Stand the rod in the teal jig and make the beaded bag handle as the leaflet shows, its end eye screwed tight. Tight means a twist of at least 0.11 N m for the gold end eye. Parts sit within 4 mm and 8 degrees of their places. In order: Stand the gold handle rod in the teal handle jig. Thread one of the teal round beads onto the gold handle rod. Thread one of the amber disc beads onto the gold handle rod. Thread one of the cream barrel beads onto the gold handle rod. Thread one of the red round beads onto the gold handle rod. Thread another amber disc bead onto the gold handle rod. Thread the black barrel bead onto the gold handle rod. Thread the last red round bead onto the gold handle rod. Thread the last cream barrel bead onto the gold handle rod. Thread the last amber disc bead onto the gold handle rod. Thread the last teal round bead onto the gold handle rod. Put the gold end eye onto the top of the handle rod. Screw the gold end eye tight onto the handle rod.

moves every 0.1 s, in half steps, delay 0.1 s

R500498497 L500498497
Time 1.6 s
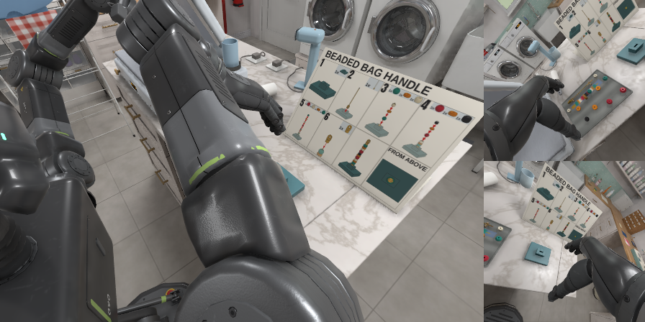C546 R500573338500600500591500541096t515488623i521606624m504606625r487607622l472604602e505546256 L451575413500600500409500459096t515512623i521394624m504394625r487393622l472396602e363569400

B501496501
B503487502
B506474504
B509460506
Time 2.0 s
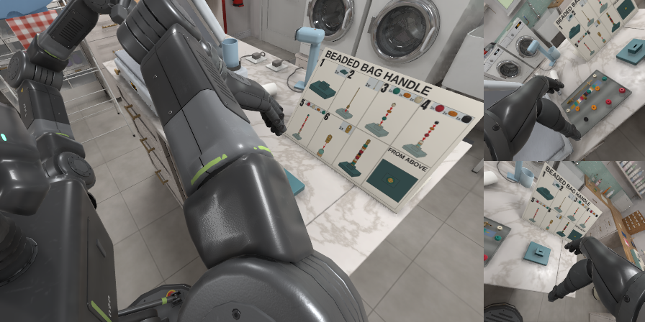C546 R501573337500600499591500541096t515488623i521606624m504606625r487607622l472604602e506546255 L451576412500600499409500459096t515512623i521394624m504394625r487393622l472396602e364569398

B512450508
B514441509
B514438509
B515435510
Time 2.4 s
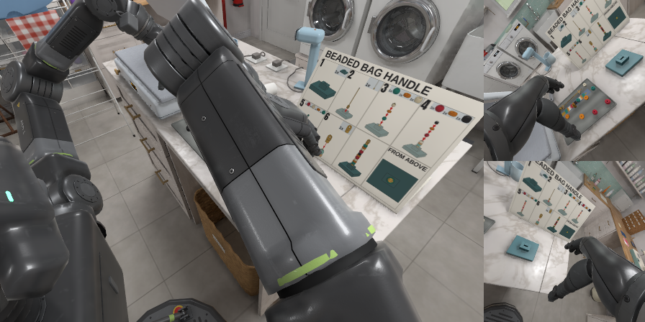C546 R514573320500600500590500543096t515488623i521606624m504606625r487607622l472604602e519546240 L463575393500600500410500457096t515512623i521394624m504394625r487393622l472396602e374568381

B514438510
B513443509
B511451507
B509462506
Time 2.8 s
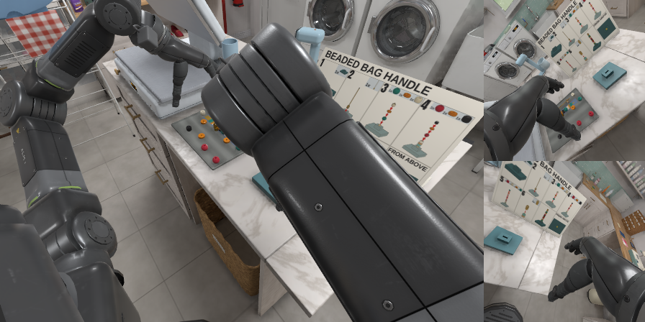C546 R528573302500600500589500546096t515488623i521606624m504606625r487607622l472604602e535546223 L475575374500600500411500454096t515512623i521394624m504394625r487393622l472396602e387569359

B506474504
B503487502
hold
hold
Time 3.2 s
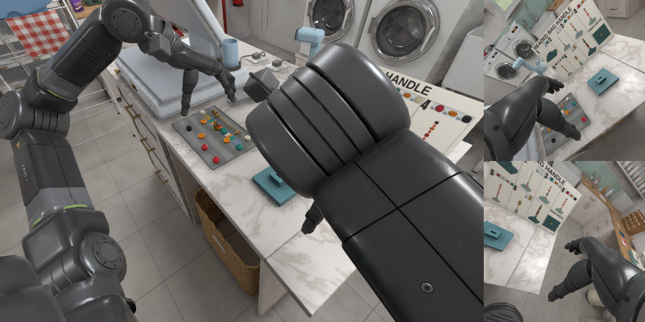C546 R534573296500600500589500546096t515488623i521606624m504606625r487607622l472604602e543545215 L480575367500600500411500454096t515512623i521394624m504394625r487393622l472396602e393570350

hold
hold
hold
hold
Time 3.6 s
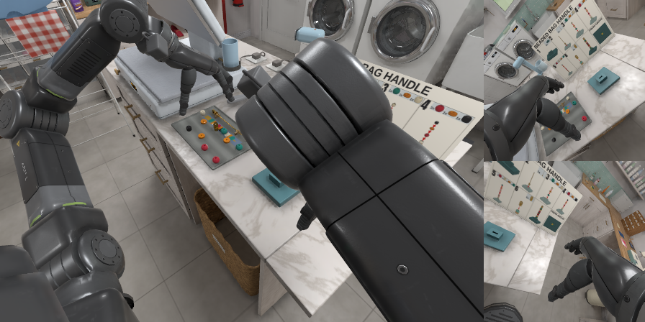C546 R533573297500600500589500546096t515488623i521606624m504606625r487607622l472604602e543545215 L479576368500600500411500454096t515512623i521394624m504394625r487393622l472396602e393569350

hold
hold
hold
hold
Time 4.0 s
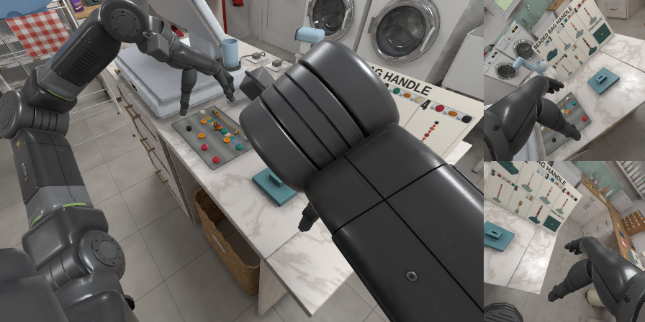C546 R533573297500600500589500546096t515488623i521606624m504606625r487607622l472604602e543546215 L479575368500600500411500454096t515512623i521394624m504394625r487393622l472396602e393569350

hold
hold
Li499500500m500513500r500505501
Li496500500m500539491r500528499l501515506
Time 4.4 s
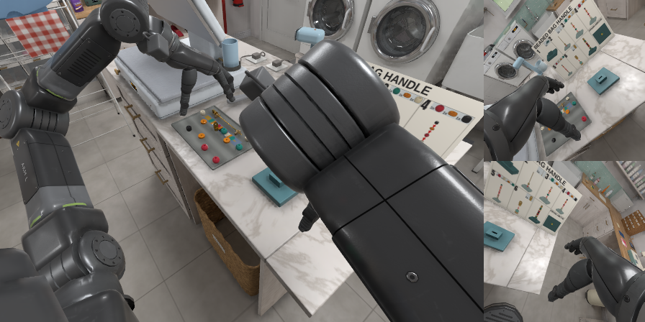C546 R533573296500600500589500546096t515488623i521606624m504606625r487607622l472604602e544546215 L480575368500600500411500454096t515512623i521394624m504394625r487393622l472396602e393569349

Li495500500m501556468r501560478l505546502
Li496500500m502546454r502558452l507563477
Lm502522460r504533448l506546454
Lr502507467l504518458
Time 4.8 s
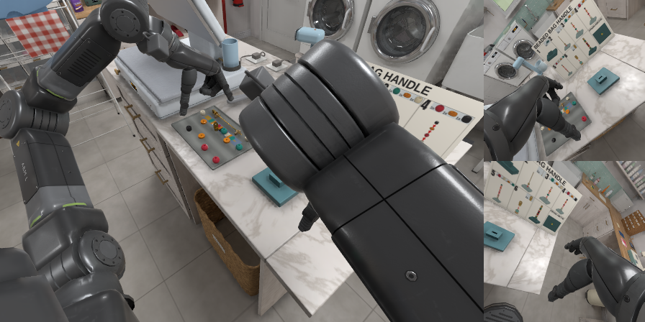C546 R533573296500600500589500546096t515488623i521606624m504606625r487607622l472604602e544546215 L479575368500600500411500454072t515512623i516395624m505454587r490458587l477455593e393569350

Ll500500480
Lr500500498l501500496
L499506510t500496501i499509501r500500499l500500497
L499526543500496500500t500490501i499515501
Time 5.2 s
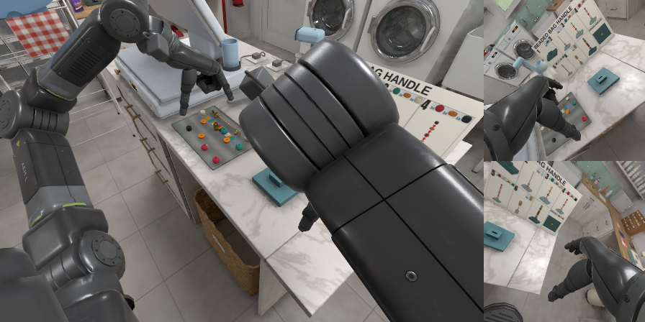C546 R533573296500600500589500546096t515488623i521606624m504606625r487607622l472604602e544546215 L479575368500600500411500454071t515512623i516395624m506456574r490460567l479462562e393569350

L500546578500494500500t500489501i500515496l500499498
L501560600500492500500t500489500i500513490
L501564606500492500500t500489495i501513483
L500564605501492501500t500488488i501511487
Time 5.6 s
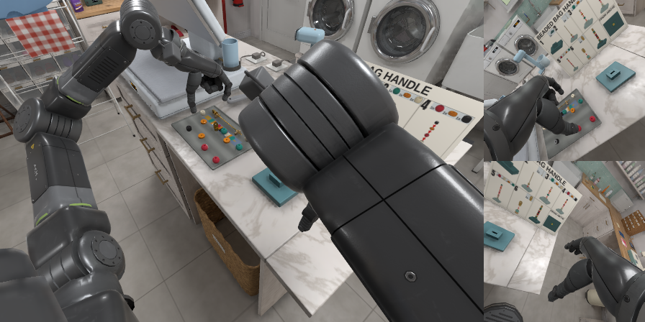C546 R533573297500600500589500546096t515488623i521606624m504606625r487607622l472604602e543546215 L479585383500600499413500450047t515499624i515416618m506456574r490460566l479461560e395576353

L500562605503492500500t500488483i501510493
L500562605503492500500t500491487i501509499
L500564608503492500500t501489493i502512500
L500562608501492501500t501489498i501510500
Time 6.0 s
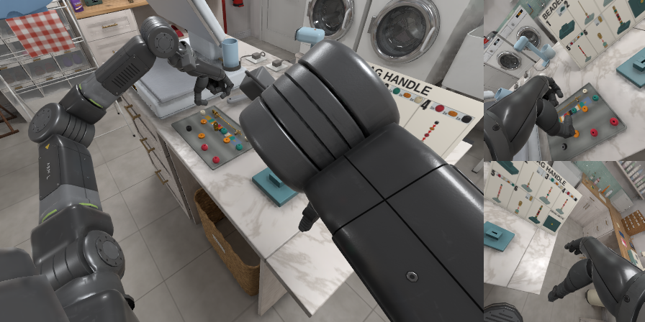C546 R533573296500600500589500546096t515488623i521606624m504606625r487607622l472604602e544546215 L479597403500600499416500446025t516484608i517430608m506456574r490460566l479461560e397582356

L500562608503492500500t502488499i501505500
L500562605503492500500i500503500
L499570596501492499500t501495500
L500584584501494499500t499501500i500502499
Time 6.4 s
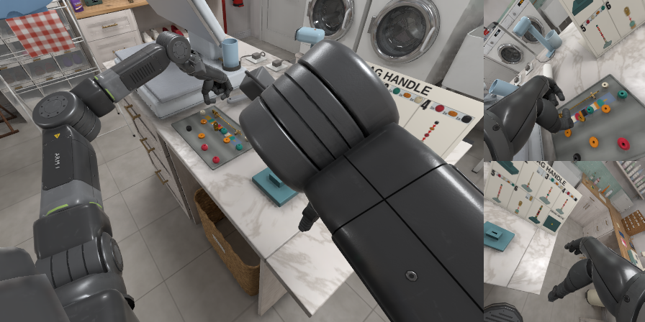C546 R533573297500600500589500546096t515488623i521606624m504606625r487607622l472604602e544546215 L479610424499600499419499442008t518471606i518438608m506456574r490460566l479461560e403576357

L500594562503496497500t500502499i501504498m500500498r500500498l500500499
L499590534504498498500t500499500i500501500m499500500r499500500l501500500
L501568511t500499500r500500501
L501536499t500497499i500502499m500500499r500500499l500500499
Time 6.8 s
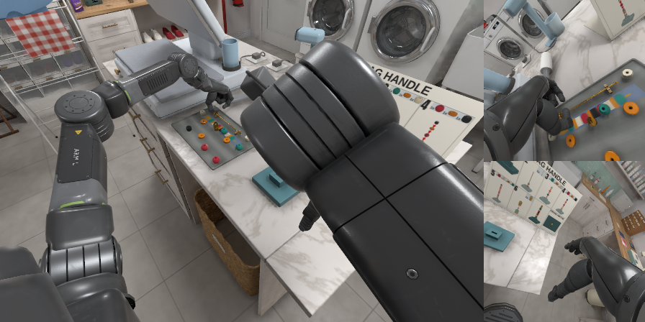C546 R533573297500600500589500546096t515488623i521606624m504606625r487607622l472604602e544546215 L478628435499600500420499440007t518470606i518440607m506457573r490460565l479461559e411577360

Lt500497500i500499500m500500501r500500501l499500500
Lt500498500i500501500m501500500r500501500l500500499
Li500498501m500500501r500500501l500500501
hold
hold
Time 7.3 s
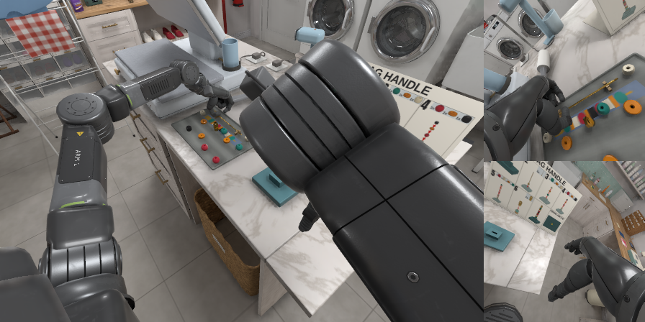C546 R533573296500600500589500546096t515488623i521606624m504606625r487607622l472604602e544545215 L479631435500600500420500440004t517468606i518440608m506457574r490460566l478461559e411579361

hold
Ll501500500
L498494493
L498492493
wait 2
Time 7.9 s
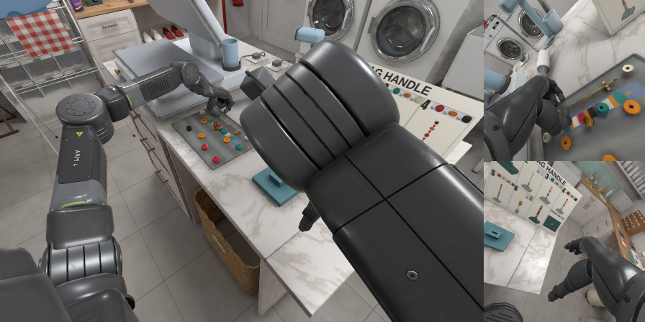C546 R533573297500600500589500546096t515488623i521606624m504606625r487607622l472604602e544546215 L479631435500600500420500440005t517468606i518439608m506457574r490460566l479461560e410579361

hold
L498510496
L498522496
L498530496
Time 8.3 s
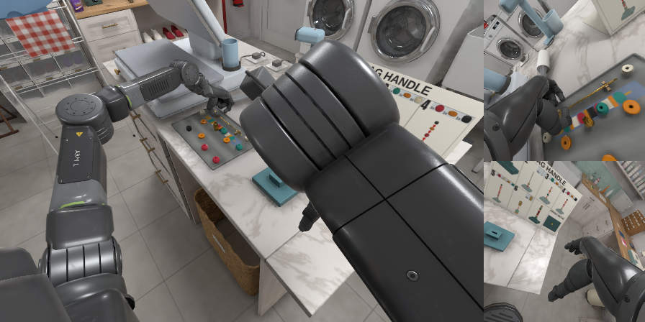C546 R533573296500600500589500546096t515488623i521606624m504606625r487607622l472604602e544545215 L479632435500600500420500440005t517468606i518439608m506457574r490460566l479461560e410579361

L500524497500498500500
L498516496
L498508496
hold
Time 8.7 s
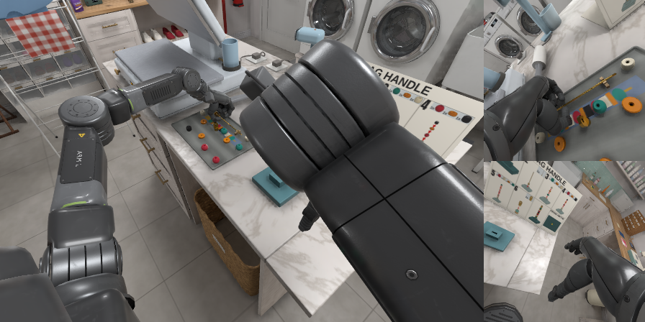C546 R533573297500600500589500546096t515488623i521606624m504606625r487607622l472604602e544546215 L479637435500600500421500439005t517468606i518439608m506457574r490460566l479461560e410581361

hold
hold
Lt500495500i500505500
hold
Li500505500
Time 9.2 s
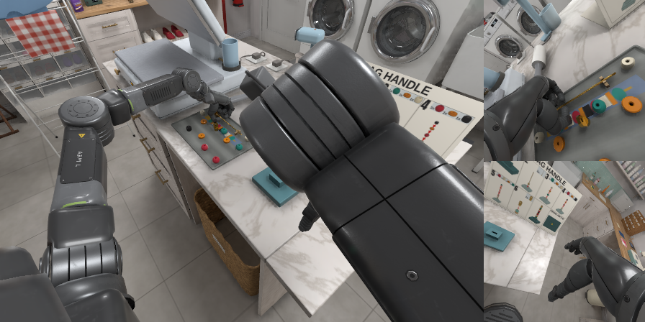C546 R533573297500600500589500546096t515488623i521606624m504606625r487607622l472604602e544546215 L479637435500600500421500439001t517465606i518441608m506457574r490460566l479461560e410581361

Li501505500
Li501505500
Lt500499500i501505499
Lt500498500i500501499
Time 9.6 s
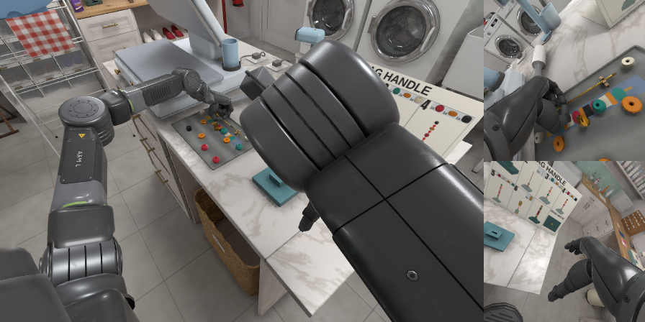C546 R533573297500600500589500546096t515488623i521606624m504606625r487607622l472604602e544546215 L479637435500600500421500439000t517462606i519446609m506457574r490460566l479461560e410581361

Lt500496500i500500499
Lt500496500
Lt500500499i500501500
Lt501499498i501505498m500500499r500500499l500500499
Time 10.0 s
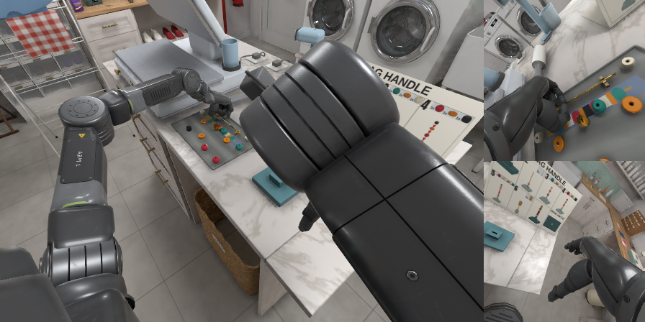C546 R533573296500600500589500546096t515488623i521606624m504606625r487607622l472604602e544546215 L479637435500600500421500439000t517460607i519446608m506457574r490460566l479461560e410581361

Lt501496497i501507496m500500497r500500497l500500497
hold
Lm500500497r500500497l501500497
Li501506497m500500497r500500497l501499498
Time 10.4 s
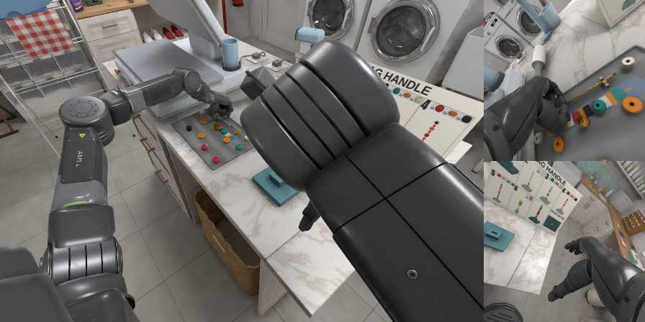C546 R533573297500600500589500546096t515488623i521606624m504606625r487607622l472604602e544546215 L479637435500600500421500439000t518461606i519447608m506456571r490460563l479461557e410581361

Lm500500497r500500497l501499498
Lm500500497r500500497l500500498
hold
Lm500500497r500499497l500500498
R500502500501500501500t500502501i500498501m500497500r500497500l500498501 L498492496
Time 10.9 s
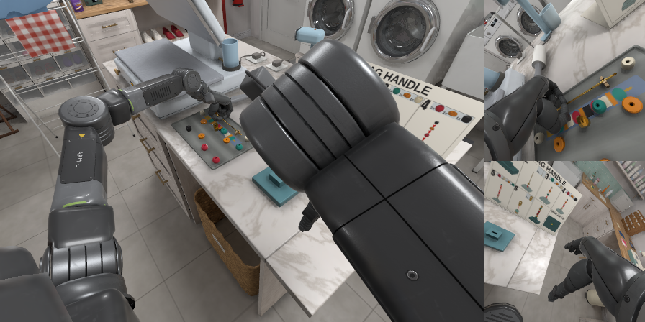C546 R533573297500600500589500546096t515488623i521606624m504606625r487607622l472604602e544545215 L479637435500600500421500439000t518461606i519447608m506456567r490460560l479460554e410581361

R514518518509502508500t500508501i500492501m500492500r500492500l500494503e504504498 L498470496m500500497r500499498l500499498
R529538537518502516500t500511501i500489501m500488500r500488500l500492504e517518496 L500446497
R542552552527504521500t500512500i500487500m500488500r500488500 L501432501501494496500m500499498r499499499
R547560558531504525500t500512500i500489500m500488500r500488500l501495502 L502436504502484491500
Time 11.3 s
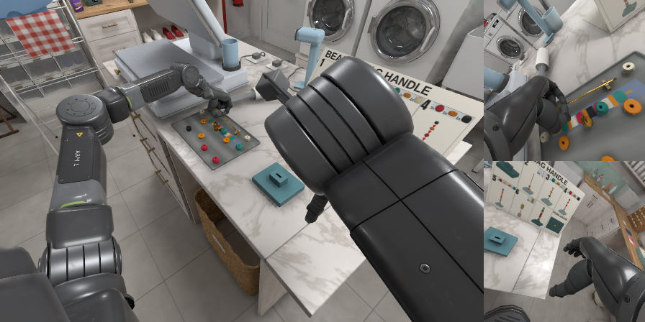C546 R536577302493600506589503546083t515497624i521595626m504596625r488596622l472598606e545547214 L479631435500600500421500439000t518461606i519448608m506456564r490459557l478459552e410580361

R549564563533504527500t500513500i500489500m500488500r500488500l501493503 L502454510504474487500m500499499r500499499l500499499
R546562563531504525500t500514500i500488500m500488500r500488500l500488503 L502476513505468483500
R546562563531506525500t500512500i500489500m500488500r500488500l500485502 L505490512506466478500
R547562561531506525500t500510500i500488500m500488500r500488500l500487500 L509490511507468474500
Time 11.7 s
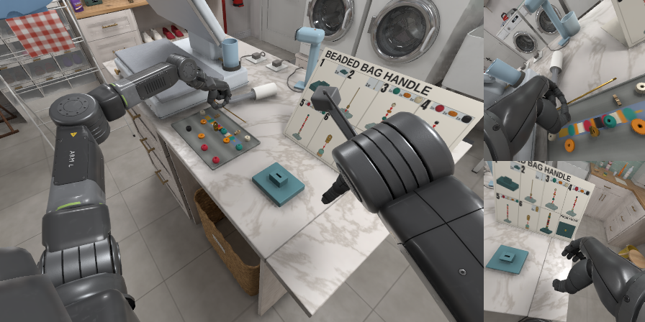C546 R545590315477594526589510544052t515513624i521580626m504581625r488581622l472586610e553559215 L480624437509600503433508427000t518461606i519448608m506455563r490458556l478458551e408579360

R547564561533504527500t500509500i500495500m500493500r500495500l500490499 L516488506506470470500
R547564561531504525500t500502500i500494500m500495500r500495500l500496500 L521488500504474469500
R544566564531504525500t500502500m500497500r500497500l500496500 L527486494502478464500e480540498
R539568565531506522500i500498500m500499500 L532486488501482463500e483558498
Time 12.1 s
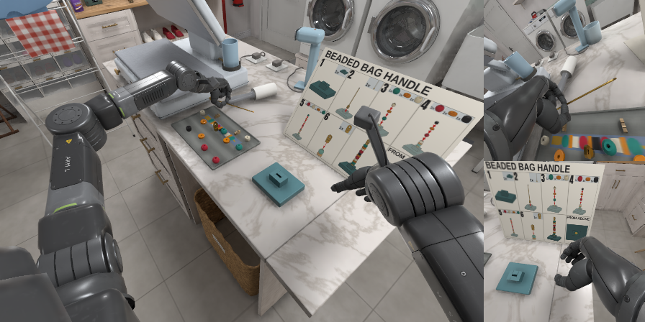C546 R553602328462582544588517544035t515522624i521571626m504571625r488572622l472575609e558574217 L484622439527596510451522416000t518461606i519448608m506455563r490458556l478458551e403584359

R516574563525504517500t501510498i500495499m500497499 L539484481499486462500e489586501
R495582560516504512500t500501500i500499500m500499500 L538484475498488460500e494598500
R477572549t500506499i500496499m500497499 L538478470495492461500e497588494
R472558537t499497501i500502500m500500501 L536480466494496459500
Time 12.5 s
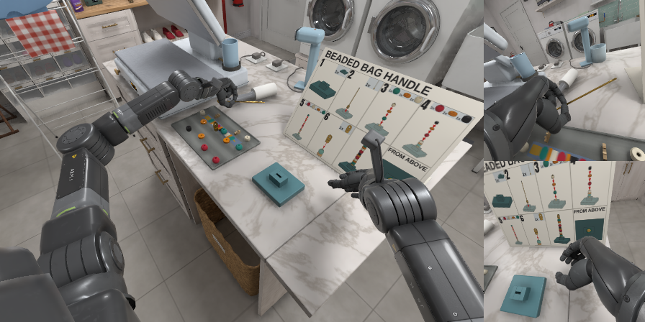C546 R555616341455570555587521545027t516526624i521568625m504569625r488570622l472572609e559588223 L492619437549586513466533412000t518461606i519448608m506455563r490458556l478458551e401599359

R478532518503500500500m500501500 L544474454492502458500
L547478448491506459500
R500500497 L547478442488508462500
L546478440485510463500
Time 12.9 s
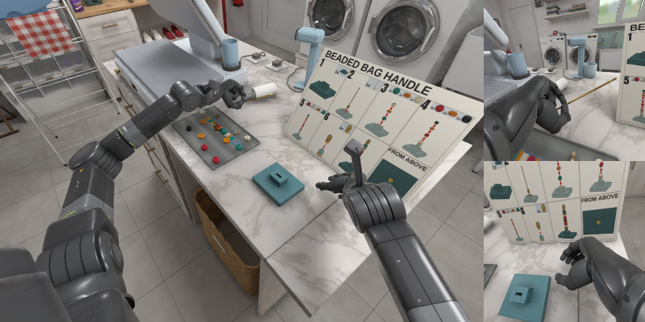C546 R552623345455569556587520545030t515524624i521569625m504570625r488570622l472572609e557592227 L501615429570571508474536410000t518461606i519448608m506455563r490458556l478458551e401612357

L543476434482514463500
L542476433481516464500e508540491
L539476427481518467500
L539478424481520470500
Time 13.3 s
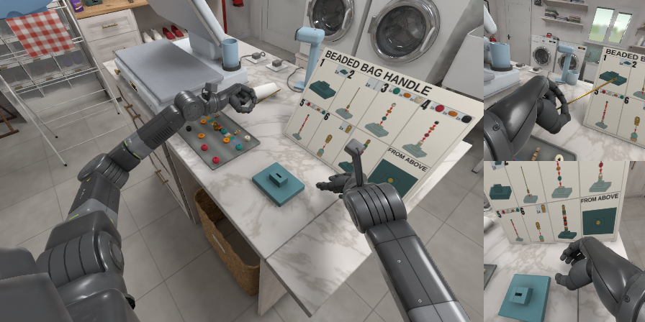C546 R552623345455569556587520545030t515524624i521569625m504570625r488570622l472572609e557592227 L511610416585552494474532409000t518461606i519448608m506455563r490458556l478458551e403621355

L535478419480522471500
L532478416477524471500
L528478415476526476500
L527478414475528477500
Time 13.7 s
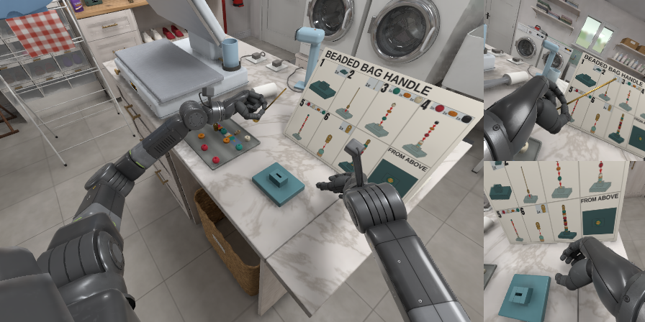C546 R552623345455569556587520545030t515524624i521569625m504570625r488570622l472572609e557592227 L518606401591533476467524409000t518461606i519448608m506455563r490458556l478458551e404629353

L522478412475528480500
L519480410475530480500
L515480411477530484500
L514482410475532486500
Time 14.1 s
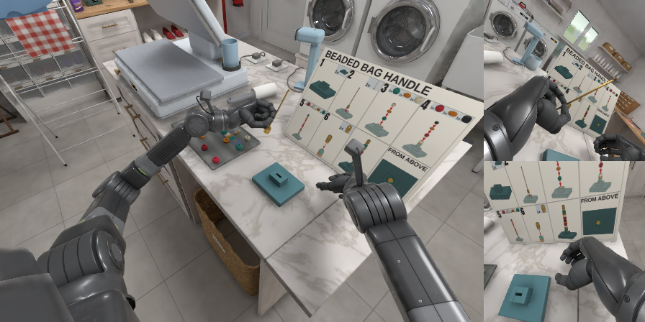C546 R552623345455569556587520545030t515524624i521569625m504570625r488570622l472572609e557592227 L522602384588515455453515413000t518461606i519448608m506455563r490458556l478458551e407635351

L509482409475532489500
L507486409474532490500
L504494409475532491500
L503510413477532493500e513536477
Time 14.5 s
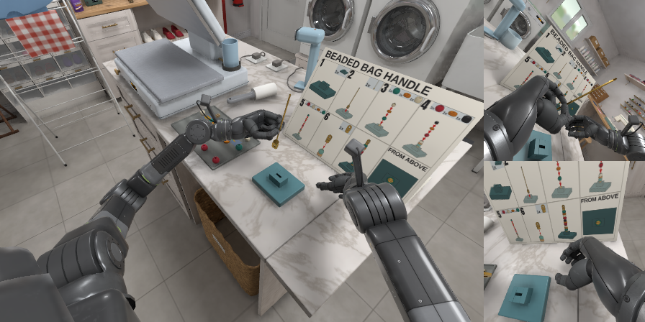C546 R552623345455569556587520545030t515524624i521569625m504570625r488570622l472572609e557592227 L524599366577500437437506423000t518461606i519448608m506455563r490458556l478458551e411641348

L501532436483524495500e510540471
L500550465
L498542487497504500500
L498520496500502500500
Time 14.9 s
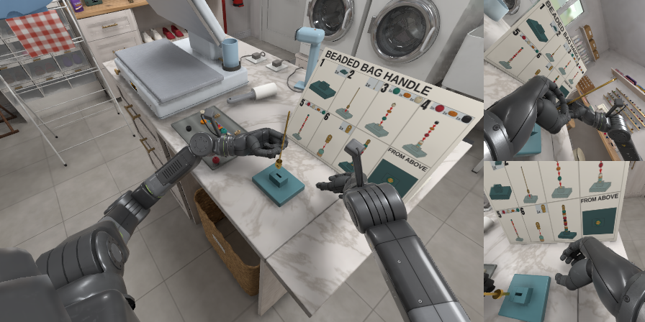C546 R552623345455569556587520545030t515524624i521569625m504570625r488570622l472572609e557592227 L524605356568491427427500431000t518461606i519448608m506455563r490458556l478458551e412648343

hold
L500496497
hold
hold
hold
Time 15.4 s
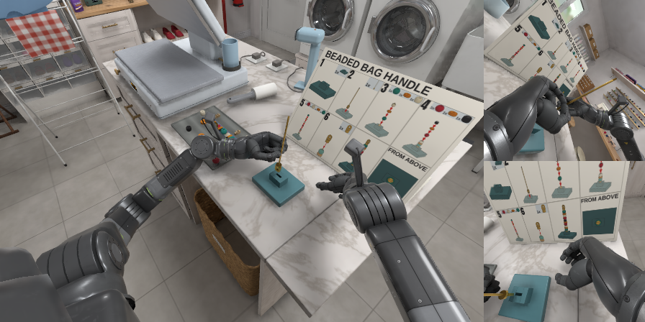C546 R552623345455569556587520545030t515524624i521569625m504570625r488570622l472572609e557592227 L524607356568491427427500432000t518461606i519448608m506455563r490458556l478458551e413650342

hold
hold
R498496496
hold
hold
R498496496
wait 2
L503504497500506500500
L504508496500512500500
L505510494497516500500
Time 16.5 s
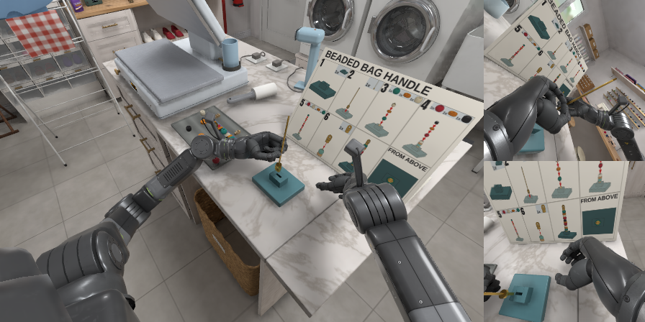C546 R552622344455569556587520545030t515524624i521569625m504570625r488570622l472572609e557592227 L524607356567491426426500433000t518461606i519448608m506455563r490458556l478458551e413650342

L505508494497516500500
L503506494
hold
hold
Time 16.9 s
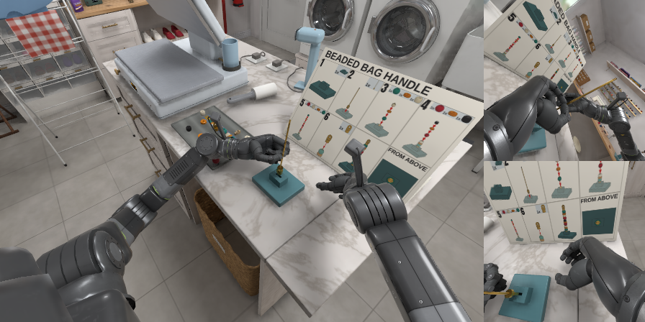C546 R552622344455569556587520545030t515524624i521569625m504570625r488570622l472572609e557592227 L525609355560490420420499440000t518461606i519448608m506455563r490458556l478458551e417652342

hold
L499496499
Lt499495498i501506496r499499499
hold
hold
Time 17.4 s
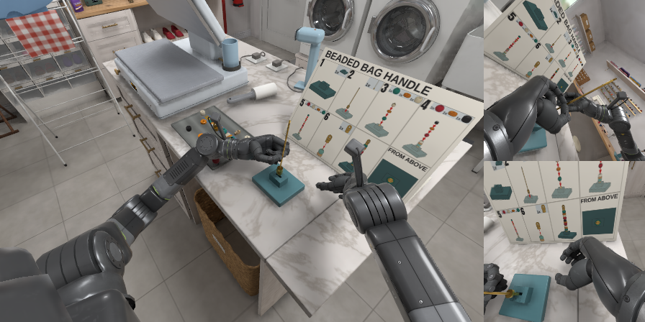C546 R552622344455569556587520545030t515524624i521569625m504570625r488570622l472572609e557592227 L525609355560490420420499440000t518461606i519448608m506455563r490458556l478458551e417652342

hold
L500498497
hold
L500500497
L500500497
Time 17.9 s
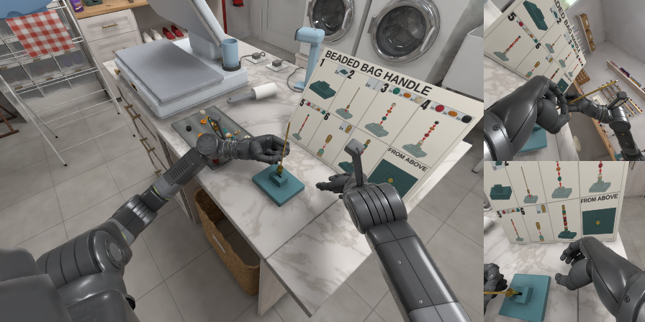C546 R552622344455569556587520545030t515524624i521569625m504570625r488570622l472572609e557592227 L525610355560490420420499440000t517461606i519448608m506455563r490457556l478458551e417652342

hold
L500500497
hold
L500500497
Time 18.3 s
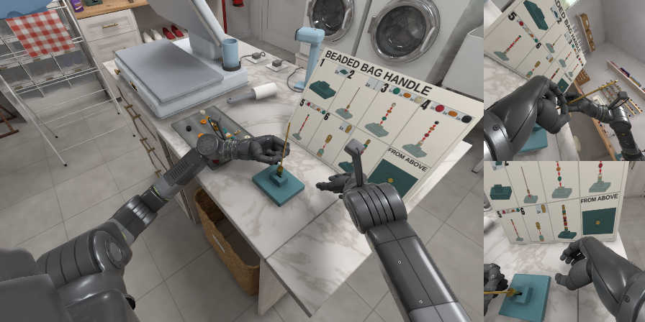C546 R552622344455569556587520545030t515524624i521569625m504570625r488570622l472572609e557592227 L525610355560490420420499440000t517461606i519448608m506455563r490457556l478458551e417652342

hold
L498500496
L497500497
L497500497
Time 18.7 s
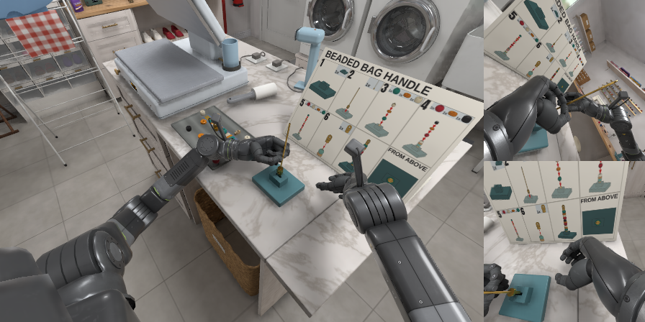C546 R552622344455569556587520545030t515524624i521569625m504570625r488570622l472572609e557592227 L525611355560490420420499440000t517461606i519448608m506455563r490457556l478458551e417652341

L500496497
hold
hold
hold
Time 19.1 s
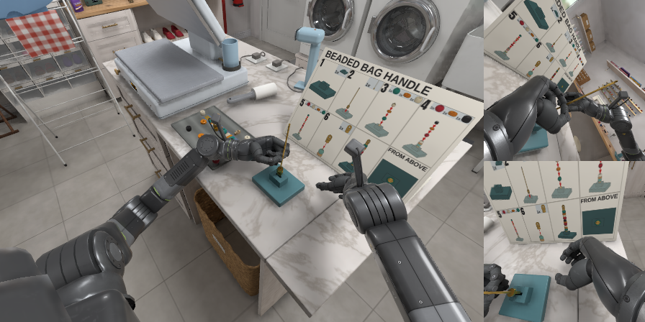C546 R552622344455569556587520545030t515524624i521569625m504570625r488570622l472572609e557592227 L525611355560490420420499440000t517461606i519448608m506455563r490457556l478458551e417652341

hold
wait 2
L499498499
hold
L497500497
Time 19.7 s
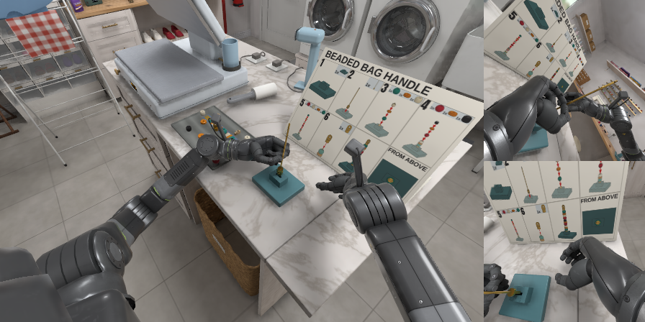C546 R552622344455569556587520545030t515524624i521569625m504570625r488570622l472572609e557592227 L525611355560490420420499440000t517461606i519448608m506455563r490457556l478458551e417652341

hold
L500496497
hold
hold
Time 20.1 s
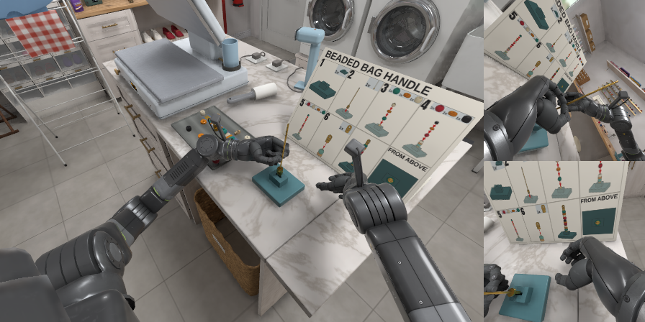C546 R552622344455569556587520545030t515524624i521569625m504570625r488570622l472572609e557592227 L525611355560490420420499440000t517461606i519448608m506455563r490457556l478458551e417652341

hold
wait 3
L498498496
hold
L498500496
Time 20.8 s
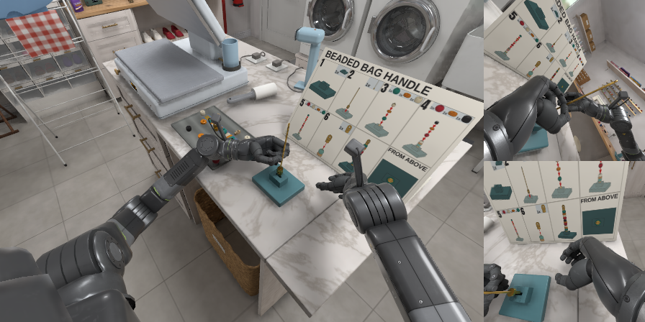C546 R552622344455569556587520545030t515524624i521569625m504570625r488570622l472572609e557592227 L525611355560490420420499440000t517461606i519448608m506455563r490457556l478458551e417652341

hold
L500496497
hold
hold
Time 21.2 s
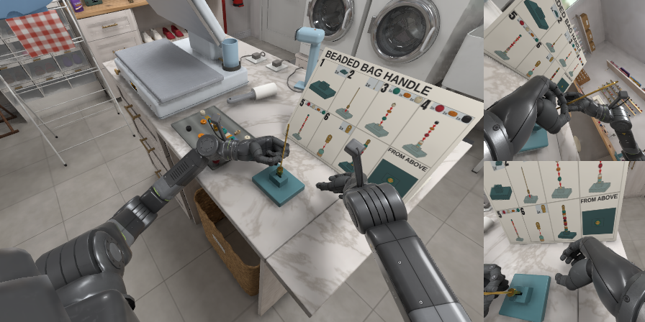C546 R552622344455569556587520545030t515524624i521569625m504570625r488570622l472572609e557592227 L525611355560490420420499440000t517461606i519448608m506455563r490457556l478458551e417652341

hold
hold
hold
L497498497
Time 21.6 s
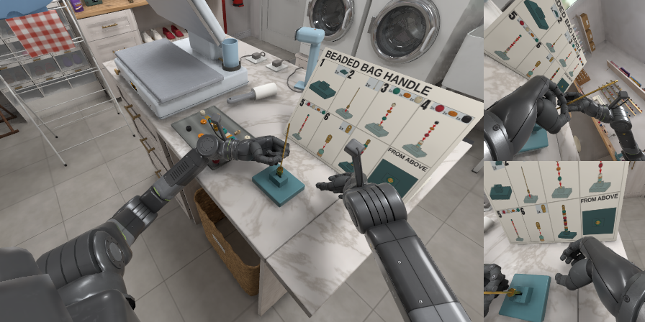C546 R552622344455569556587520545030t515524624i521569625m504570625r488570622l472572609e557592227 L525610355560490420420499440000t517461606i519448608m506455563r490457556l478458551e417652341

hold
hold
hold
L499500499
hold
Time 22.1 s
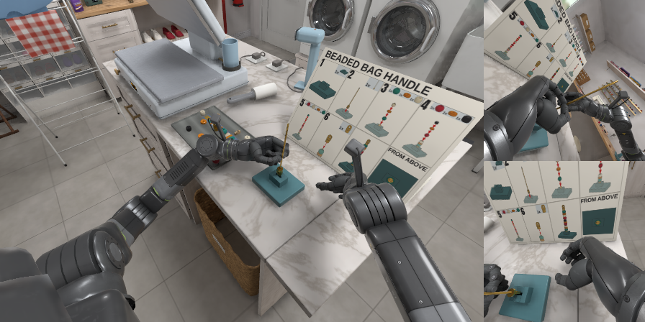C546 R552622344455569556587520545030t515524624i521569625m504570625r488570622l472572609e557592227 L525611355560490420420499440000t517461606i519448608m506455563r490457556l478458551e417652341

L500496497
hold
hold
hold
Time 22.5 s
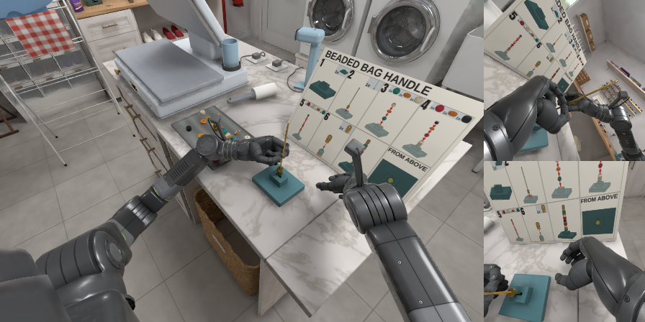C546 R552622344455569556587520545030t515524624i521569625m504570625r488570622l472572609e557592227 L525611355560490420420499440000t517461606i519448608m506455563r490457556l478458551e417652341

hold
hold
L499498499
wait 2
L500498497
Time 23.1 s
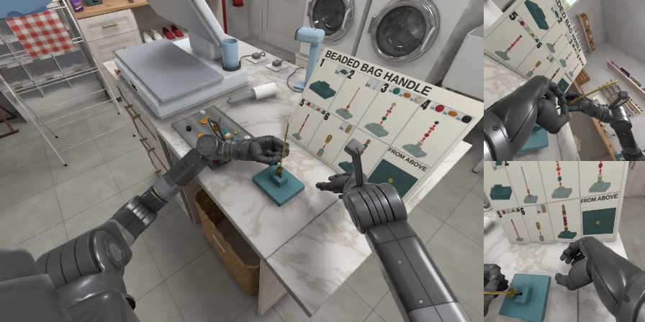C546 R552622344455569556587520545030t515524624i521569625m504570625r488570622l472572609e557592227 L525611355560490420420499440000t517461606i519448608m506455563r490457556l478458551e417652341

L500500497
hold
L500496497
Lt501496498
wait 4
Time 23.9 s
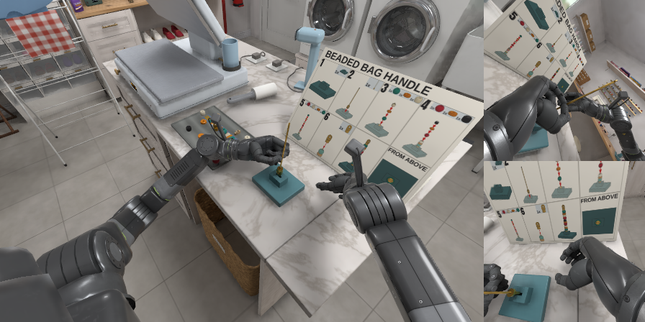C546 R552622344455569556587520545030t515524624i521569625m504570625r488570622l472572609e557592227 L525611355560490420420499440000t517461606i519448608m506455563r490457556l478458551e417652341

hold
L500498497
hold
L500500497
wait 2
L500496497
hold
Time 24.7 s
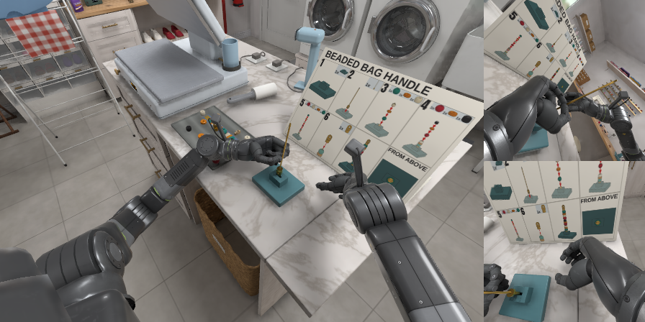C546 R552622344455569556587520545030t515524624i521569625m504570625r488570622l472572609e557592227 L525611355560490420420499440000t517461606i519448608m506455563r490457556l478458551e417652341

hold
hold
hold
hold
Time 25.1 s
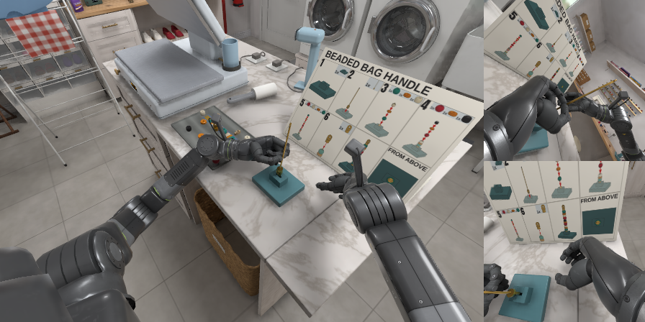C546 R552622344455569556587520545030t515524624i521569625m504570625r488570622l472572609e557592227 L525611355560490420420499440000t517461606i519448608m506455563r490457556l478458551e418652341

L497498497
hold
hold
L498498496
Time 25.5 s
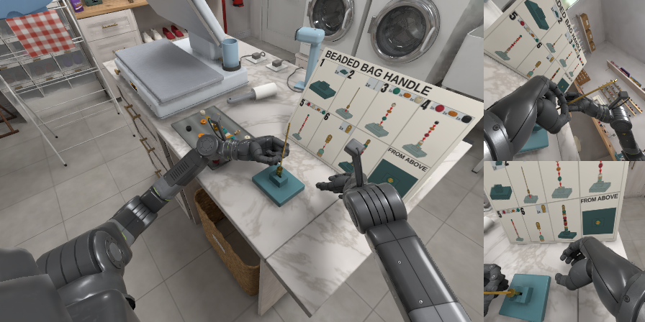C546 R552622344455569556587520545030t515524624i521569625m504570625r488570622l472572609e557592227 L525611355560490420420499440000t517461606i519448608m506455563r490457556l478458551e417652341

hold
L498500496
L500496497
hold
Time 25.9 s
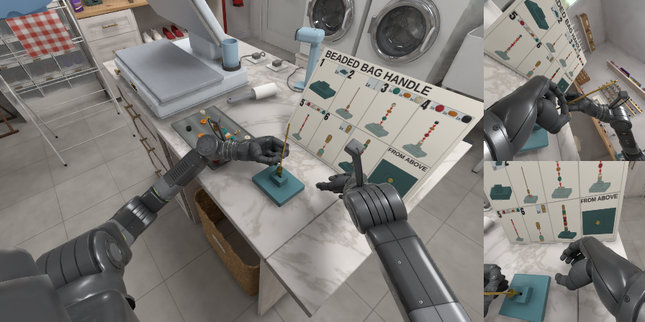C546 R552622344455569556587520545030t515524624i521569625m504570625r488570622l472572609e557592227 L525611355560490420420499440000t517461606i519448608m506455563r490457556l478458551e417652341

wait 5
L499498499
hold
hold
L500500497
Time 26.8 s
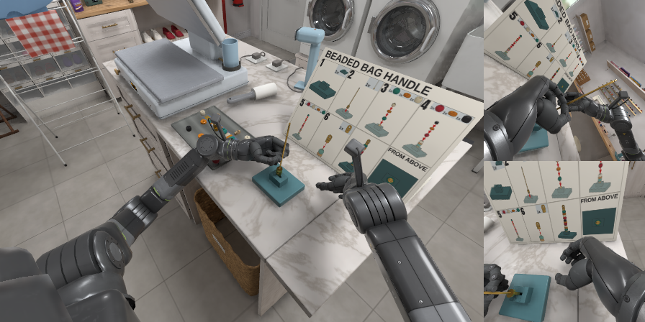C546 R552622344455569556587520545030t515524624i521569625m504570625r488570622l472572609e557592227 L525611355560490420420499440000t517461606i519448608m506455563r490457556l478458551e417652341

hold
L500496497
hold
hold
hold
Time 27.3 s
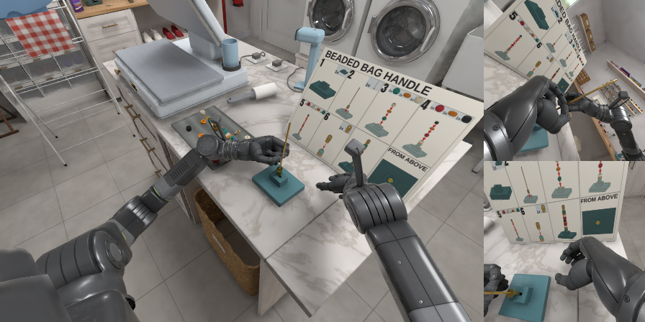C546 R552622344455569556587520545030t515524624i521569625m504570625r488570622l472572609e557592227 L525611355560490420420499440000t517461606i519448608m506455563r490457556l478458551e417652341

hold
hold
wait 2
L498494496
hold
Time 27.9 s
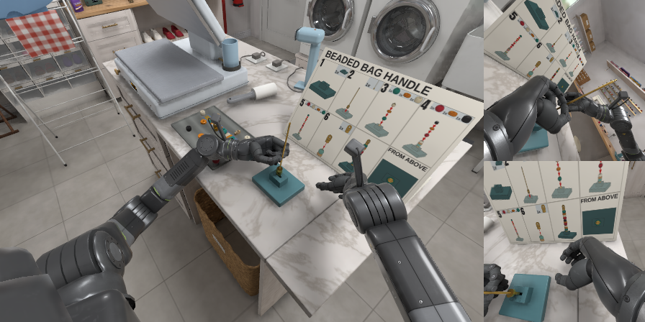C546 R552622344455569556587520545030t515524624i521569625m504570625r488570622l472572609e557592227 L525611355560490420420499440000t517461606i519448608m506455563r490457556l478458551e417652341

L500494494
hold
L500498494
L501500496
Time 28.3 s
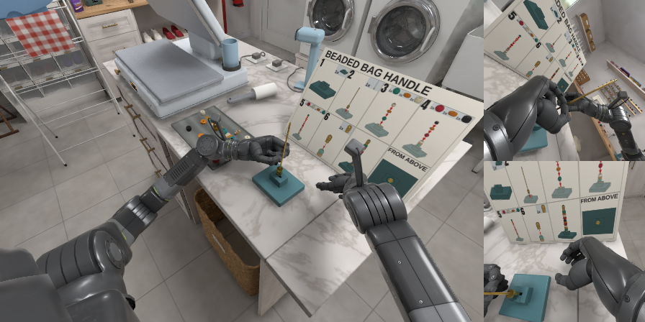C546 R552622344455569556587520545030t515524624i521569625m504570625r488570622l472572609e557592227 L525610355560490420420499440000t517461606i519448608m506455563r490457556l478458551e417652341

hold
L500500497
hold
L497500497
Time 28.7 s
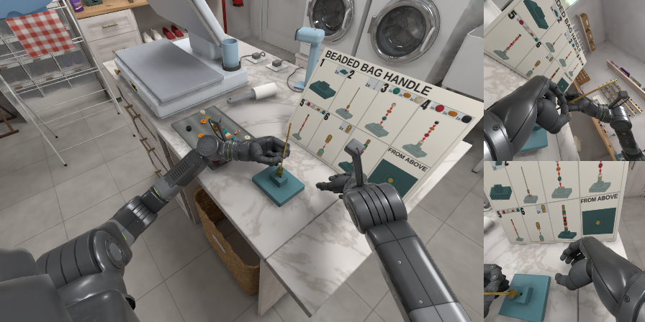C546 R552622344455569556587520545030t515524624i521569625m504570625r488570622l472572609e557592227 L525611355560490420420499440000t517461606i519448608m506455563r490457556l478458551e417652341

hold
L498500496
L500500497
L500500497
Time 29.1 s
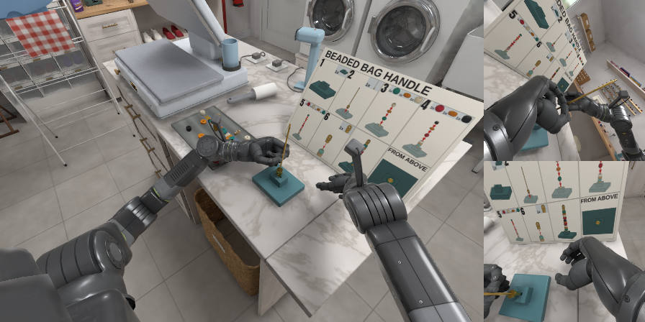C546 R552622344455569556587520545030t515524624i521569625m504570625r488570622l472572609e557592227 L525611354560490420420499440000t517461606i519448608m506455563r490457556l478458551e417653341

hold
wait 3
L499500499
L499502499501502501500
L497506500
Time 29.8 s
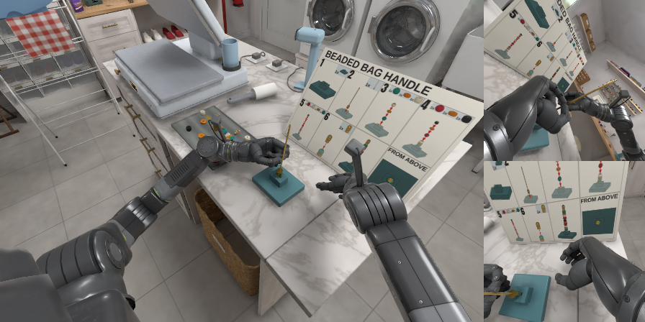C546 R552622344455569556587520545030t515524624i521569625m504570625r488570622l472572609e557592227 L525612355560490420420499440000t517461606i519448608m506455563r490457556l478458551e417653341

L497506500503504503500
L497510500503504503500
L497512503504504504500
L499512504503504503500
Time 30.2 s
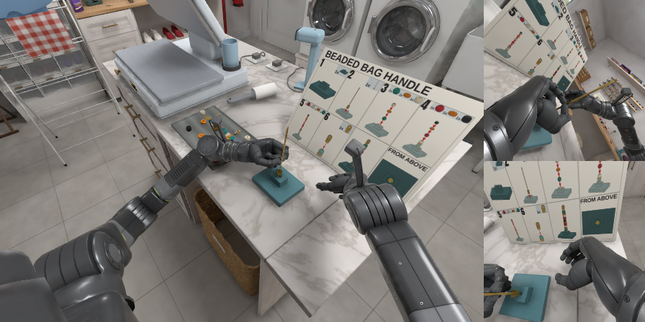C546 R552622344455569556587520545030t515524624i521569625m504570625r488570622l472572609e557592227 L524613355558493419419499442000t517461606i519448608m506455563r490457556l478458551e418653341

L499512507502504504500
L500510506
L502512507500502503500t500497499i501505497
L502508507t500499500i500502499
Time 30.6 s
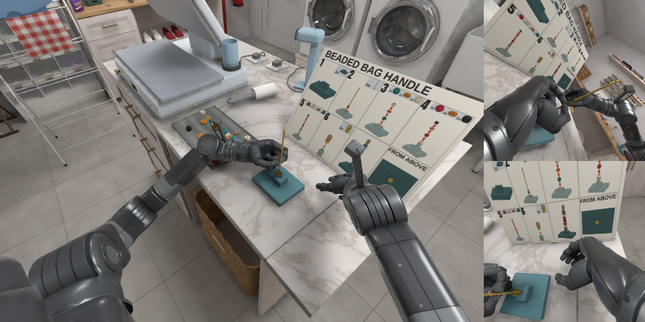C546 R552622343455569556587520545030t515524624i521569625m504570625r488570622l472572609e557592227 L524615354556495417417499444000t517461606i519448608m506455563r490457556l478458551e418652341

Lt500501500i500499500
Lt500502500
Lt500503500i500498500
Lt500503500i499497500
Lt500506501i499493500m500500502r500501501l500501501
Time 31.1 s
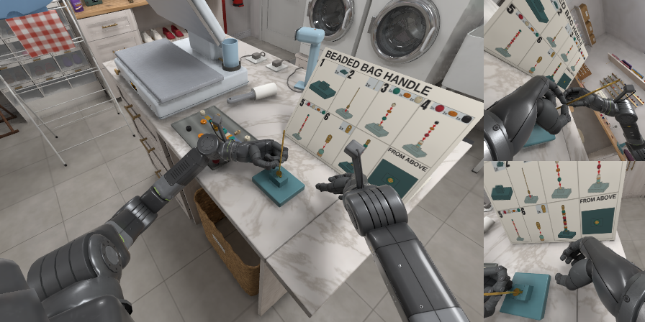C546 R551622343455569556587520545030t515524624i521569625m504570625r488570622l472572609e557592227 L524615354556495417417499444000t517463606i519446608m506455563r490457556l478458551e418652342

Lt500507501i499491499m500501506r500501502
Lt500505501m500502507r500500505l501502505
Lt501502499m500501507r500501504l501501504
Lm500500505r500501507l501502504
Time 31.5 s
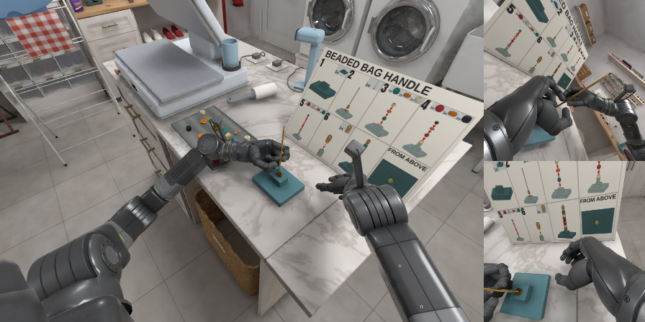C546 R551622343455569556587520545030t515524624i521569625m504570625r488570622l472572609e557592227 L524615354556495417417499444008t517470607i518437608m506456568r490458558l478460553e418652342

Lt500500499m500500504l501502503
Lr500501504l501501503
Lr500500502
Lr500500501
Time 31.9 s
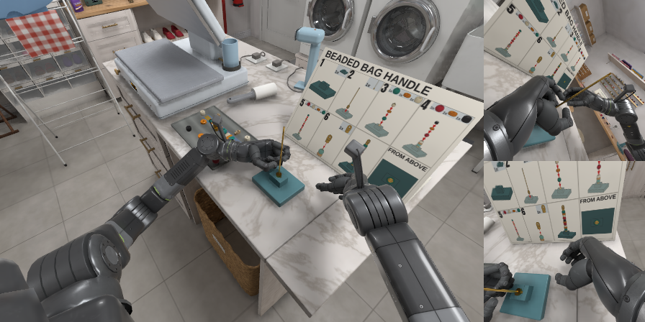C546 R551622343455569556587520545030t515524624i521569625m504570625r488570622l472572609e557592227 L524615354556495417417499444008t518470606i518436608m506457573r490460565l479462558e418652342

Ll500499501
hold
hold
hold
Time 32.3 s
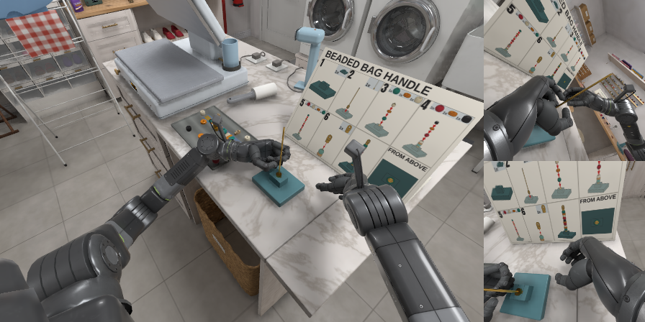C546 R551622343455569556587520545030t515524624i521569625m504570625r488570622l472572609e557592227 L524615354556495417417499444008t517470606i518436608m506457574r490459566l479461559e418652342

hold
hold
R517478493 L499496513509500508500
R531454477 L493484523518500513500
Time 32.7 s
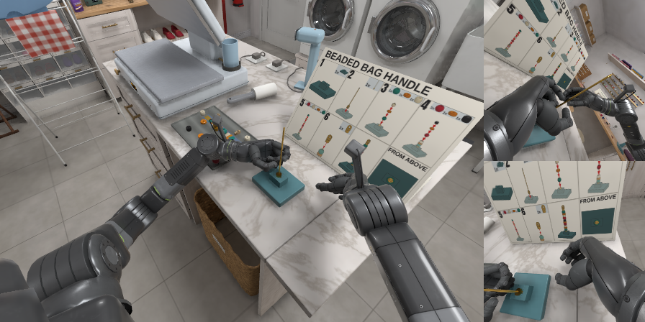C546 R551622343455569556587520545030t515524624i521569625m504570625r488570622l472572609e557592227 L524615355556495417417499444008t517470606i518436608m506457574r490459566l479461559e418652342

R539430451500496497500 L481454536525500517500
R529424423498492493500 L470432540526500518500
R515426403497486489500 L463408544528498520500
R502440397495480485500 L461404549528500520500t500503500i500497500
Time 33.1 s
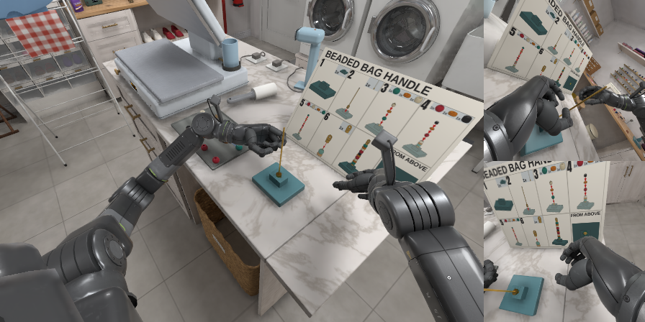C546 R558610334455571554586518547030t515524624i521569625m504570625r488570622l472572609e560587219 L520608363555515418417498444008t517470606i518436608m506457574r490459566l479461559e416641350

R496452394492476482500 L459422560531502522500t499507501i499493500
R493456394492476482500 L457452566534504522500i499494500
R492454393492476482500 L453488570537506522500t499504500
R490454391492476482500 L451516569538510518500
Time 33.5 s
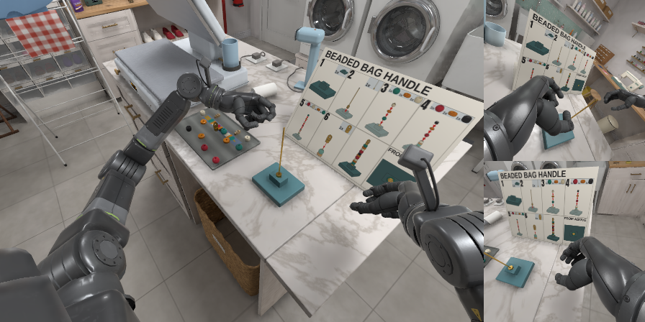C546 R558600314457578545580511559030t515524624i521569625m504570625r488570622l472572609e565582203 L512596374550539423417497444018t517476607i517430608m506457574r490459566l479461559e414622359

R491452390492476482500 L450534568538512518500
R493454391492476482500 L450540568538512518500
R492454393492476482500 L451542566538510518500
R492456393492476482500 L451542566541512518500
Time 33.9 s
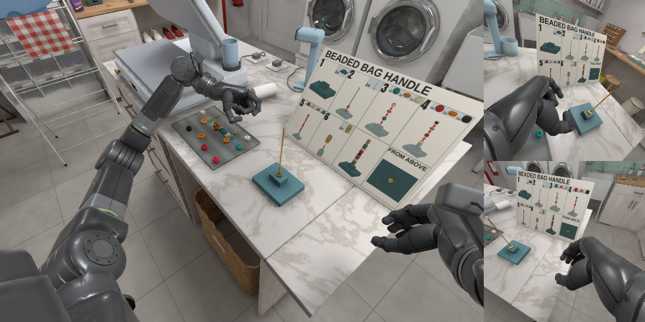C546 R557592294461585535572504570030t515524624i521569625m504570625r488570622l472572609e566578186 L502603388539562432413500450018t516477606i517430608m506457574r490459566l479461559e415614361

R492456398492478485500 L452542565541512518500
R494462411494480486500 L451542566541512518500
R496476442495486490500 L451544566538510518500
L451546566538512518500
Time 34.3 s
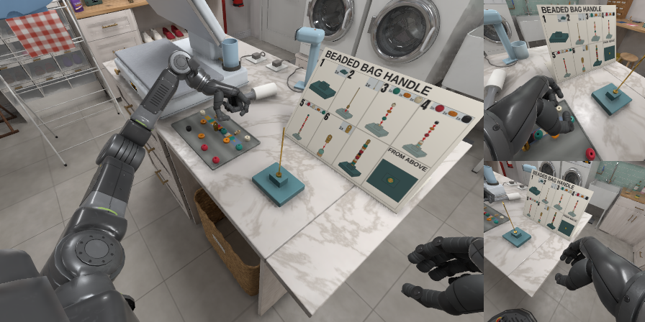C546 R556585275466590527562500579030t515524624i521569625m504570625r488570622l472572609e565576173 L492612402526581448410501457018t516477606i517430608m506457574r490459566l479461559e416610363

L452556565538512518500
L455568559536510517500
L468574541527506511500
L481568521516504506500
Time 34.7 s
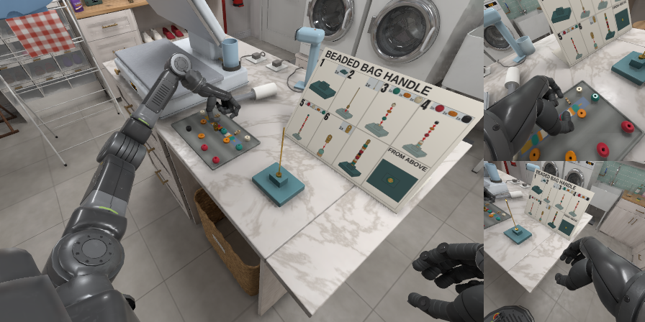C546 R556584274467591525561500580030t515524624i521569625m504570625r488570622l472572609e565576171 L483625415513593467407500464018t516477606i517430608m506457574r490459566l479461559e417609363

L493544505
hold
R500498497
hold
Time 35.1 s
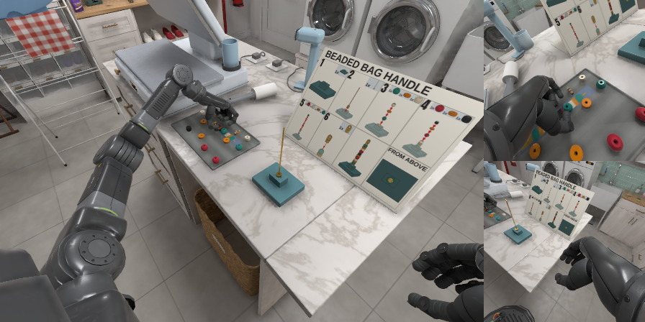C546 R556584274467591525561500580030t515524624i521569625m504570625r488570622l472572609e565576171 L481632417511595471406500465018t516477606i517430608m506457574r490459566l479461559e415611362

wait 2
L498506493501500501500
L498514490e484498497
L498520490501502501500e484498497
L498520496t501497500i500503500
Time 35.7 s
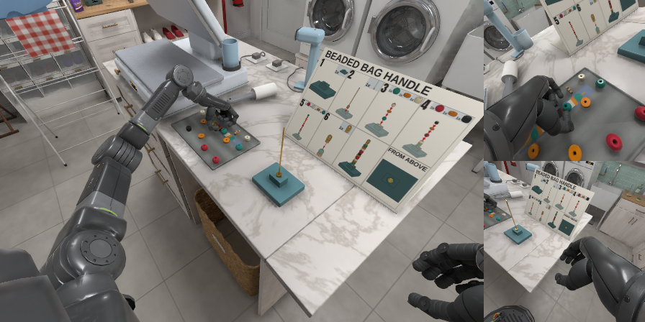C546 R556584274467591525561500580030t515524624i521569625m504570625r488570622l472572609e564576171 L481634416511595471406500465018t516477606i517430608m506457574r490459566l479461559e413611362

L500518497t501495500i501505500
L500512497i501505500
L500504497i501505500
L499500499i500505500
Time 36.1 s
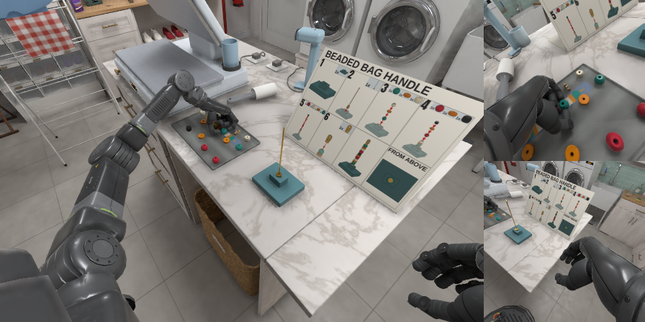C546 R556584274467591525561500580030t515524624i521569625m504570625r488570622l472572609e565576171 L481638416510595471406500466012t517473606i518434608m506457574r490459566l479461559e412611361

Lt500498500i500505500
Lt500501499i500501499
Lt500498498i501503498m500499498r500500498l500500499
Lt500495498i501505497m500500497r500500497l501500497
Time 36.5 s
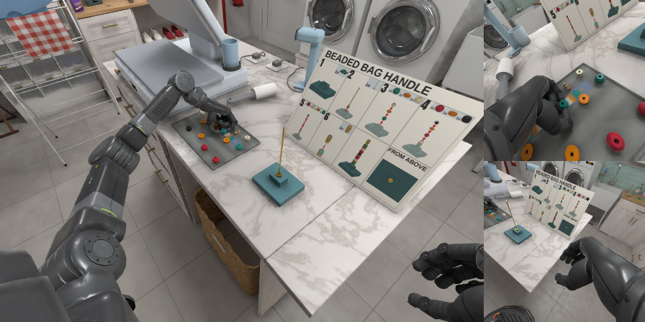C546 R556584274467591525561500580030t515524624i521569625m504570625r488570622l472572609e565576171 L481638416510595471406500466010t517472607i518437608m506457574r490459566l479461559e412611361

Lm500500497
L500480494t501494498i501507497m500500497r500500497l501499497
L500452494m500500497r500500497
L508422483500498500500t500494498i501508497m500500497l500500498
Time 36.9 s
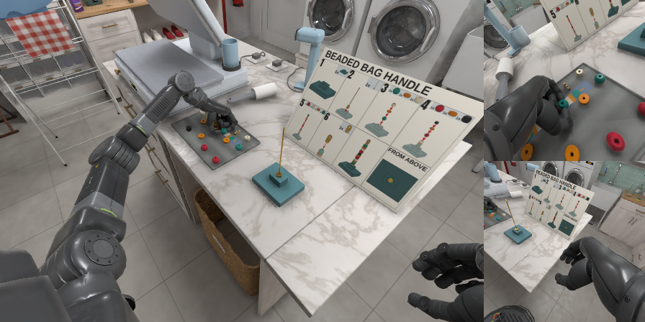C546 R556584274467591525561500580030t515524624i521569625m504570625r488570622l472572609e565576171 L481638416510595471406500466008t518470606i518437607m506457570r490460563l479461556e412611362

L522408463m500500497r500500497l500500498
L538408440500496500500m500500497l500500498
L548416425500496500500
L554420419500494500500m500500497r500499498l500499498
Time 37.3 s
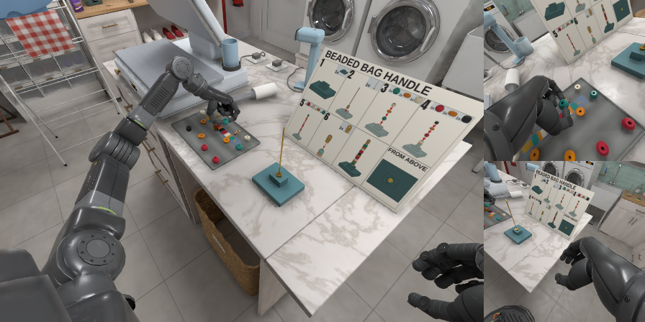C546 R556584274467591525561500580030t515524624i521569625m504570625r488570622l472572609e565576171 L485623411510595471407499465008t518470606i518437608m506456566r490460559l479460553e413608362

L555422418500494500500
L555420415499494499500
L556422414499496499500m500499499r500499499l500499499
L555422415500496497500
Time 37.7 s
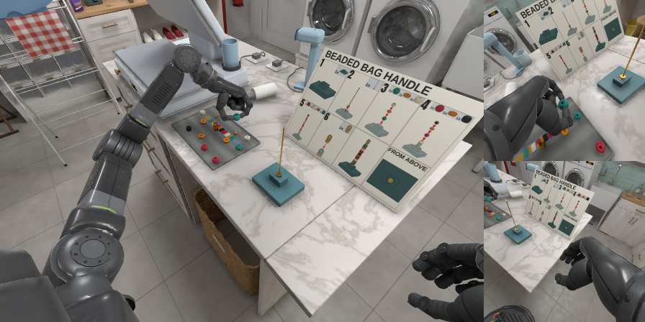C546 R556584274467591525561500580030t515524624i521569625m504570625r488570622l472572609e565576171 L496608396511595472408499461008t518470606i518437608m507456564r490459557l478459552e417607363

L557422416501494499500
L555422415500494500500r499499499
L555422415500494500500
L559428411499496499500e570460503
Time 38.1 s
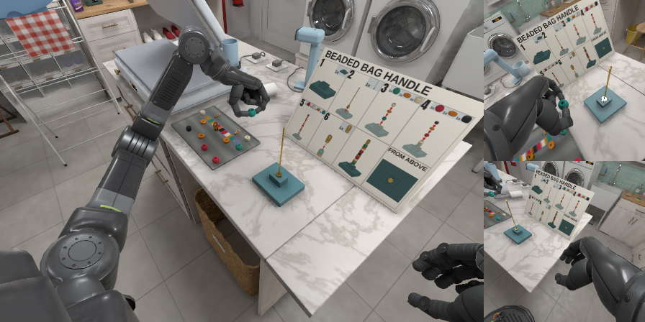C546 R556584274467591525561500580030t515524624i521569625m504570625r488570622l472572609e565576171 L506594380513595473410500457008t518470606i518437608m506456563r490458557l478458551e429605365

L562442408499496499500e559460500
L558466412e542466498
L550490421e535482497
L534504444e521494497
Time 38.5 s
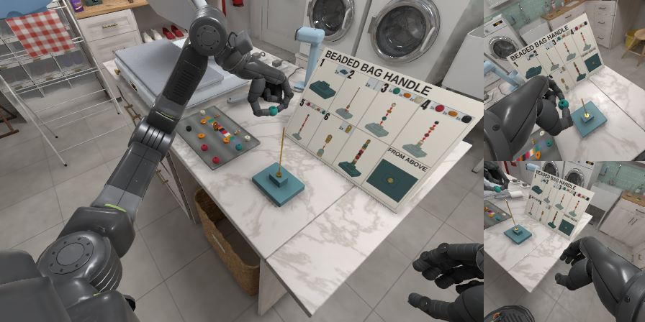C546 R556584274467591525561500580030t515524624i521569625m504570625r488570622l472572609e564576171 L518583364514595472411500455008t518470606i518437608m506456563r489457556l478458551e441598366

L517504469t499497498i501506497m500499500
Lt499499499i501505498
Lm500500502r500500501l501500501
Lr500500502l501501502
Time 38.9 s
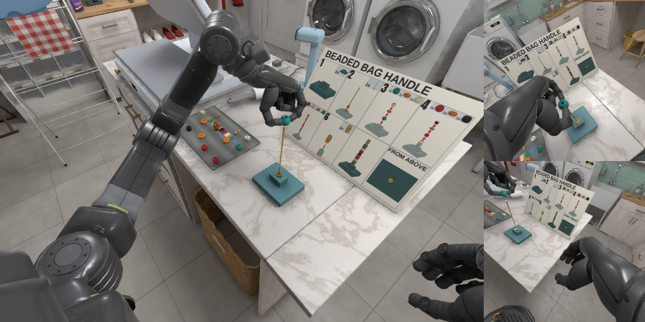C546 R556584274466591525561500580030t515524624i521569625m504570625r488570622l472572609e564576171 L523584357514595472411500455009t518470606i518437608m506455563r489457556l478458551e444598365

Lm500501502
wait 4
L499498499
hold
hold
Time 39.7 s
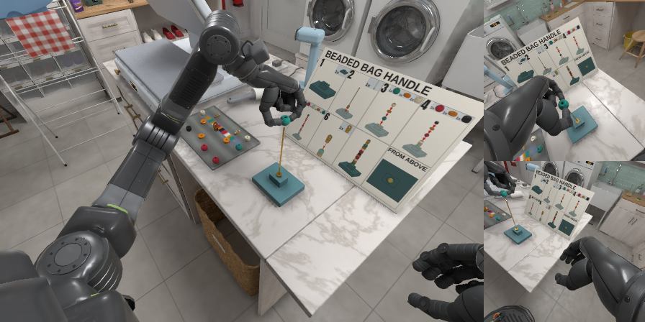C546 R556584274467591525561500580030t515524624i521569625m504570625r488570622l472572609e564576171 L523584357514595472411500455009t518470606i518437608m506456565r490458558l479459553e444598365

hold
L500498497
L500500497
L501504496
L501506496
L500508497
L497510497
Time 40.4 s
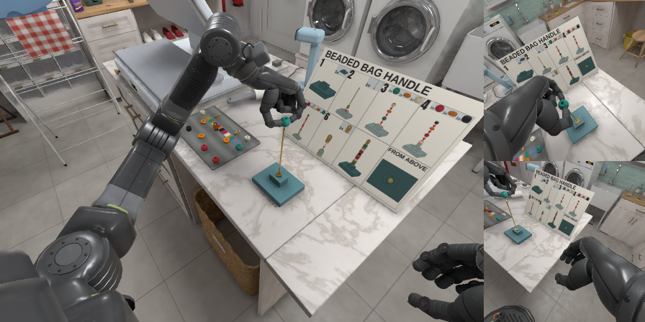C546 R556584274467591525561500580030t515524624i521569625m504570625r488570622l472572609e564576171 L523585357514595472411500455009t518470606i518437608m506456565r490458558l479459553e444598365

L497510497
L498508496
L500504497
hold
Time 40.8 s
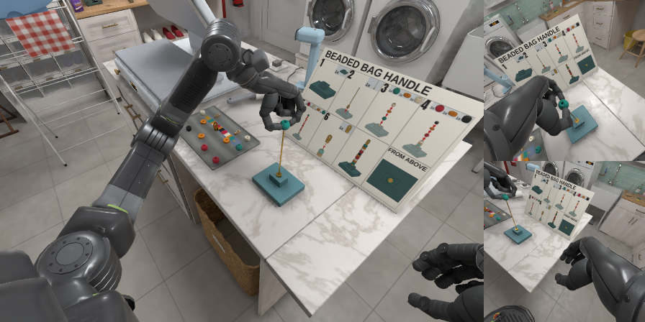C546 R556584274467591525561500580030t515524624i521569625m504570625r488570622l472572609e564576171 L523587357514595472411500455009t518470606i518437608m506456565r490458558l479459553e442599366

hold
hold
L499532499
L499568499
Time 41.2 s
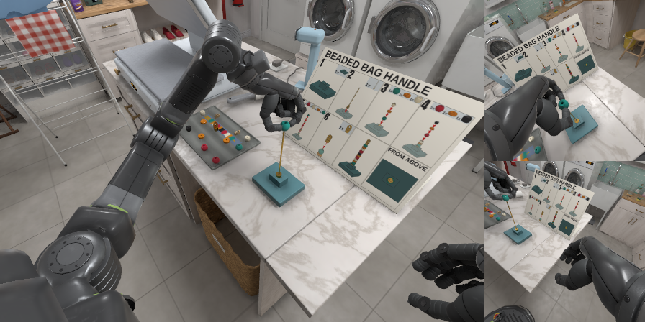C546 R556584274467591525561500580030t515524624i521569625m504570625r488570622l472572609e564576171 L523588357514595472411500455009t518470606i518437608m506456565r490458558l479459553e442600366

L497598497501500501500
L497602497
L498606496
L500606497
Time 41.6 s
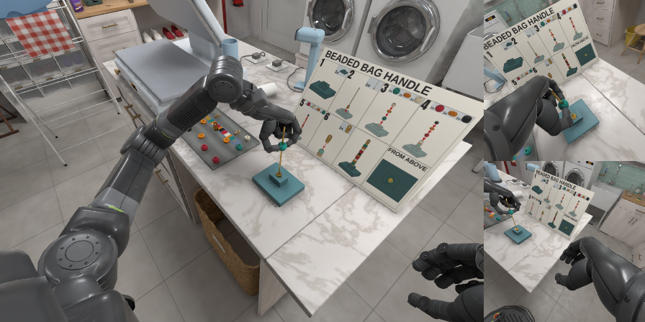C546 R556584274467591525561500580030t515524624i521569625m504570625r488570622l472572609e564576171 L523606357514595473411500455009t518470606i518437608m506456565r490458558l479459553e433606365

L500598497
L499586499t499499499i501504498m500500501e454510494
L497554497t499500500i500501500m500500501
L497526497t500501500i500499500m500500499
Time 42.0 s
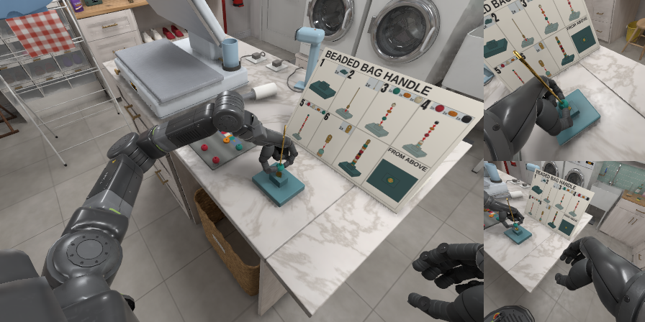C546 R556584274467591525561500580030t515524624i521569625m504570625r488570622l472572609e564576171 L523624357513595472411500455009t517470606i518437608m506456566r490458558l479459553e424611364

L500504497t500501500m500500499
Lt500502500i500498500
Lt500503500i500498499
Lt499506500i499494499m500500502r500501501l500500501
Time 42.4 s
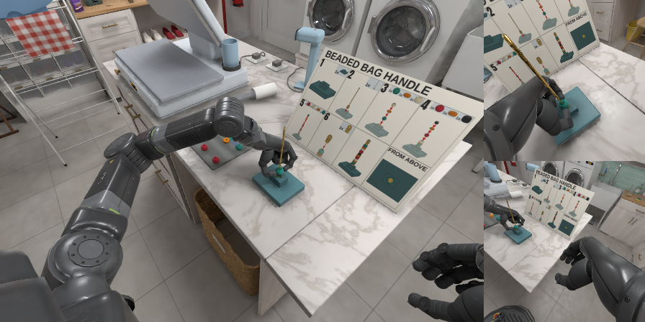C546 R556584274467591525561500580030t515524624i521569625m504570625r488570622l472572609e564576171 L523626357514595472411500455012t517472607i518435608m506456565r490458558l479459553e422611364

Lt499504500m500501505r500500502l500502503
Lt500502500m500500506r500500502l501502503
L496496502i500499500m500500506r500500502l501502503
L487490523m500500504r500500502l501501502
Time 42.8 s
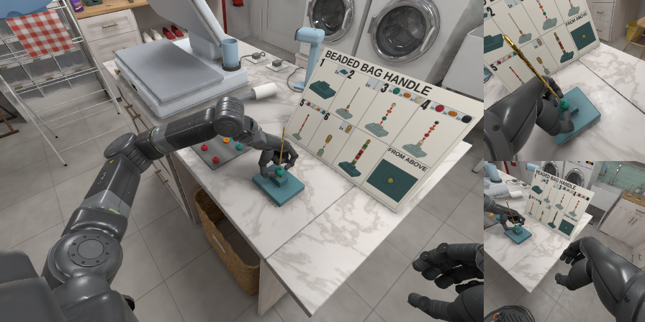C546 R556584274467591525561500580030t515524624i521569625m504570625r488570622l472572609e564576171 L523626357514595472411500455019t517477607i517430608m506456570r490458560l479461556e422611364

L473484551500498500500m500500503r500500502l500500502
L459476576500496500500r500500502
L449472583500490500500r500500502l500500502
L445476579500480500500r500500502
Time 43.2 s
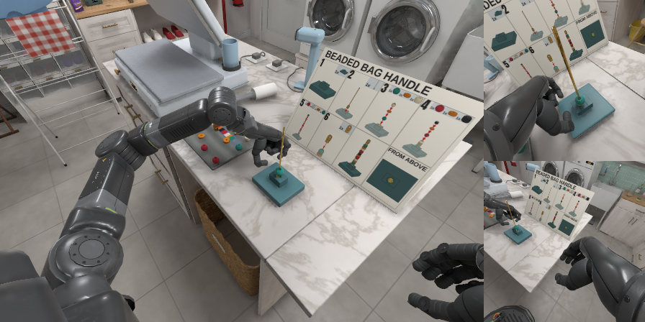C546 R556584274466591525561500580030t515524624i521569625m504570625r488570622l472572609e564576171 L518624367514595473411500454019t517477607i517430608m506456574r490458563l478461558e418608363

L443486570501468499500l501500501
L445494558501460499500r500501501
L446498551500458500500r500501501
L447498549500458500500
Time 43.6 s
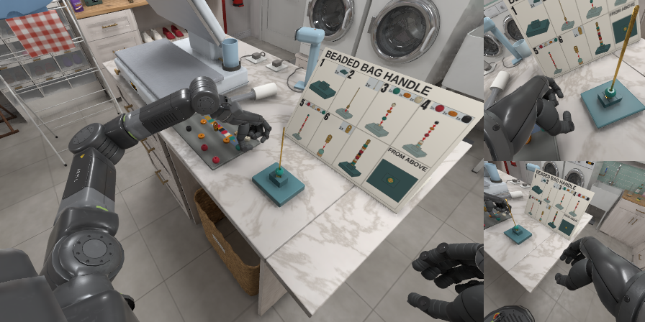C546 R556584274467591525561500580030t515524624i521569625m504570625r488570622l472572609e564576171 L507621381520595476423500436019t517477607i517430608m506456574r490459565l479462559e406600361

L447498549500458500500r500501501
L447498549501458501500
L447498547500458500500
L449500548500460500500e469468480
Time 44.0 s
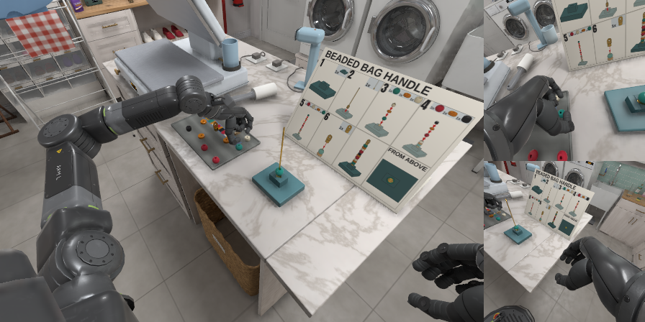C546 R556584274466591525561500580030t515524624i521569625m504570625r488570622l472572609e564576171 L497622391526595483444500417019t517477607i517430608m506456574r490460566l479462559e397590357

L449502548500460500500
L447512549501460501500
L450526547501460501500
L462544533501470501500
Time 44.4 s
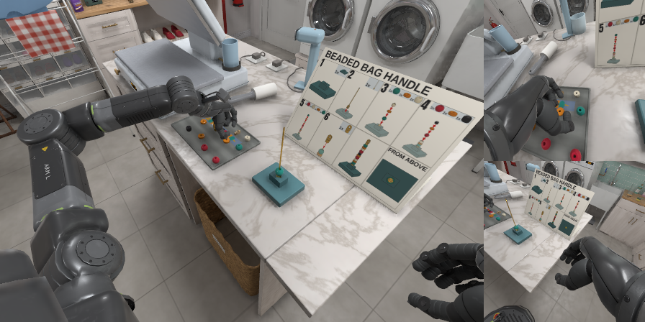C546 R556584274467591525561500580030t515524624i521569625m504570625r488570622l472572609e565576171 L488624401529595490467500406019t517477607i517430608m506456574r490460566l479462559e392584353

L478552518500482500500
L492538506
L497516500
hold
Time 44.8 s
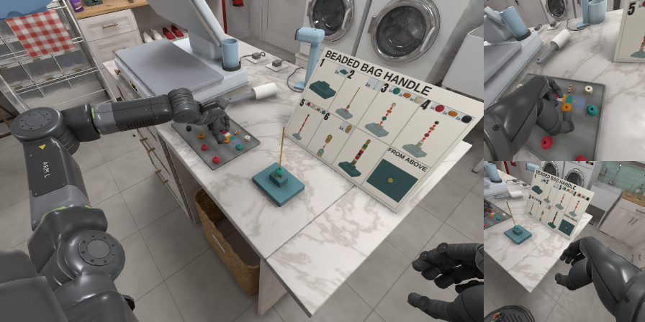C546 R556584274467591525561500580030t515524624i521569625m504570625r488570622l472572609e565576171 L484632405530595493478500402019t517477607i517430608m506456574r490460566l479462559e391582352

hold
hold
L499508501501498501500
L500520503
L500528503
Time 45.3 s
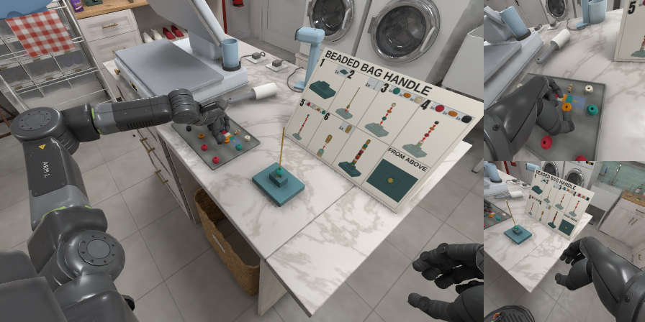C546 R556584274467591525561500580030t515524624i521569625m504570625r488570622l472572609e565576171 L484633405530595493478500402019t517477607i517430608m506456574r490460566l479462559e391582352

L500526500t500497500i500503500
L499518499t500495500i500505500
L500510497
L500504497i500505500
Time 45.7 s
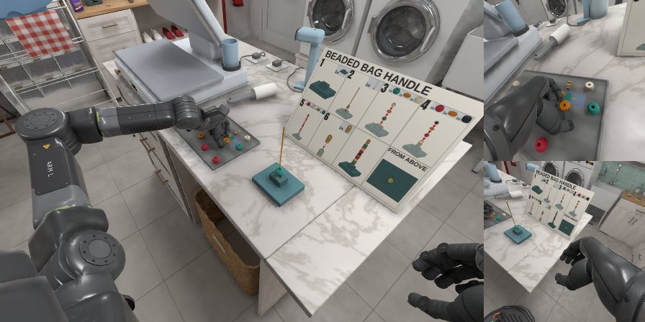C546 R556584274467591525561500580030t515524624i521569625m504570625r488570622l472572609e565576171 L484638405530595494479500402015t517474607i517432608m506456574r490460566l479462559e392583353

L500502497t500498500i500505500
Li500505500
Lt500500499i500501500
Lt500499499i500502499m500500499r500500499l500499500
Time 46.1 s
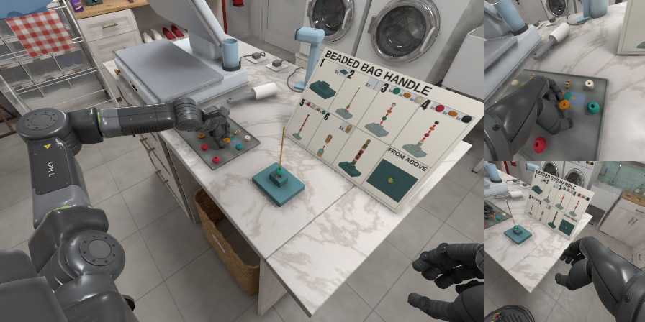C546 R556584274467591525561500580030t515524624i521569625m504570625r488570622l472572609e565576171 L484639405530595494479500402010t517471607i518437608m507456574r490460566l479462559e392583353

Lt501496498i501504498m500500497r500500497l500499498
Lt501494498i501506497l501500497
L500482497m500500497r500500497l501500497
L501456496t500493497i501508497m500500497r500500497l501500497
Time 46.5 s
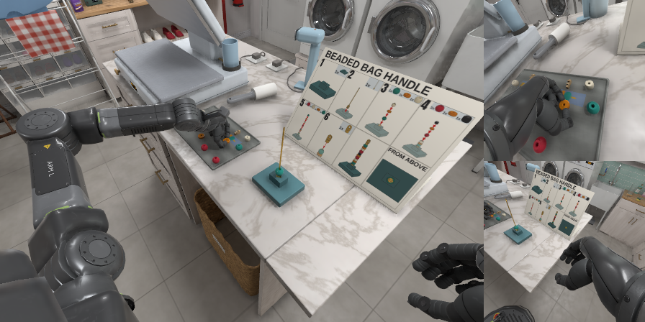C546 R556584274467591525561500580030t515524624i521569625m504570625r488570622l472572609e565576171 L484639405530595494479500402009t518471606i518438608m507456572r490460564l479461557e392583353

L506428487m500500497r500500497
L517412475m500500497r500500497l500500498
L532408456m500500497r500499497l500500498
L544414442
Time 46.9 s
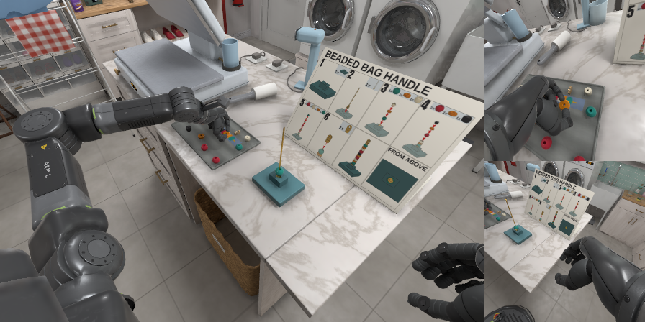C546 R556584274467591525561500580030t515524624i521569625m504570625r488570622l472572609e565576171 L485628404530595494479500402008t517470607i518438608m507456568r490460560l479461554e391583353

L550418435m500500497r500499498l500499498
L553420432
L553422432e613602545
L553422432m500499498r500499499l500499499
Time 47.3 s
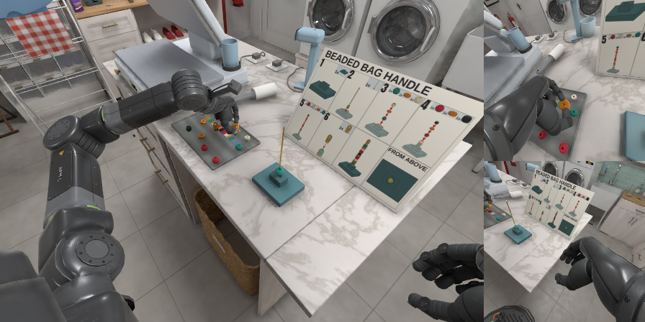C546 R556584274467591525561500580030t515524624i521569625m504570625r488570622l472572609e565576171 L494613393530595494479500402008t517470607i518437608m507456565r490459558l479460552e401594359

L554420431500498500500
L554418428e627500520
L554418428r499499499l500499500e604460513
L553418429e578426506
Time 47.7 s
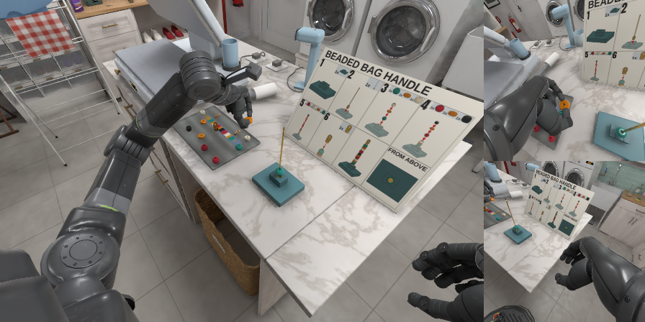C546 R556584274467591525561500580030t515524624i521569625m504570625r488570622l472572609e564576171 L504598380530595494480500402009t517470607i518437608m507455563r490458557l478459551e426605365

L556428426e562412500
L560444422e554414494
L558468423e548434492
L550490432e542460492
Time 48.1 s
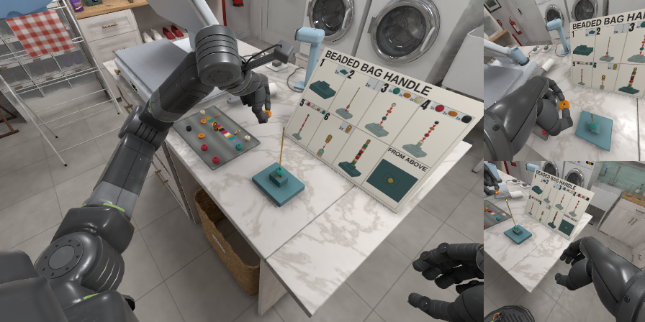C546 R556584274467591525561500580030t515524624i521569625m504570625r488570622l472572609e564576171 L515585367530595494480500402009t517470607i518437608m507455563r490457556l478458551e439589366

Re497494497 L534502453e529480494
L514504475
L502498491501500499500
hold
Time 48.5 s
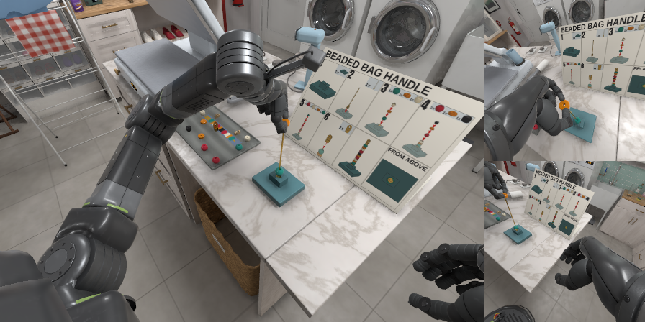C546 R556584274466591525561500580030t515524624i521569625m504570625r488570622l472572609e564575171 L523584357530595494480500402009t517470607i518437608m507455563r490457556l478458551e446584364

hold
hold
hold
L499500499503500494500
L499502501507500490500e482502502
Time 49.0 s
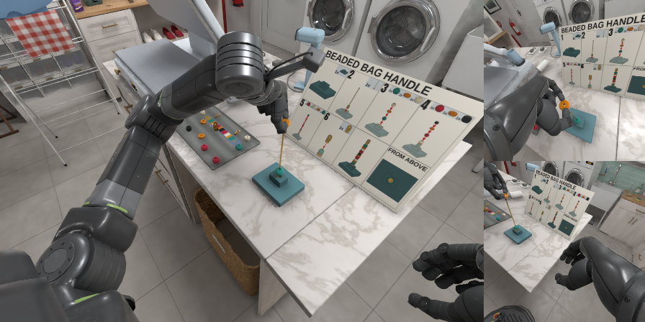C546 R556584274466591525561500580030t515524624i521569625m504570625r488570622l472572609e564575171 L523584357530595495480501402009t517470607i518437608m507455563r490457556l478458551e446584364

L497506500507500490500
L499508499e483496501
L500510497e486494501
L500510497e487490499
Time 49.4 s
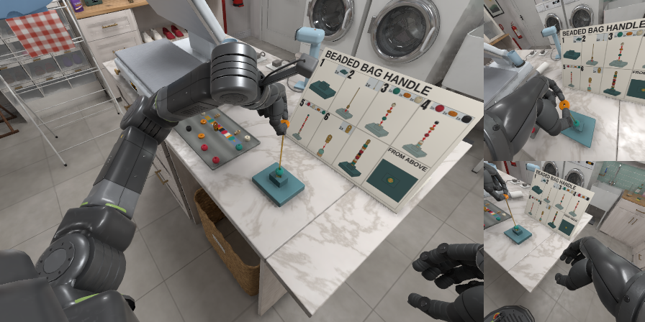C546 R556584274467591525561500580030t515524624i521569625m504570625r488570622l472572609e564575171 L523586358535594498480505402009t517470607i518437608m507455563r490457556l478458551e442584365

L497508497e490492499
L497506497e493494499
Le494498500
hold
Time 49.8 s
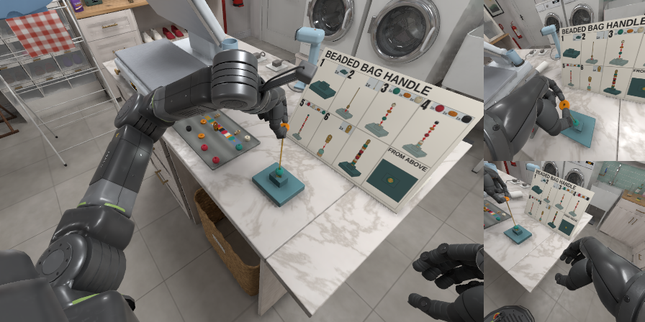C546 R556585274466591525561500580030t515524624i521569625m504570625r488570622l472572609e564576171 L523588358535594498480505402009t517470607i518437608m507455563r490457556l478458551e440583365

L500498497
Li502509495
hold
hold
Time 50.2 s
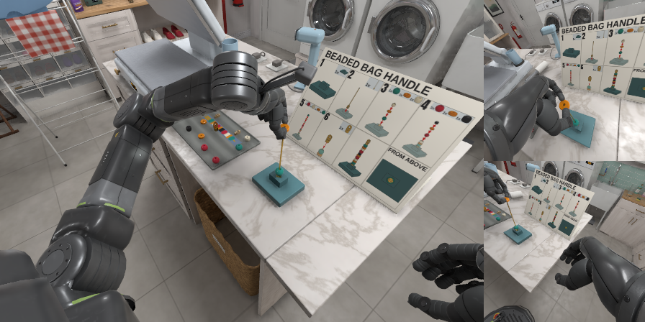C546 R556584274467591525561500580030t515524624i521569625m504570625r488570622l472572609e564575171 L523588358535594498480505402009t517470607i518437608m507455563r490457556l478458551e439583365

L499526499
L499558499501500501500
L497586497
L497592497
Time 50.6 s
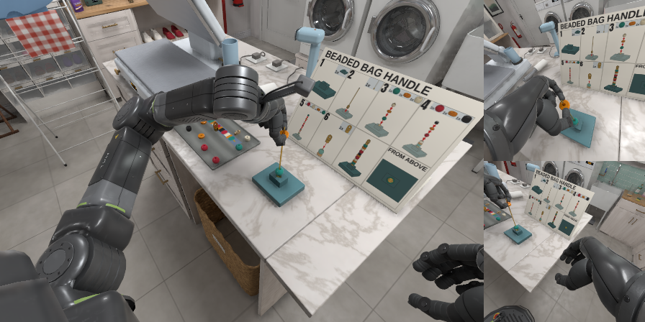C546 R556584274466591525561500580030t515524624i521569625m504570625r488570622l472572609e564576171 L523595358535594498480505402009t517470607i518438608m507455563r490457556l478458551e438585365

L497594497
L499590499e473528503
L499584499e477524501
L499572499t500496498i501507497e484518499
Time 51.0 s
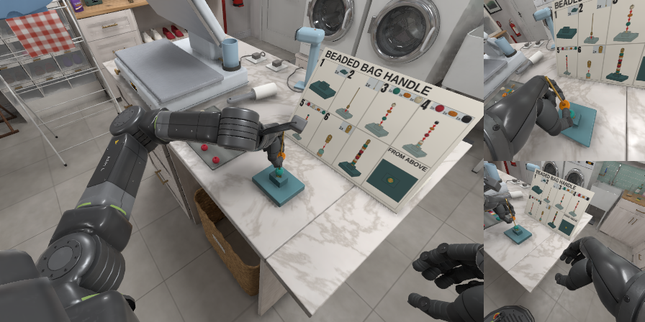C546 R556584274467591525561500580030t515524624i521569625m504570625r488570622l472572609e564576171 L523613358535594498480505402009t517470607i518438608m507455563r490457556l478458551e433592366

L497548497t500498499i500502499
L499524499t500501500i500499500
Lt500502500
Lt500503500i500498500
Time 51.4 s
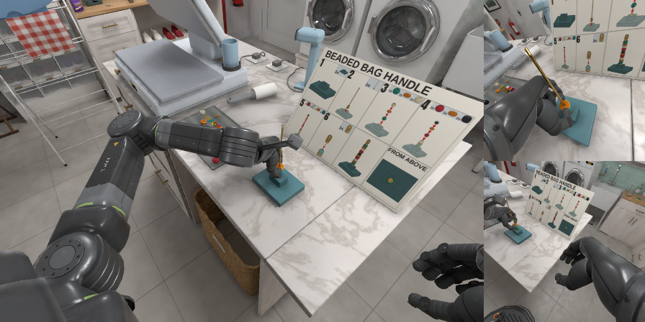C546 R556584274467591525561500580030t515524624i521569625m504570625r488570622l472572609e564575171 L523622358535594498480505402009t518471607i518437608m507455563r490457556l478458551e431594366

Lt500503501i500497500
Lt499505500i499493500m500500502r500501501l500501501
Lm500501506r500501504l500500503
L497496497t499502499m500502507l501502505
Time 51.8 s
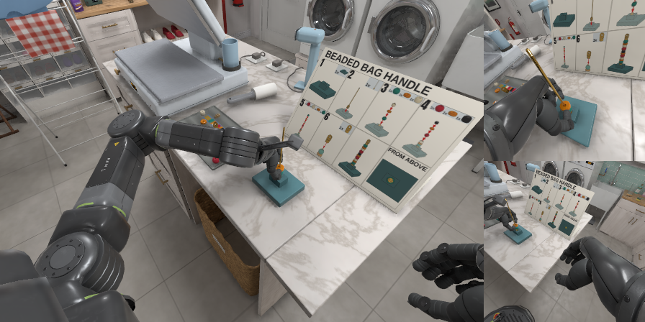C546 R556584274466591525561500580030t515524624i521569625m504570625r488570622l472572609e564575171 L523622358535594498480505402017t517475607i518432608m507455564r490458557l478459552e431595366

L482492500m500501507r500501507l501501503
L459488504m500500505l501502505
L438482509m500500504r500501505
L427478512r500500502
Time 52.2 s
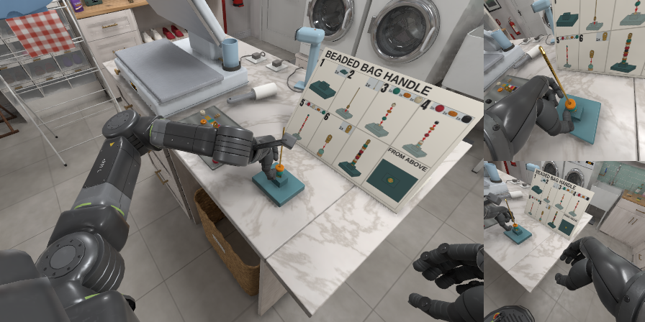C546 R556584274466591525561500580030t515524624i521569625m504570625r488570622l472572609e564575171 L518621358535594498480505402018t516477606i517430608m507457572r490459564l479461557e427594366

L431476511r500500501
L444478509l500500501
L466484502
hold
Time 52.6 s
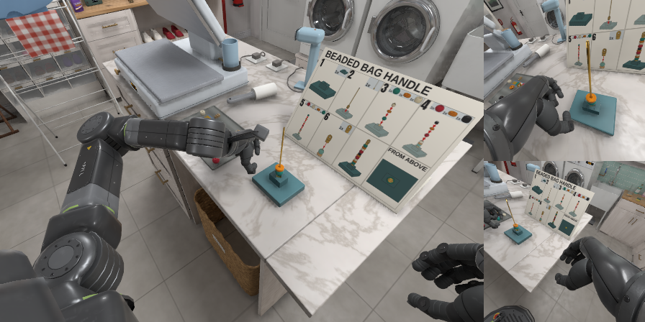C546 R556584274467591525561500580030t515524624i521569625m504570625r488570622l472572609e564575171 L506617361535594498480506402018t516477606i517430608m507457574r490460566l478461559e414594363

L497496497
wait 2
Li500500501
Lt501504507i498494508
Lt502515516i497482516
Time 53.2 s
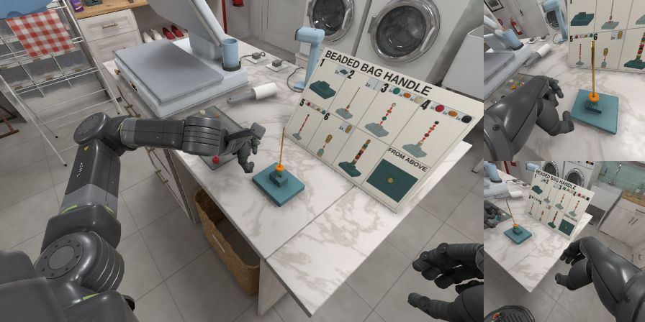C546 R556584274466591525561500580030t515524624i521569625m504570625r488570622l472572609e564576171 L506617361535594498480505402018t516477606i517429608m507457574r490460566l478461560e412594363

Lt502526517i498471514
Lt498530509i500476507
hold
Lt497510498i501494498
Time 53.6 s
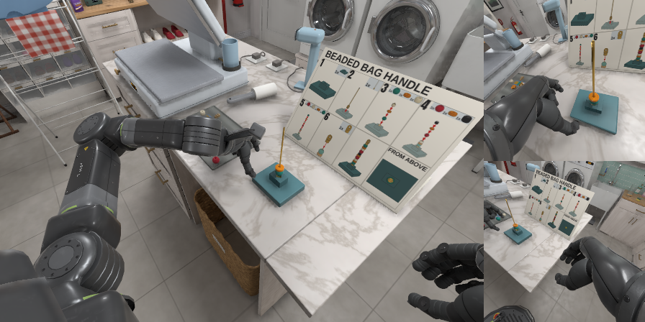C546 R556584274467591525561500580030t515524624i521569625m504570625r488570622l472572609e564575171 L506617361535594498480505402058t518502625i514400625m507457574r490460566l478461560e412594363

hold
Li500496499
Lt500501500
L500498500t500494501i500502500
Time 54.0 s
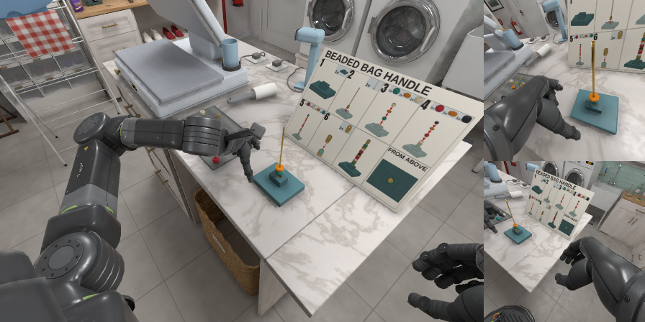C546 R556584274467591525561500580030t515524624i521569625m504570625r488570622l472572609e564575171 L506617361535594498480505402069t515512623i515397625m507457574r490460566l478461560e412594363

L497498527t500487501i500510501
L493498561499498501500t500484501i500514501
L488498594497496503500t500487500i500514500
L487496610497496503500t500487500i500513500
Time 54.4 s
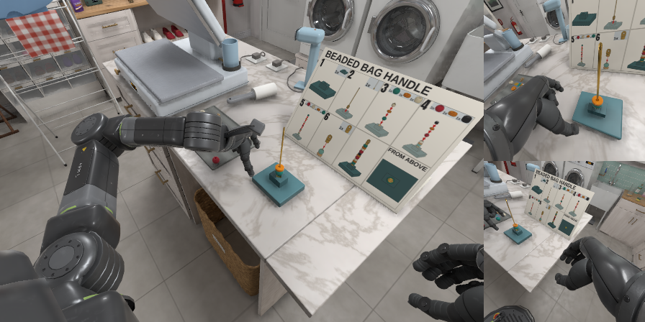C546 R556584274466591525561500580030t515524624i521569625m504570625r488570622l472572609e564576171 L505617366534594498481505402054t515500624i515406625m507457574r490460566l478461560e410594362

L488498618497498503500t500487500i500513500
L488498618497498503500t500487500i500513500
L486508614497496503500t500489500i500512500
L486522608497496503500t500491500i500505500
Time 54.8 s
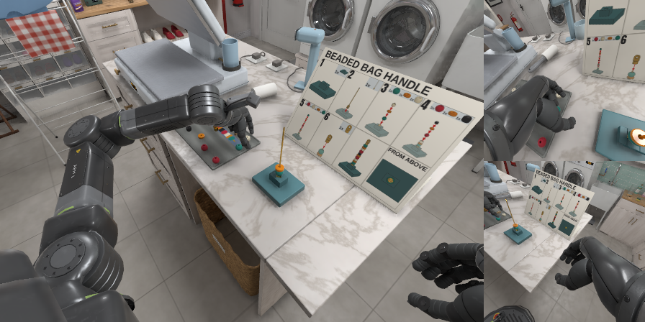C546 R556584274467591525561500580030t515524624i521569625m504570625r488570622l472572609e564576171 L503617388532595496482502402030t515484624i515423625m507457574r490460566l478461560e407595361

L490542580t500499500i500504500
L495554547t500498500i500503500
L499544516i500502500
L499520501501498501500t501494499i501506499m500500499r500500499l501500499
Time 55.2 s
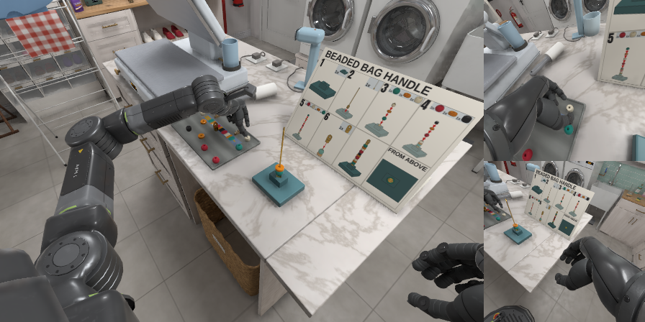C546 R556584274467591525561500580030t515524624i521569625m504570625r488570622l472572609e564576171 L501624404531595494484500401020t515478624i515430625m507457574r490460566l478461560e407595361

Lt500498500i500501500m500499501r500500501l501500500
Lt500497499i500504499m500499500r501500500
Lt499501501i499498501m500500501r500500501
hold
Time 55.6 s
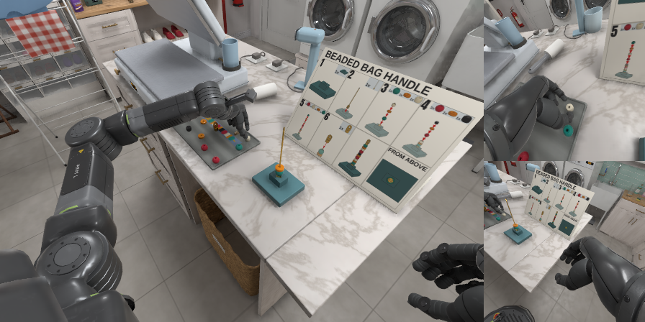C546 R556584274467591525561500580030t515524624i521569625m504570625r488570622l472572609e564576171 L501627405530595495484500401014t515474624i516434625m507456574r490460566l479461559e407596361

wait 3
L500510503
L503522508501502499500
L502530507
L501524501t500495500i500505500
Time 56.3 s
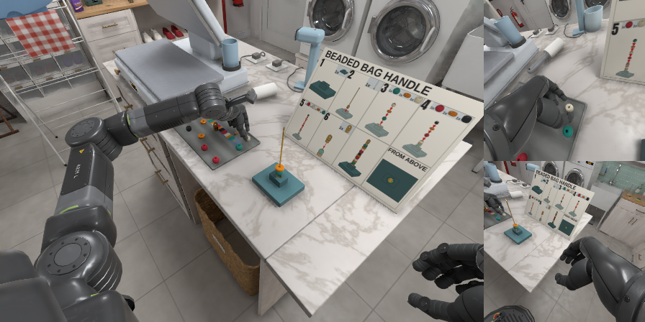C546 R556584274467591525561500580030t515524624i521569625m504570625r488570622l472572609e564576171 L501629405530595495484500401016t515475625i515431626m507457574r490460566l479461560e407596361

L499516499t500493500i500507500
L500508497t500493500i500507500
L500504497t501494500i501507500
L500502497t500494500i501507500
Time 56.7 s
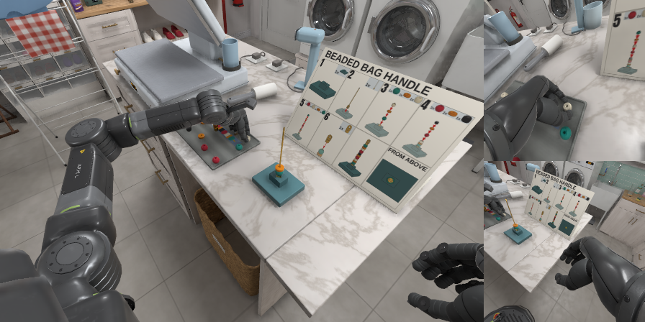C546 R556584274467591525561500580030t515524624i521569625m504570625r488570622l472572609e564576171 L501633406531595495484501401007t515469625i515437626m507457574r490460566l479461560e406596361

Lt501496498i501505498
Lt501491497i502510496m500500498r500500498l500500498
Lt501487495i502514494m500500497r500500497
Lt501486495m500500497l501500497
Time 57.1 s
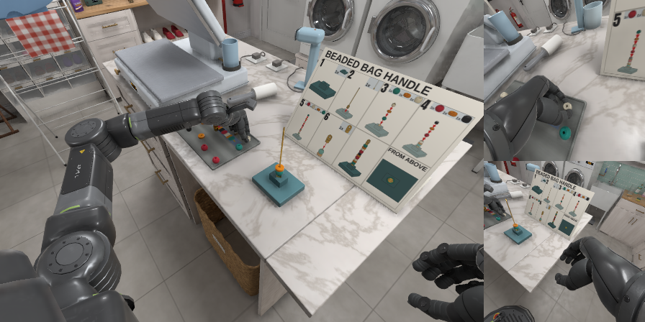C546 R556584274467591525561500580030t515524624i521569625m504570625r488570622l472572609e564576171 L501634406531595496484501401005t515468625i516439626m507457574r490460566l479461559e406596361

Lt501486496i502513496m500500497r500500497
L498482496t501487496m500500497r500500497l501499497
L498454496m500500497r500500497
L505422486
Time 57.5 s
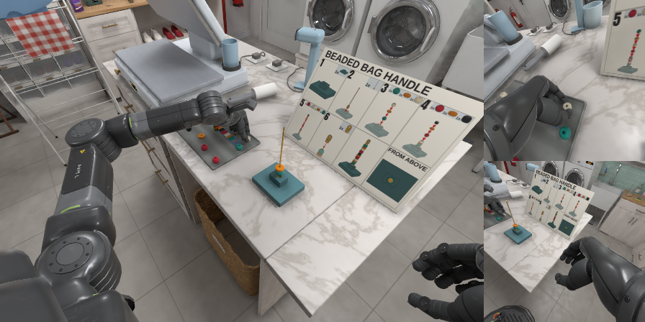C546 R556584274466591525561500580030t515524624i521569625m504570625r488570622l472572609e564576171 L501633406531595495484500401004t515467624i516440626m507457570r490460562l479461556e406596361

L511404470t501487496m500500497r500499497l500500498
L520400448e532484512
L526402435499502501500m500500497r500499497l500500498
L529406426
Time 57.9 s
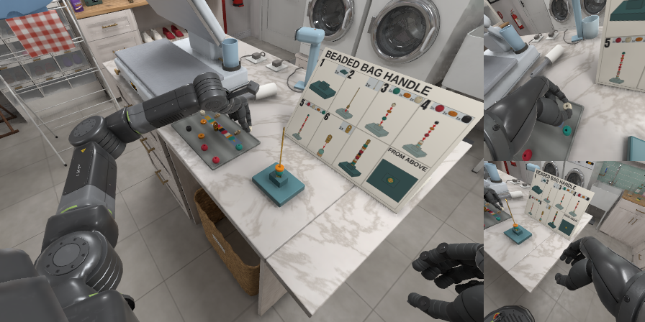C546 R556584274467591525561500580030t515524624i521569625m504570625r488570622l472572609e564576171 L503618401531595495484501401004t515467624i516440626m507456567r490459559l479460553e410595362

L531408423m500500497r500499498l500499499
L531406420500502500500
L530406422
L530408422m500499499r499499499l500499499
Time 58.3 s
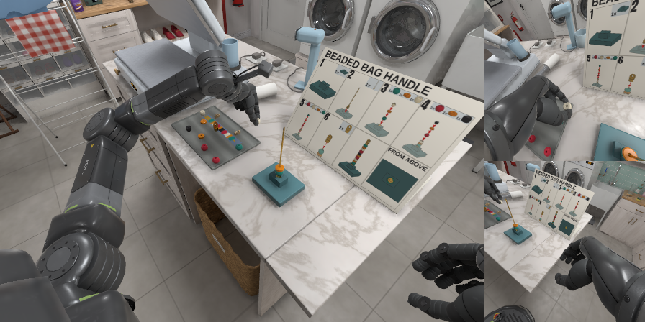C546 R556584274466591525561500580030t515524624i521569625m504570625r488570622l472572609e564576171 L509601388531595495483500401004t515467624i516440626m507456564r490458557l479459552e419591364

L531408423500502500500e571456502
L534416418e575452497
L536430409499502501500e566446489
L536456406499502501500e549444488
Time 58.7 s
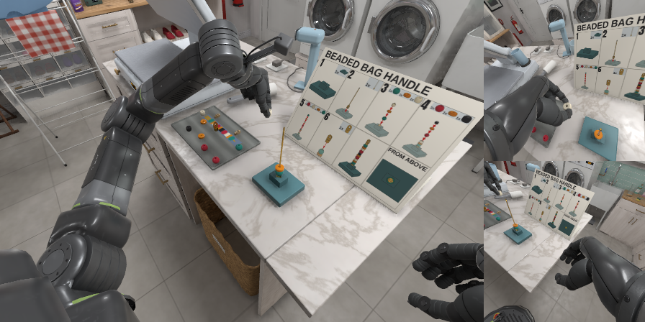C546 R556584274467591525561500580030t515524624i521569625m504570625r488570622l472572609e564576171 L515584373531595495482500402005t515467624i516440626m507455563r490457556l478458551e433583365

L531482418e530450487
L521500441e514466491
L511504470
hold
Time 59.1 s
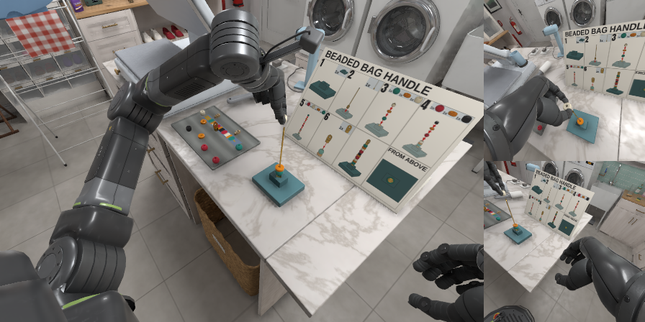C546 R556584274466591525561500580030t515524624i521569625m504570625r488570622l472572609e564575171 L522579358530595494481500402005t515467624i516440626m507455563r490457556l478458551e440574363

hold
hold
hold
L499498499
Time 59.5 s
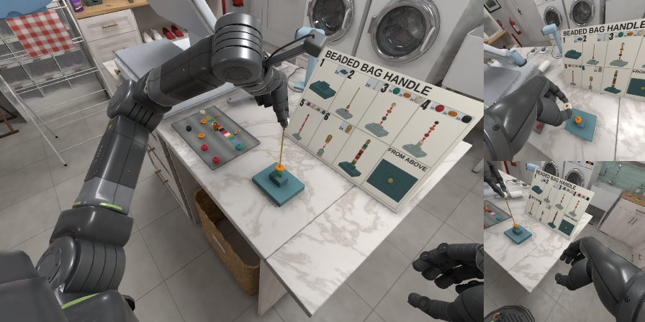C546 R556584274466591525561500580030t515524624i521569625m504570625r488570622l472572609e564575171 L522579357530595494481499402005t515467624i516440626m507455563r490457556l478458551e441573363

L500500500
L500504500e490494499
L500506500e489490498
L499508499
L498508496
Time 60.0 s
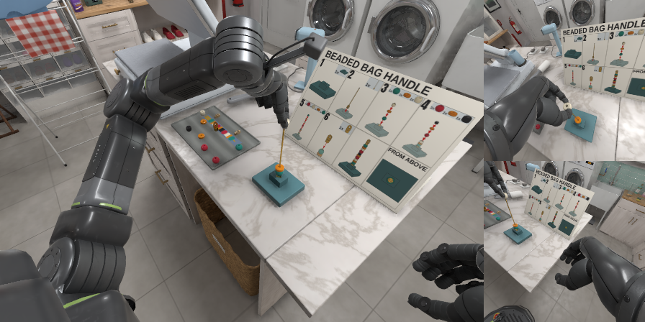C546 R556584274466591525561500580030t515524624i521569625m504570625r488570622l472572609e564576171 L522581358530595494481500402005t515467624i516440626m507455563r490457556l478458551e439572362

L498510496
L499508499
L499506499
Lt502487496
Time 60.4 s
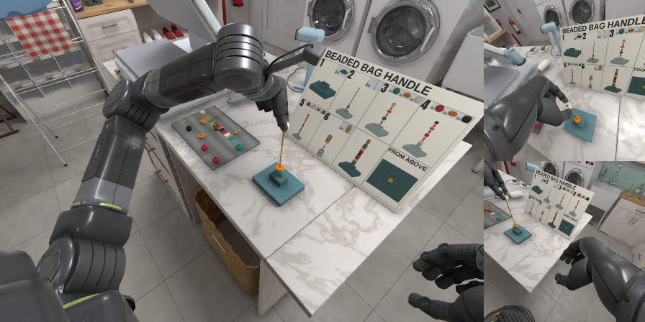C546 R556584274467591525561500580030t515524624i521569625m504570625r488570622l472572609e564576171 L522583358530595494481499402005t515467624i516440626m507455563r490457556l478458551e438573363

hold
hold
L498524496
L500554497
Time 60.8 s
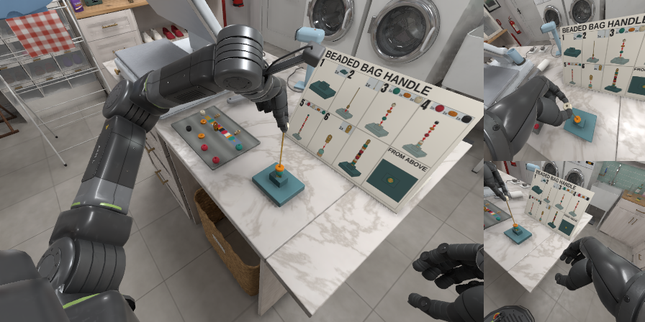C546 R556584274467591525561500580030t515524624i521569625m504570625r488570622l472572609e564576171 L522583358530595494481499402005t515467624i516440626m507455563r490457556l478458551e438573363

L499580499
L499586499
L497588497e478532507
L497586497e479528505
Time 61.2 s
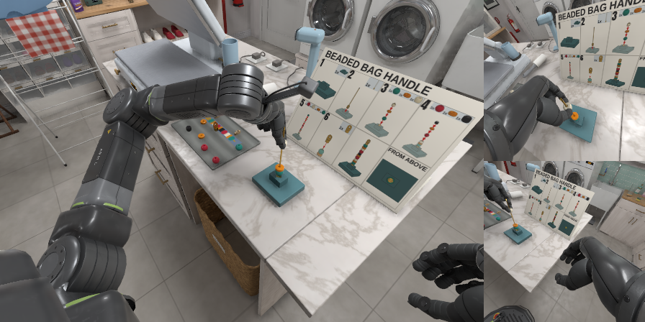C546 R556584274466591525561500580030t515524624i521569625m504570625r488570622l472572609e564576171 L522598358530595494481500402005t516467624i516440626m507455563r490457556l478458551e435579364

L499578499
L500568497t501490497i501510497
L500544497t500497499i500503499
L500520497t500501500i500499500
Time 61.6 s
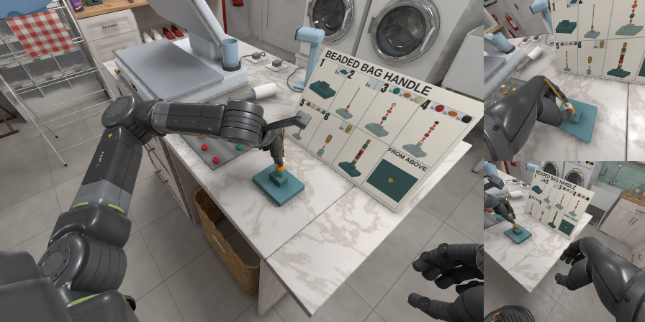C546 R556584274466591525561500580030t515524624i521569625m504570625r488570622l472572609e564576171 L522613358530595494481499402005t516468624i516439626m507455563r490457556l478458551e432585365

Lt500501500i500499500
Lt500502500i500498500
Lt500502500i500498500
L499498499t500505500i500494500m500500502r500501501l500501501
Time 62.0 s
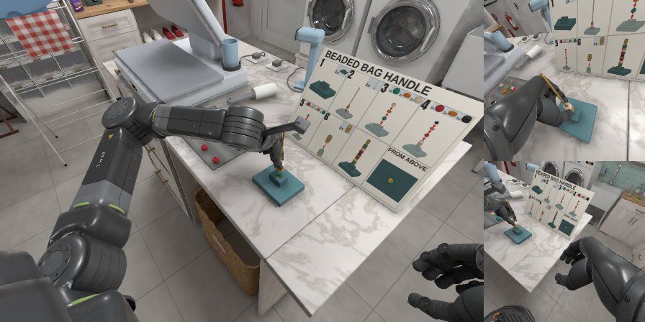C546 R556584274467591525561500580030t515524624i521569625m504570625r488570622l472572609e564576171 L522615358530595494481499402009t515470624i516437626m507455563r490457556l478458551e432586365

Lr501503503
L497498497m500502507r500502506l501502505
L483494501i499499500m499502508r500501505l501501504
L462490506m499501507l501502504
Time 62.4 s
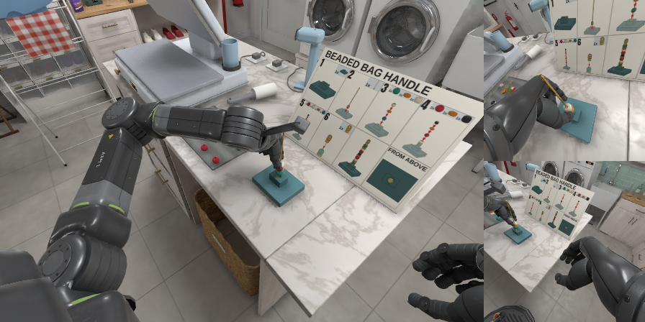C546 R556584274467591525561500580030t515524624i521569625m504570625r488570622l472572609e564576171 L522615358530595494481499402015t515474624i516432626m507457567r490460560l478460554e432586365

L440482510m500500502r500500502l500500504
L427478512m500500502r500500502l500500504
L430476512m500499502r500500502l500500502
L442478510r500500502l501500501
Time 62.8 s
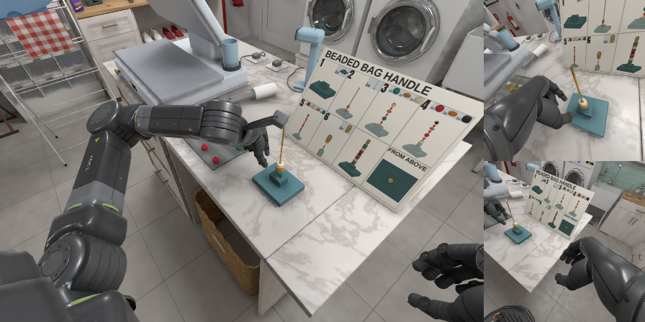C546 R556584274466591525561500580030t515524624i521569625m504570625r488570622l472572609e564576171 L511612360530595494481500402015t515475624i515431626m506458572r490460564l478461559e422587365

L465486506r500500502
L485492502
L496496499m500500501
hold
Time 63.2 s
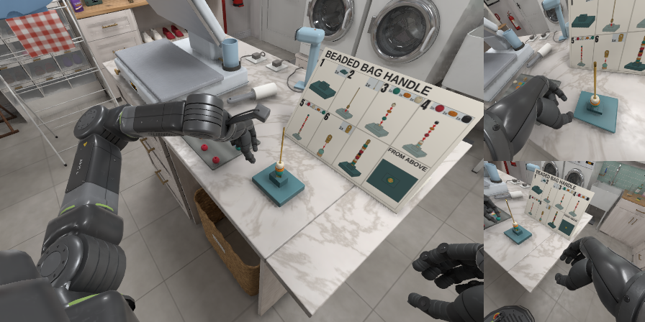C546 R556584274466591525561500580030t515524624i521569625m504570625r488570622l472572609e564576171 L505610361530595494481499402015t515475624i515431626m506457574r490460566l479461559e415589363

hold
Li500499500
Lt500506501i500493501
Lt499518502i499480501
Lt500530500i500473500
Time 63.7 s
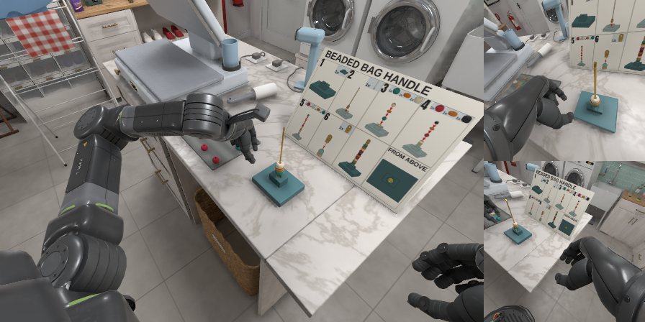C546 R556584274467591525561500580030t515524624i521569625m504570625r488570622l472572609e564576171 L505610361530595494481499402021t515478625i515427627m506457574r490460566l479461559e415589363

Lt500530498i500474498
Lt501521497i501482497
hold
hold
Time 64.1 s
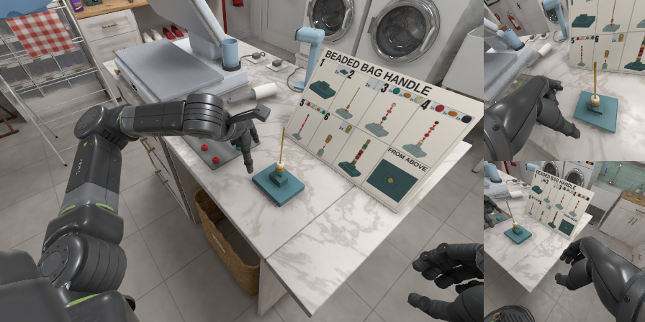C546 R556584274467591525561500580030t515524624i521569625m504570625r488570622l472572609e564576171 L505610361530595494481499402068t515510624i515397625m506457574r490460566l479461559e415589363

hold
hold
L474506520500492500500t500495501i500504501
L447514544500482500500t500489501i500513502
L423520565500476500500t500485501i500518497
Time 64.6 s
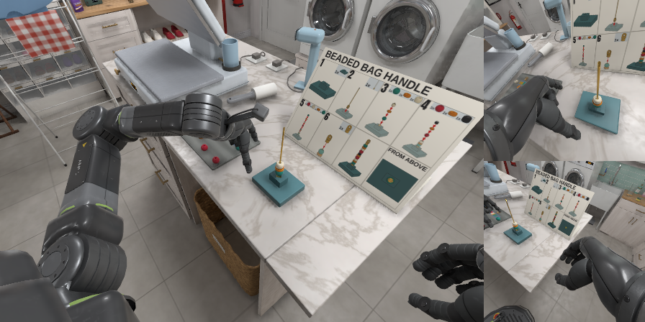C546 R556584274466591525561500580030t515524624i521569625m504570625r488570622l472572609e564576171 L503611363530595494484499401067t516509624i515397624m506457574r490460566l479461559e414589363

L416522570501474499500t500487496i500515493
L414524571501474499500t499488491i500512486
L414524571500472500500t500488483i501511486
L416524572501472501500t500490486i501510491
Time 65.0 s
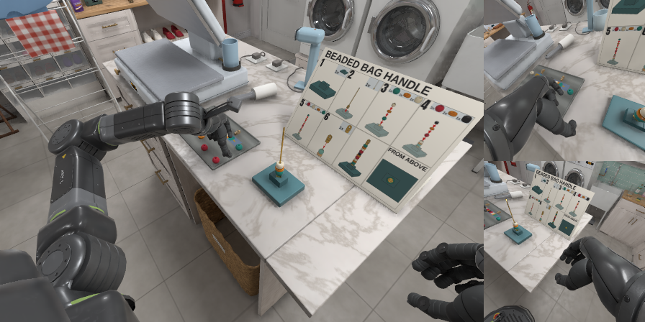C546 R556584274467591525561500580030t515524624i521569625m504570625r488570622l472572609e564576171 L487615377531595500500499400038t515491618i515419614m506457574r490460566l479461559e399595358

L417524571501472501500t501489491i501508496e440522468
L421538566501474501500t500497498i500500499e444522466
L428550559500478500500t501494498i501504498m500500498r500500498l500500499e453522468
L450560541501484499500t500497499i500502500m500499500r500500501l500500501
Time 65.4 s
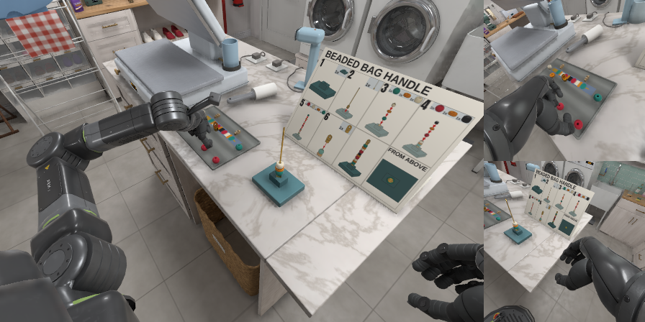C546 R556584274466591525561500580030t515524624i521569625m504570625r488570622l472572609e564576171 L471622391530595505518500402024t516481607i516427607m506457574r490460566l479461559e388599351

L474558520r500500501l500500501
L492540503501496501500t500501500m500500501l500500501
Lt500498500i500504499m500500498r500499498l500500498
Lt500501500i500501500m500501500r500499500l500500499
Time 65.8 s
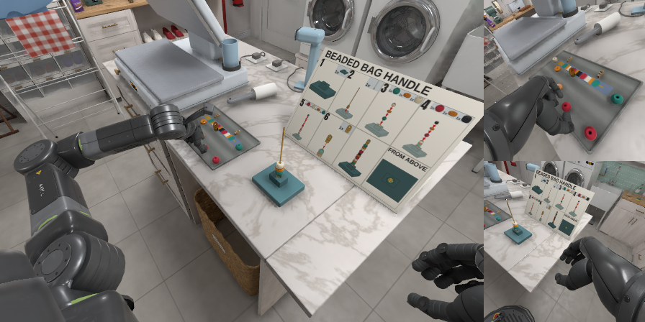C546 R556584274467591525561500580030t515524624i521569625m504570625r488570622l472572609e564576171 L466632395530595507523500403020t516478606i517429608m506456574r490460566l479461560e382601347

Lt500497500i500503499m500500499r500500499
Lt501500501i500498501m500500501r500500501
hold
Lr500500501
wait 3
L497510503
L495524506
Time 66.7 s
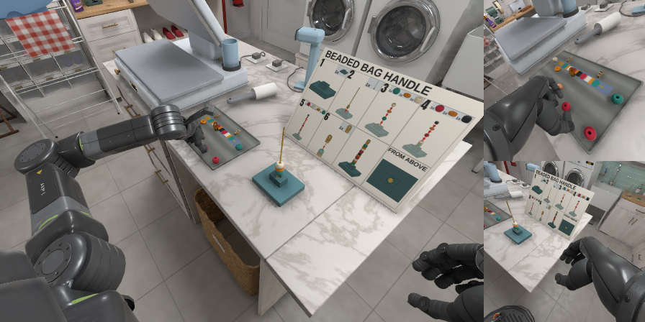C546 R556584274467591525561500580030t515524624i521569625m504570625r488570622l472572609e564576171 L466632395530595507524500403019t517477607i517430608m506456574r490460566l478461559e382601347

L495530506
L497526500t500497500i500503500
L500516497t500494500i500505500
L500510497i500505500
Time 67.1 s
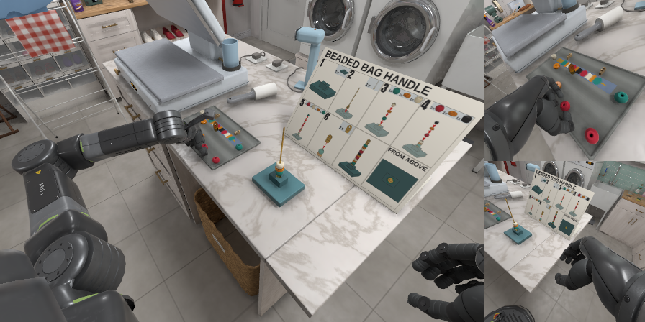C546 R556584274467591525561500580030t515524624i521569625m504570625r488570622l472572609e564576171 L466637396530595507524500403018t517476607i517430608m506456574r490460566l478461559e381600346

L500504497i501505500
L499502499i501505500
L500500497i501505500
Lt500502499i500501499
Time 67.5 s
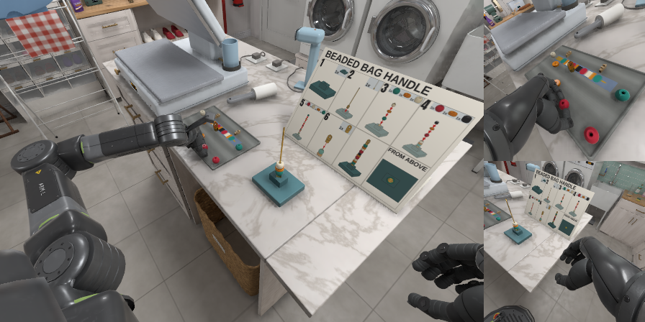C546 R556584274467591525561500580030t515524624i521569625m504570625r488570622l472572609e564576171 L466638396530595507524500403010t517471607i518436608m506456574r490460566l478461559e381600346

Lt500499498i500503498m500500499r500500499
Lt500495497i500505497m500500497r500500497l501500497
Lt501494498i501505498
Lt500494498i501507498m500500497r500500497
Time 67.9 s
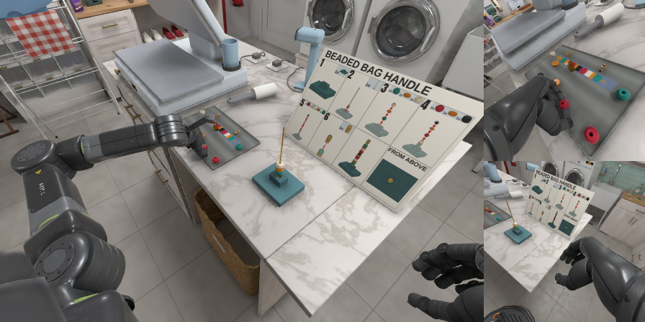C546 R556584274467591525561500580030t515524624i521569625m504570625r488570622l472572609e564576171 L466639396530595507524500403008t517471606i518438607m506456572r490460564l479461558e381600346

L500492497t500494498m500500497r500500497l501499498
L501468499501502499500m500500497l501499498
L505438494i501508497m500500497r500500497l500500498
L522414485500506500500m500500497r500500497l500500498
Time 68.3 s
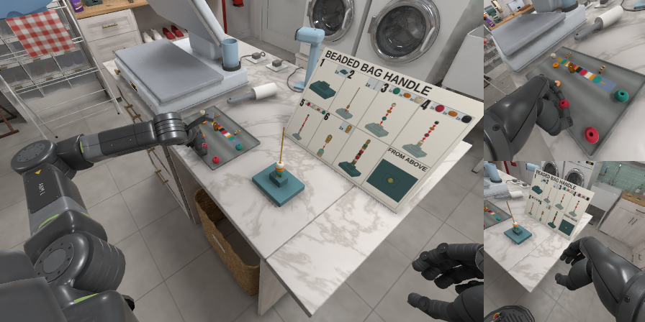C546 R556584274467591525561500580030t515524624i521569625m504570625r488570622l472572609e564576171 L466636396530595507523500403007t518470606i518438608m506456568r490460561l479460555e381600346

L541408470500508500500
L560412457500514500500m500500497r500499497l500499498
L571418448500516500500
L578420446500518500500
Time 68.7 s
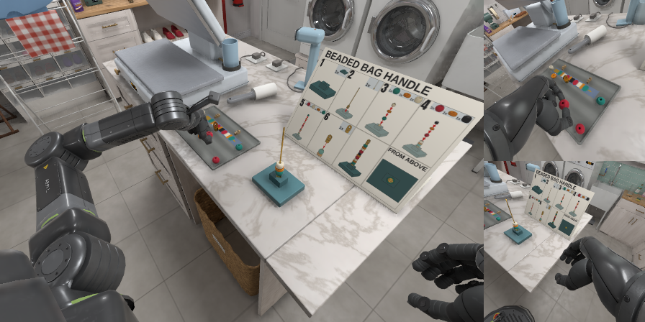C546 R556584274467591525561500580030t515524624i521569625m504570625r488570622l472572609e564576171 L474619390531595506517500401007t518470606i518438608m506456565r490459558l479460552e387598351

L578422446500516500500m500499498r499499499l500499499
L578422446500516500500
L578422444500518500500
L578420444500518500500i502508496r500498499e588454525
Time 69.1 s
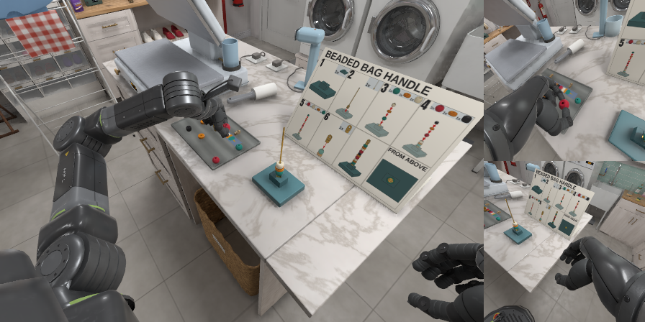C546 R556584274467591525561500580030t515524624i521569625m504570625r488570622l472572609e564576171 L489605381531595502506500400008t518470607i518438608m506455563r490458557l478459551e402593359

L576420445500518500500e587448517
L575420444500516500500
L578424444500518500500
L585434439501516499500
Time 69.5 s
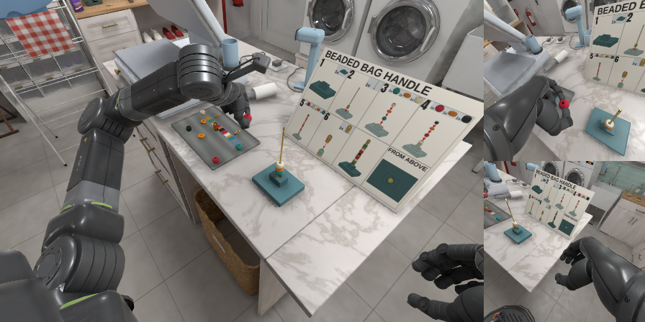C546 R556585274467591525561500580030t515524624i521569625m504570625r488570622l472572609e564576171 L504590370531595498495500400008t518470607i519438608m506455563r490457556l478458551e419584364

L586454437501512499500
L576480442500508500500e577464492
L564498453e558470490
L537504471e528480493
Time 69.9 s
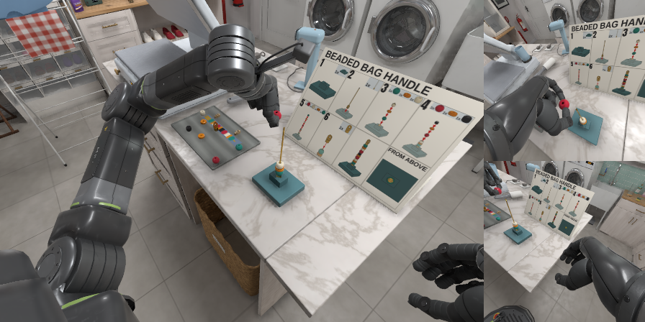C546 R556584274466591525561500580030t515524624i521569625m504570625r488570622l472572609e564575171 L520583360530595496487500401008t518470607i519438608m506455562r490457556l478458551e436575363

L514502488500500497500
hold
L496498499
hold
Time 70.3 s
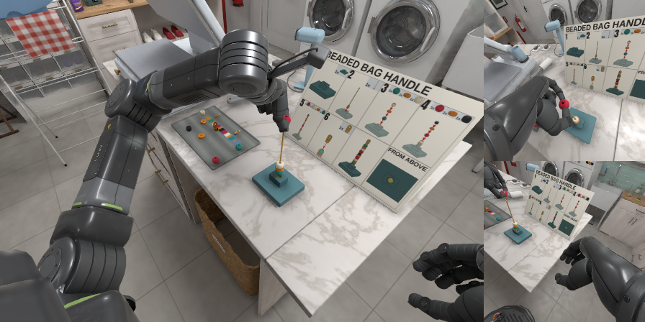C546 R556584274467591525561500580030t515524624i521569625m504570625r488570622l472572609e564576171 L523584358531595496487500401008t518470607i519438608m506455562r490457556l478458551e440573363

hold
hold
L499500499
L497504497
L497508497
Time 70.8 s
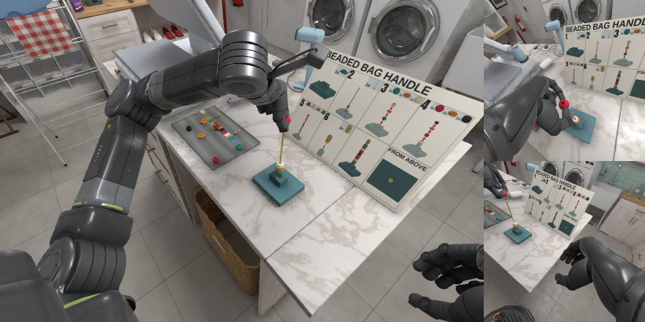C546 R556584274466591525561500580030t515524624i521569625m504570625r488570622l472572609e564576171 L523584358531595496487500401008t518470607i519438608m506455562r490457556l478458551e440573363

L497508497
L499508499
L500510497
L500510497
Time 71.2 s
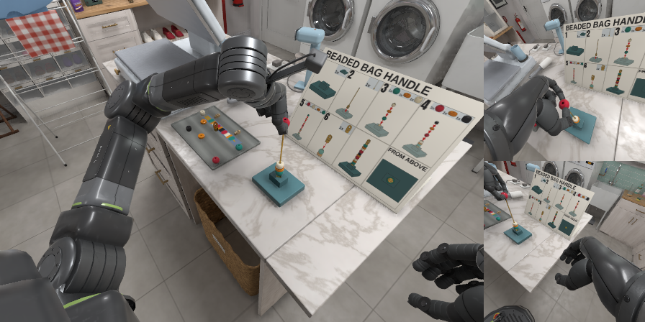C546 R556584274467591525561500580030t515524624i521569625m504570625r488570622l472572609e564576171 L523586358531595496487500401008t518470607i519438608m506455562r490457556l478458551e439574363

L500508497
hold
hold
hold
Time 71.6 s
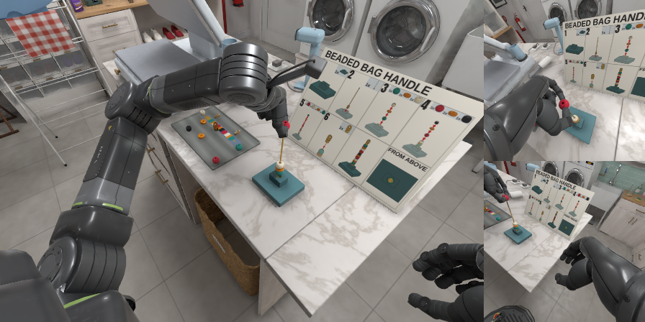C546 R556584274467591525561500580030t515524624i521569625m504570625r488570622l472572609e564576171 L523588358531595496487500401008t518470607i519438608m506455562r490457556l478458551e439575363

L497530497
L497566497
L497596497
L497602497
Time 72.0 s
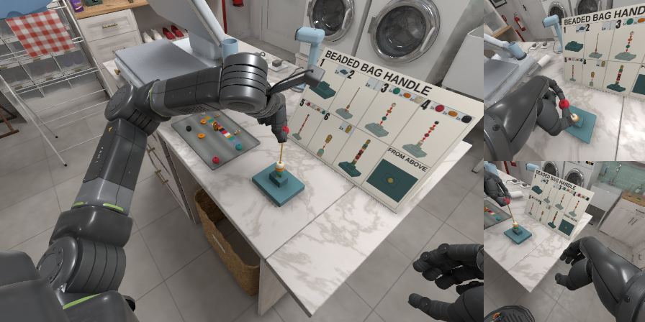C546 R556584274467591525561500580030t515524624i521569625m504570625r488570622l472572609e564576171 L523593357531595496487500401008t518470607i519438608m506455562r490457556l478458551e438577364

L497596497e482530505
L497582497t501496499i501506497
L499550499t500499499i500502499
L499524499t500501500i500499500
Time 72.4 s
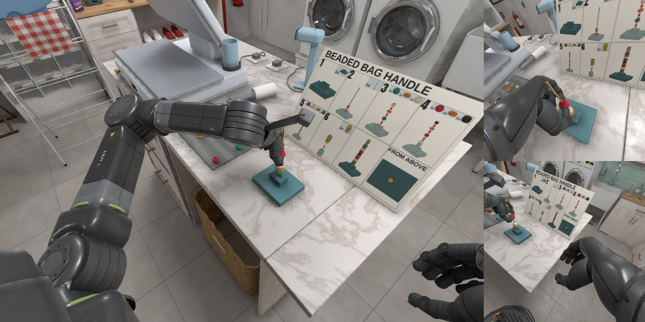C546 R556584274467591525561500580030t515524624i521569625m504570625r488570622l472572609e564575171 L523612357531595496487500401008t518470607i519438608m506455562r490457556l478458551e434584365

Lt500501500i500499500
Lt500502500i500499500
Lt500503500i500498500
Lt499506499i499494499m500500502r500501501l500501501
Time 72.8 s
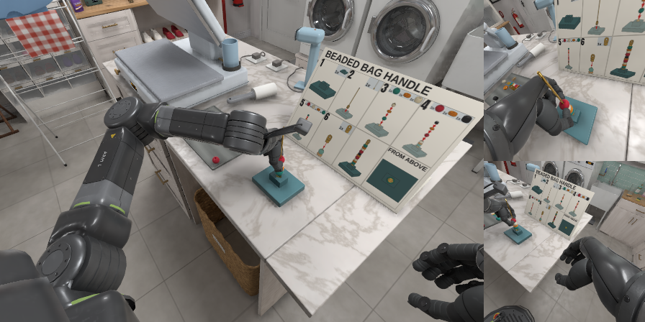C546 R556584274467591525561500580030t515524624i521569625m504570625r488570622l472572609e564576171 L523615358531595496487500401010t518471607i519436609m506455562r490457556l478458551e433585365

Li499494499m500501506r500500503l501502503
Lt499502500m500502507r500501504l501502505
L494496497m500501507r500502507l500500504
L470492500m500500506l500500503
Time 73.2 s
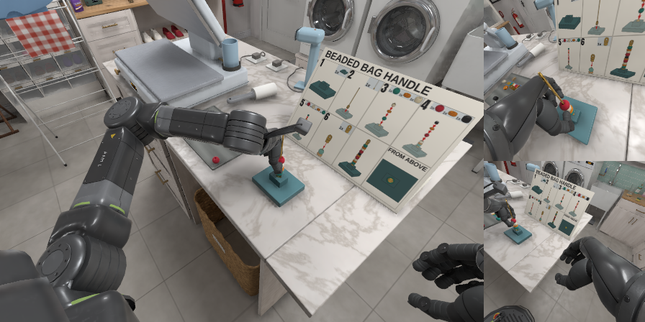C546 R556584274467591525561500580030t515524624i521569625m504570625r488570622l472572609e564576171 L523615358531595496487500401018t517477606i518430608m506456568r490457559l479460554e433585365

L441484506t500501500i499500500r500500503
L413476516500498500500r500500502l500500502
L401474526500496500500r500500502
L403486548500490500500l500500502
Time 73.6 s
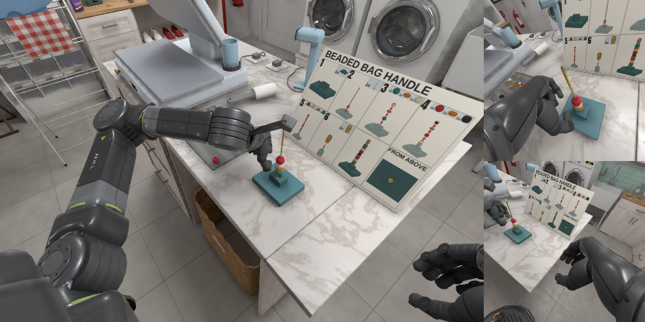C546 R556584274466591525561500580030t515524624i521569625m504570625r488570622l472572609e564576171 L514613359532595496487500401019t517477607i517430608m506457574r490459564l478460557e424587365

L413502567500484500500r500501501
L421514582500480503500
L425516586500478503500l501501501
L424518588501478501500m500500501
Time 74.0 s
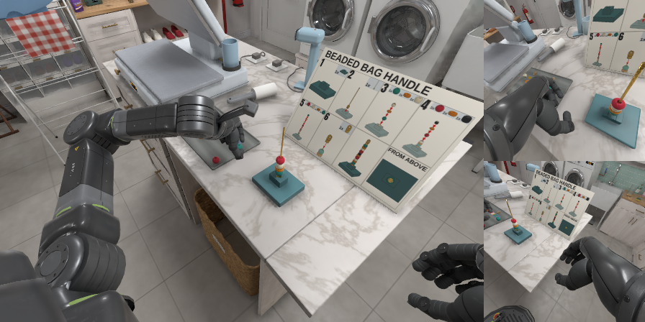C546 R556584274467591525561500580030t515524624i521569625m504570625r488570622l472572609e564576171 L496613370532595499496500400019t517477607i517430608m506457574r490460566l478460559e406592361

L424518588500478500500
L424518588500478500500
L424516588500478500500e452518476
L425518586501478501500e459518477
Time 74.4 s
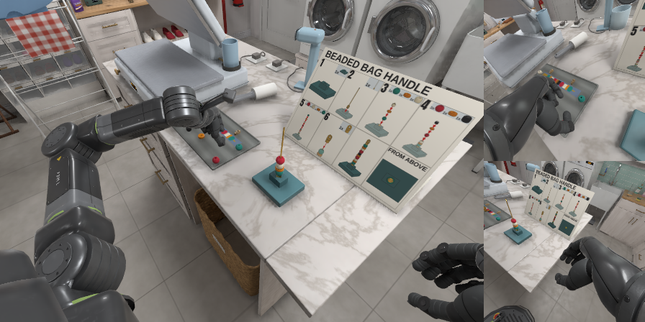C546 R556584274466591525561500580030t515524624i521569625m504570625r488570622l472572609e564576171 L482617388531595503510499401019t517477607i517430608m506457575r490460566l479461560e394596356

L425520586501478501500e466516481
L428530583501478501500e469512480
L433544574501480501500e471510482
L454556551503486500500
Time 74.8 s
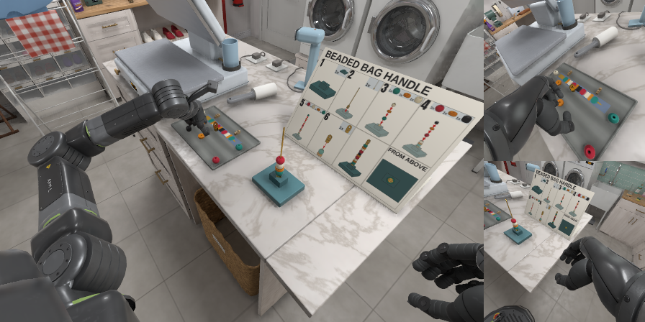C546 R556584274467591525561500580030t515524624i521569625m504570625r488570622l472572609e564576171 L467621405530595507524499403019t517477607i517430608m506457575r490460566l479461560e388599351

L476558527501492499500
L492540506
hold
hold
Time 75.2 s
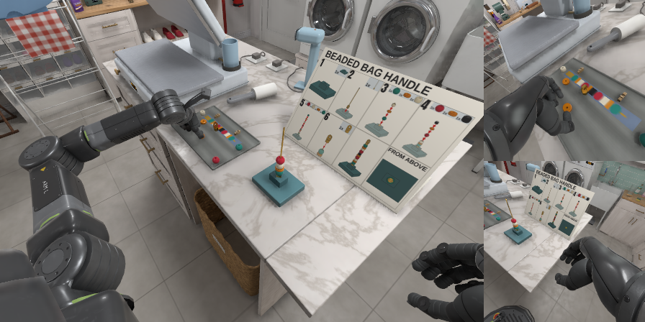C546 R556584274467591525561500580030t515524624i521569625m504570625r488570622l472572609e564576171 L461632412530595509530500405019t517477607i517430608m506457575r490460566l479461560e384600349

hold
hold
L500510500501500501500
L500524503
L500530503
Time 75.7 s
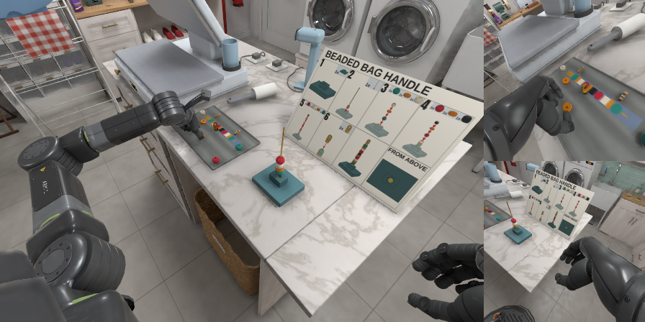C546 R556584274467591525561500580030t515524624i521569625m504570625r488570622l472572609e564576171 L461633412530595509531500405019t517477607i517430608m506457575r490460566l479461560e384600349

L500526500t500497500i500503500
L499518499t500495500i500505500
L500510497
L500504497t500497500i500505500
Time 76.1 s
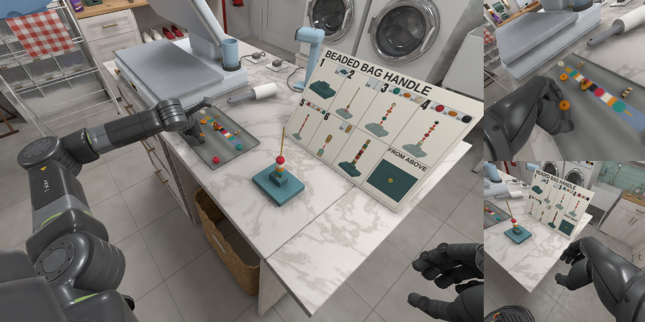C546 R556584274467591525561500580030t515524624i521569625m504570625r488570622l472572609e564576171 L461638412529595510531500405015t517475607i517432608m506457575r490460566l479461560e384599348

Lt500498500i500505500
L500500497i501505500
Lt500501499i500501499
Lt500498498i500503498m500500498r500499498l500499498
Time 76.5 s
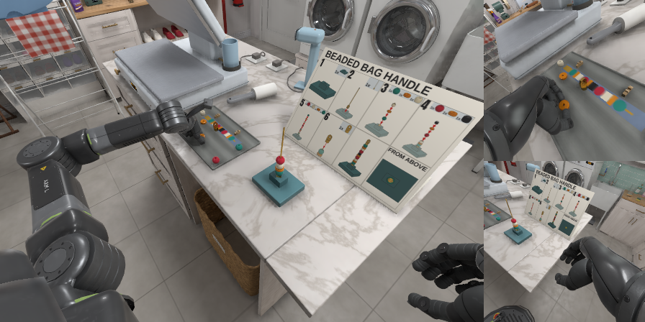C546 R556584274467591525561500580030t515524624i521569625m504570625r488570622l472572609e564576171 L461639412529595510530500405010t517472607i518437608m507457575r490460566l479461560e384599348

Lt501495498i501505497m500500497r500500497l501500497
Lt501494498m500500497r500500497l501500497
L500482497t500493498i501507497m500500497r500500497l501500497
L503454497t500496498i501506498m500500497r500500497
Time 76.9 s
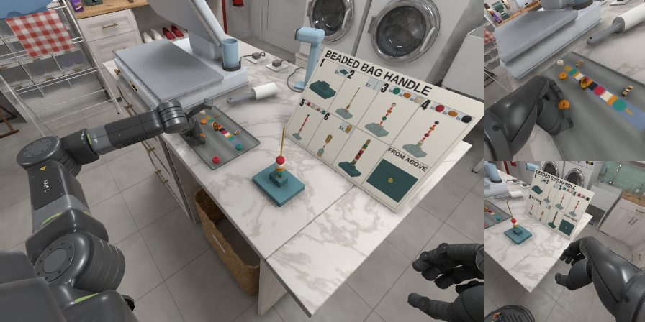C546 R556584274467591525561500580030t515524624i521569625m504570625r488570622l472572609e564576171 L461639412529595510530500405010t518471606i518437607m507456572r490460563l479461557e384599348

L514426488500504500500t500498499i501504499m500500497r500500497l500500498
L530412470500508500500m500500497r500500497l500499498
L548414452500512500500m500500497r500499498
L565422440500516500500t500497499i500504499
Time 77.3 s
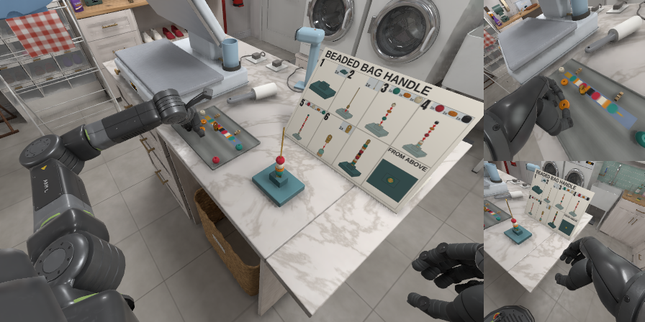C546 R556584274467591525561500580030t515524624i521569625m504570625r488570622l472572609e564576171 L463628410529595509528500404008t517471606i518438608m507456568r490460560l479460554e385599350

L572430433500518500500i500505498m500499498r499499499l500499499
L576432431500518500500r499499499
L574430430500518500500
L574430430500518500500i501504498r500499500
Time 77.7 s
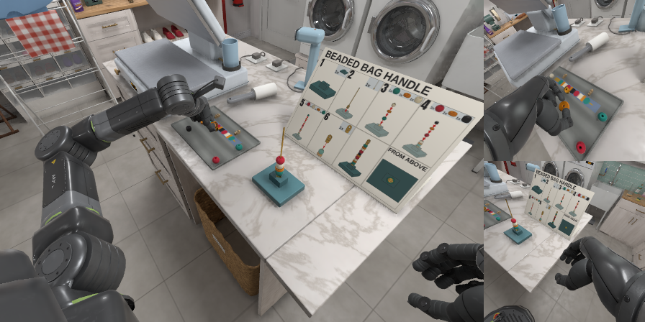C546 R556584274467591525561500580030t515524624i521569625m504570625r488570622l472572609e564576171 L477615399530595506518501402009t518471607i518438608m507456565r490459558l478459553e394596355

L574432430500518500500m500500501
L574432430500518500500
Re501500499 L574432430499518501500e578458521
L574430430500518500500
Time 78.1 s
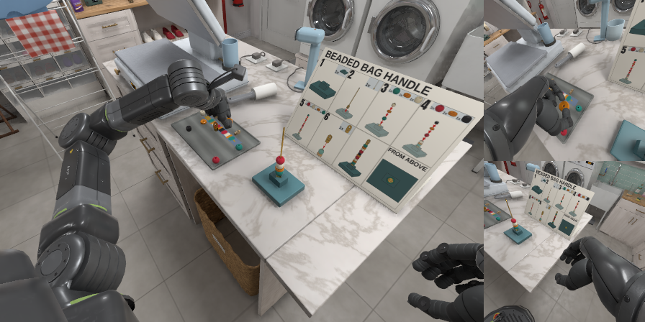C546 R556584274467591525561500580030t515524624i521569625m504570625r488570622l472572609e564576171 L491602386531595503506501400009t518470607i518438608m507455566r490458558l478459553e407591361

L574430430499518499500
L574432430499518499500t500497498i501505498
L576438428500516500500t500498498l500500501e585450501
L580452424500514500500
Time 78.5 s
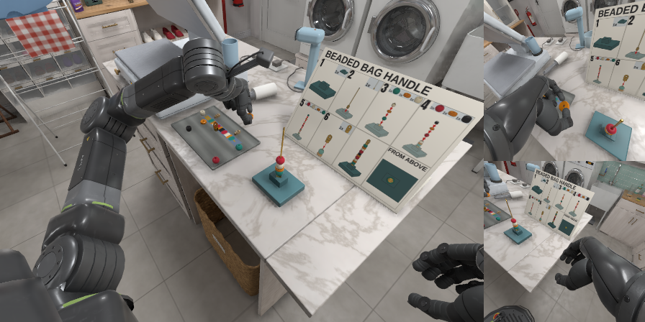C546 R556584274467591525561500580030t515524624i521569625m504570625r488570622l472572609e564576171 L505590373531595498495500400009t518470607i518438608m507455566r490458558l478459553e422583364

L577472427500510500500i500504498
L565494437t499497498i500505498e563466490
L544504457m500500499l501500499e536470490
L520504478
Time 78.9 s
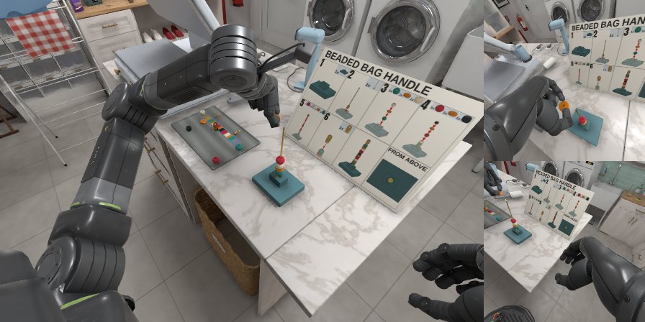C546 R556584274467591525561500580030t515524624i521569625m504570625r488570622l472572609e564576171 L520584360530595496488500401009t518470607i518438608m507455566r490458559l478459553e438575363

Lt500498498
L497498497
L499498499500502500500m500500501
Ll500500501
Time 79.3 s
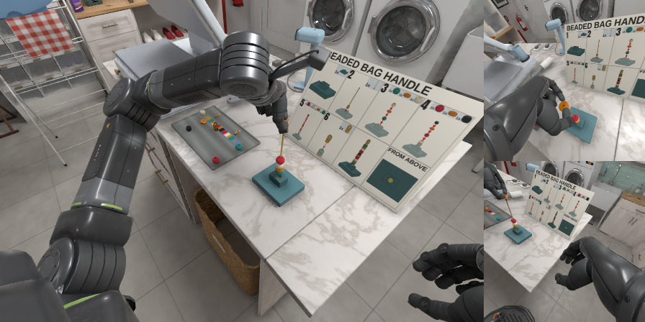C546 R556584274467591525561500580030t515524624i521569625m504570625r488570622l472572609e564576171 L523584358530595496488500401009t518470607i518438608m507455565r490458558l479459553e439572362

hold
hold
L497498497501500499500
L499500499504500496500
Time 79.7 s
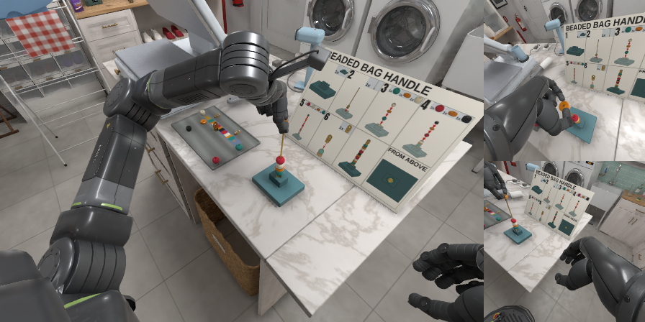C546 R556584274466591525561500580030t515524624i521569625m504570625r488570622l472572609e564576171 L523585358530595496487500401009t518470607i518438608m507455566r490458559l478459553e439572362

L501502499508500494500
L501504499507500495500
L501508499
L499510499
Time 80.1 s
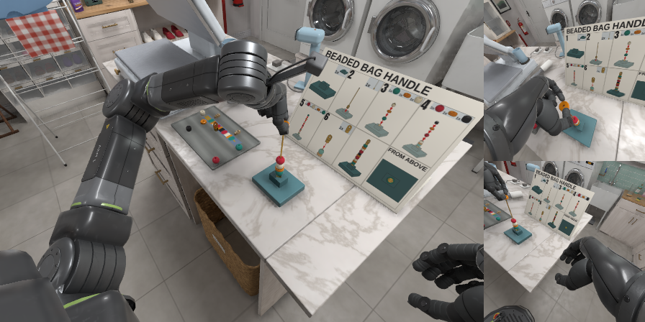C546 R556584274467591525561500580030t515524624i521569625m504570625r488570622l472572609e564576171 L523585358533594500487504401009t518470607i518438608m507455566r490458559l478459553e439573363

L499510499
L497508497
L500506497
hold
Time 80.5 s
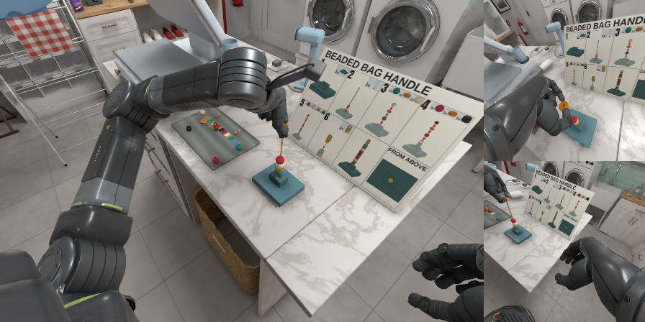C546 R556584274467591525561500580030t515524624i521569625m504570625r488570622l472572609e564576171 L523588358533594500487504401009t518470607i518438608m507455566r490458559l478459553e438574363

hold
hold
L497524497
L497554497t498498498
L499580499
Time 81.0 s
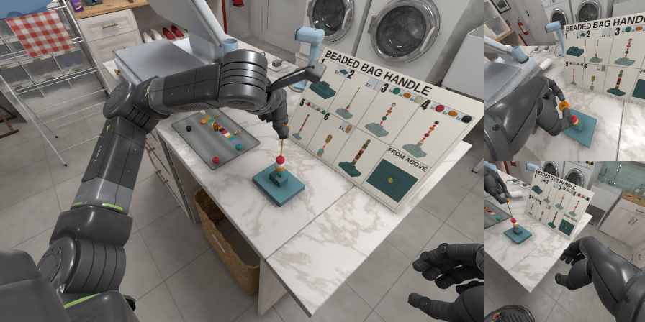C546 R556584274467591525561500580030t515524624i521569625m504570625r488570622l472572609e564576171 L524589358533594500487504401009t518470607i518438608m507455566r490458559l478459553e438575363

L499584499
L499580499e483528507
L497566497t500499499i501504498e486520504
L499540499i500501500
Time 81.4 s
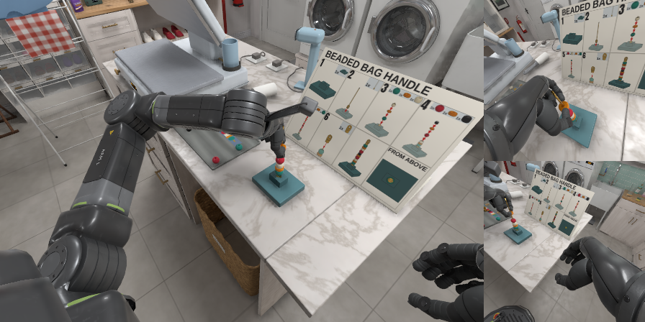C546 R556584274466591525561500580030t515524624i521569625m504570625r488570622l472572609e564576171 L523605358533594500487504401009t517470607i518437609m507455566r490458559l478459553e435581365

L499520499t500501500i500499500
Lt500502500i500498500
Lt500503501i500498500
Lt500503500i500497500
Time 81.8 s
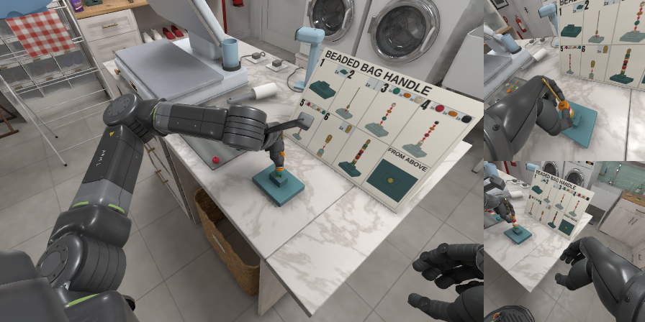C546 R556584274467591525561500580030t515524624i521569625m504570625r488570622l472572609e564576171 L523611358533594499487504401010t517471607i518437609m507455566r490458559l478459553e434583365

Lt499505500i499494500m500500501r500500501l500500501
Lt500505500i499494499m500501504r500500502l500502503
Lt500502500i499496499m500501505l500501504
L494496497i500499499m500500505r500500502
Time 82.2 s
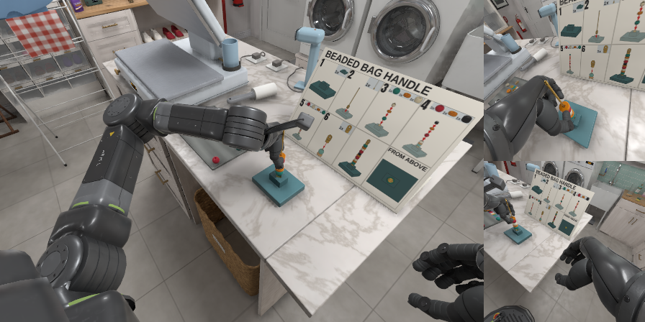C546 R556584274467591525561500580030t515524624i521569625m504570625r488570622l472572609e564576171 L523611358533594499487504401018t516477607i517431608m507456568r490458560l478459555e434583365

L469490502m500500504r500500502
L438484506m500500503r500502505l501501503
L409476515t500497499i500503499m500500501r500502504l501501501
L395476527500498500500t500499500i500501500m500500501r500501503l501501501
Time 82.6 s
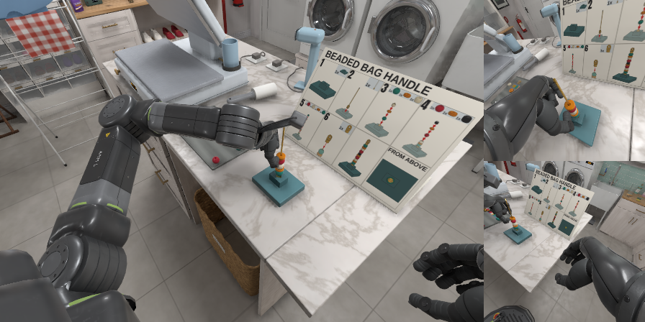C546 R556584274466591525561500580030t515524624i521569625m504570625r488570622l472572609e564576171 L518610359533594500487504401018t517477607i517430607m507456573r490459563l478460558e429584365

L396488549t500498499i500502499m499500500
L406504571499496501500t501500500i500500501m500500501
L415518585499496501500
L417520589499496501500
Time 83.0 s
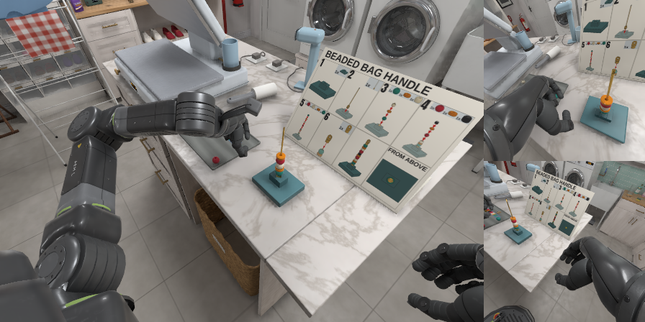C546 R556584274467591525561500580030t515524624i521569625m504570625r488570622l472572609e564576171 L499608367533594500488504401015t517475606i517432607m506456574r490460566l479461559e409590362

L417520589499496501500
L415520588499494501500e426534463
L415520588e436532464
L417520586500496500500e444530466
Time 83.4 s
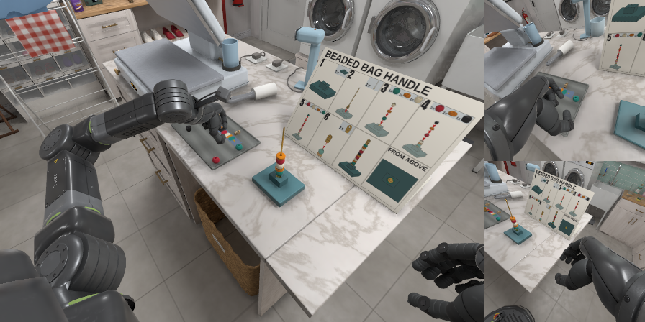C546 R556584274467591525561500580030t515524624i521569625m504570625r488570622l472572609e564576171 L483612384532595499491502400016t518475606i517431608m507456575r490460566l479461559e392597354

L418518588500496500500e453522468
L417522589499494501500e462518471
L417520589499494501500e470514476
L418524588e478512483
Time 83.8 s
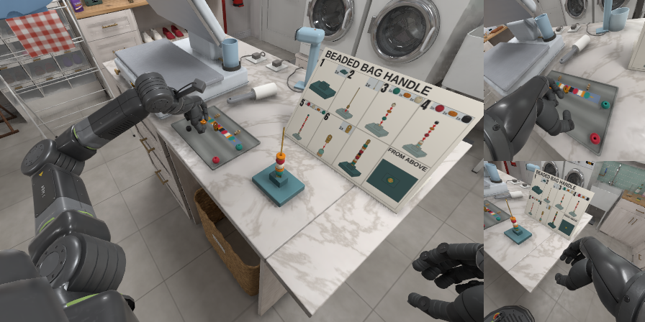C546 R556584274467591525561500580030t515524624i521569625m504570625r488570622l472572609e564576171 L467616401532595499494501400016t518475606i517431608m507456575r490460566l479461559e383602348

L422532583500496500500e481510485
L428544577500494500500e482508487
L449556554e485508489
L472560528e487506491
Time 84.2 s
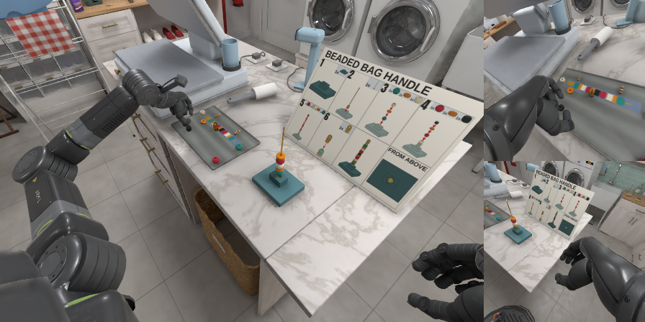C546 R556584274467591525561500580030t515524624i521569625m504570625r488570622l472572609e564576171 L452623418532595499496500400016t518475606i517431608m507456575r490460566l479461559e380604345

L489544509e490504493
L497518500e496502496
Le500500500
hold
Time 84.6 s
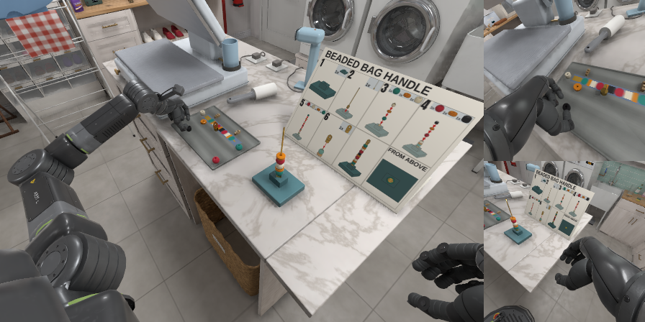C546 R556584274467591525561500580030t515524624i521569625m504570625r488570622l472572609e564576171 L448632422532595499497500400016t518475606i517431608m507456575r490460566l479461559e378605343

hold
hold
L500510503501500501500
L499522504
L499528504500500503500
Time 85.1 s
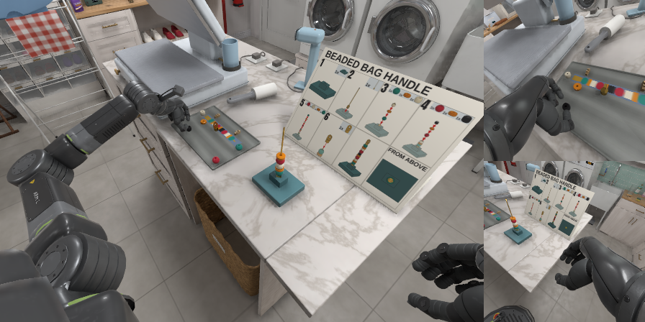C546 R556584274467591525561500580030t515524624i521569625m504570625r488570622l472572609e564576171 L448632422531595499498500400016t518475606i517431608m507456575r490460566l479461559e378605343

L500526500t500497500i500503500
L501518499t500495500i501505500
L500510497i501505500
L500504497t500497500i501505500
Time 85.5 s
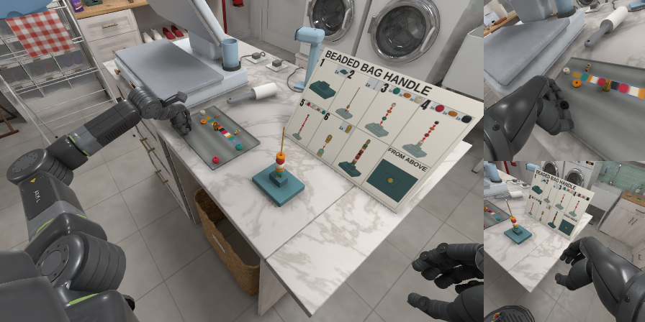C546 R556584274467591525561500580030t515524624i521569625m504570625r488570622l472572609e564576171 L448638423530595499498500400012t518473606i517434608m507456575r490460566l479461559e378604343

Li500505500
L500500497t500498500i500505500
Lt500501500i500501500
Lt500499499i501502498m500500499r500500499
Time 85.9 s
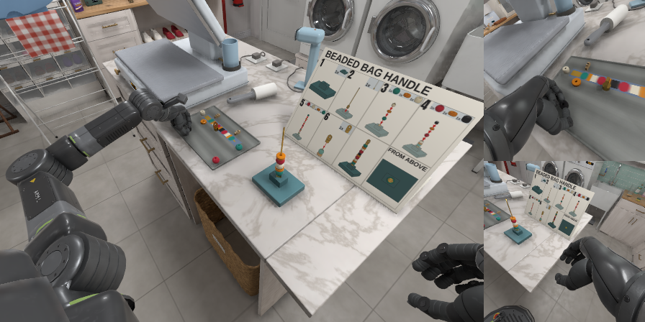C546 R556584274467591525561500580030t515524624i521569625m504570625r488570622l472572609e564576171 L448639423530595499498500400007t518470607i518439609m507456575r490460566l479461559e378604343

Lt500496498i501505497m500500497r500500497l500500498
Lt500494497i501506496l501500497
L500480497m500500497r500500497
L503452497t500494497i501508497m500500497r500500497l501499497e506502505
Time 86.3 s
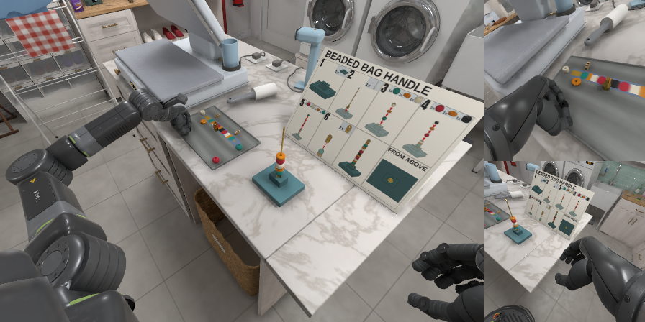C546 R556584274467591525561500580030t515524624i521569625m504570625r488570622l472572609e564576171 L448639423530595499498500400006t518469606i518439608m507456572r490460563l479461557e378604343

L516426485m500500497r500500497e512500511
L536416466500502500500m500500497r500500497l500500498e515496516
L558418447500504500500m500500497r500499497l500500498e522490520
L573428434500504500500
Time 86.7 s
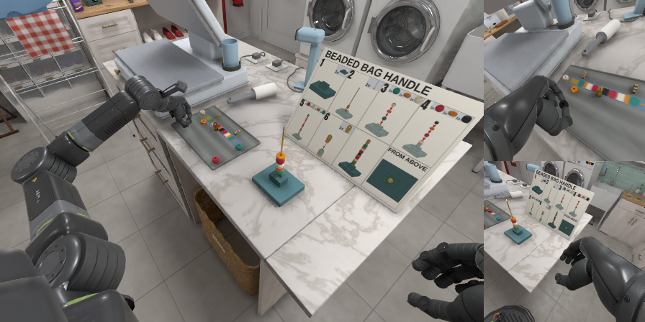C546 R556584274467591525561500580030t515524624i521569625m504570625r488570622l472572609e564576171 L452626419530595499497500400006t518468606i518439608m507456568r490460560l479461554e379604344

L580436429500504500500m500500497r500499498l500499498
L581440425500504500500
L581440425500504500500m500500497r499499498
L581440425499504499500
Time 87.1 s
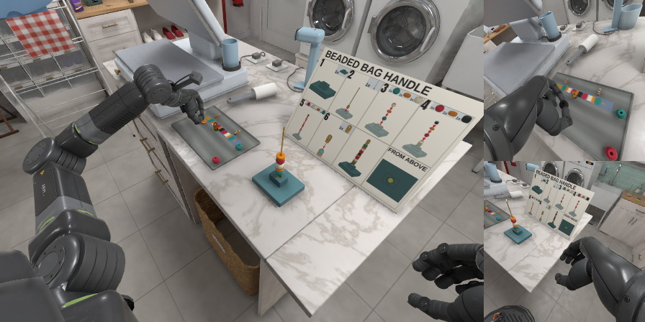C546 R556584274467591525561500580030t515524624i521569625m504570625r488570622l472572609e564576171 L467614406530595499495501400006t518468606i518439608m507456565r490459557l479460552e385601349

L582440423499504499500t500495497m500499498r500499499l500499499
L581440425499504499500
L581440425500504500500r500498499l500499499
L581438425500504500500
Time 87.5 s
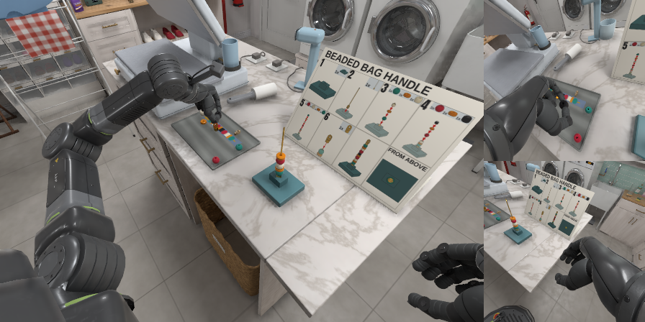C546 R556584274467591525561500580030t515524624i521569625m504570625r488570622l472572609e564576171 L483603392531595498492500400006t518468606i518439608m507455563r490458556l478459551e395595356

L582440423500504500500
L581440425500504500500
L581440425500504500500e593446516
L578438425500504500500e591442509
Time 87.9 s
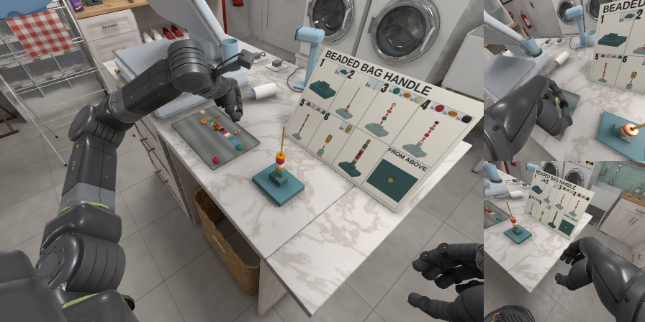C546 R556584274467591525561500580030t515524624i521569625m504570625r488570622l472572609e564576171 L499592379531595497490500401006t518468606i518439608m507455563r490457556l478458551e412588362

L581446422500504500500e592440502
L584458419499504499500
L581478425
L569496436
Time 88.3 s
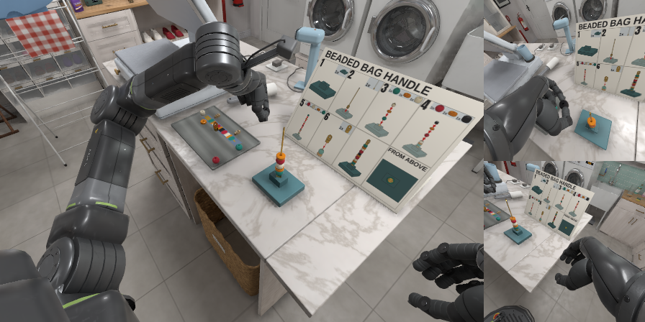C546 R556584274467591525561500580030t515524624i521569625m504570625r488570622l472572609e564576171 L515583365531595496488500401006t518468606i518439608m507455563r490457556l478458551e429577364

L547506454500502500500
L523504475
hold
hold
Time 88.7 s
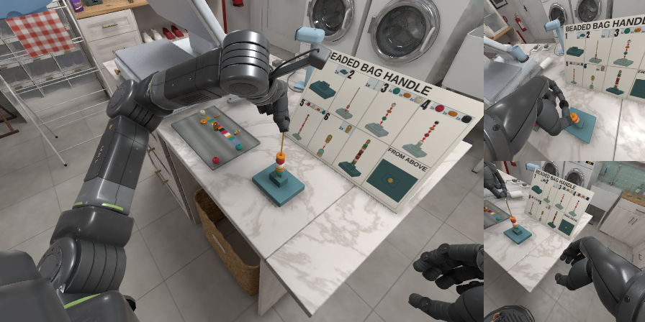C546 R556584274466591525561500580030t515524624i521569625m504570625r488570622l472572609e564576171 L523584357531595496487500401006t518468606i518439608m507455563r490457556l478458551e440573363

hold
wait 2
L497500500
L497502500
L497506500
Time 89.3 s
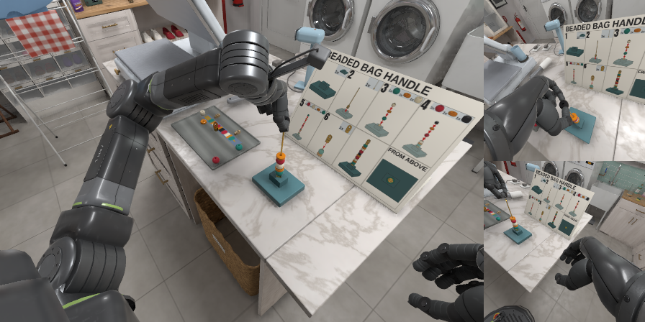C546 R556584274467591525561500580030t515524624i521569625m504570625r488570622l472572609e564576171 L523584357531595496487500401006t518468606i518439608m507455563r490457556l478458551e440574363

L497508497
L497510497
L498508496
L500508497
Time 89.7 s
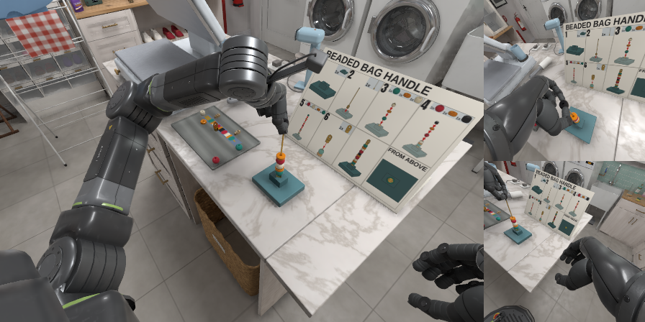C546 R556584274467591525561500580030t515524624i521569625m504570625r488570622l472572609e564576171 L523586358531595496487500401006t518468606i518439608m507455563r490457556l478458551e440575363

L500506497
L499504499
hold
hold
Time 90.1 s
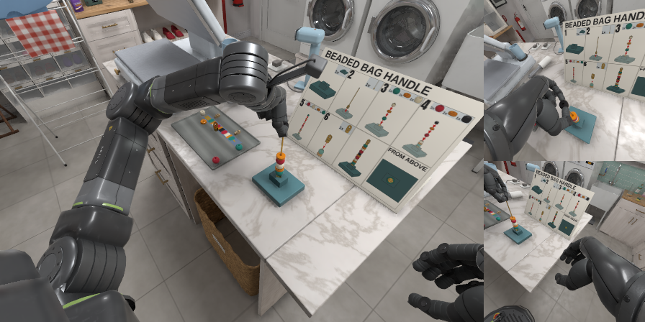C546 R556584274467591525561500580030t515524624i521569625m504570625r488570622l472572609e564576171 L523588358531595496487500401006t518468606i518439608m507455563r490457556l478458551e439575363

hold
L500520497
L500546497
L499572499e483526507
L499576499e481526507
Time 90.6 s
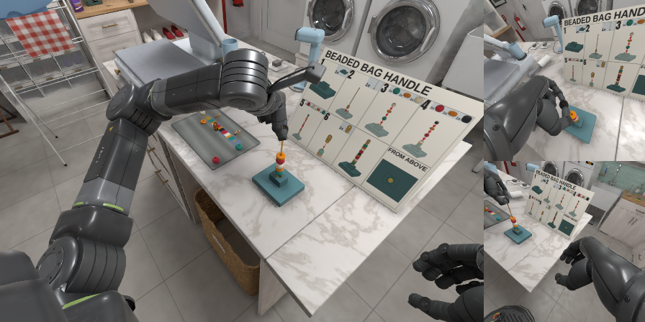C546 R556584274467591525561500580030t515524624i521569625m504570625r488570622l472572609e564576171 L523592357531595496487500401006t518468606i518439608m507455563r490457556l478458551e438577364

L497570497
L498558496t500496498i501507496
L498536496t500499499i501502499
Lt500501500i500499500
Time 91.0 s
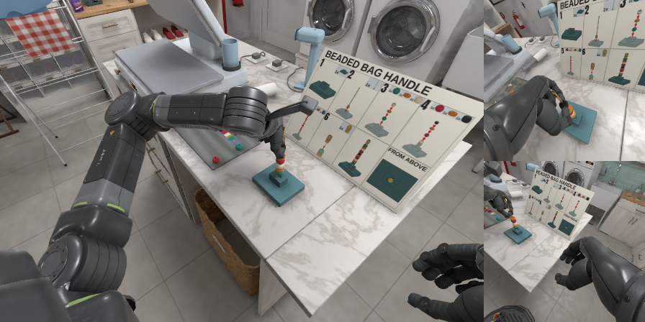C546 R556584274466591525561500580030t515524624i521569625m504570625r488570622l472572609e564576171 L523605357531595496487500401006t518468606i518439608m507455563r490457556l478458551e435582365

L499502499t500502500
Lt500503501i499498500
Lt500503501i500498500
Lt499505500i499493500m500500502r500501501l500501501
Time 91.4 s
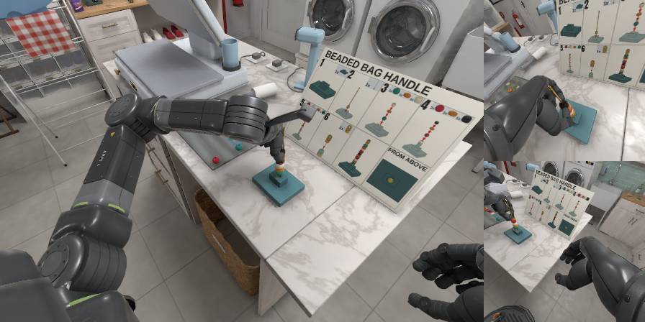C546 R556584274467591525561500580030t515524624i521569625m504570625r488570622l472572609e564576171 L523608357531595496487500401009t518470607i518438609m507455563r490457556l478458551e435583365

Li499494499m500501506r500501502
Lt500502499m500502507r500502506l501502505
L494496497m500501507r500501504l501501504
L469490502m500500506r500501506l501502504
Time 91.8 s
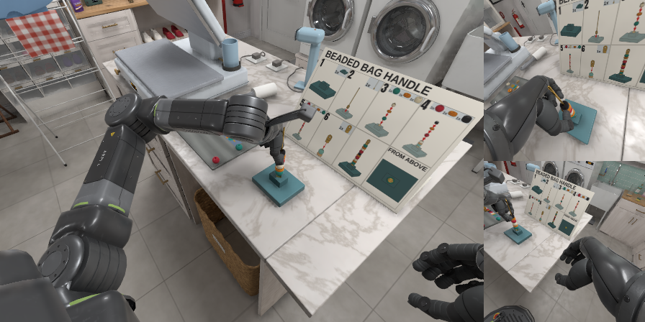C546 R556584274467591525561500580030t515524624i521569625m504570625r488570622l472572609e564576171 L523608357531595496487500401016t517475607i517431608m507456568r490458558l478460553e435583365

L441484506t500502500i500499500r500501505l500501504
L413478513500504500500l500500504
L402478519500510500500i500499500
L411494527500522500500r500500501
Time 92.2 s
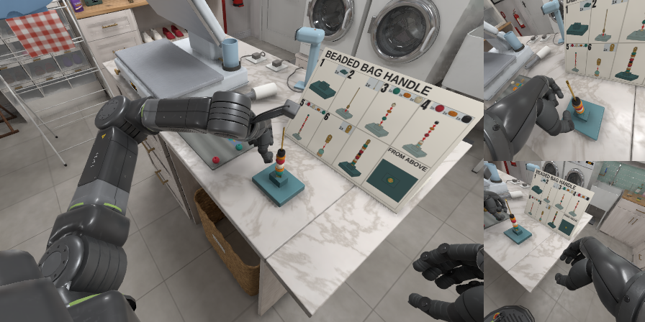C546 R556584274466591525561500580030t515524624i521569625m504570625r488570622l472572609e564576171 L514606359531595496486500401018t517476606i517430608m507456574r490460565l478461558e426585365

L428510532501532501500
L442524534501540501500
L451526534500542500500
L451528534500542500500
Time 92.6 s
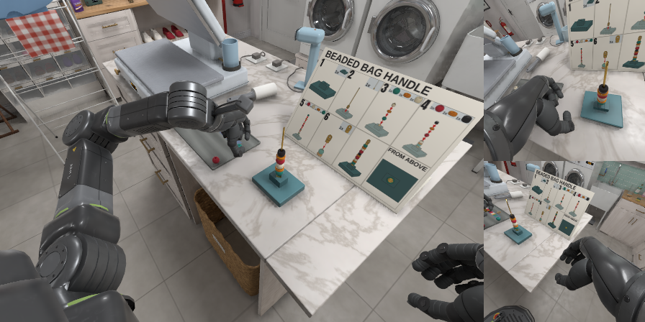C546 R556584274467591525561500580030t515524624i521569625m504570625r488570622l472572609e564576171 L499607364529595490468500405019t517477606i517430608m507456574r490460566l478461559e405592361

L451526534500542500500
L451528534500542500500
L452528532501542499500e444526466
L452528532501540499500e455524470
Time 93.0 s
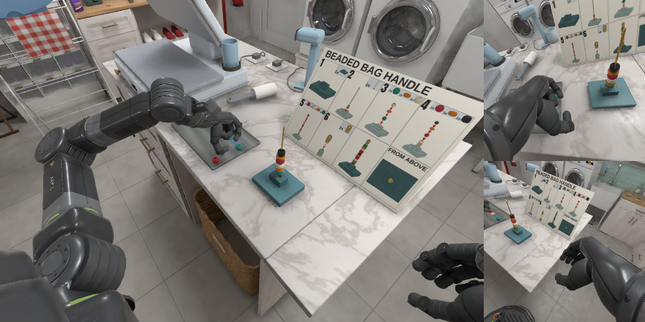C546 R556584274466591525561500580030t515524624i521569625m504570625r488570622l472572609e564576171 L490613371525595482443500418019t517477606i517430608m507456574r490460566l478461559e390597353

L452530532501542499500e465522474
L454542534500542500500e470516476
L456556531501540501500e475512480
L467566522501530501500e479510484
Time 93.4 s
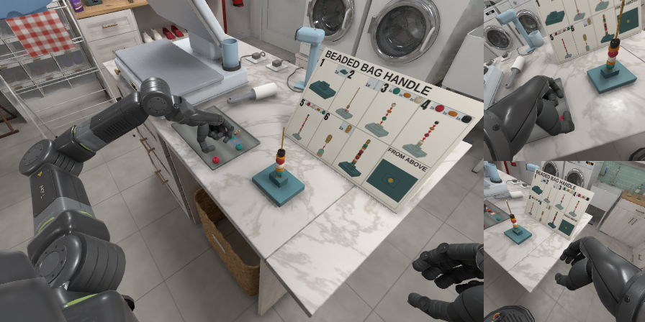C546 R556584274467591525561500580030t515524624i521569625m504570625r488570622l472572609e564576171 L480619377520595476423500436019t517477606i517430608m507456574r490460566l478461559e383602348

L479564511501518501500e484508488
L492542503500508500500
L497516500
hold
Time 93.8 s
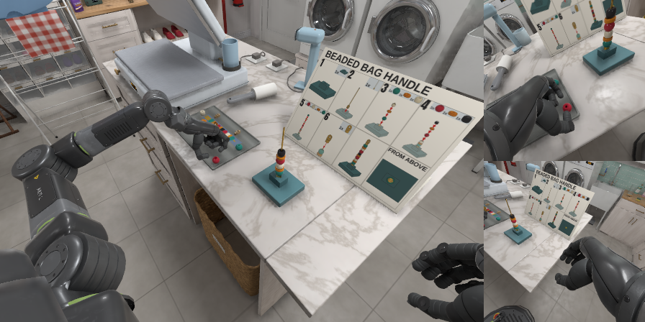C546 R556584274467591525561500580030t515524624i521569625m504570625r488570622l472572609e564576171 L475631380516595473415500448019t517477606i517430608m507456574r490460566l478461559e380603345

hold
hold
L501512499
L504524498501500501500
L504530498
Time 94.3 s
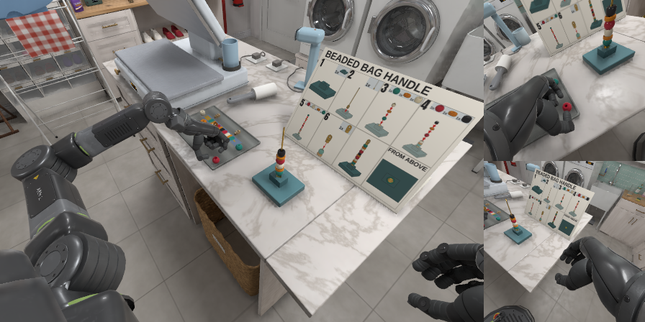C546 R556584274467591525561500580030t515524624i521569625m504570625r488570622l472572609e564576171 L476632380516595474414500448019t517477606i517430608m507456574r490460566l478461559e380603345

L504524498t500497500i500503500
L501518499t500495500i500505500
L499512499
L499504499t500497500i500505500
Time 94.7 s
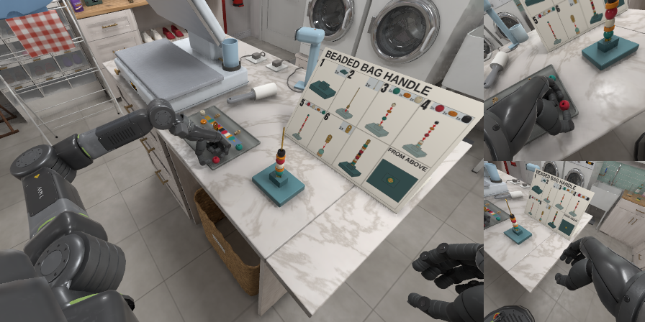C546 R556584274467591525561500580030t515524624i521569625m504570625r488570622l472572609e564576171 L476638381516595474414500448015t517474606i517432608m507456574r490460566l478461559e380603345

L500502497i500505500
Lt500498500i500505500
Lt500501499i500501499
Lt500498498i500502498m500500499r500500499l501500499
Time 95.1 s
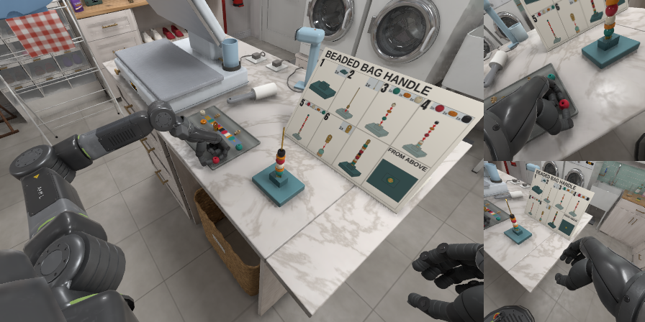C546 R556584274467591525561500580030t515524624i521569625m504570625r488570622l472572609e564576171 L476639381516595474414500448010t517472607i518437608m507456574r490460566l478461559e380603345

Lt501495498i501505497m500500497r500500497l501500497
hold
L500480497t501494499i501507498m500500497r500500497l501500497
L501452499t500494498m500500497r500500497l501500498
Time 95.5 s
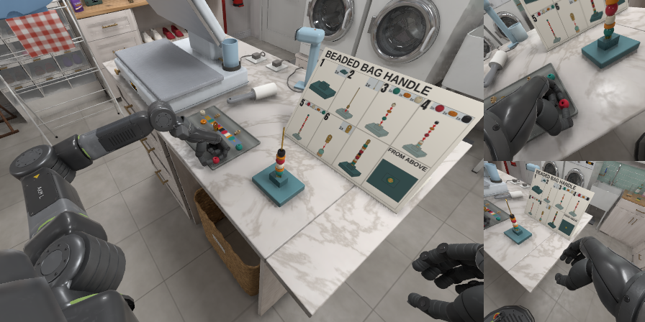C546 R556584274467591525561500580030t515524624i521569625m504570625r488570622l472572609e564576171 L476639381516595474414500448008t518470606i518438607m507456571r490460563l479461557e380603345

L512424492i501508498m500500497l500500498
L528406484i501508497m500500497r500500497l500500498
L545402474
L559402467m500500497r500499497l500499498
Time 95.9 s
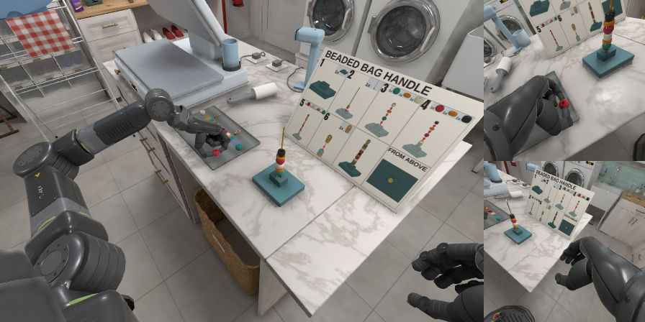C546 R556584274467591525561500580030t515524624i521569625m504570625r488570622l472572609e564576171 L478627380516595474415500448007t518470606i518438608m507456568r490460560l479461554e382601347

L567404461
L570406461m500500497l500499498
L570406461m500499498r499499498
L570406461499502499500
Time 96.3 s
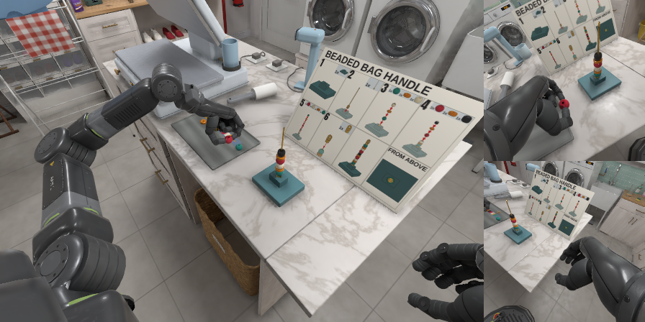C546 R556584274467591525561500580030t515524624i521569625m504570625r488570622l472572609e564576171 L490609374516595474414500448007t518469606i518438608m507456565r491459558l479459552e393596355

L572406459
L572406459m500499499r500498499l500499499e588450525
L576416458e589442518
L583430453
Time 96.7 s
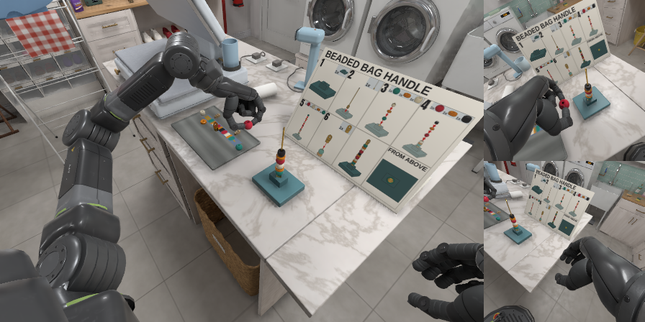C546 R556584274467591525561500580030t515524624i521569625m504570625r488570622l472572609e564576171 L504592367516595473414500449008t518469606i518438608m507455563r490458556l478459551e410589362

L583458453
L576484458
L552500469
hold
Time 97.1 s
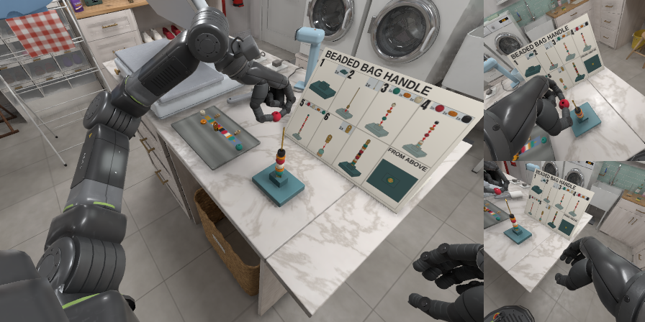C546 R556584274466591525561500580030t515524624i521569625m504570625r488570622l472572609e564576171 L520583359516595473414500449008t518469606i518438608m507455562r490457556l478458551e425580364

L505500494
hold
hold
hold
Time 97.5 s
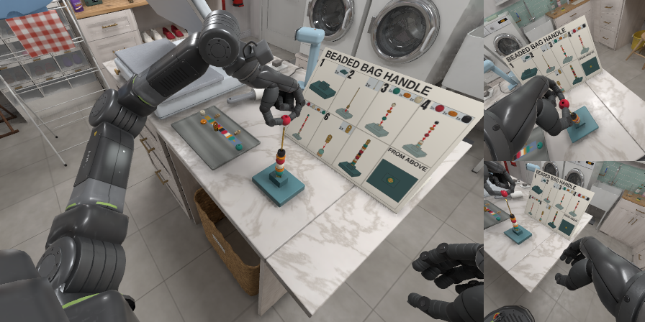C546 R556584274467591525561500580030t515524624i521569625m504570625r488570622l472572609e564576171 L523584357516595473414500449008t518469606i518438608m507455562r490457556l478458551e427579364

hold
L498500496
L498504496
L498506496
L500508497
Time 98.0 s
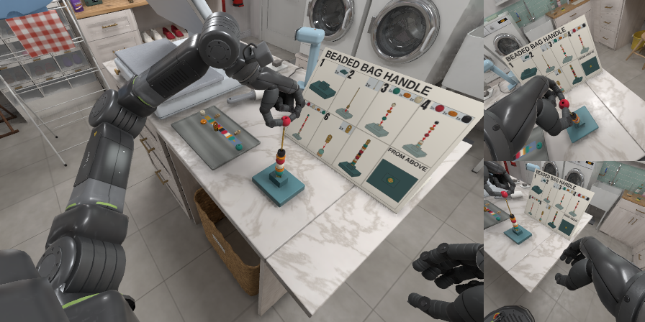C546 R556584274467591525561500580030t515524624i521569625m504570625r488570622l472572609e564576171 L523585357516595473414500449008t518469606i518438608m507455562r490457556l478458551e427580364

L500508497
L500510497
L498508496
L497506497
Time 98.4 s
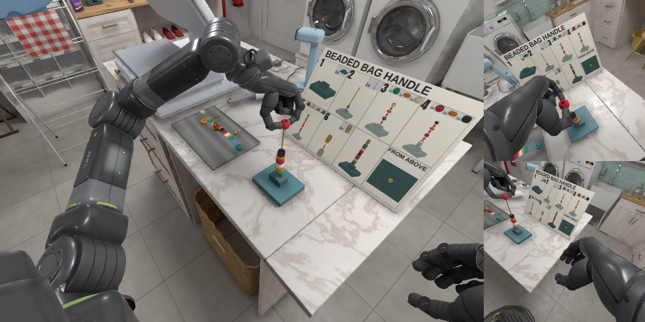C546 R556584274467591525561500580030t515524624i521569625m504570625r488570622l472572609e564576171 L523587357516595473414500449008t518469606i518438608m507455562r490457556l478458551e426580364

L499502499
hold
L500498497
hold
hold
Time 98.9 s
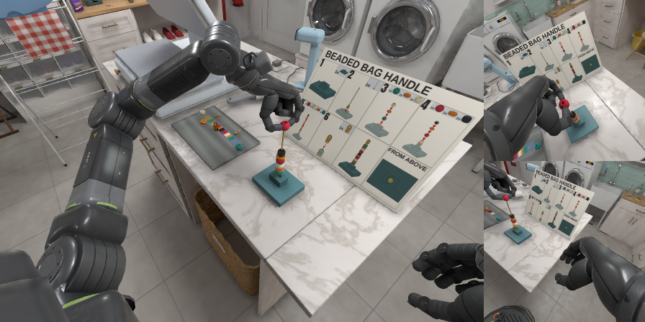C546 R556584274467591525561500580030t515524624i521569625m504570625r488570622l472572609e564576171 L523588357516595473414500449008t518469606i518438608m507455562r490457556l478458551e426581364

L498530496
L498562496
L499584499
L499574499t500496499i501507497
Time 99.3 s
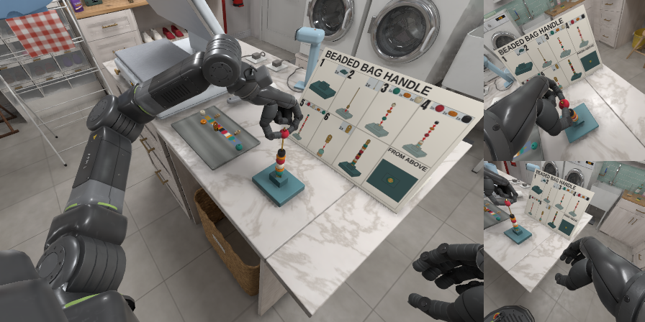C546 R556584274467591525561500580030t515524624i521569625m504570625r488570622l472572609e564576171 L523595357516595473414500449008t518469606i518438608m507455562r490457556l478458551e424583364

L499548499t500499500i500502499
L498522496t500501500i500499500
Lt500501500i500499500
Lt500502499i500499499
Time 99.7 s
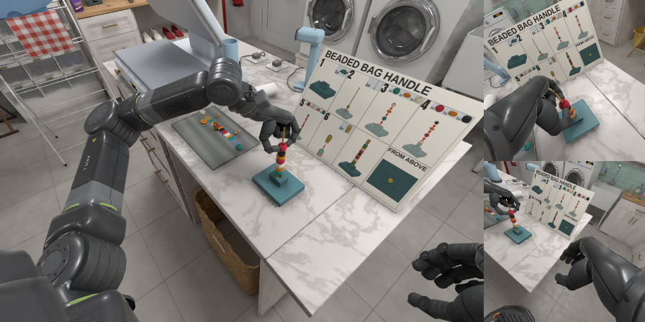C546 R556584274467591525561500580030t515524624i521569625m504570625r488570622l472572609e564576171 L523604357516595473414500449010t517470607i517436609m507455562r490457556l478458551e421587364

Lt500503499i500498499
Lt499506499i499494499m500501502r500501501l500501501
Lt499506501i499494500m500502506r500501502
Lt500503501m500502507r500502506l500501504
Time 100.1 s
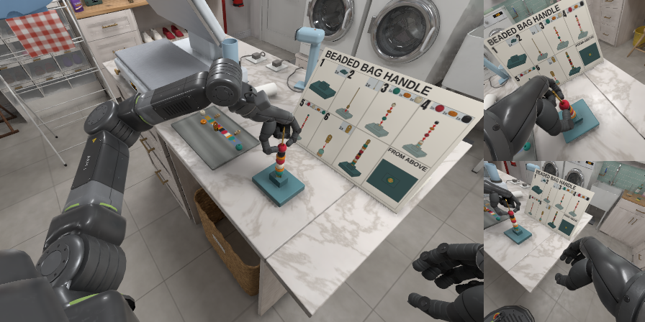C546 R556584274467591525561500580030t515524624i521569625m504570625r488570622l472572609e564576171 L523604357516595473414500449016t517475606i517432608m507455564r490457556l478459551e421587364

L497496500i500499500m500501507r500501504l501501503
L486492522t500499500m499500506r500502507l501501506
L471486547t500497500i500503500m499500505r500501506l501501506
L456478573500496500500t500497499i500502499m500500502
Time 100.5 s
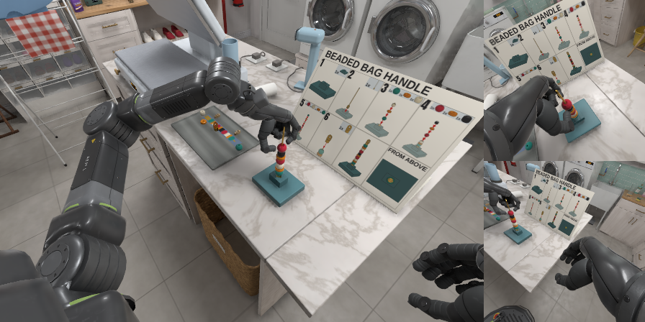C546 R556584274466591525561500580030t515524624i521569625m504570625r488570622l472572609e564576171 L522603360516595473414500449018t517477607i517430608m506457573r490460563l479460556e420587364

L448474582500490500500t500499500i500502500m500500501
L450482576500478500500t500499499i500502499
L456494560500466500500t500497499i500504499m500500498r500500498l500500498
L463504547500460500500t500501500i500501500m500499500r500500499l500501500
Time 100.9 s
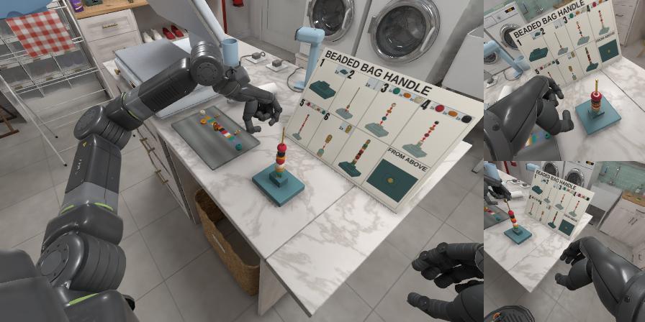C546 R556584274467591525561500580030t515524624i521569625m504570625r488570622l472572609e564576171 L512600374518595474419500441014t517474606i517433607m506457574r490460566l479461560e414589363

L464508540501458501500t500500501i500499501r500500501l500500501
L465510539501458501500r500500501l500500501
L467510537501456501500m500500501
L468510538500456500500
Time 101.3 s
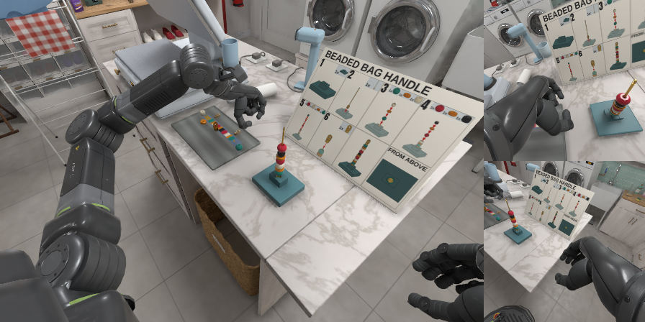C546 R556584274467591525561500580030t515524624i521569625m504570625r488570622l472572609e564576171 L506602383524595481438500421014t517474607i517432608m506456574r490460566l479461560e409591362

L468510538500458500500
L468510538500458500500
L467510537501458501500
L468510536501458501500
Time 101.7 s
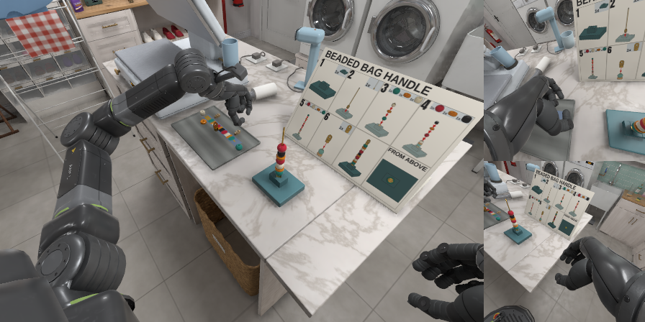C546 R556584274467591525561500580030t515524624i521569625m504570625r488570622l472572609e564576171 L500605391529595488463499407014t517474607i517432608m506456574r490460566l478461560e406592361

L469510537501458501500
L469510537500458500500
L468510538500458500500
L468510538501458501500
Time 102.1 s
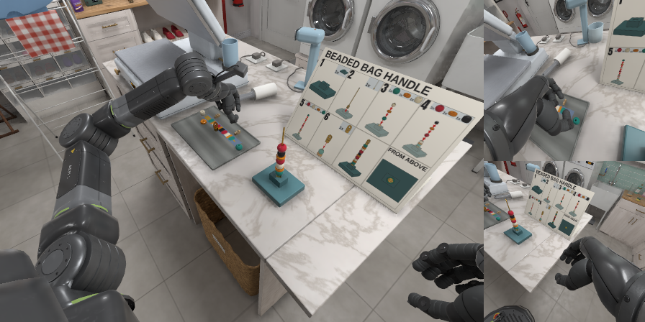C546 R556584274467591525561500580030t515524624i521569625m504570625r488570622l472572609e564576171 L494607399531595496490499401014t517474607i517432608m506456574r490460566l478461560e405592361

L468510538501458501500
L469510537501458501500
L469510537500458500500
L469510537500458500500
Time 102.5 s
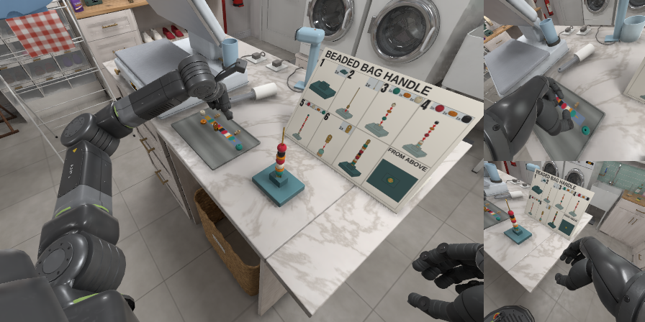C546 R556584274467591525561500580030t515524624i521569625m504570625r488570622l472572609e564576171 L488610407530595505517500402014t517474607i517432608m506456574r490460566l478461560e406593361

L469510537500456500500e513492504
Re500496497 L469510537501458501500e514490505
L469510537501458501500
L469510537501458501500
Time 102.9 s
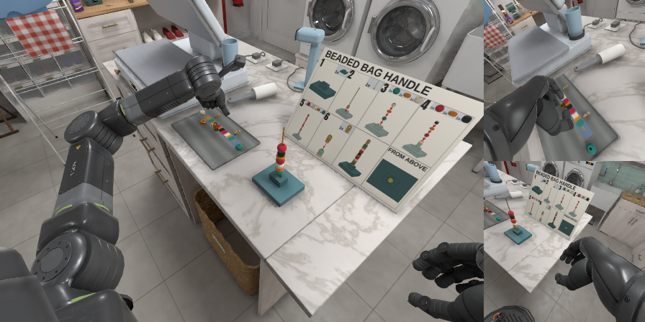C546 R556584274467591525561500580030t515524624i521569625m504570625r488570622l472572609e564575171 L482612415528595513544500410014t517474607i517432608m506456574r490460566l478461560e408591362

L471508538500456500500
L471510538500456500500
L468510538500458500500
L469510537501458501500
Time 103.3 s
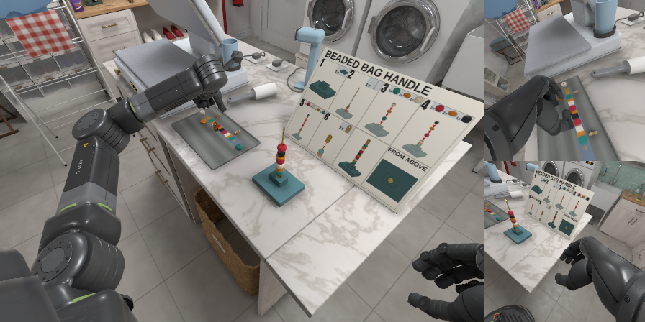C546 R556584274467591525561500580030t515524624i521569625m504570625r488570622l472572609e564575171 L476615423523595520568499426014t517474607i517432608m506456574r490460566l478461560e413591363

L469508537501458501500e530490508
L472510537501458501500e534488507
L471508538501458499500
L471508538500458500500
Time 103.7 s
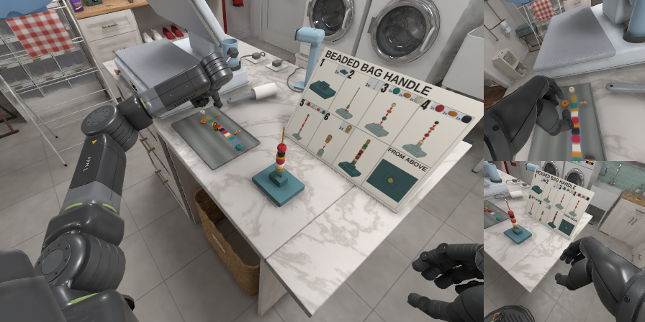C546 R556584274467591525561500580030t515524624i521569625m504570625r488570622l472572609e564576171 L470617431516595526585500448014t517474607i517432608m506456574r490460566l478461560e418590364

L469510537500458500500
L471512538501458501500
L471516538501458501500
L470522540501458501500
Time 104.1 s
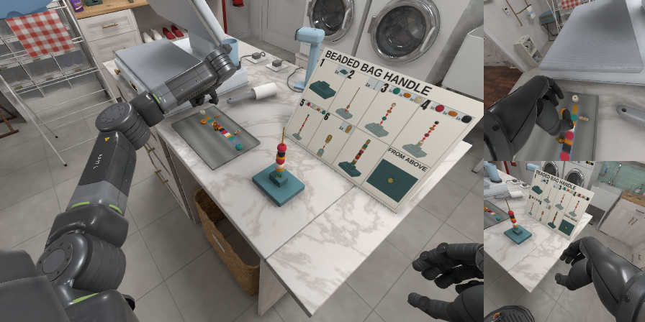C546 R556584274467591525561500580030t515524624i521569625m504570625r488570622l472572609e564576171 L464620439508595529596500473014t517474607i517432608m506456574r490460566l478461560e426589365

L471534538500458500500
L476548530501466499500
L485558516503478500500
L492542506501490501500
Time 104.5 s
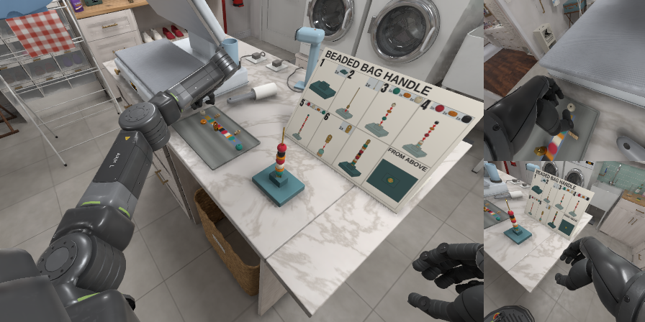C546 R556584274467591525561500580030t515524624i521569625m504570625r488570622l472572609e564576171 L459628446501595530600500498014t517474607i517432608m506456574r490460566l478461560e439590366

L496518502
hold
hold
hold
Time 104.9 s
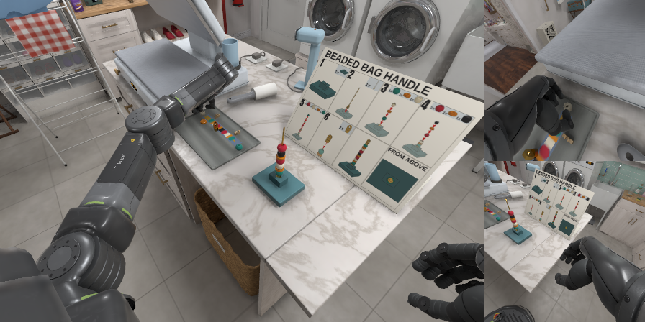C546 R556584274467591525561500580030t515524624i521569625m504570625r488570622l472572609e564576171 L459632447500595530600500500014t517474607i517432608m506456574r490460566l478461560e442592366

hold
L499464486
L500434476
L500426465e469470499
L498444460
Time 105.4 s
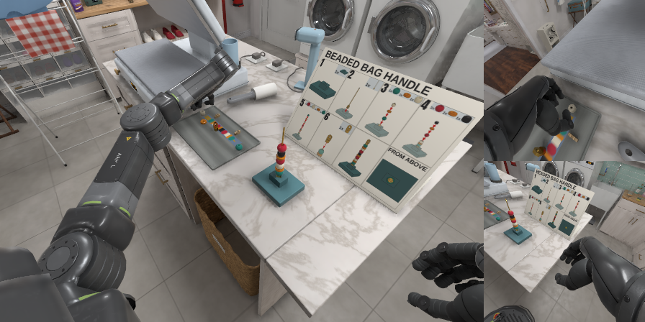C546 R556584274466591525561500580030t515524624i521569625m504570625r488570622l472572609e564576171 L459625444500595531600500500014t517474607i517432608m506456574r490460566l478461560e440590366

L498456458
L501458457e467474497
Re501500501 L501458457e467450492
Re501500501 L499454453e467432486
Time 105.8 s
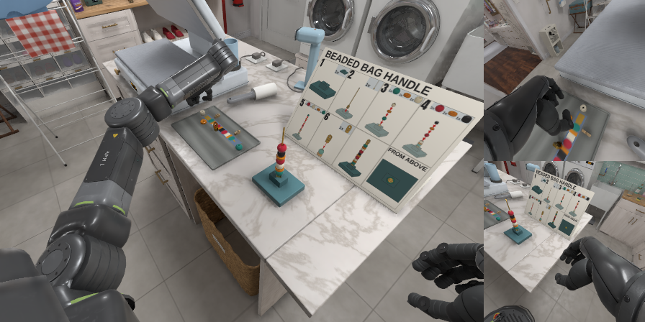C546 R556584274466591525561500580030t515524624i521569625m504570625r488570622l472572609e564576171 L459616437500595531600500500014t517474607i517432608m506456574r490460566l478461560e433586365

L497452449e468430482
L495464461e477450484
L496482480e490476491
Le500494497
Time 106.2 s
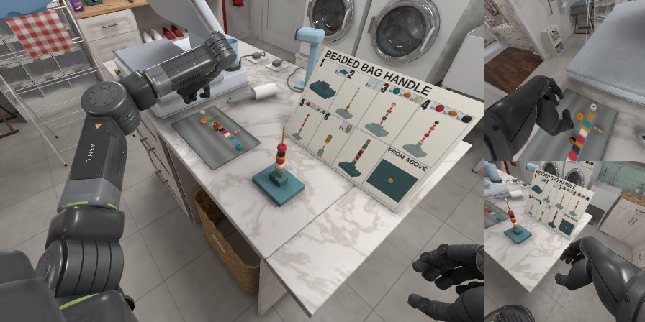C546 R556584274467591525561500580030t515524624i521569625m504570625r488570622l472572609e564576171 L459609429500595531600500500014t517474607i517432608m506456574r490460566l478461560e427574363

hold
hold
hold
hold
hold
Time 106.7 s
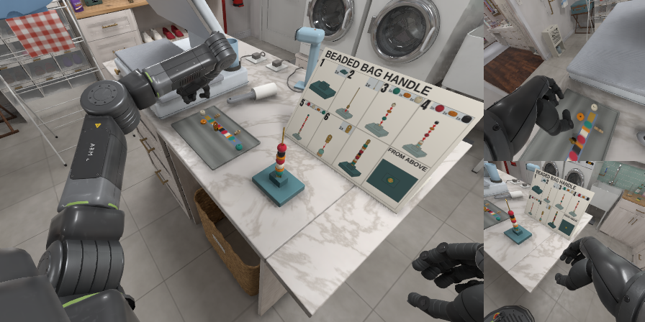C546 R556584274467591525561500580030t515524624i521569625m504570625r488570622l472572609e564576171 L459610429500595530600500500014t517474607i517432608m506456574r490460566l478461560e427573362

L499514516501496499500
L500532535501494499500
L501550552500492500500
L505556561501490501500
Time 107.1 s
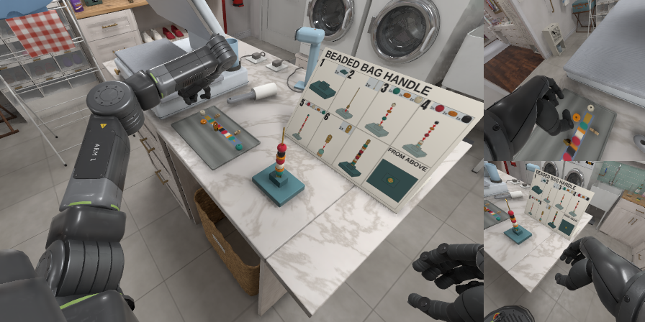C546 R556584274467591525561500580030t515524624i521569625m504570625r488570622l472572609e564576171 L459614433499595531600500503014t517474607i517432608m506456574r490460566l478461560e429574363

L502564561503490500500
L501566555503490500500
L499560540
L500550521501496499500
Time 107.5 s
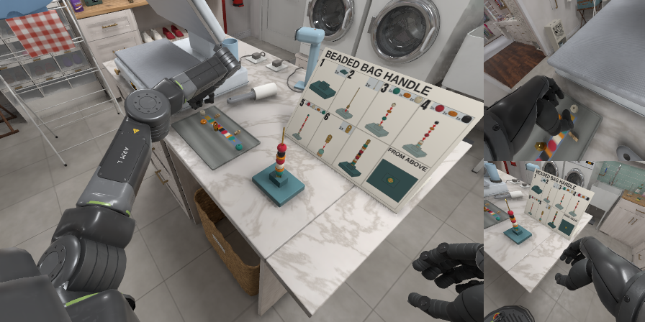C546 R556584274467591525561500580030t515524624i521569625m504570625r488570622l472572609e564576171 L459626445497595531600500510014t517474607i517432608m506456574r490460566l478461560e445580364

L499530507
hold
hold
hold
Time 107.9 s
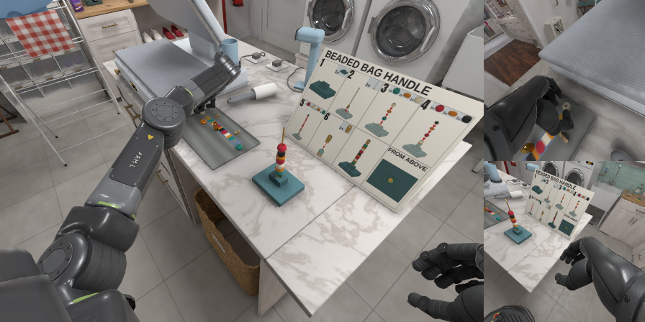C546 R556584274467591525561500580030t515524624i521569625m504570625r488570622l472572609e564576171 L459632447497595531599499511014t517474607i517432608m506456574r490460566l478461560e451586364

hold
hold
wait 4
L499462486
L501430472
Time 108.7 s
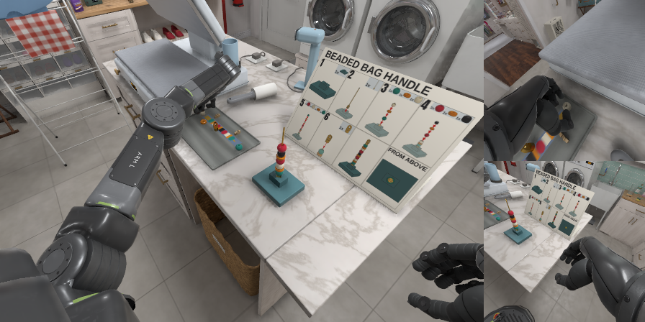C546 R556584274467591525561500580030t515524624i521569625m504570625r488570622l472572609e564576171 L459632447497595531599499511014t517474607i517432608m506456574r490460566l478461560e451586364

L503408446
L505412426
L504420420
L506432427e451460491
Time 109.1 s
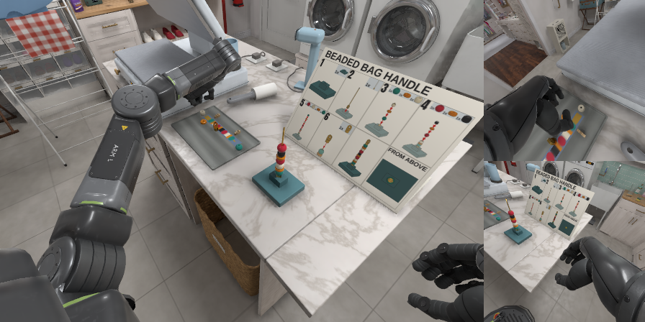C546 R556584274466591525561500580030t515524624i521569625m504570625r488570622l472572609e564576171 L460616437498595532599499510014t517474607i517432608m506456574r490460566l478461560e440577364

L503456452e474466490
hold
hold
hold
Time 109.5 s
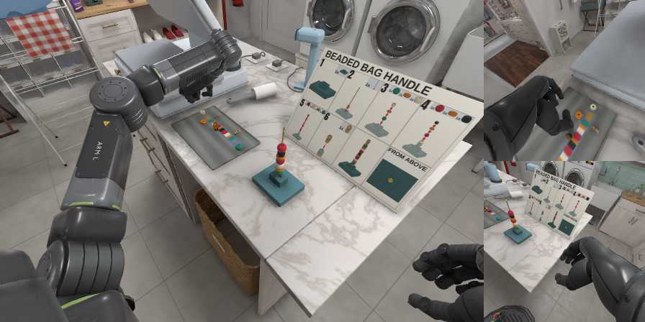C546 R556584274466591525561500580030t515524624i521569625m504570625r488570622l472572609e564576171 L461609430497595531599499510014t517474607i517432608m506456574r490460566l478461560e433571362

hold
hold
hold
hold
L498514514
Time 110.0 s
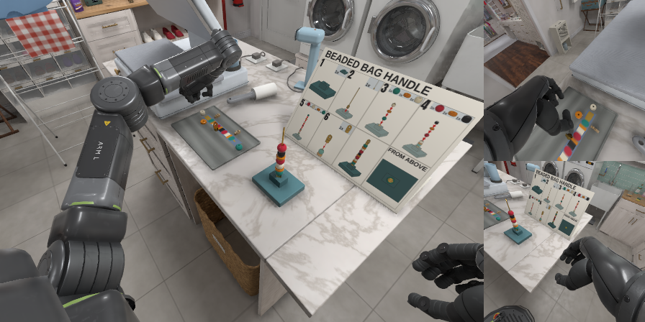C546 R556584274467591525561500580030t515524624i521569625m504570625r488570622l472572609e564576171 L461609430497595531599499511014t517474607i517432608m506456574r490460566l478461560e433571362

L497532533
L494552551
L493560558
L492566560500500503500
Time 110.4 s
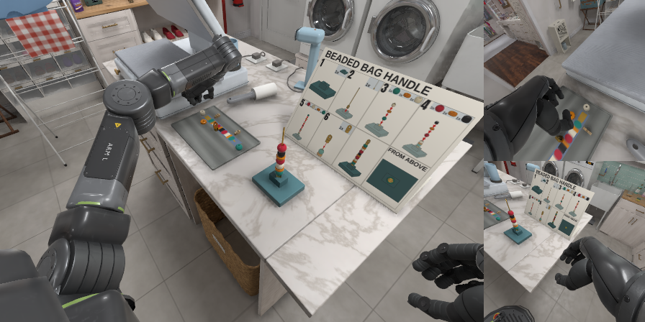C546 R556584274467591525561500580030t515524624i521569625m504570625r488570622l472572609e564576171 L460616437497595531599499511014t517474607i517432608m506456574r490460566l478461560e437574363

L494568554
L496560537
L497550521
L496528507
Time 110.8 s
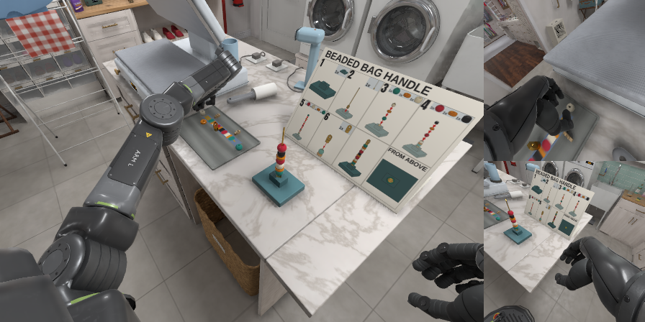C546 R556584274467591525561500580030t515524624i521569625m504570625r488570622l472572609e564576171 L459629446496595530599501511014t517474607i517432608m506456574r490460566l478461560e451583363

hold
hold
hold
hold
L499464486
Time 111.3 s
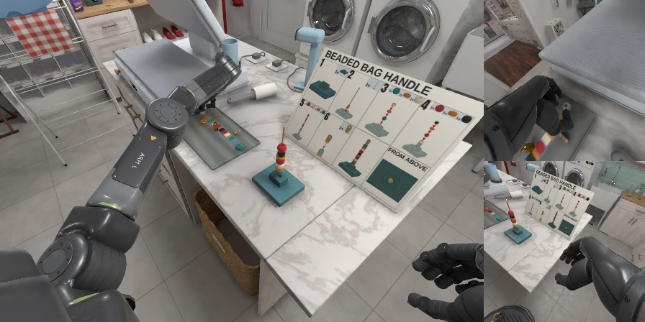C546 R556584274467591525561500580030t515524624i521569625m504570625r488570622l472572609e564576171 L459632447496595531599501511014t517474607i517432608m506456574r490460566l478461560e453586363

L500432473
L503410449e429450504
L503412428e419458503
L506420422e426464498
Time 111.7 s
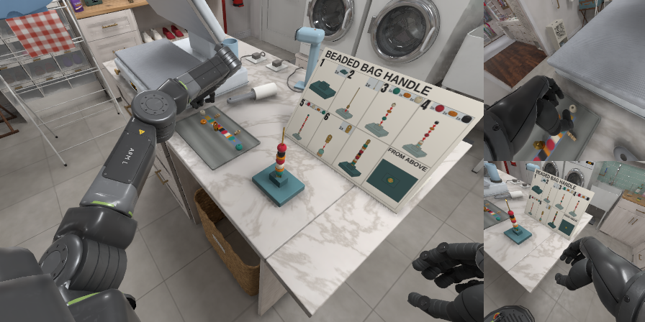C546 R556584274466591525561500580030t515524624i521569625m504570625r488570622l472572609e564576171 L459623443496595531599501511014t517474607i517432608m506456574r490460566l478461560e446580364

L506430427e447458490
L504456450e474462490
L503478473
L500494492
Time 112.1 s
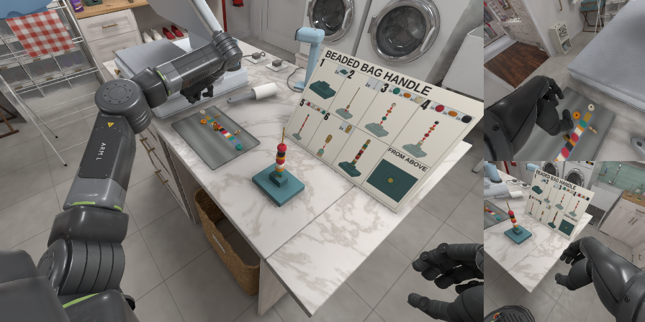C546 R556584274466591525561500580030t515524624i521569625m504570625r488570622l472572609e564576171 L461610430496595531599500510014t517474607i517432608m506456574r490460566l478461560e434572362

hold
hold
hold
hold
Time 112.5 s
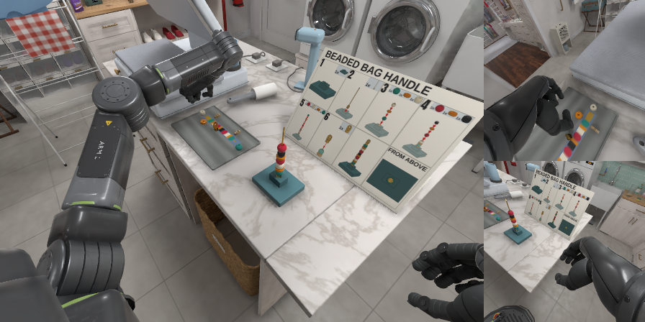C546 R556584274466591525561500580030t515524624i521569625m504570625r488570622l472572609e564576171 L461609430496595531599501511014t517474607i517432608m506456574r490460566l478461560e434571362

L497522521
L496548550
L491576573
L493584577501502499500
L493584561
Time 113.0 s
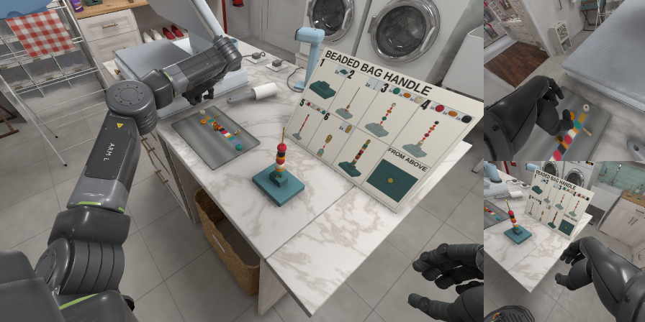C546 R556584274467591525561500580030t515524624i521569625m504570625r488570622l472572609e564576171 L460617438496595530599501511014t517474607i517432608m506456574r490460566l478461560e440575363

L495570539
L495544517501500499500
hold
hold
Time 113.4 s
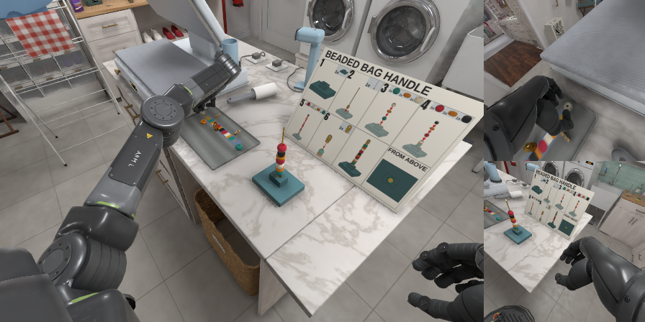C546 R556584274467591525561500580030t515524624i521569625m504570625r488570622l472572609e564576171 L459632447497595531599500510014t517474607i517432608m506456574r490460566l478461560e451585364

hold
hold
L501464487
L501432474
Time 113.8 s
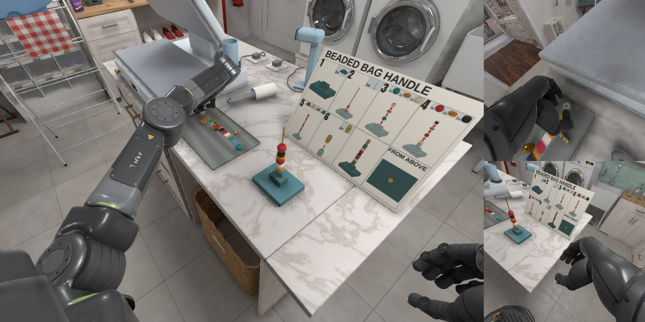C546 R556584274467591525561500580030t515524624i521569625m504570625r488570622l472572609e564576171 L459632447497595531599500510014t517474607i517432608m506456574r490460566l478461560e451585363

L503410449e432454504
L502414426e421458504
L504422420
L505430426e449458491
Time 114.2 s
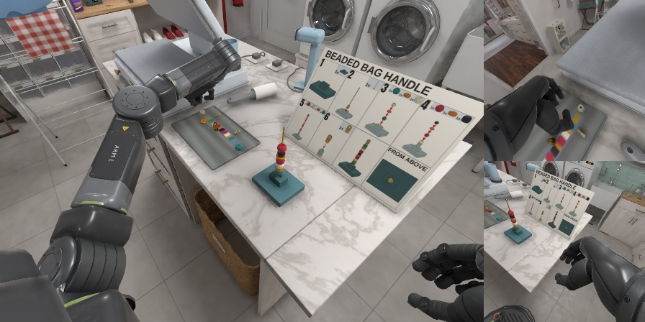C546 R556584274466591525561500580030t515524624i521569625m504570625r488570622l472572609e564576171 L460616438498595531599499510014t517474607i517432608m506456574r490460566l478461560e440578364

L504454450e474464490
L501476474e493476493
hold
hold
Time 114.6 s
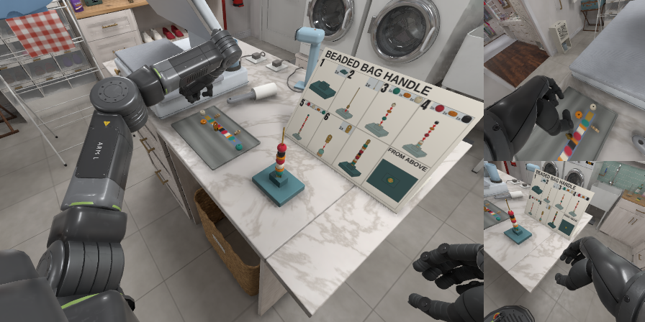C546 R556584274466591525561500580030t515524624i521569625m504570625r488570622l472572609e564576171 L461609430497595531599499510014t517474607i517432608m506456574r490460566l478461560e433571362

hold
hold
hold
L497522521
L496550550
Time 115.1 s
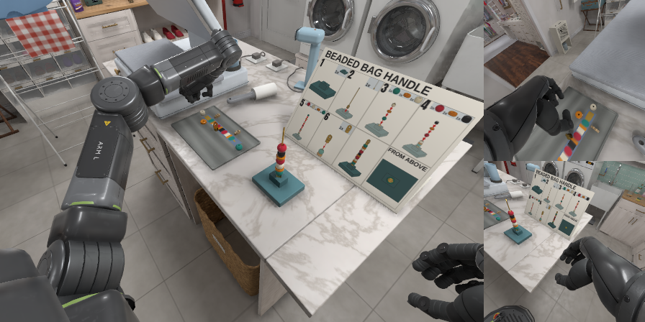C546 R556584274467591525561500580030t515524624i521569625m504570625r488570622l472572609e564576171 L461609430497595531599499510014t517474607i517432608m506456574r490460566l478461560e433571362

L491576573
L493584577
L493582561501500501500
L495572539
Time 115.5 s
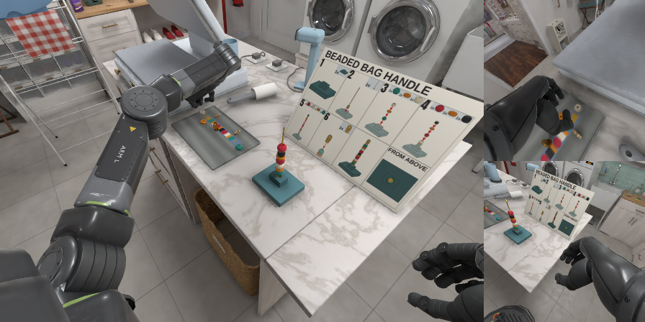C546 R556584274467591525561500580030t515524624i521569625m504570625r488570622l472572609e564576171 L459624443497595530599500511014t517474607i517432608m506456574r490460566l478461560e444578363

L495544517
hold
hold
hold
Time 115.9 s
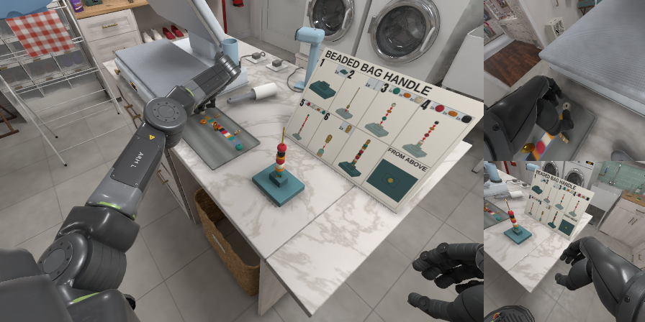C546 R556584274467591525561500580030t515524624i521569625m504570625r488570622l472572609e564576171 L459632447497595531599500511014t517474607i517432608m506456574r490460566l478461560e452586363

hold
hold
L496512496
L493524496
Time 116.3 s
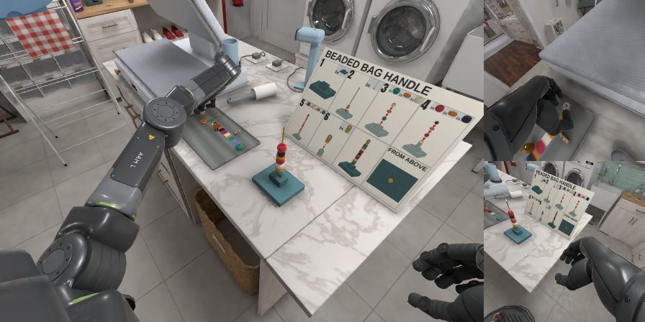C546 R556584274467591525561500580030t515524624i521569625m504570625r488570622l472572609e564576171 L459632447497595531599500511014t517474607i517432608m506456574r490460566l478461560e452586363

L491530495
L496524496t500497500i500503500
L497516497t501495500i501505500
L500508497i501505500
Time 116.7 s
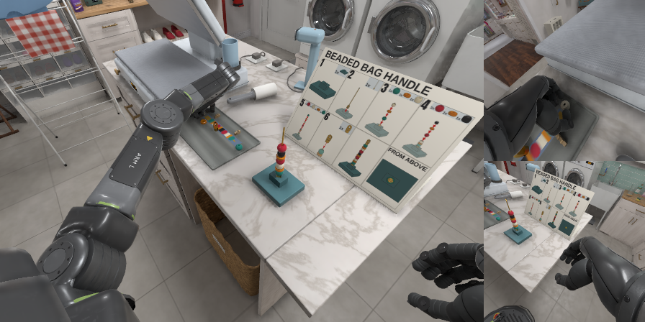C546 R556584274467591525561500580030t515524624i521569625m504570625r488570622l472572609e564576171 L458638447497595531599500511012t517472607i517434608m506456574r490460566l478461560e449587364

L500504497i500505500
Li500505500
L498500496t500502499i500501499
Lt500499498i501503498m500500498r500500498l500500499
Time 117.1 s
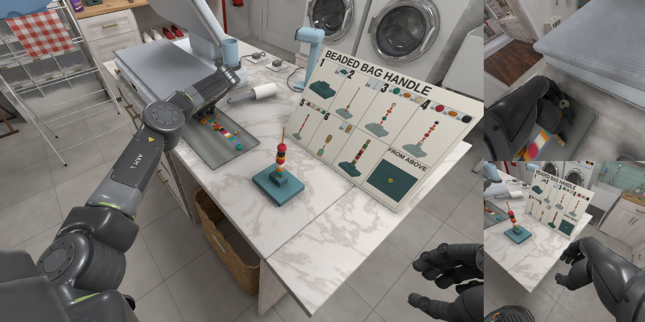C546 R556584274467591525561500580030t515524624i521569625m504570625r488570622l472572609e564576171 L458639447497595531599500511007t518469607i518439608m506456574r490460566l478461560e450588364

Lt500495497i501505497m500500497r500500497l501500497
Lm500500497r500500497
Lt500494498i501507498m500500497r500500497l501499497
L498480496t500494498m500500497r500500497l501500497
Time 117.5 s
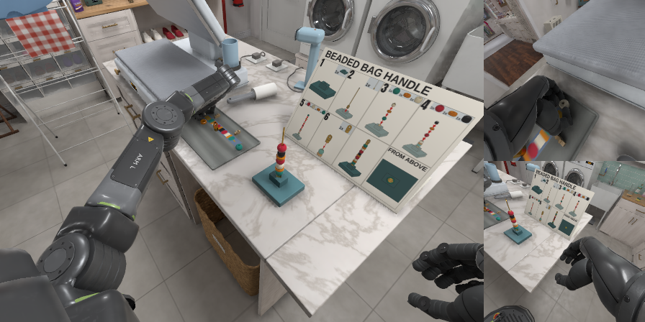C546 R556584274467591525561500580030t515524624i521569625m504570625r488570622l472572609e564576171 L458639447497595531599500511006t518469606i518439607m506456571r490460563l479461557e450588364

L500452494500502500500i501508497m500500497r500500497l500500498
L506430484500508500500m500500497r500500497l500500498
L518426468500518500500
L526434453500526500500m500500497r500499497l500499498
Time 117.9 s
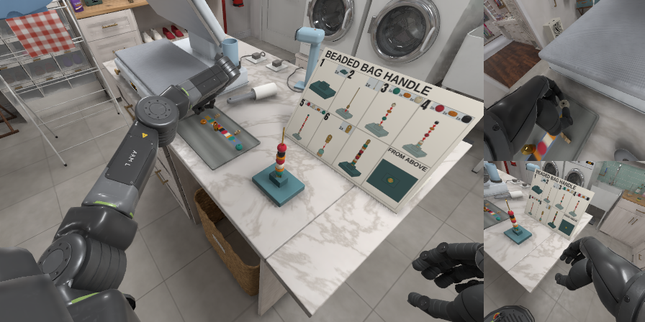C546 R556584274466591525561500580030t515524624i521569625m504570625r488570622l472572609e564576171 L459631446498595531600500507006t518468606i518439608m506456567r490460560l479460554e448585364

L532446443500534500500
L539454436500538500500m500500497l500499498
L545458433500542500500
L546458431500542500500m500499498r499499499l500499499
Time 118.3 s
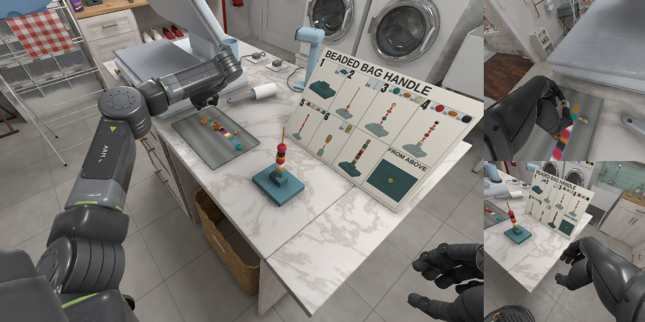C546 R556584274466591525561500580030t515524624i521569625m504570625r488570622l472572609e564576171 L466621435505595531599500485006t518468606i518439608m506456564r490459557l478459552e432578364

L543460431499542501500
L543458431500542500500
L545458433499544499500r500498499
L545458433499542499500
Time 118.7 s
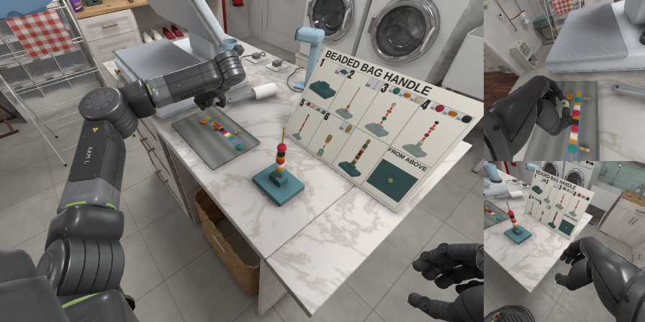C546 R556584274466591525561500580030t515524624i521569625m504570625r488570622l472572609e564576171 L475613423513595529591501458006t518468606i518439608m506455563r490458556l478459551e423578363

L546460431499542501500
L546460431500542500500
L543460431500542500500
L542458433499542499500
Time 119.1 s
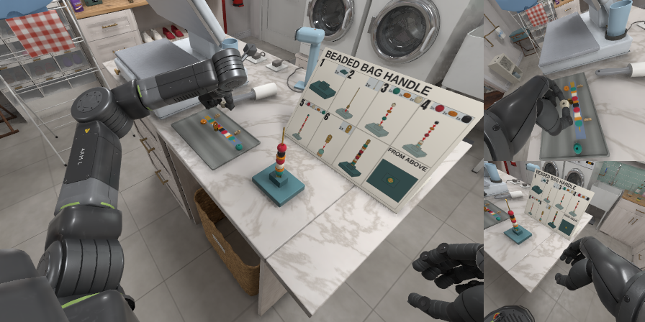C546 R556584274466591525561500580030t515524624i521569625m504570625r488570622l472572609e564576171 L485606410520595524576501434006t518468606i518439608m506455563r490457556l478458551e420577363

L545458433499542501500e497482494
L546458431500544500500e503478494
L546458431500544500500
L546458431499544499500
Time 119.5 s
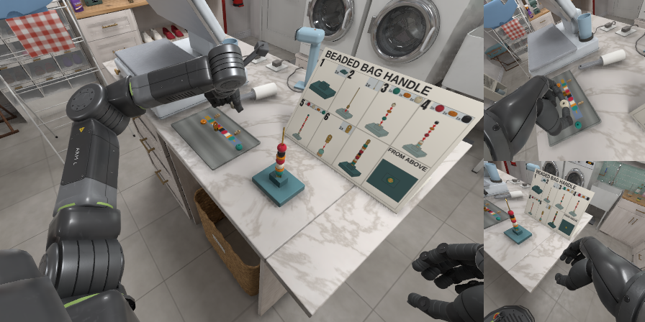C546 R556584274466591525561500580030t515524624i521569625m504570625r488570622l472572609e565576171 L494599398525595517554501416006t518468606i518439608m506455563r490457556l478458551e419575362

L545458433500542500500
L546458434500542500500
L546458434500542500500
L546458434499542499500e512472492
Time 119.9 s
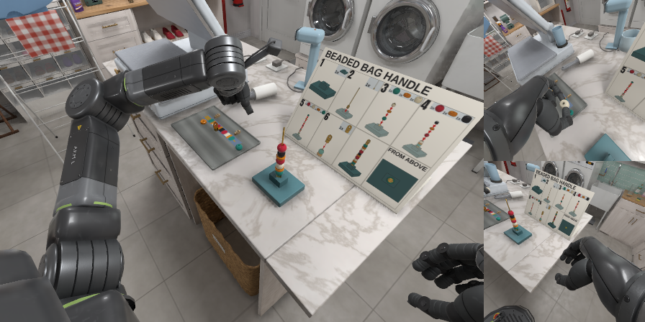C546 R556584274467591525561500580030t515524624i521569625m504570625r488570622l472572609e564576171 L503591385529595510529501404006t518468606i518439608m506455563r490457556l478458551e421571361

L546460431499544499500
L547460430500542500500
L551468422500540500500
L558476415500534500500
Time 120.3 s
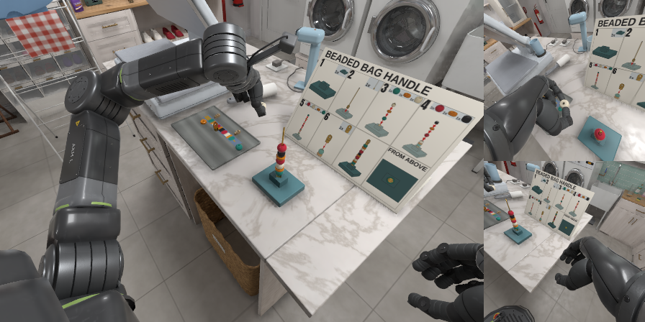C546 R556584274467591525561500580030t515524624i521569625m504570625r488570622l472572609e564576171 L512584372530595501501501400006t518468606i518439608m506455563r490457556l478458551e424567360

L554492419499522499500e542470489
L546502431500512500500e539472489
L526506459e525482493
L509502481
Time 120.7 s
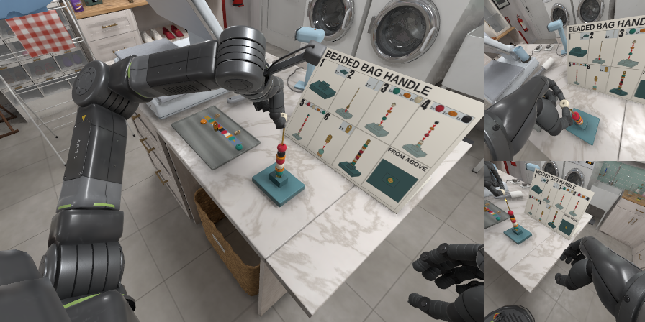C546 R556584274466591525561500580030t515524624i521569625m504570625r488570622l472572609e564576171 L522583358530595497488501401006t518468606i518439608m506455563r490457556l478458551e431561358

L500498497499500499500
hold
hold
hold
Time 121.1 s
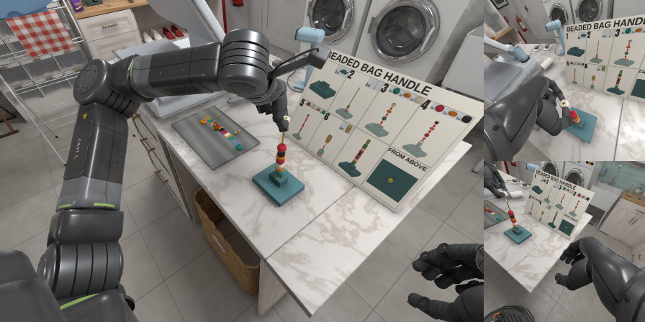C546 R556584274467591525561500580030t515524624i521569625m504570625r488570622l472572609e564576171 L523584357530595496487500401006t518468606i518439608m506455563r490457556l478458551e433560358

Lt499495497i502508495
hold
hold
L499498499
hold
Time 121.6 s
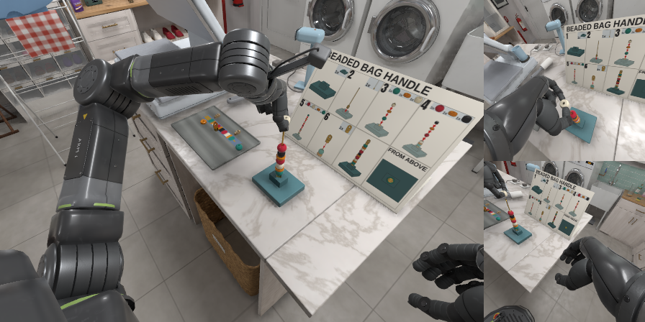C546 R556584274466591525561500580030t515524624i521569625m504570625r488570622l472572609e564576171 L523584357530595496487500401006t518468606i519439608m506455563r490457556l478458551e433560358

hold
L497500497
L497504497
L497508497
L499510499
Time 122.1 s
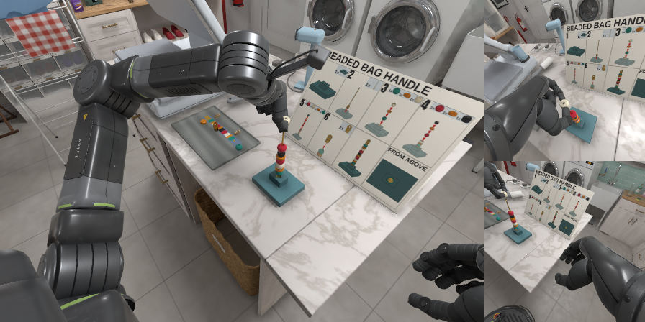C546 R556584274467591525561500580030t515524624i521569625m504570625r488570622l472572609e564576171 L523584357530595496487500401006t518468606i519439608m506455563r490457556l478458551e433561358

L499510499
L499510499
L498508496
L498508496
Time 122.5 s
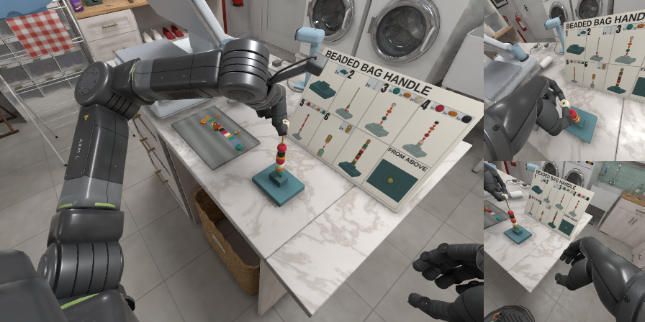C546 R556584274467591525561500580030t515524624i521569625m504570625r488570622l472572609e564576171 L523587358530595496487500401006t518468606i519439608m506455563r490457556l478458551e432562359

L499504499
L499502499
hold
hold
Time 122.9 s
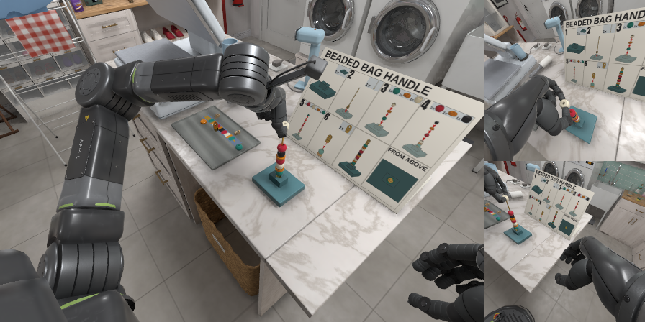C546 R556584274467591525561500580030t515524624i521569625m504570625r488570622l472572609e564576171 L523588357530595496487500401006t518468606i519439608m506455563r490457556l478458551e432562359

hold
L497520497
L499542499
L499556499
L500548497t499496499i501506497
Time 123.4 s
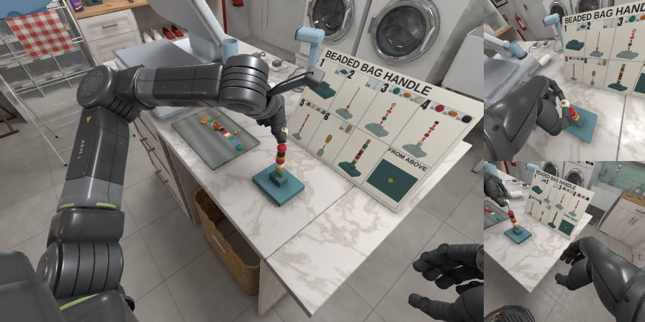C546 R556584274467591525561500580030t515524624i521569625m504570625r488570622l472572609e564576171 L522593357530595496487500401006t518468606i519439608m506455563r490457556l478458551e432564360

L498530496t499499500i500502499
L500512497t500501500i500499500
L500502497t501502500
Li500498500
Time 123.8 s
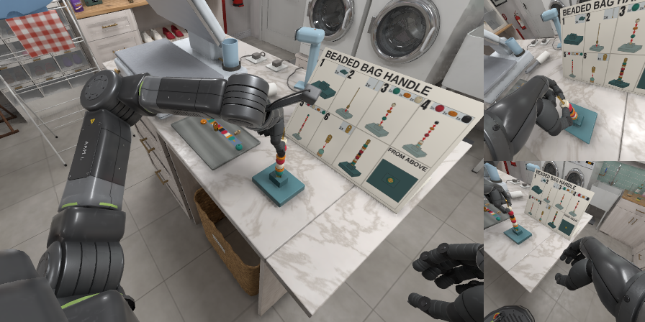C546 R556584274467591525561500580030t515524624i521569625m504570625r488570622l472572609e564576171 L523599357530595496487500401008t518469607i518438608m506455563r490457556l478458551e431567361

Lt500503500i500498500
Lt499506501i499494500m500500502r500501501l500501501
Lt499504500m500501506r500501502l500501504
Lr500502506l500501503
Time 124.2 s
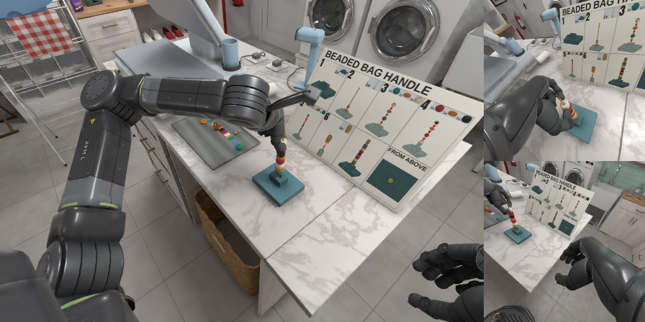C546 R556584274467591525561500580030t515524624i521569625m504570625r488570622l472572609e564576171 L523599357530595496487500401015t518474607i518434608m506455564r490457556l478459552e432567361

L493496499m500500506r500501504l501501505
L470492503m500500506r500501507l501501504e473504500
L442486507t499502499i499498499r500501505l501501504e448516501
L414478514r500501503e425532503
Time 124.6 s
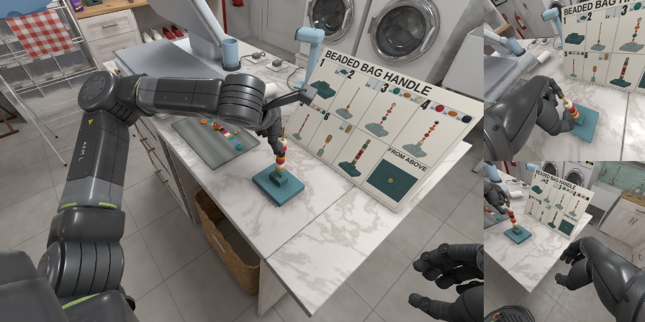C546 R556584274466591525561500580030t515524624i521569625m504570625r488570622l472572609e564576171 L520599358530595496487500401016t517475607i517432608m506456572r490459563l479461557e430567361

L402476525m500500501r500500501e417548503
L410490549r500500501l500500501
L424512572
L435530590501502501500
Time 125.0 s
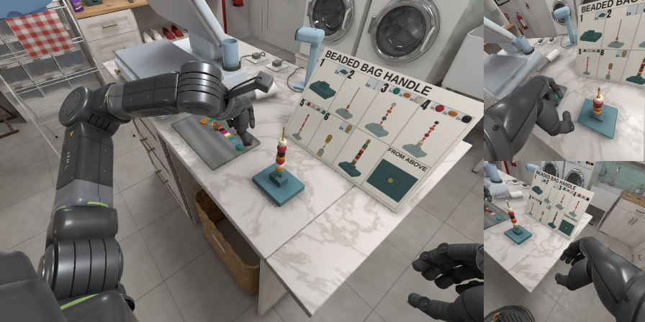C546 R556584274467591525561500580030t515524624i521569625m504570625r488570622l472572609e564576171 L503596364531595496487500401019t517477606i517430607m506456574r490460566l479461559e415576361

L440536597
L441536595500502500500
L440534594500502500500
L440532594
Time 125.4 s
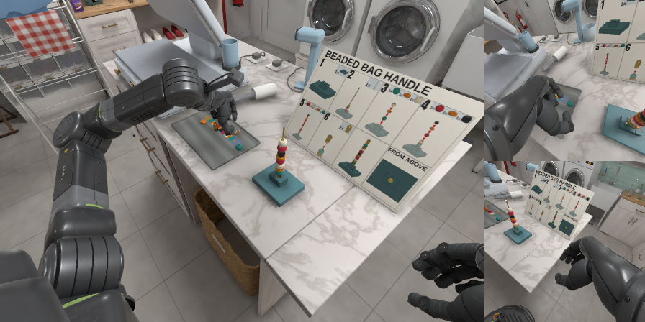C546 R556584274466591525561500580030t515524624i521569625m504570625r488570622l472572609e564576171 L491603382531595495486500401019t517477606i517430607m506456574r490460566l479461560e403590360

L440534594
L443534594500502500500
L443534594
L443532594503502500500
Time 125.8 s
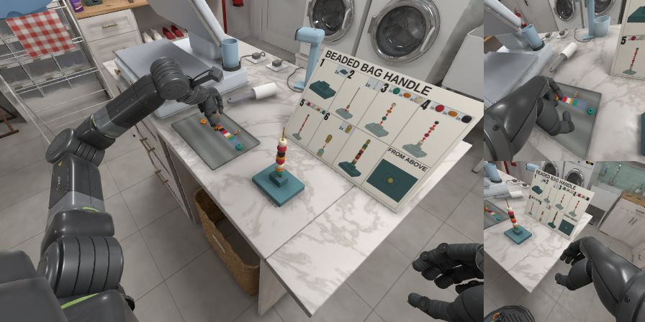C546 R556584274467591525561500580030t515524624i521569625m504570625r488570622l472572609e564576171 L480610401530595494484499401019t517477606i517430607m506456574r490460566l479461560e395600356

L441534592
L441534592503502500500e491518492
L441536592e497514497
L446546586501502499500
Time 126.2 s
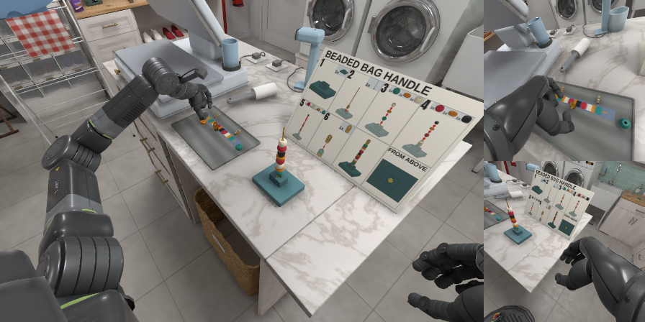C546 R556584274467591525561500580030t515524624i521569625m504570625r488570622l472572609e564576171 L469617419530595495483500402019t517477606i517430607m506456574r490460566l479461560e392603354

L453560576
L467566551
L482560526
L495540506
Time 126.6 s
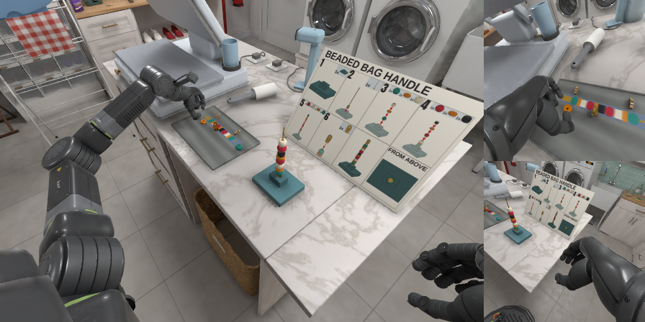C546 R556584274467591525561500580030t515524624i521569625m504570625r488570622l472572609e565576171 L460629432530595494482500402019t517477606i517430607m506456574r490460566l479461560e391604353

hold
hold
L500496497
hold
hold
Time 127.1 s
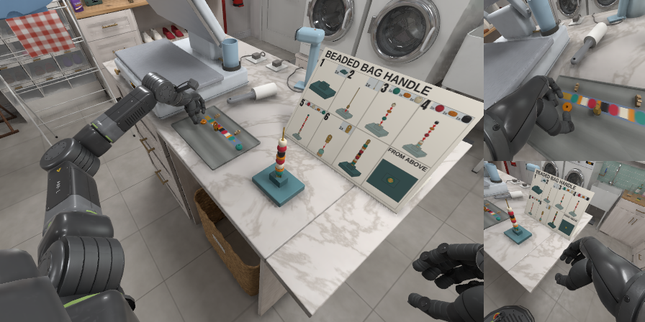C546 R556584274467591525561500580030t515524624i521569625m504570625r488570622l472572609e565576171 L460633433531595495482500402019t517477606i517430607m506456574r490460566l479461560e391605353

L501508501
L503520503500502500500
L503526503
L500524500t500498500i500502500
L500518497t501495500i501505500
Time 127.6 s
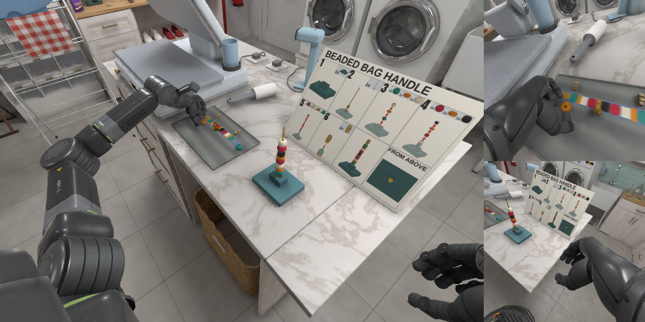C546 R556584274467591525561500580030t515524624i521569625m504570625r488570622l472572609e565576171 L461636433530595494481500402019t517477606i517430607m506456574r490460566l479461560e391605353

L500510497
L500504497i501505500
Lt500498500i500505500
L500500497
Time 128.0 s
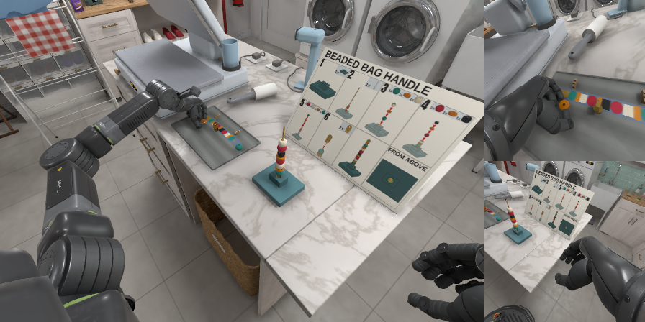C546 R556584274467591525561500580030t515524624i521569625m504570625r488570622l472572609e565576171 L461639433530595494481500402012t517472606i518435607m506456574r490460566l479461560e390605353

Lt500498500i500505500
Lt500501500i500501500
Lt500498499i500503498m500500498r500500498l500500498
Lt500494498i501505497m500500497r500500497l501500497
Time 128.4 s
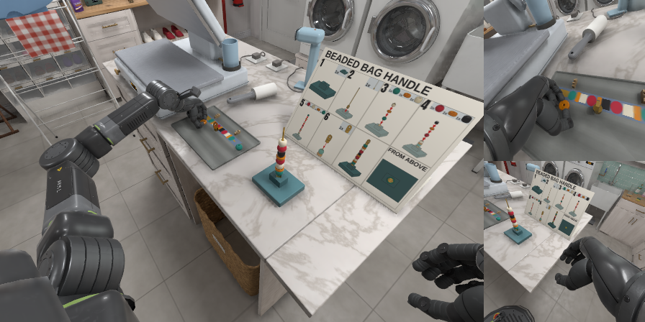C546 R556584274467591525561500580030t515524624i521569625m504570625r488570622l472572609e564576171 L461639433531595494481500402010t517472606i518438608m506456574r490460566l479461560e390605353

L500482497m500500497
L501452496t500493498i501508497m500500497r500500497l501499497
L512424484500500500500m500500497r500500497
L529414462m500500497l500500498e513496506
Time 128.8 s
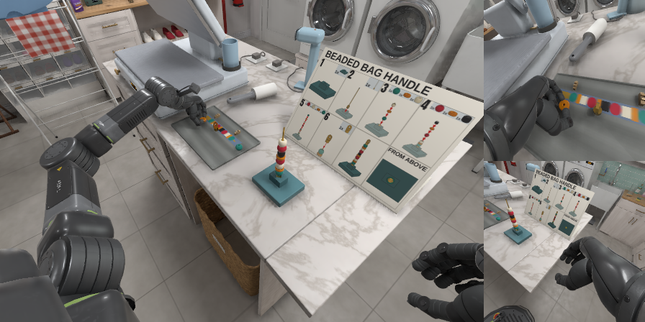C546 R556584274467591525561500580030t515524624i521569625m504570625r488570622l472572609e565576171 L461635433531595494481500402008t518470607i518437608m506456570r490460562l479460556e391605353

L546418440m500500497r500500497l500500498
L558426423
L564436415m500500497r500499497l500499498
L568440413
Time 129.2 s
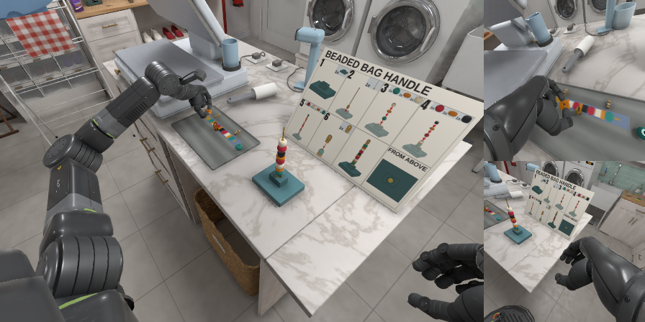C546 R556584274467591525561500580030t515524624i521569625m504570625r488570622l472572609e564576171 L470620422530595495482500402008t518470607i518438608m506456566r490460559l479460554e393603354

L568440413
L568440413m500499498r500499498l500499498
L568440413
L568438413
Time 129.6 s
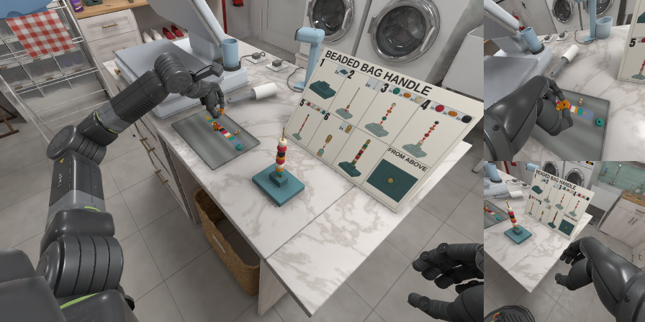C546 R556584274467591525561500580030t515524624i521569625m504570625r488570622l472572609e564576171 L483609406530595495482500402009t518470607i518438608m506456564r490459557l478459551e396598357

L566440412r499498499
L565440413
L566440414e554436511
L568438413
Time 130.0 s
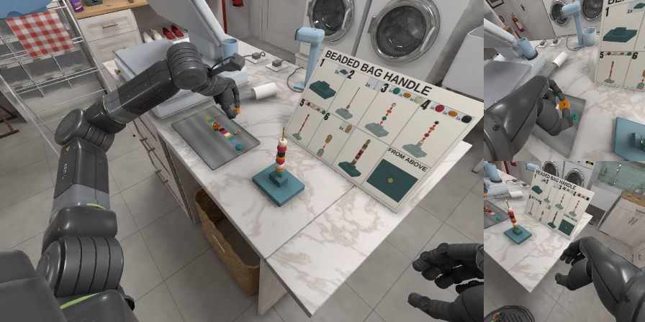C546 R556584274467591525561500580030t515524624i521569625m504570625r488570622l472572609e564576171 L496598390530595494482500402009t518470607i518438608m506455563r490457556l478458551e405589360

L566438412
L566440412
L568448410
L570458410e572430489
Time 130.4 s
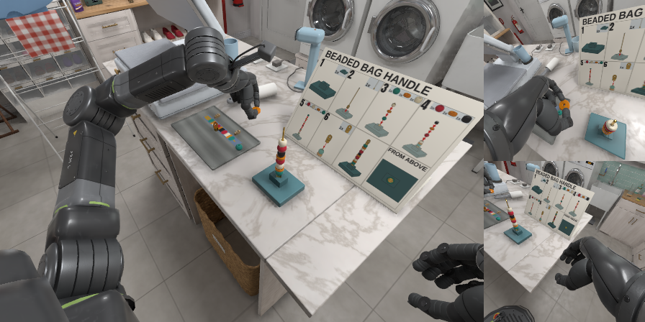C546 R556584274467591525561500580030t515524624i521569625m504570625r488570622l472572609e564576171 L509587374530595494482500402009t518470607i518438608m506455563r490457556l478458551e417576361

L566476414500502500500e566440487
L556496426e555456487
L538506446
hold
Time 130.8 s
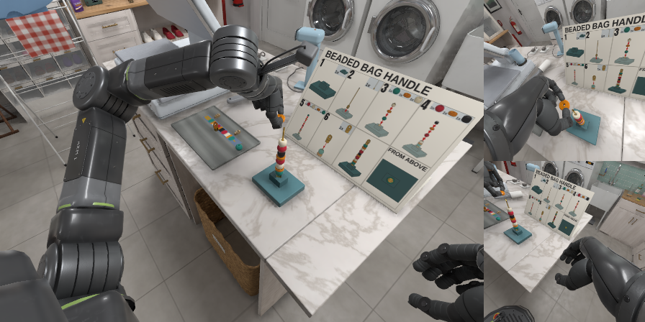C546 R556584274467591525561500580030t515524624i521569625m504570625r488570622l472572609e564576171 L522584359530595494481500402009t518470607i518438608m506455563r490457556l478458551e429564359

hold
L497498497
hold
L500498497
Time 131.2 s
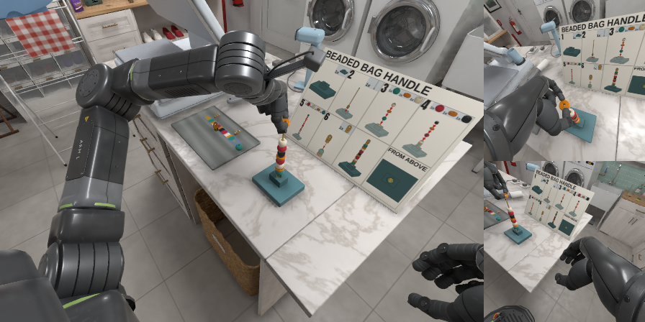C546 R556584274467591525561500580030t515524624i521569625m504570625r488570622l472572609e564576171 L523585357530595494481500402009t518470607i518438608m506455563r490457556l478458551e432563359

hold
hold
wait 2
L499500499503500494500
L499502499504500490500
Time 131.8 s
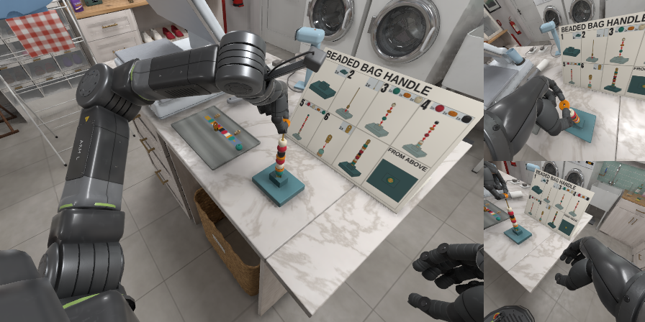C546 R556584274467591525561500580030t515524624i521569625m504570625r488570622l472572609e564576171 L523585357530595494481500402009t518470607i518438608m506455563r490457556l478458551e432563359

L497506497504500490500
L497508497
L499510499
L499508499
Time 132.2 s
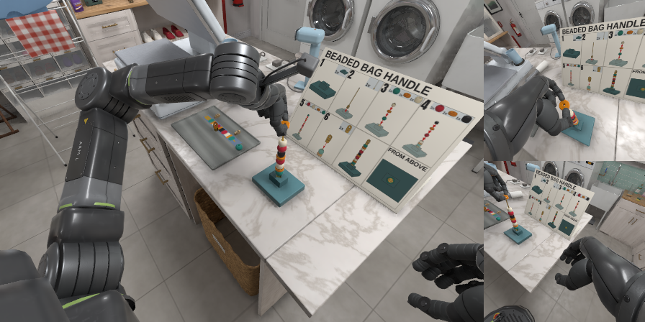C546 R556584274467591525561500580030t515524624i521569625m504570625r488570622l472572609e564576171 L523586358535594496481503402009t518470607i518438608m506455563r490457556l478458551e430565360

L500508497
L498506496
hold
hold
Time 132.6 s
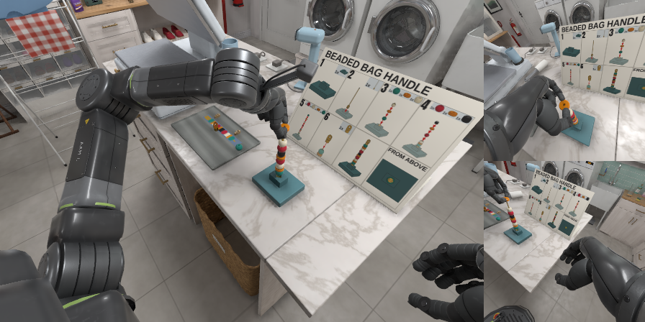C546 R556584274466591525561500580030t515524624i521569625m504570625r488570622l472572609e564576171 L523588357535594496481503402009t518470607i518438608m506455563r490457556l478458551e430566360

L499498499
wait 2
L500512497501500501500
L500526497
L500536497
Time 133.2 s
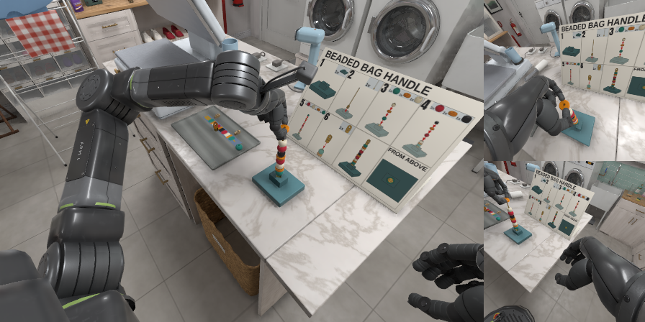C546 R556584274467591525561500580030t515524624i521569625m504570625r488570622l472572609e564576171 L523590357534594496481503402009t518470607i518438608m506455563r490457556l478458551e430566360

L499530499t500495498i501506497
L499520499t500498499i500502499
L499510499t500501500i500499500
Lt500502500
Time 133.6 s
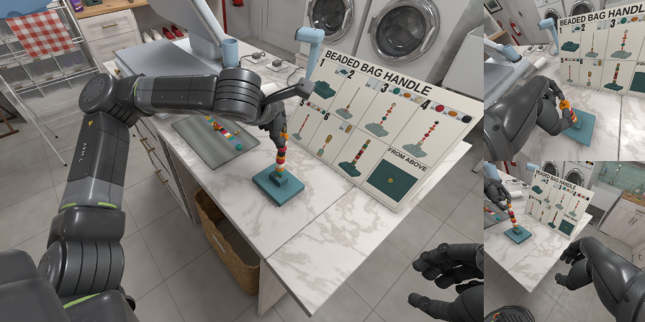C546 R556584274467591525561500580030t515524624i521569625m504570625r488570622l472572609e564576171 L523595358534594496481503402009t518470607i518437608m506455563r490457556l478458551e429569361

Lt500503501i500498500
Lt500503501i500497500
Lt499505500i499493500m500501502r500501502l500501501
Lt499503499m500501506r500502504l500501504
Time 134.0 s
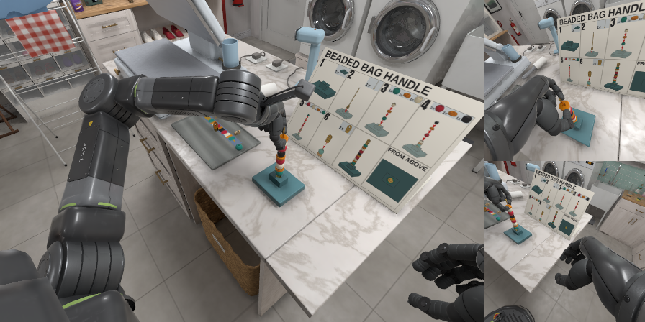C546 R556584274467591525561500580030t515524624i521569625m504570625r488570622l472572609e564576171 L523596358534594496481503402014t518474608i518435608m506455563r490457556l478458551e429569361

Lm500502507r500503505l501502506
L490494499i500499499m500501507r500501506
L465490503m500500505l500500502
L434484511t500501500r500499503l500500502e443520500
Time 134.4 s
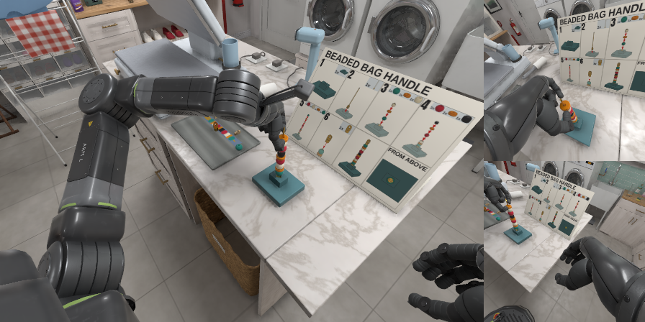C546 R556584274466591525561500580030t515524624i521569625m504570625r488570622l472572609e564576171 L522596358534594496481503402018t517476607i517430608m506457571r490460562l479461557e429569361

L410482522500504500500m500499502r500500502
L407490537501510501500r500500502
L425522559500520503500l501500502
L449556578499528504500r500501501
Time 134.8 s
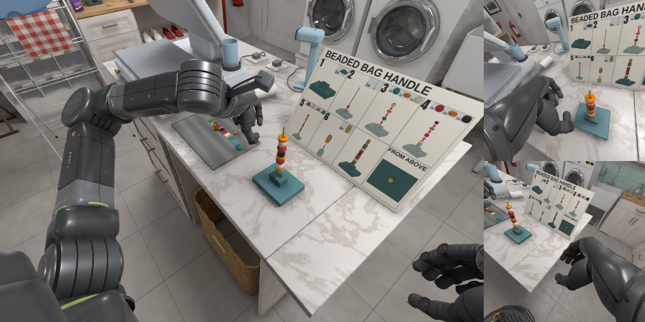C546 R556584274467591525561500580030t515524624i521569625m504570625r488570622l472572609e564576171 L507594363534594496477504403019t517477607i517430607m506456574r490459565l478461558e416576361

L466576588499534504500
L471578589500536503500
L471576587500536503500
L469578582500534503500
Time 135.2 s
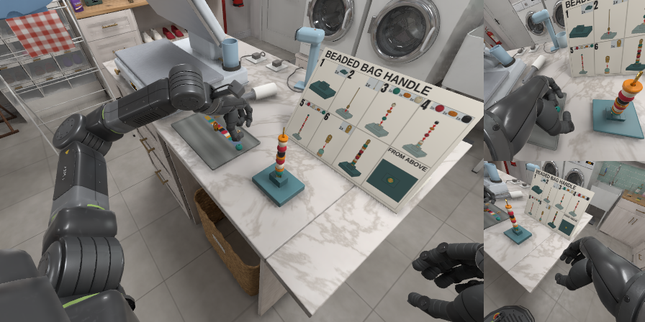C546 R556584274466591525561500580030t515524624i521569625m504570625r488570622l472572609e564576171 L500608379530595487456502410019t517477607i517430607m506456574r490460566l479461560e402592359

L473584575500532503500
L478590563500526503500
L485586540501516501500
L491570519500508500500
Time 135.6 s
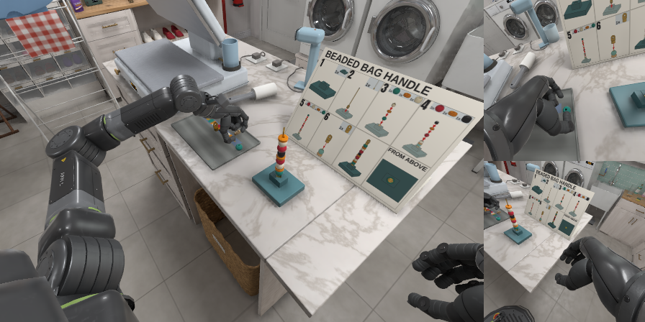C546 R556584274467591525561500580030t515524624i521569625m504570625r488570622l472572609e564576171 L494624393524595481439500421019t517477607i517430607m506456574r490460566l479461560e396598357

L496538504
L499512499
hold
hold
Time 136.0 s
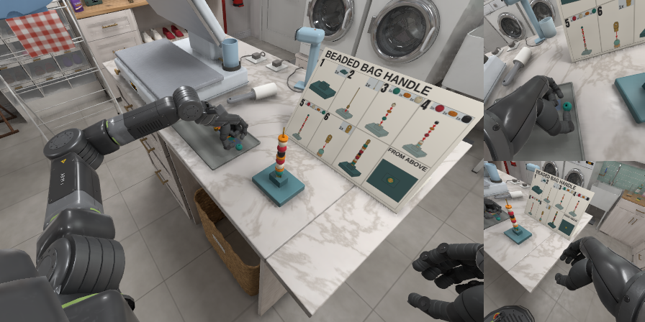C546 R556584274467591525561500580030t515524624i521569625m504570625r488570622l472572609e564576171 L494632394524595480437500422019t517477607i517430607m506456574r490460566l479461560e395600356

hold
L504508498
L507520501503500500500
L507528501e506504500
L503524500t500497500i500503500e501508499
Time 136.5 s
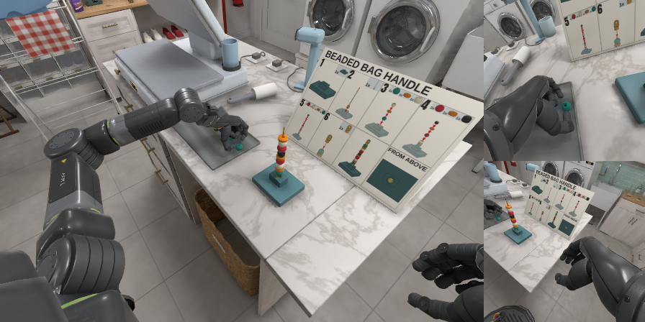C546 R556584274467591525561500580030t515524624i521569625m504570625r488570622l472572609e564576171 L494634395524595481438500422019t517477607i517430607m506456574r490460566l479461560e395599356

L500516497t501495500i501505500
L498510496
Li501505500
L500502497t500498499i500505500
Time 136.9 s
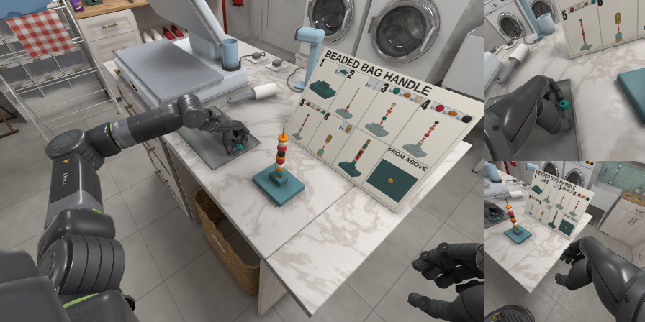C546 R556584274467591525561500580030t515524624i521569625m504570625r488570622l472572609e564576171 L495638395524595481437501422013t517473607i518434607m506456574r490460566l479461560e395601356

Li500505500
Lt500501500i500501500
L499498499t500499499i500502499m500500499r500500499l500500499
Lt500496499i501504498m500500497r500500497l500500497
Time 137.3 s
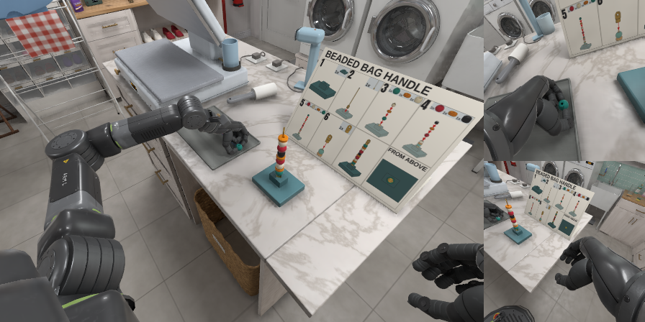C546 R556584274467591525561500580030t515524624i521569625m504570625r488570622l472572609e564576171 L495639395524595482437501422011t517473606i518437608m506456574r490460566l479461560e395601356

Lt500495498i501505497
L500482497t500494498i501507497m500500497r500500497l501500497
L501454496t500494498m500500497r500500497l501499498
L507424490m500500497l501499498
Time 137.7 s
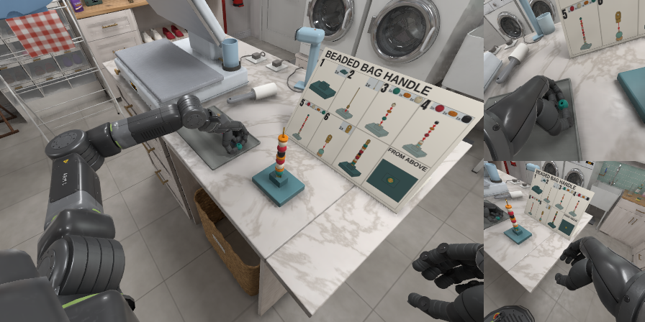C546 R556584274467591525561500580030t515524624i521569625m504570625r488570622l472572609e564576171 L495637395524595481438501422008t518470606i518438607m507456570r490460562l479461556e395601356

L513408477i501508497m500500497r500500497l500500498
L524402462m500500497l500500498
L533402452m500500497r500499497l500500498
L540404444499502501500m500500497l500499498
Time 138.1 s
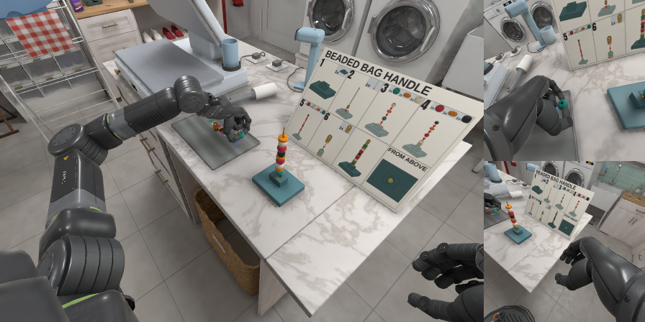C546 R556584274467591525561500580030t515524624i521569625m504570625r488570622l472572609e564576171 L498621390524595482438501422008t518470606i518438608m507456566r490460559l479460554e398598357

L542404441
L541406440m500499498r500499499l500499499
L541404440e546442509
L541406440e546436506
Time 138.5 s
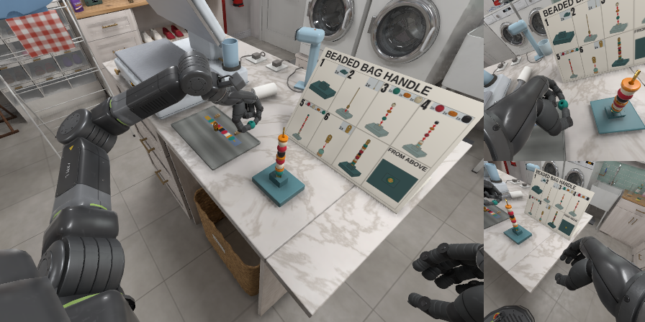C546 R556584274466591525561500580030t515524624i521569625m504570625r488570622l472572609e564576171 L506603380524595481437500422008t518470606i518437608m507455563r490459557l478459552e406589361

L541404440r499499499l500499499e550428502
L545414435
L551430425499502499500
L551458425
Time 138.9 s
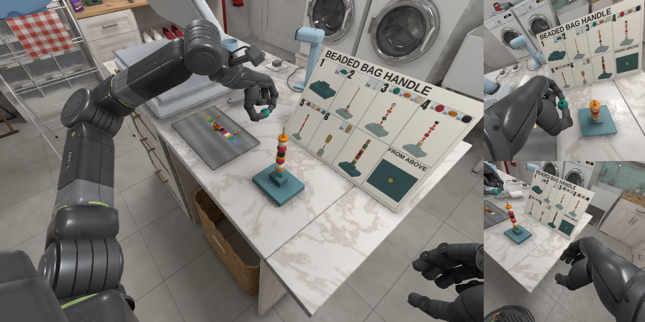C546 R556584274467591525561500580030t515524624i521569625m504570625r488570622l472572609e564576171 L515586369524595481437500422008t518470606i518437608m507455563r490458556l478458551e415577361

L547486432
L533500452
L516502474
hold
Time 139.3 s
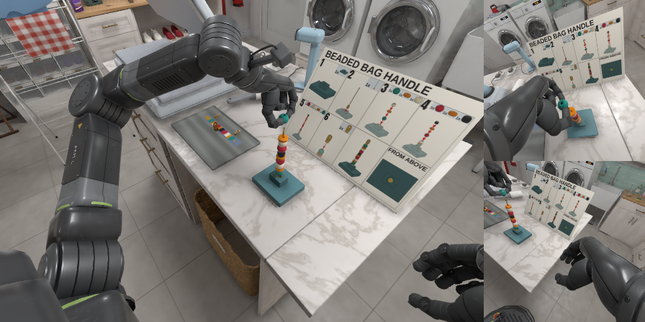C546 R556584274466591525561500580030t515524624i521569625m504570625r488570622l472572609e564576171 L523584358524595480436500423008t518470606i518437608m507455563r490458556l478458551e423569361

hold
hold
hold
hold
L498500496503500497500
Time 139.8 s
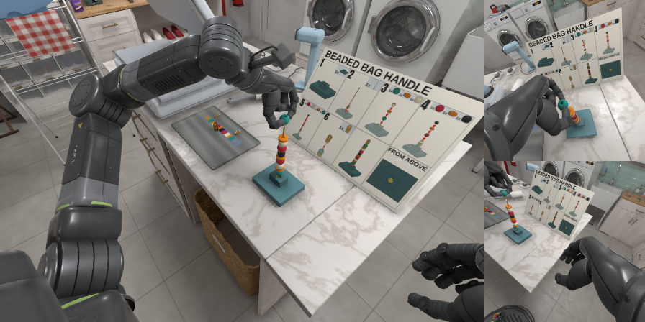C546 R556584274467591525561500580030t515524624i521569625m504570625r488570622l472572609e564576171 L523584357524595480436500423008t518470606i518437608m507455563r490458556l478458551e424569361

L500502494504500493500i502509495r500499500
L500502494504500490500
L500502494504500490500
L498504496
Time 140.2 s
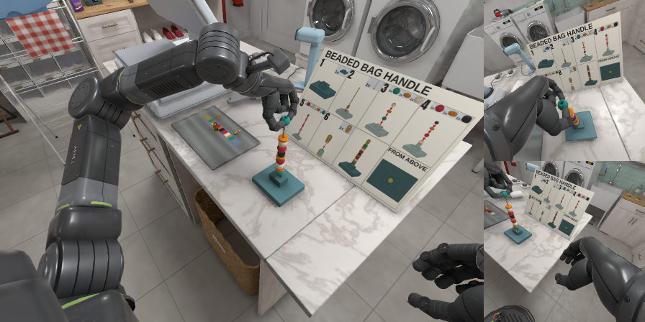C546 R556584274467591525561500580030t515524624i521569625m504570625r488570622l472572609e564576171 L523584357528594482436504423008t518470606i518438608m507455563r490457556l478458551e423571361

L500508497
L500510497e496498499
L500510497
L497506497
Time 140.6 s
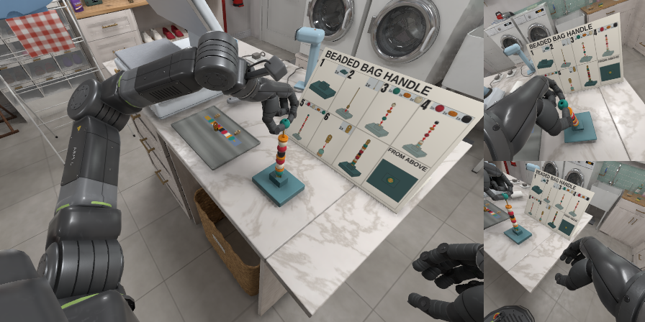C546 R556584274466591525561500580030t515524624i521569625m504570625r488570622l472572609e564576171 L524587357530594483436506423008t518470606i518438608m507455563r490457556l478458551e421572361

L497506497
hold
L500500497
hold
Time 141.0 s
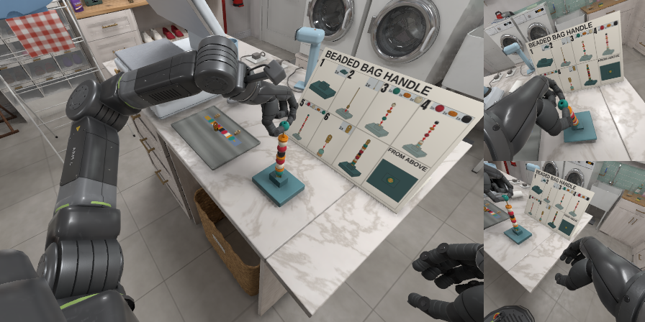C546 R556584274467591525561500580030t515524624i521569625m504570625r488570622l472572609e564576171 L523588357530594482436506423008t518470606i518438608m507455563r490457556l478458551e420572361

hold
L500514497
L500528497501498499500t500497499i501507497
L499530499t500499500i500502499
L499514499t500501500i500499500
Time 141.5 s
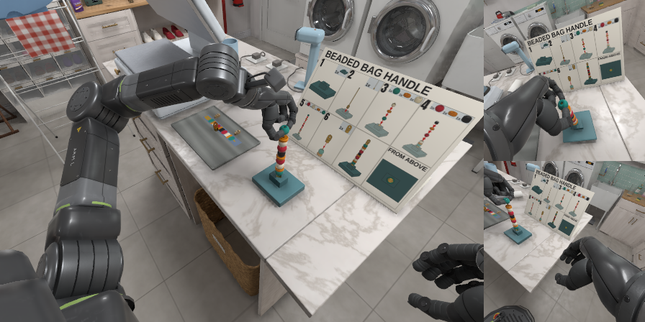C546 R556584274467591525561500580030t515524624i521569625m504570625r488570622l472572609e564576171 L524592357530594483437506423008t518470607i518437608m507455563r490457556l478458551e420573362

Lt500501500i500499500
Lt500502500i500499499
Lt500503500i500498499
Lt499506500i499494499m500500502r500501501l500501501
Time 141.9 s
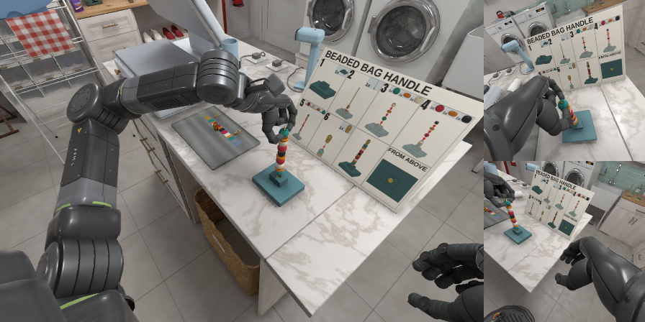C546 R556584274467591525561500580030t515524624i521569625m504570625r488570622l472572609e564576171 L524593357530594483437507422011t518472607i518435608m507455563r490457556l478458551e420574362

Lm500501505r500502504l501502504
Lt499502499m500500506l500501503
L497498497m500500506r500501507l501502505
L485494508t500499500m500500505l500500503
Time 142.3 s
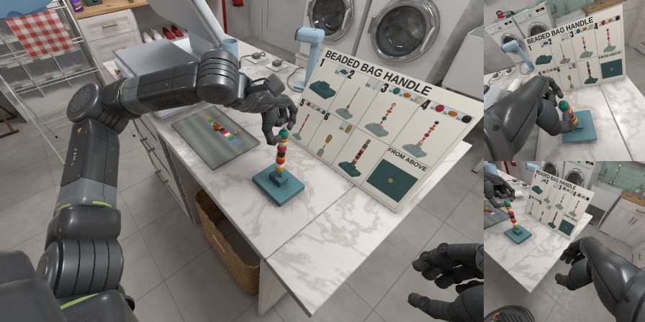C546 R556584274467591525561500580030t515524624i521569625m504570625r488570622l472572609e564576171 L524593357530594483437506422019t517477606i517430607m507456568r490459560l478459554e420574362

L467490522m500501505r500500504l500500503
L449482535r500500502l500500502
L441478541r500500502
L445476540
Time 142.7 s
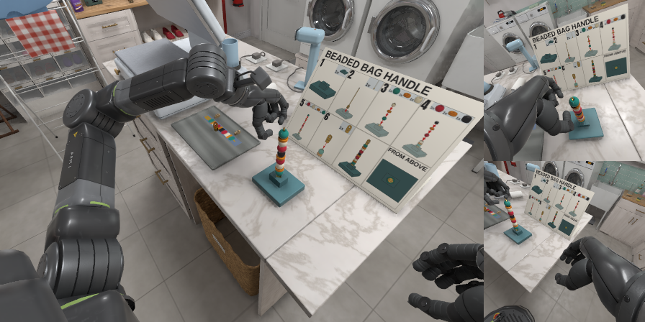C546 R556584274466591525561500580030t515524624i521569625m504570625r488570622l472572609e564576171 L517591362531594483437507422018t517476607i517430607m507457574r490460565l478460558e415578362

L455480532l501500501
L473484518
Ll501501501
hold
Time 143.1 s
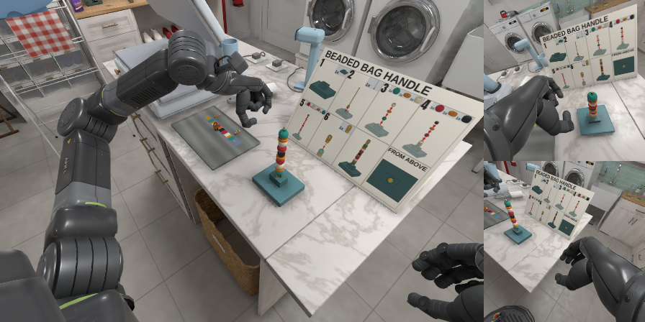C546 R556584274467591525561500580030t515524624i521569625m504570625r488570622l472572609e564576171 L510588368531594483437507422018t517476607i517430607m507457574r490460566l479460559e410582361

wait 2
Lt500501500i500500501
Lt501504506i500494509m499500508
Lt502516516i501481517m498490530
Lt502526517i504471515m499463546
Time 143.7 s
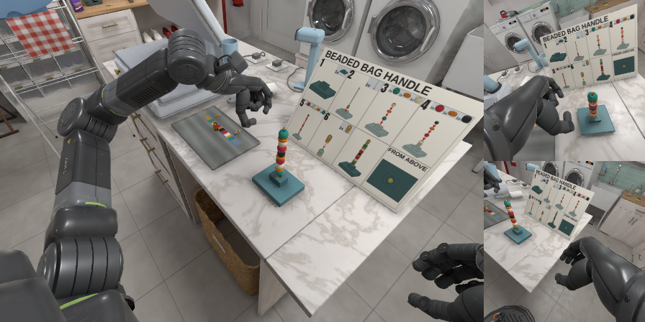C546 R556584274467591525561500580030t515524624i521569625m504570625r488570622l472572609e564576171 L510588368530594483437507422022t517479610i517425614m506457579r490460566l479461560e410582361

Lt498530509i506476507m500441539
Lt497521501i506488501m502455521
Li503494499m502474503
Lt499504499m501489499
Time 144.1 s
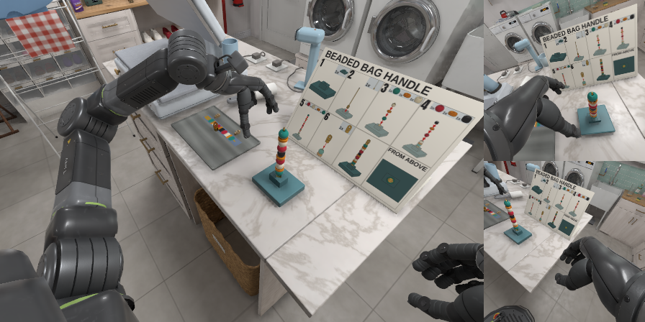C546 R556584274467591525561500580030t515524624i521569625m504570625r488570622l472572609e564576171 L510588367530594483437507423096t516510624i523397625m506402626r490460566l479461560e410582361

Lm500493499
hold
L492502506500494503500t499495501i500506501m500508500
L480510525499480507500t499489501i500511501m500512500
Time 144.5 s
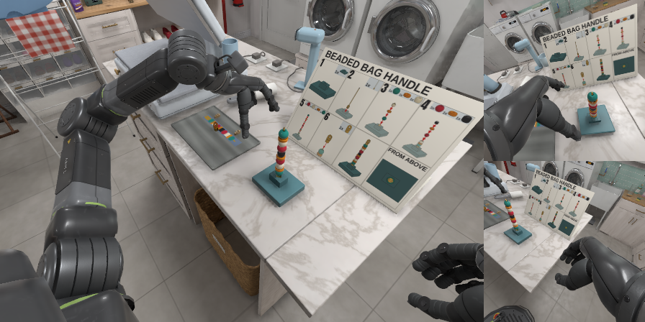C546 R556584274467591525561500580030t515524624i521569625m504570625r488570622l472572609e564576171 L510588368530594483437506422096t516512623i523395624m506394625r490460566l479461560e410582361

L470518543498468509500t500488501i500512500m500512500
L464522551499460510500t500487500i501511500m500512500
L463522553499460510500t500488500i501512500m500512500
L464522551499460513500t500487500i500513500m500512500
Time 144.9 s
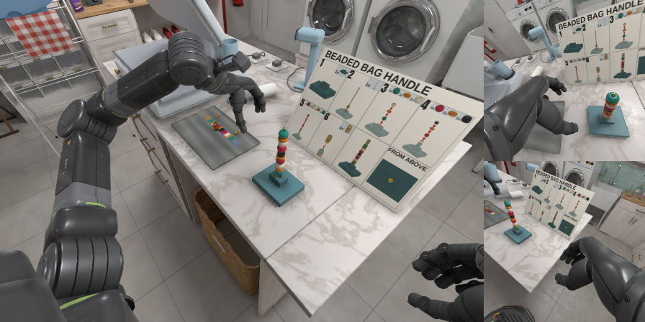C546 R556584274467591525561500580030t515524624i521569625m504570625r488570622l472572609e564576171 L504592376528595488454502411071t515497624i524410625m506411625r490460566l479461560e409583361

L464522551498460511500t500487500i500512500m500512500
L464524551499460513500t500489500i500512500m500512500e501494499
L463522550499460513500t500490500i500512500m500512500
L463522553499458513500t500491500i500510500m500510500
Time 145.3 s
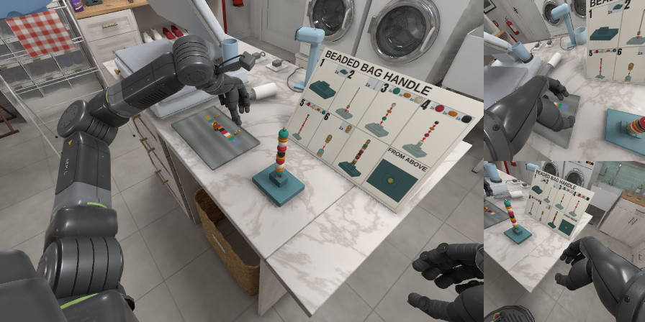C546 R556584274467591525561500580030t515524624i521569625m504570625r488570622l472572609e564576171 L497597386523597493479498402041t515482624i524426626m506426625r490460566l479461560e409584361

L464522551498458511500t500491500m500505500
L464524551498460511500t500500499i500502500m500501500
L464522551501460511500t500496499i499504499m500504499r500500498l500500499
L463522553501460511500t500498500i500501500m500501500r500500499l500499500
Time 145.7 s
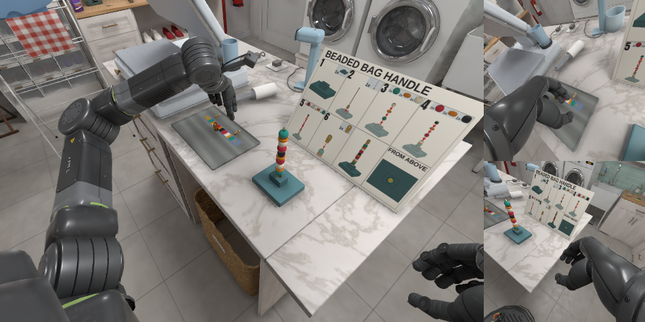C546 R556584274467591525561500580030t515524624i521569625m504570625r488570622l472572609e564576171 L490602397517599497506496400026t515475624i524434625m506433625r490460566l479461560e410583361

L465522554501460511500t500496500i500502500m500502500
L463524553498460511500t501492499i500503499m500503499r500500498l500500498
L464524551498460511500t500501500i500499500m499500500r500500501l500501500
L464524551499458513500t500501500m500499500e527482503
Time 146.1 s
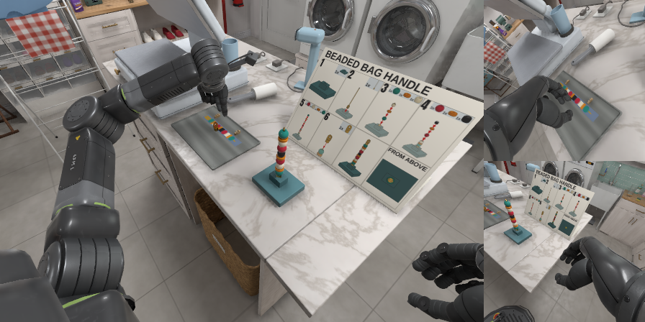C546 R556584274467591525561500580030t515524624i521569625m504570625r488570622l472572609e564576171 L482607408510600499532496405017t516469623i523438625m506437624r490460564l479461558e413582362

L466532553499460513500t499503501m500498501
L465542554501460511500
L471556544499466510500
L479564529500476506500
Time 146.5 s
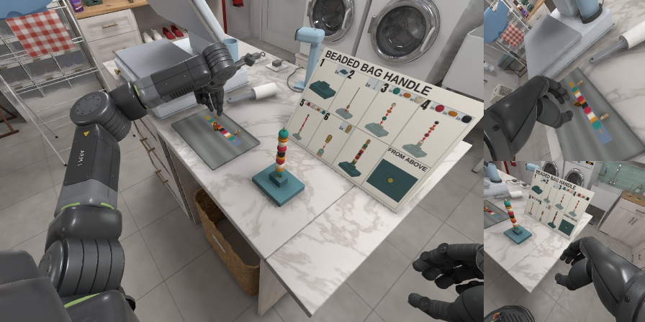C546 R556584274467591525561500580030t515524624i521569625m504570625r488570622l472572609e564576171 L476614418502600500556498417022t515472624i524435625m506435625r490460566l478461559e418580363

L489554512500488503500
L494528503
L499506499
hold
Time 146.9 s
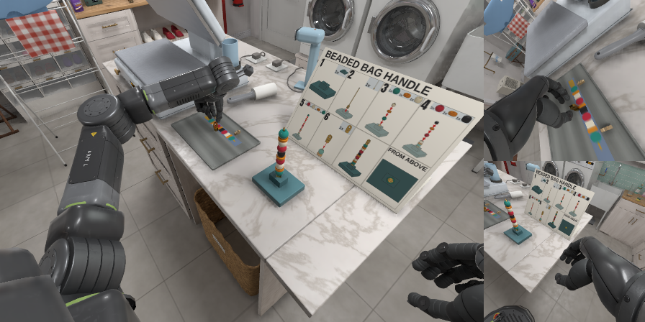C546 R556584274467591525561500580030t515524624i521569625m504570625r488570622l472572609e564576171 L474623421500600499563499422022t515472624i524435625m506435625r490460566l478461559e420582363

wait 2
L500508500
L499520501501500501500
L499528501
L499526501
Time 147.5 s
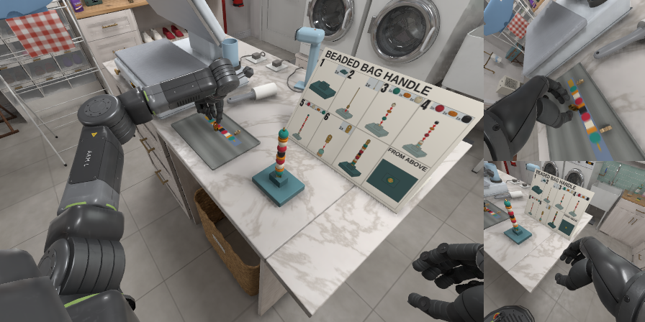C546 R556584274467591525561500580030t515524624i521569625m504570625r488570622l472572609e564576171 L474625422500600500563500422022t515472624i524435625m506435625r490460566l478461559e420583364

L499522499
L499518499
L500512497
hold
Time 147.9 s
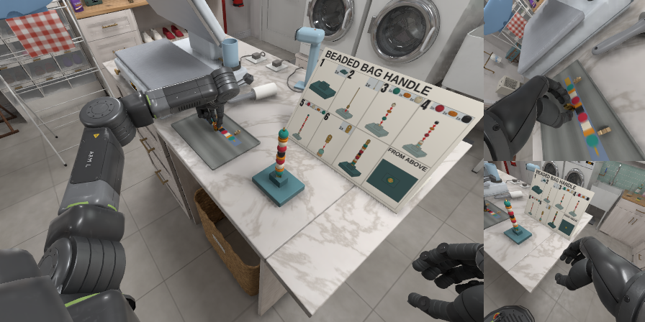C546 R556584274467591525561500580030t515524624i521569625m504570625r488570622l472572609e564576171 L473630422500600500563500422022t515472624i524435625m506435625r490460566l478461559e420584364

hold
Lt500497500i500502500m500503500
Lt500494500i500505500m500505500
Lm500505500
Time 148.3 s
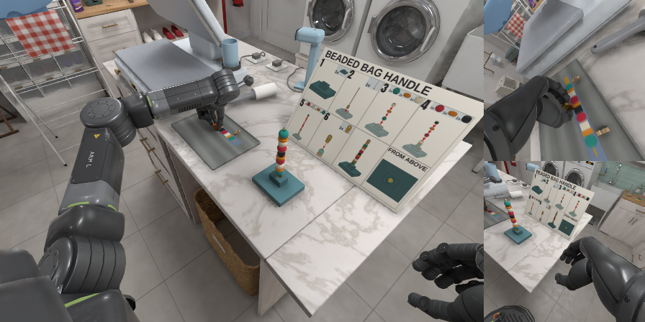C546 R556584274467591525561500580030t515524624i521569625m504570625r488570622l472572609e564576171 L474631422500600500562500422021t515471624i524435625m506435625r490460566l478461559e420584364

Lt500495500i500505500m500505500
Lt500496500i500505500m500505500
Lt500496500i500505500m500505500
Lt500496500i500505500m500506500
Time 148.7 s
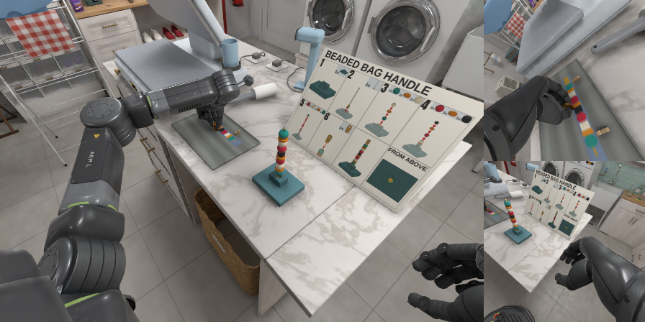C546 R556584274467591525561500580030t515524624i521569625m504570625r488570622l472572609e564576171 L474631422500600500562500422008t515465624i524441625m506442626r490460566l478461559e420584364

Lt500496500i500505500m500506500
Lt500500499m500501500
Lt500494498i499502499m500502498r500500499
Lt501488496i499504498m500504497r500500497l501499498
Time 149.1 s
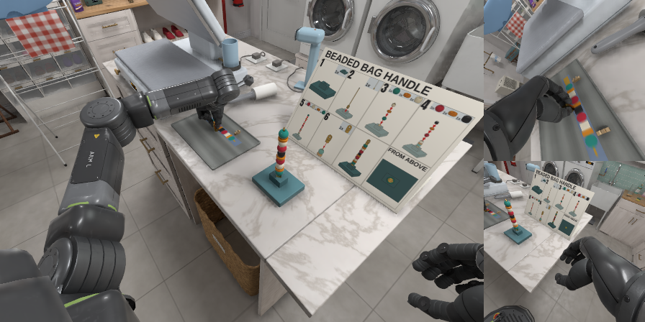C546 R556584274467591525561500580030t515524624i521569625m504570625r488570622l472572609e564576171 L474631422500600500562500422002t515463625i524446626m506447626r490460566l478461559e420584364

Lt502484494i498505497m499507496
Lt502486495i498506497r500500497l501499497
Li498507497r500500497
Li499508497l500500498
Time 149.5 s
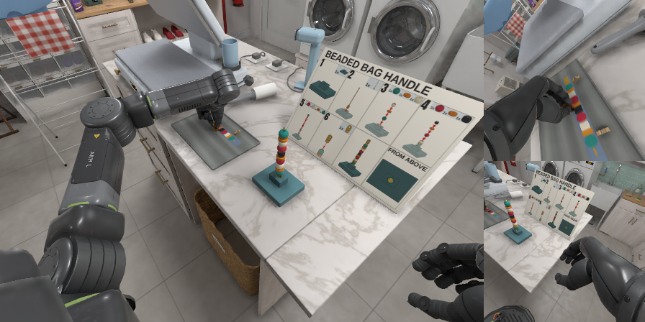C546 R556584274467591525561500580030t515524624i521569625m504570625r488570622l472572609e564576171 L474631422500600500562500422000t515461624i523445625m506446625r490460563l479460557e420584364

Lm500507497r500500497l500500498
hold
Lt501487496r500499497l500499498
hold
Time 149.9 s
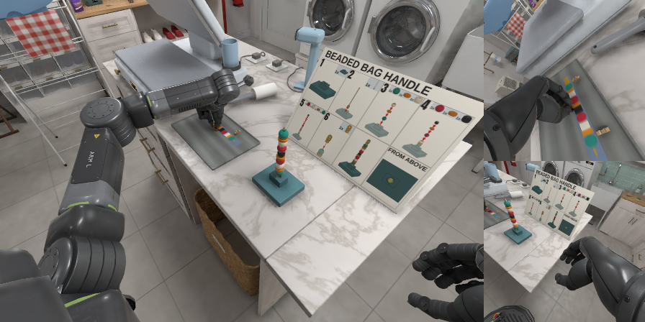C546 R556584274467591525561500580030t515524624i521569625m504570625r488570622l472572609e564576171 L474631422500600500562500422000t515461624i524445625m506447625r490460560l479460554e420584364

Lr500499497l500499498
hold
Lt501491497i498505498m500505498r500499498l500499498
hold
Lr500499499
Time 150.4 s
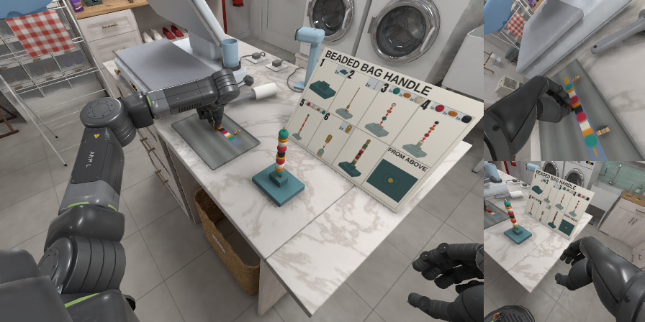C546 R556584274467591525561500580030t515524624i521569625m504570625r488570622l472572609e564576171 L474631422500600500562500422000t515461624i524445625m506447626r490458556l478459551e420584364

L500480497i499506498r499499499
L503450494e501482496
L512422481501508499500e501474496
L525410460500520500500e500470494
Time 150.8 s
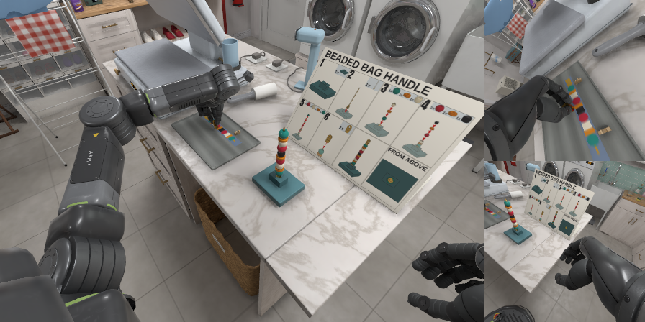C546 R556584274467591525561500580030t515524624i521569625m504570625r488570622l472572609e564576171 L474626422500600500562500422000t515461624i524445625m506447626r490457556l478458551e420583364

L541414440500532500500
L551422428500540500500
L555430421500544500500
L555432421500544500500
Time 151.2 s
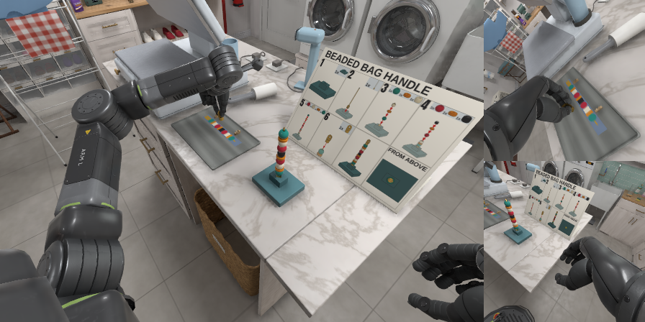C546 R556584274467591525561500580030t515524624i521569625m504570625r488570622l472572609e564576171 L482611411500600500544500410000t515461624i524445625m506447626r489457556l478458551e420579363

L557432419500544500500
L557432419500544500500m499505497e517466493
L555434421500544500500e518462492
L555432421499544499500
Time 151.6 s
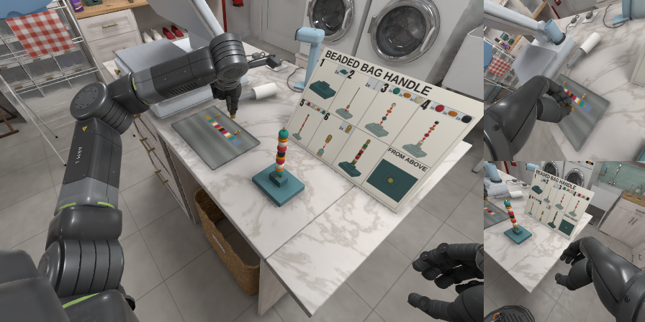C546 R556584274466591525561500580030t515524624i521569625m504570625r488570622l472572609e564576171 L493599396500600501517501401000t515461624i524445625m506447625r489457556l478458551e422574362

L557432419499544499500
L557434419497544500500
L557434419500544500500
L557432419500544500500e532456483
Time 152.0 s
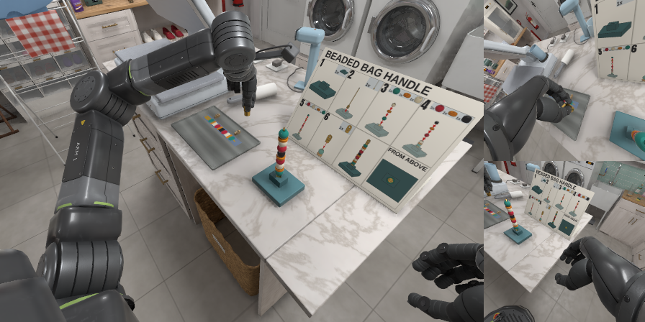C546 R556584274467591525561500580030t515524624i521569625m504570625r488570622l472572609e564576171 L504586382500600500488500401000t515461624i524445625m506447625r489457556l478458551e426567360

L558438415500542500500e536456481
L562448410499538499500e543456479
L562468410499530499500e549464482
L555490421e547472483
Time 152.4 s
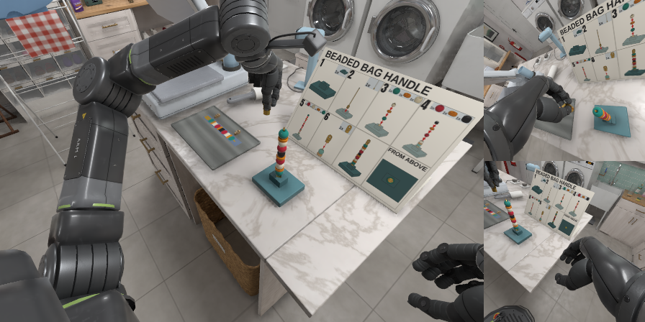C546 R556584274467591525561500580030t515524624i521569625m504570625r488570622l472572609e564576171 L516576366500600500462500407000t515461624i524445625m506447625r489457556l478458551e433559357

L538504443500506500500t501489496i498507498e535484488
Lt501491497i498506498m500504498
L505500491
hold
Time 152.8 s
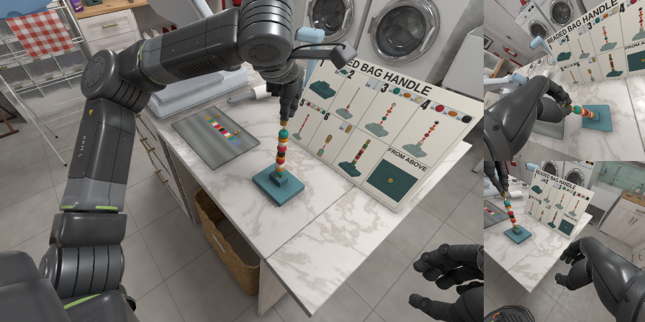C546 R556584274466591525561500580030t515524624i521569625m504570625r488570622l472572609e564576171 L523576357500600500458500409000t515461624i524445626m506447625r489457556l478458551e440555355

hold
hold
L499498499
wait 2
L497498497501500499500
L498502496507500495500
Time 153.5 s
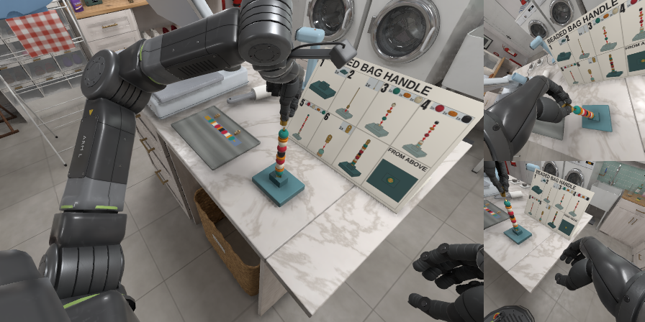C546 R556584274467591525561500580030t515524624i521569625m504570625r488570622l472572609e564576171 L523576357500600500458500409000t515461624i524445626m506447625r489457556l478458551e440555355

L498504496510500492500
L500504497510500492500
L499504499508500494500
L499506499
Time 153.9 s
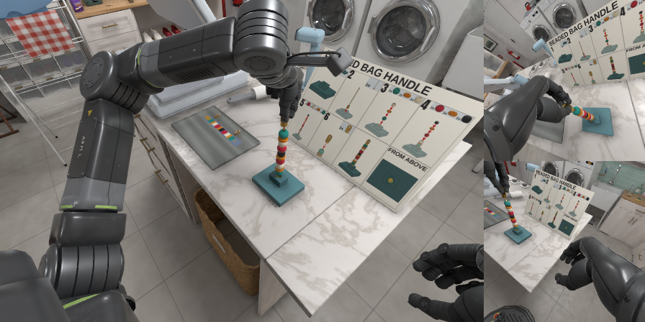C546 R556584274466591525561500580030t515524624i521569625m504570625r488570622l472572609e564576171 L523577357504600505458506410000t515461624i524445626m506447625r489457556l478458551e439556355

L499508499
L500506497
L500504497
L500502497
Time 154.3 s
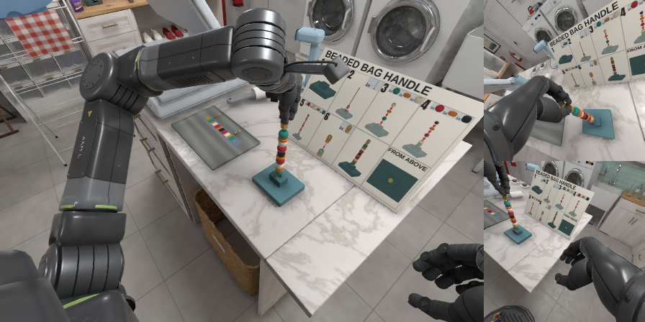C546 R556584274467591525561500580030t515524624i521569625m504570625r488570622l472572609e564576171 L523579357505600507458508410000t515461624i524445626m506447625r489457556l478458551e439557356

L497502497
L497502497
L499502499t500491497m500503499
L499502499
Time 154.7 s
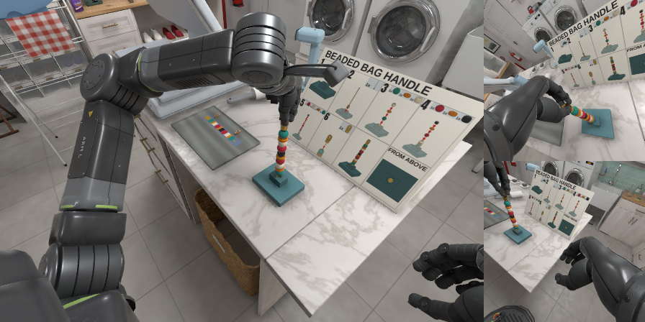C546 R556584274466591525561500580030t515524624i521569625m504570625r488570622l472572609e564576171 L523580357505600507458508410000t515461624i524445626m506447625r489457556l478458551e438557356

hold
L497500497
hold
L500502497
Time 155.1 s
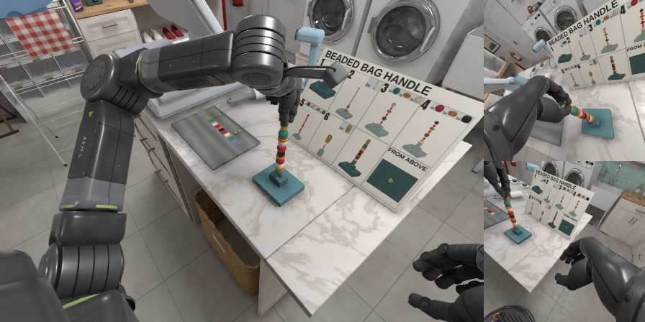C546 R556584274467591525561500580030t515524624i521569625m504570625r488570622l472572609e564576171 L523580357505600507458508410000t515461624i524445626m506447626r489457556l478458551e438557356

hold
L499498499
Lt501490496i499507497m500505497
hold
Lm500505498
Li498506498m500504498
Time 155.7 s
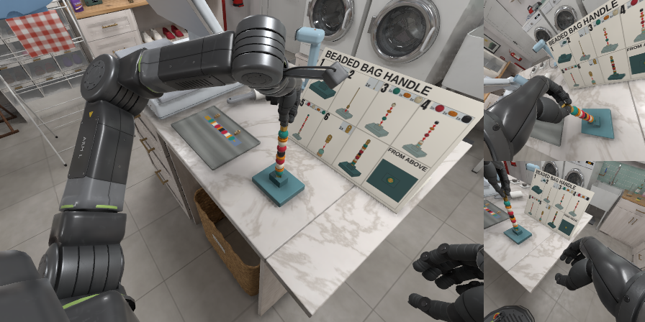C546 R556584274466591525561500580030t515524624i521569625m504570625r488570622l472572609e564576171 L523581357505600507458508410000t515461624i524446625m506447625r489457556l478458551e438557356

hold
L500498497499500501500t501492498i499505499m500503499
L500496497492496506500t500497499i500502499m500501499
L499496499486492509500t500501500i500500499m500499500
L497496500488490508500t500501500i500499500
L496496502494488503500t500501500i500498500m500498500
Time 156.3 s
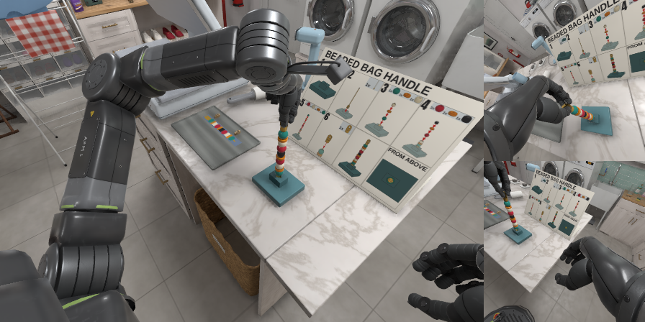C546 R556584274467591525561500580030t515524624i521569625m504570625r488570622l472572609e564576171 L523580357502600502460503408002t515462624i524445625m507446625r489457556l478458551e440557356

L494496500499486501500t500502500i500497500m500498500
L493498499500478500500t501500500i499503500m499504500r501502511l501503509
L494498497500464500500i499505500m499505500
L496498496501454501500t501500500e527472479
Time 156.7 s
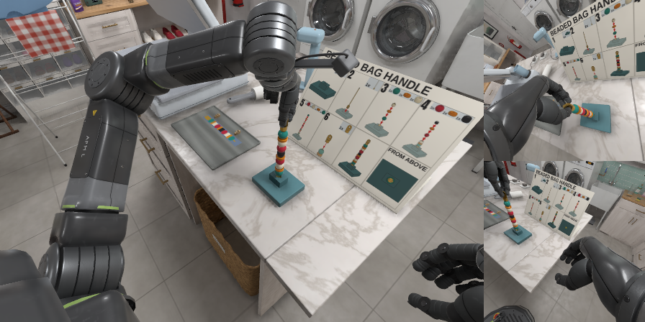C546 R556584274467591525561500580030t515524624i521569625m504570625r488570622l472572609e564576171 L522580357500600499469499405005t515464624i524443625m507445626r490458558l478459553e442556355

L498498496501468501500t501493498i499502499m500503498r500500502
L498498496501490501500t502480493i498506497m500507495r500500498l500499498e501480487
Lt503469486i497511494m499513492r500500497l501500497
L497496500t503470485i497515493m499514492l501500497
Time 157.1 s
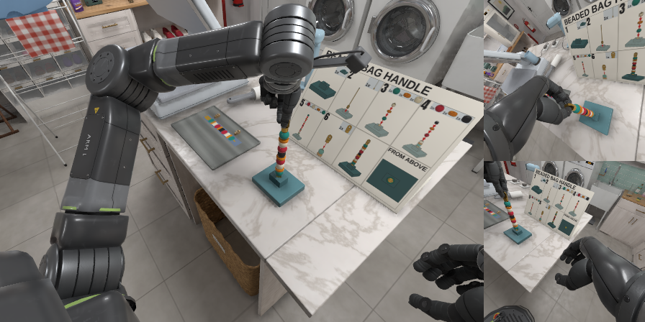C546 R556584274466591525561500580030t515524624i521569625m504570625r488570622l472572609e564576171 L522580357500600500489500401000t516462624i523447625m506449625r490460566l479461559e445552352

Li496519491m499510495r500500497l501500497
Lt502474487m499509494
Lt503479490i495516493m501506496r499500497l500500498
Lt502487495i494511496m501503499r499500497l500500498
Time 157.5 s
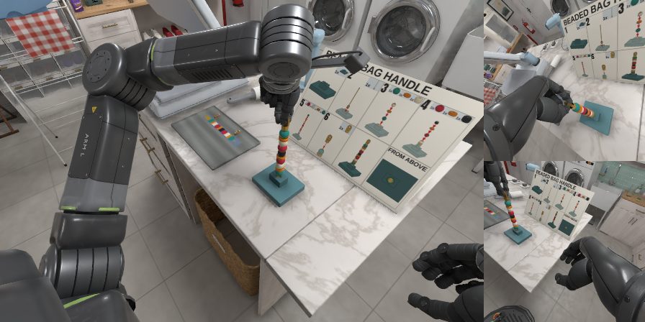C546 R556584274467591525561500580030t515524624i521569625m504570625r488570622l472572609e564576171 L522581357499600500488500401000t515456622i526448625m504455622r491460562l479461555e445551352

Lt501493498i495508497m501500501l500500498
L498496496r500499497l500499498
L498496496t502491497m501501499l500499498
Lt502489496i497510496r500499498
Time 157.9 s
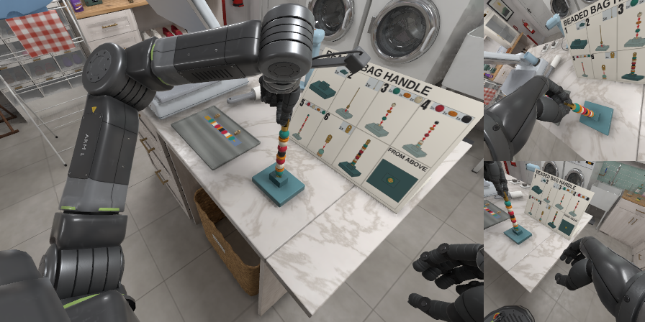C546 R556584274467591525561500580030t515524624i521569625m504570625r488570622l472572609e564576171 L522580357500600500487500401000t515458623i524447625m505454623r490460559l479460553e445551352

Lt502485494i496512495m500504498r500499499l500499499
Lt503482492i496513494m499505497r500499499
Lr500499499l500499499
L499496499499504499500t503484493r500499499
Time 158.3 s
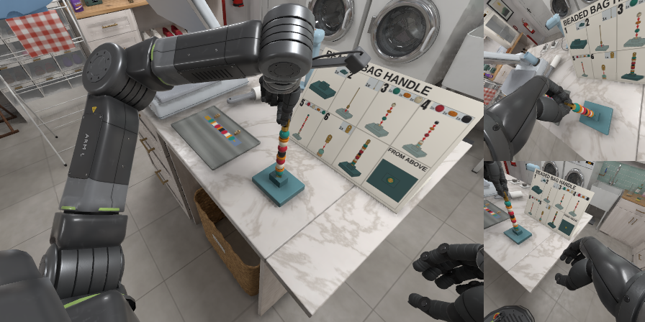C546 R556584274466591525561500580030t515524624i521569625m504570625r488570622l472572609e564576171 L522580357500600500487500401000t515458623i524447625m505455622r490458557l478459551e445551352

L497496500500510497500t503488495i497511495m500502499r500499499
L497496500501522499500t502493498i497509496m501500500
L497498500500538500500t502494498
L499498501500564500500e457528521
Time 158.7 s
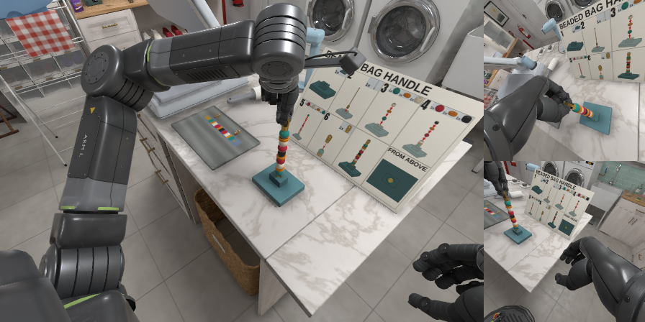C546 R556584274466591525561500580030t515524624i521569625m504570625r488570622l472572609e564576171 L522580357500600500478500402000t515458623i524447625m505454622r490457556l478458551e443552353

L500498503500594500500t502490496i497510496m500502499
L500496503500616500500t502487495i497512495m500503498
L500496503500624500500t502484493i497514494m500503498e449562530
L501496501499626499500t502482492i497515493m500504497
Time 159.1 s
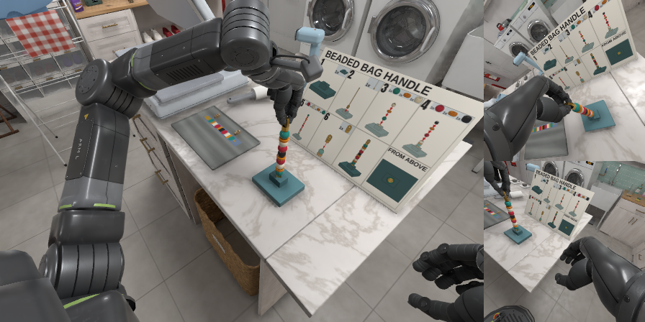C546 R556584274467591525561500580030t515524624i521569625m504570625r488570622l472572609e564576171 L522580358499600500425499433000t516459623i524446626m506455622r490457556l478458551e434560358

L504496498499626499500t502479491i496516493m499505497
L506496497499626499500t502479490i494516492m499506496e515528511
L506496497499626499500t502478490i493516493m499507497
L504496496499626499500i494517492
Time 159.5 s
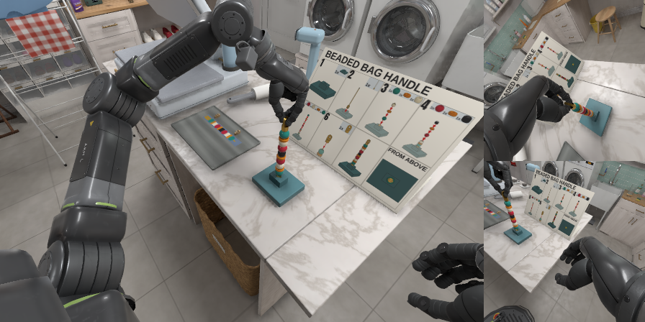C546 R556584274467591525561500580030t515524624i521569625m504570625r488570622l472572609e564576171 L523580358499600499400499509000t514457623i522446626m504456621r490457556l478458551e431568361

L504498496499626499500t505479491i499520492e586498494
L503498494501628499500
L502498491501628499500
L501498490500606500500t501489496i503512496m500502499
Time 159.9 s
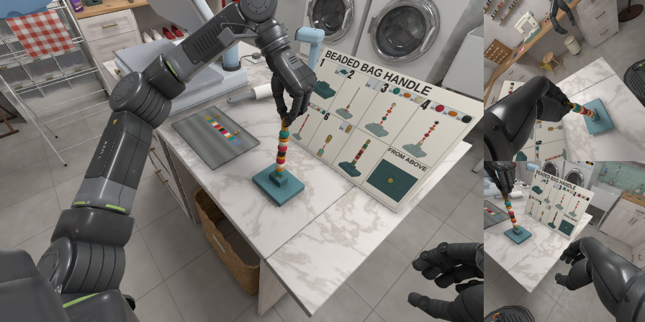C546 R556584274467591525561500580030t515524624i521569625m504570625r488570622l472572609e564576171 L524580358500600500439500580000t516458623i517444626m505459621r490457556l478458551e445569361

L501498493499564501500t499499500i506504499m500498501
L498498496501522501500t499500499i505501499m500497501
L496498499501492501500t498501499i501500499m500496501e490494499
L494498500501460501500t498501499i500499499m500496500
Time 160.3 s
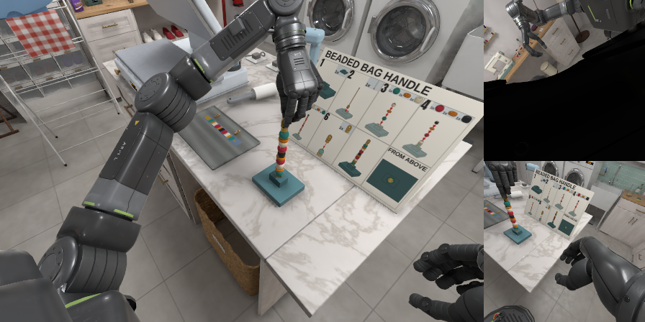C546 R556584274466591525561500580030t515524624i521569625m504570625r488570622l472572609e564576171 L524580357500600500473500596000t517459624i524443626m505457622r490457556l478458551e459568357

L496496502501420501500t498502500i500498500m500496501
L496496502500390500500t498509501i500493499m500488502r500500503l500501503
L496496502501376499500t498510501i500492499m500487502r500501504e391508520
L494496500500374497500i500495500m501485503r500502507l501502506
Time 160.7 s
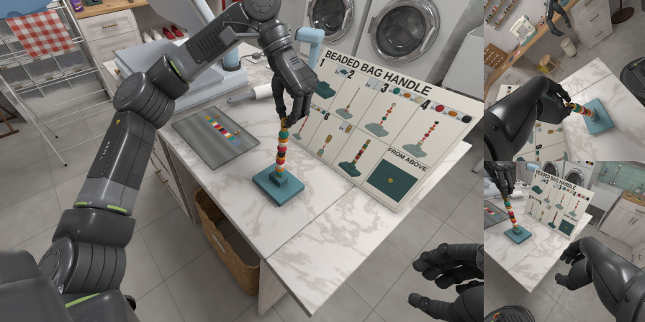C546 R556584274466591525561500580030t515524624i521569625m504570625r488570622l472572609e564576171 L524580358499600500428499570005t515464624i524439625m505449622r490458557l478459552e447569360

L496496499501374499500t500504500m501490502l501501503
L496498496500374497500r500500504e442488496
L496498496501376499500r500500502l500500502
L496496496501376499500r500500502
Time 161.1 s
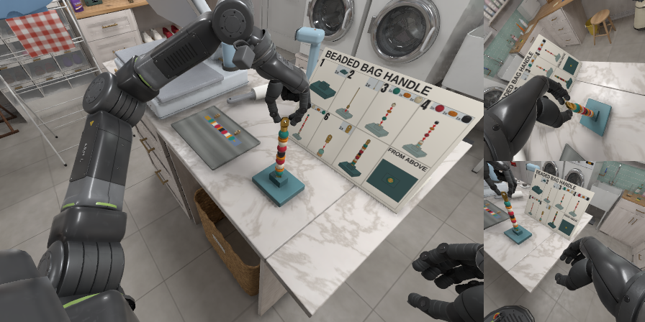C546 R556584274466591525561500580030t515524624i521569625m504570625r488570622l472572609e564576171 L523580358499600499400499494019t515470624i524435626m506437625r490459563l479460556e431568361

L496496496501376499500e516450479
L497496494501374499500r500500502l500500502
L495496493500374500500r500501501
L497496492500374500500e574434459
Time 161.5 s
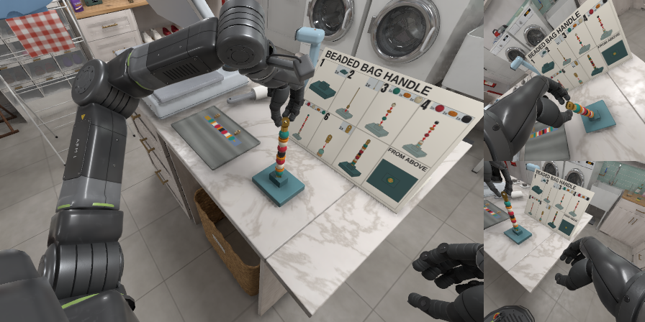C546 R556584274467591525561500580030t515524624i521569625m504570625r488570622l472572609e564576171 L522580358501600499436500424019t515470624i524435626m506436625r490459566l478461559e432560358

L498496493501374501500e585438453
L498498493501386501500t500497501i500507500m501504501e582440448
L498498493500406503500e570450450
L497498494500438503500t500496500i500507499m500505500
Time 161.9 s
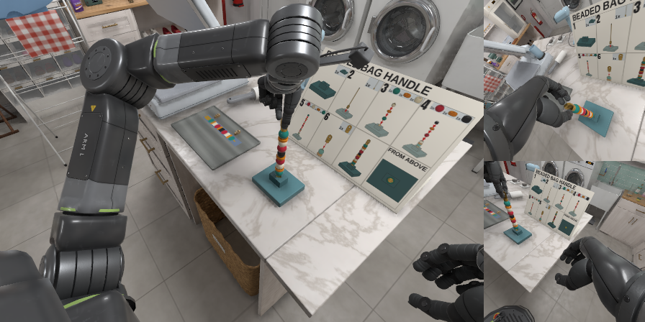C546 R556584274466591525561500580030t515524624i521569625m504570625r488570622l472572609e564576171 L522580357501600500507500400015t515469624i524439626m506438626r490460566l478461559e446549350

L497496494500474500500t500494500i500507500m500506500
L499498499500510500500i500506500m500506500
L497498500500538500500t500495500i500506500m500506500
L497498503500562500500t500495499m500505499e455516524
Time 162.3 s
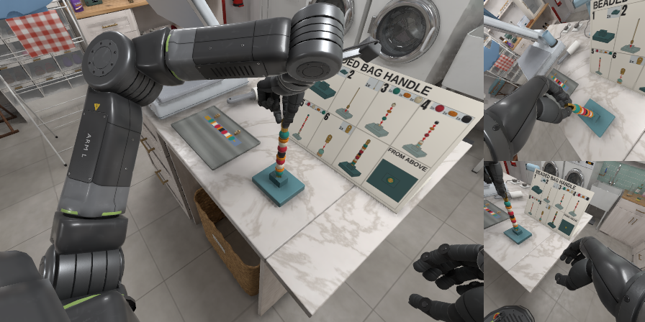C546 R556584274466591525561500580030t515524624i521569625m504570625r488570622l472572609e564576171 L522580357501600500521500402003t515464625i524446626m507445626r490460566l478461559e451545346

L497498503500586500500t500493497i499505498m500503498
L499498501500602500500t501482493i497510495m499506496r500499498l501500498
L499498501500610500500t503473488i496514493m499510494r500500497
L500498503500610500500t503472487i496515493m499511494l501500497
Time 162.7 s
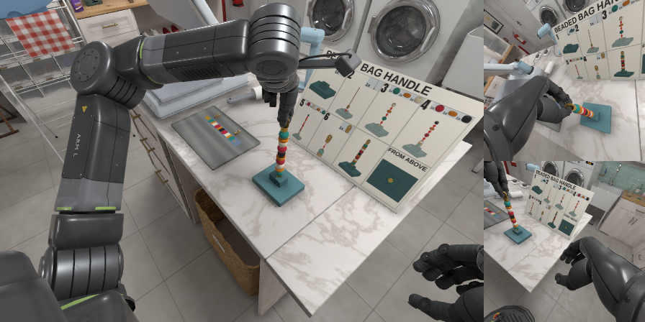C546 R556584274466591525561500580030t515524624i521569625m504570625r488570622l472572609e564576171 L522580357500600500465500406000t515462624i524448626m506448625r490460565l479461558e440550352

L500496503500610500500r500500497
L503496500499610499500r500500497l500500498
L503496500499610499500i494513494m498512493r500500497l500500498e477546520
L504496498499610499500r500500497l500499498
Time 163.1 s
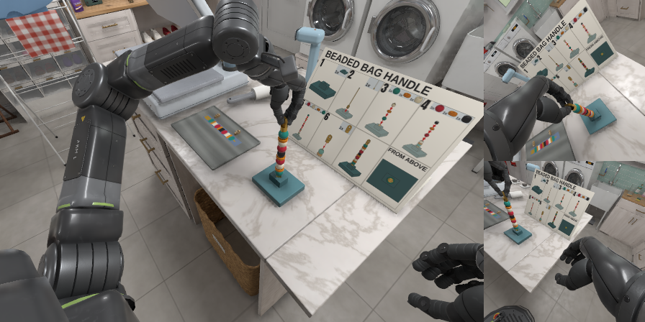C546 R556584274467591525561500580030t515524624i521569625m504570625r488570622l472572609e564576171 L522580358500600500412500453000t515461624i526449625m508447625r491460561l479461555e430562359

L503496497499612499500
L503496497499610499500t504474488i496514494r500499497l500499498
L503498497500612500500e551508503
L504498496500610500500
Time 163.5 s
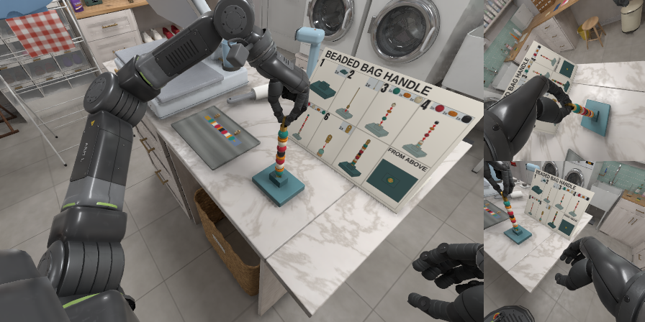C546 R556584274467591525561500580030t515524624i521569625m504570625r488570622l472572609e564576171 L523580358500600499403500523000t516461624i523448626m509447625r491459558l479459553e432568361

L504496493500612500500r499499499l500499498
L503496494500612500500e595488481
L501498493500612500500
L501496493500592500500t501486495i499508497m497507497
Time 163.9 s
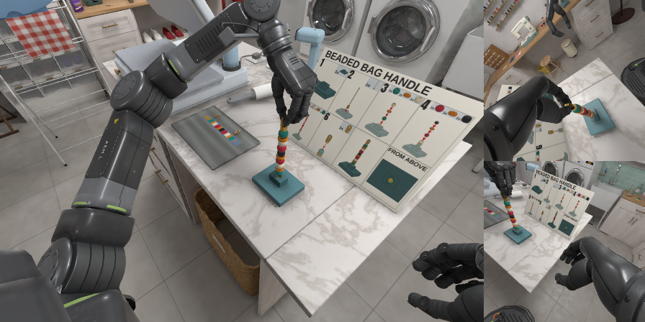C546 R556584274467591525561500580030t515524624i521569625m504570625r488570622l472572609e564576171 L524580358500600499443500582000t516461624i522448626m509447625r490459557l478458551e446568360

L501498493500558500500t499500500i500501500m500501500r501500500l500501501e564488477
L498496496501520501500t500501500i500499500m501499500
L496496499501492501500t500501500i499499500m501498500
L494498500501458501500t500501500i500498500m501497500
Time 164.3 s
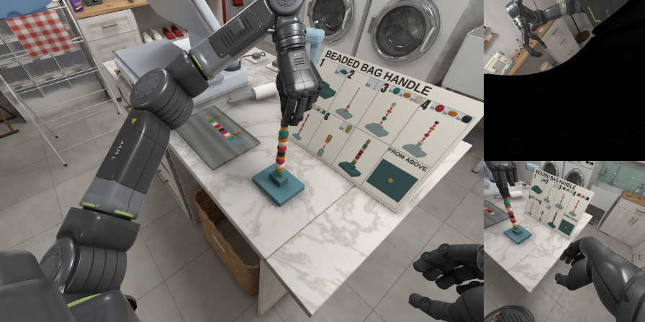C546 R556584274466591525561500580030t515524624i521569625m504570625r488570622l472572609e564576171 L524580357500600499473501596002t516464624i523446626m509446625r491459557l478459552e458565356

L496498502501420501500t500502499i500497499m500497499
L494498503501390499500t500508500i500492500m501490500r499500503l501501502e392508527
L494496503501376499500i501489501m499491500r499501504l501502503
L494496500501374499500t499504500i501492500m498494501l501501505
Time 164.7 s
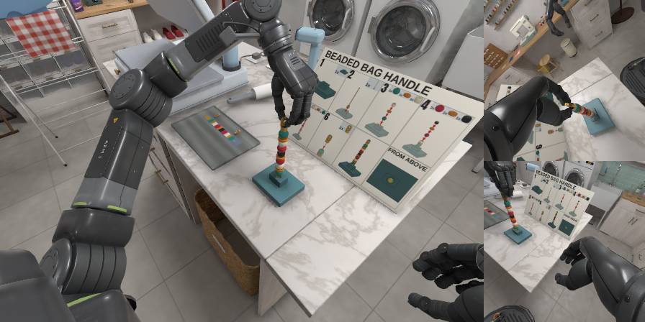C546 R556584274466591525561500580030t515524624i521569625m504570625r488570622l472572609e564576171 L524580358499600500428499569013t516468624i523441626m510439625r490459558l478460553e446567360

L496496499500374497500r500501505e421496501
L497498497500374497500i500500499m498500500r500500504l500501503
L496496496500374497500r500500504l500500502
L494498495500376500500l500500502e491462483
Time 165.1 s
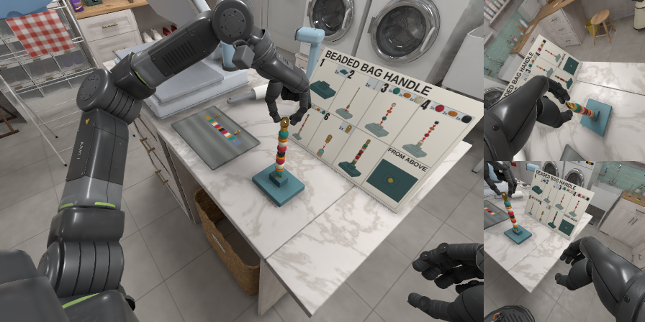C546 R556584274467591525561500580030t515524624i521569625m504570625r488570622l472572609e564576171 L523580358499600499400499494020t515470624i524436625m507436625r490460564l479461558e430566360

L495496493501376499500e517456481
L495496493501374499500r500500501e543450477
L498496493500374500500e564446471
L498496493500374500500e576432458
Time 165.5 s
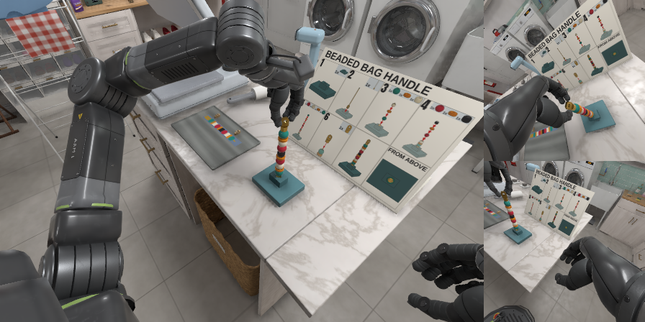C546 R556584274466591525561500580030t515524624i521569625m504570625r488570622l472572609e564576171 L522580358501600499435500424019t515470624i523436625m507436625r490460566l479461559e431559357

L498498493500374503500e585428447
L497498492501384501500t500496500i500505500m500504500
L498498493501404501500
L497498494500434503500i500505500m500505500
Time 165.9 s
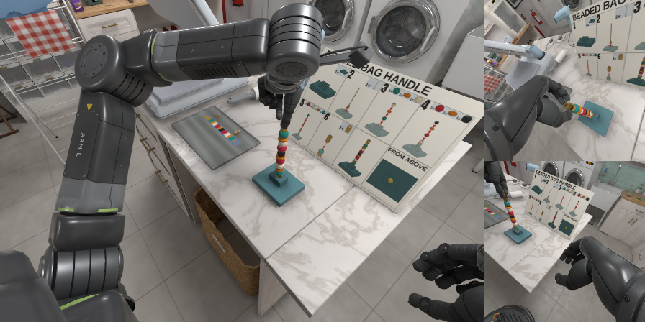C546 R556584274467591525561500580030t515524624i521569625m504570625r488570622l472572609e564576171 L522580357502600500508500400015t515468624i524438625m507438625r490460566l479461559e445547349

L497498497500466503500t500497500i500505500m500505500
Lt500497500i500505500m500505500
Lt500497500i500505500m500505500
Lt500497500i500506500m500505500
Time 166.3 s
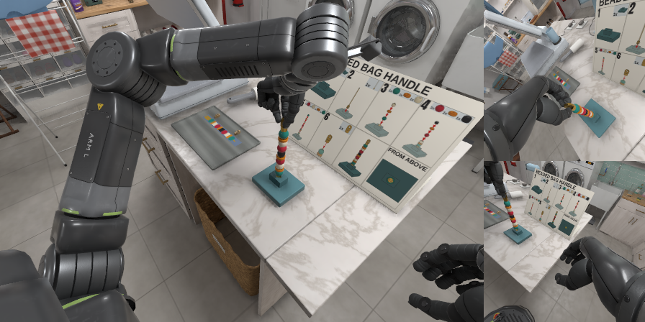C546 R556584274466591525561500580030t515524624i521569625m504570625r488570622l472572609e564576171 L522580357500600500529500404005t515465624i524444626m507444625r490460566l479461559e452545346

Lt500497500m500505500
Lt500499500i500501500m499501500
L500500500t501490497i499504498m499503498r500500499l500500499
Lt502481493i498508496m499507495r500500497l501500497
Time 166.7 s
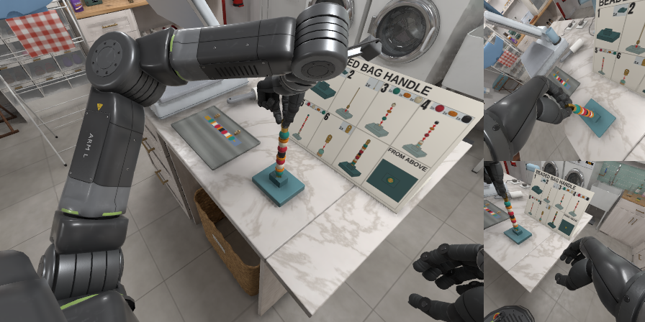C546 R556584274467591525561500580030t515524624i521569625m504570625r488570622l472572609e564576171 L522580357500600500529500404002t515464624i524447626m506447626r490460566l479461559e452545346

Lt503476489i497512494m499511493
L499500499i496513494m499509495r500500497l501499497
Lt503478490i495515493r500500497l501500497
Li495517493m500505498l500500498
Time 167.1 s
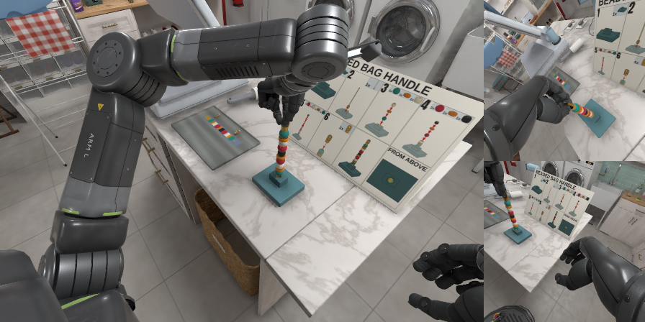C546 R556584274466591525561500580030t515524624i521569625m504570625r488570622l472572609e564576171 L522581357500600500529500404000t515458622i523447626m505452622r490460562l479461556e453545346

Li497518492r500500497l500500498
L497498497500502500500t504478490l500500498
L497498497499508499500i500520491r500499497l500499498
L497496497497518500500i497518492m500508496e485500502
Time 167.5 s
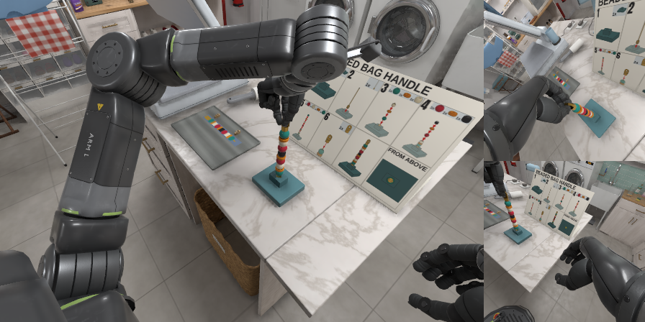C546 R556584274466591525561500580030t515524624i521569625m504570625r488570622l472572609e564576171 L522581357500600501528500404000t515458623i523447626m505452622r490460559l479461553e452545346

L499496499499534501500t502484494i497515494m500505498r500499498l500499499
L497498500500556500500t502486495i499515494m499504498l500499499
L497498503500582500500t500484494r499499499
L497498503500600500500m499504498l500499499e426540541
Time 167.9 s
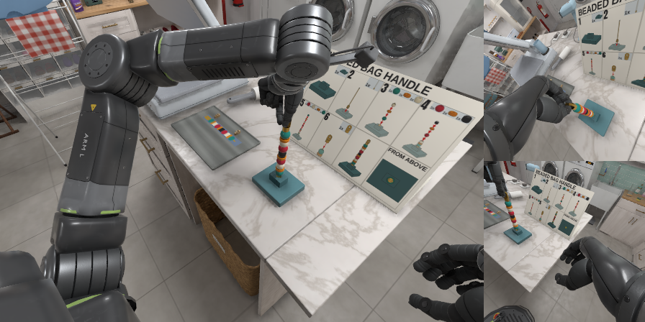C546 R556584274466591525561500580030t515524624i521569625m504570625r488570622l472572609e564576171 L522580357500600500501500400000t516460623i524447626m506454622r490459557l478459552e448546348

L497498503500608500500t500487495i497513495m500502499r500499499
L499498501500610500500t500484494i497514494m500504498r500499499
L501498501499610499500t501481492i497515493m500505497r500499499e445560534
L503498500499610499500t501478491i496517493m500506497
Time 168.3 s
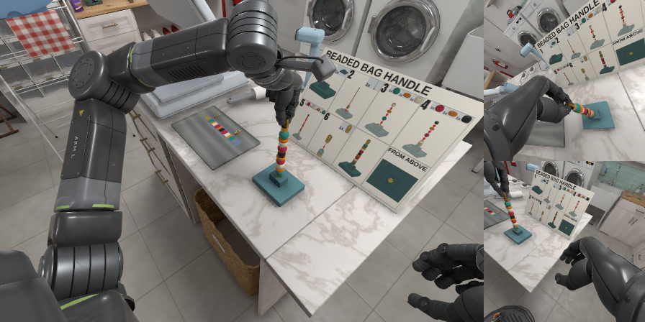C546 R556584274467591525561500580030t515524624i521569625m504570625r488570622l472572609e564576171 L522580358499600500437499423000t515460624i524447626m505454622r490458556l478458551e435555355

L503498500499610499500t502476489i495517493m500507496
L503498500500612500500
L503498500500612500500t502476489i494518492m498508496e509526511
L503498497499612499500t502475488i491515493
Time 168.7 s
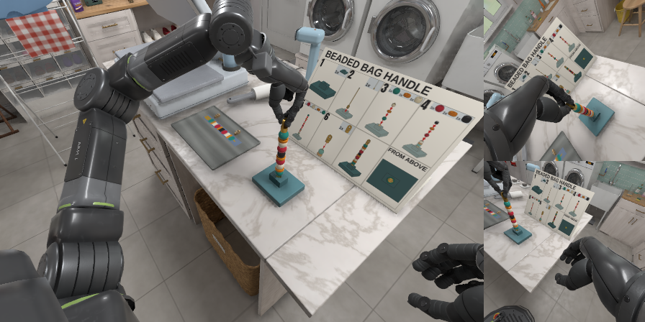C546 R556584274467591525561500580030t515524624i521569625m504570625r488570622l472572609e564576171 L523581358499600500401499484000t516459623i528450625m507454622r490457556l478458551e429565360

L504498496499612499500m498509496
L504498496500610500500
L504498496500610500500t502474488i492517492e582496493
L503498494500610500500
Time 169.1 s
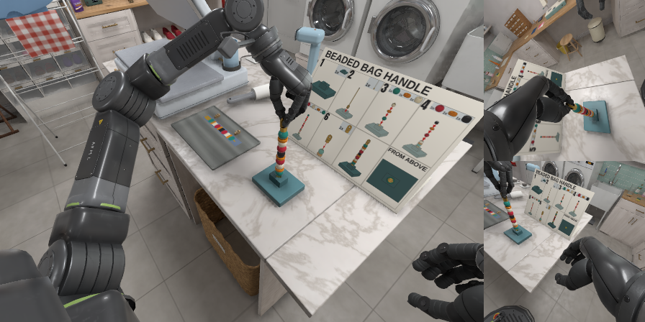C546 R556584274467591525561500580030t515524624i521569625m504570625r488570622l472572609e564576171 L523581358499600500415499553000t515458623i527450626m505456623r490457556l478458551e437568361

L501498493500612500500
L501498493501598499500t503485494i497513495m501505497
L500498494500566500500t501497499i501504499m500501500
Lt500500499i502501500m499499500
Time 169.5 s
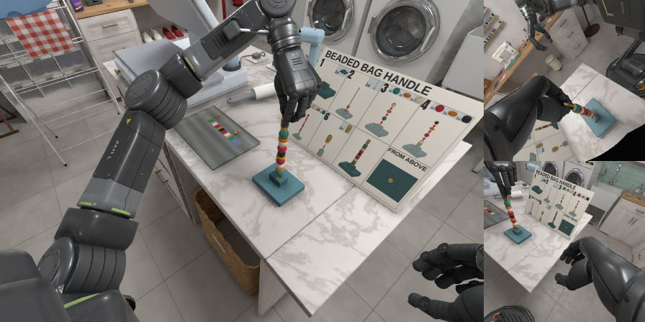C546 R556584274467591525561500580030t515524624i521569625m504570625r488570622l472572609e564576171 L524580357500600500467500595000t516459624i524447626m506456623r490457556l478458551e455567358

L497498497501496501500t498500499i501500499m498498500e499494499
L496500499503466500500t499500499i501496500m499497500e465496512
L496498502503426500500t499501500i500497500m500497501
L494498503500394500500t499507500i500489499m500489502r500501502l500501502
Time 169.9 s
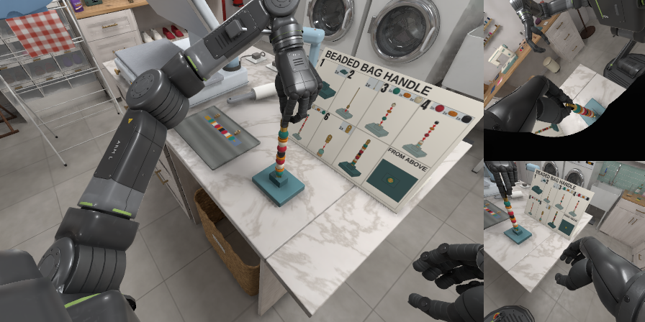C546 R556584274466591525561500580030t515524624i521569625m504570625r488570622l472572609e564576171 L524581357500600500461499592000t515461623i525447626m504454623r490457556l478458551e456566357

L494496503500378500500t500513500i500489497m500488501r500501504l500501503e391510520
L494496500500376497500i499486498m501486502r500503505l501503504
L496496499501376499500t501504501i499494500m502491501r500501506l501501505e416492500
L497498497501376499500t500499501i499499501m502494501r500500504
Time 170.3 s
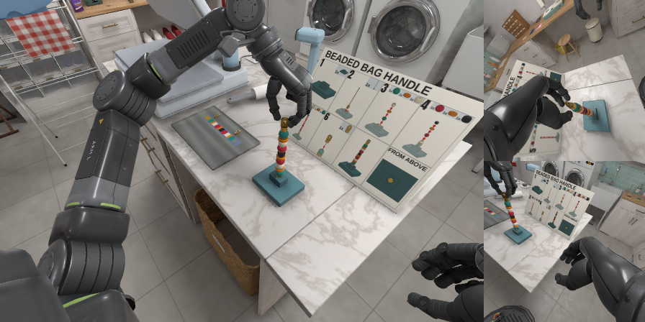C546 R556584274467591525561500580030t515524624i521569625m504570625r488570622l472572609e564576171 L523581358499600500408499539021t515473624i525434625m505440625r490460560l478461554e437567361

L496496496501374499500r500499503l500500503
L496496496500374497500t500498500r500500502
L496496496501374499500r500500502l500500502e509452478
L497496494501374499500
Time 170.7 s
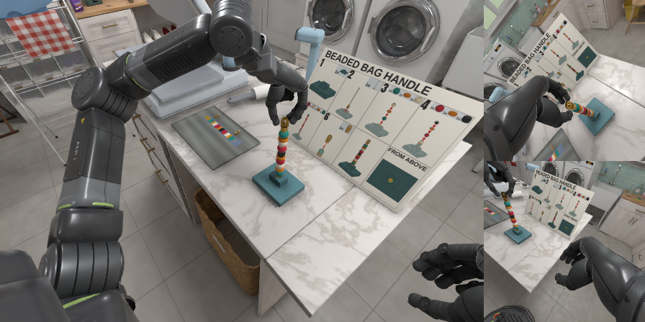C546 R556584274466591525561500580030t515524624i521569625m504570625r488570622l472572609e564576171 L522581358499600499409499459020t515471624i524436625m506436625r490459565l478461558e429564359

L497496492503374500500r500500501e550428462
L497496492500374500500e569430457
L497496492500376500500e584434452
L498498493500382500500t500496500i500504500m500505500e587446452
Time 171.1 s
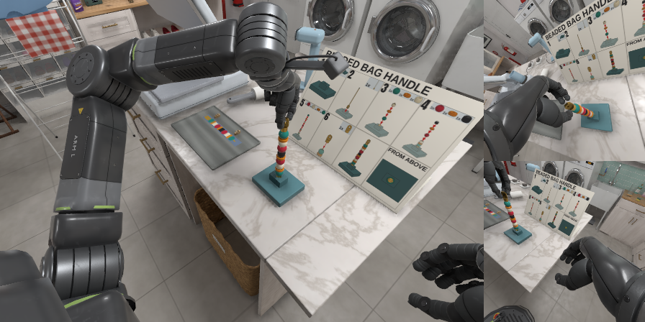C546 R556584274467591525561500580030t515524624i521569625m504570625r488570622l472572609e564576171 L522581358501600499468499405020t515471624i524436625m506436625r490459566l478461559e436552353

L498498493500402503500t500495500
L497498494500430503500t500495500i500505500m500505500
L498498496500468503500t500495500i500505500m500505500
L499498499500504500500t500496500i500505500m500505500
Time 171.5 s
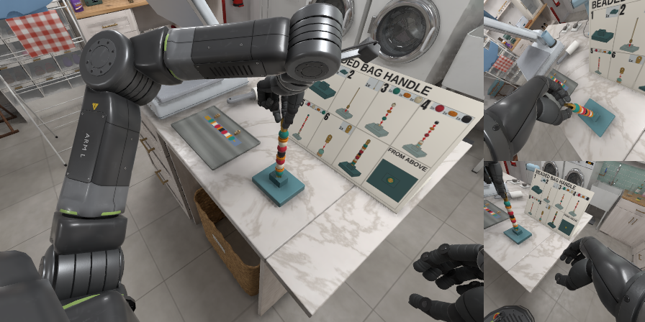C546 R556584274466591525561500580030t515524624i521569625m504570625r488570622l472572609e564576171 L522580357500600500526500403010t515466624i524440625m506441625r490459566l478461559e450545346

L497498500500534500500t500496500i500505500m500506500
L497498500500558500500t500495500i500505500m500506500
L497498503500582500500t500495500i500505500e439526531
L500498503500600500500t500497499i499502499m500502499
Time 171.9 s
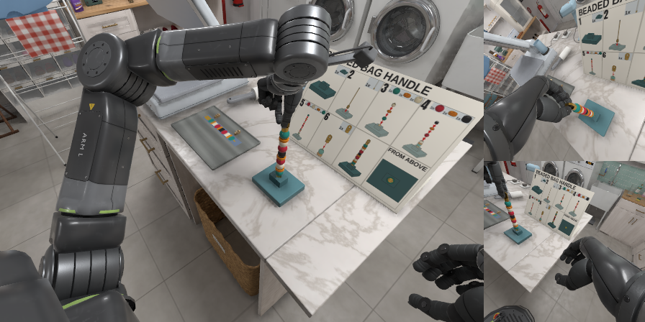C546 R556584274467591525561500580030t515524624i521569625m504570625r488570622l472572609e564576171 L522581357500600500501500400000t515461625i524446626m506448626r490459566l478461559e447546348

L500498503500608500500t501487495i498507497m499505497r500500498l501500499
L500500503500610500500t503476489i497512494m499509494r500500497l501500497
L500498503500610500500t504473487i496515494m499510494e445560534
L500496500499610499500t504476488i496514493m499509494r500500497l501500497
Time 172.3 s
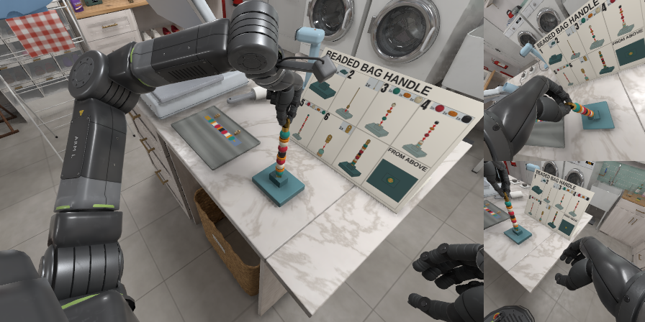C546 R556584274467591525561500580030t515524624i521569625m504570625r488570622l472572609e564576171 L522581358499600500436499423000t515458623i524446625m506452623r490459564l479461557e435555355

L501496499499610499500t504476489i496515494m499509495r500500497
L503496500499612499500i497516493l500500498e490540518
L504496498500610500500r500500497l500500498
L503496497499612499500l500500498
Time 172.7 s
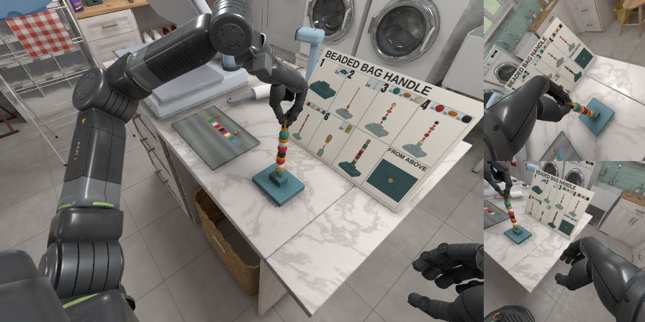C546 R556584274467591525561500580030t515524624i521569625m504570625r488570622l472572609e564576171 L523581358499600500401499484000t516458624i524446626m507453623r490460561l479460555e429565360

L504498496499610499500
L504498496499610499500t502475488i496516493m498509495r500499498l500499498e565502499
L503496494500612500500
L503496494501612499500
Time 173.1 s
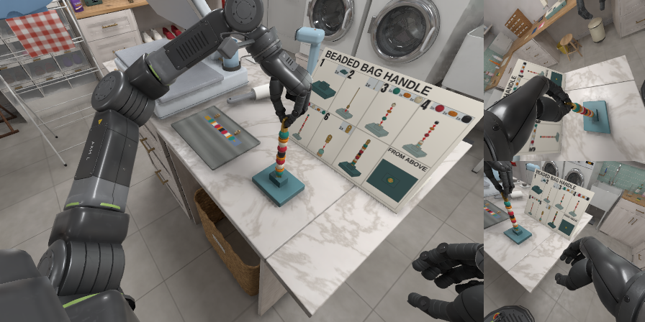C546 R556584274467591525561500580030t515524624i521569625m504570625r488570622l472572609e564576171 L523581358499600500415500553000t514458624i522445626m505454623r490459558l479460552e436568361

L501496493501612499500t504476489i499518493r499499499l500499499
L501498493500598500500t503485494i500512495m501505497r500499499e601488472
L501498493501566501500t501497499i500502499m500501499r500500501l500500501
L498498496501530501500t500501500i498498500m500499500r500501501l500501501
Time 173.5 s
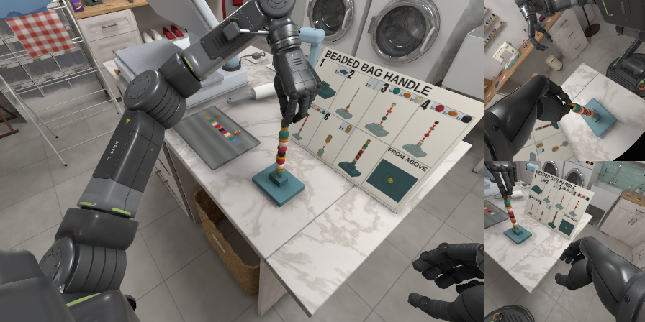C546 R556584274467591525561500580030t515524624i521569625m504570625r488570622l472572609e564576171 L524581358500600499467501594000t514458624i522446626m504454623r490458557l478459551e454567358

L497498497501506501500t500501500i499498500m500498500
L496498499501494501500t500502500i499498500m500498500
L499498499500490500500t500502500i499498500m500497500
L499496499500490500500t500507500i500493499m499490501r500500502l501500502
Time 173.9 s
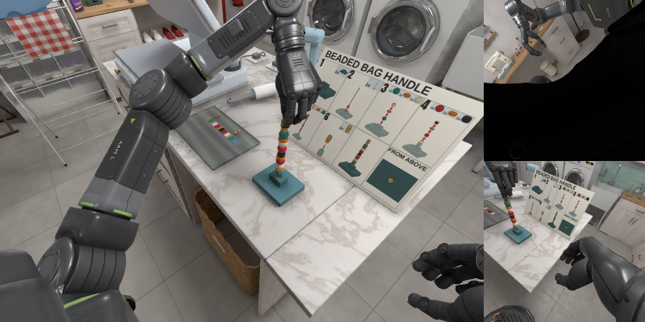C546 R556584274467591525561500580030t515524624i521569625m504570625r488570622l472572609e564576171 L524581357500600500472500596000t514461624i521442626m503452623r490459558l478460552e458566356

L500496497500490500500t500509500i501493499m500487502r500501504
L499496499501474501500t501508500i503495500m501488502l501501505
L497498500501436501500r500502503l500501504
L496498502501400499500m502497500r500500502l500501504e401506524
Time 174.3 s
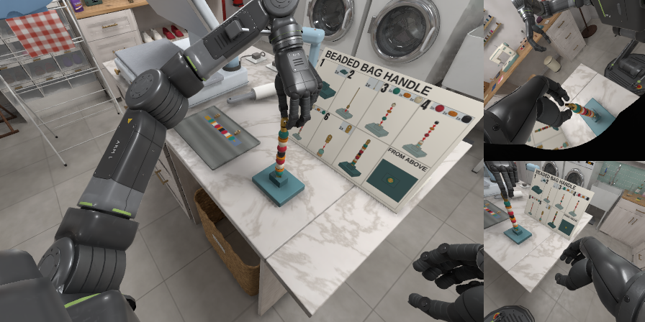C546 R556584274466591525561500580030t515524624i521569625m504570625r488570622l472572609e564576171 L524581357499600500460499592017t514469624i522436625m504438625r490460562l479460556e456566357

L493498502500380497500m502498501r500500502l500500502
L492496500500374497500r500500502l500500502
L494496497500374497500m501499500r500500502e419496503
L497496497501376499500
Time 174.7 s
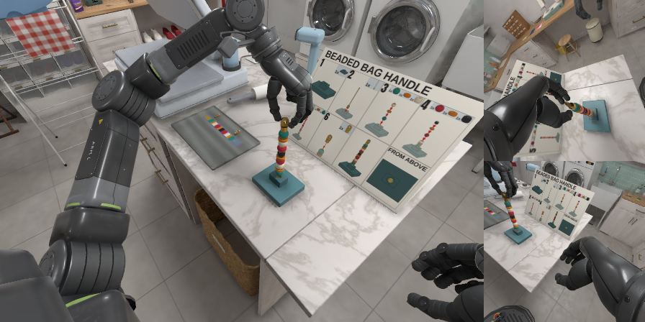C546 R556584274467591525561500580030t515524624i521569625m504570625r488570622l472572609e564576171 L523581358499600500408499538020t515470624i523436626m506435626r490461564l478461559e437567361

L496496496501374499500r500499501
L496498496500376500500r500499501e485464484
L496496496501376499500
L497496494501374499500e539452478
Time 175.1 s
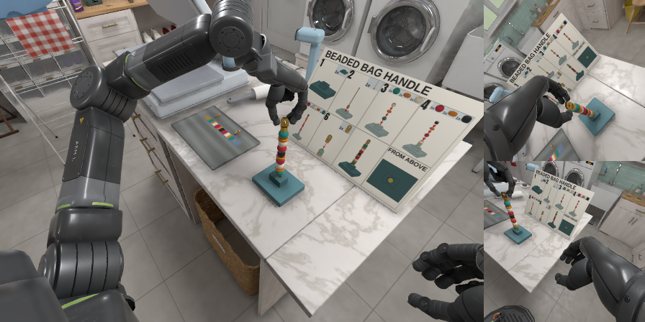C546 R556584274466591525561500580030t515524624i521569625m504570625r488570622l472572609e564576171 L522581358499600499409499459020t515470624i523436626m506435625r490460566l478461560e428564359

L495496493501374499500
L497498492500376500500e573440464
L498498493499374501500e581428449
L498496493500380503500t500497500i500506499m500504500
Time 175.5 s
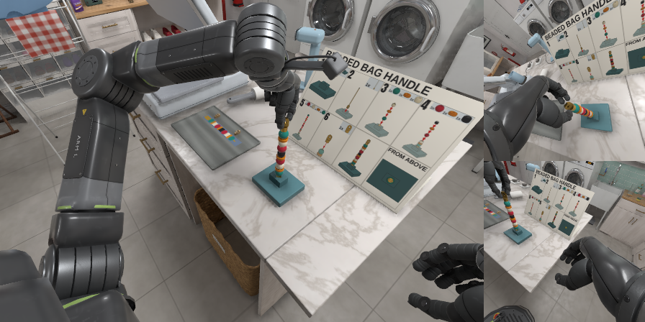C546 R556584274467591525561500580030t515524624i521569625m504570625r488570622l472572609e564576171 L522581358501600499467499406020t515470624i523436626m506435625r490460566l478461560e437554354

L498496493501400501500
L498498493501428501500t500497501i500505500m500504501
L498498496500462503500t500497500i500504500m500504500
L497498497499486501500t500496500i500504500m500505500
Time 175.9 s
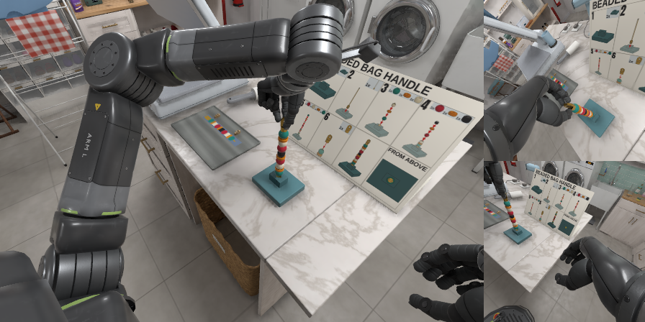C546 R556584274466591525561500580030t515524624i521569625m504570625r488570622l472572609e564576171 L522580357501600500527500404012t515468624i523441625m506440626r490460566l478461560e451546347

Lt500495500i500505500m500506500
Lt500496500i500504500m500505500
Lt500496500i500505500m500505500
Lt500495500m500504500
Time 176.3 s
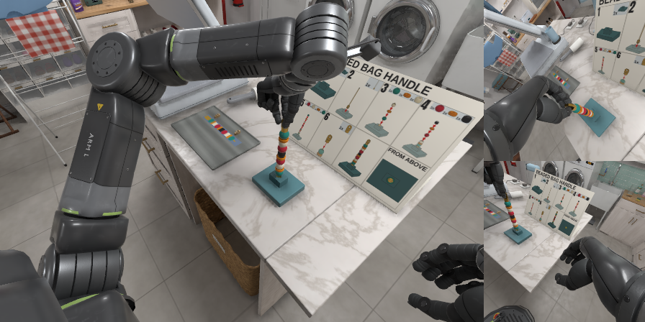C546 R556584274467591525561500580030t515524624i521569625m504570625r488570622l472572609e564576171 L522580357500600500529500404002t515463624i523446626m506446626r490460566l478461560e452545346

L499500499501506501500t501493497i499503498m500503498r500500499l501500499
L499500499501514501500t502485494i498506497m500505496r500500497l501500497e489498501
L497500500500532500500t502480491i497510495m499507495
L497498500500550500500r500500497l501500497
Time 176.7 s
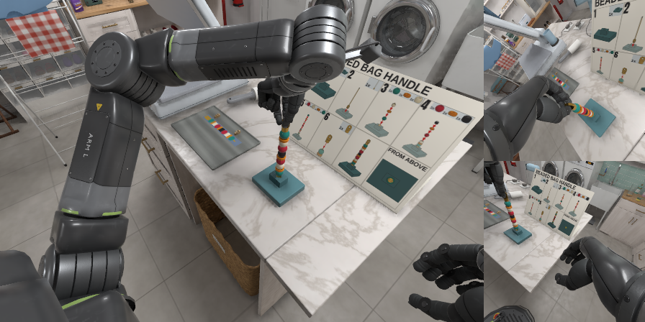C546 R556584274466591525561500580030t515524624i521569625m504570625r488570622l472572609e564576171 L522581357500600500524500403000t515460624i523447625m506450624r490460564l479461558e452545346

L496498502500574500500t502482492i497513494r500500497l501500497
L497498503500594500500t503481492r500500497e428536538
L499498504500608500500m500505498r500500497l500500498
L500498503500610500500t503478490i497515493m500506497r500500497l500500498
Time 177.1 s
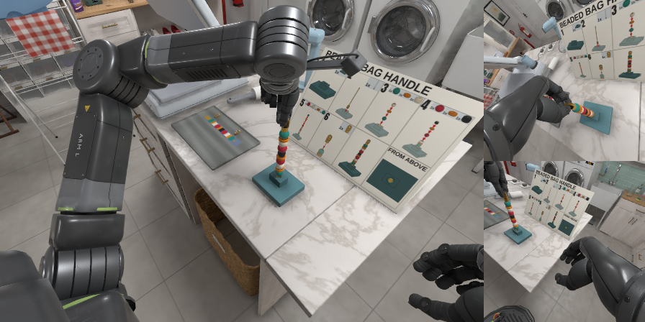C546 R556584274466591525561500580030t515524624i521569625m504570625r488570622l472572609e564576171 L522581357499600500473500404000t515459623i523447625m505451623r490460561l480461555e442549351

L501498501499610499500t504476489i497516493m500507497l500500498
L501498501499610499500r500499498l500499498e450556528
L501498501499610499500m499509495
L501498499500610500500
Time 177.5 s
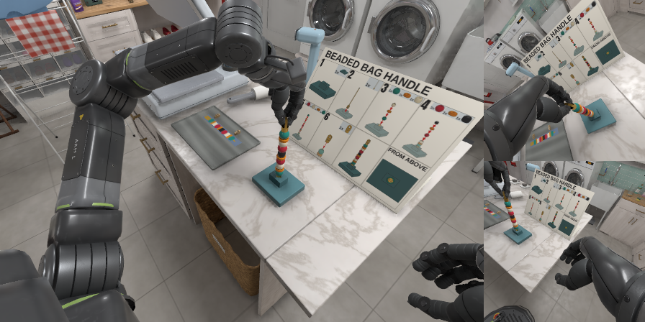C546 R556584274466591525561500580030t515524624i521569625m504570625r488570622l472572609e564576171 L522581358499600500416500446000t515458623i526448625m506452623r491460558l479460552e431560358

L504498498499610499500i494515493r499499499l500499499
L504496498499612499500
L503496497499612499500e543512506
L501498496500612500500t506478490i496517492r500498499l500499500
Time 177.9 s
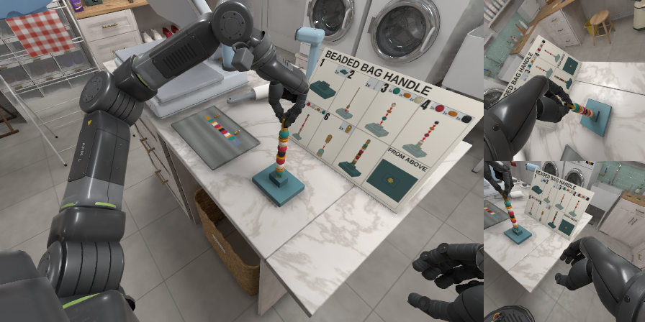C546 R556584274467591525561500580030t515524624i521569625m504570625r488570622l472572609e564576171 L523581358500600500401500514000t513457623i523447625m503454622r490459557l479459551e430568361

L503498494500612500500
L503498494500612500500e591492488
L504498493500612500500
L503498494500606500500t505482493i502515494m502505497
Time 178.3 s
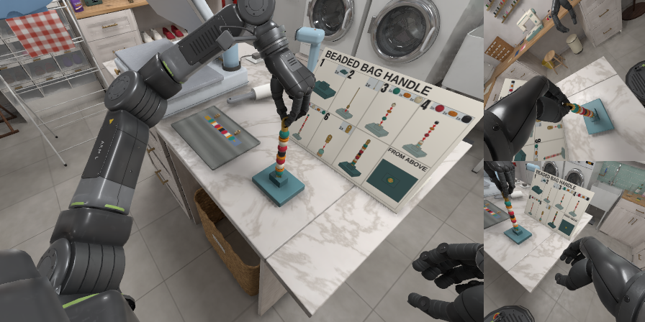C546 R556584274467591525561500580030t515524624i521569625m504570625r488570622l472572609e564576171 L523581358500600500436500577000t513458623i518446626m503455622r490457556l478458551e443568361

L501498493500576500500t501494498i501506498m501501499
L500498494501540501500t499500500i499500500m499499500
L497498497501504501500t498501500i498499500m498499500
L496498499501478501500t499502500i498499500m499498500e475496504
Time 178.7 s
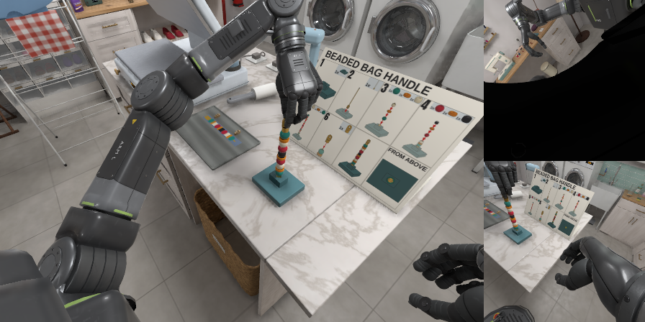C546 R556584274466591525561500580030t515524624i521569625m504570625r488570622l472572609e564576171 L524581357500600499474501597000t514460624i519444626m503453622r490457556l478458551e458567357

L496498502503438500500t499502499i499499499m499497500
L496498502503402500500t500506500i500494500m499492501r500502502l500501502
L494498503501380499500t501510500i502490499m500487502r500503504l500502503
L494496500500374497500t502509501i504493500m502488503r500502506l501502506e396506514
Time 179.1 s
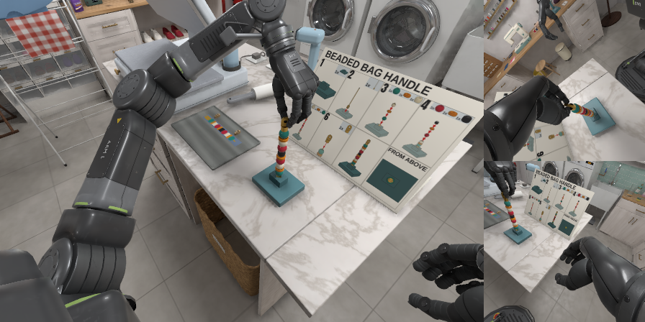C546 R556584274466591525561500580030t515524624i521569625m504570625r488570622l472572609e564576171 L524581358499600501435499576005t513464623i518440626m502448623r490458557l478459552e448567359

L494496500500374497500t502505501m503491502r500501505l500500504
L496496499500374497500i503501500l500500503
L497496497500376497500i502501500m502498500r500500502l500500502e457480491
L497496494501376499500m502499500r500500502
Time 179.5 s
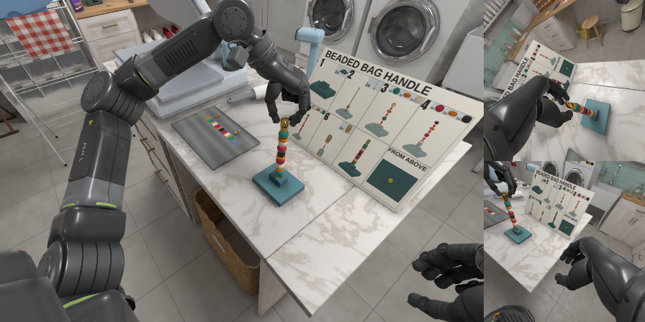C546 R556584274467591525561500580030t515524624i521569625m504570625r488570622l472572609e564576171 L523581358499600500400499504020t515471624i522435626m505436625r490460563l478460557e431567361

L495496493500376500500r500500502
L495496493500374500500r500500502l501500501e526442475
L497496494500374500500e546432466
L497496494503376500500l500501501
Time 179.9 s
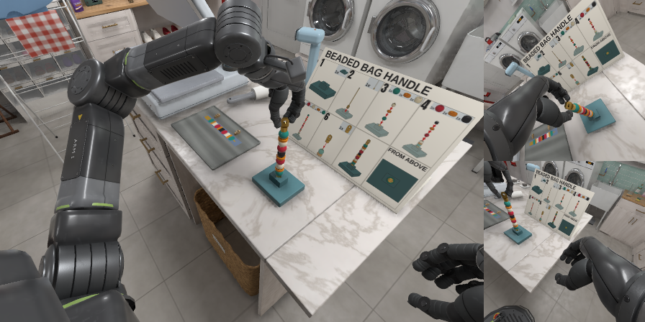C546 R556584274467591525561500580030t515524624i521569625m504570625r488570622l472572609e564576171 L522581358500600499428499431020t515471625i523435626m506436625r490460565l479460559e430560358

L495498493501374501500l500501501e581432452
L498498493501378501500t500497500i500503500m500503500e589440449
L498496493501394501500t500494500i500506500m500505500
L498498493500418503500m500505500
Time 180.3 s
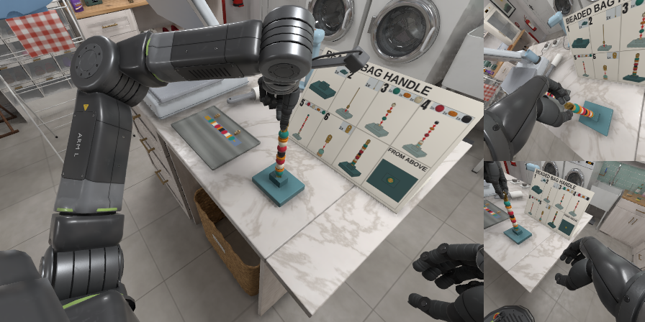C546 R556584274466591525561500580030t515524624i521569625m504570625r488570622l472572609e564576171 L522581357501600500500500400017t515469625i523437626m506437625r490460566l479461560e443548350

Lt500495500i500506500m500505500
L497500497499494501500t500495500i500506500m500505500
L497498500500526500500t500495500i500506500m500505500
L497498500500550500500t500495500i500506500m500505500
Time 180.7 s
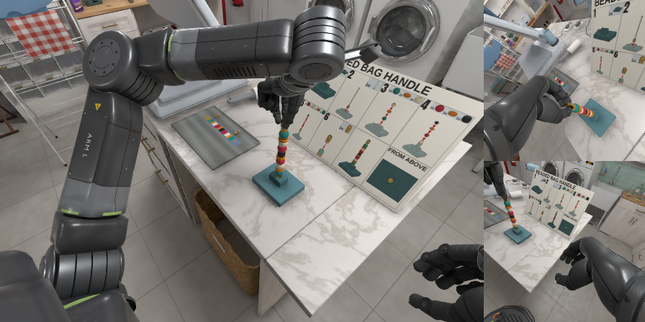C546 R556584274466591525561500580030t515524624i521569625m504570625r488570622l472572609e564576171 L522581357500600500523500403003t515463625i523445626m506444625r490460566l479461560e451545346

L499498501500576500500t500499499i500502499m500501499e442522529
L499498501500596500500t501488496i499507497m500504498r500500499l500500499
L500498503500606500500t502478490i497512494m499508495r500500497l501500497
L499498504500610500500t503470486i497512494m499511494e431558540
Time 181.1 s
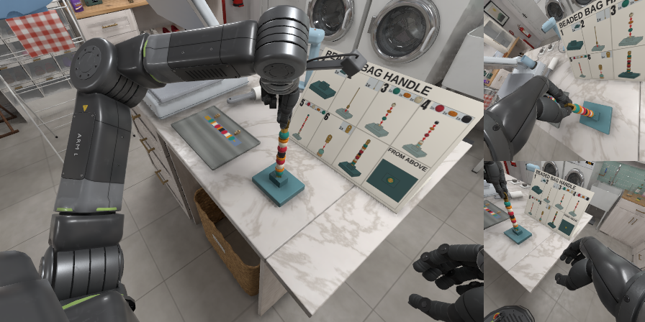C546 R556584274466591525561500580030t515524624i521569625m504570625r488570622l472572609e564576171 L522581357499600500473500404000t515462625i524448626m506447625r490460565l479461559e442549351

L500498503499610499500t504472487i496512493r500500497l501499497
L500496500499612499500i496516492m499509495r500500497l501500497
L501496499499610499500i496518492l500500498e467552524
L503496500499612499500t504476489m499509496r500500497l500500498
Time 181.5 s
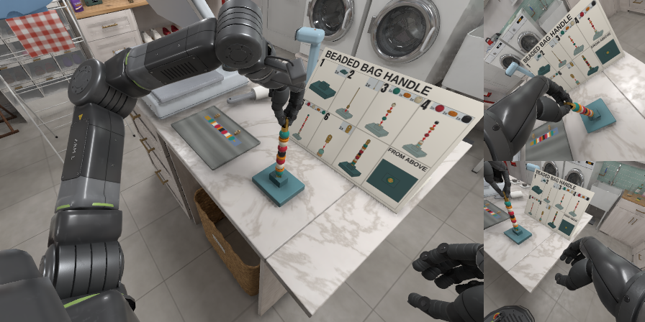C546 R556584274467591525561500580030t515524624i521569625m504570625r488570622l472572609e564576171 L522581358499600500416499446000t515456623i527448625m505451623r490460561l479461555e430560358

L504494498499610499500m500509496l500500498
L504496498499610499500t507478490r500499497l500499498
L503496497499612499500l500499498e539512505
L504496496499610499500
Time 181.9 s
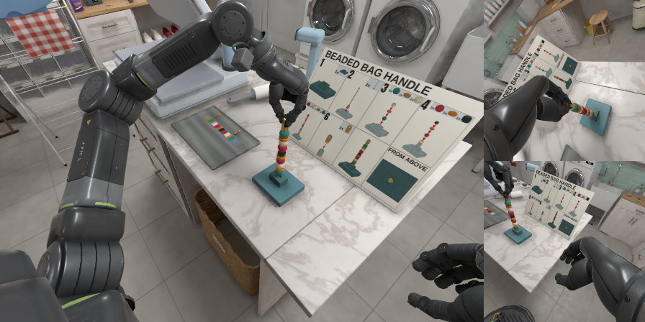C546 R556584274467591525561500580030t515524624i521569625m504570625r488570622l472572609e564576171 L523581358499600500401499514000t513457623i521445626m505452623r490460558l479460553e430567361

L504496496501612499500r499499499l500499499
L504496493501612499500
L501498493500612500500e604490480
L501498493500606500500t504482492i499516493m500505496r500499499l500499499
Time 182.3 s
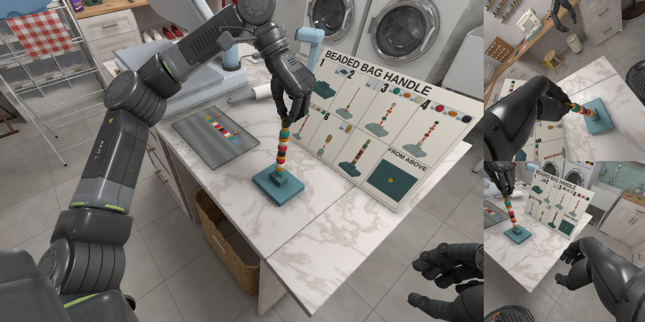C546 R556584274467591525561500580030t515524624i521569625m504570625r488570622l472572609e564576171 L524581358500600500436500577000t514457623i521445626m505452623r490459557l478459552e443567360

L501496493500576500500t501494498i500505498m500502499r501500500l500500499
L500496494500540500500t500501500i499499500m500499500l500501500
L497496497501504501500i498498500m500499500r500501501l500501501
L496498499501478501500t500502500i499499500m500498500
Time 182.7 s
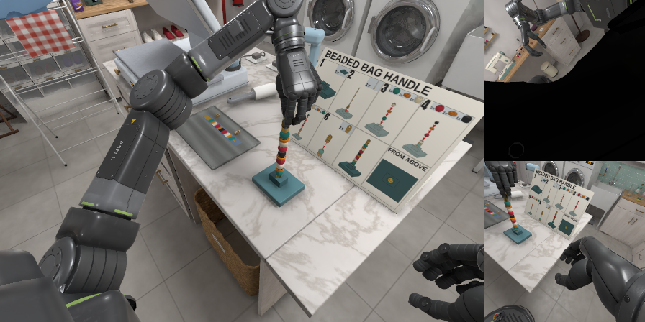C546 R556584274466591525561500580030t515524624i521569625m504570625r488570622l472572609e564576171 L524581357501600499474501597000t514459624i522443627m505451623r491459557l478459551e458566357

L496498499501438501500t499502500i499499500m500497500e440502519
L496498502501404501500t500505500i499495500m500493501r500500501l501500501
L494496503500380500500t500511501i500490499m500488502r500500503l501500502
L494496500501374499500t501512500i502491498m501489501r500501503l501501505e394504513
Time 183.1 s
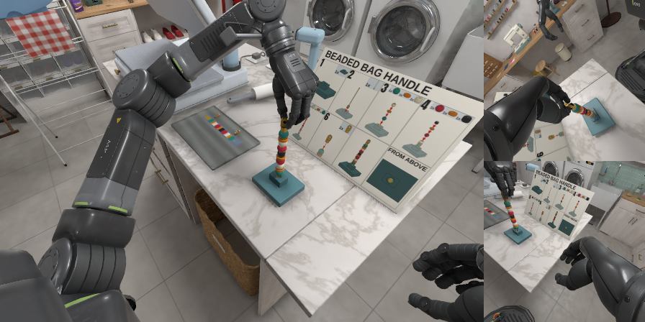C546 R556584274466591525561500580030t515524624i521569625m504570625r488570622l472572609e564576171 L524581358499600500436499577005t514463624i521440627m505446624r490459558l478459552e448567359

L496496499500374497500t501507500i502496499m501493501
L496496499501374499500t501502500i502501500m501497501r500499504l500500503
L496498499500374497500r500499504l500500502e454480491
L496496496501374499500r500500504l500500502
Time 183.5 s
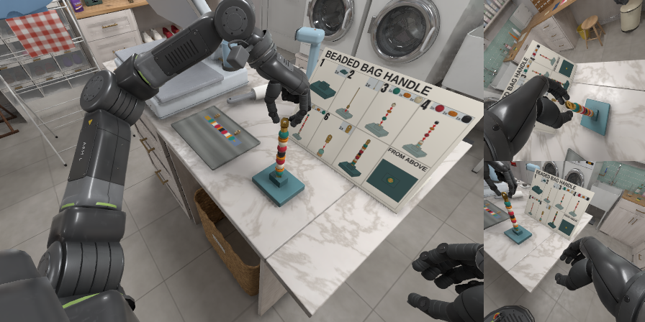C546 R556584274467591525561500580030t515524624i521569625m504570625r488570622l472572609e564576171 L523581358499600500400499505021t515471624i523434625m506436625r490459562l479460557e431567361

L495496493501374499500i500501500m500499500r500500502
L495496493501374499500r500500502e533456481
L497498494501374499500l500501501
L497498494500374500500
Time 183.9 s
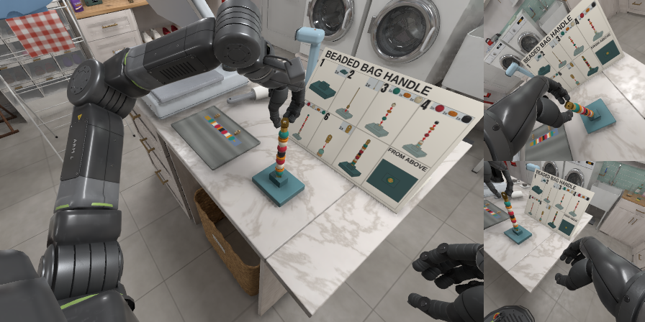C546 R556584274467591525561500580030t515524624i521569625m504570625r488570622l472572609e564576171 L522581358500600500428500431020t515471624i524436625m506435625r490459566l478460559e430560358

L498498493500374503500e580428451
L497496492500378503500t500497500i500503500m500503500
L497494492501394501500t500495500i500505500m500505500
L498496493501418501500i500505500m500505500e565472464
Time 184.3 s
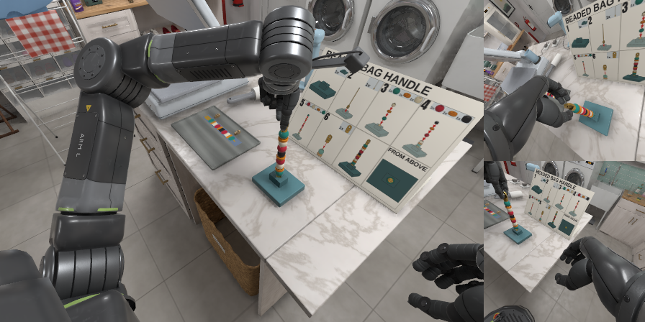C546 R556584274466591525561500580030t515524624i521569625m504570625r488570622l472572609e564576171 L522581357500600500500500400018t515470624i524437626m506437625r490459566l478461560e444549350

L498500496501452501500t500496500i500505500m500505500
L497498497499480501500t500496500i500505500m500505500
L497498497t500496500i500506500m500505500
Lt500496500i500506500m500505500
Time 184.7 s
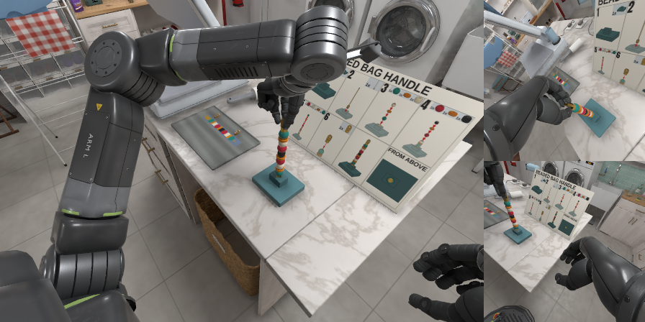C546 R556584274466591525561500580030t515524624i521569625m504570625r488570622l472572609e564576171 L522581357500600500529500404006t515464624i524444626m506443626r490459566l478461560e452545346

L499498499500500500500t500496500i500505500m500505500
Li500503500
L499500499501504501500t501491497i499505498m500503498r500500499l501500499
L500500500501512501500t502481492i497510495m500507495r500500497l501499498
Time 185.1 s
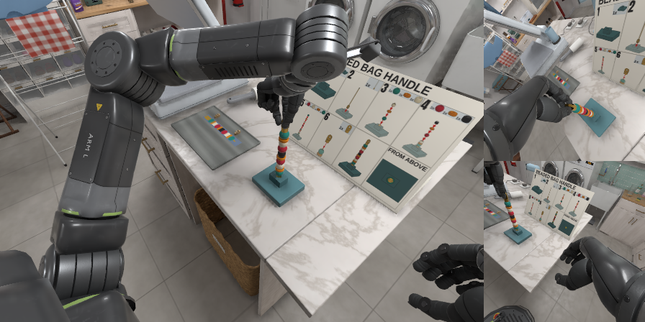C546 R556584274467591525561500580030t515524624i521569625m504570625r488570622l472572609e564576171 L522581357500600500529500404000t515462625i524447626m506448626r490459566l478461560e452545346

L500500500500528500500t503473487i496514493m499511493l501499497
L499498501500544500500i496515493m499510494r500500497
L497496500500570500500i495517493r500500497l500500498e446520527
L499496501500592500500t504479491l500500498
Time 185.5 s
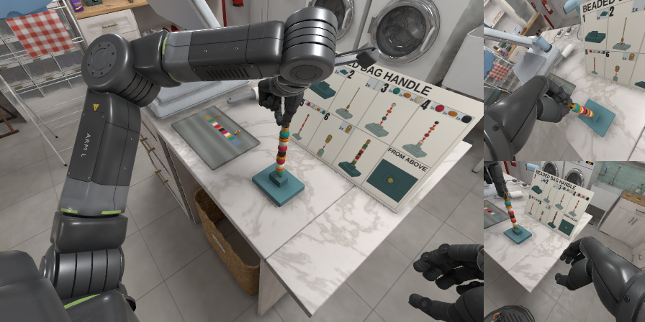C546 R556584274466591525561500580030t515524624i521569625m504570625r488570622l472572609e564576171 L522581357499600500508500400000t515457623i526448626m505452623r490459563l479460557e449546348

L499496501499606499500t503484494i495514495m500505498r500500497l500500498
L499498504499610499500t504481492i497516493m500506497l500499498e427556542
L500498503500610497500t504478490i497518492m499507496r500500497l500499498
L501498501501610499500t504476489m499508495l500499498
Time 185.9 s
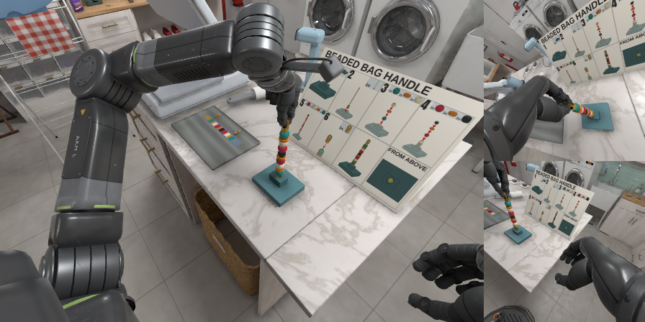C546 R556584274467591525561500580030t515524624i521569625m504570625r488570622l472572609e564576171 L522581358499600500444500417000t515459624i524447626m506453623r491459560l479460554e436554355

L503498500500610500500i497519491r499499497l500499498
L503498500500610500500i502519492m501505497l500499498e481544518
L503498500499610499500i500521491
L501498499499610499500t502476489i494518492m499507496r500499499
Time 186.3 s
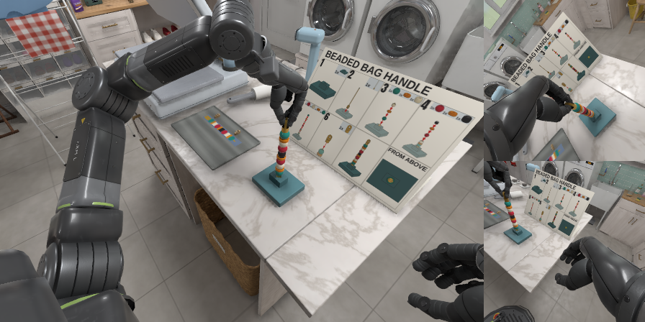C546 R556584274467591525561500580030t515524624i521569625m504570625r488570622l472572609e564576171 L523581358500600501403500475000t516458623i528448626m506454622r490459557l478458551e429564360

L503498497499612499500
L504498496500612500500e560504503
L504498496500612500500i496522491r500499499
L504498496500610500500
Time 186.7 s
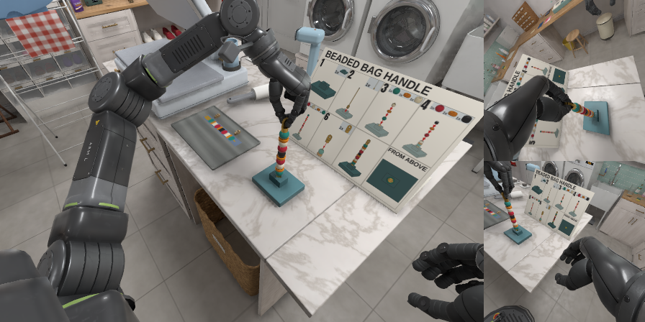C546 R556584274467591525561500580030t515524624i521569625m504570625r488570622l472572609e564576171 L523581358500600500411500546000t516458623i522445627m506456622r490458556l478458551e434568361

L503498494500610500500e602490482
L501498493501608501500t502480491i497518493m499504498
L501498493501584501500t501491497i499508498m500502499
L500498494501548501500t501500500i499499500m501500500
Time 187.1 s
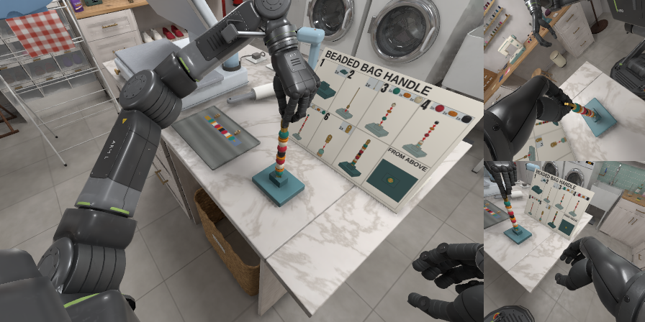C546 R556584274467591525561500580030t515524624i521569625m504570625r488570622l472572609e564576171 L524581358501600499462501592000t515458624i526448626m505456622r490457556l478458551e452567359

Lt500501500i497496501m501499500
L496498499501500501500t500501499m500498499
L497498497500492500500t499501500i499498500
L499498499500490500500t499504500i499496500m500495500r500500501
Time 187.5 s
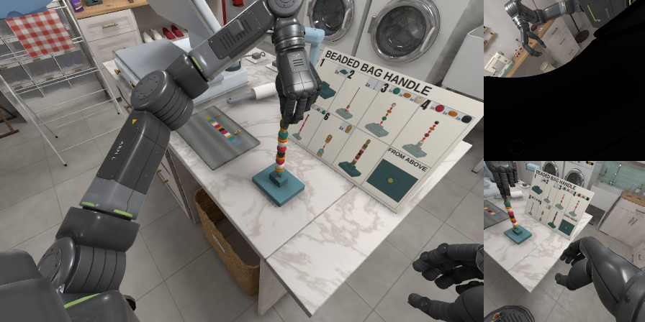C546 R556584274467591525561500580030t515524624i521569625m504570625r488570622l472572609e564576171 L524581357500600499473501596000t517460624i523443628m506454622r490457556l478458551e458566357

L499498499500490500500t499510500i500489498m501487502r500501502l500501501
L500498497500486500500t499510500m501486503r500502506l501502505
L499498499500456500500t499506500i501495498m500488503r500501504l500502504e451502512
L497498500501416501500i501500500r500501507
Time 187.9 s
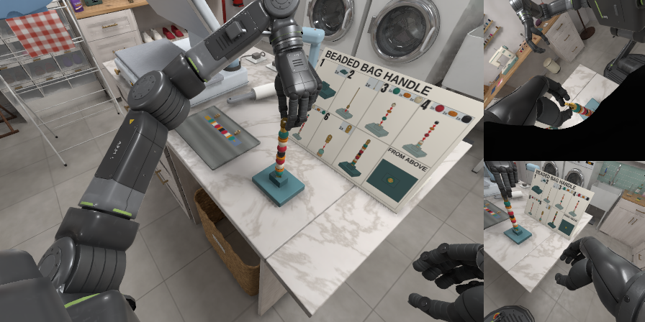C546 R556584274466591525561500580030t515524624i521569625m504570625r488570622l472572609e564576171 L524581357500600499465501594017t515470624i523434626m507441624r490459560l479460554e456567357

L493496502503386500500i500502500m500497501l501502503
L492496500501376499500r500501504l501501503e392506516
L493496499500374497500m500499500r500500502
L496496499500374497500i500501500l500500501
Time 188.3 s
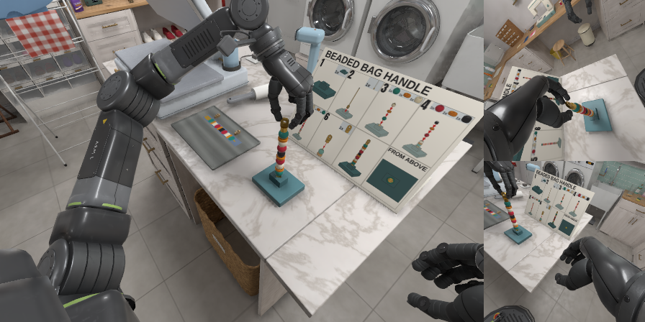C546 R556584274467591525561500580030t515524624i521569625m504570625r488570622l472572609e564576171 L523581358499600500412499548019t515470624i523435625m507437625r490460565l479462558e439568361

L497496497500374497500l500500501e450484493
L496496496501374499500
L494496495501376499500l500499501
L495496493501376499500e523444475
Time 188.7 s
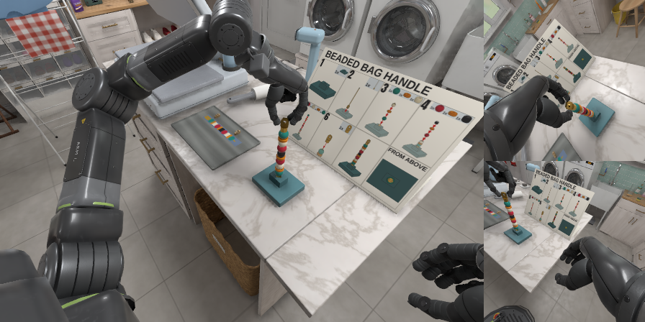C546 R556584274466591525561500580030t515524624i521569625m504570625r488570622l472572609e564576171 L522581358500600500405500468019t515470624i523436626m506436625r490460566l479462559e428565360

L497496494501374499500e544432467
L498496493500374500500
L498498493500374500500e580430453
L498498493501376501500i500502500m500501500
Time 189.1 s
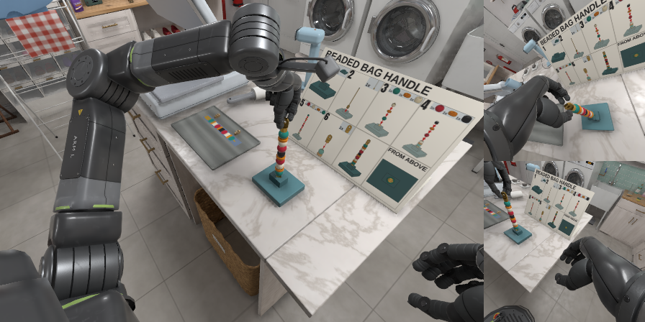C546 R556584274466591525561500580030t515524624i521569625m504570625r488570622l472572609e564576171 L522581358501600500458500409019t515470624i523436626m506436625r490460566l479461559e435554355

L498498493501390501500t500496500i500505500m500504500
L498498493500412503500i500505500
L497498494499450501500i500506499m500505500
L497498497499486501500t500497500i500506499m500505500e512492489
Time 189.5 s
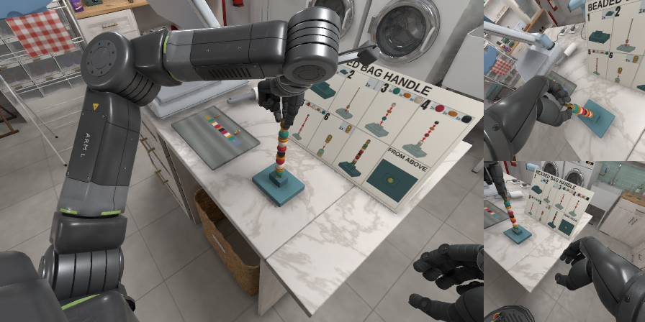C546 R556584274466591525561500580030t515524624i521569625m504570625r488570622l472572609e564576171 L522581357500600501524501403012t515467624i523441626m506439625r490460566l479461559e450545347

L496498499500522500500t500497500i500505500m500505500
L497498500500544500500t500497500m500505500
L497498500500570500500t500497500i500504500m500505500
L499498501500592500500t500497500i500504500m500505500e434534537
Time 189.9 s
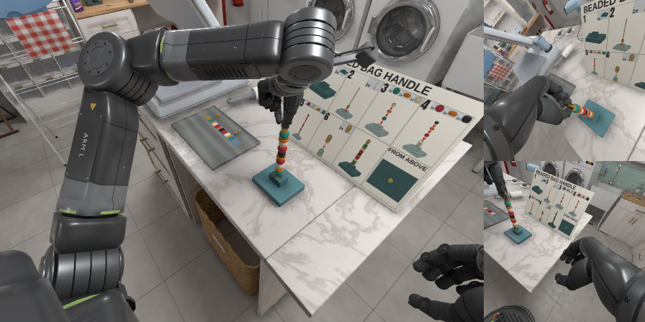C546 R556584274467591525561500580030t515524624i521569625m504570625r488570622l472572609e564576171 L522581357500600500509500400003t515464624i524446625m506446625r490460566l479461559e449545347

L499498504500606500500t500496500
L499498504500610500500t501493497i499503498m500502498r500500499
L500500503500612500500t502482493i497509496m499506496r500500497l500500498e437562537
L501498501500612500500t503473487i496514493m499510493l501500497
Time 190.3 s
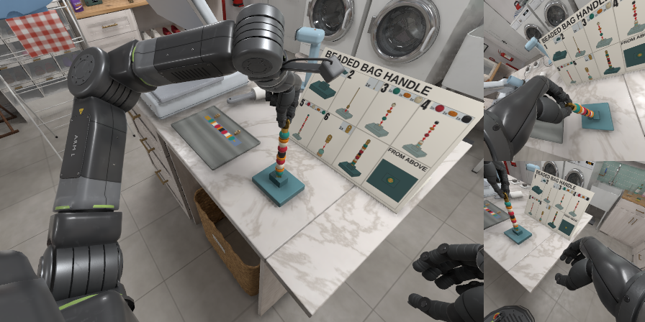C546 R556584274467591525561500580030t515524624i521569625m504570625r488570622l472572609e564576171 L522581358500600500444500417000t516462624i524447626m506450624r490460565l479461559e436553354

L503496500499612499500t503476489i496515493m499508495r500500497
L503496500499610499500t503477489i496517492m499506497r500500497l501499497
L501496499499610499500t503477490m499508496r500500497e498534514
L503496497499610499500t503478490i497516493r500500497l500500498
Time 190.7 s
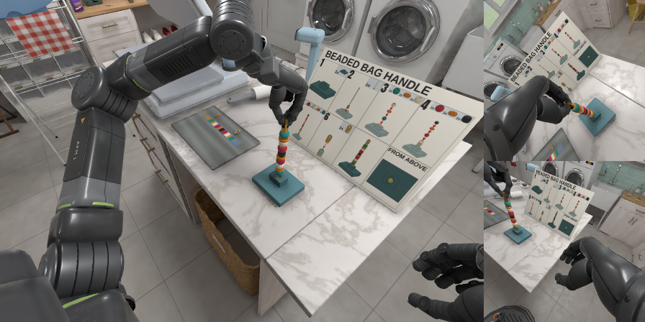C546 R556584274467591525561500580030t515524624i521569625m504570625r488570622l472572609e564576171 L523581358500600500403500475000t515459623i523447625m505453622r490460561l479460555e429564359

L504496496499610499500t503477490i497516493r500500497l500500498
L504496496499610499500
L504496496500612500500i498518492m498507496r500499498l500499498e573498496
L503496494500612500500
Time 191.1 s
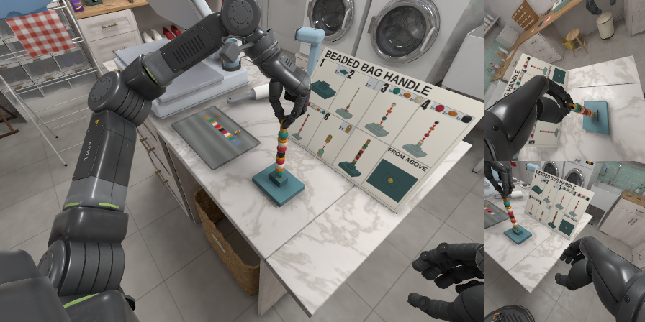C546 R556584274467591525561500580030t515524624i521569625m504570625r488570622l472572609e564576171 L523581358500600500411500545000t516459623i527449625m507454622r490460558l479460553e434568361

L501496493501612499500t501476489i492514494m498508496r499499498
L501498493500610500500t501479491i493513495m498507497l500499499
L501498493500582500500t501491497i498506498m500503499r500499500e588490474
L500498494500546500500t502500500i505502499m502499500r501500501l500500501
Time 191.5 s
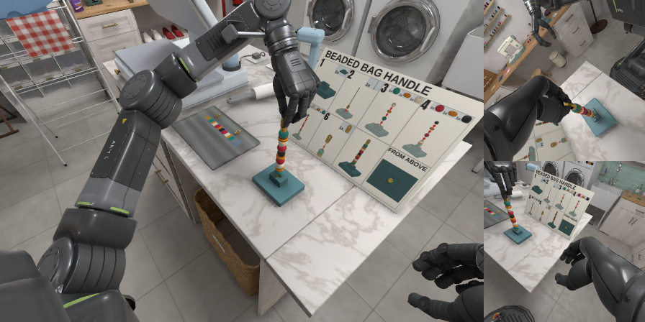C546 R556584274467591525561500580030t515524624i521569625m504570625r488570622l472572609e564576171 L524581358501600499462501593000t515459623i523447626m505455623r490459557l478459551e452567359

L497498497501510501500t501501499i503500499m501498499l500501501
L496498499501484501500t500501499m501497499
L496498502501446501500t499501499i500499499m501497500
L497496503500408500500t499504500i501496499m501495500e411508524
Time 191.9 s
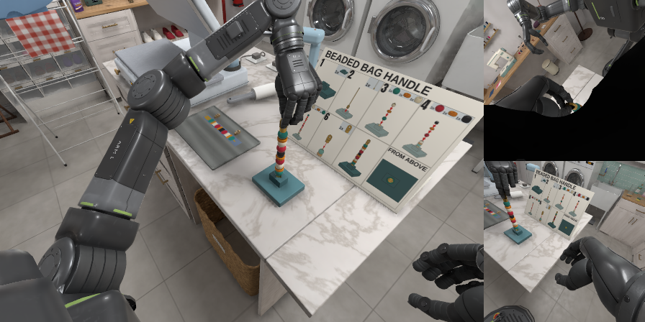C546 R556584274467591525561500580030t515524624i521569625m504570625r488570622l472572609e564576171 L524581357500600500466500594000t517462623i527446626m507452622r491459558l478459552e457566357

L496496502500384500500t499509501i499490500m501487502r500502503l500500502
L494496500501376499500t499508501i498490500m500486502r499501506l500500503e393502514
L494498500501376499500t499505501l500501503
L496498499501374499500i498498500m498495501l501502503
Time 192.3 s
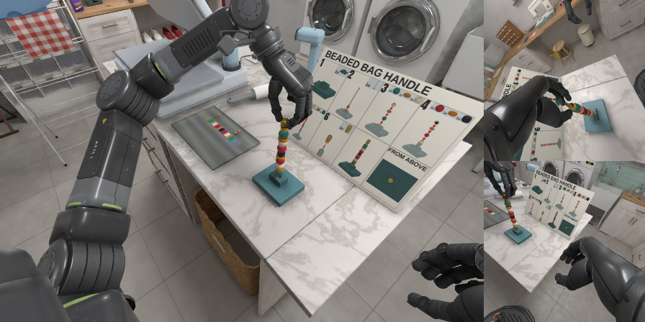C546 R556584274467591525561500580030t515524624i521569625m504570625r488570622l472572609e564576171 L523581358499600500412499548017t515470624i526437625m508439624r490460562l478460555e439567361

L497498497500372497500r500500502l501502503e449482491
L496496496501374499500m499499501r500500502l501500504
L494494495501374499500i499500500r500500502l501500502
L495496493501376499500l500500501
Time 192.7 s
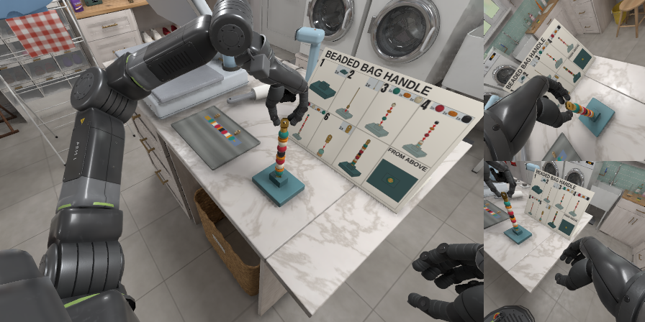C546 R556584274466591525561500580030t515524624i521569625m504570625r488570622l472572609e565576171 L522581358499600500405499468020t515471624i524436625m506436625r490460565l479461559e428565359

L497496494501374499500
L497498494500374500500
L498496493501376501500e583434456
L500496492501376501500t500498500m500502500
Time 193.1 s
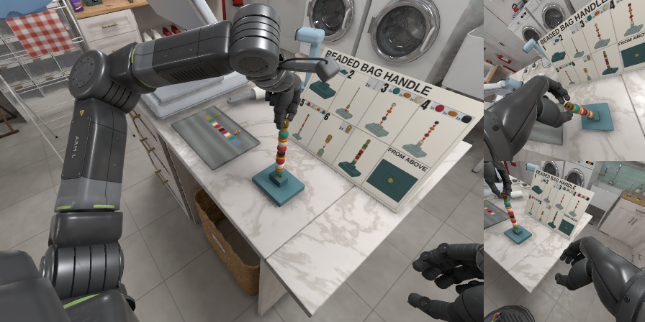C546 R556584274467591525561500580030t515524624i521569625m504570625r488570622l472572609e564576171 L522581358501600499459500409020t515471624i524436625m506435625r490460566l479462559e435555355

L498496493501392501500t500495500i500504500m500505500e584450452
L498498493500412503500t500495500m500505500
L497498494500444503500t500495500i500504500m500505500
Lt500496500i500504500m500505500
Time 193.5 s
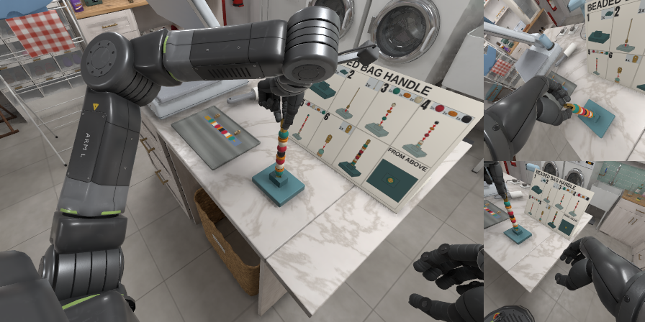C546 R556584274466591525561500580030t515524624i521569625m504570625r488570622l472572609e564576171 L522581357500600501523500403011t515466624i524439625m506440625r490460566l479462559e450546347

L497500497500494500500t500496500i500504500m500505500
Lt500496500i500504500m500505500
L499498499t500495500i500504500m500506500
Lt500495500i500504500
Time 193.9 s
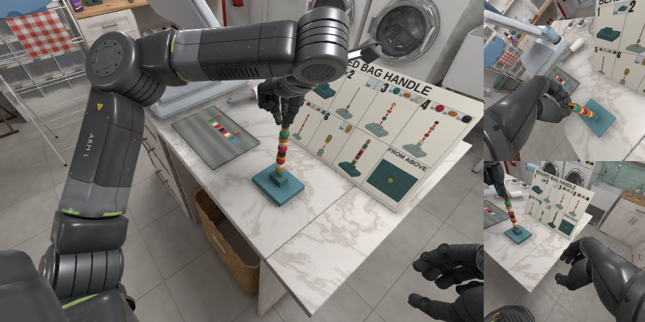C546 R556584274467591525561500580030t515524624i521569625m504570625r488570622l472572609e564576171 L522581357500600501529501404002t515462625i524444625m506446626r490460566l479462559e453545346

L499498499500504500500t500497500i500505500
L497498500500508500500t501493497i499503499m500503498l500499500
L497498500499518499500t502481492i498508496m499508495r500499498l500499498
L497498500499526499500t504470485i496513493m498512492r500500497l501499497
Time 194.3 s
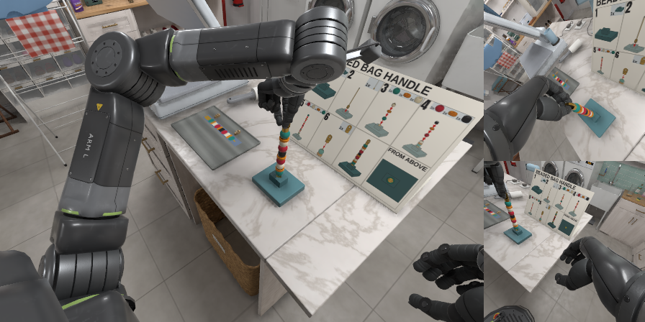C546 R556584274466591525561500580030t515524624i521569625m504570625r488570622l472572609e564576171 L522581357500600500526500403000t515460625i524446626m507450625r490460566l478461559e452545346

L497498500500542500500t503477490i497511495m499509495r500500497
L497496500500558500500i497512495r500500497l501499498e457514521
L497496500500570500500t501479491m497508496r500500497l500500498
L497496500500574500500i497513495l500500498
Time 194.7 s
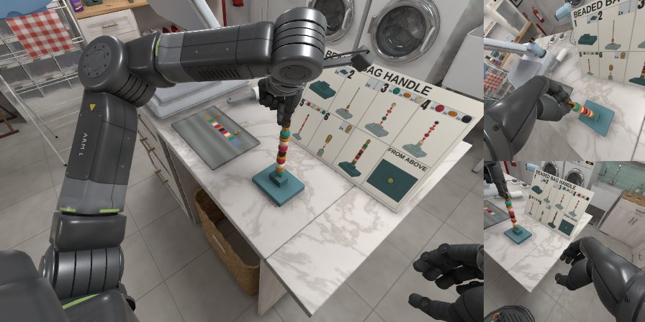C546 R556584274466591525561500580030t515524624i521569625m504570625r488570622l472572609e564576171 L522581357500600500496500400000t516458624i524445625m507452624r490460562l479460556e446547349

L499498501500574500500r500500497l500500498
L500498503500576500500t502482493i498512496m500506497l500499498
L501496501500576500500t501488495i498510496m501503498r500499497l500499498e455538524
L500496500500576500500t501486495m501504498l500499498
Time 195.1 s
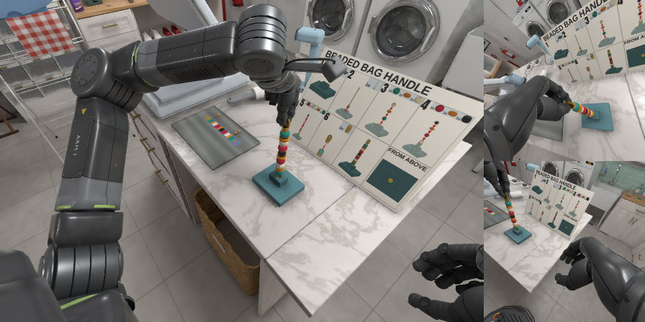C546 R556584274467591525561500580030t515524624i521569625m504570625r488570622l472572609e564576171 L522581358499600500449500414000t515457624i524445626m505453624r490460559l479459553e437554354

L500498500500576500500t501487495i498509496m500504498
L500498500499576499500t501483493i498510496m499505497r500499499l500499499
L501498499499576499500t501479491i498512495m499507496
L501498499500576500500t501481492m500506496e486530512
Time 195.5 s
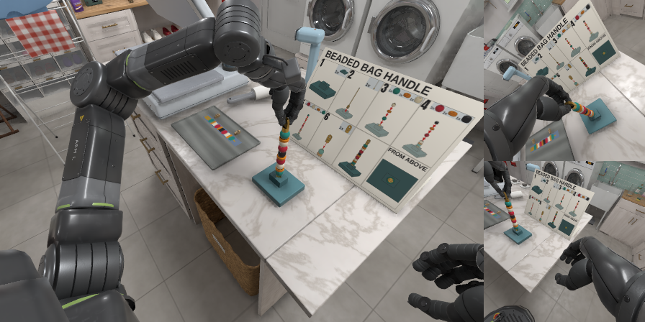C546 R556584274467591525561500580030t515524624i521569625m504570625r488570622l472572609e564576171 L522581358499600500414499448000t516458624i524445625m505452624r490459557l478458551e430561358

L501498499500574500500t501485494i498510496m500504497r499499499l500500499
L501496499500574500500m500504498
L501496499500566500500t500487495i497509497m499503499r500499499
L500496497501548499500
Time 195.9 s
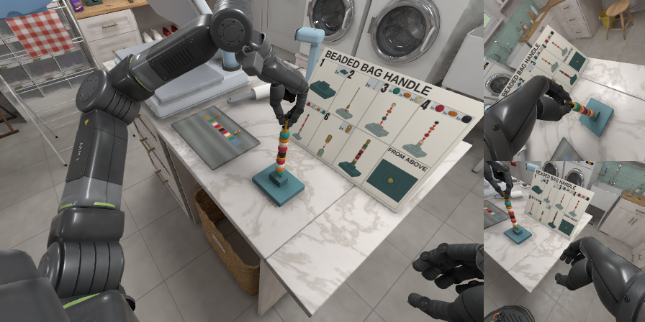C546 R556584274467591525561500580030t515524624i521569625m504570625r488570622l472572609e564576171 L523581358499600500400499494000t516458624i525444626m506453623r490458556l478458550e429566360

L498498496501534499500i497510496r500499500e507500501
L498498496500526500500m500504498
L500498497500526500500t500483493i497513495m500505497
L501498496500526500500t499484494i497512496
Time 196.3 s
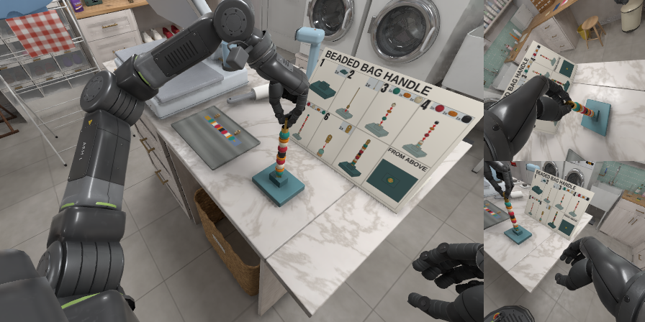C546 R556584274467591525561500580030t515524624i521569625m504570625r488570622l472572609e564576171 L523581358500600500401500517000t516458624i524444626m506453624r490457556l478458550e431567361

L501498496500526500500t500481492i497513495m500505497
L500498497500524500500t500478490i497515494m499507496
L500498497500524500500t501475488i497517493m499508495
L500498497500526500500t501472486i496518492m499509494
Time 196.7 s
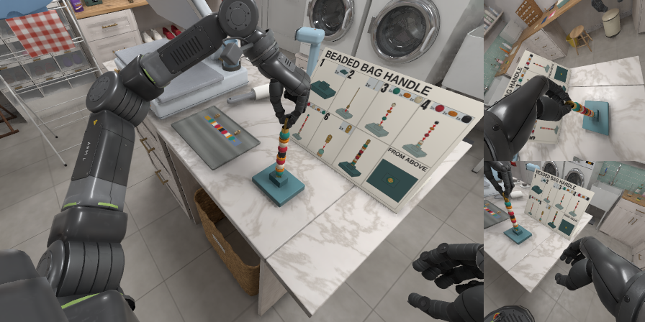C546 R556584274467591525561500580030t515524624i521569625m504570625r488570622l472572609e564576171 L523581358500600500406500533000t516458624i524444626m504456622r490457556l478458550e433568361

L500498497500526500500t502470485i496520491m500507495
L500498497500526500500t502471485
L501496496500534500500t500478490i501518492m499503498
L501496496501552501500t499480491i503517493m500501499e544492493
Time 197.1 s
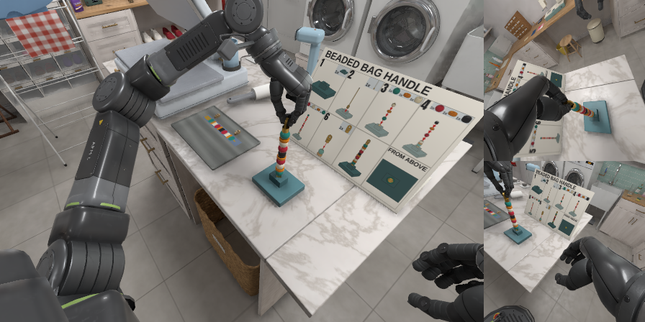C546 R556584274467591525561500580030t515524624i521569625m504570625r488570622l472572609e564576171 L523581358500600500413500549000t516457624i517443626m505458621r490457556l478458550e436568361

L501498496501568501500m500502499
L500498494500574500500t497484494i500516494m501501500
L500498494500566500500t497481491i499517493m500502498
L500498494500548500500t497477489i498518492m499504497
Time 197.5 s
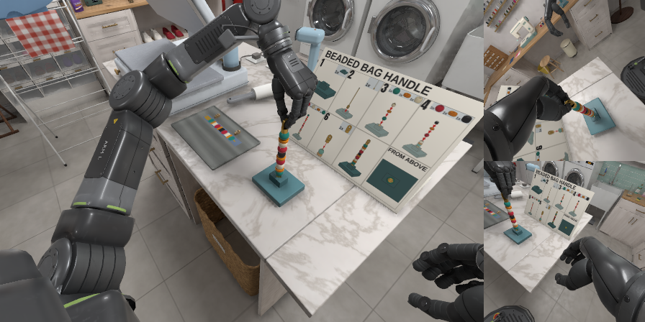C546 R556584274467591525561500580030t515524624i521569625m504570625r488570622l472572609e564576171 L524581358500600500441500581000t517458624i522443626m506457622r490457556l478458550e446568360

L498498496500534500500t497474487i497519491m499505496
L498498496500526500500t497471485i496520491m499506496e528490490
L498498496501526501500m499506496
L498496496501526501500
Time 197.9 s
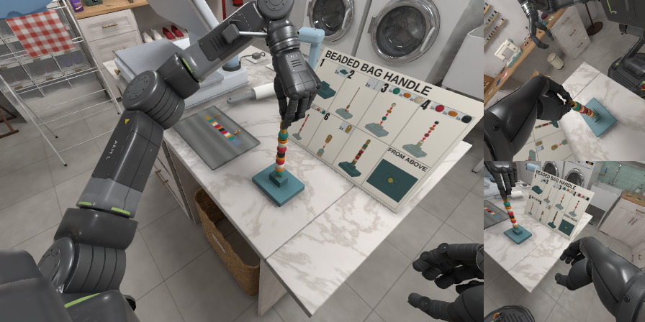C546 R556584274467591525561500580030t515524624i521569625m504570625r488570622l472572609e564576171 L524581358501600500461500592000t517456624i528444626m505460619r490457556l478458550e453567358

L498496496501522501500t499486495i494509497m500502499
L498496496500514500500t501501500i497500500m500499500
L498496496500508500500t501502500i499499500
L497498497500504500500t501502500i499498500m500498500
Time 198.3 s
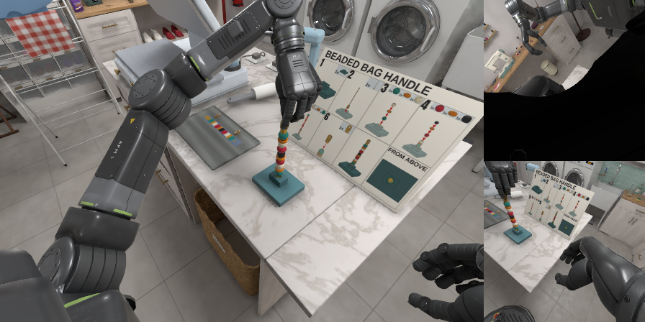C546 R556584274466591525561500580030t515524624i521569625m504570625r488570622l472572609e564576171 L524581357500600500472500596000t517457624i528442626m505459620r490457556l478458550e457566357

L497498497500504500500t500502500m500497501
L499498499500504500500t499503500i499498500m500496501
L500498497500498500500t498509500i499493499m500485503r500502503l501502502
L500498497501486501500t498511500i498492499m500486503r500501503l501502505
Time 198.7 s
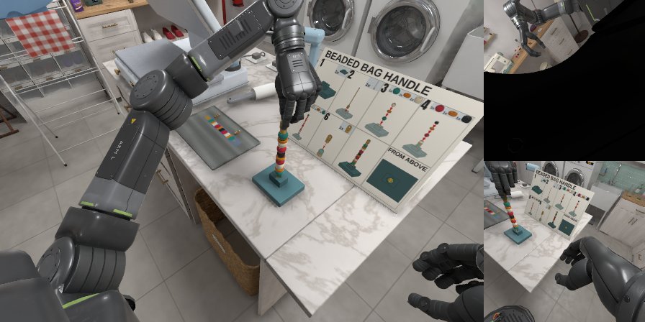C546 R556584274467591525561500580030t515524624i521569625m504570625r488570622l472572609e564576171 L524581357500600500475500597000t518459624i527440626m505456620r490457556l478458550e458566357

L499498499501458501500i498496499m501484504r500502507l500501504
L496496502501420501500t499505501i498500500m501490503r500500504l500501506e419508521
L494496503501390499500m501493502r500500502
L493496502500376497500r500500502l501501504e386508519
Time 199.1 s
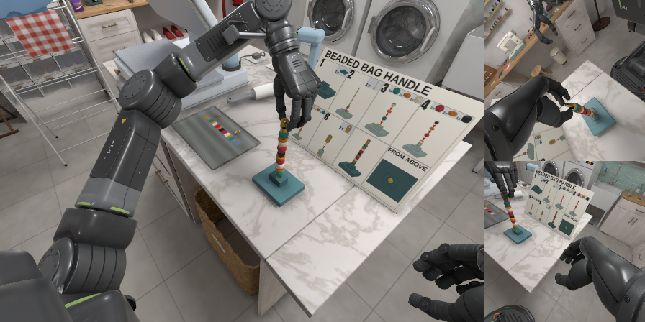C546 R556584274466591525561500580030t515524624i521569625m504570625r488570622l472572609e564576171 L524581358499600501443499582018t516470624i524435625m506438624r490459562l478461557e451567359

L494496500500374497500
L496496499500374497500r500500502
L496496496501374499500r500500502e443486494
L496496496501376499500
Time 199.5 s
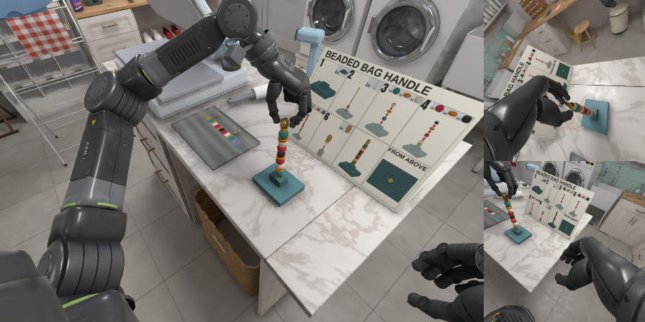C546 R556584274467591525561500580030t515524624i521569625m504570625r488570622l472572609e564576171 L523581358499600500401499515020t516470625i524435625m506436625r490459564l479461559e433568361

L494496495501376499500r500501501e489458482
L496498496500376497500r500501501e513450477
L497496494501376499500
L497496494500374500500
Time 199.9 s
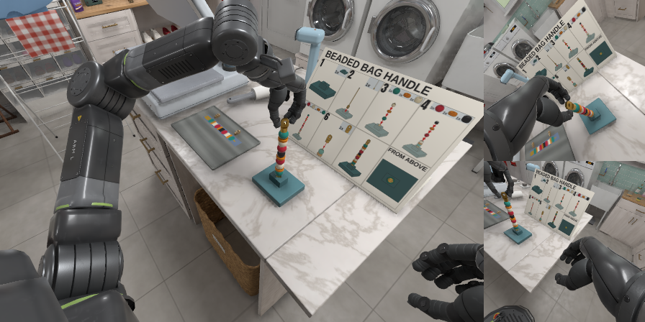C546 R556584274467591525561500580030t515524624i521569625m504570625r488570622l472572609e564576171 L522581358500600499421500438020t516470625i524435625m506436625r490460566l479461559e429561358

L497496492501374501500e574428456
L497498492500372500500e587432449
L497496492501384501500t499494500i500505500m500504501e587444449
L498498493500404503500e579466458
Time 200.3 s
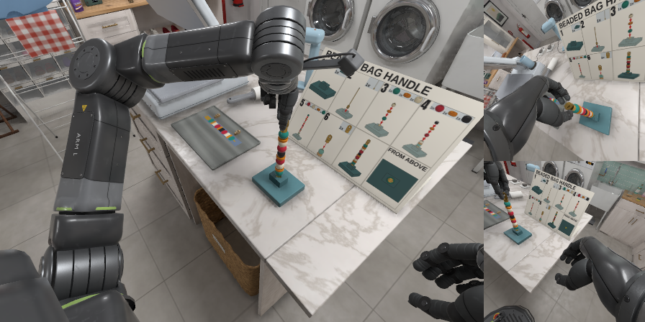C546 R556584274467591525561500580030t515524624i521569625m504570625r488570622l472572609e564576171 L522581357501600500491500400019t516470625i524435625m506436625r490460566l479461559e441549351

L500498494500436503500t500494500i500506500m500505500
L498498496499466501500t500494500i500506500m500506500
L497498497t500494500i500506500m500506500
Lt500494500i500506500m500506500
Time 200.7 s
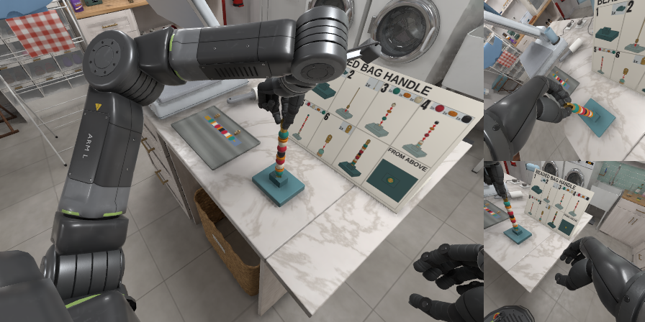C546 R556584274466591525561500580030t515524624i521569625m504570625r488570622l472572609e564576171 L522581357500600500529500404004t515463625i524443626m506443626r490460566l479461559e452544345

Lt500497499m500502499
Lt501485494i498506497m500507496r500500499l500500499
L499500499500506500500t503472487i497511494m499512493r500500497l500500497
L499498499501514499500t504469485i496513493m499514492l501500497
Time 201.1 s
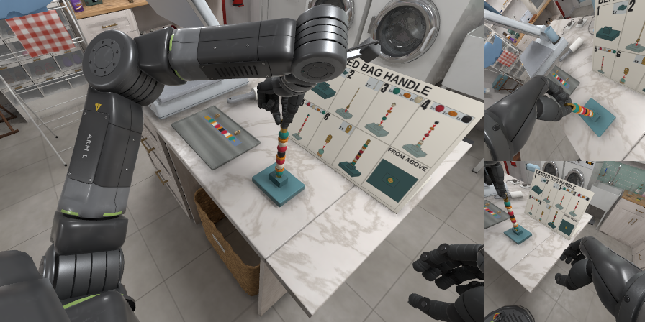C546 R556584274467591525561500580030t515524624i521569625m504570625r488570622l472572609e564576171 L522581357500600499529500404000t515460625i524446626m507445626r490460565l479461559e452544345

L499498499501524499500t503476489i497511495m499511494r500500497l501499497
L499498499500534500500t502477490r500500497l501499497
L497498500500550500500
L499498501500564500500r500500497l500500498e450520525
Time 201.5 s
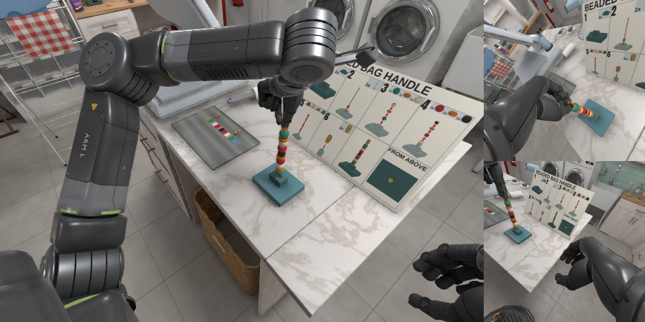C546 R556584274466591525561500580030t515524624i521569625m504570625r488570622l472572609e564576171 L522581357500600500512500401000t516459624i524445625m507446625r490460561l479460555e449545347

L499498501500572500500t501475489i497514494l500500498
L499498501500574500500t501472486i496516493m499510494r500499497l500500498
L499498501500574500500t500469484i496519492m499510494l500499498
L499498501500574500500t499468483i495522490m499503499
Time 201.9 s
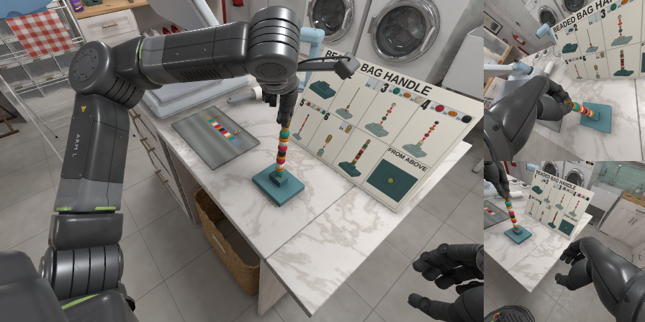C546 R556584274467591525561500580030t515524624i521569625m504570625r488570622l472572609e564576171 L522581357500600500466500406000t519458624i523442626m506454621r490459558l479460553e440550352

L499498501500558500500t497468483i495524489m500498502r499499499l500499499e464530519
L500498500501540499500t496470485i492521491m499503499l500499499
L500498497500528500500
L500498497499526499500m500504497r500499499
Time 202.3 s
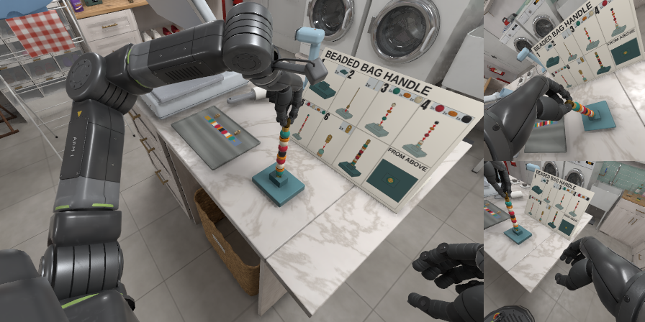C546 R556584274467591525561500580030t515524624i521569625m504570625r488570622l472572609e564576171 L522581358500600501436500423000t519457624i526442626m505457620r490458557l478459551e433556356

L501498499499526499500
L500498500500526500500
L497498497500492500500
hold
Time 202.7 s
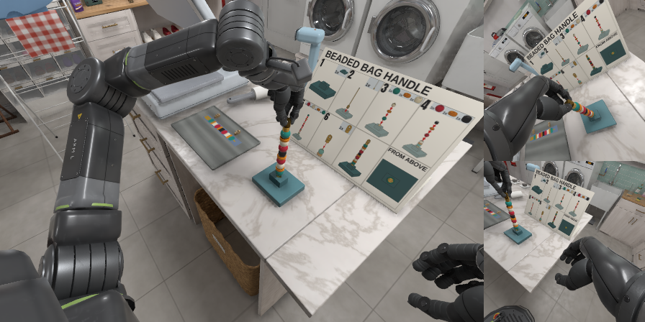C546 R556584274467591525561500580030t515524624i521569625m504570625r488570622l472572609e564576171 L522581358500600500425500434000t519457624i526441627m505459618r490458556l478459551e431559357

hold
Lt497472485i494523490r500499499
hold
L499498499501504501500
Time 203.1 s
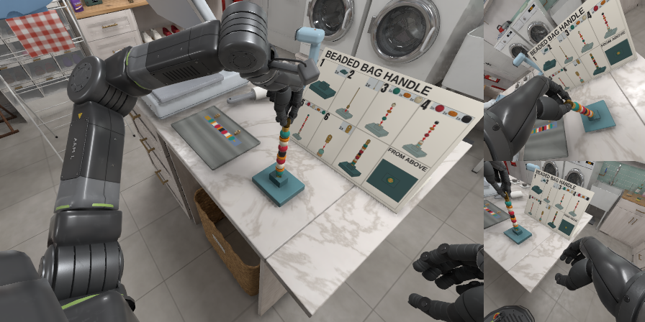C546 R556584274466591525561500580030t515524624i521569625m504570625r488570622l472572609e564576171 L522581358500600500432500427000t517456624i522441627m505459618r490457556l478459551e432558357

L500498500501510501500t498472485i499526488m500502499
L501496499499514501500
L501496499499516501500t497473486m500501500
L500496497500518500500i497525489
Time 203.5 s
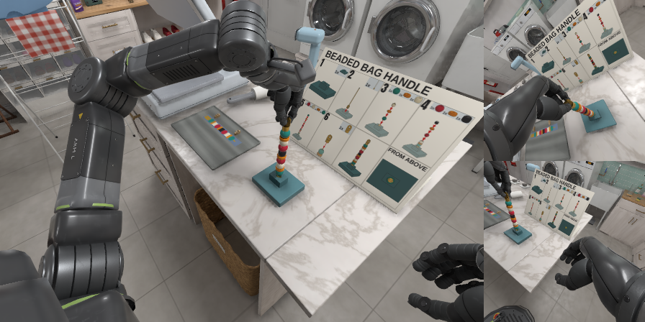C546 R556584274467591525561500580030t515524624i521569625m504570625r488570622l472572609e564576171 L522581358499600500427500431000t518456624i522441627m505460617r490457556l478459551e431559357

L500496497500524500500
L500498497500530500500t494472486i496523490
L500498497500532500500i496522491
L500498497500528500500e489508503
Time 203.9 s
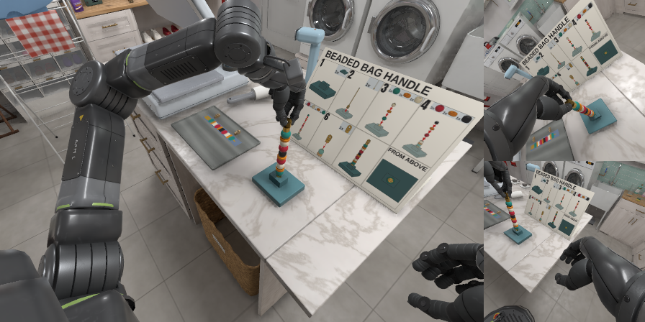C546 R556584274467591525561500580030t515524624i521569625m504570625r488570622l472572609e564576171 L522581358499600501418500443000t519457624i529443626m505460618r490457556l478459551e430561358

L500498497500520500500t493470484i490518492
L500496497500514500500
L499498499500496500500
L499498499t496473486i494523490
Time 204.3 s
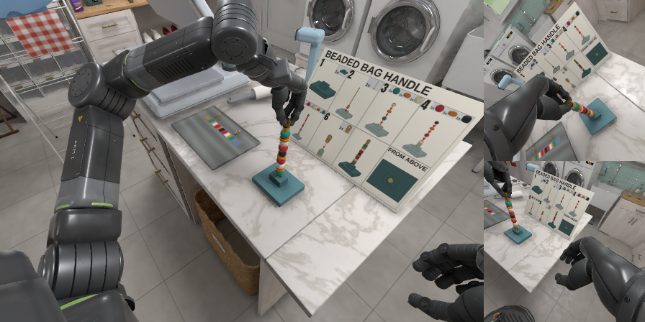C546 R556584274467591525561500580030t515524624i521569625m504570625r488570622l472572609e564576171 L522581358499600501412500453000t516456624i525441627m505460618r490457556l478459551e429562358

hold
hold
hold
L498496496500494500500t498476488i493519492
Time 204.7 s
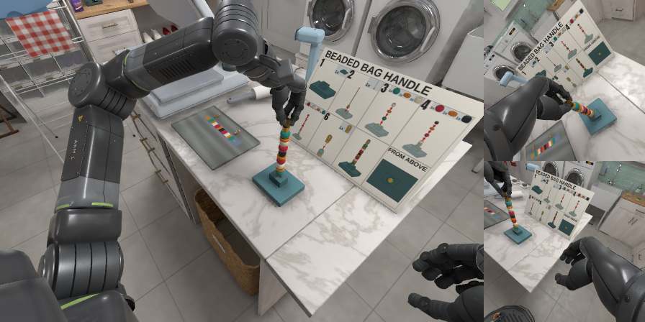C546 R556584274467591525561500580030t515524624i521569625m504570625r488570622l472572609e564576171 L522581358499600500414500449000t517456624i527442626m505460618r490457556l478459551e429562358

L498496496499486499500t498489495i497509497
L498496496500480497500t500501500i501500500
L497496497501480499500i501499500m500499500
L497496497500482500500t500502500i501498500m500497501
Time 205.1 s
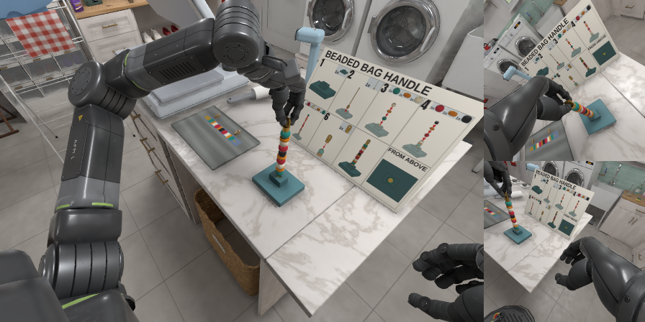C546 R556584274466591525561500580030t515524624i521569625m504570625r488570622l472572609e564576171 L522581358500600500419500441000t518458624i526441627m505460617r490457556l478459551e430561358

L499494499500484500500t499502500i501498500m500496501
L500474497500490500500t499504500i501497499m500495501
L497450500i499499499m500494503r500501502l500501501
L486434506t498509500i498496499m500486505r500503503l501502505
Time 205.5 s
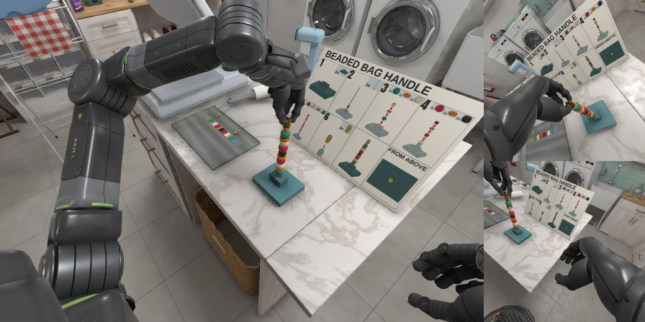C546 R556584274467591525561500580030t515524624i521569625m504570625r488570622l472572609e564576171 L522579358500600500425500434000t518460624i527438626m505456618r490457556l478459551e431559357

L471434520t498514500i498492499m501481505r500502506l500501504
L445448537t498517500i498487499m501478504r500501504l500501503
L422458556t499518501i499485500m501477503l500501504
L409468566t500513500i499490500r500500502l501501504
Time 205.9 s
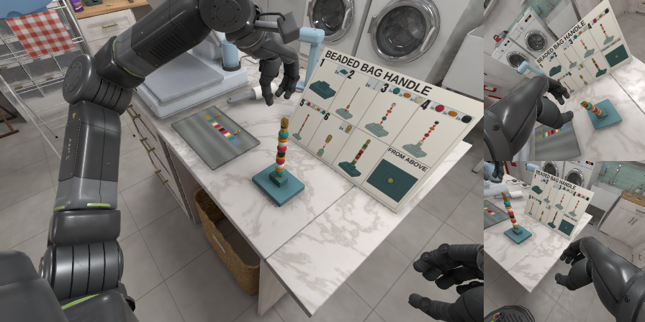C546 R556584274466591525561500580030t515524624i521569625m504570625r488570622l472572609e564576171 L516568363500600500425500434030t515476624i524427625m506433624r490459561l478460555e430557356

L407468567r500500502l501500504
L415472558t500503500r500500502l501500502
L432476546m500499500r500500502e479528508
L459484528r500500502e493520507
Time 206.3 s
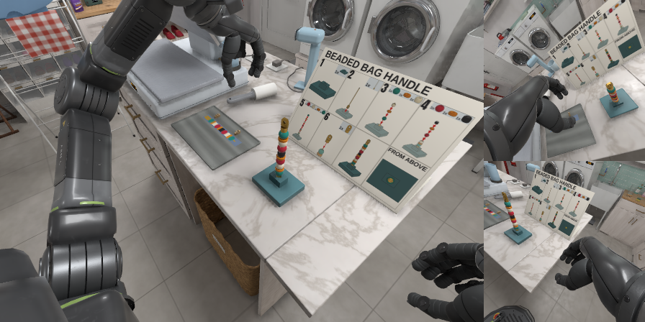C546 R556584274467591525561500580030t515524624i521569625m504570625r488570622l472572609e564576171 L499562375501600500425500434050t515486624i524420625m506421625r490459564l479461559e420563358

L483492509i500501500r500500502
hold
hold
hold
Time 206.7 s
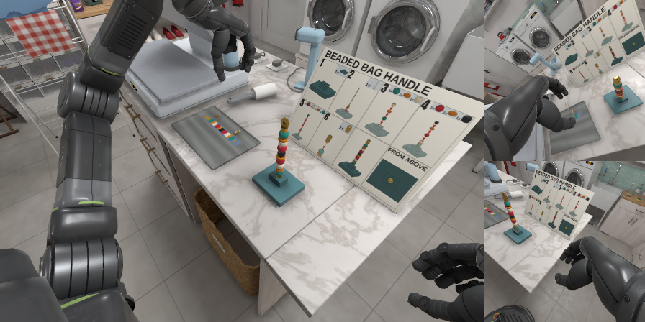C546 R556584274466591525561500580030t515524624i521569625m504570625r488570622l472572609e564576171 L495561378500600500425500434050t515486625i524421625m506421625r490460566l479461560e419566359

hold
hold
L498496496
L498494496
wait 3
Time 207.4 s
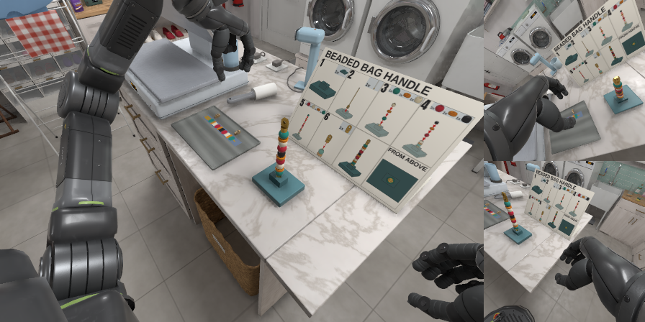C546 R556584274467591525561500580030t515524624i521569625m504570625r488570622l472572609e564576171 L495561378500600500425500434050t515486625i524421625m506421625r490460566l479461560e419565359

hold
hold
hold
hold
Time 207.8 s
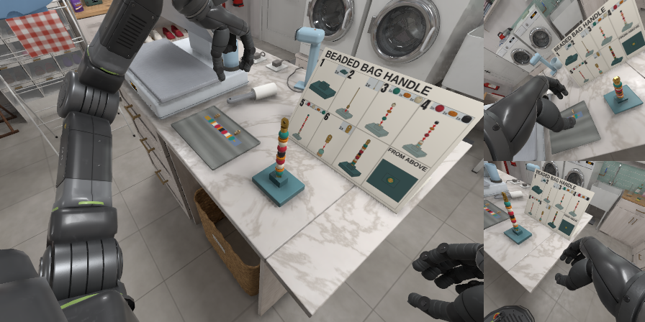C546 R556584274467591525561500580030t515524624i521569625m504570625r488570622l472572609e564576171 L495561378500600500425500434050t515486625i524421625m506421625r490460566l479461560e419565359

hold
hold
hold
hold
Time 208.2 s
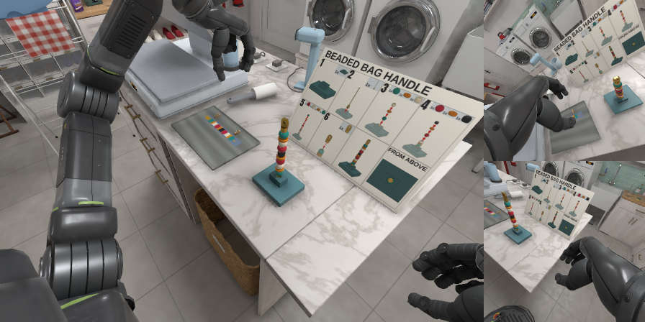C546 R556584274467591525561500580030t515524624i521569625m504570625r488570622l472572609e564576171 L495561378500600500425500434050t515486625i524421625m506421625r490460566l479461560e419565359

done
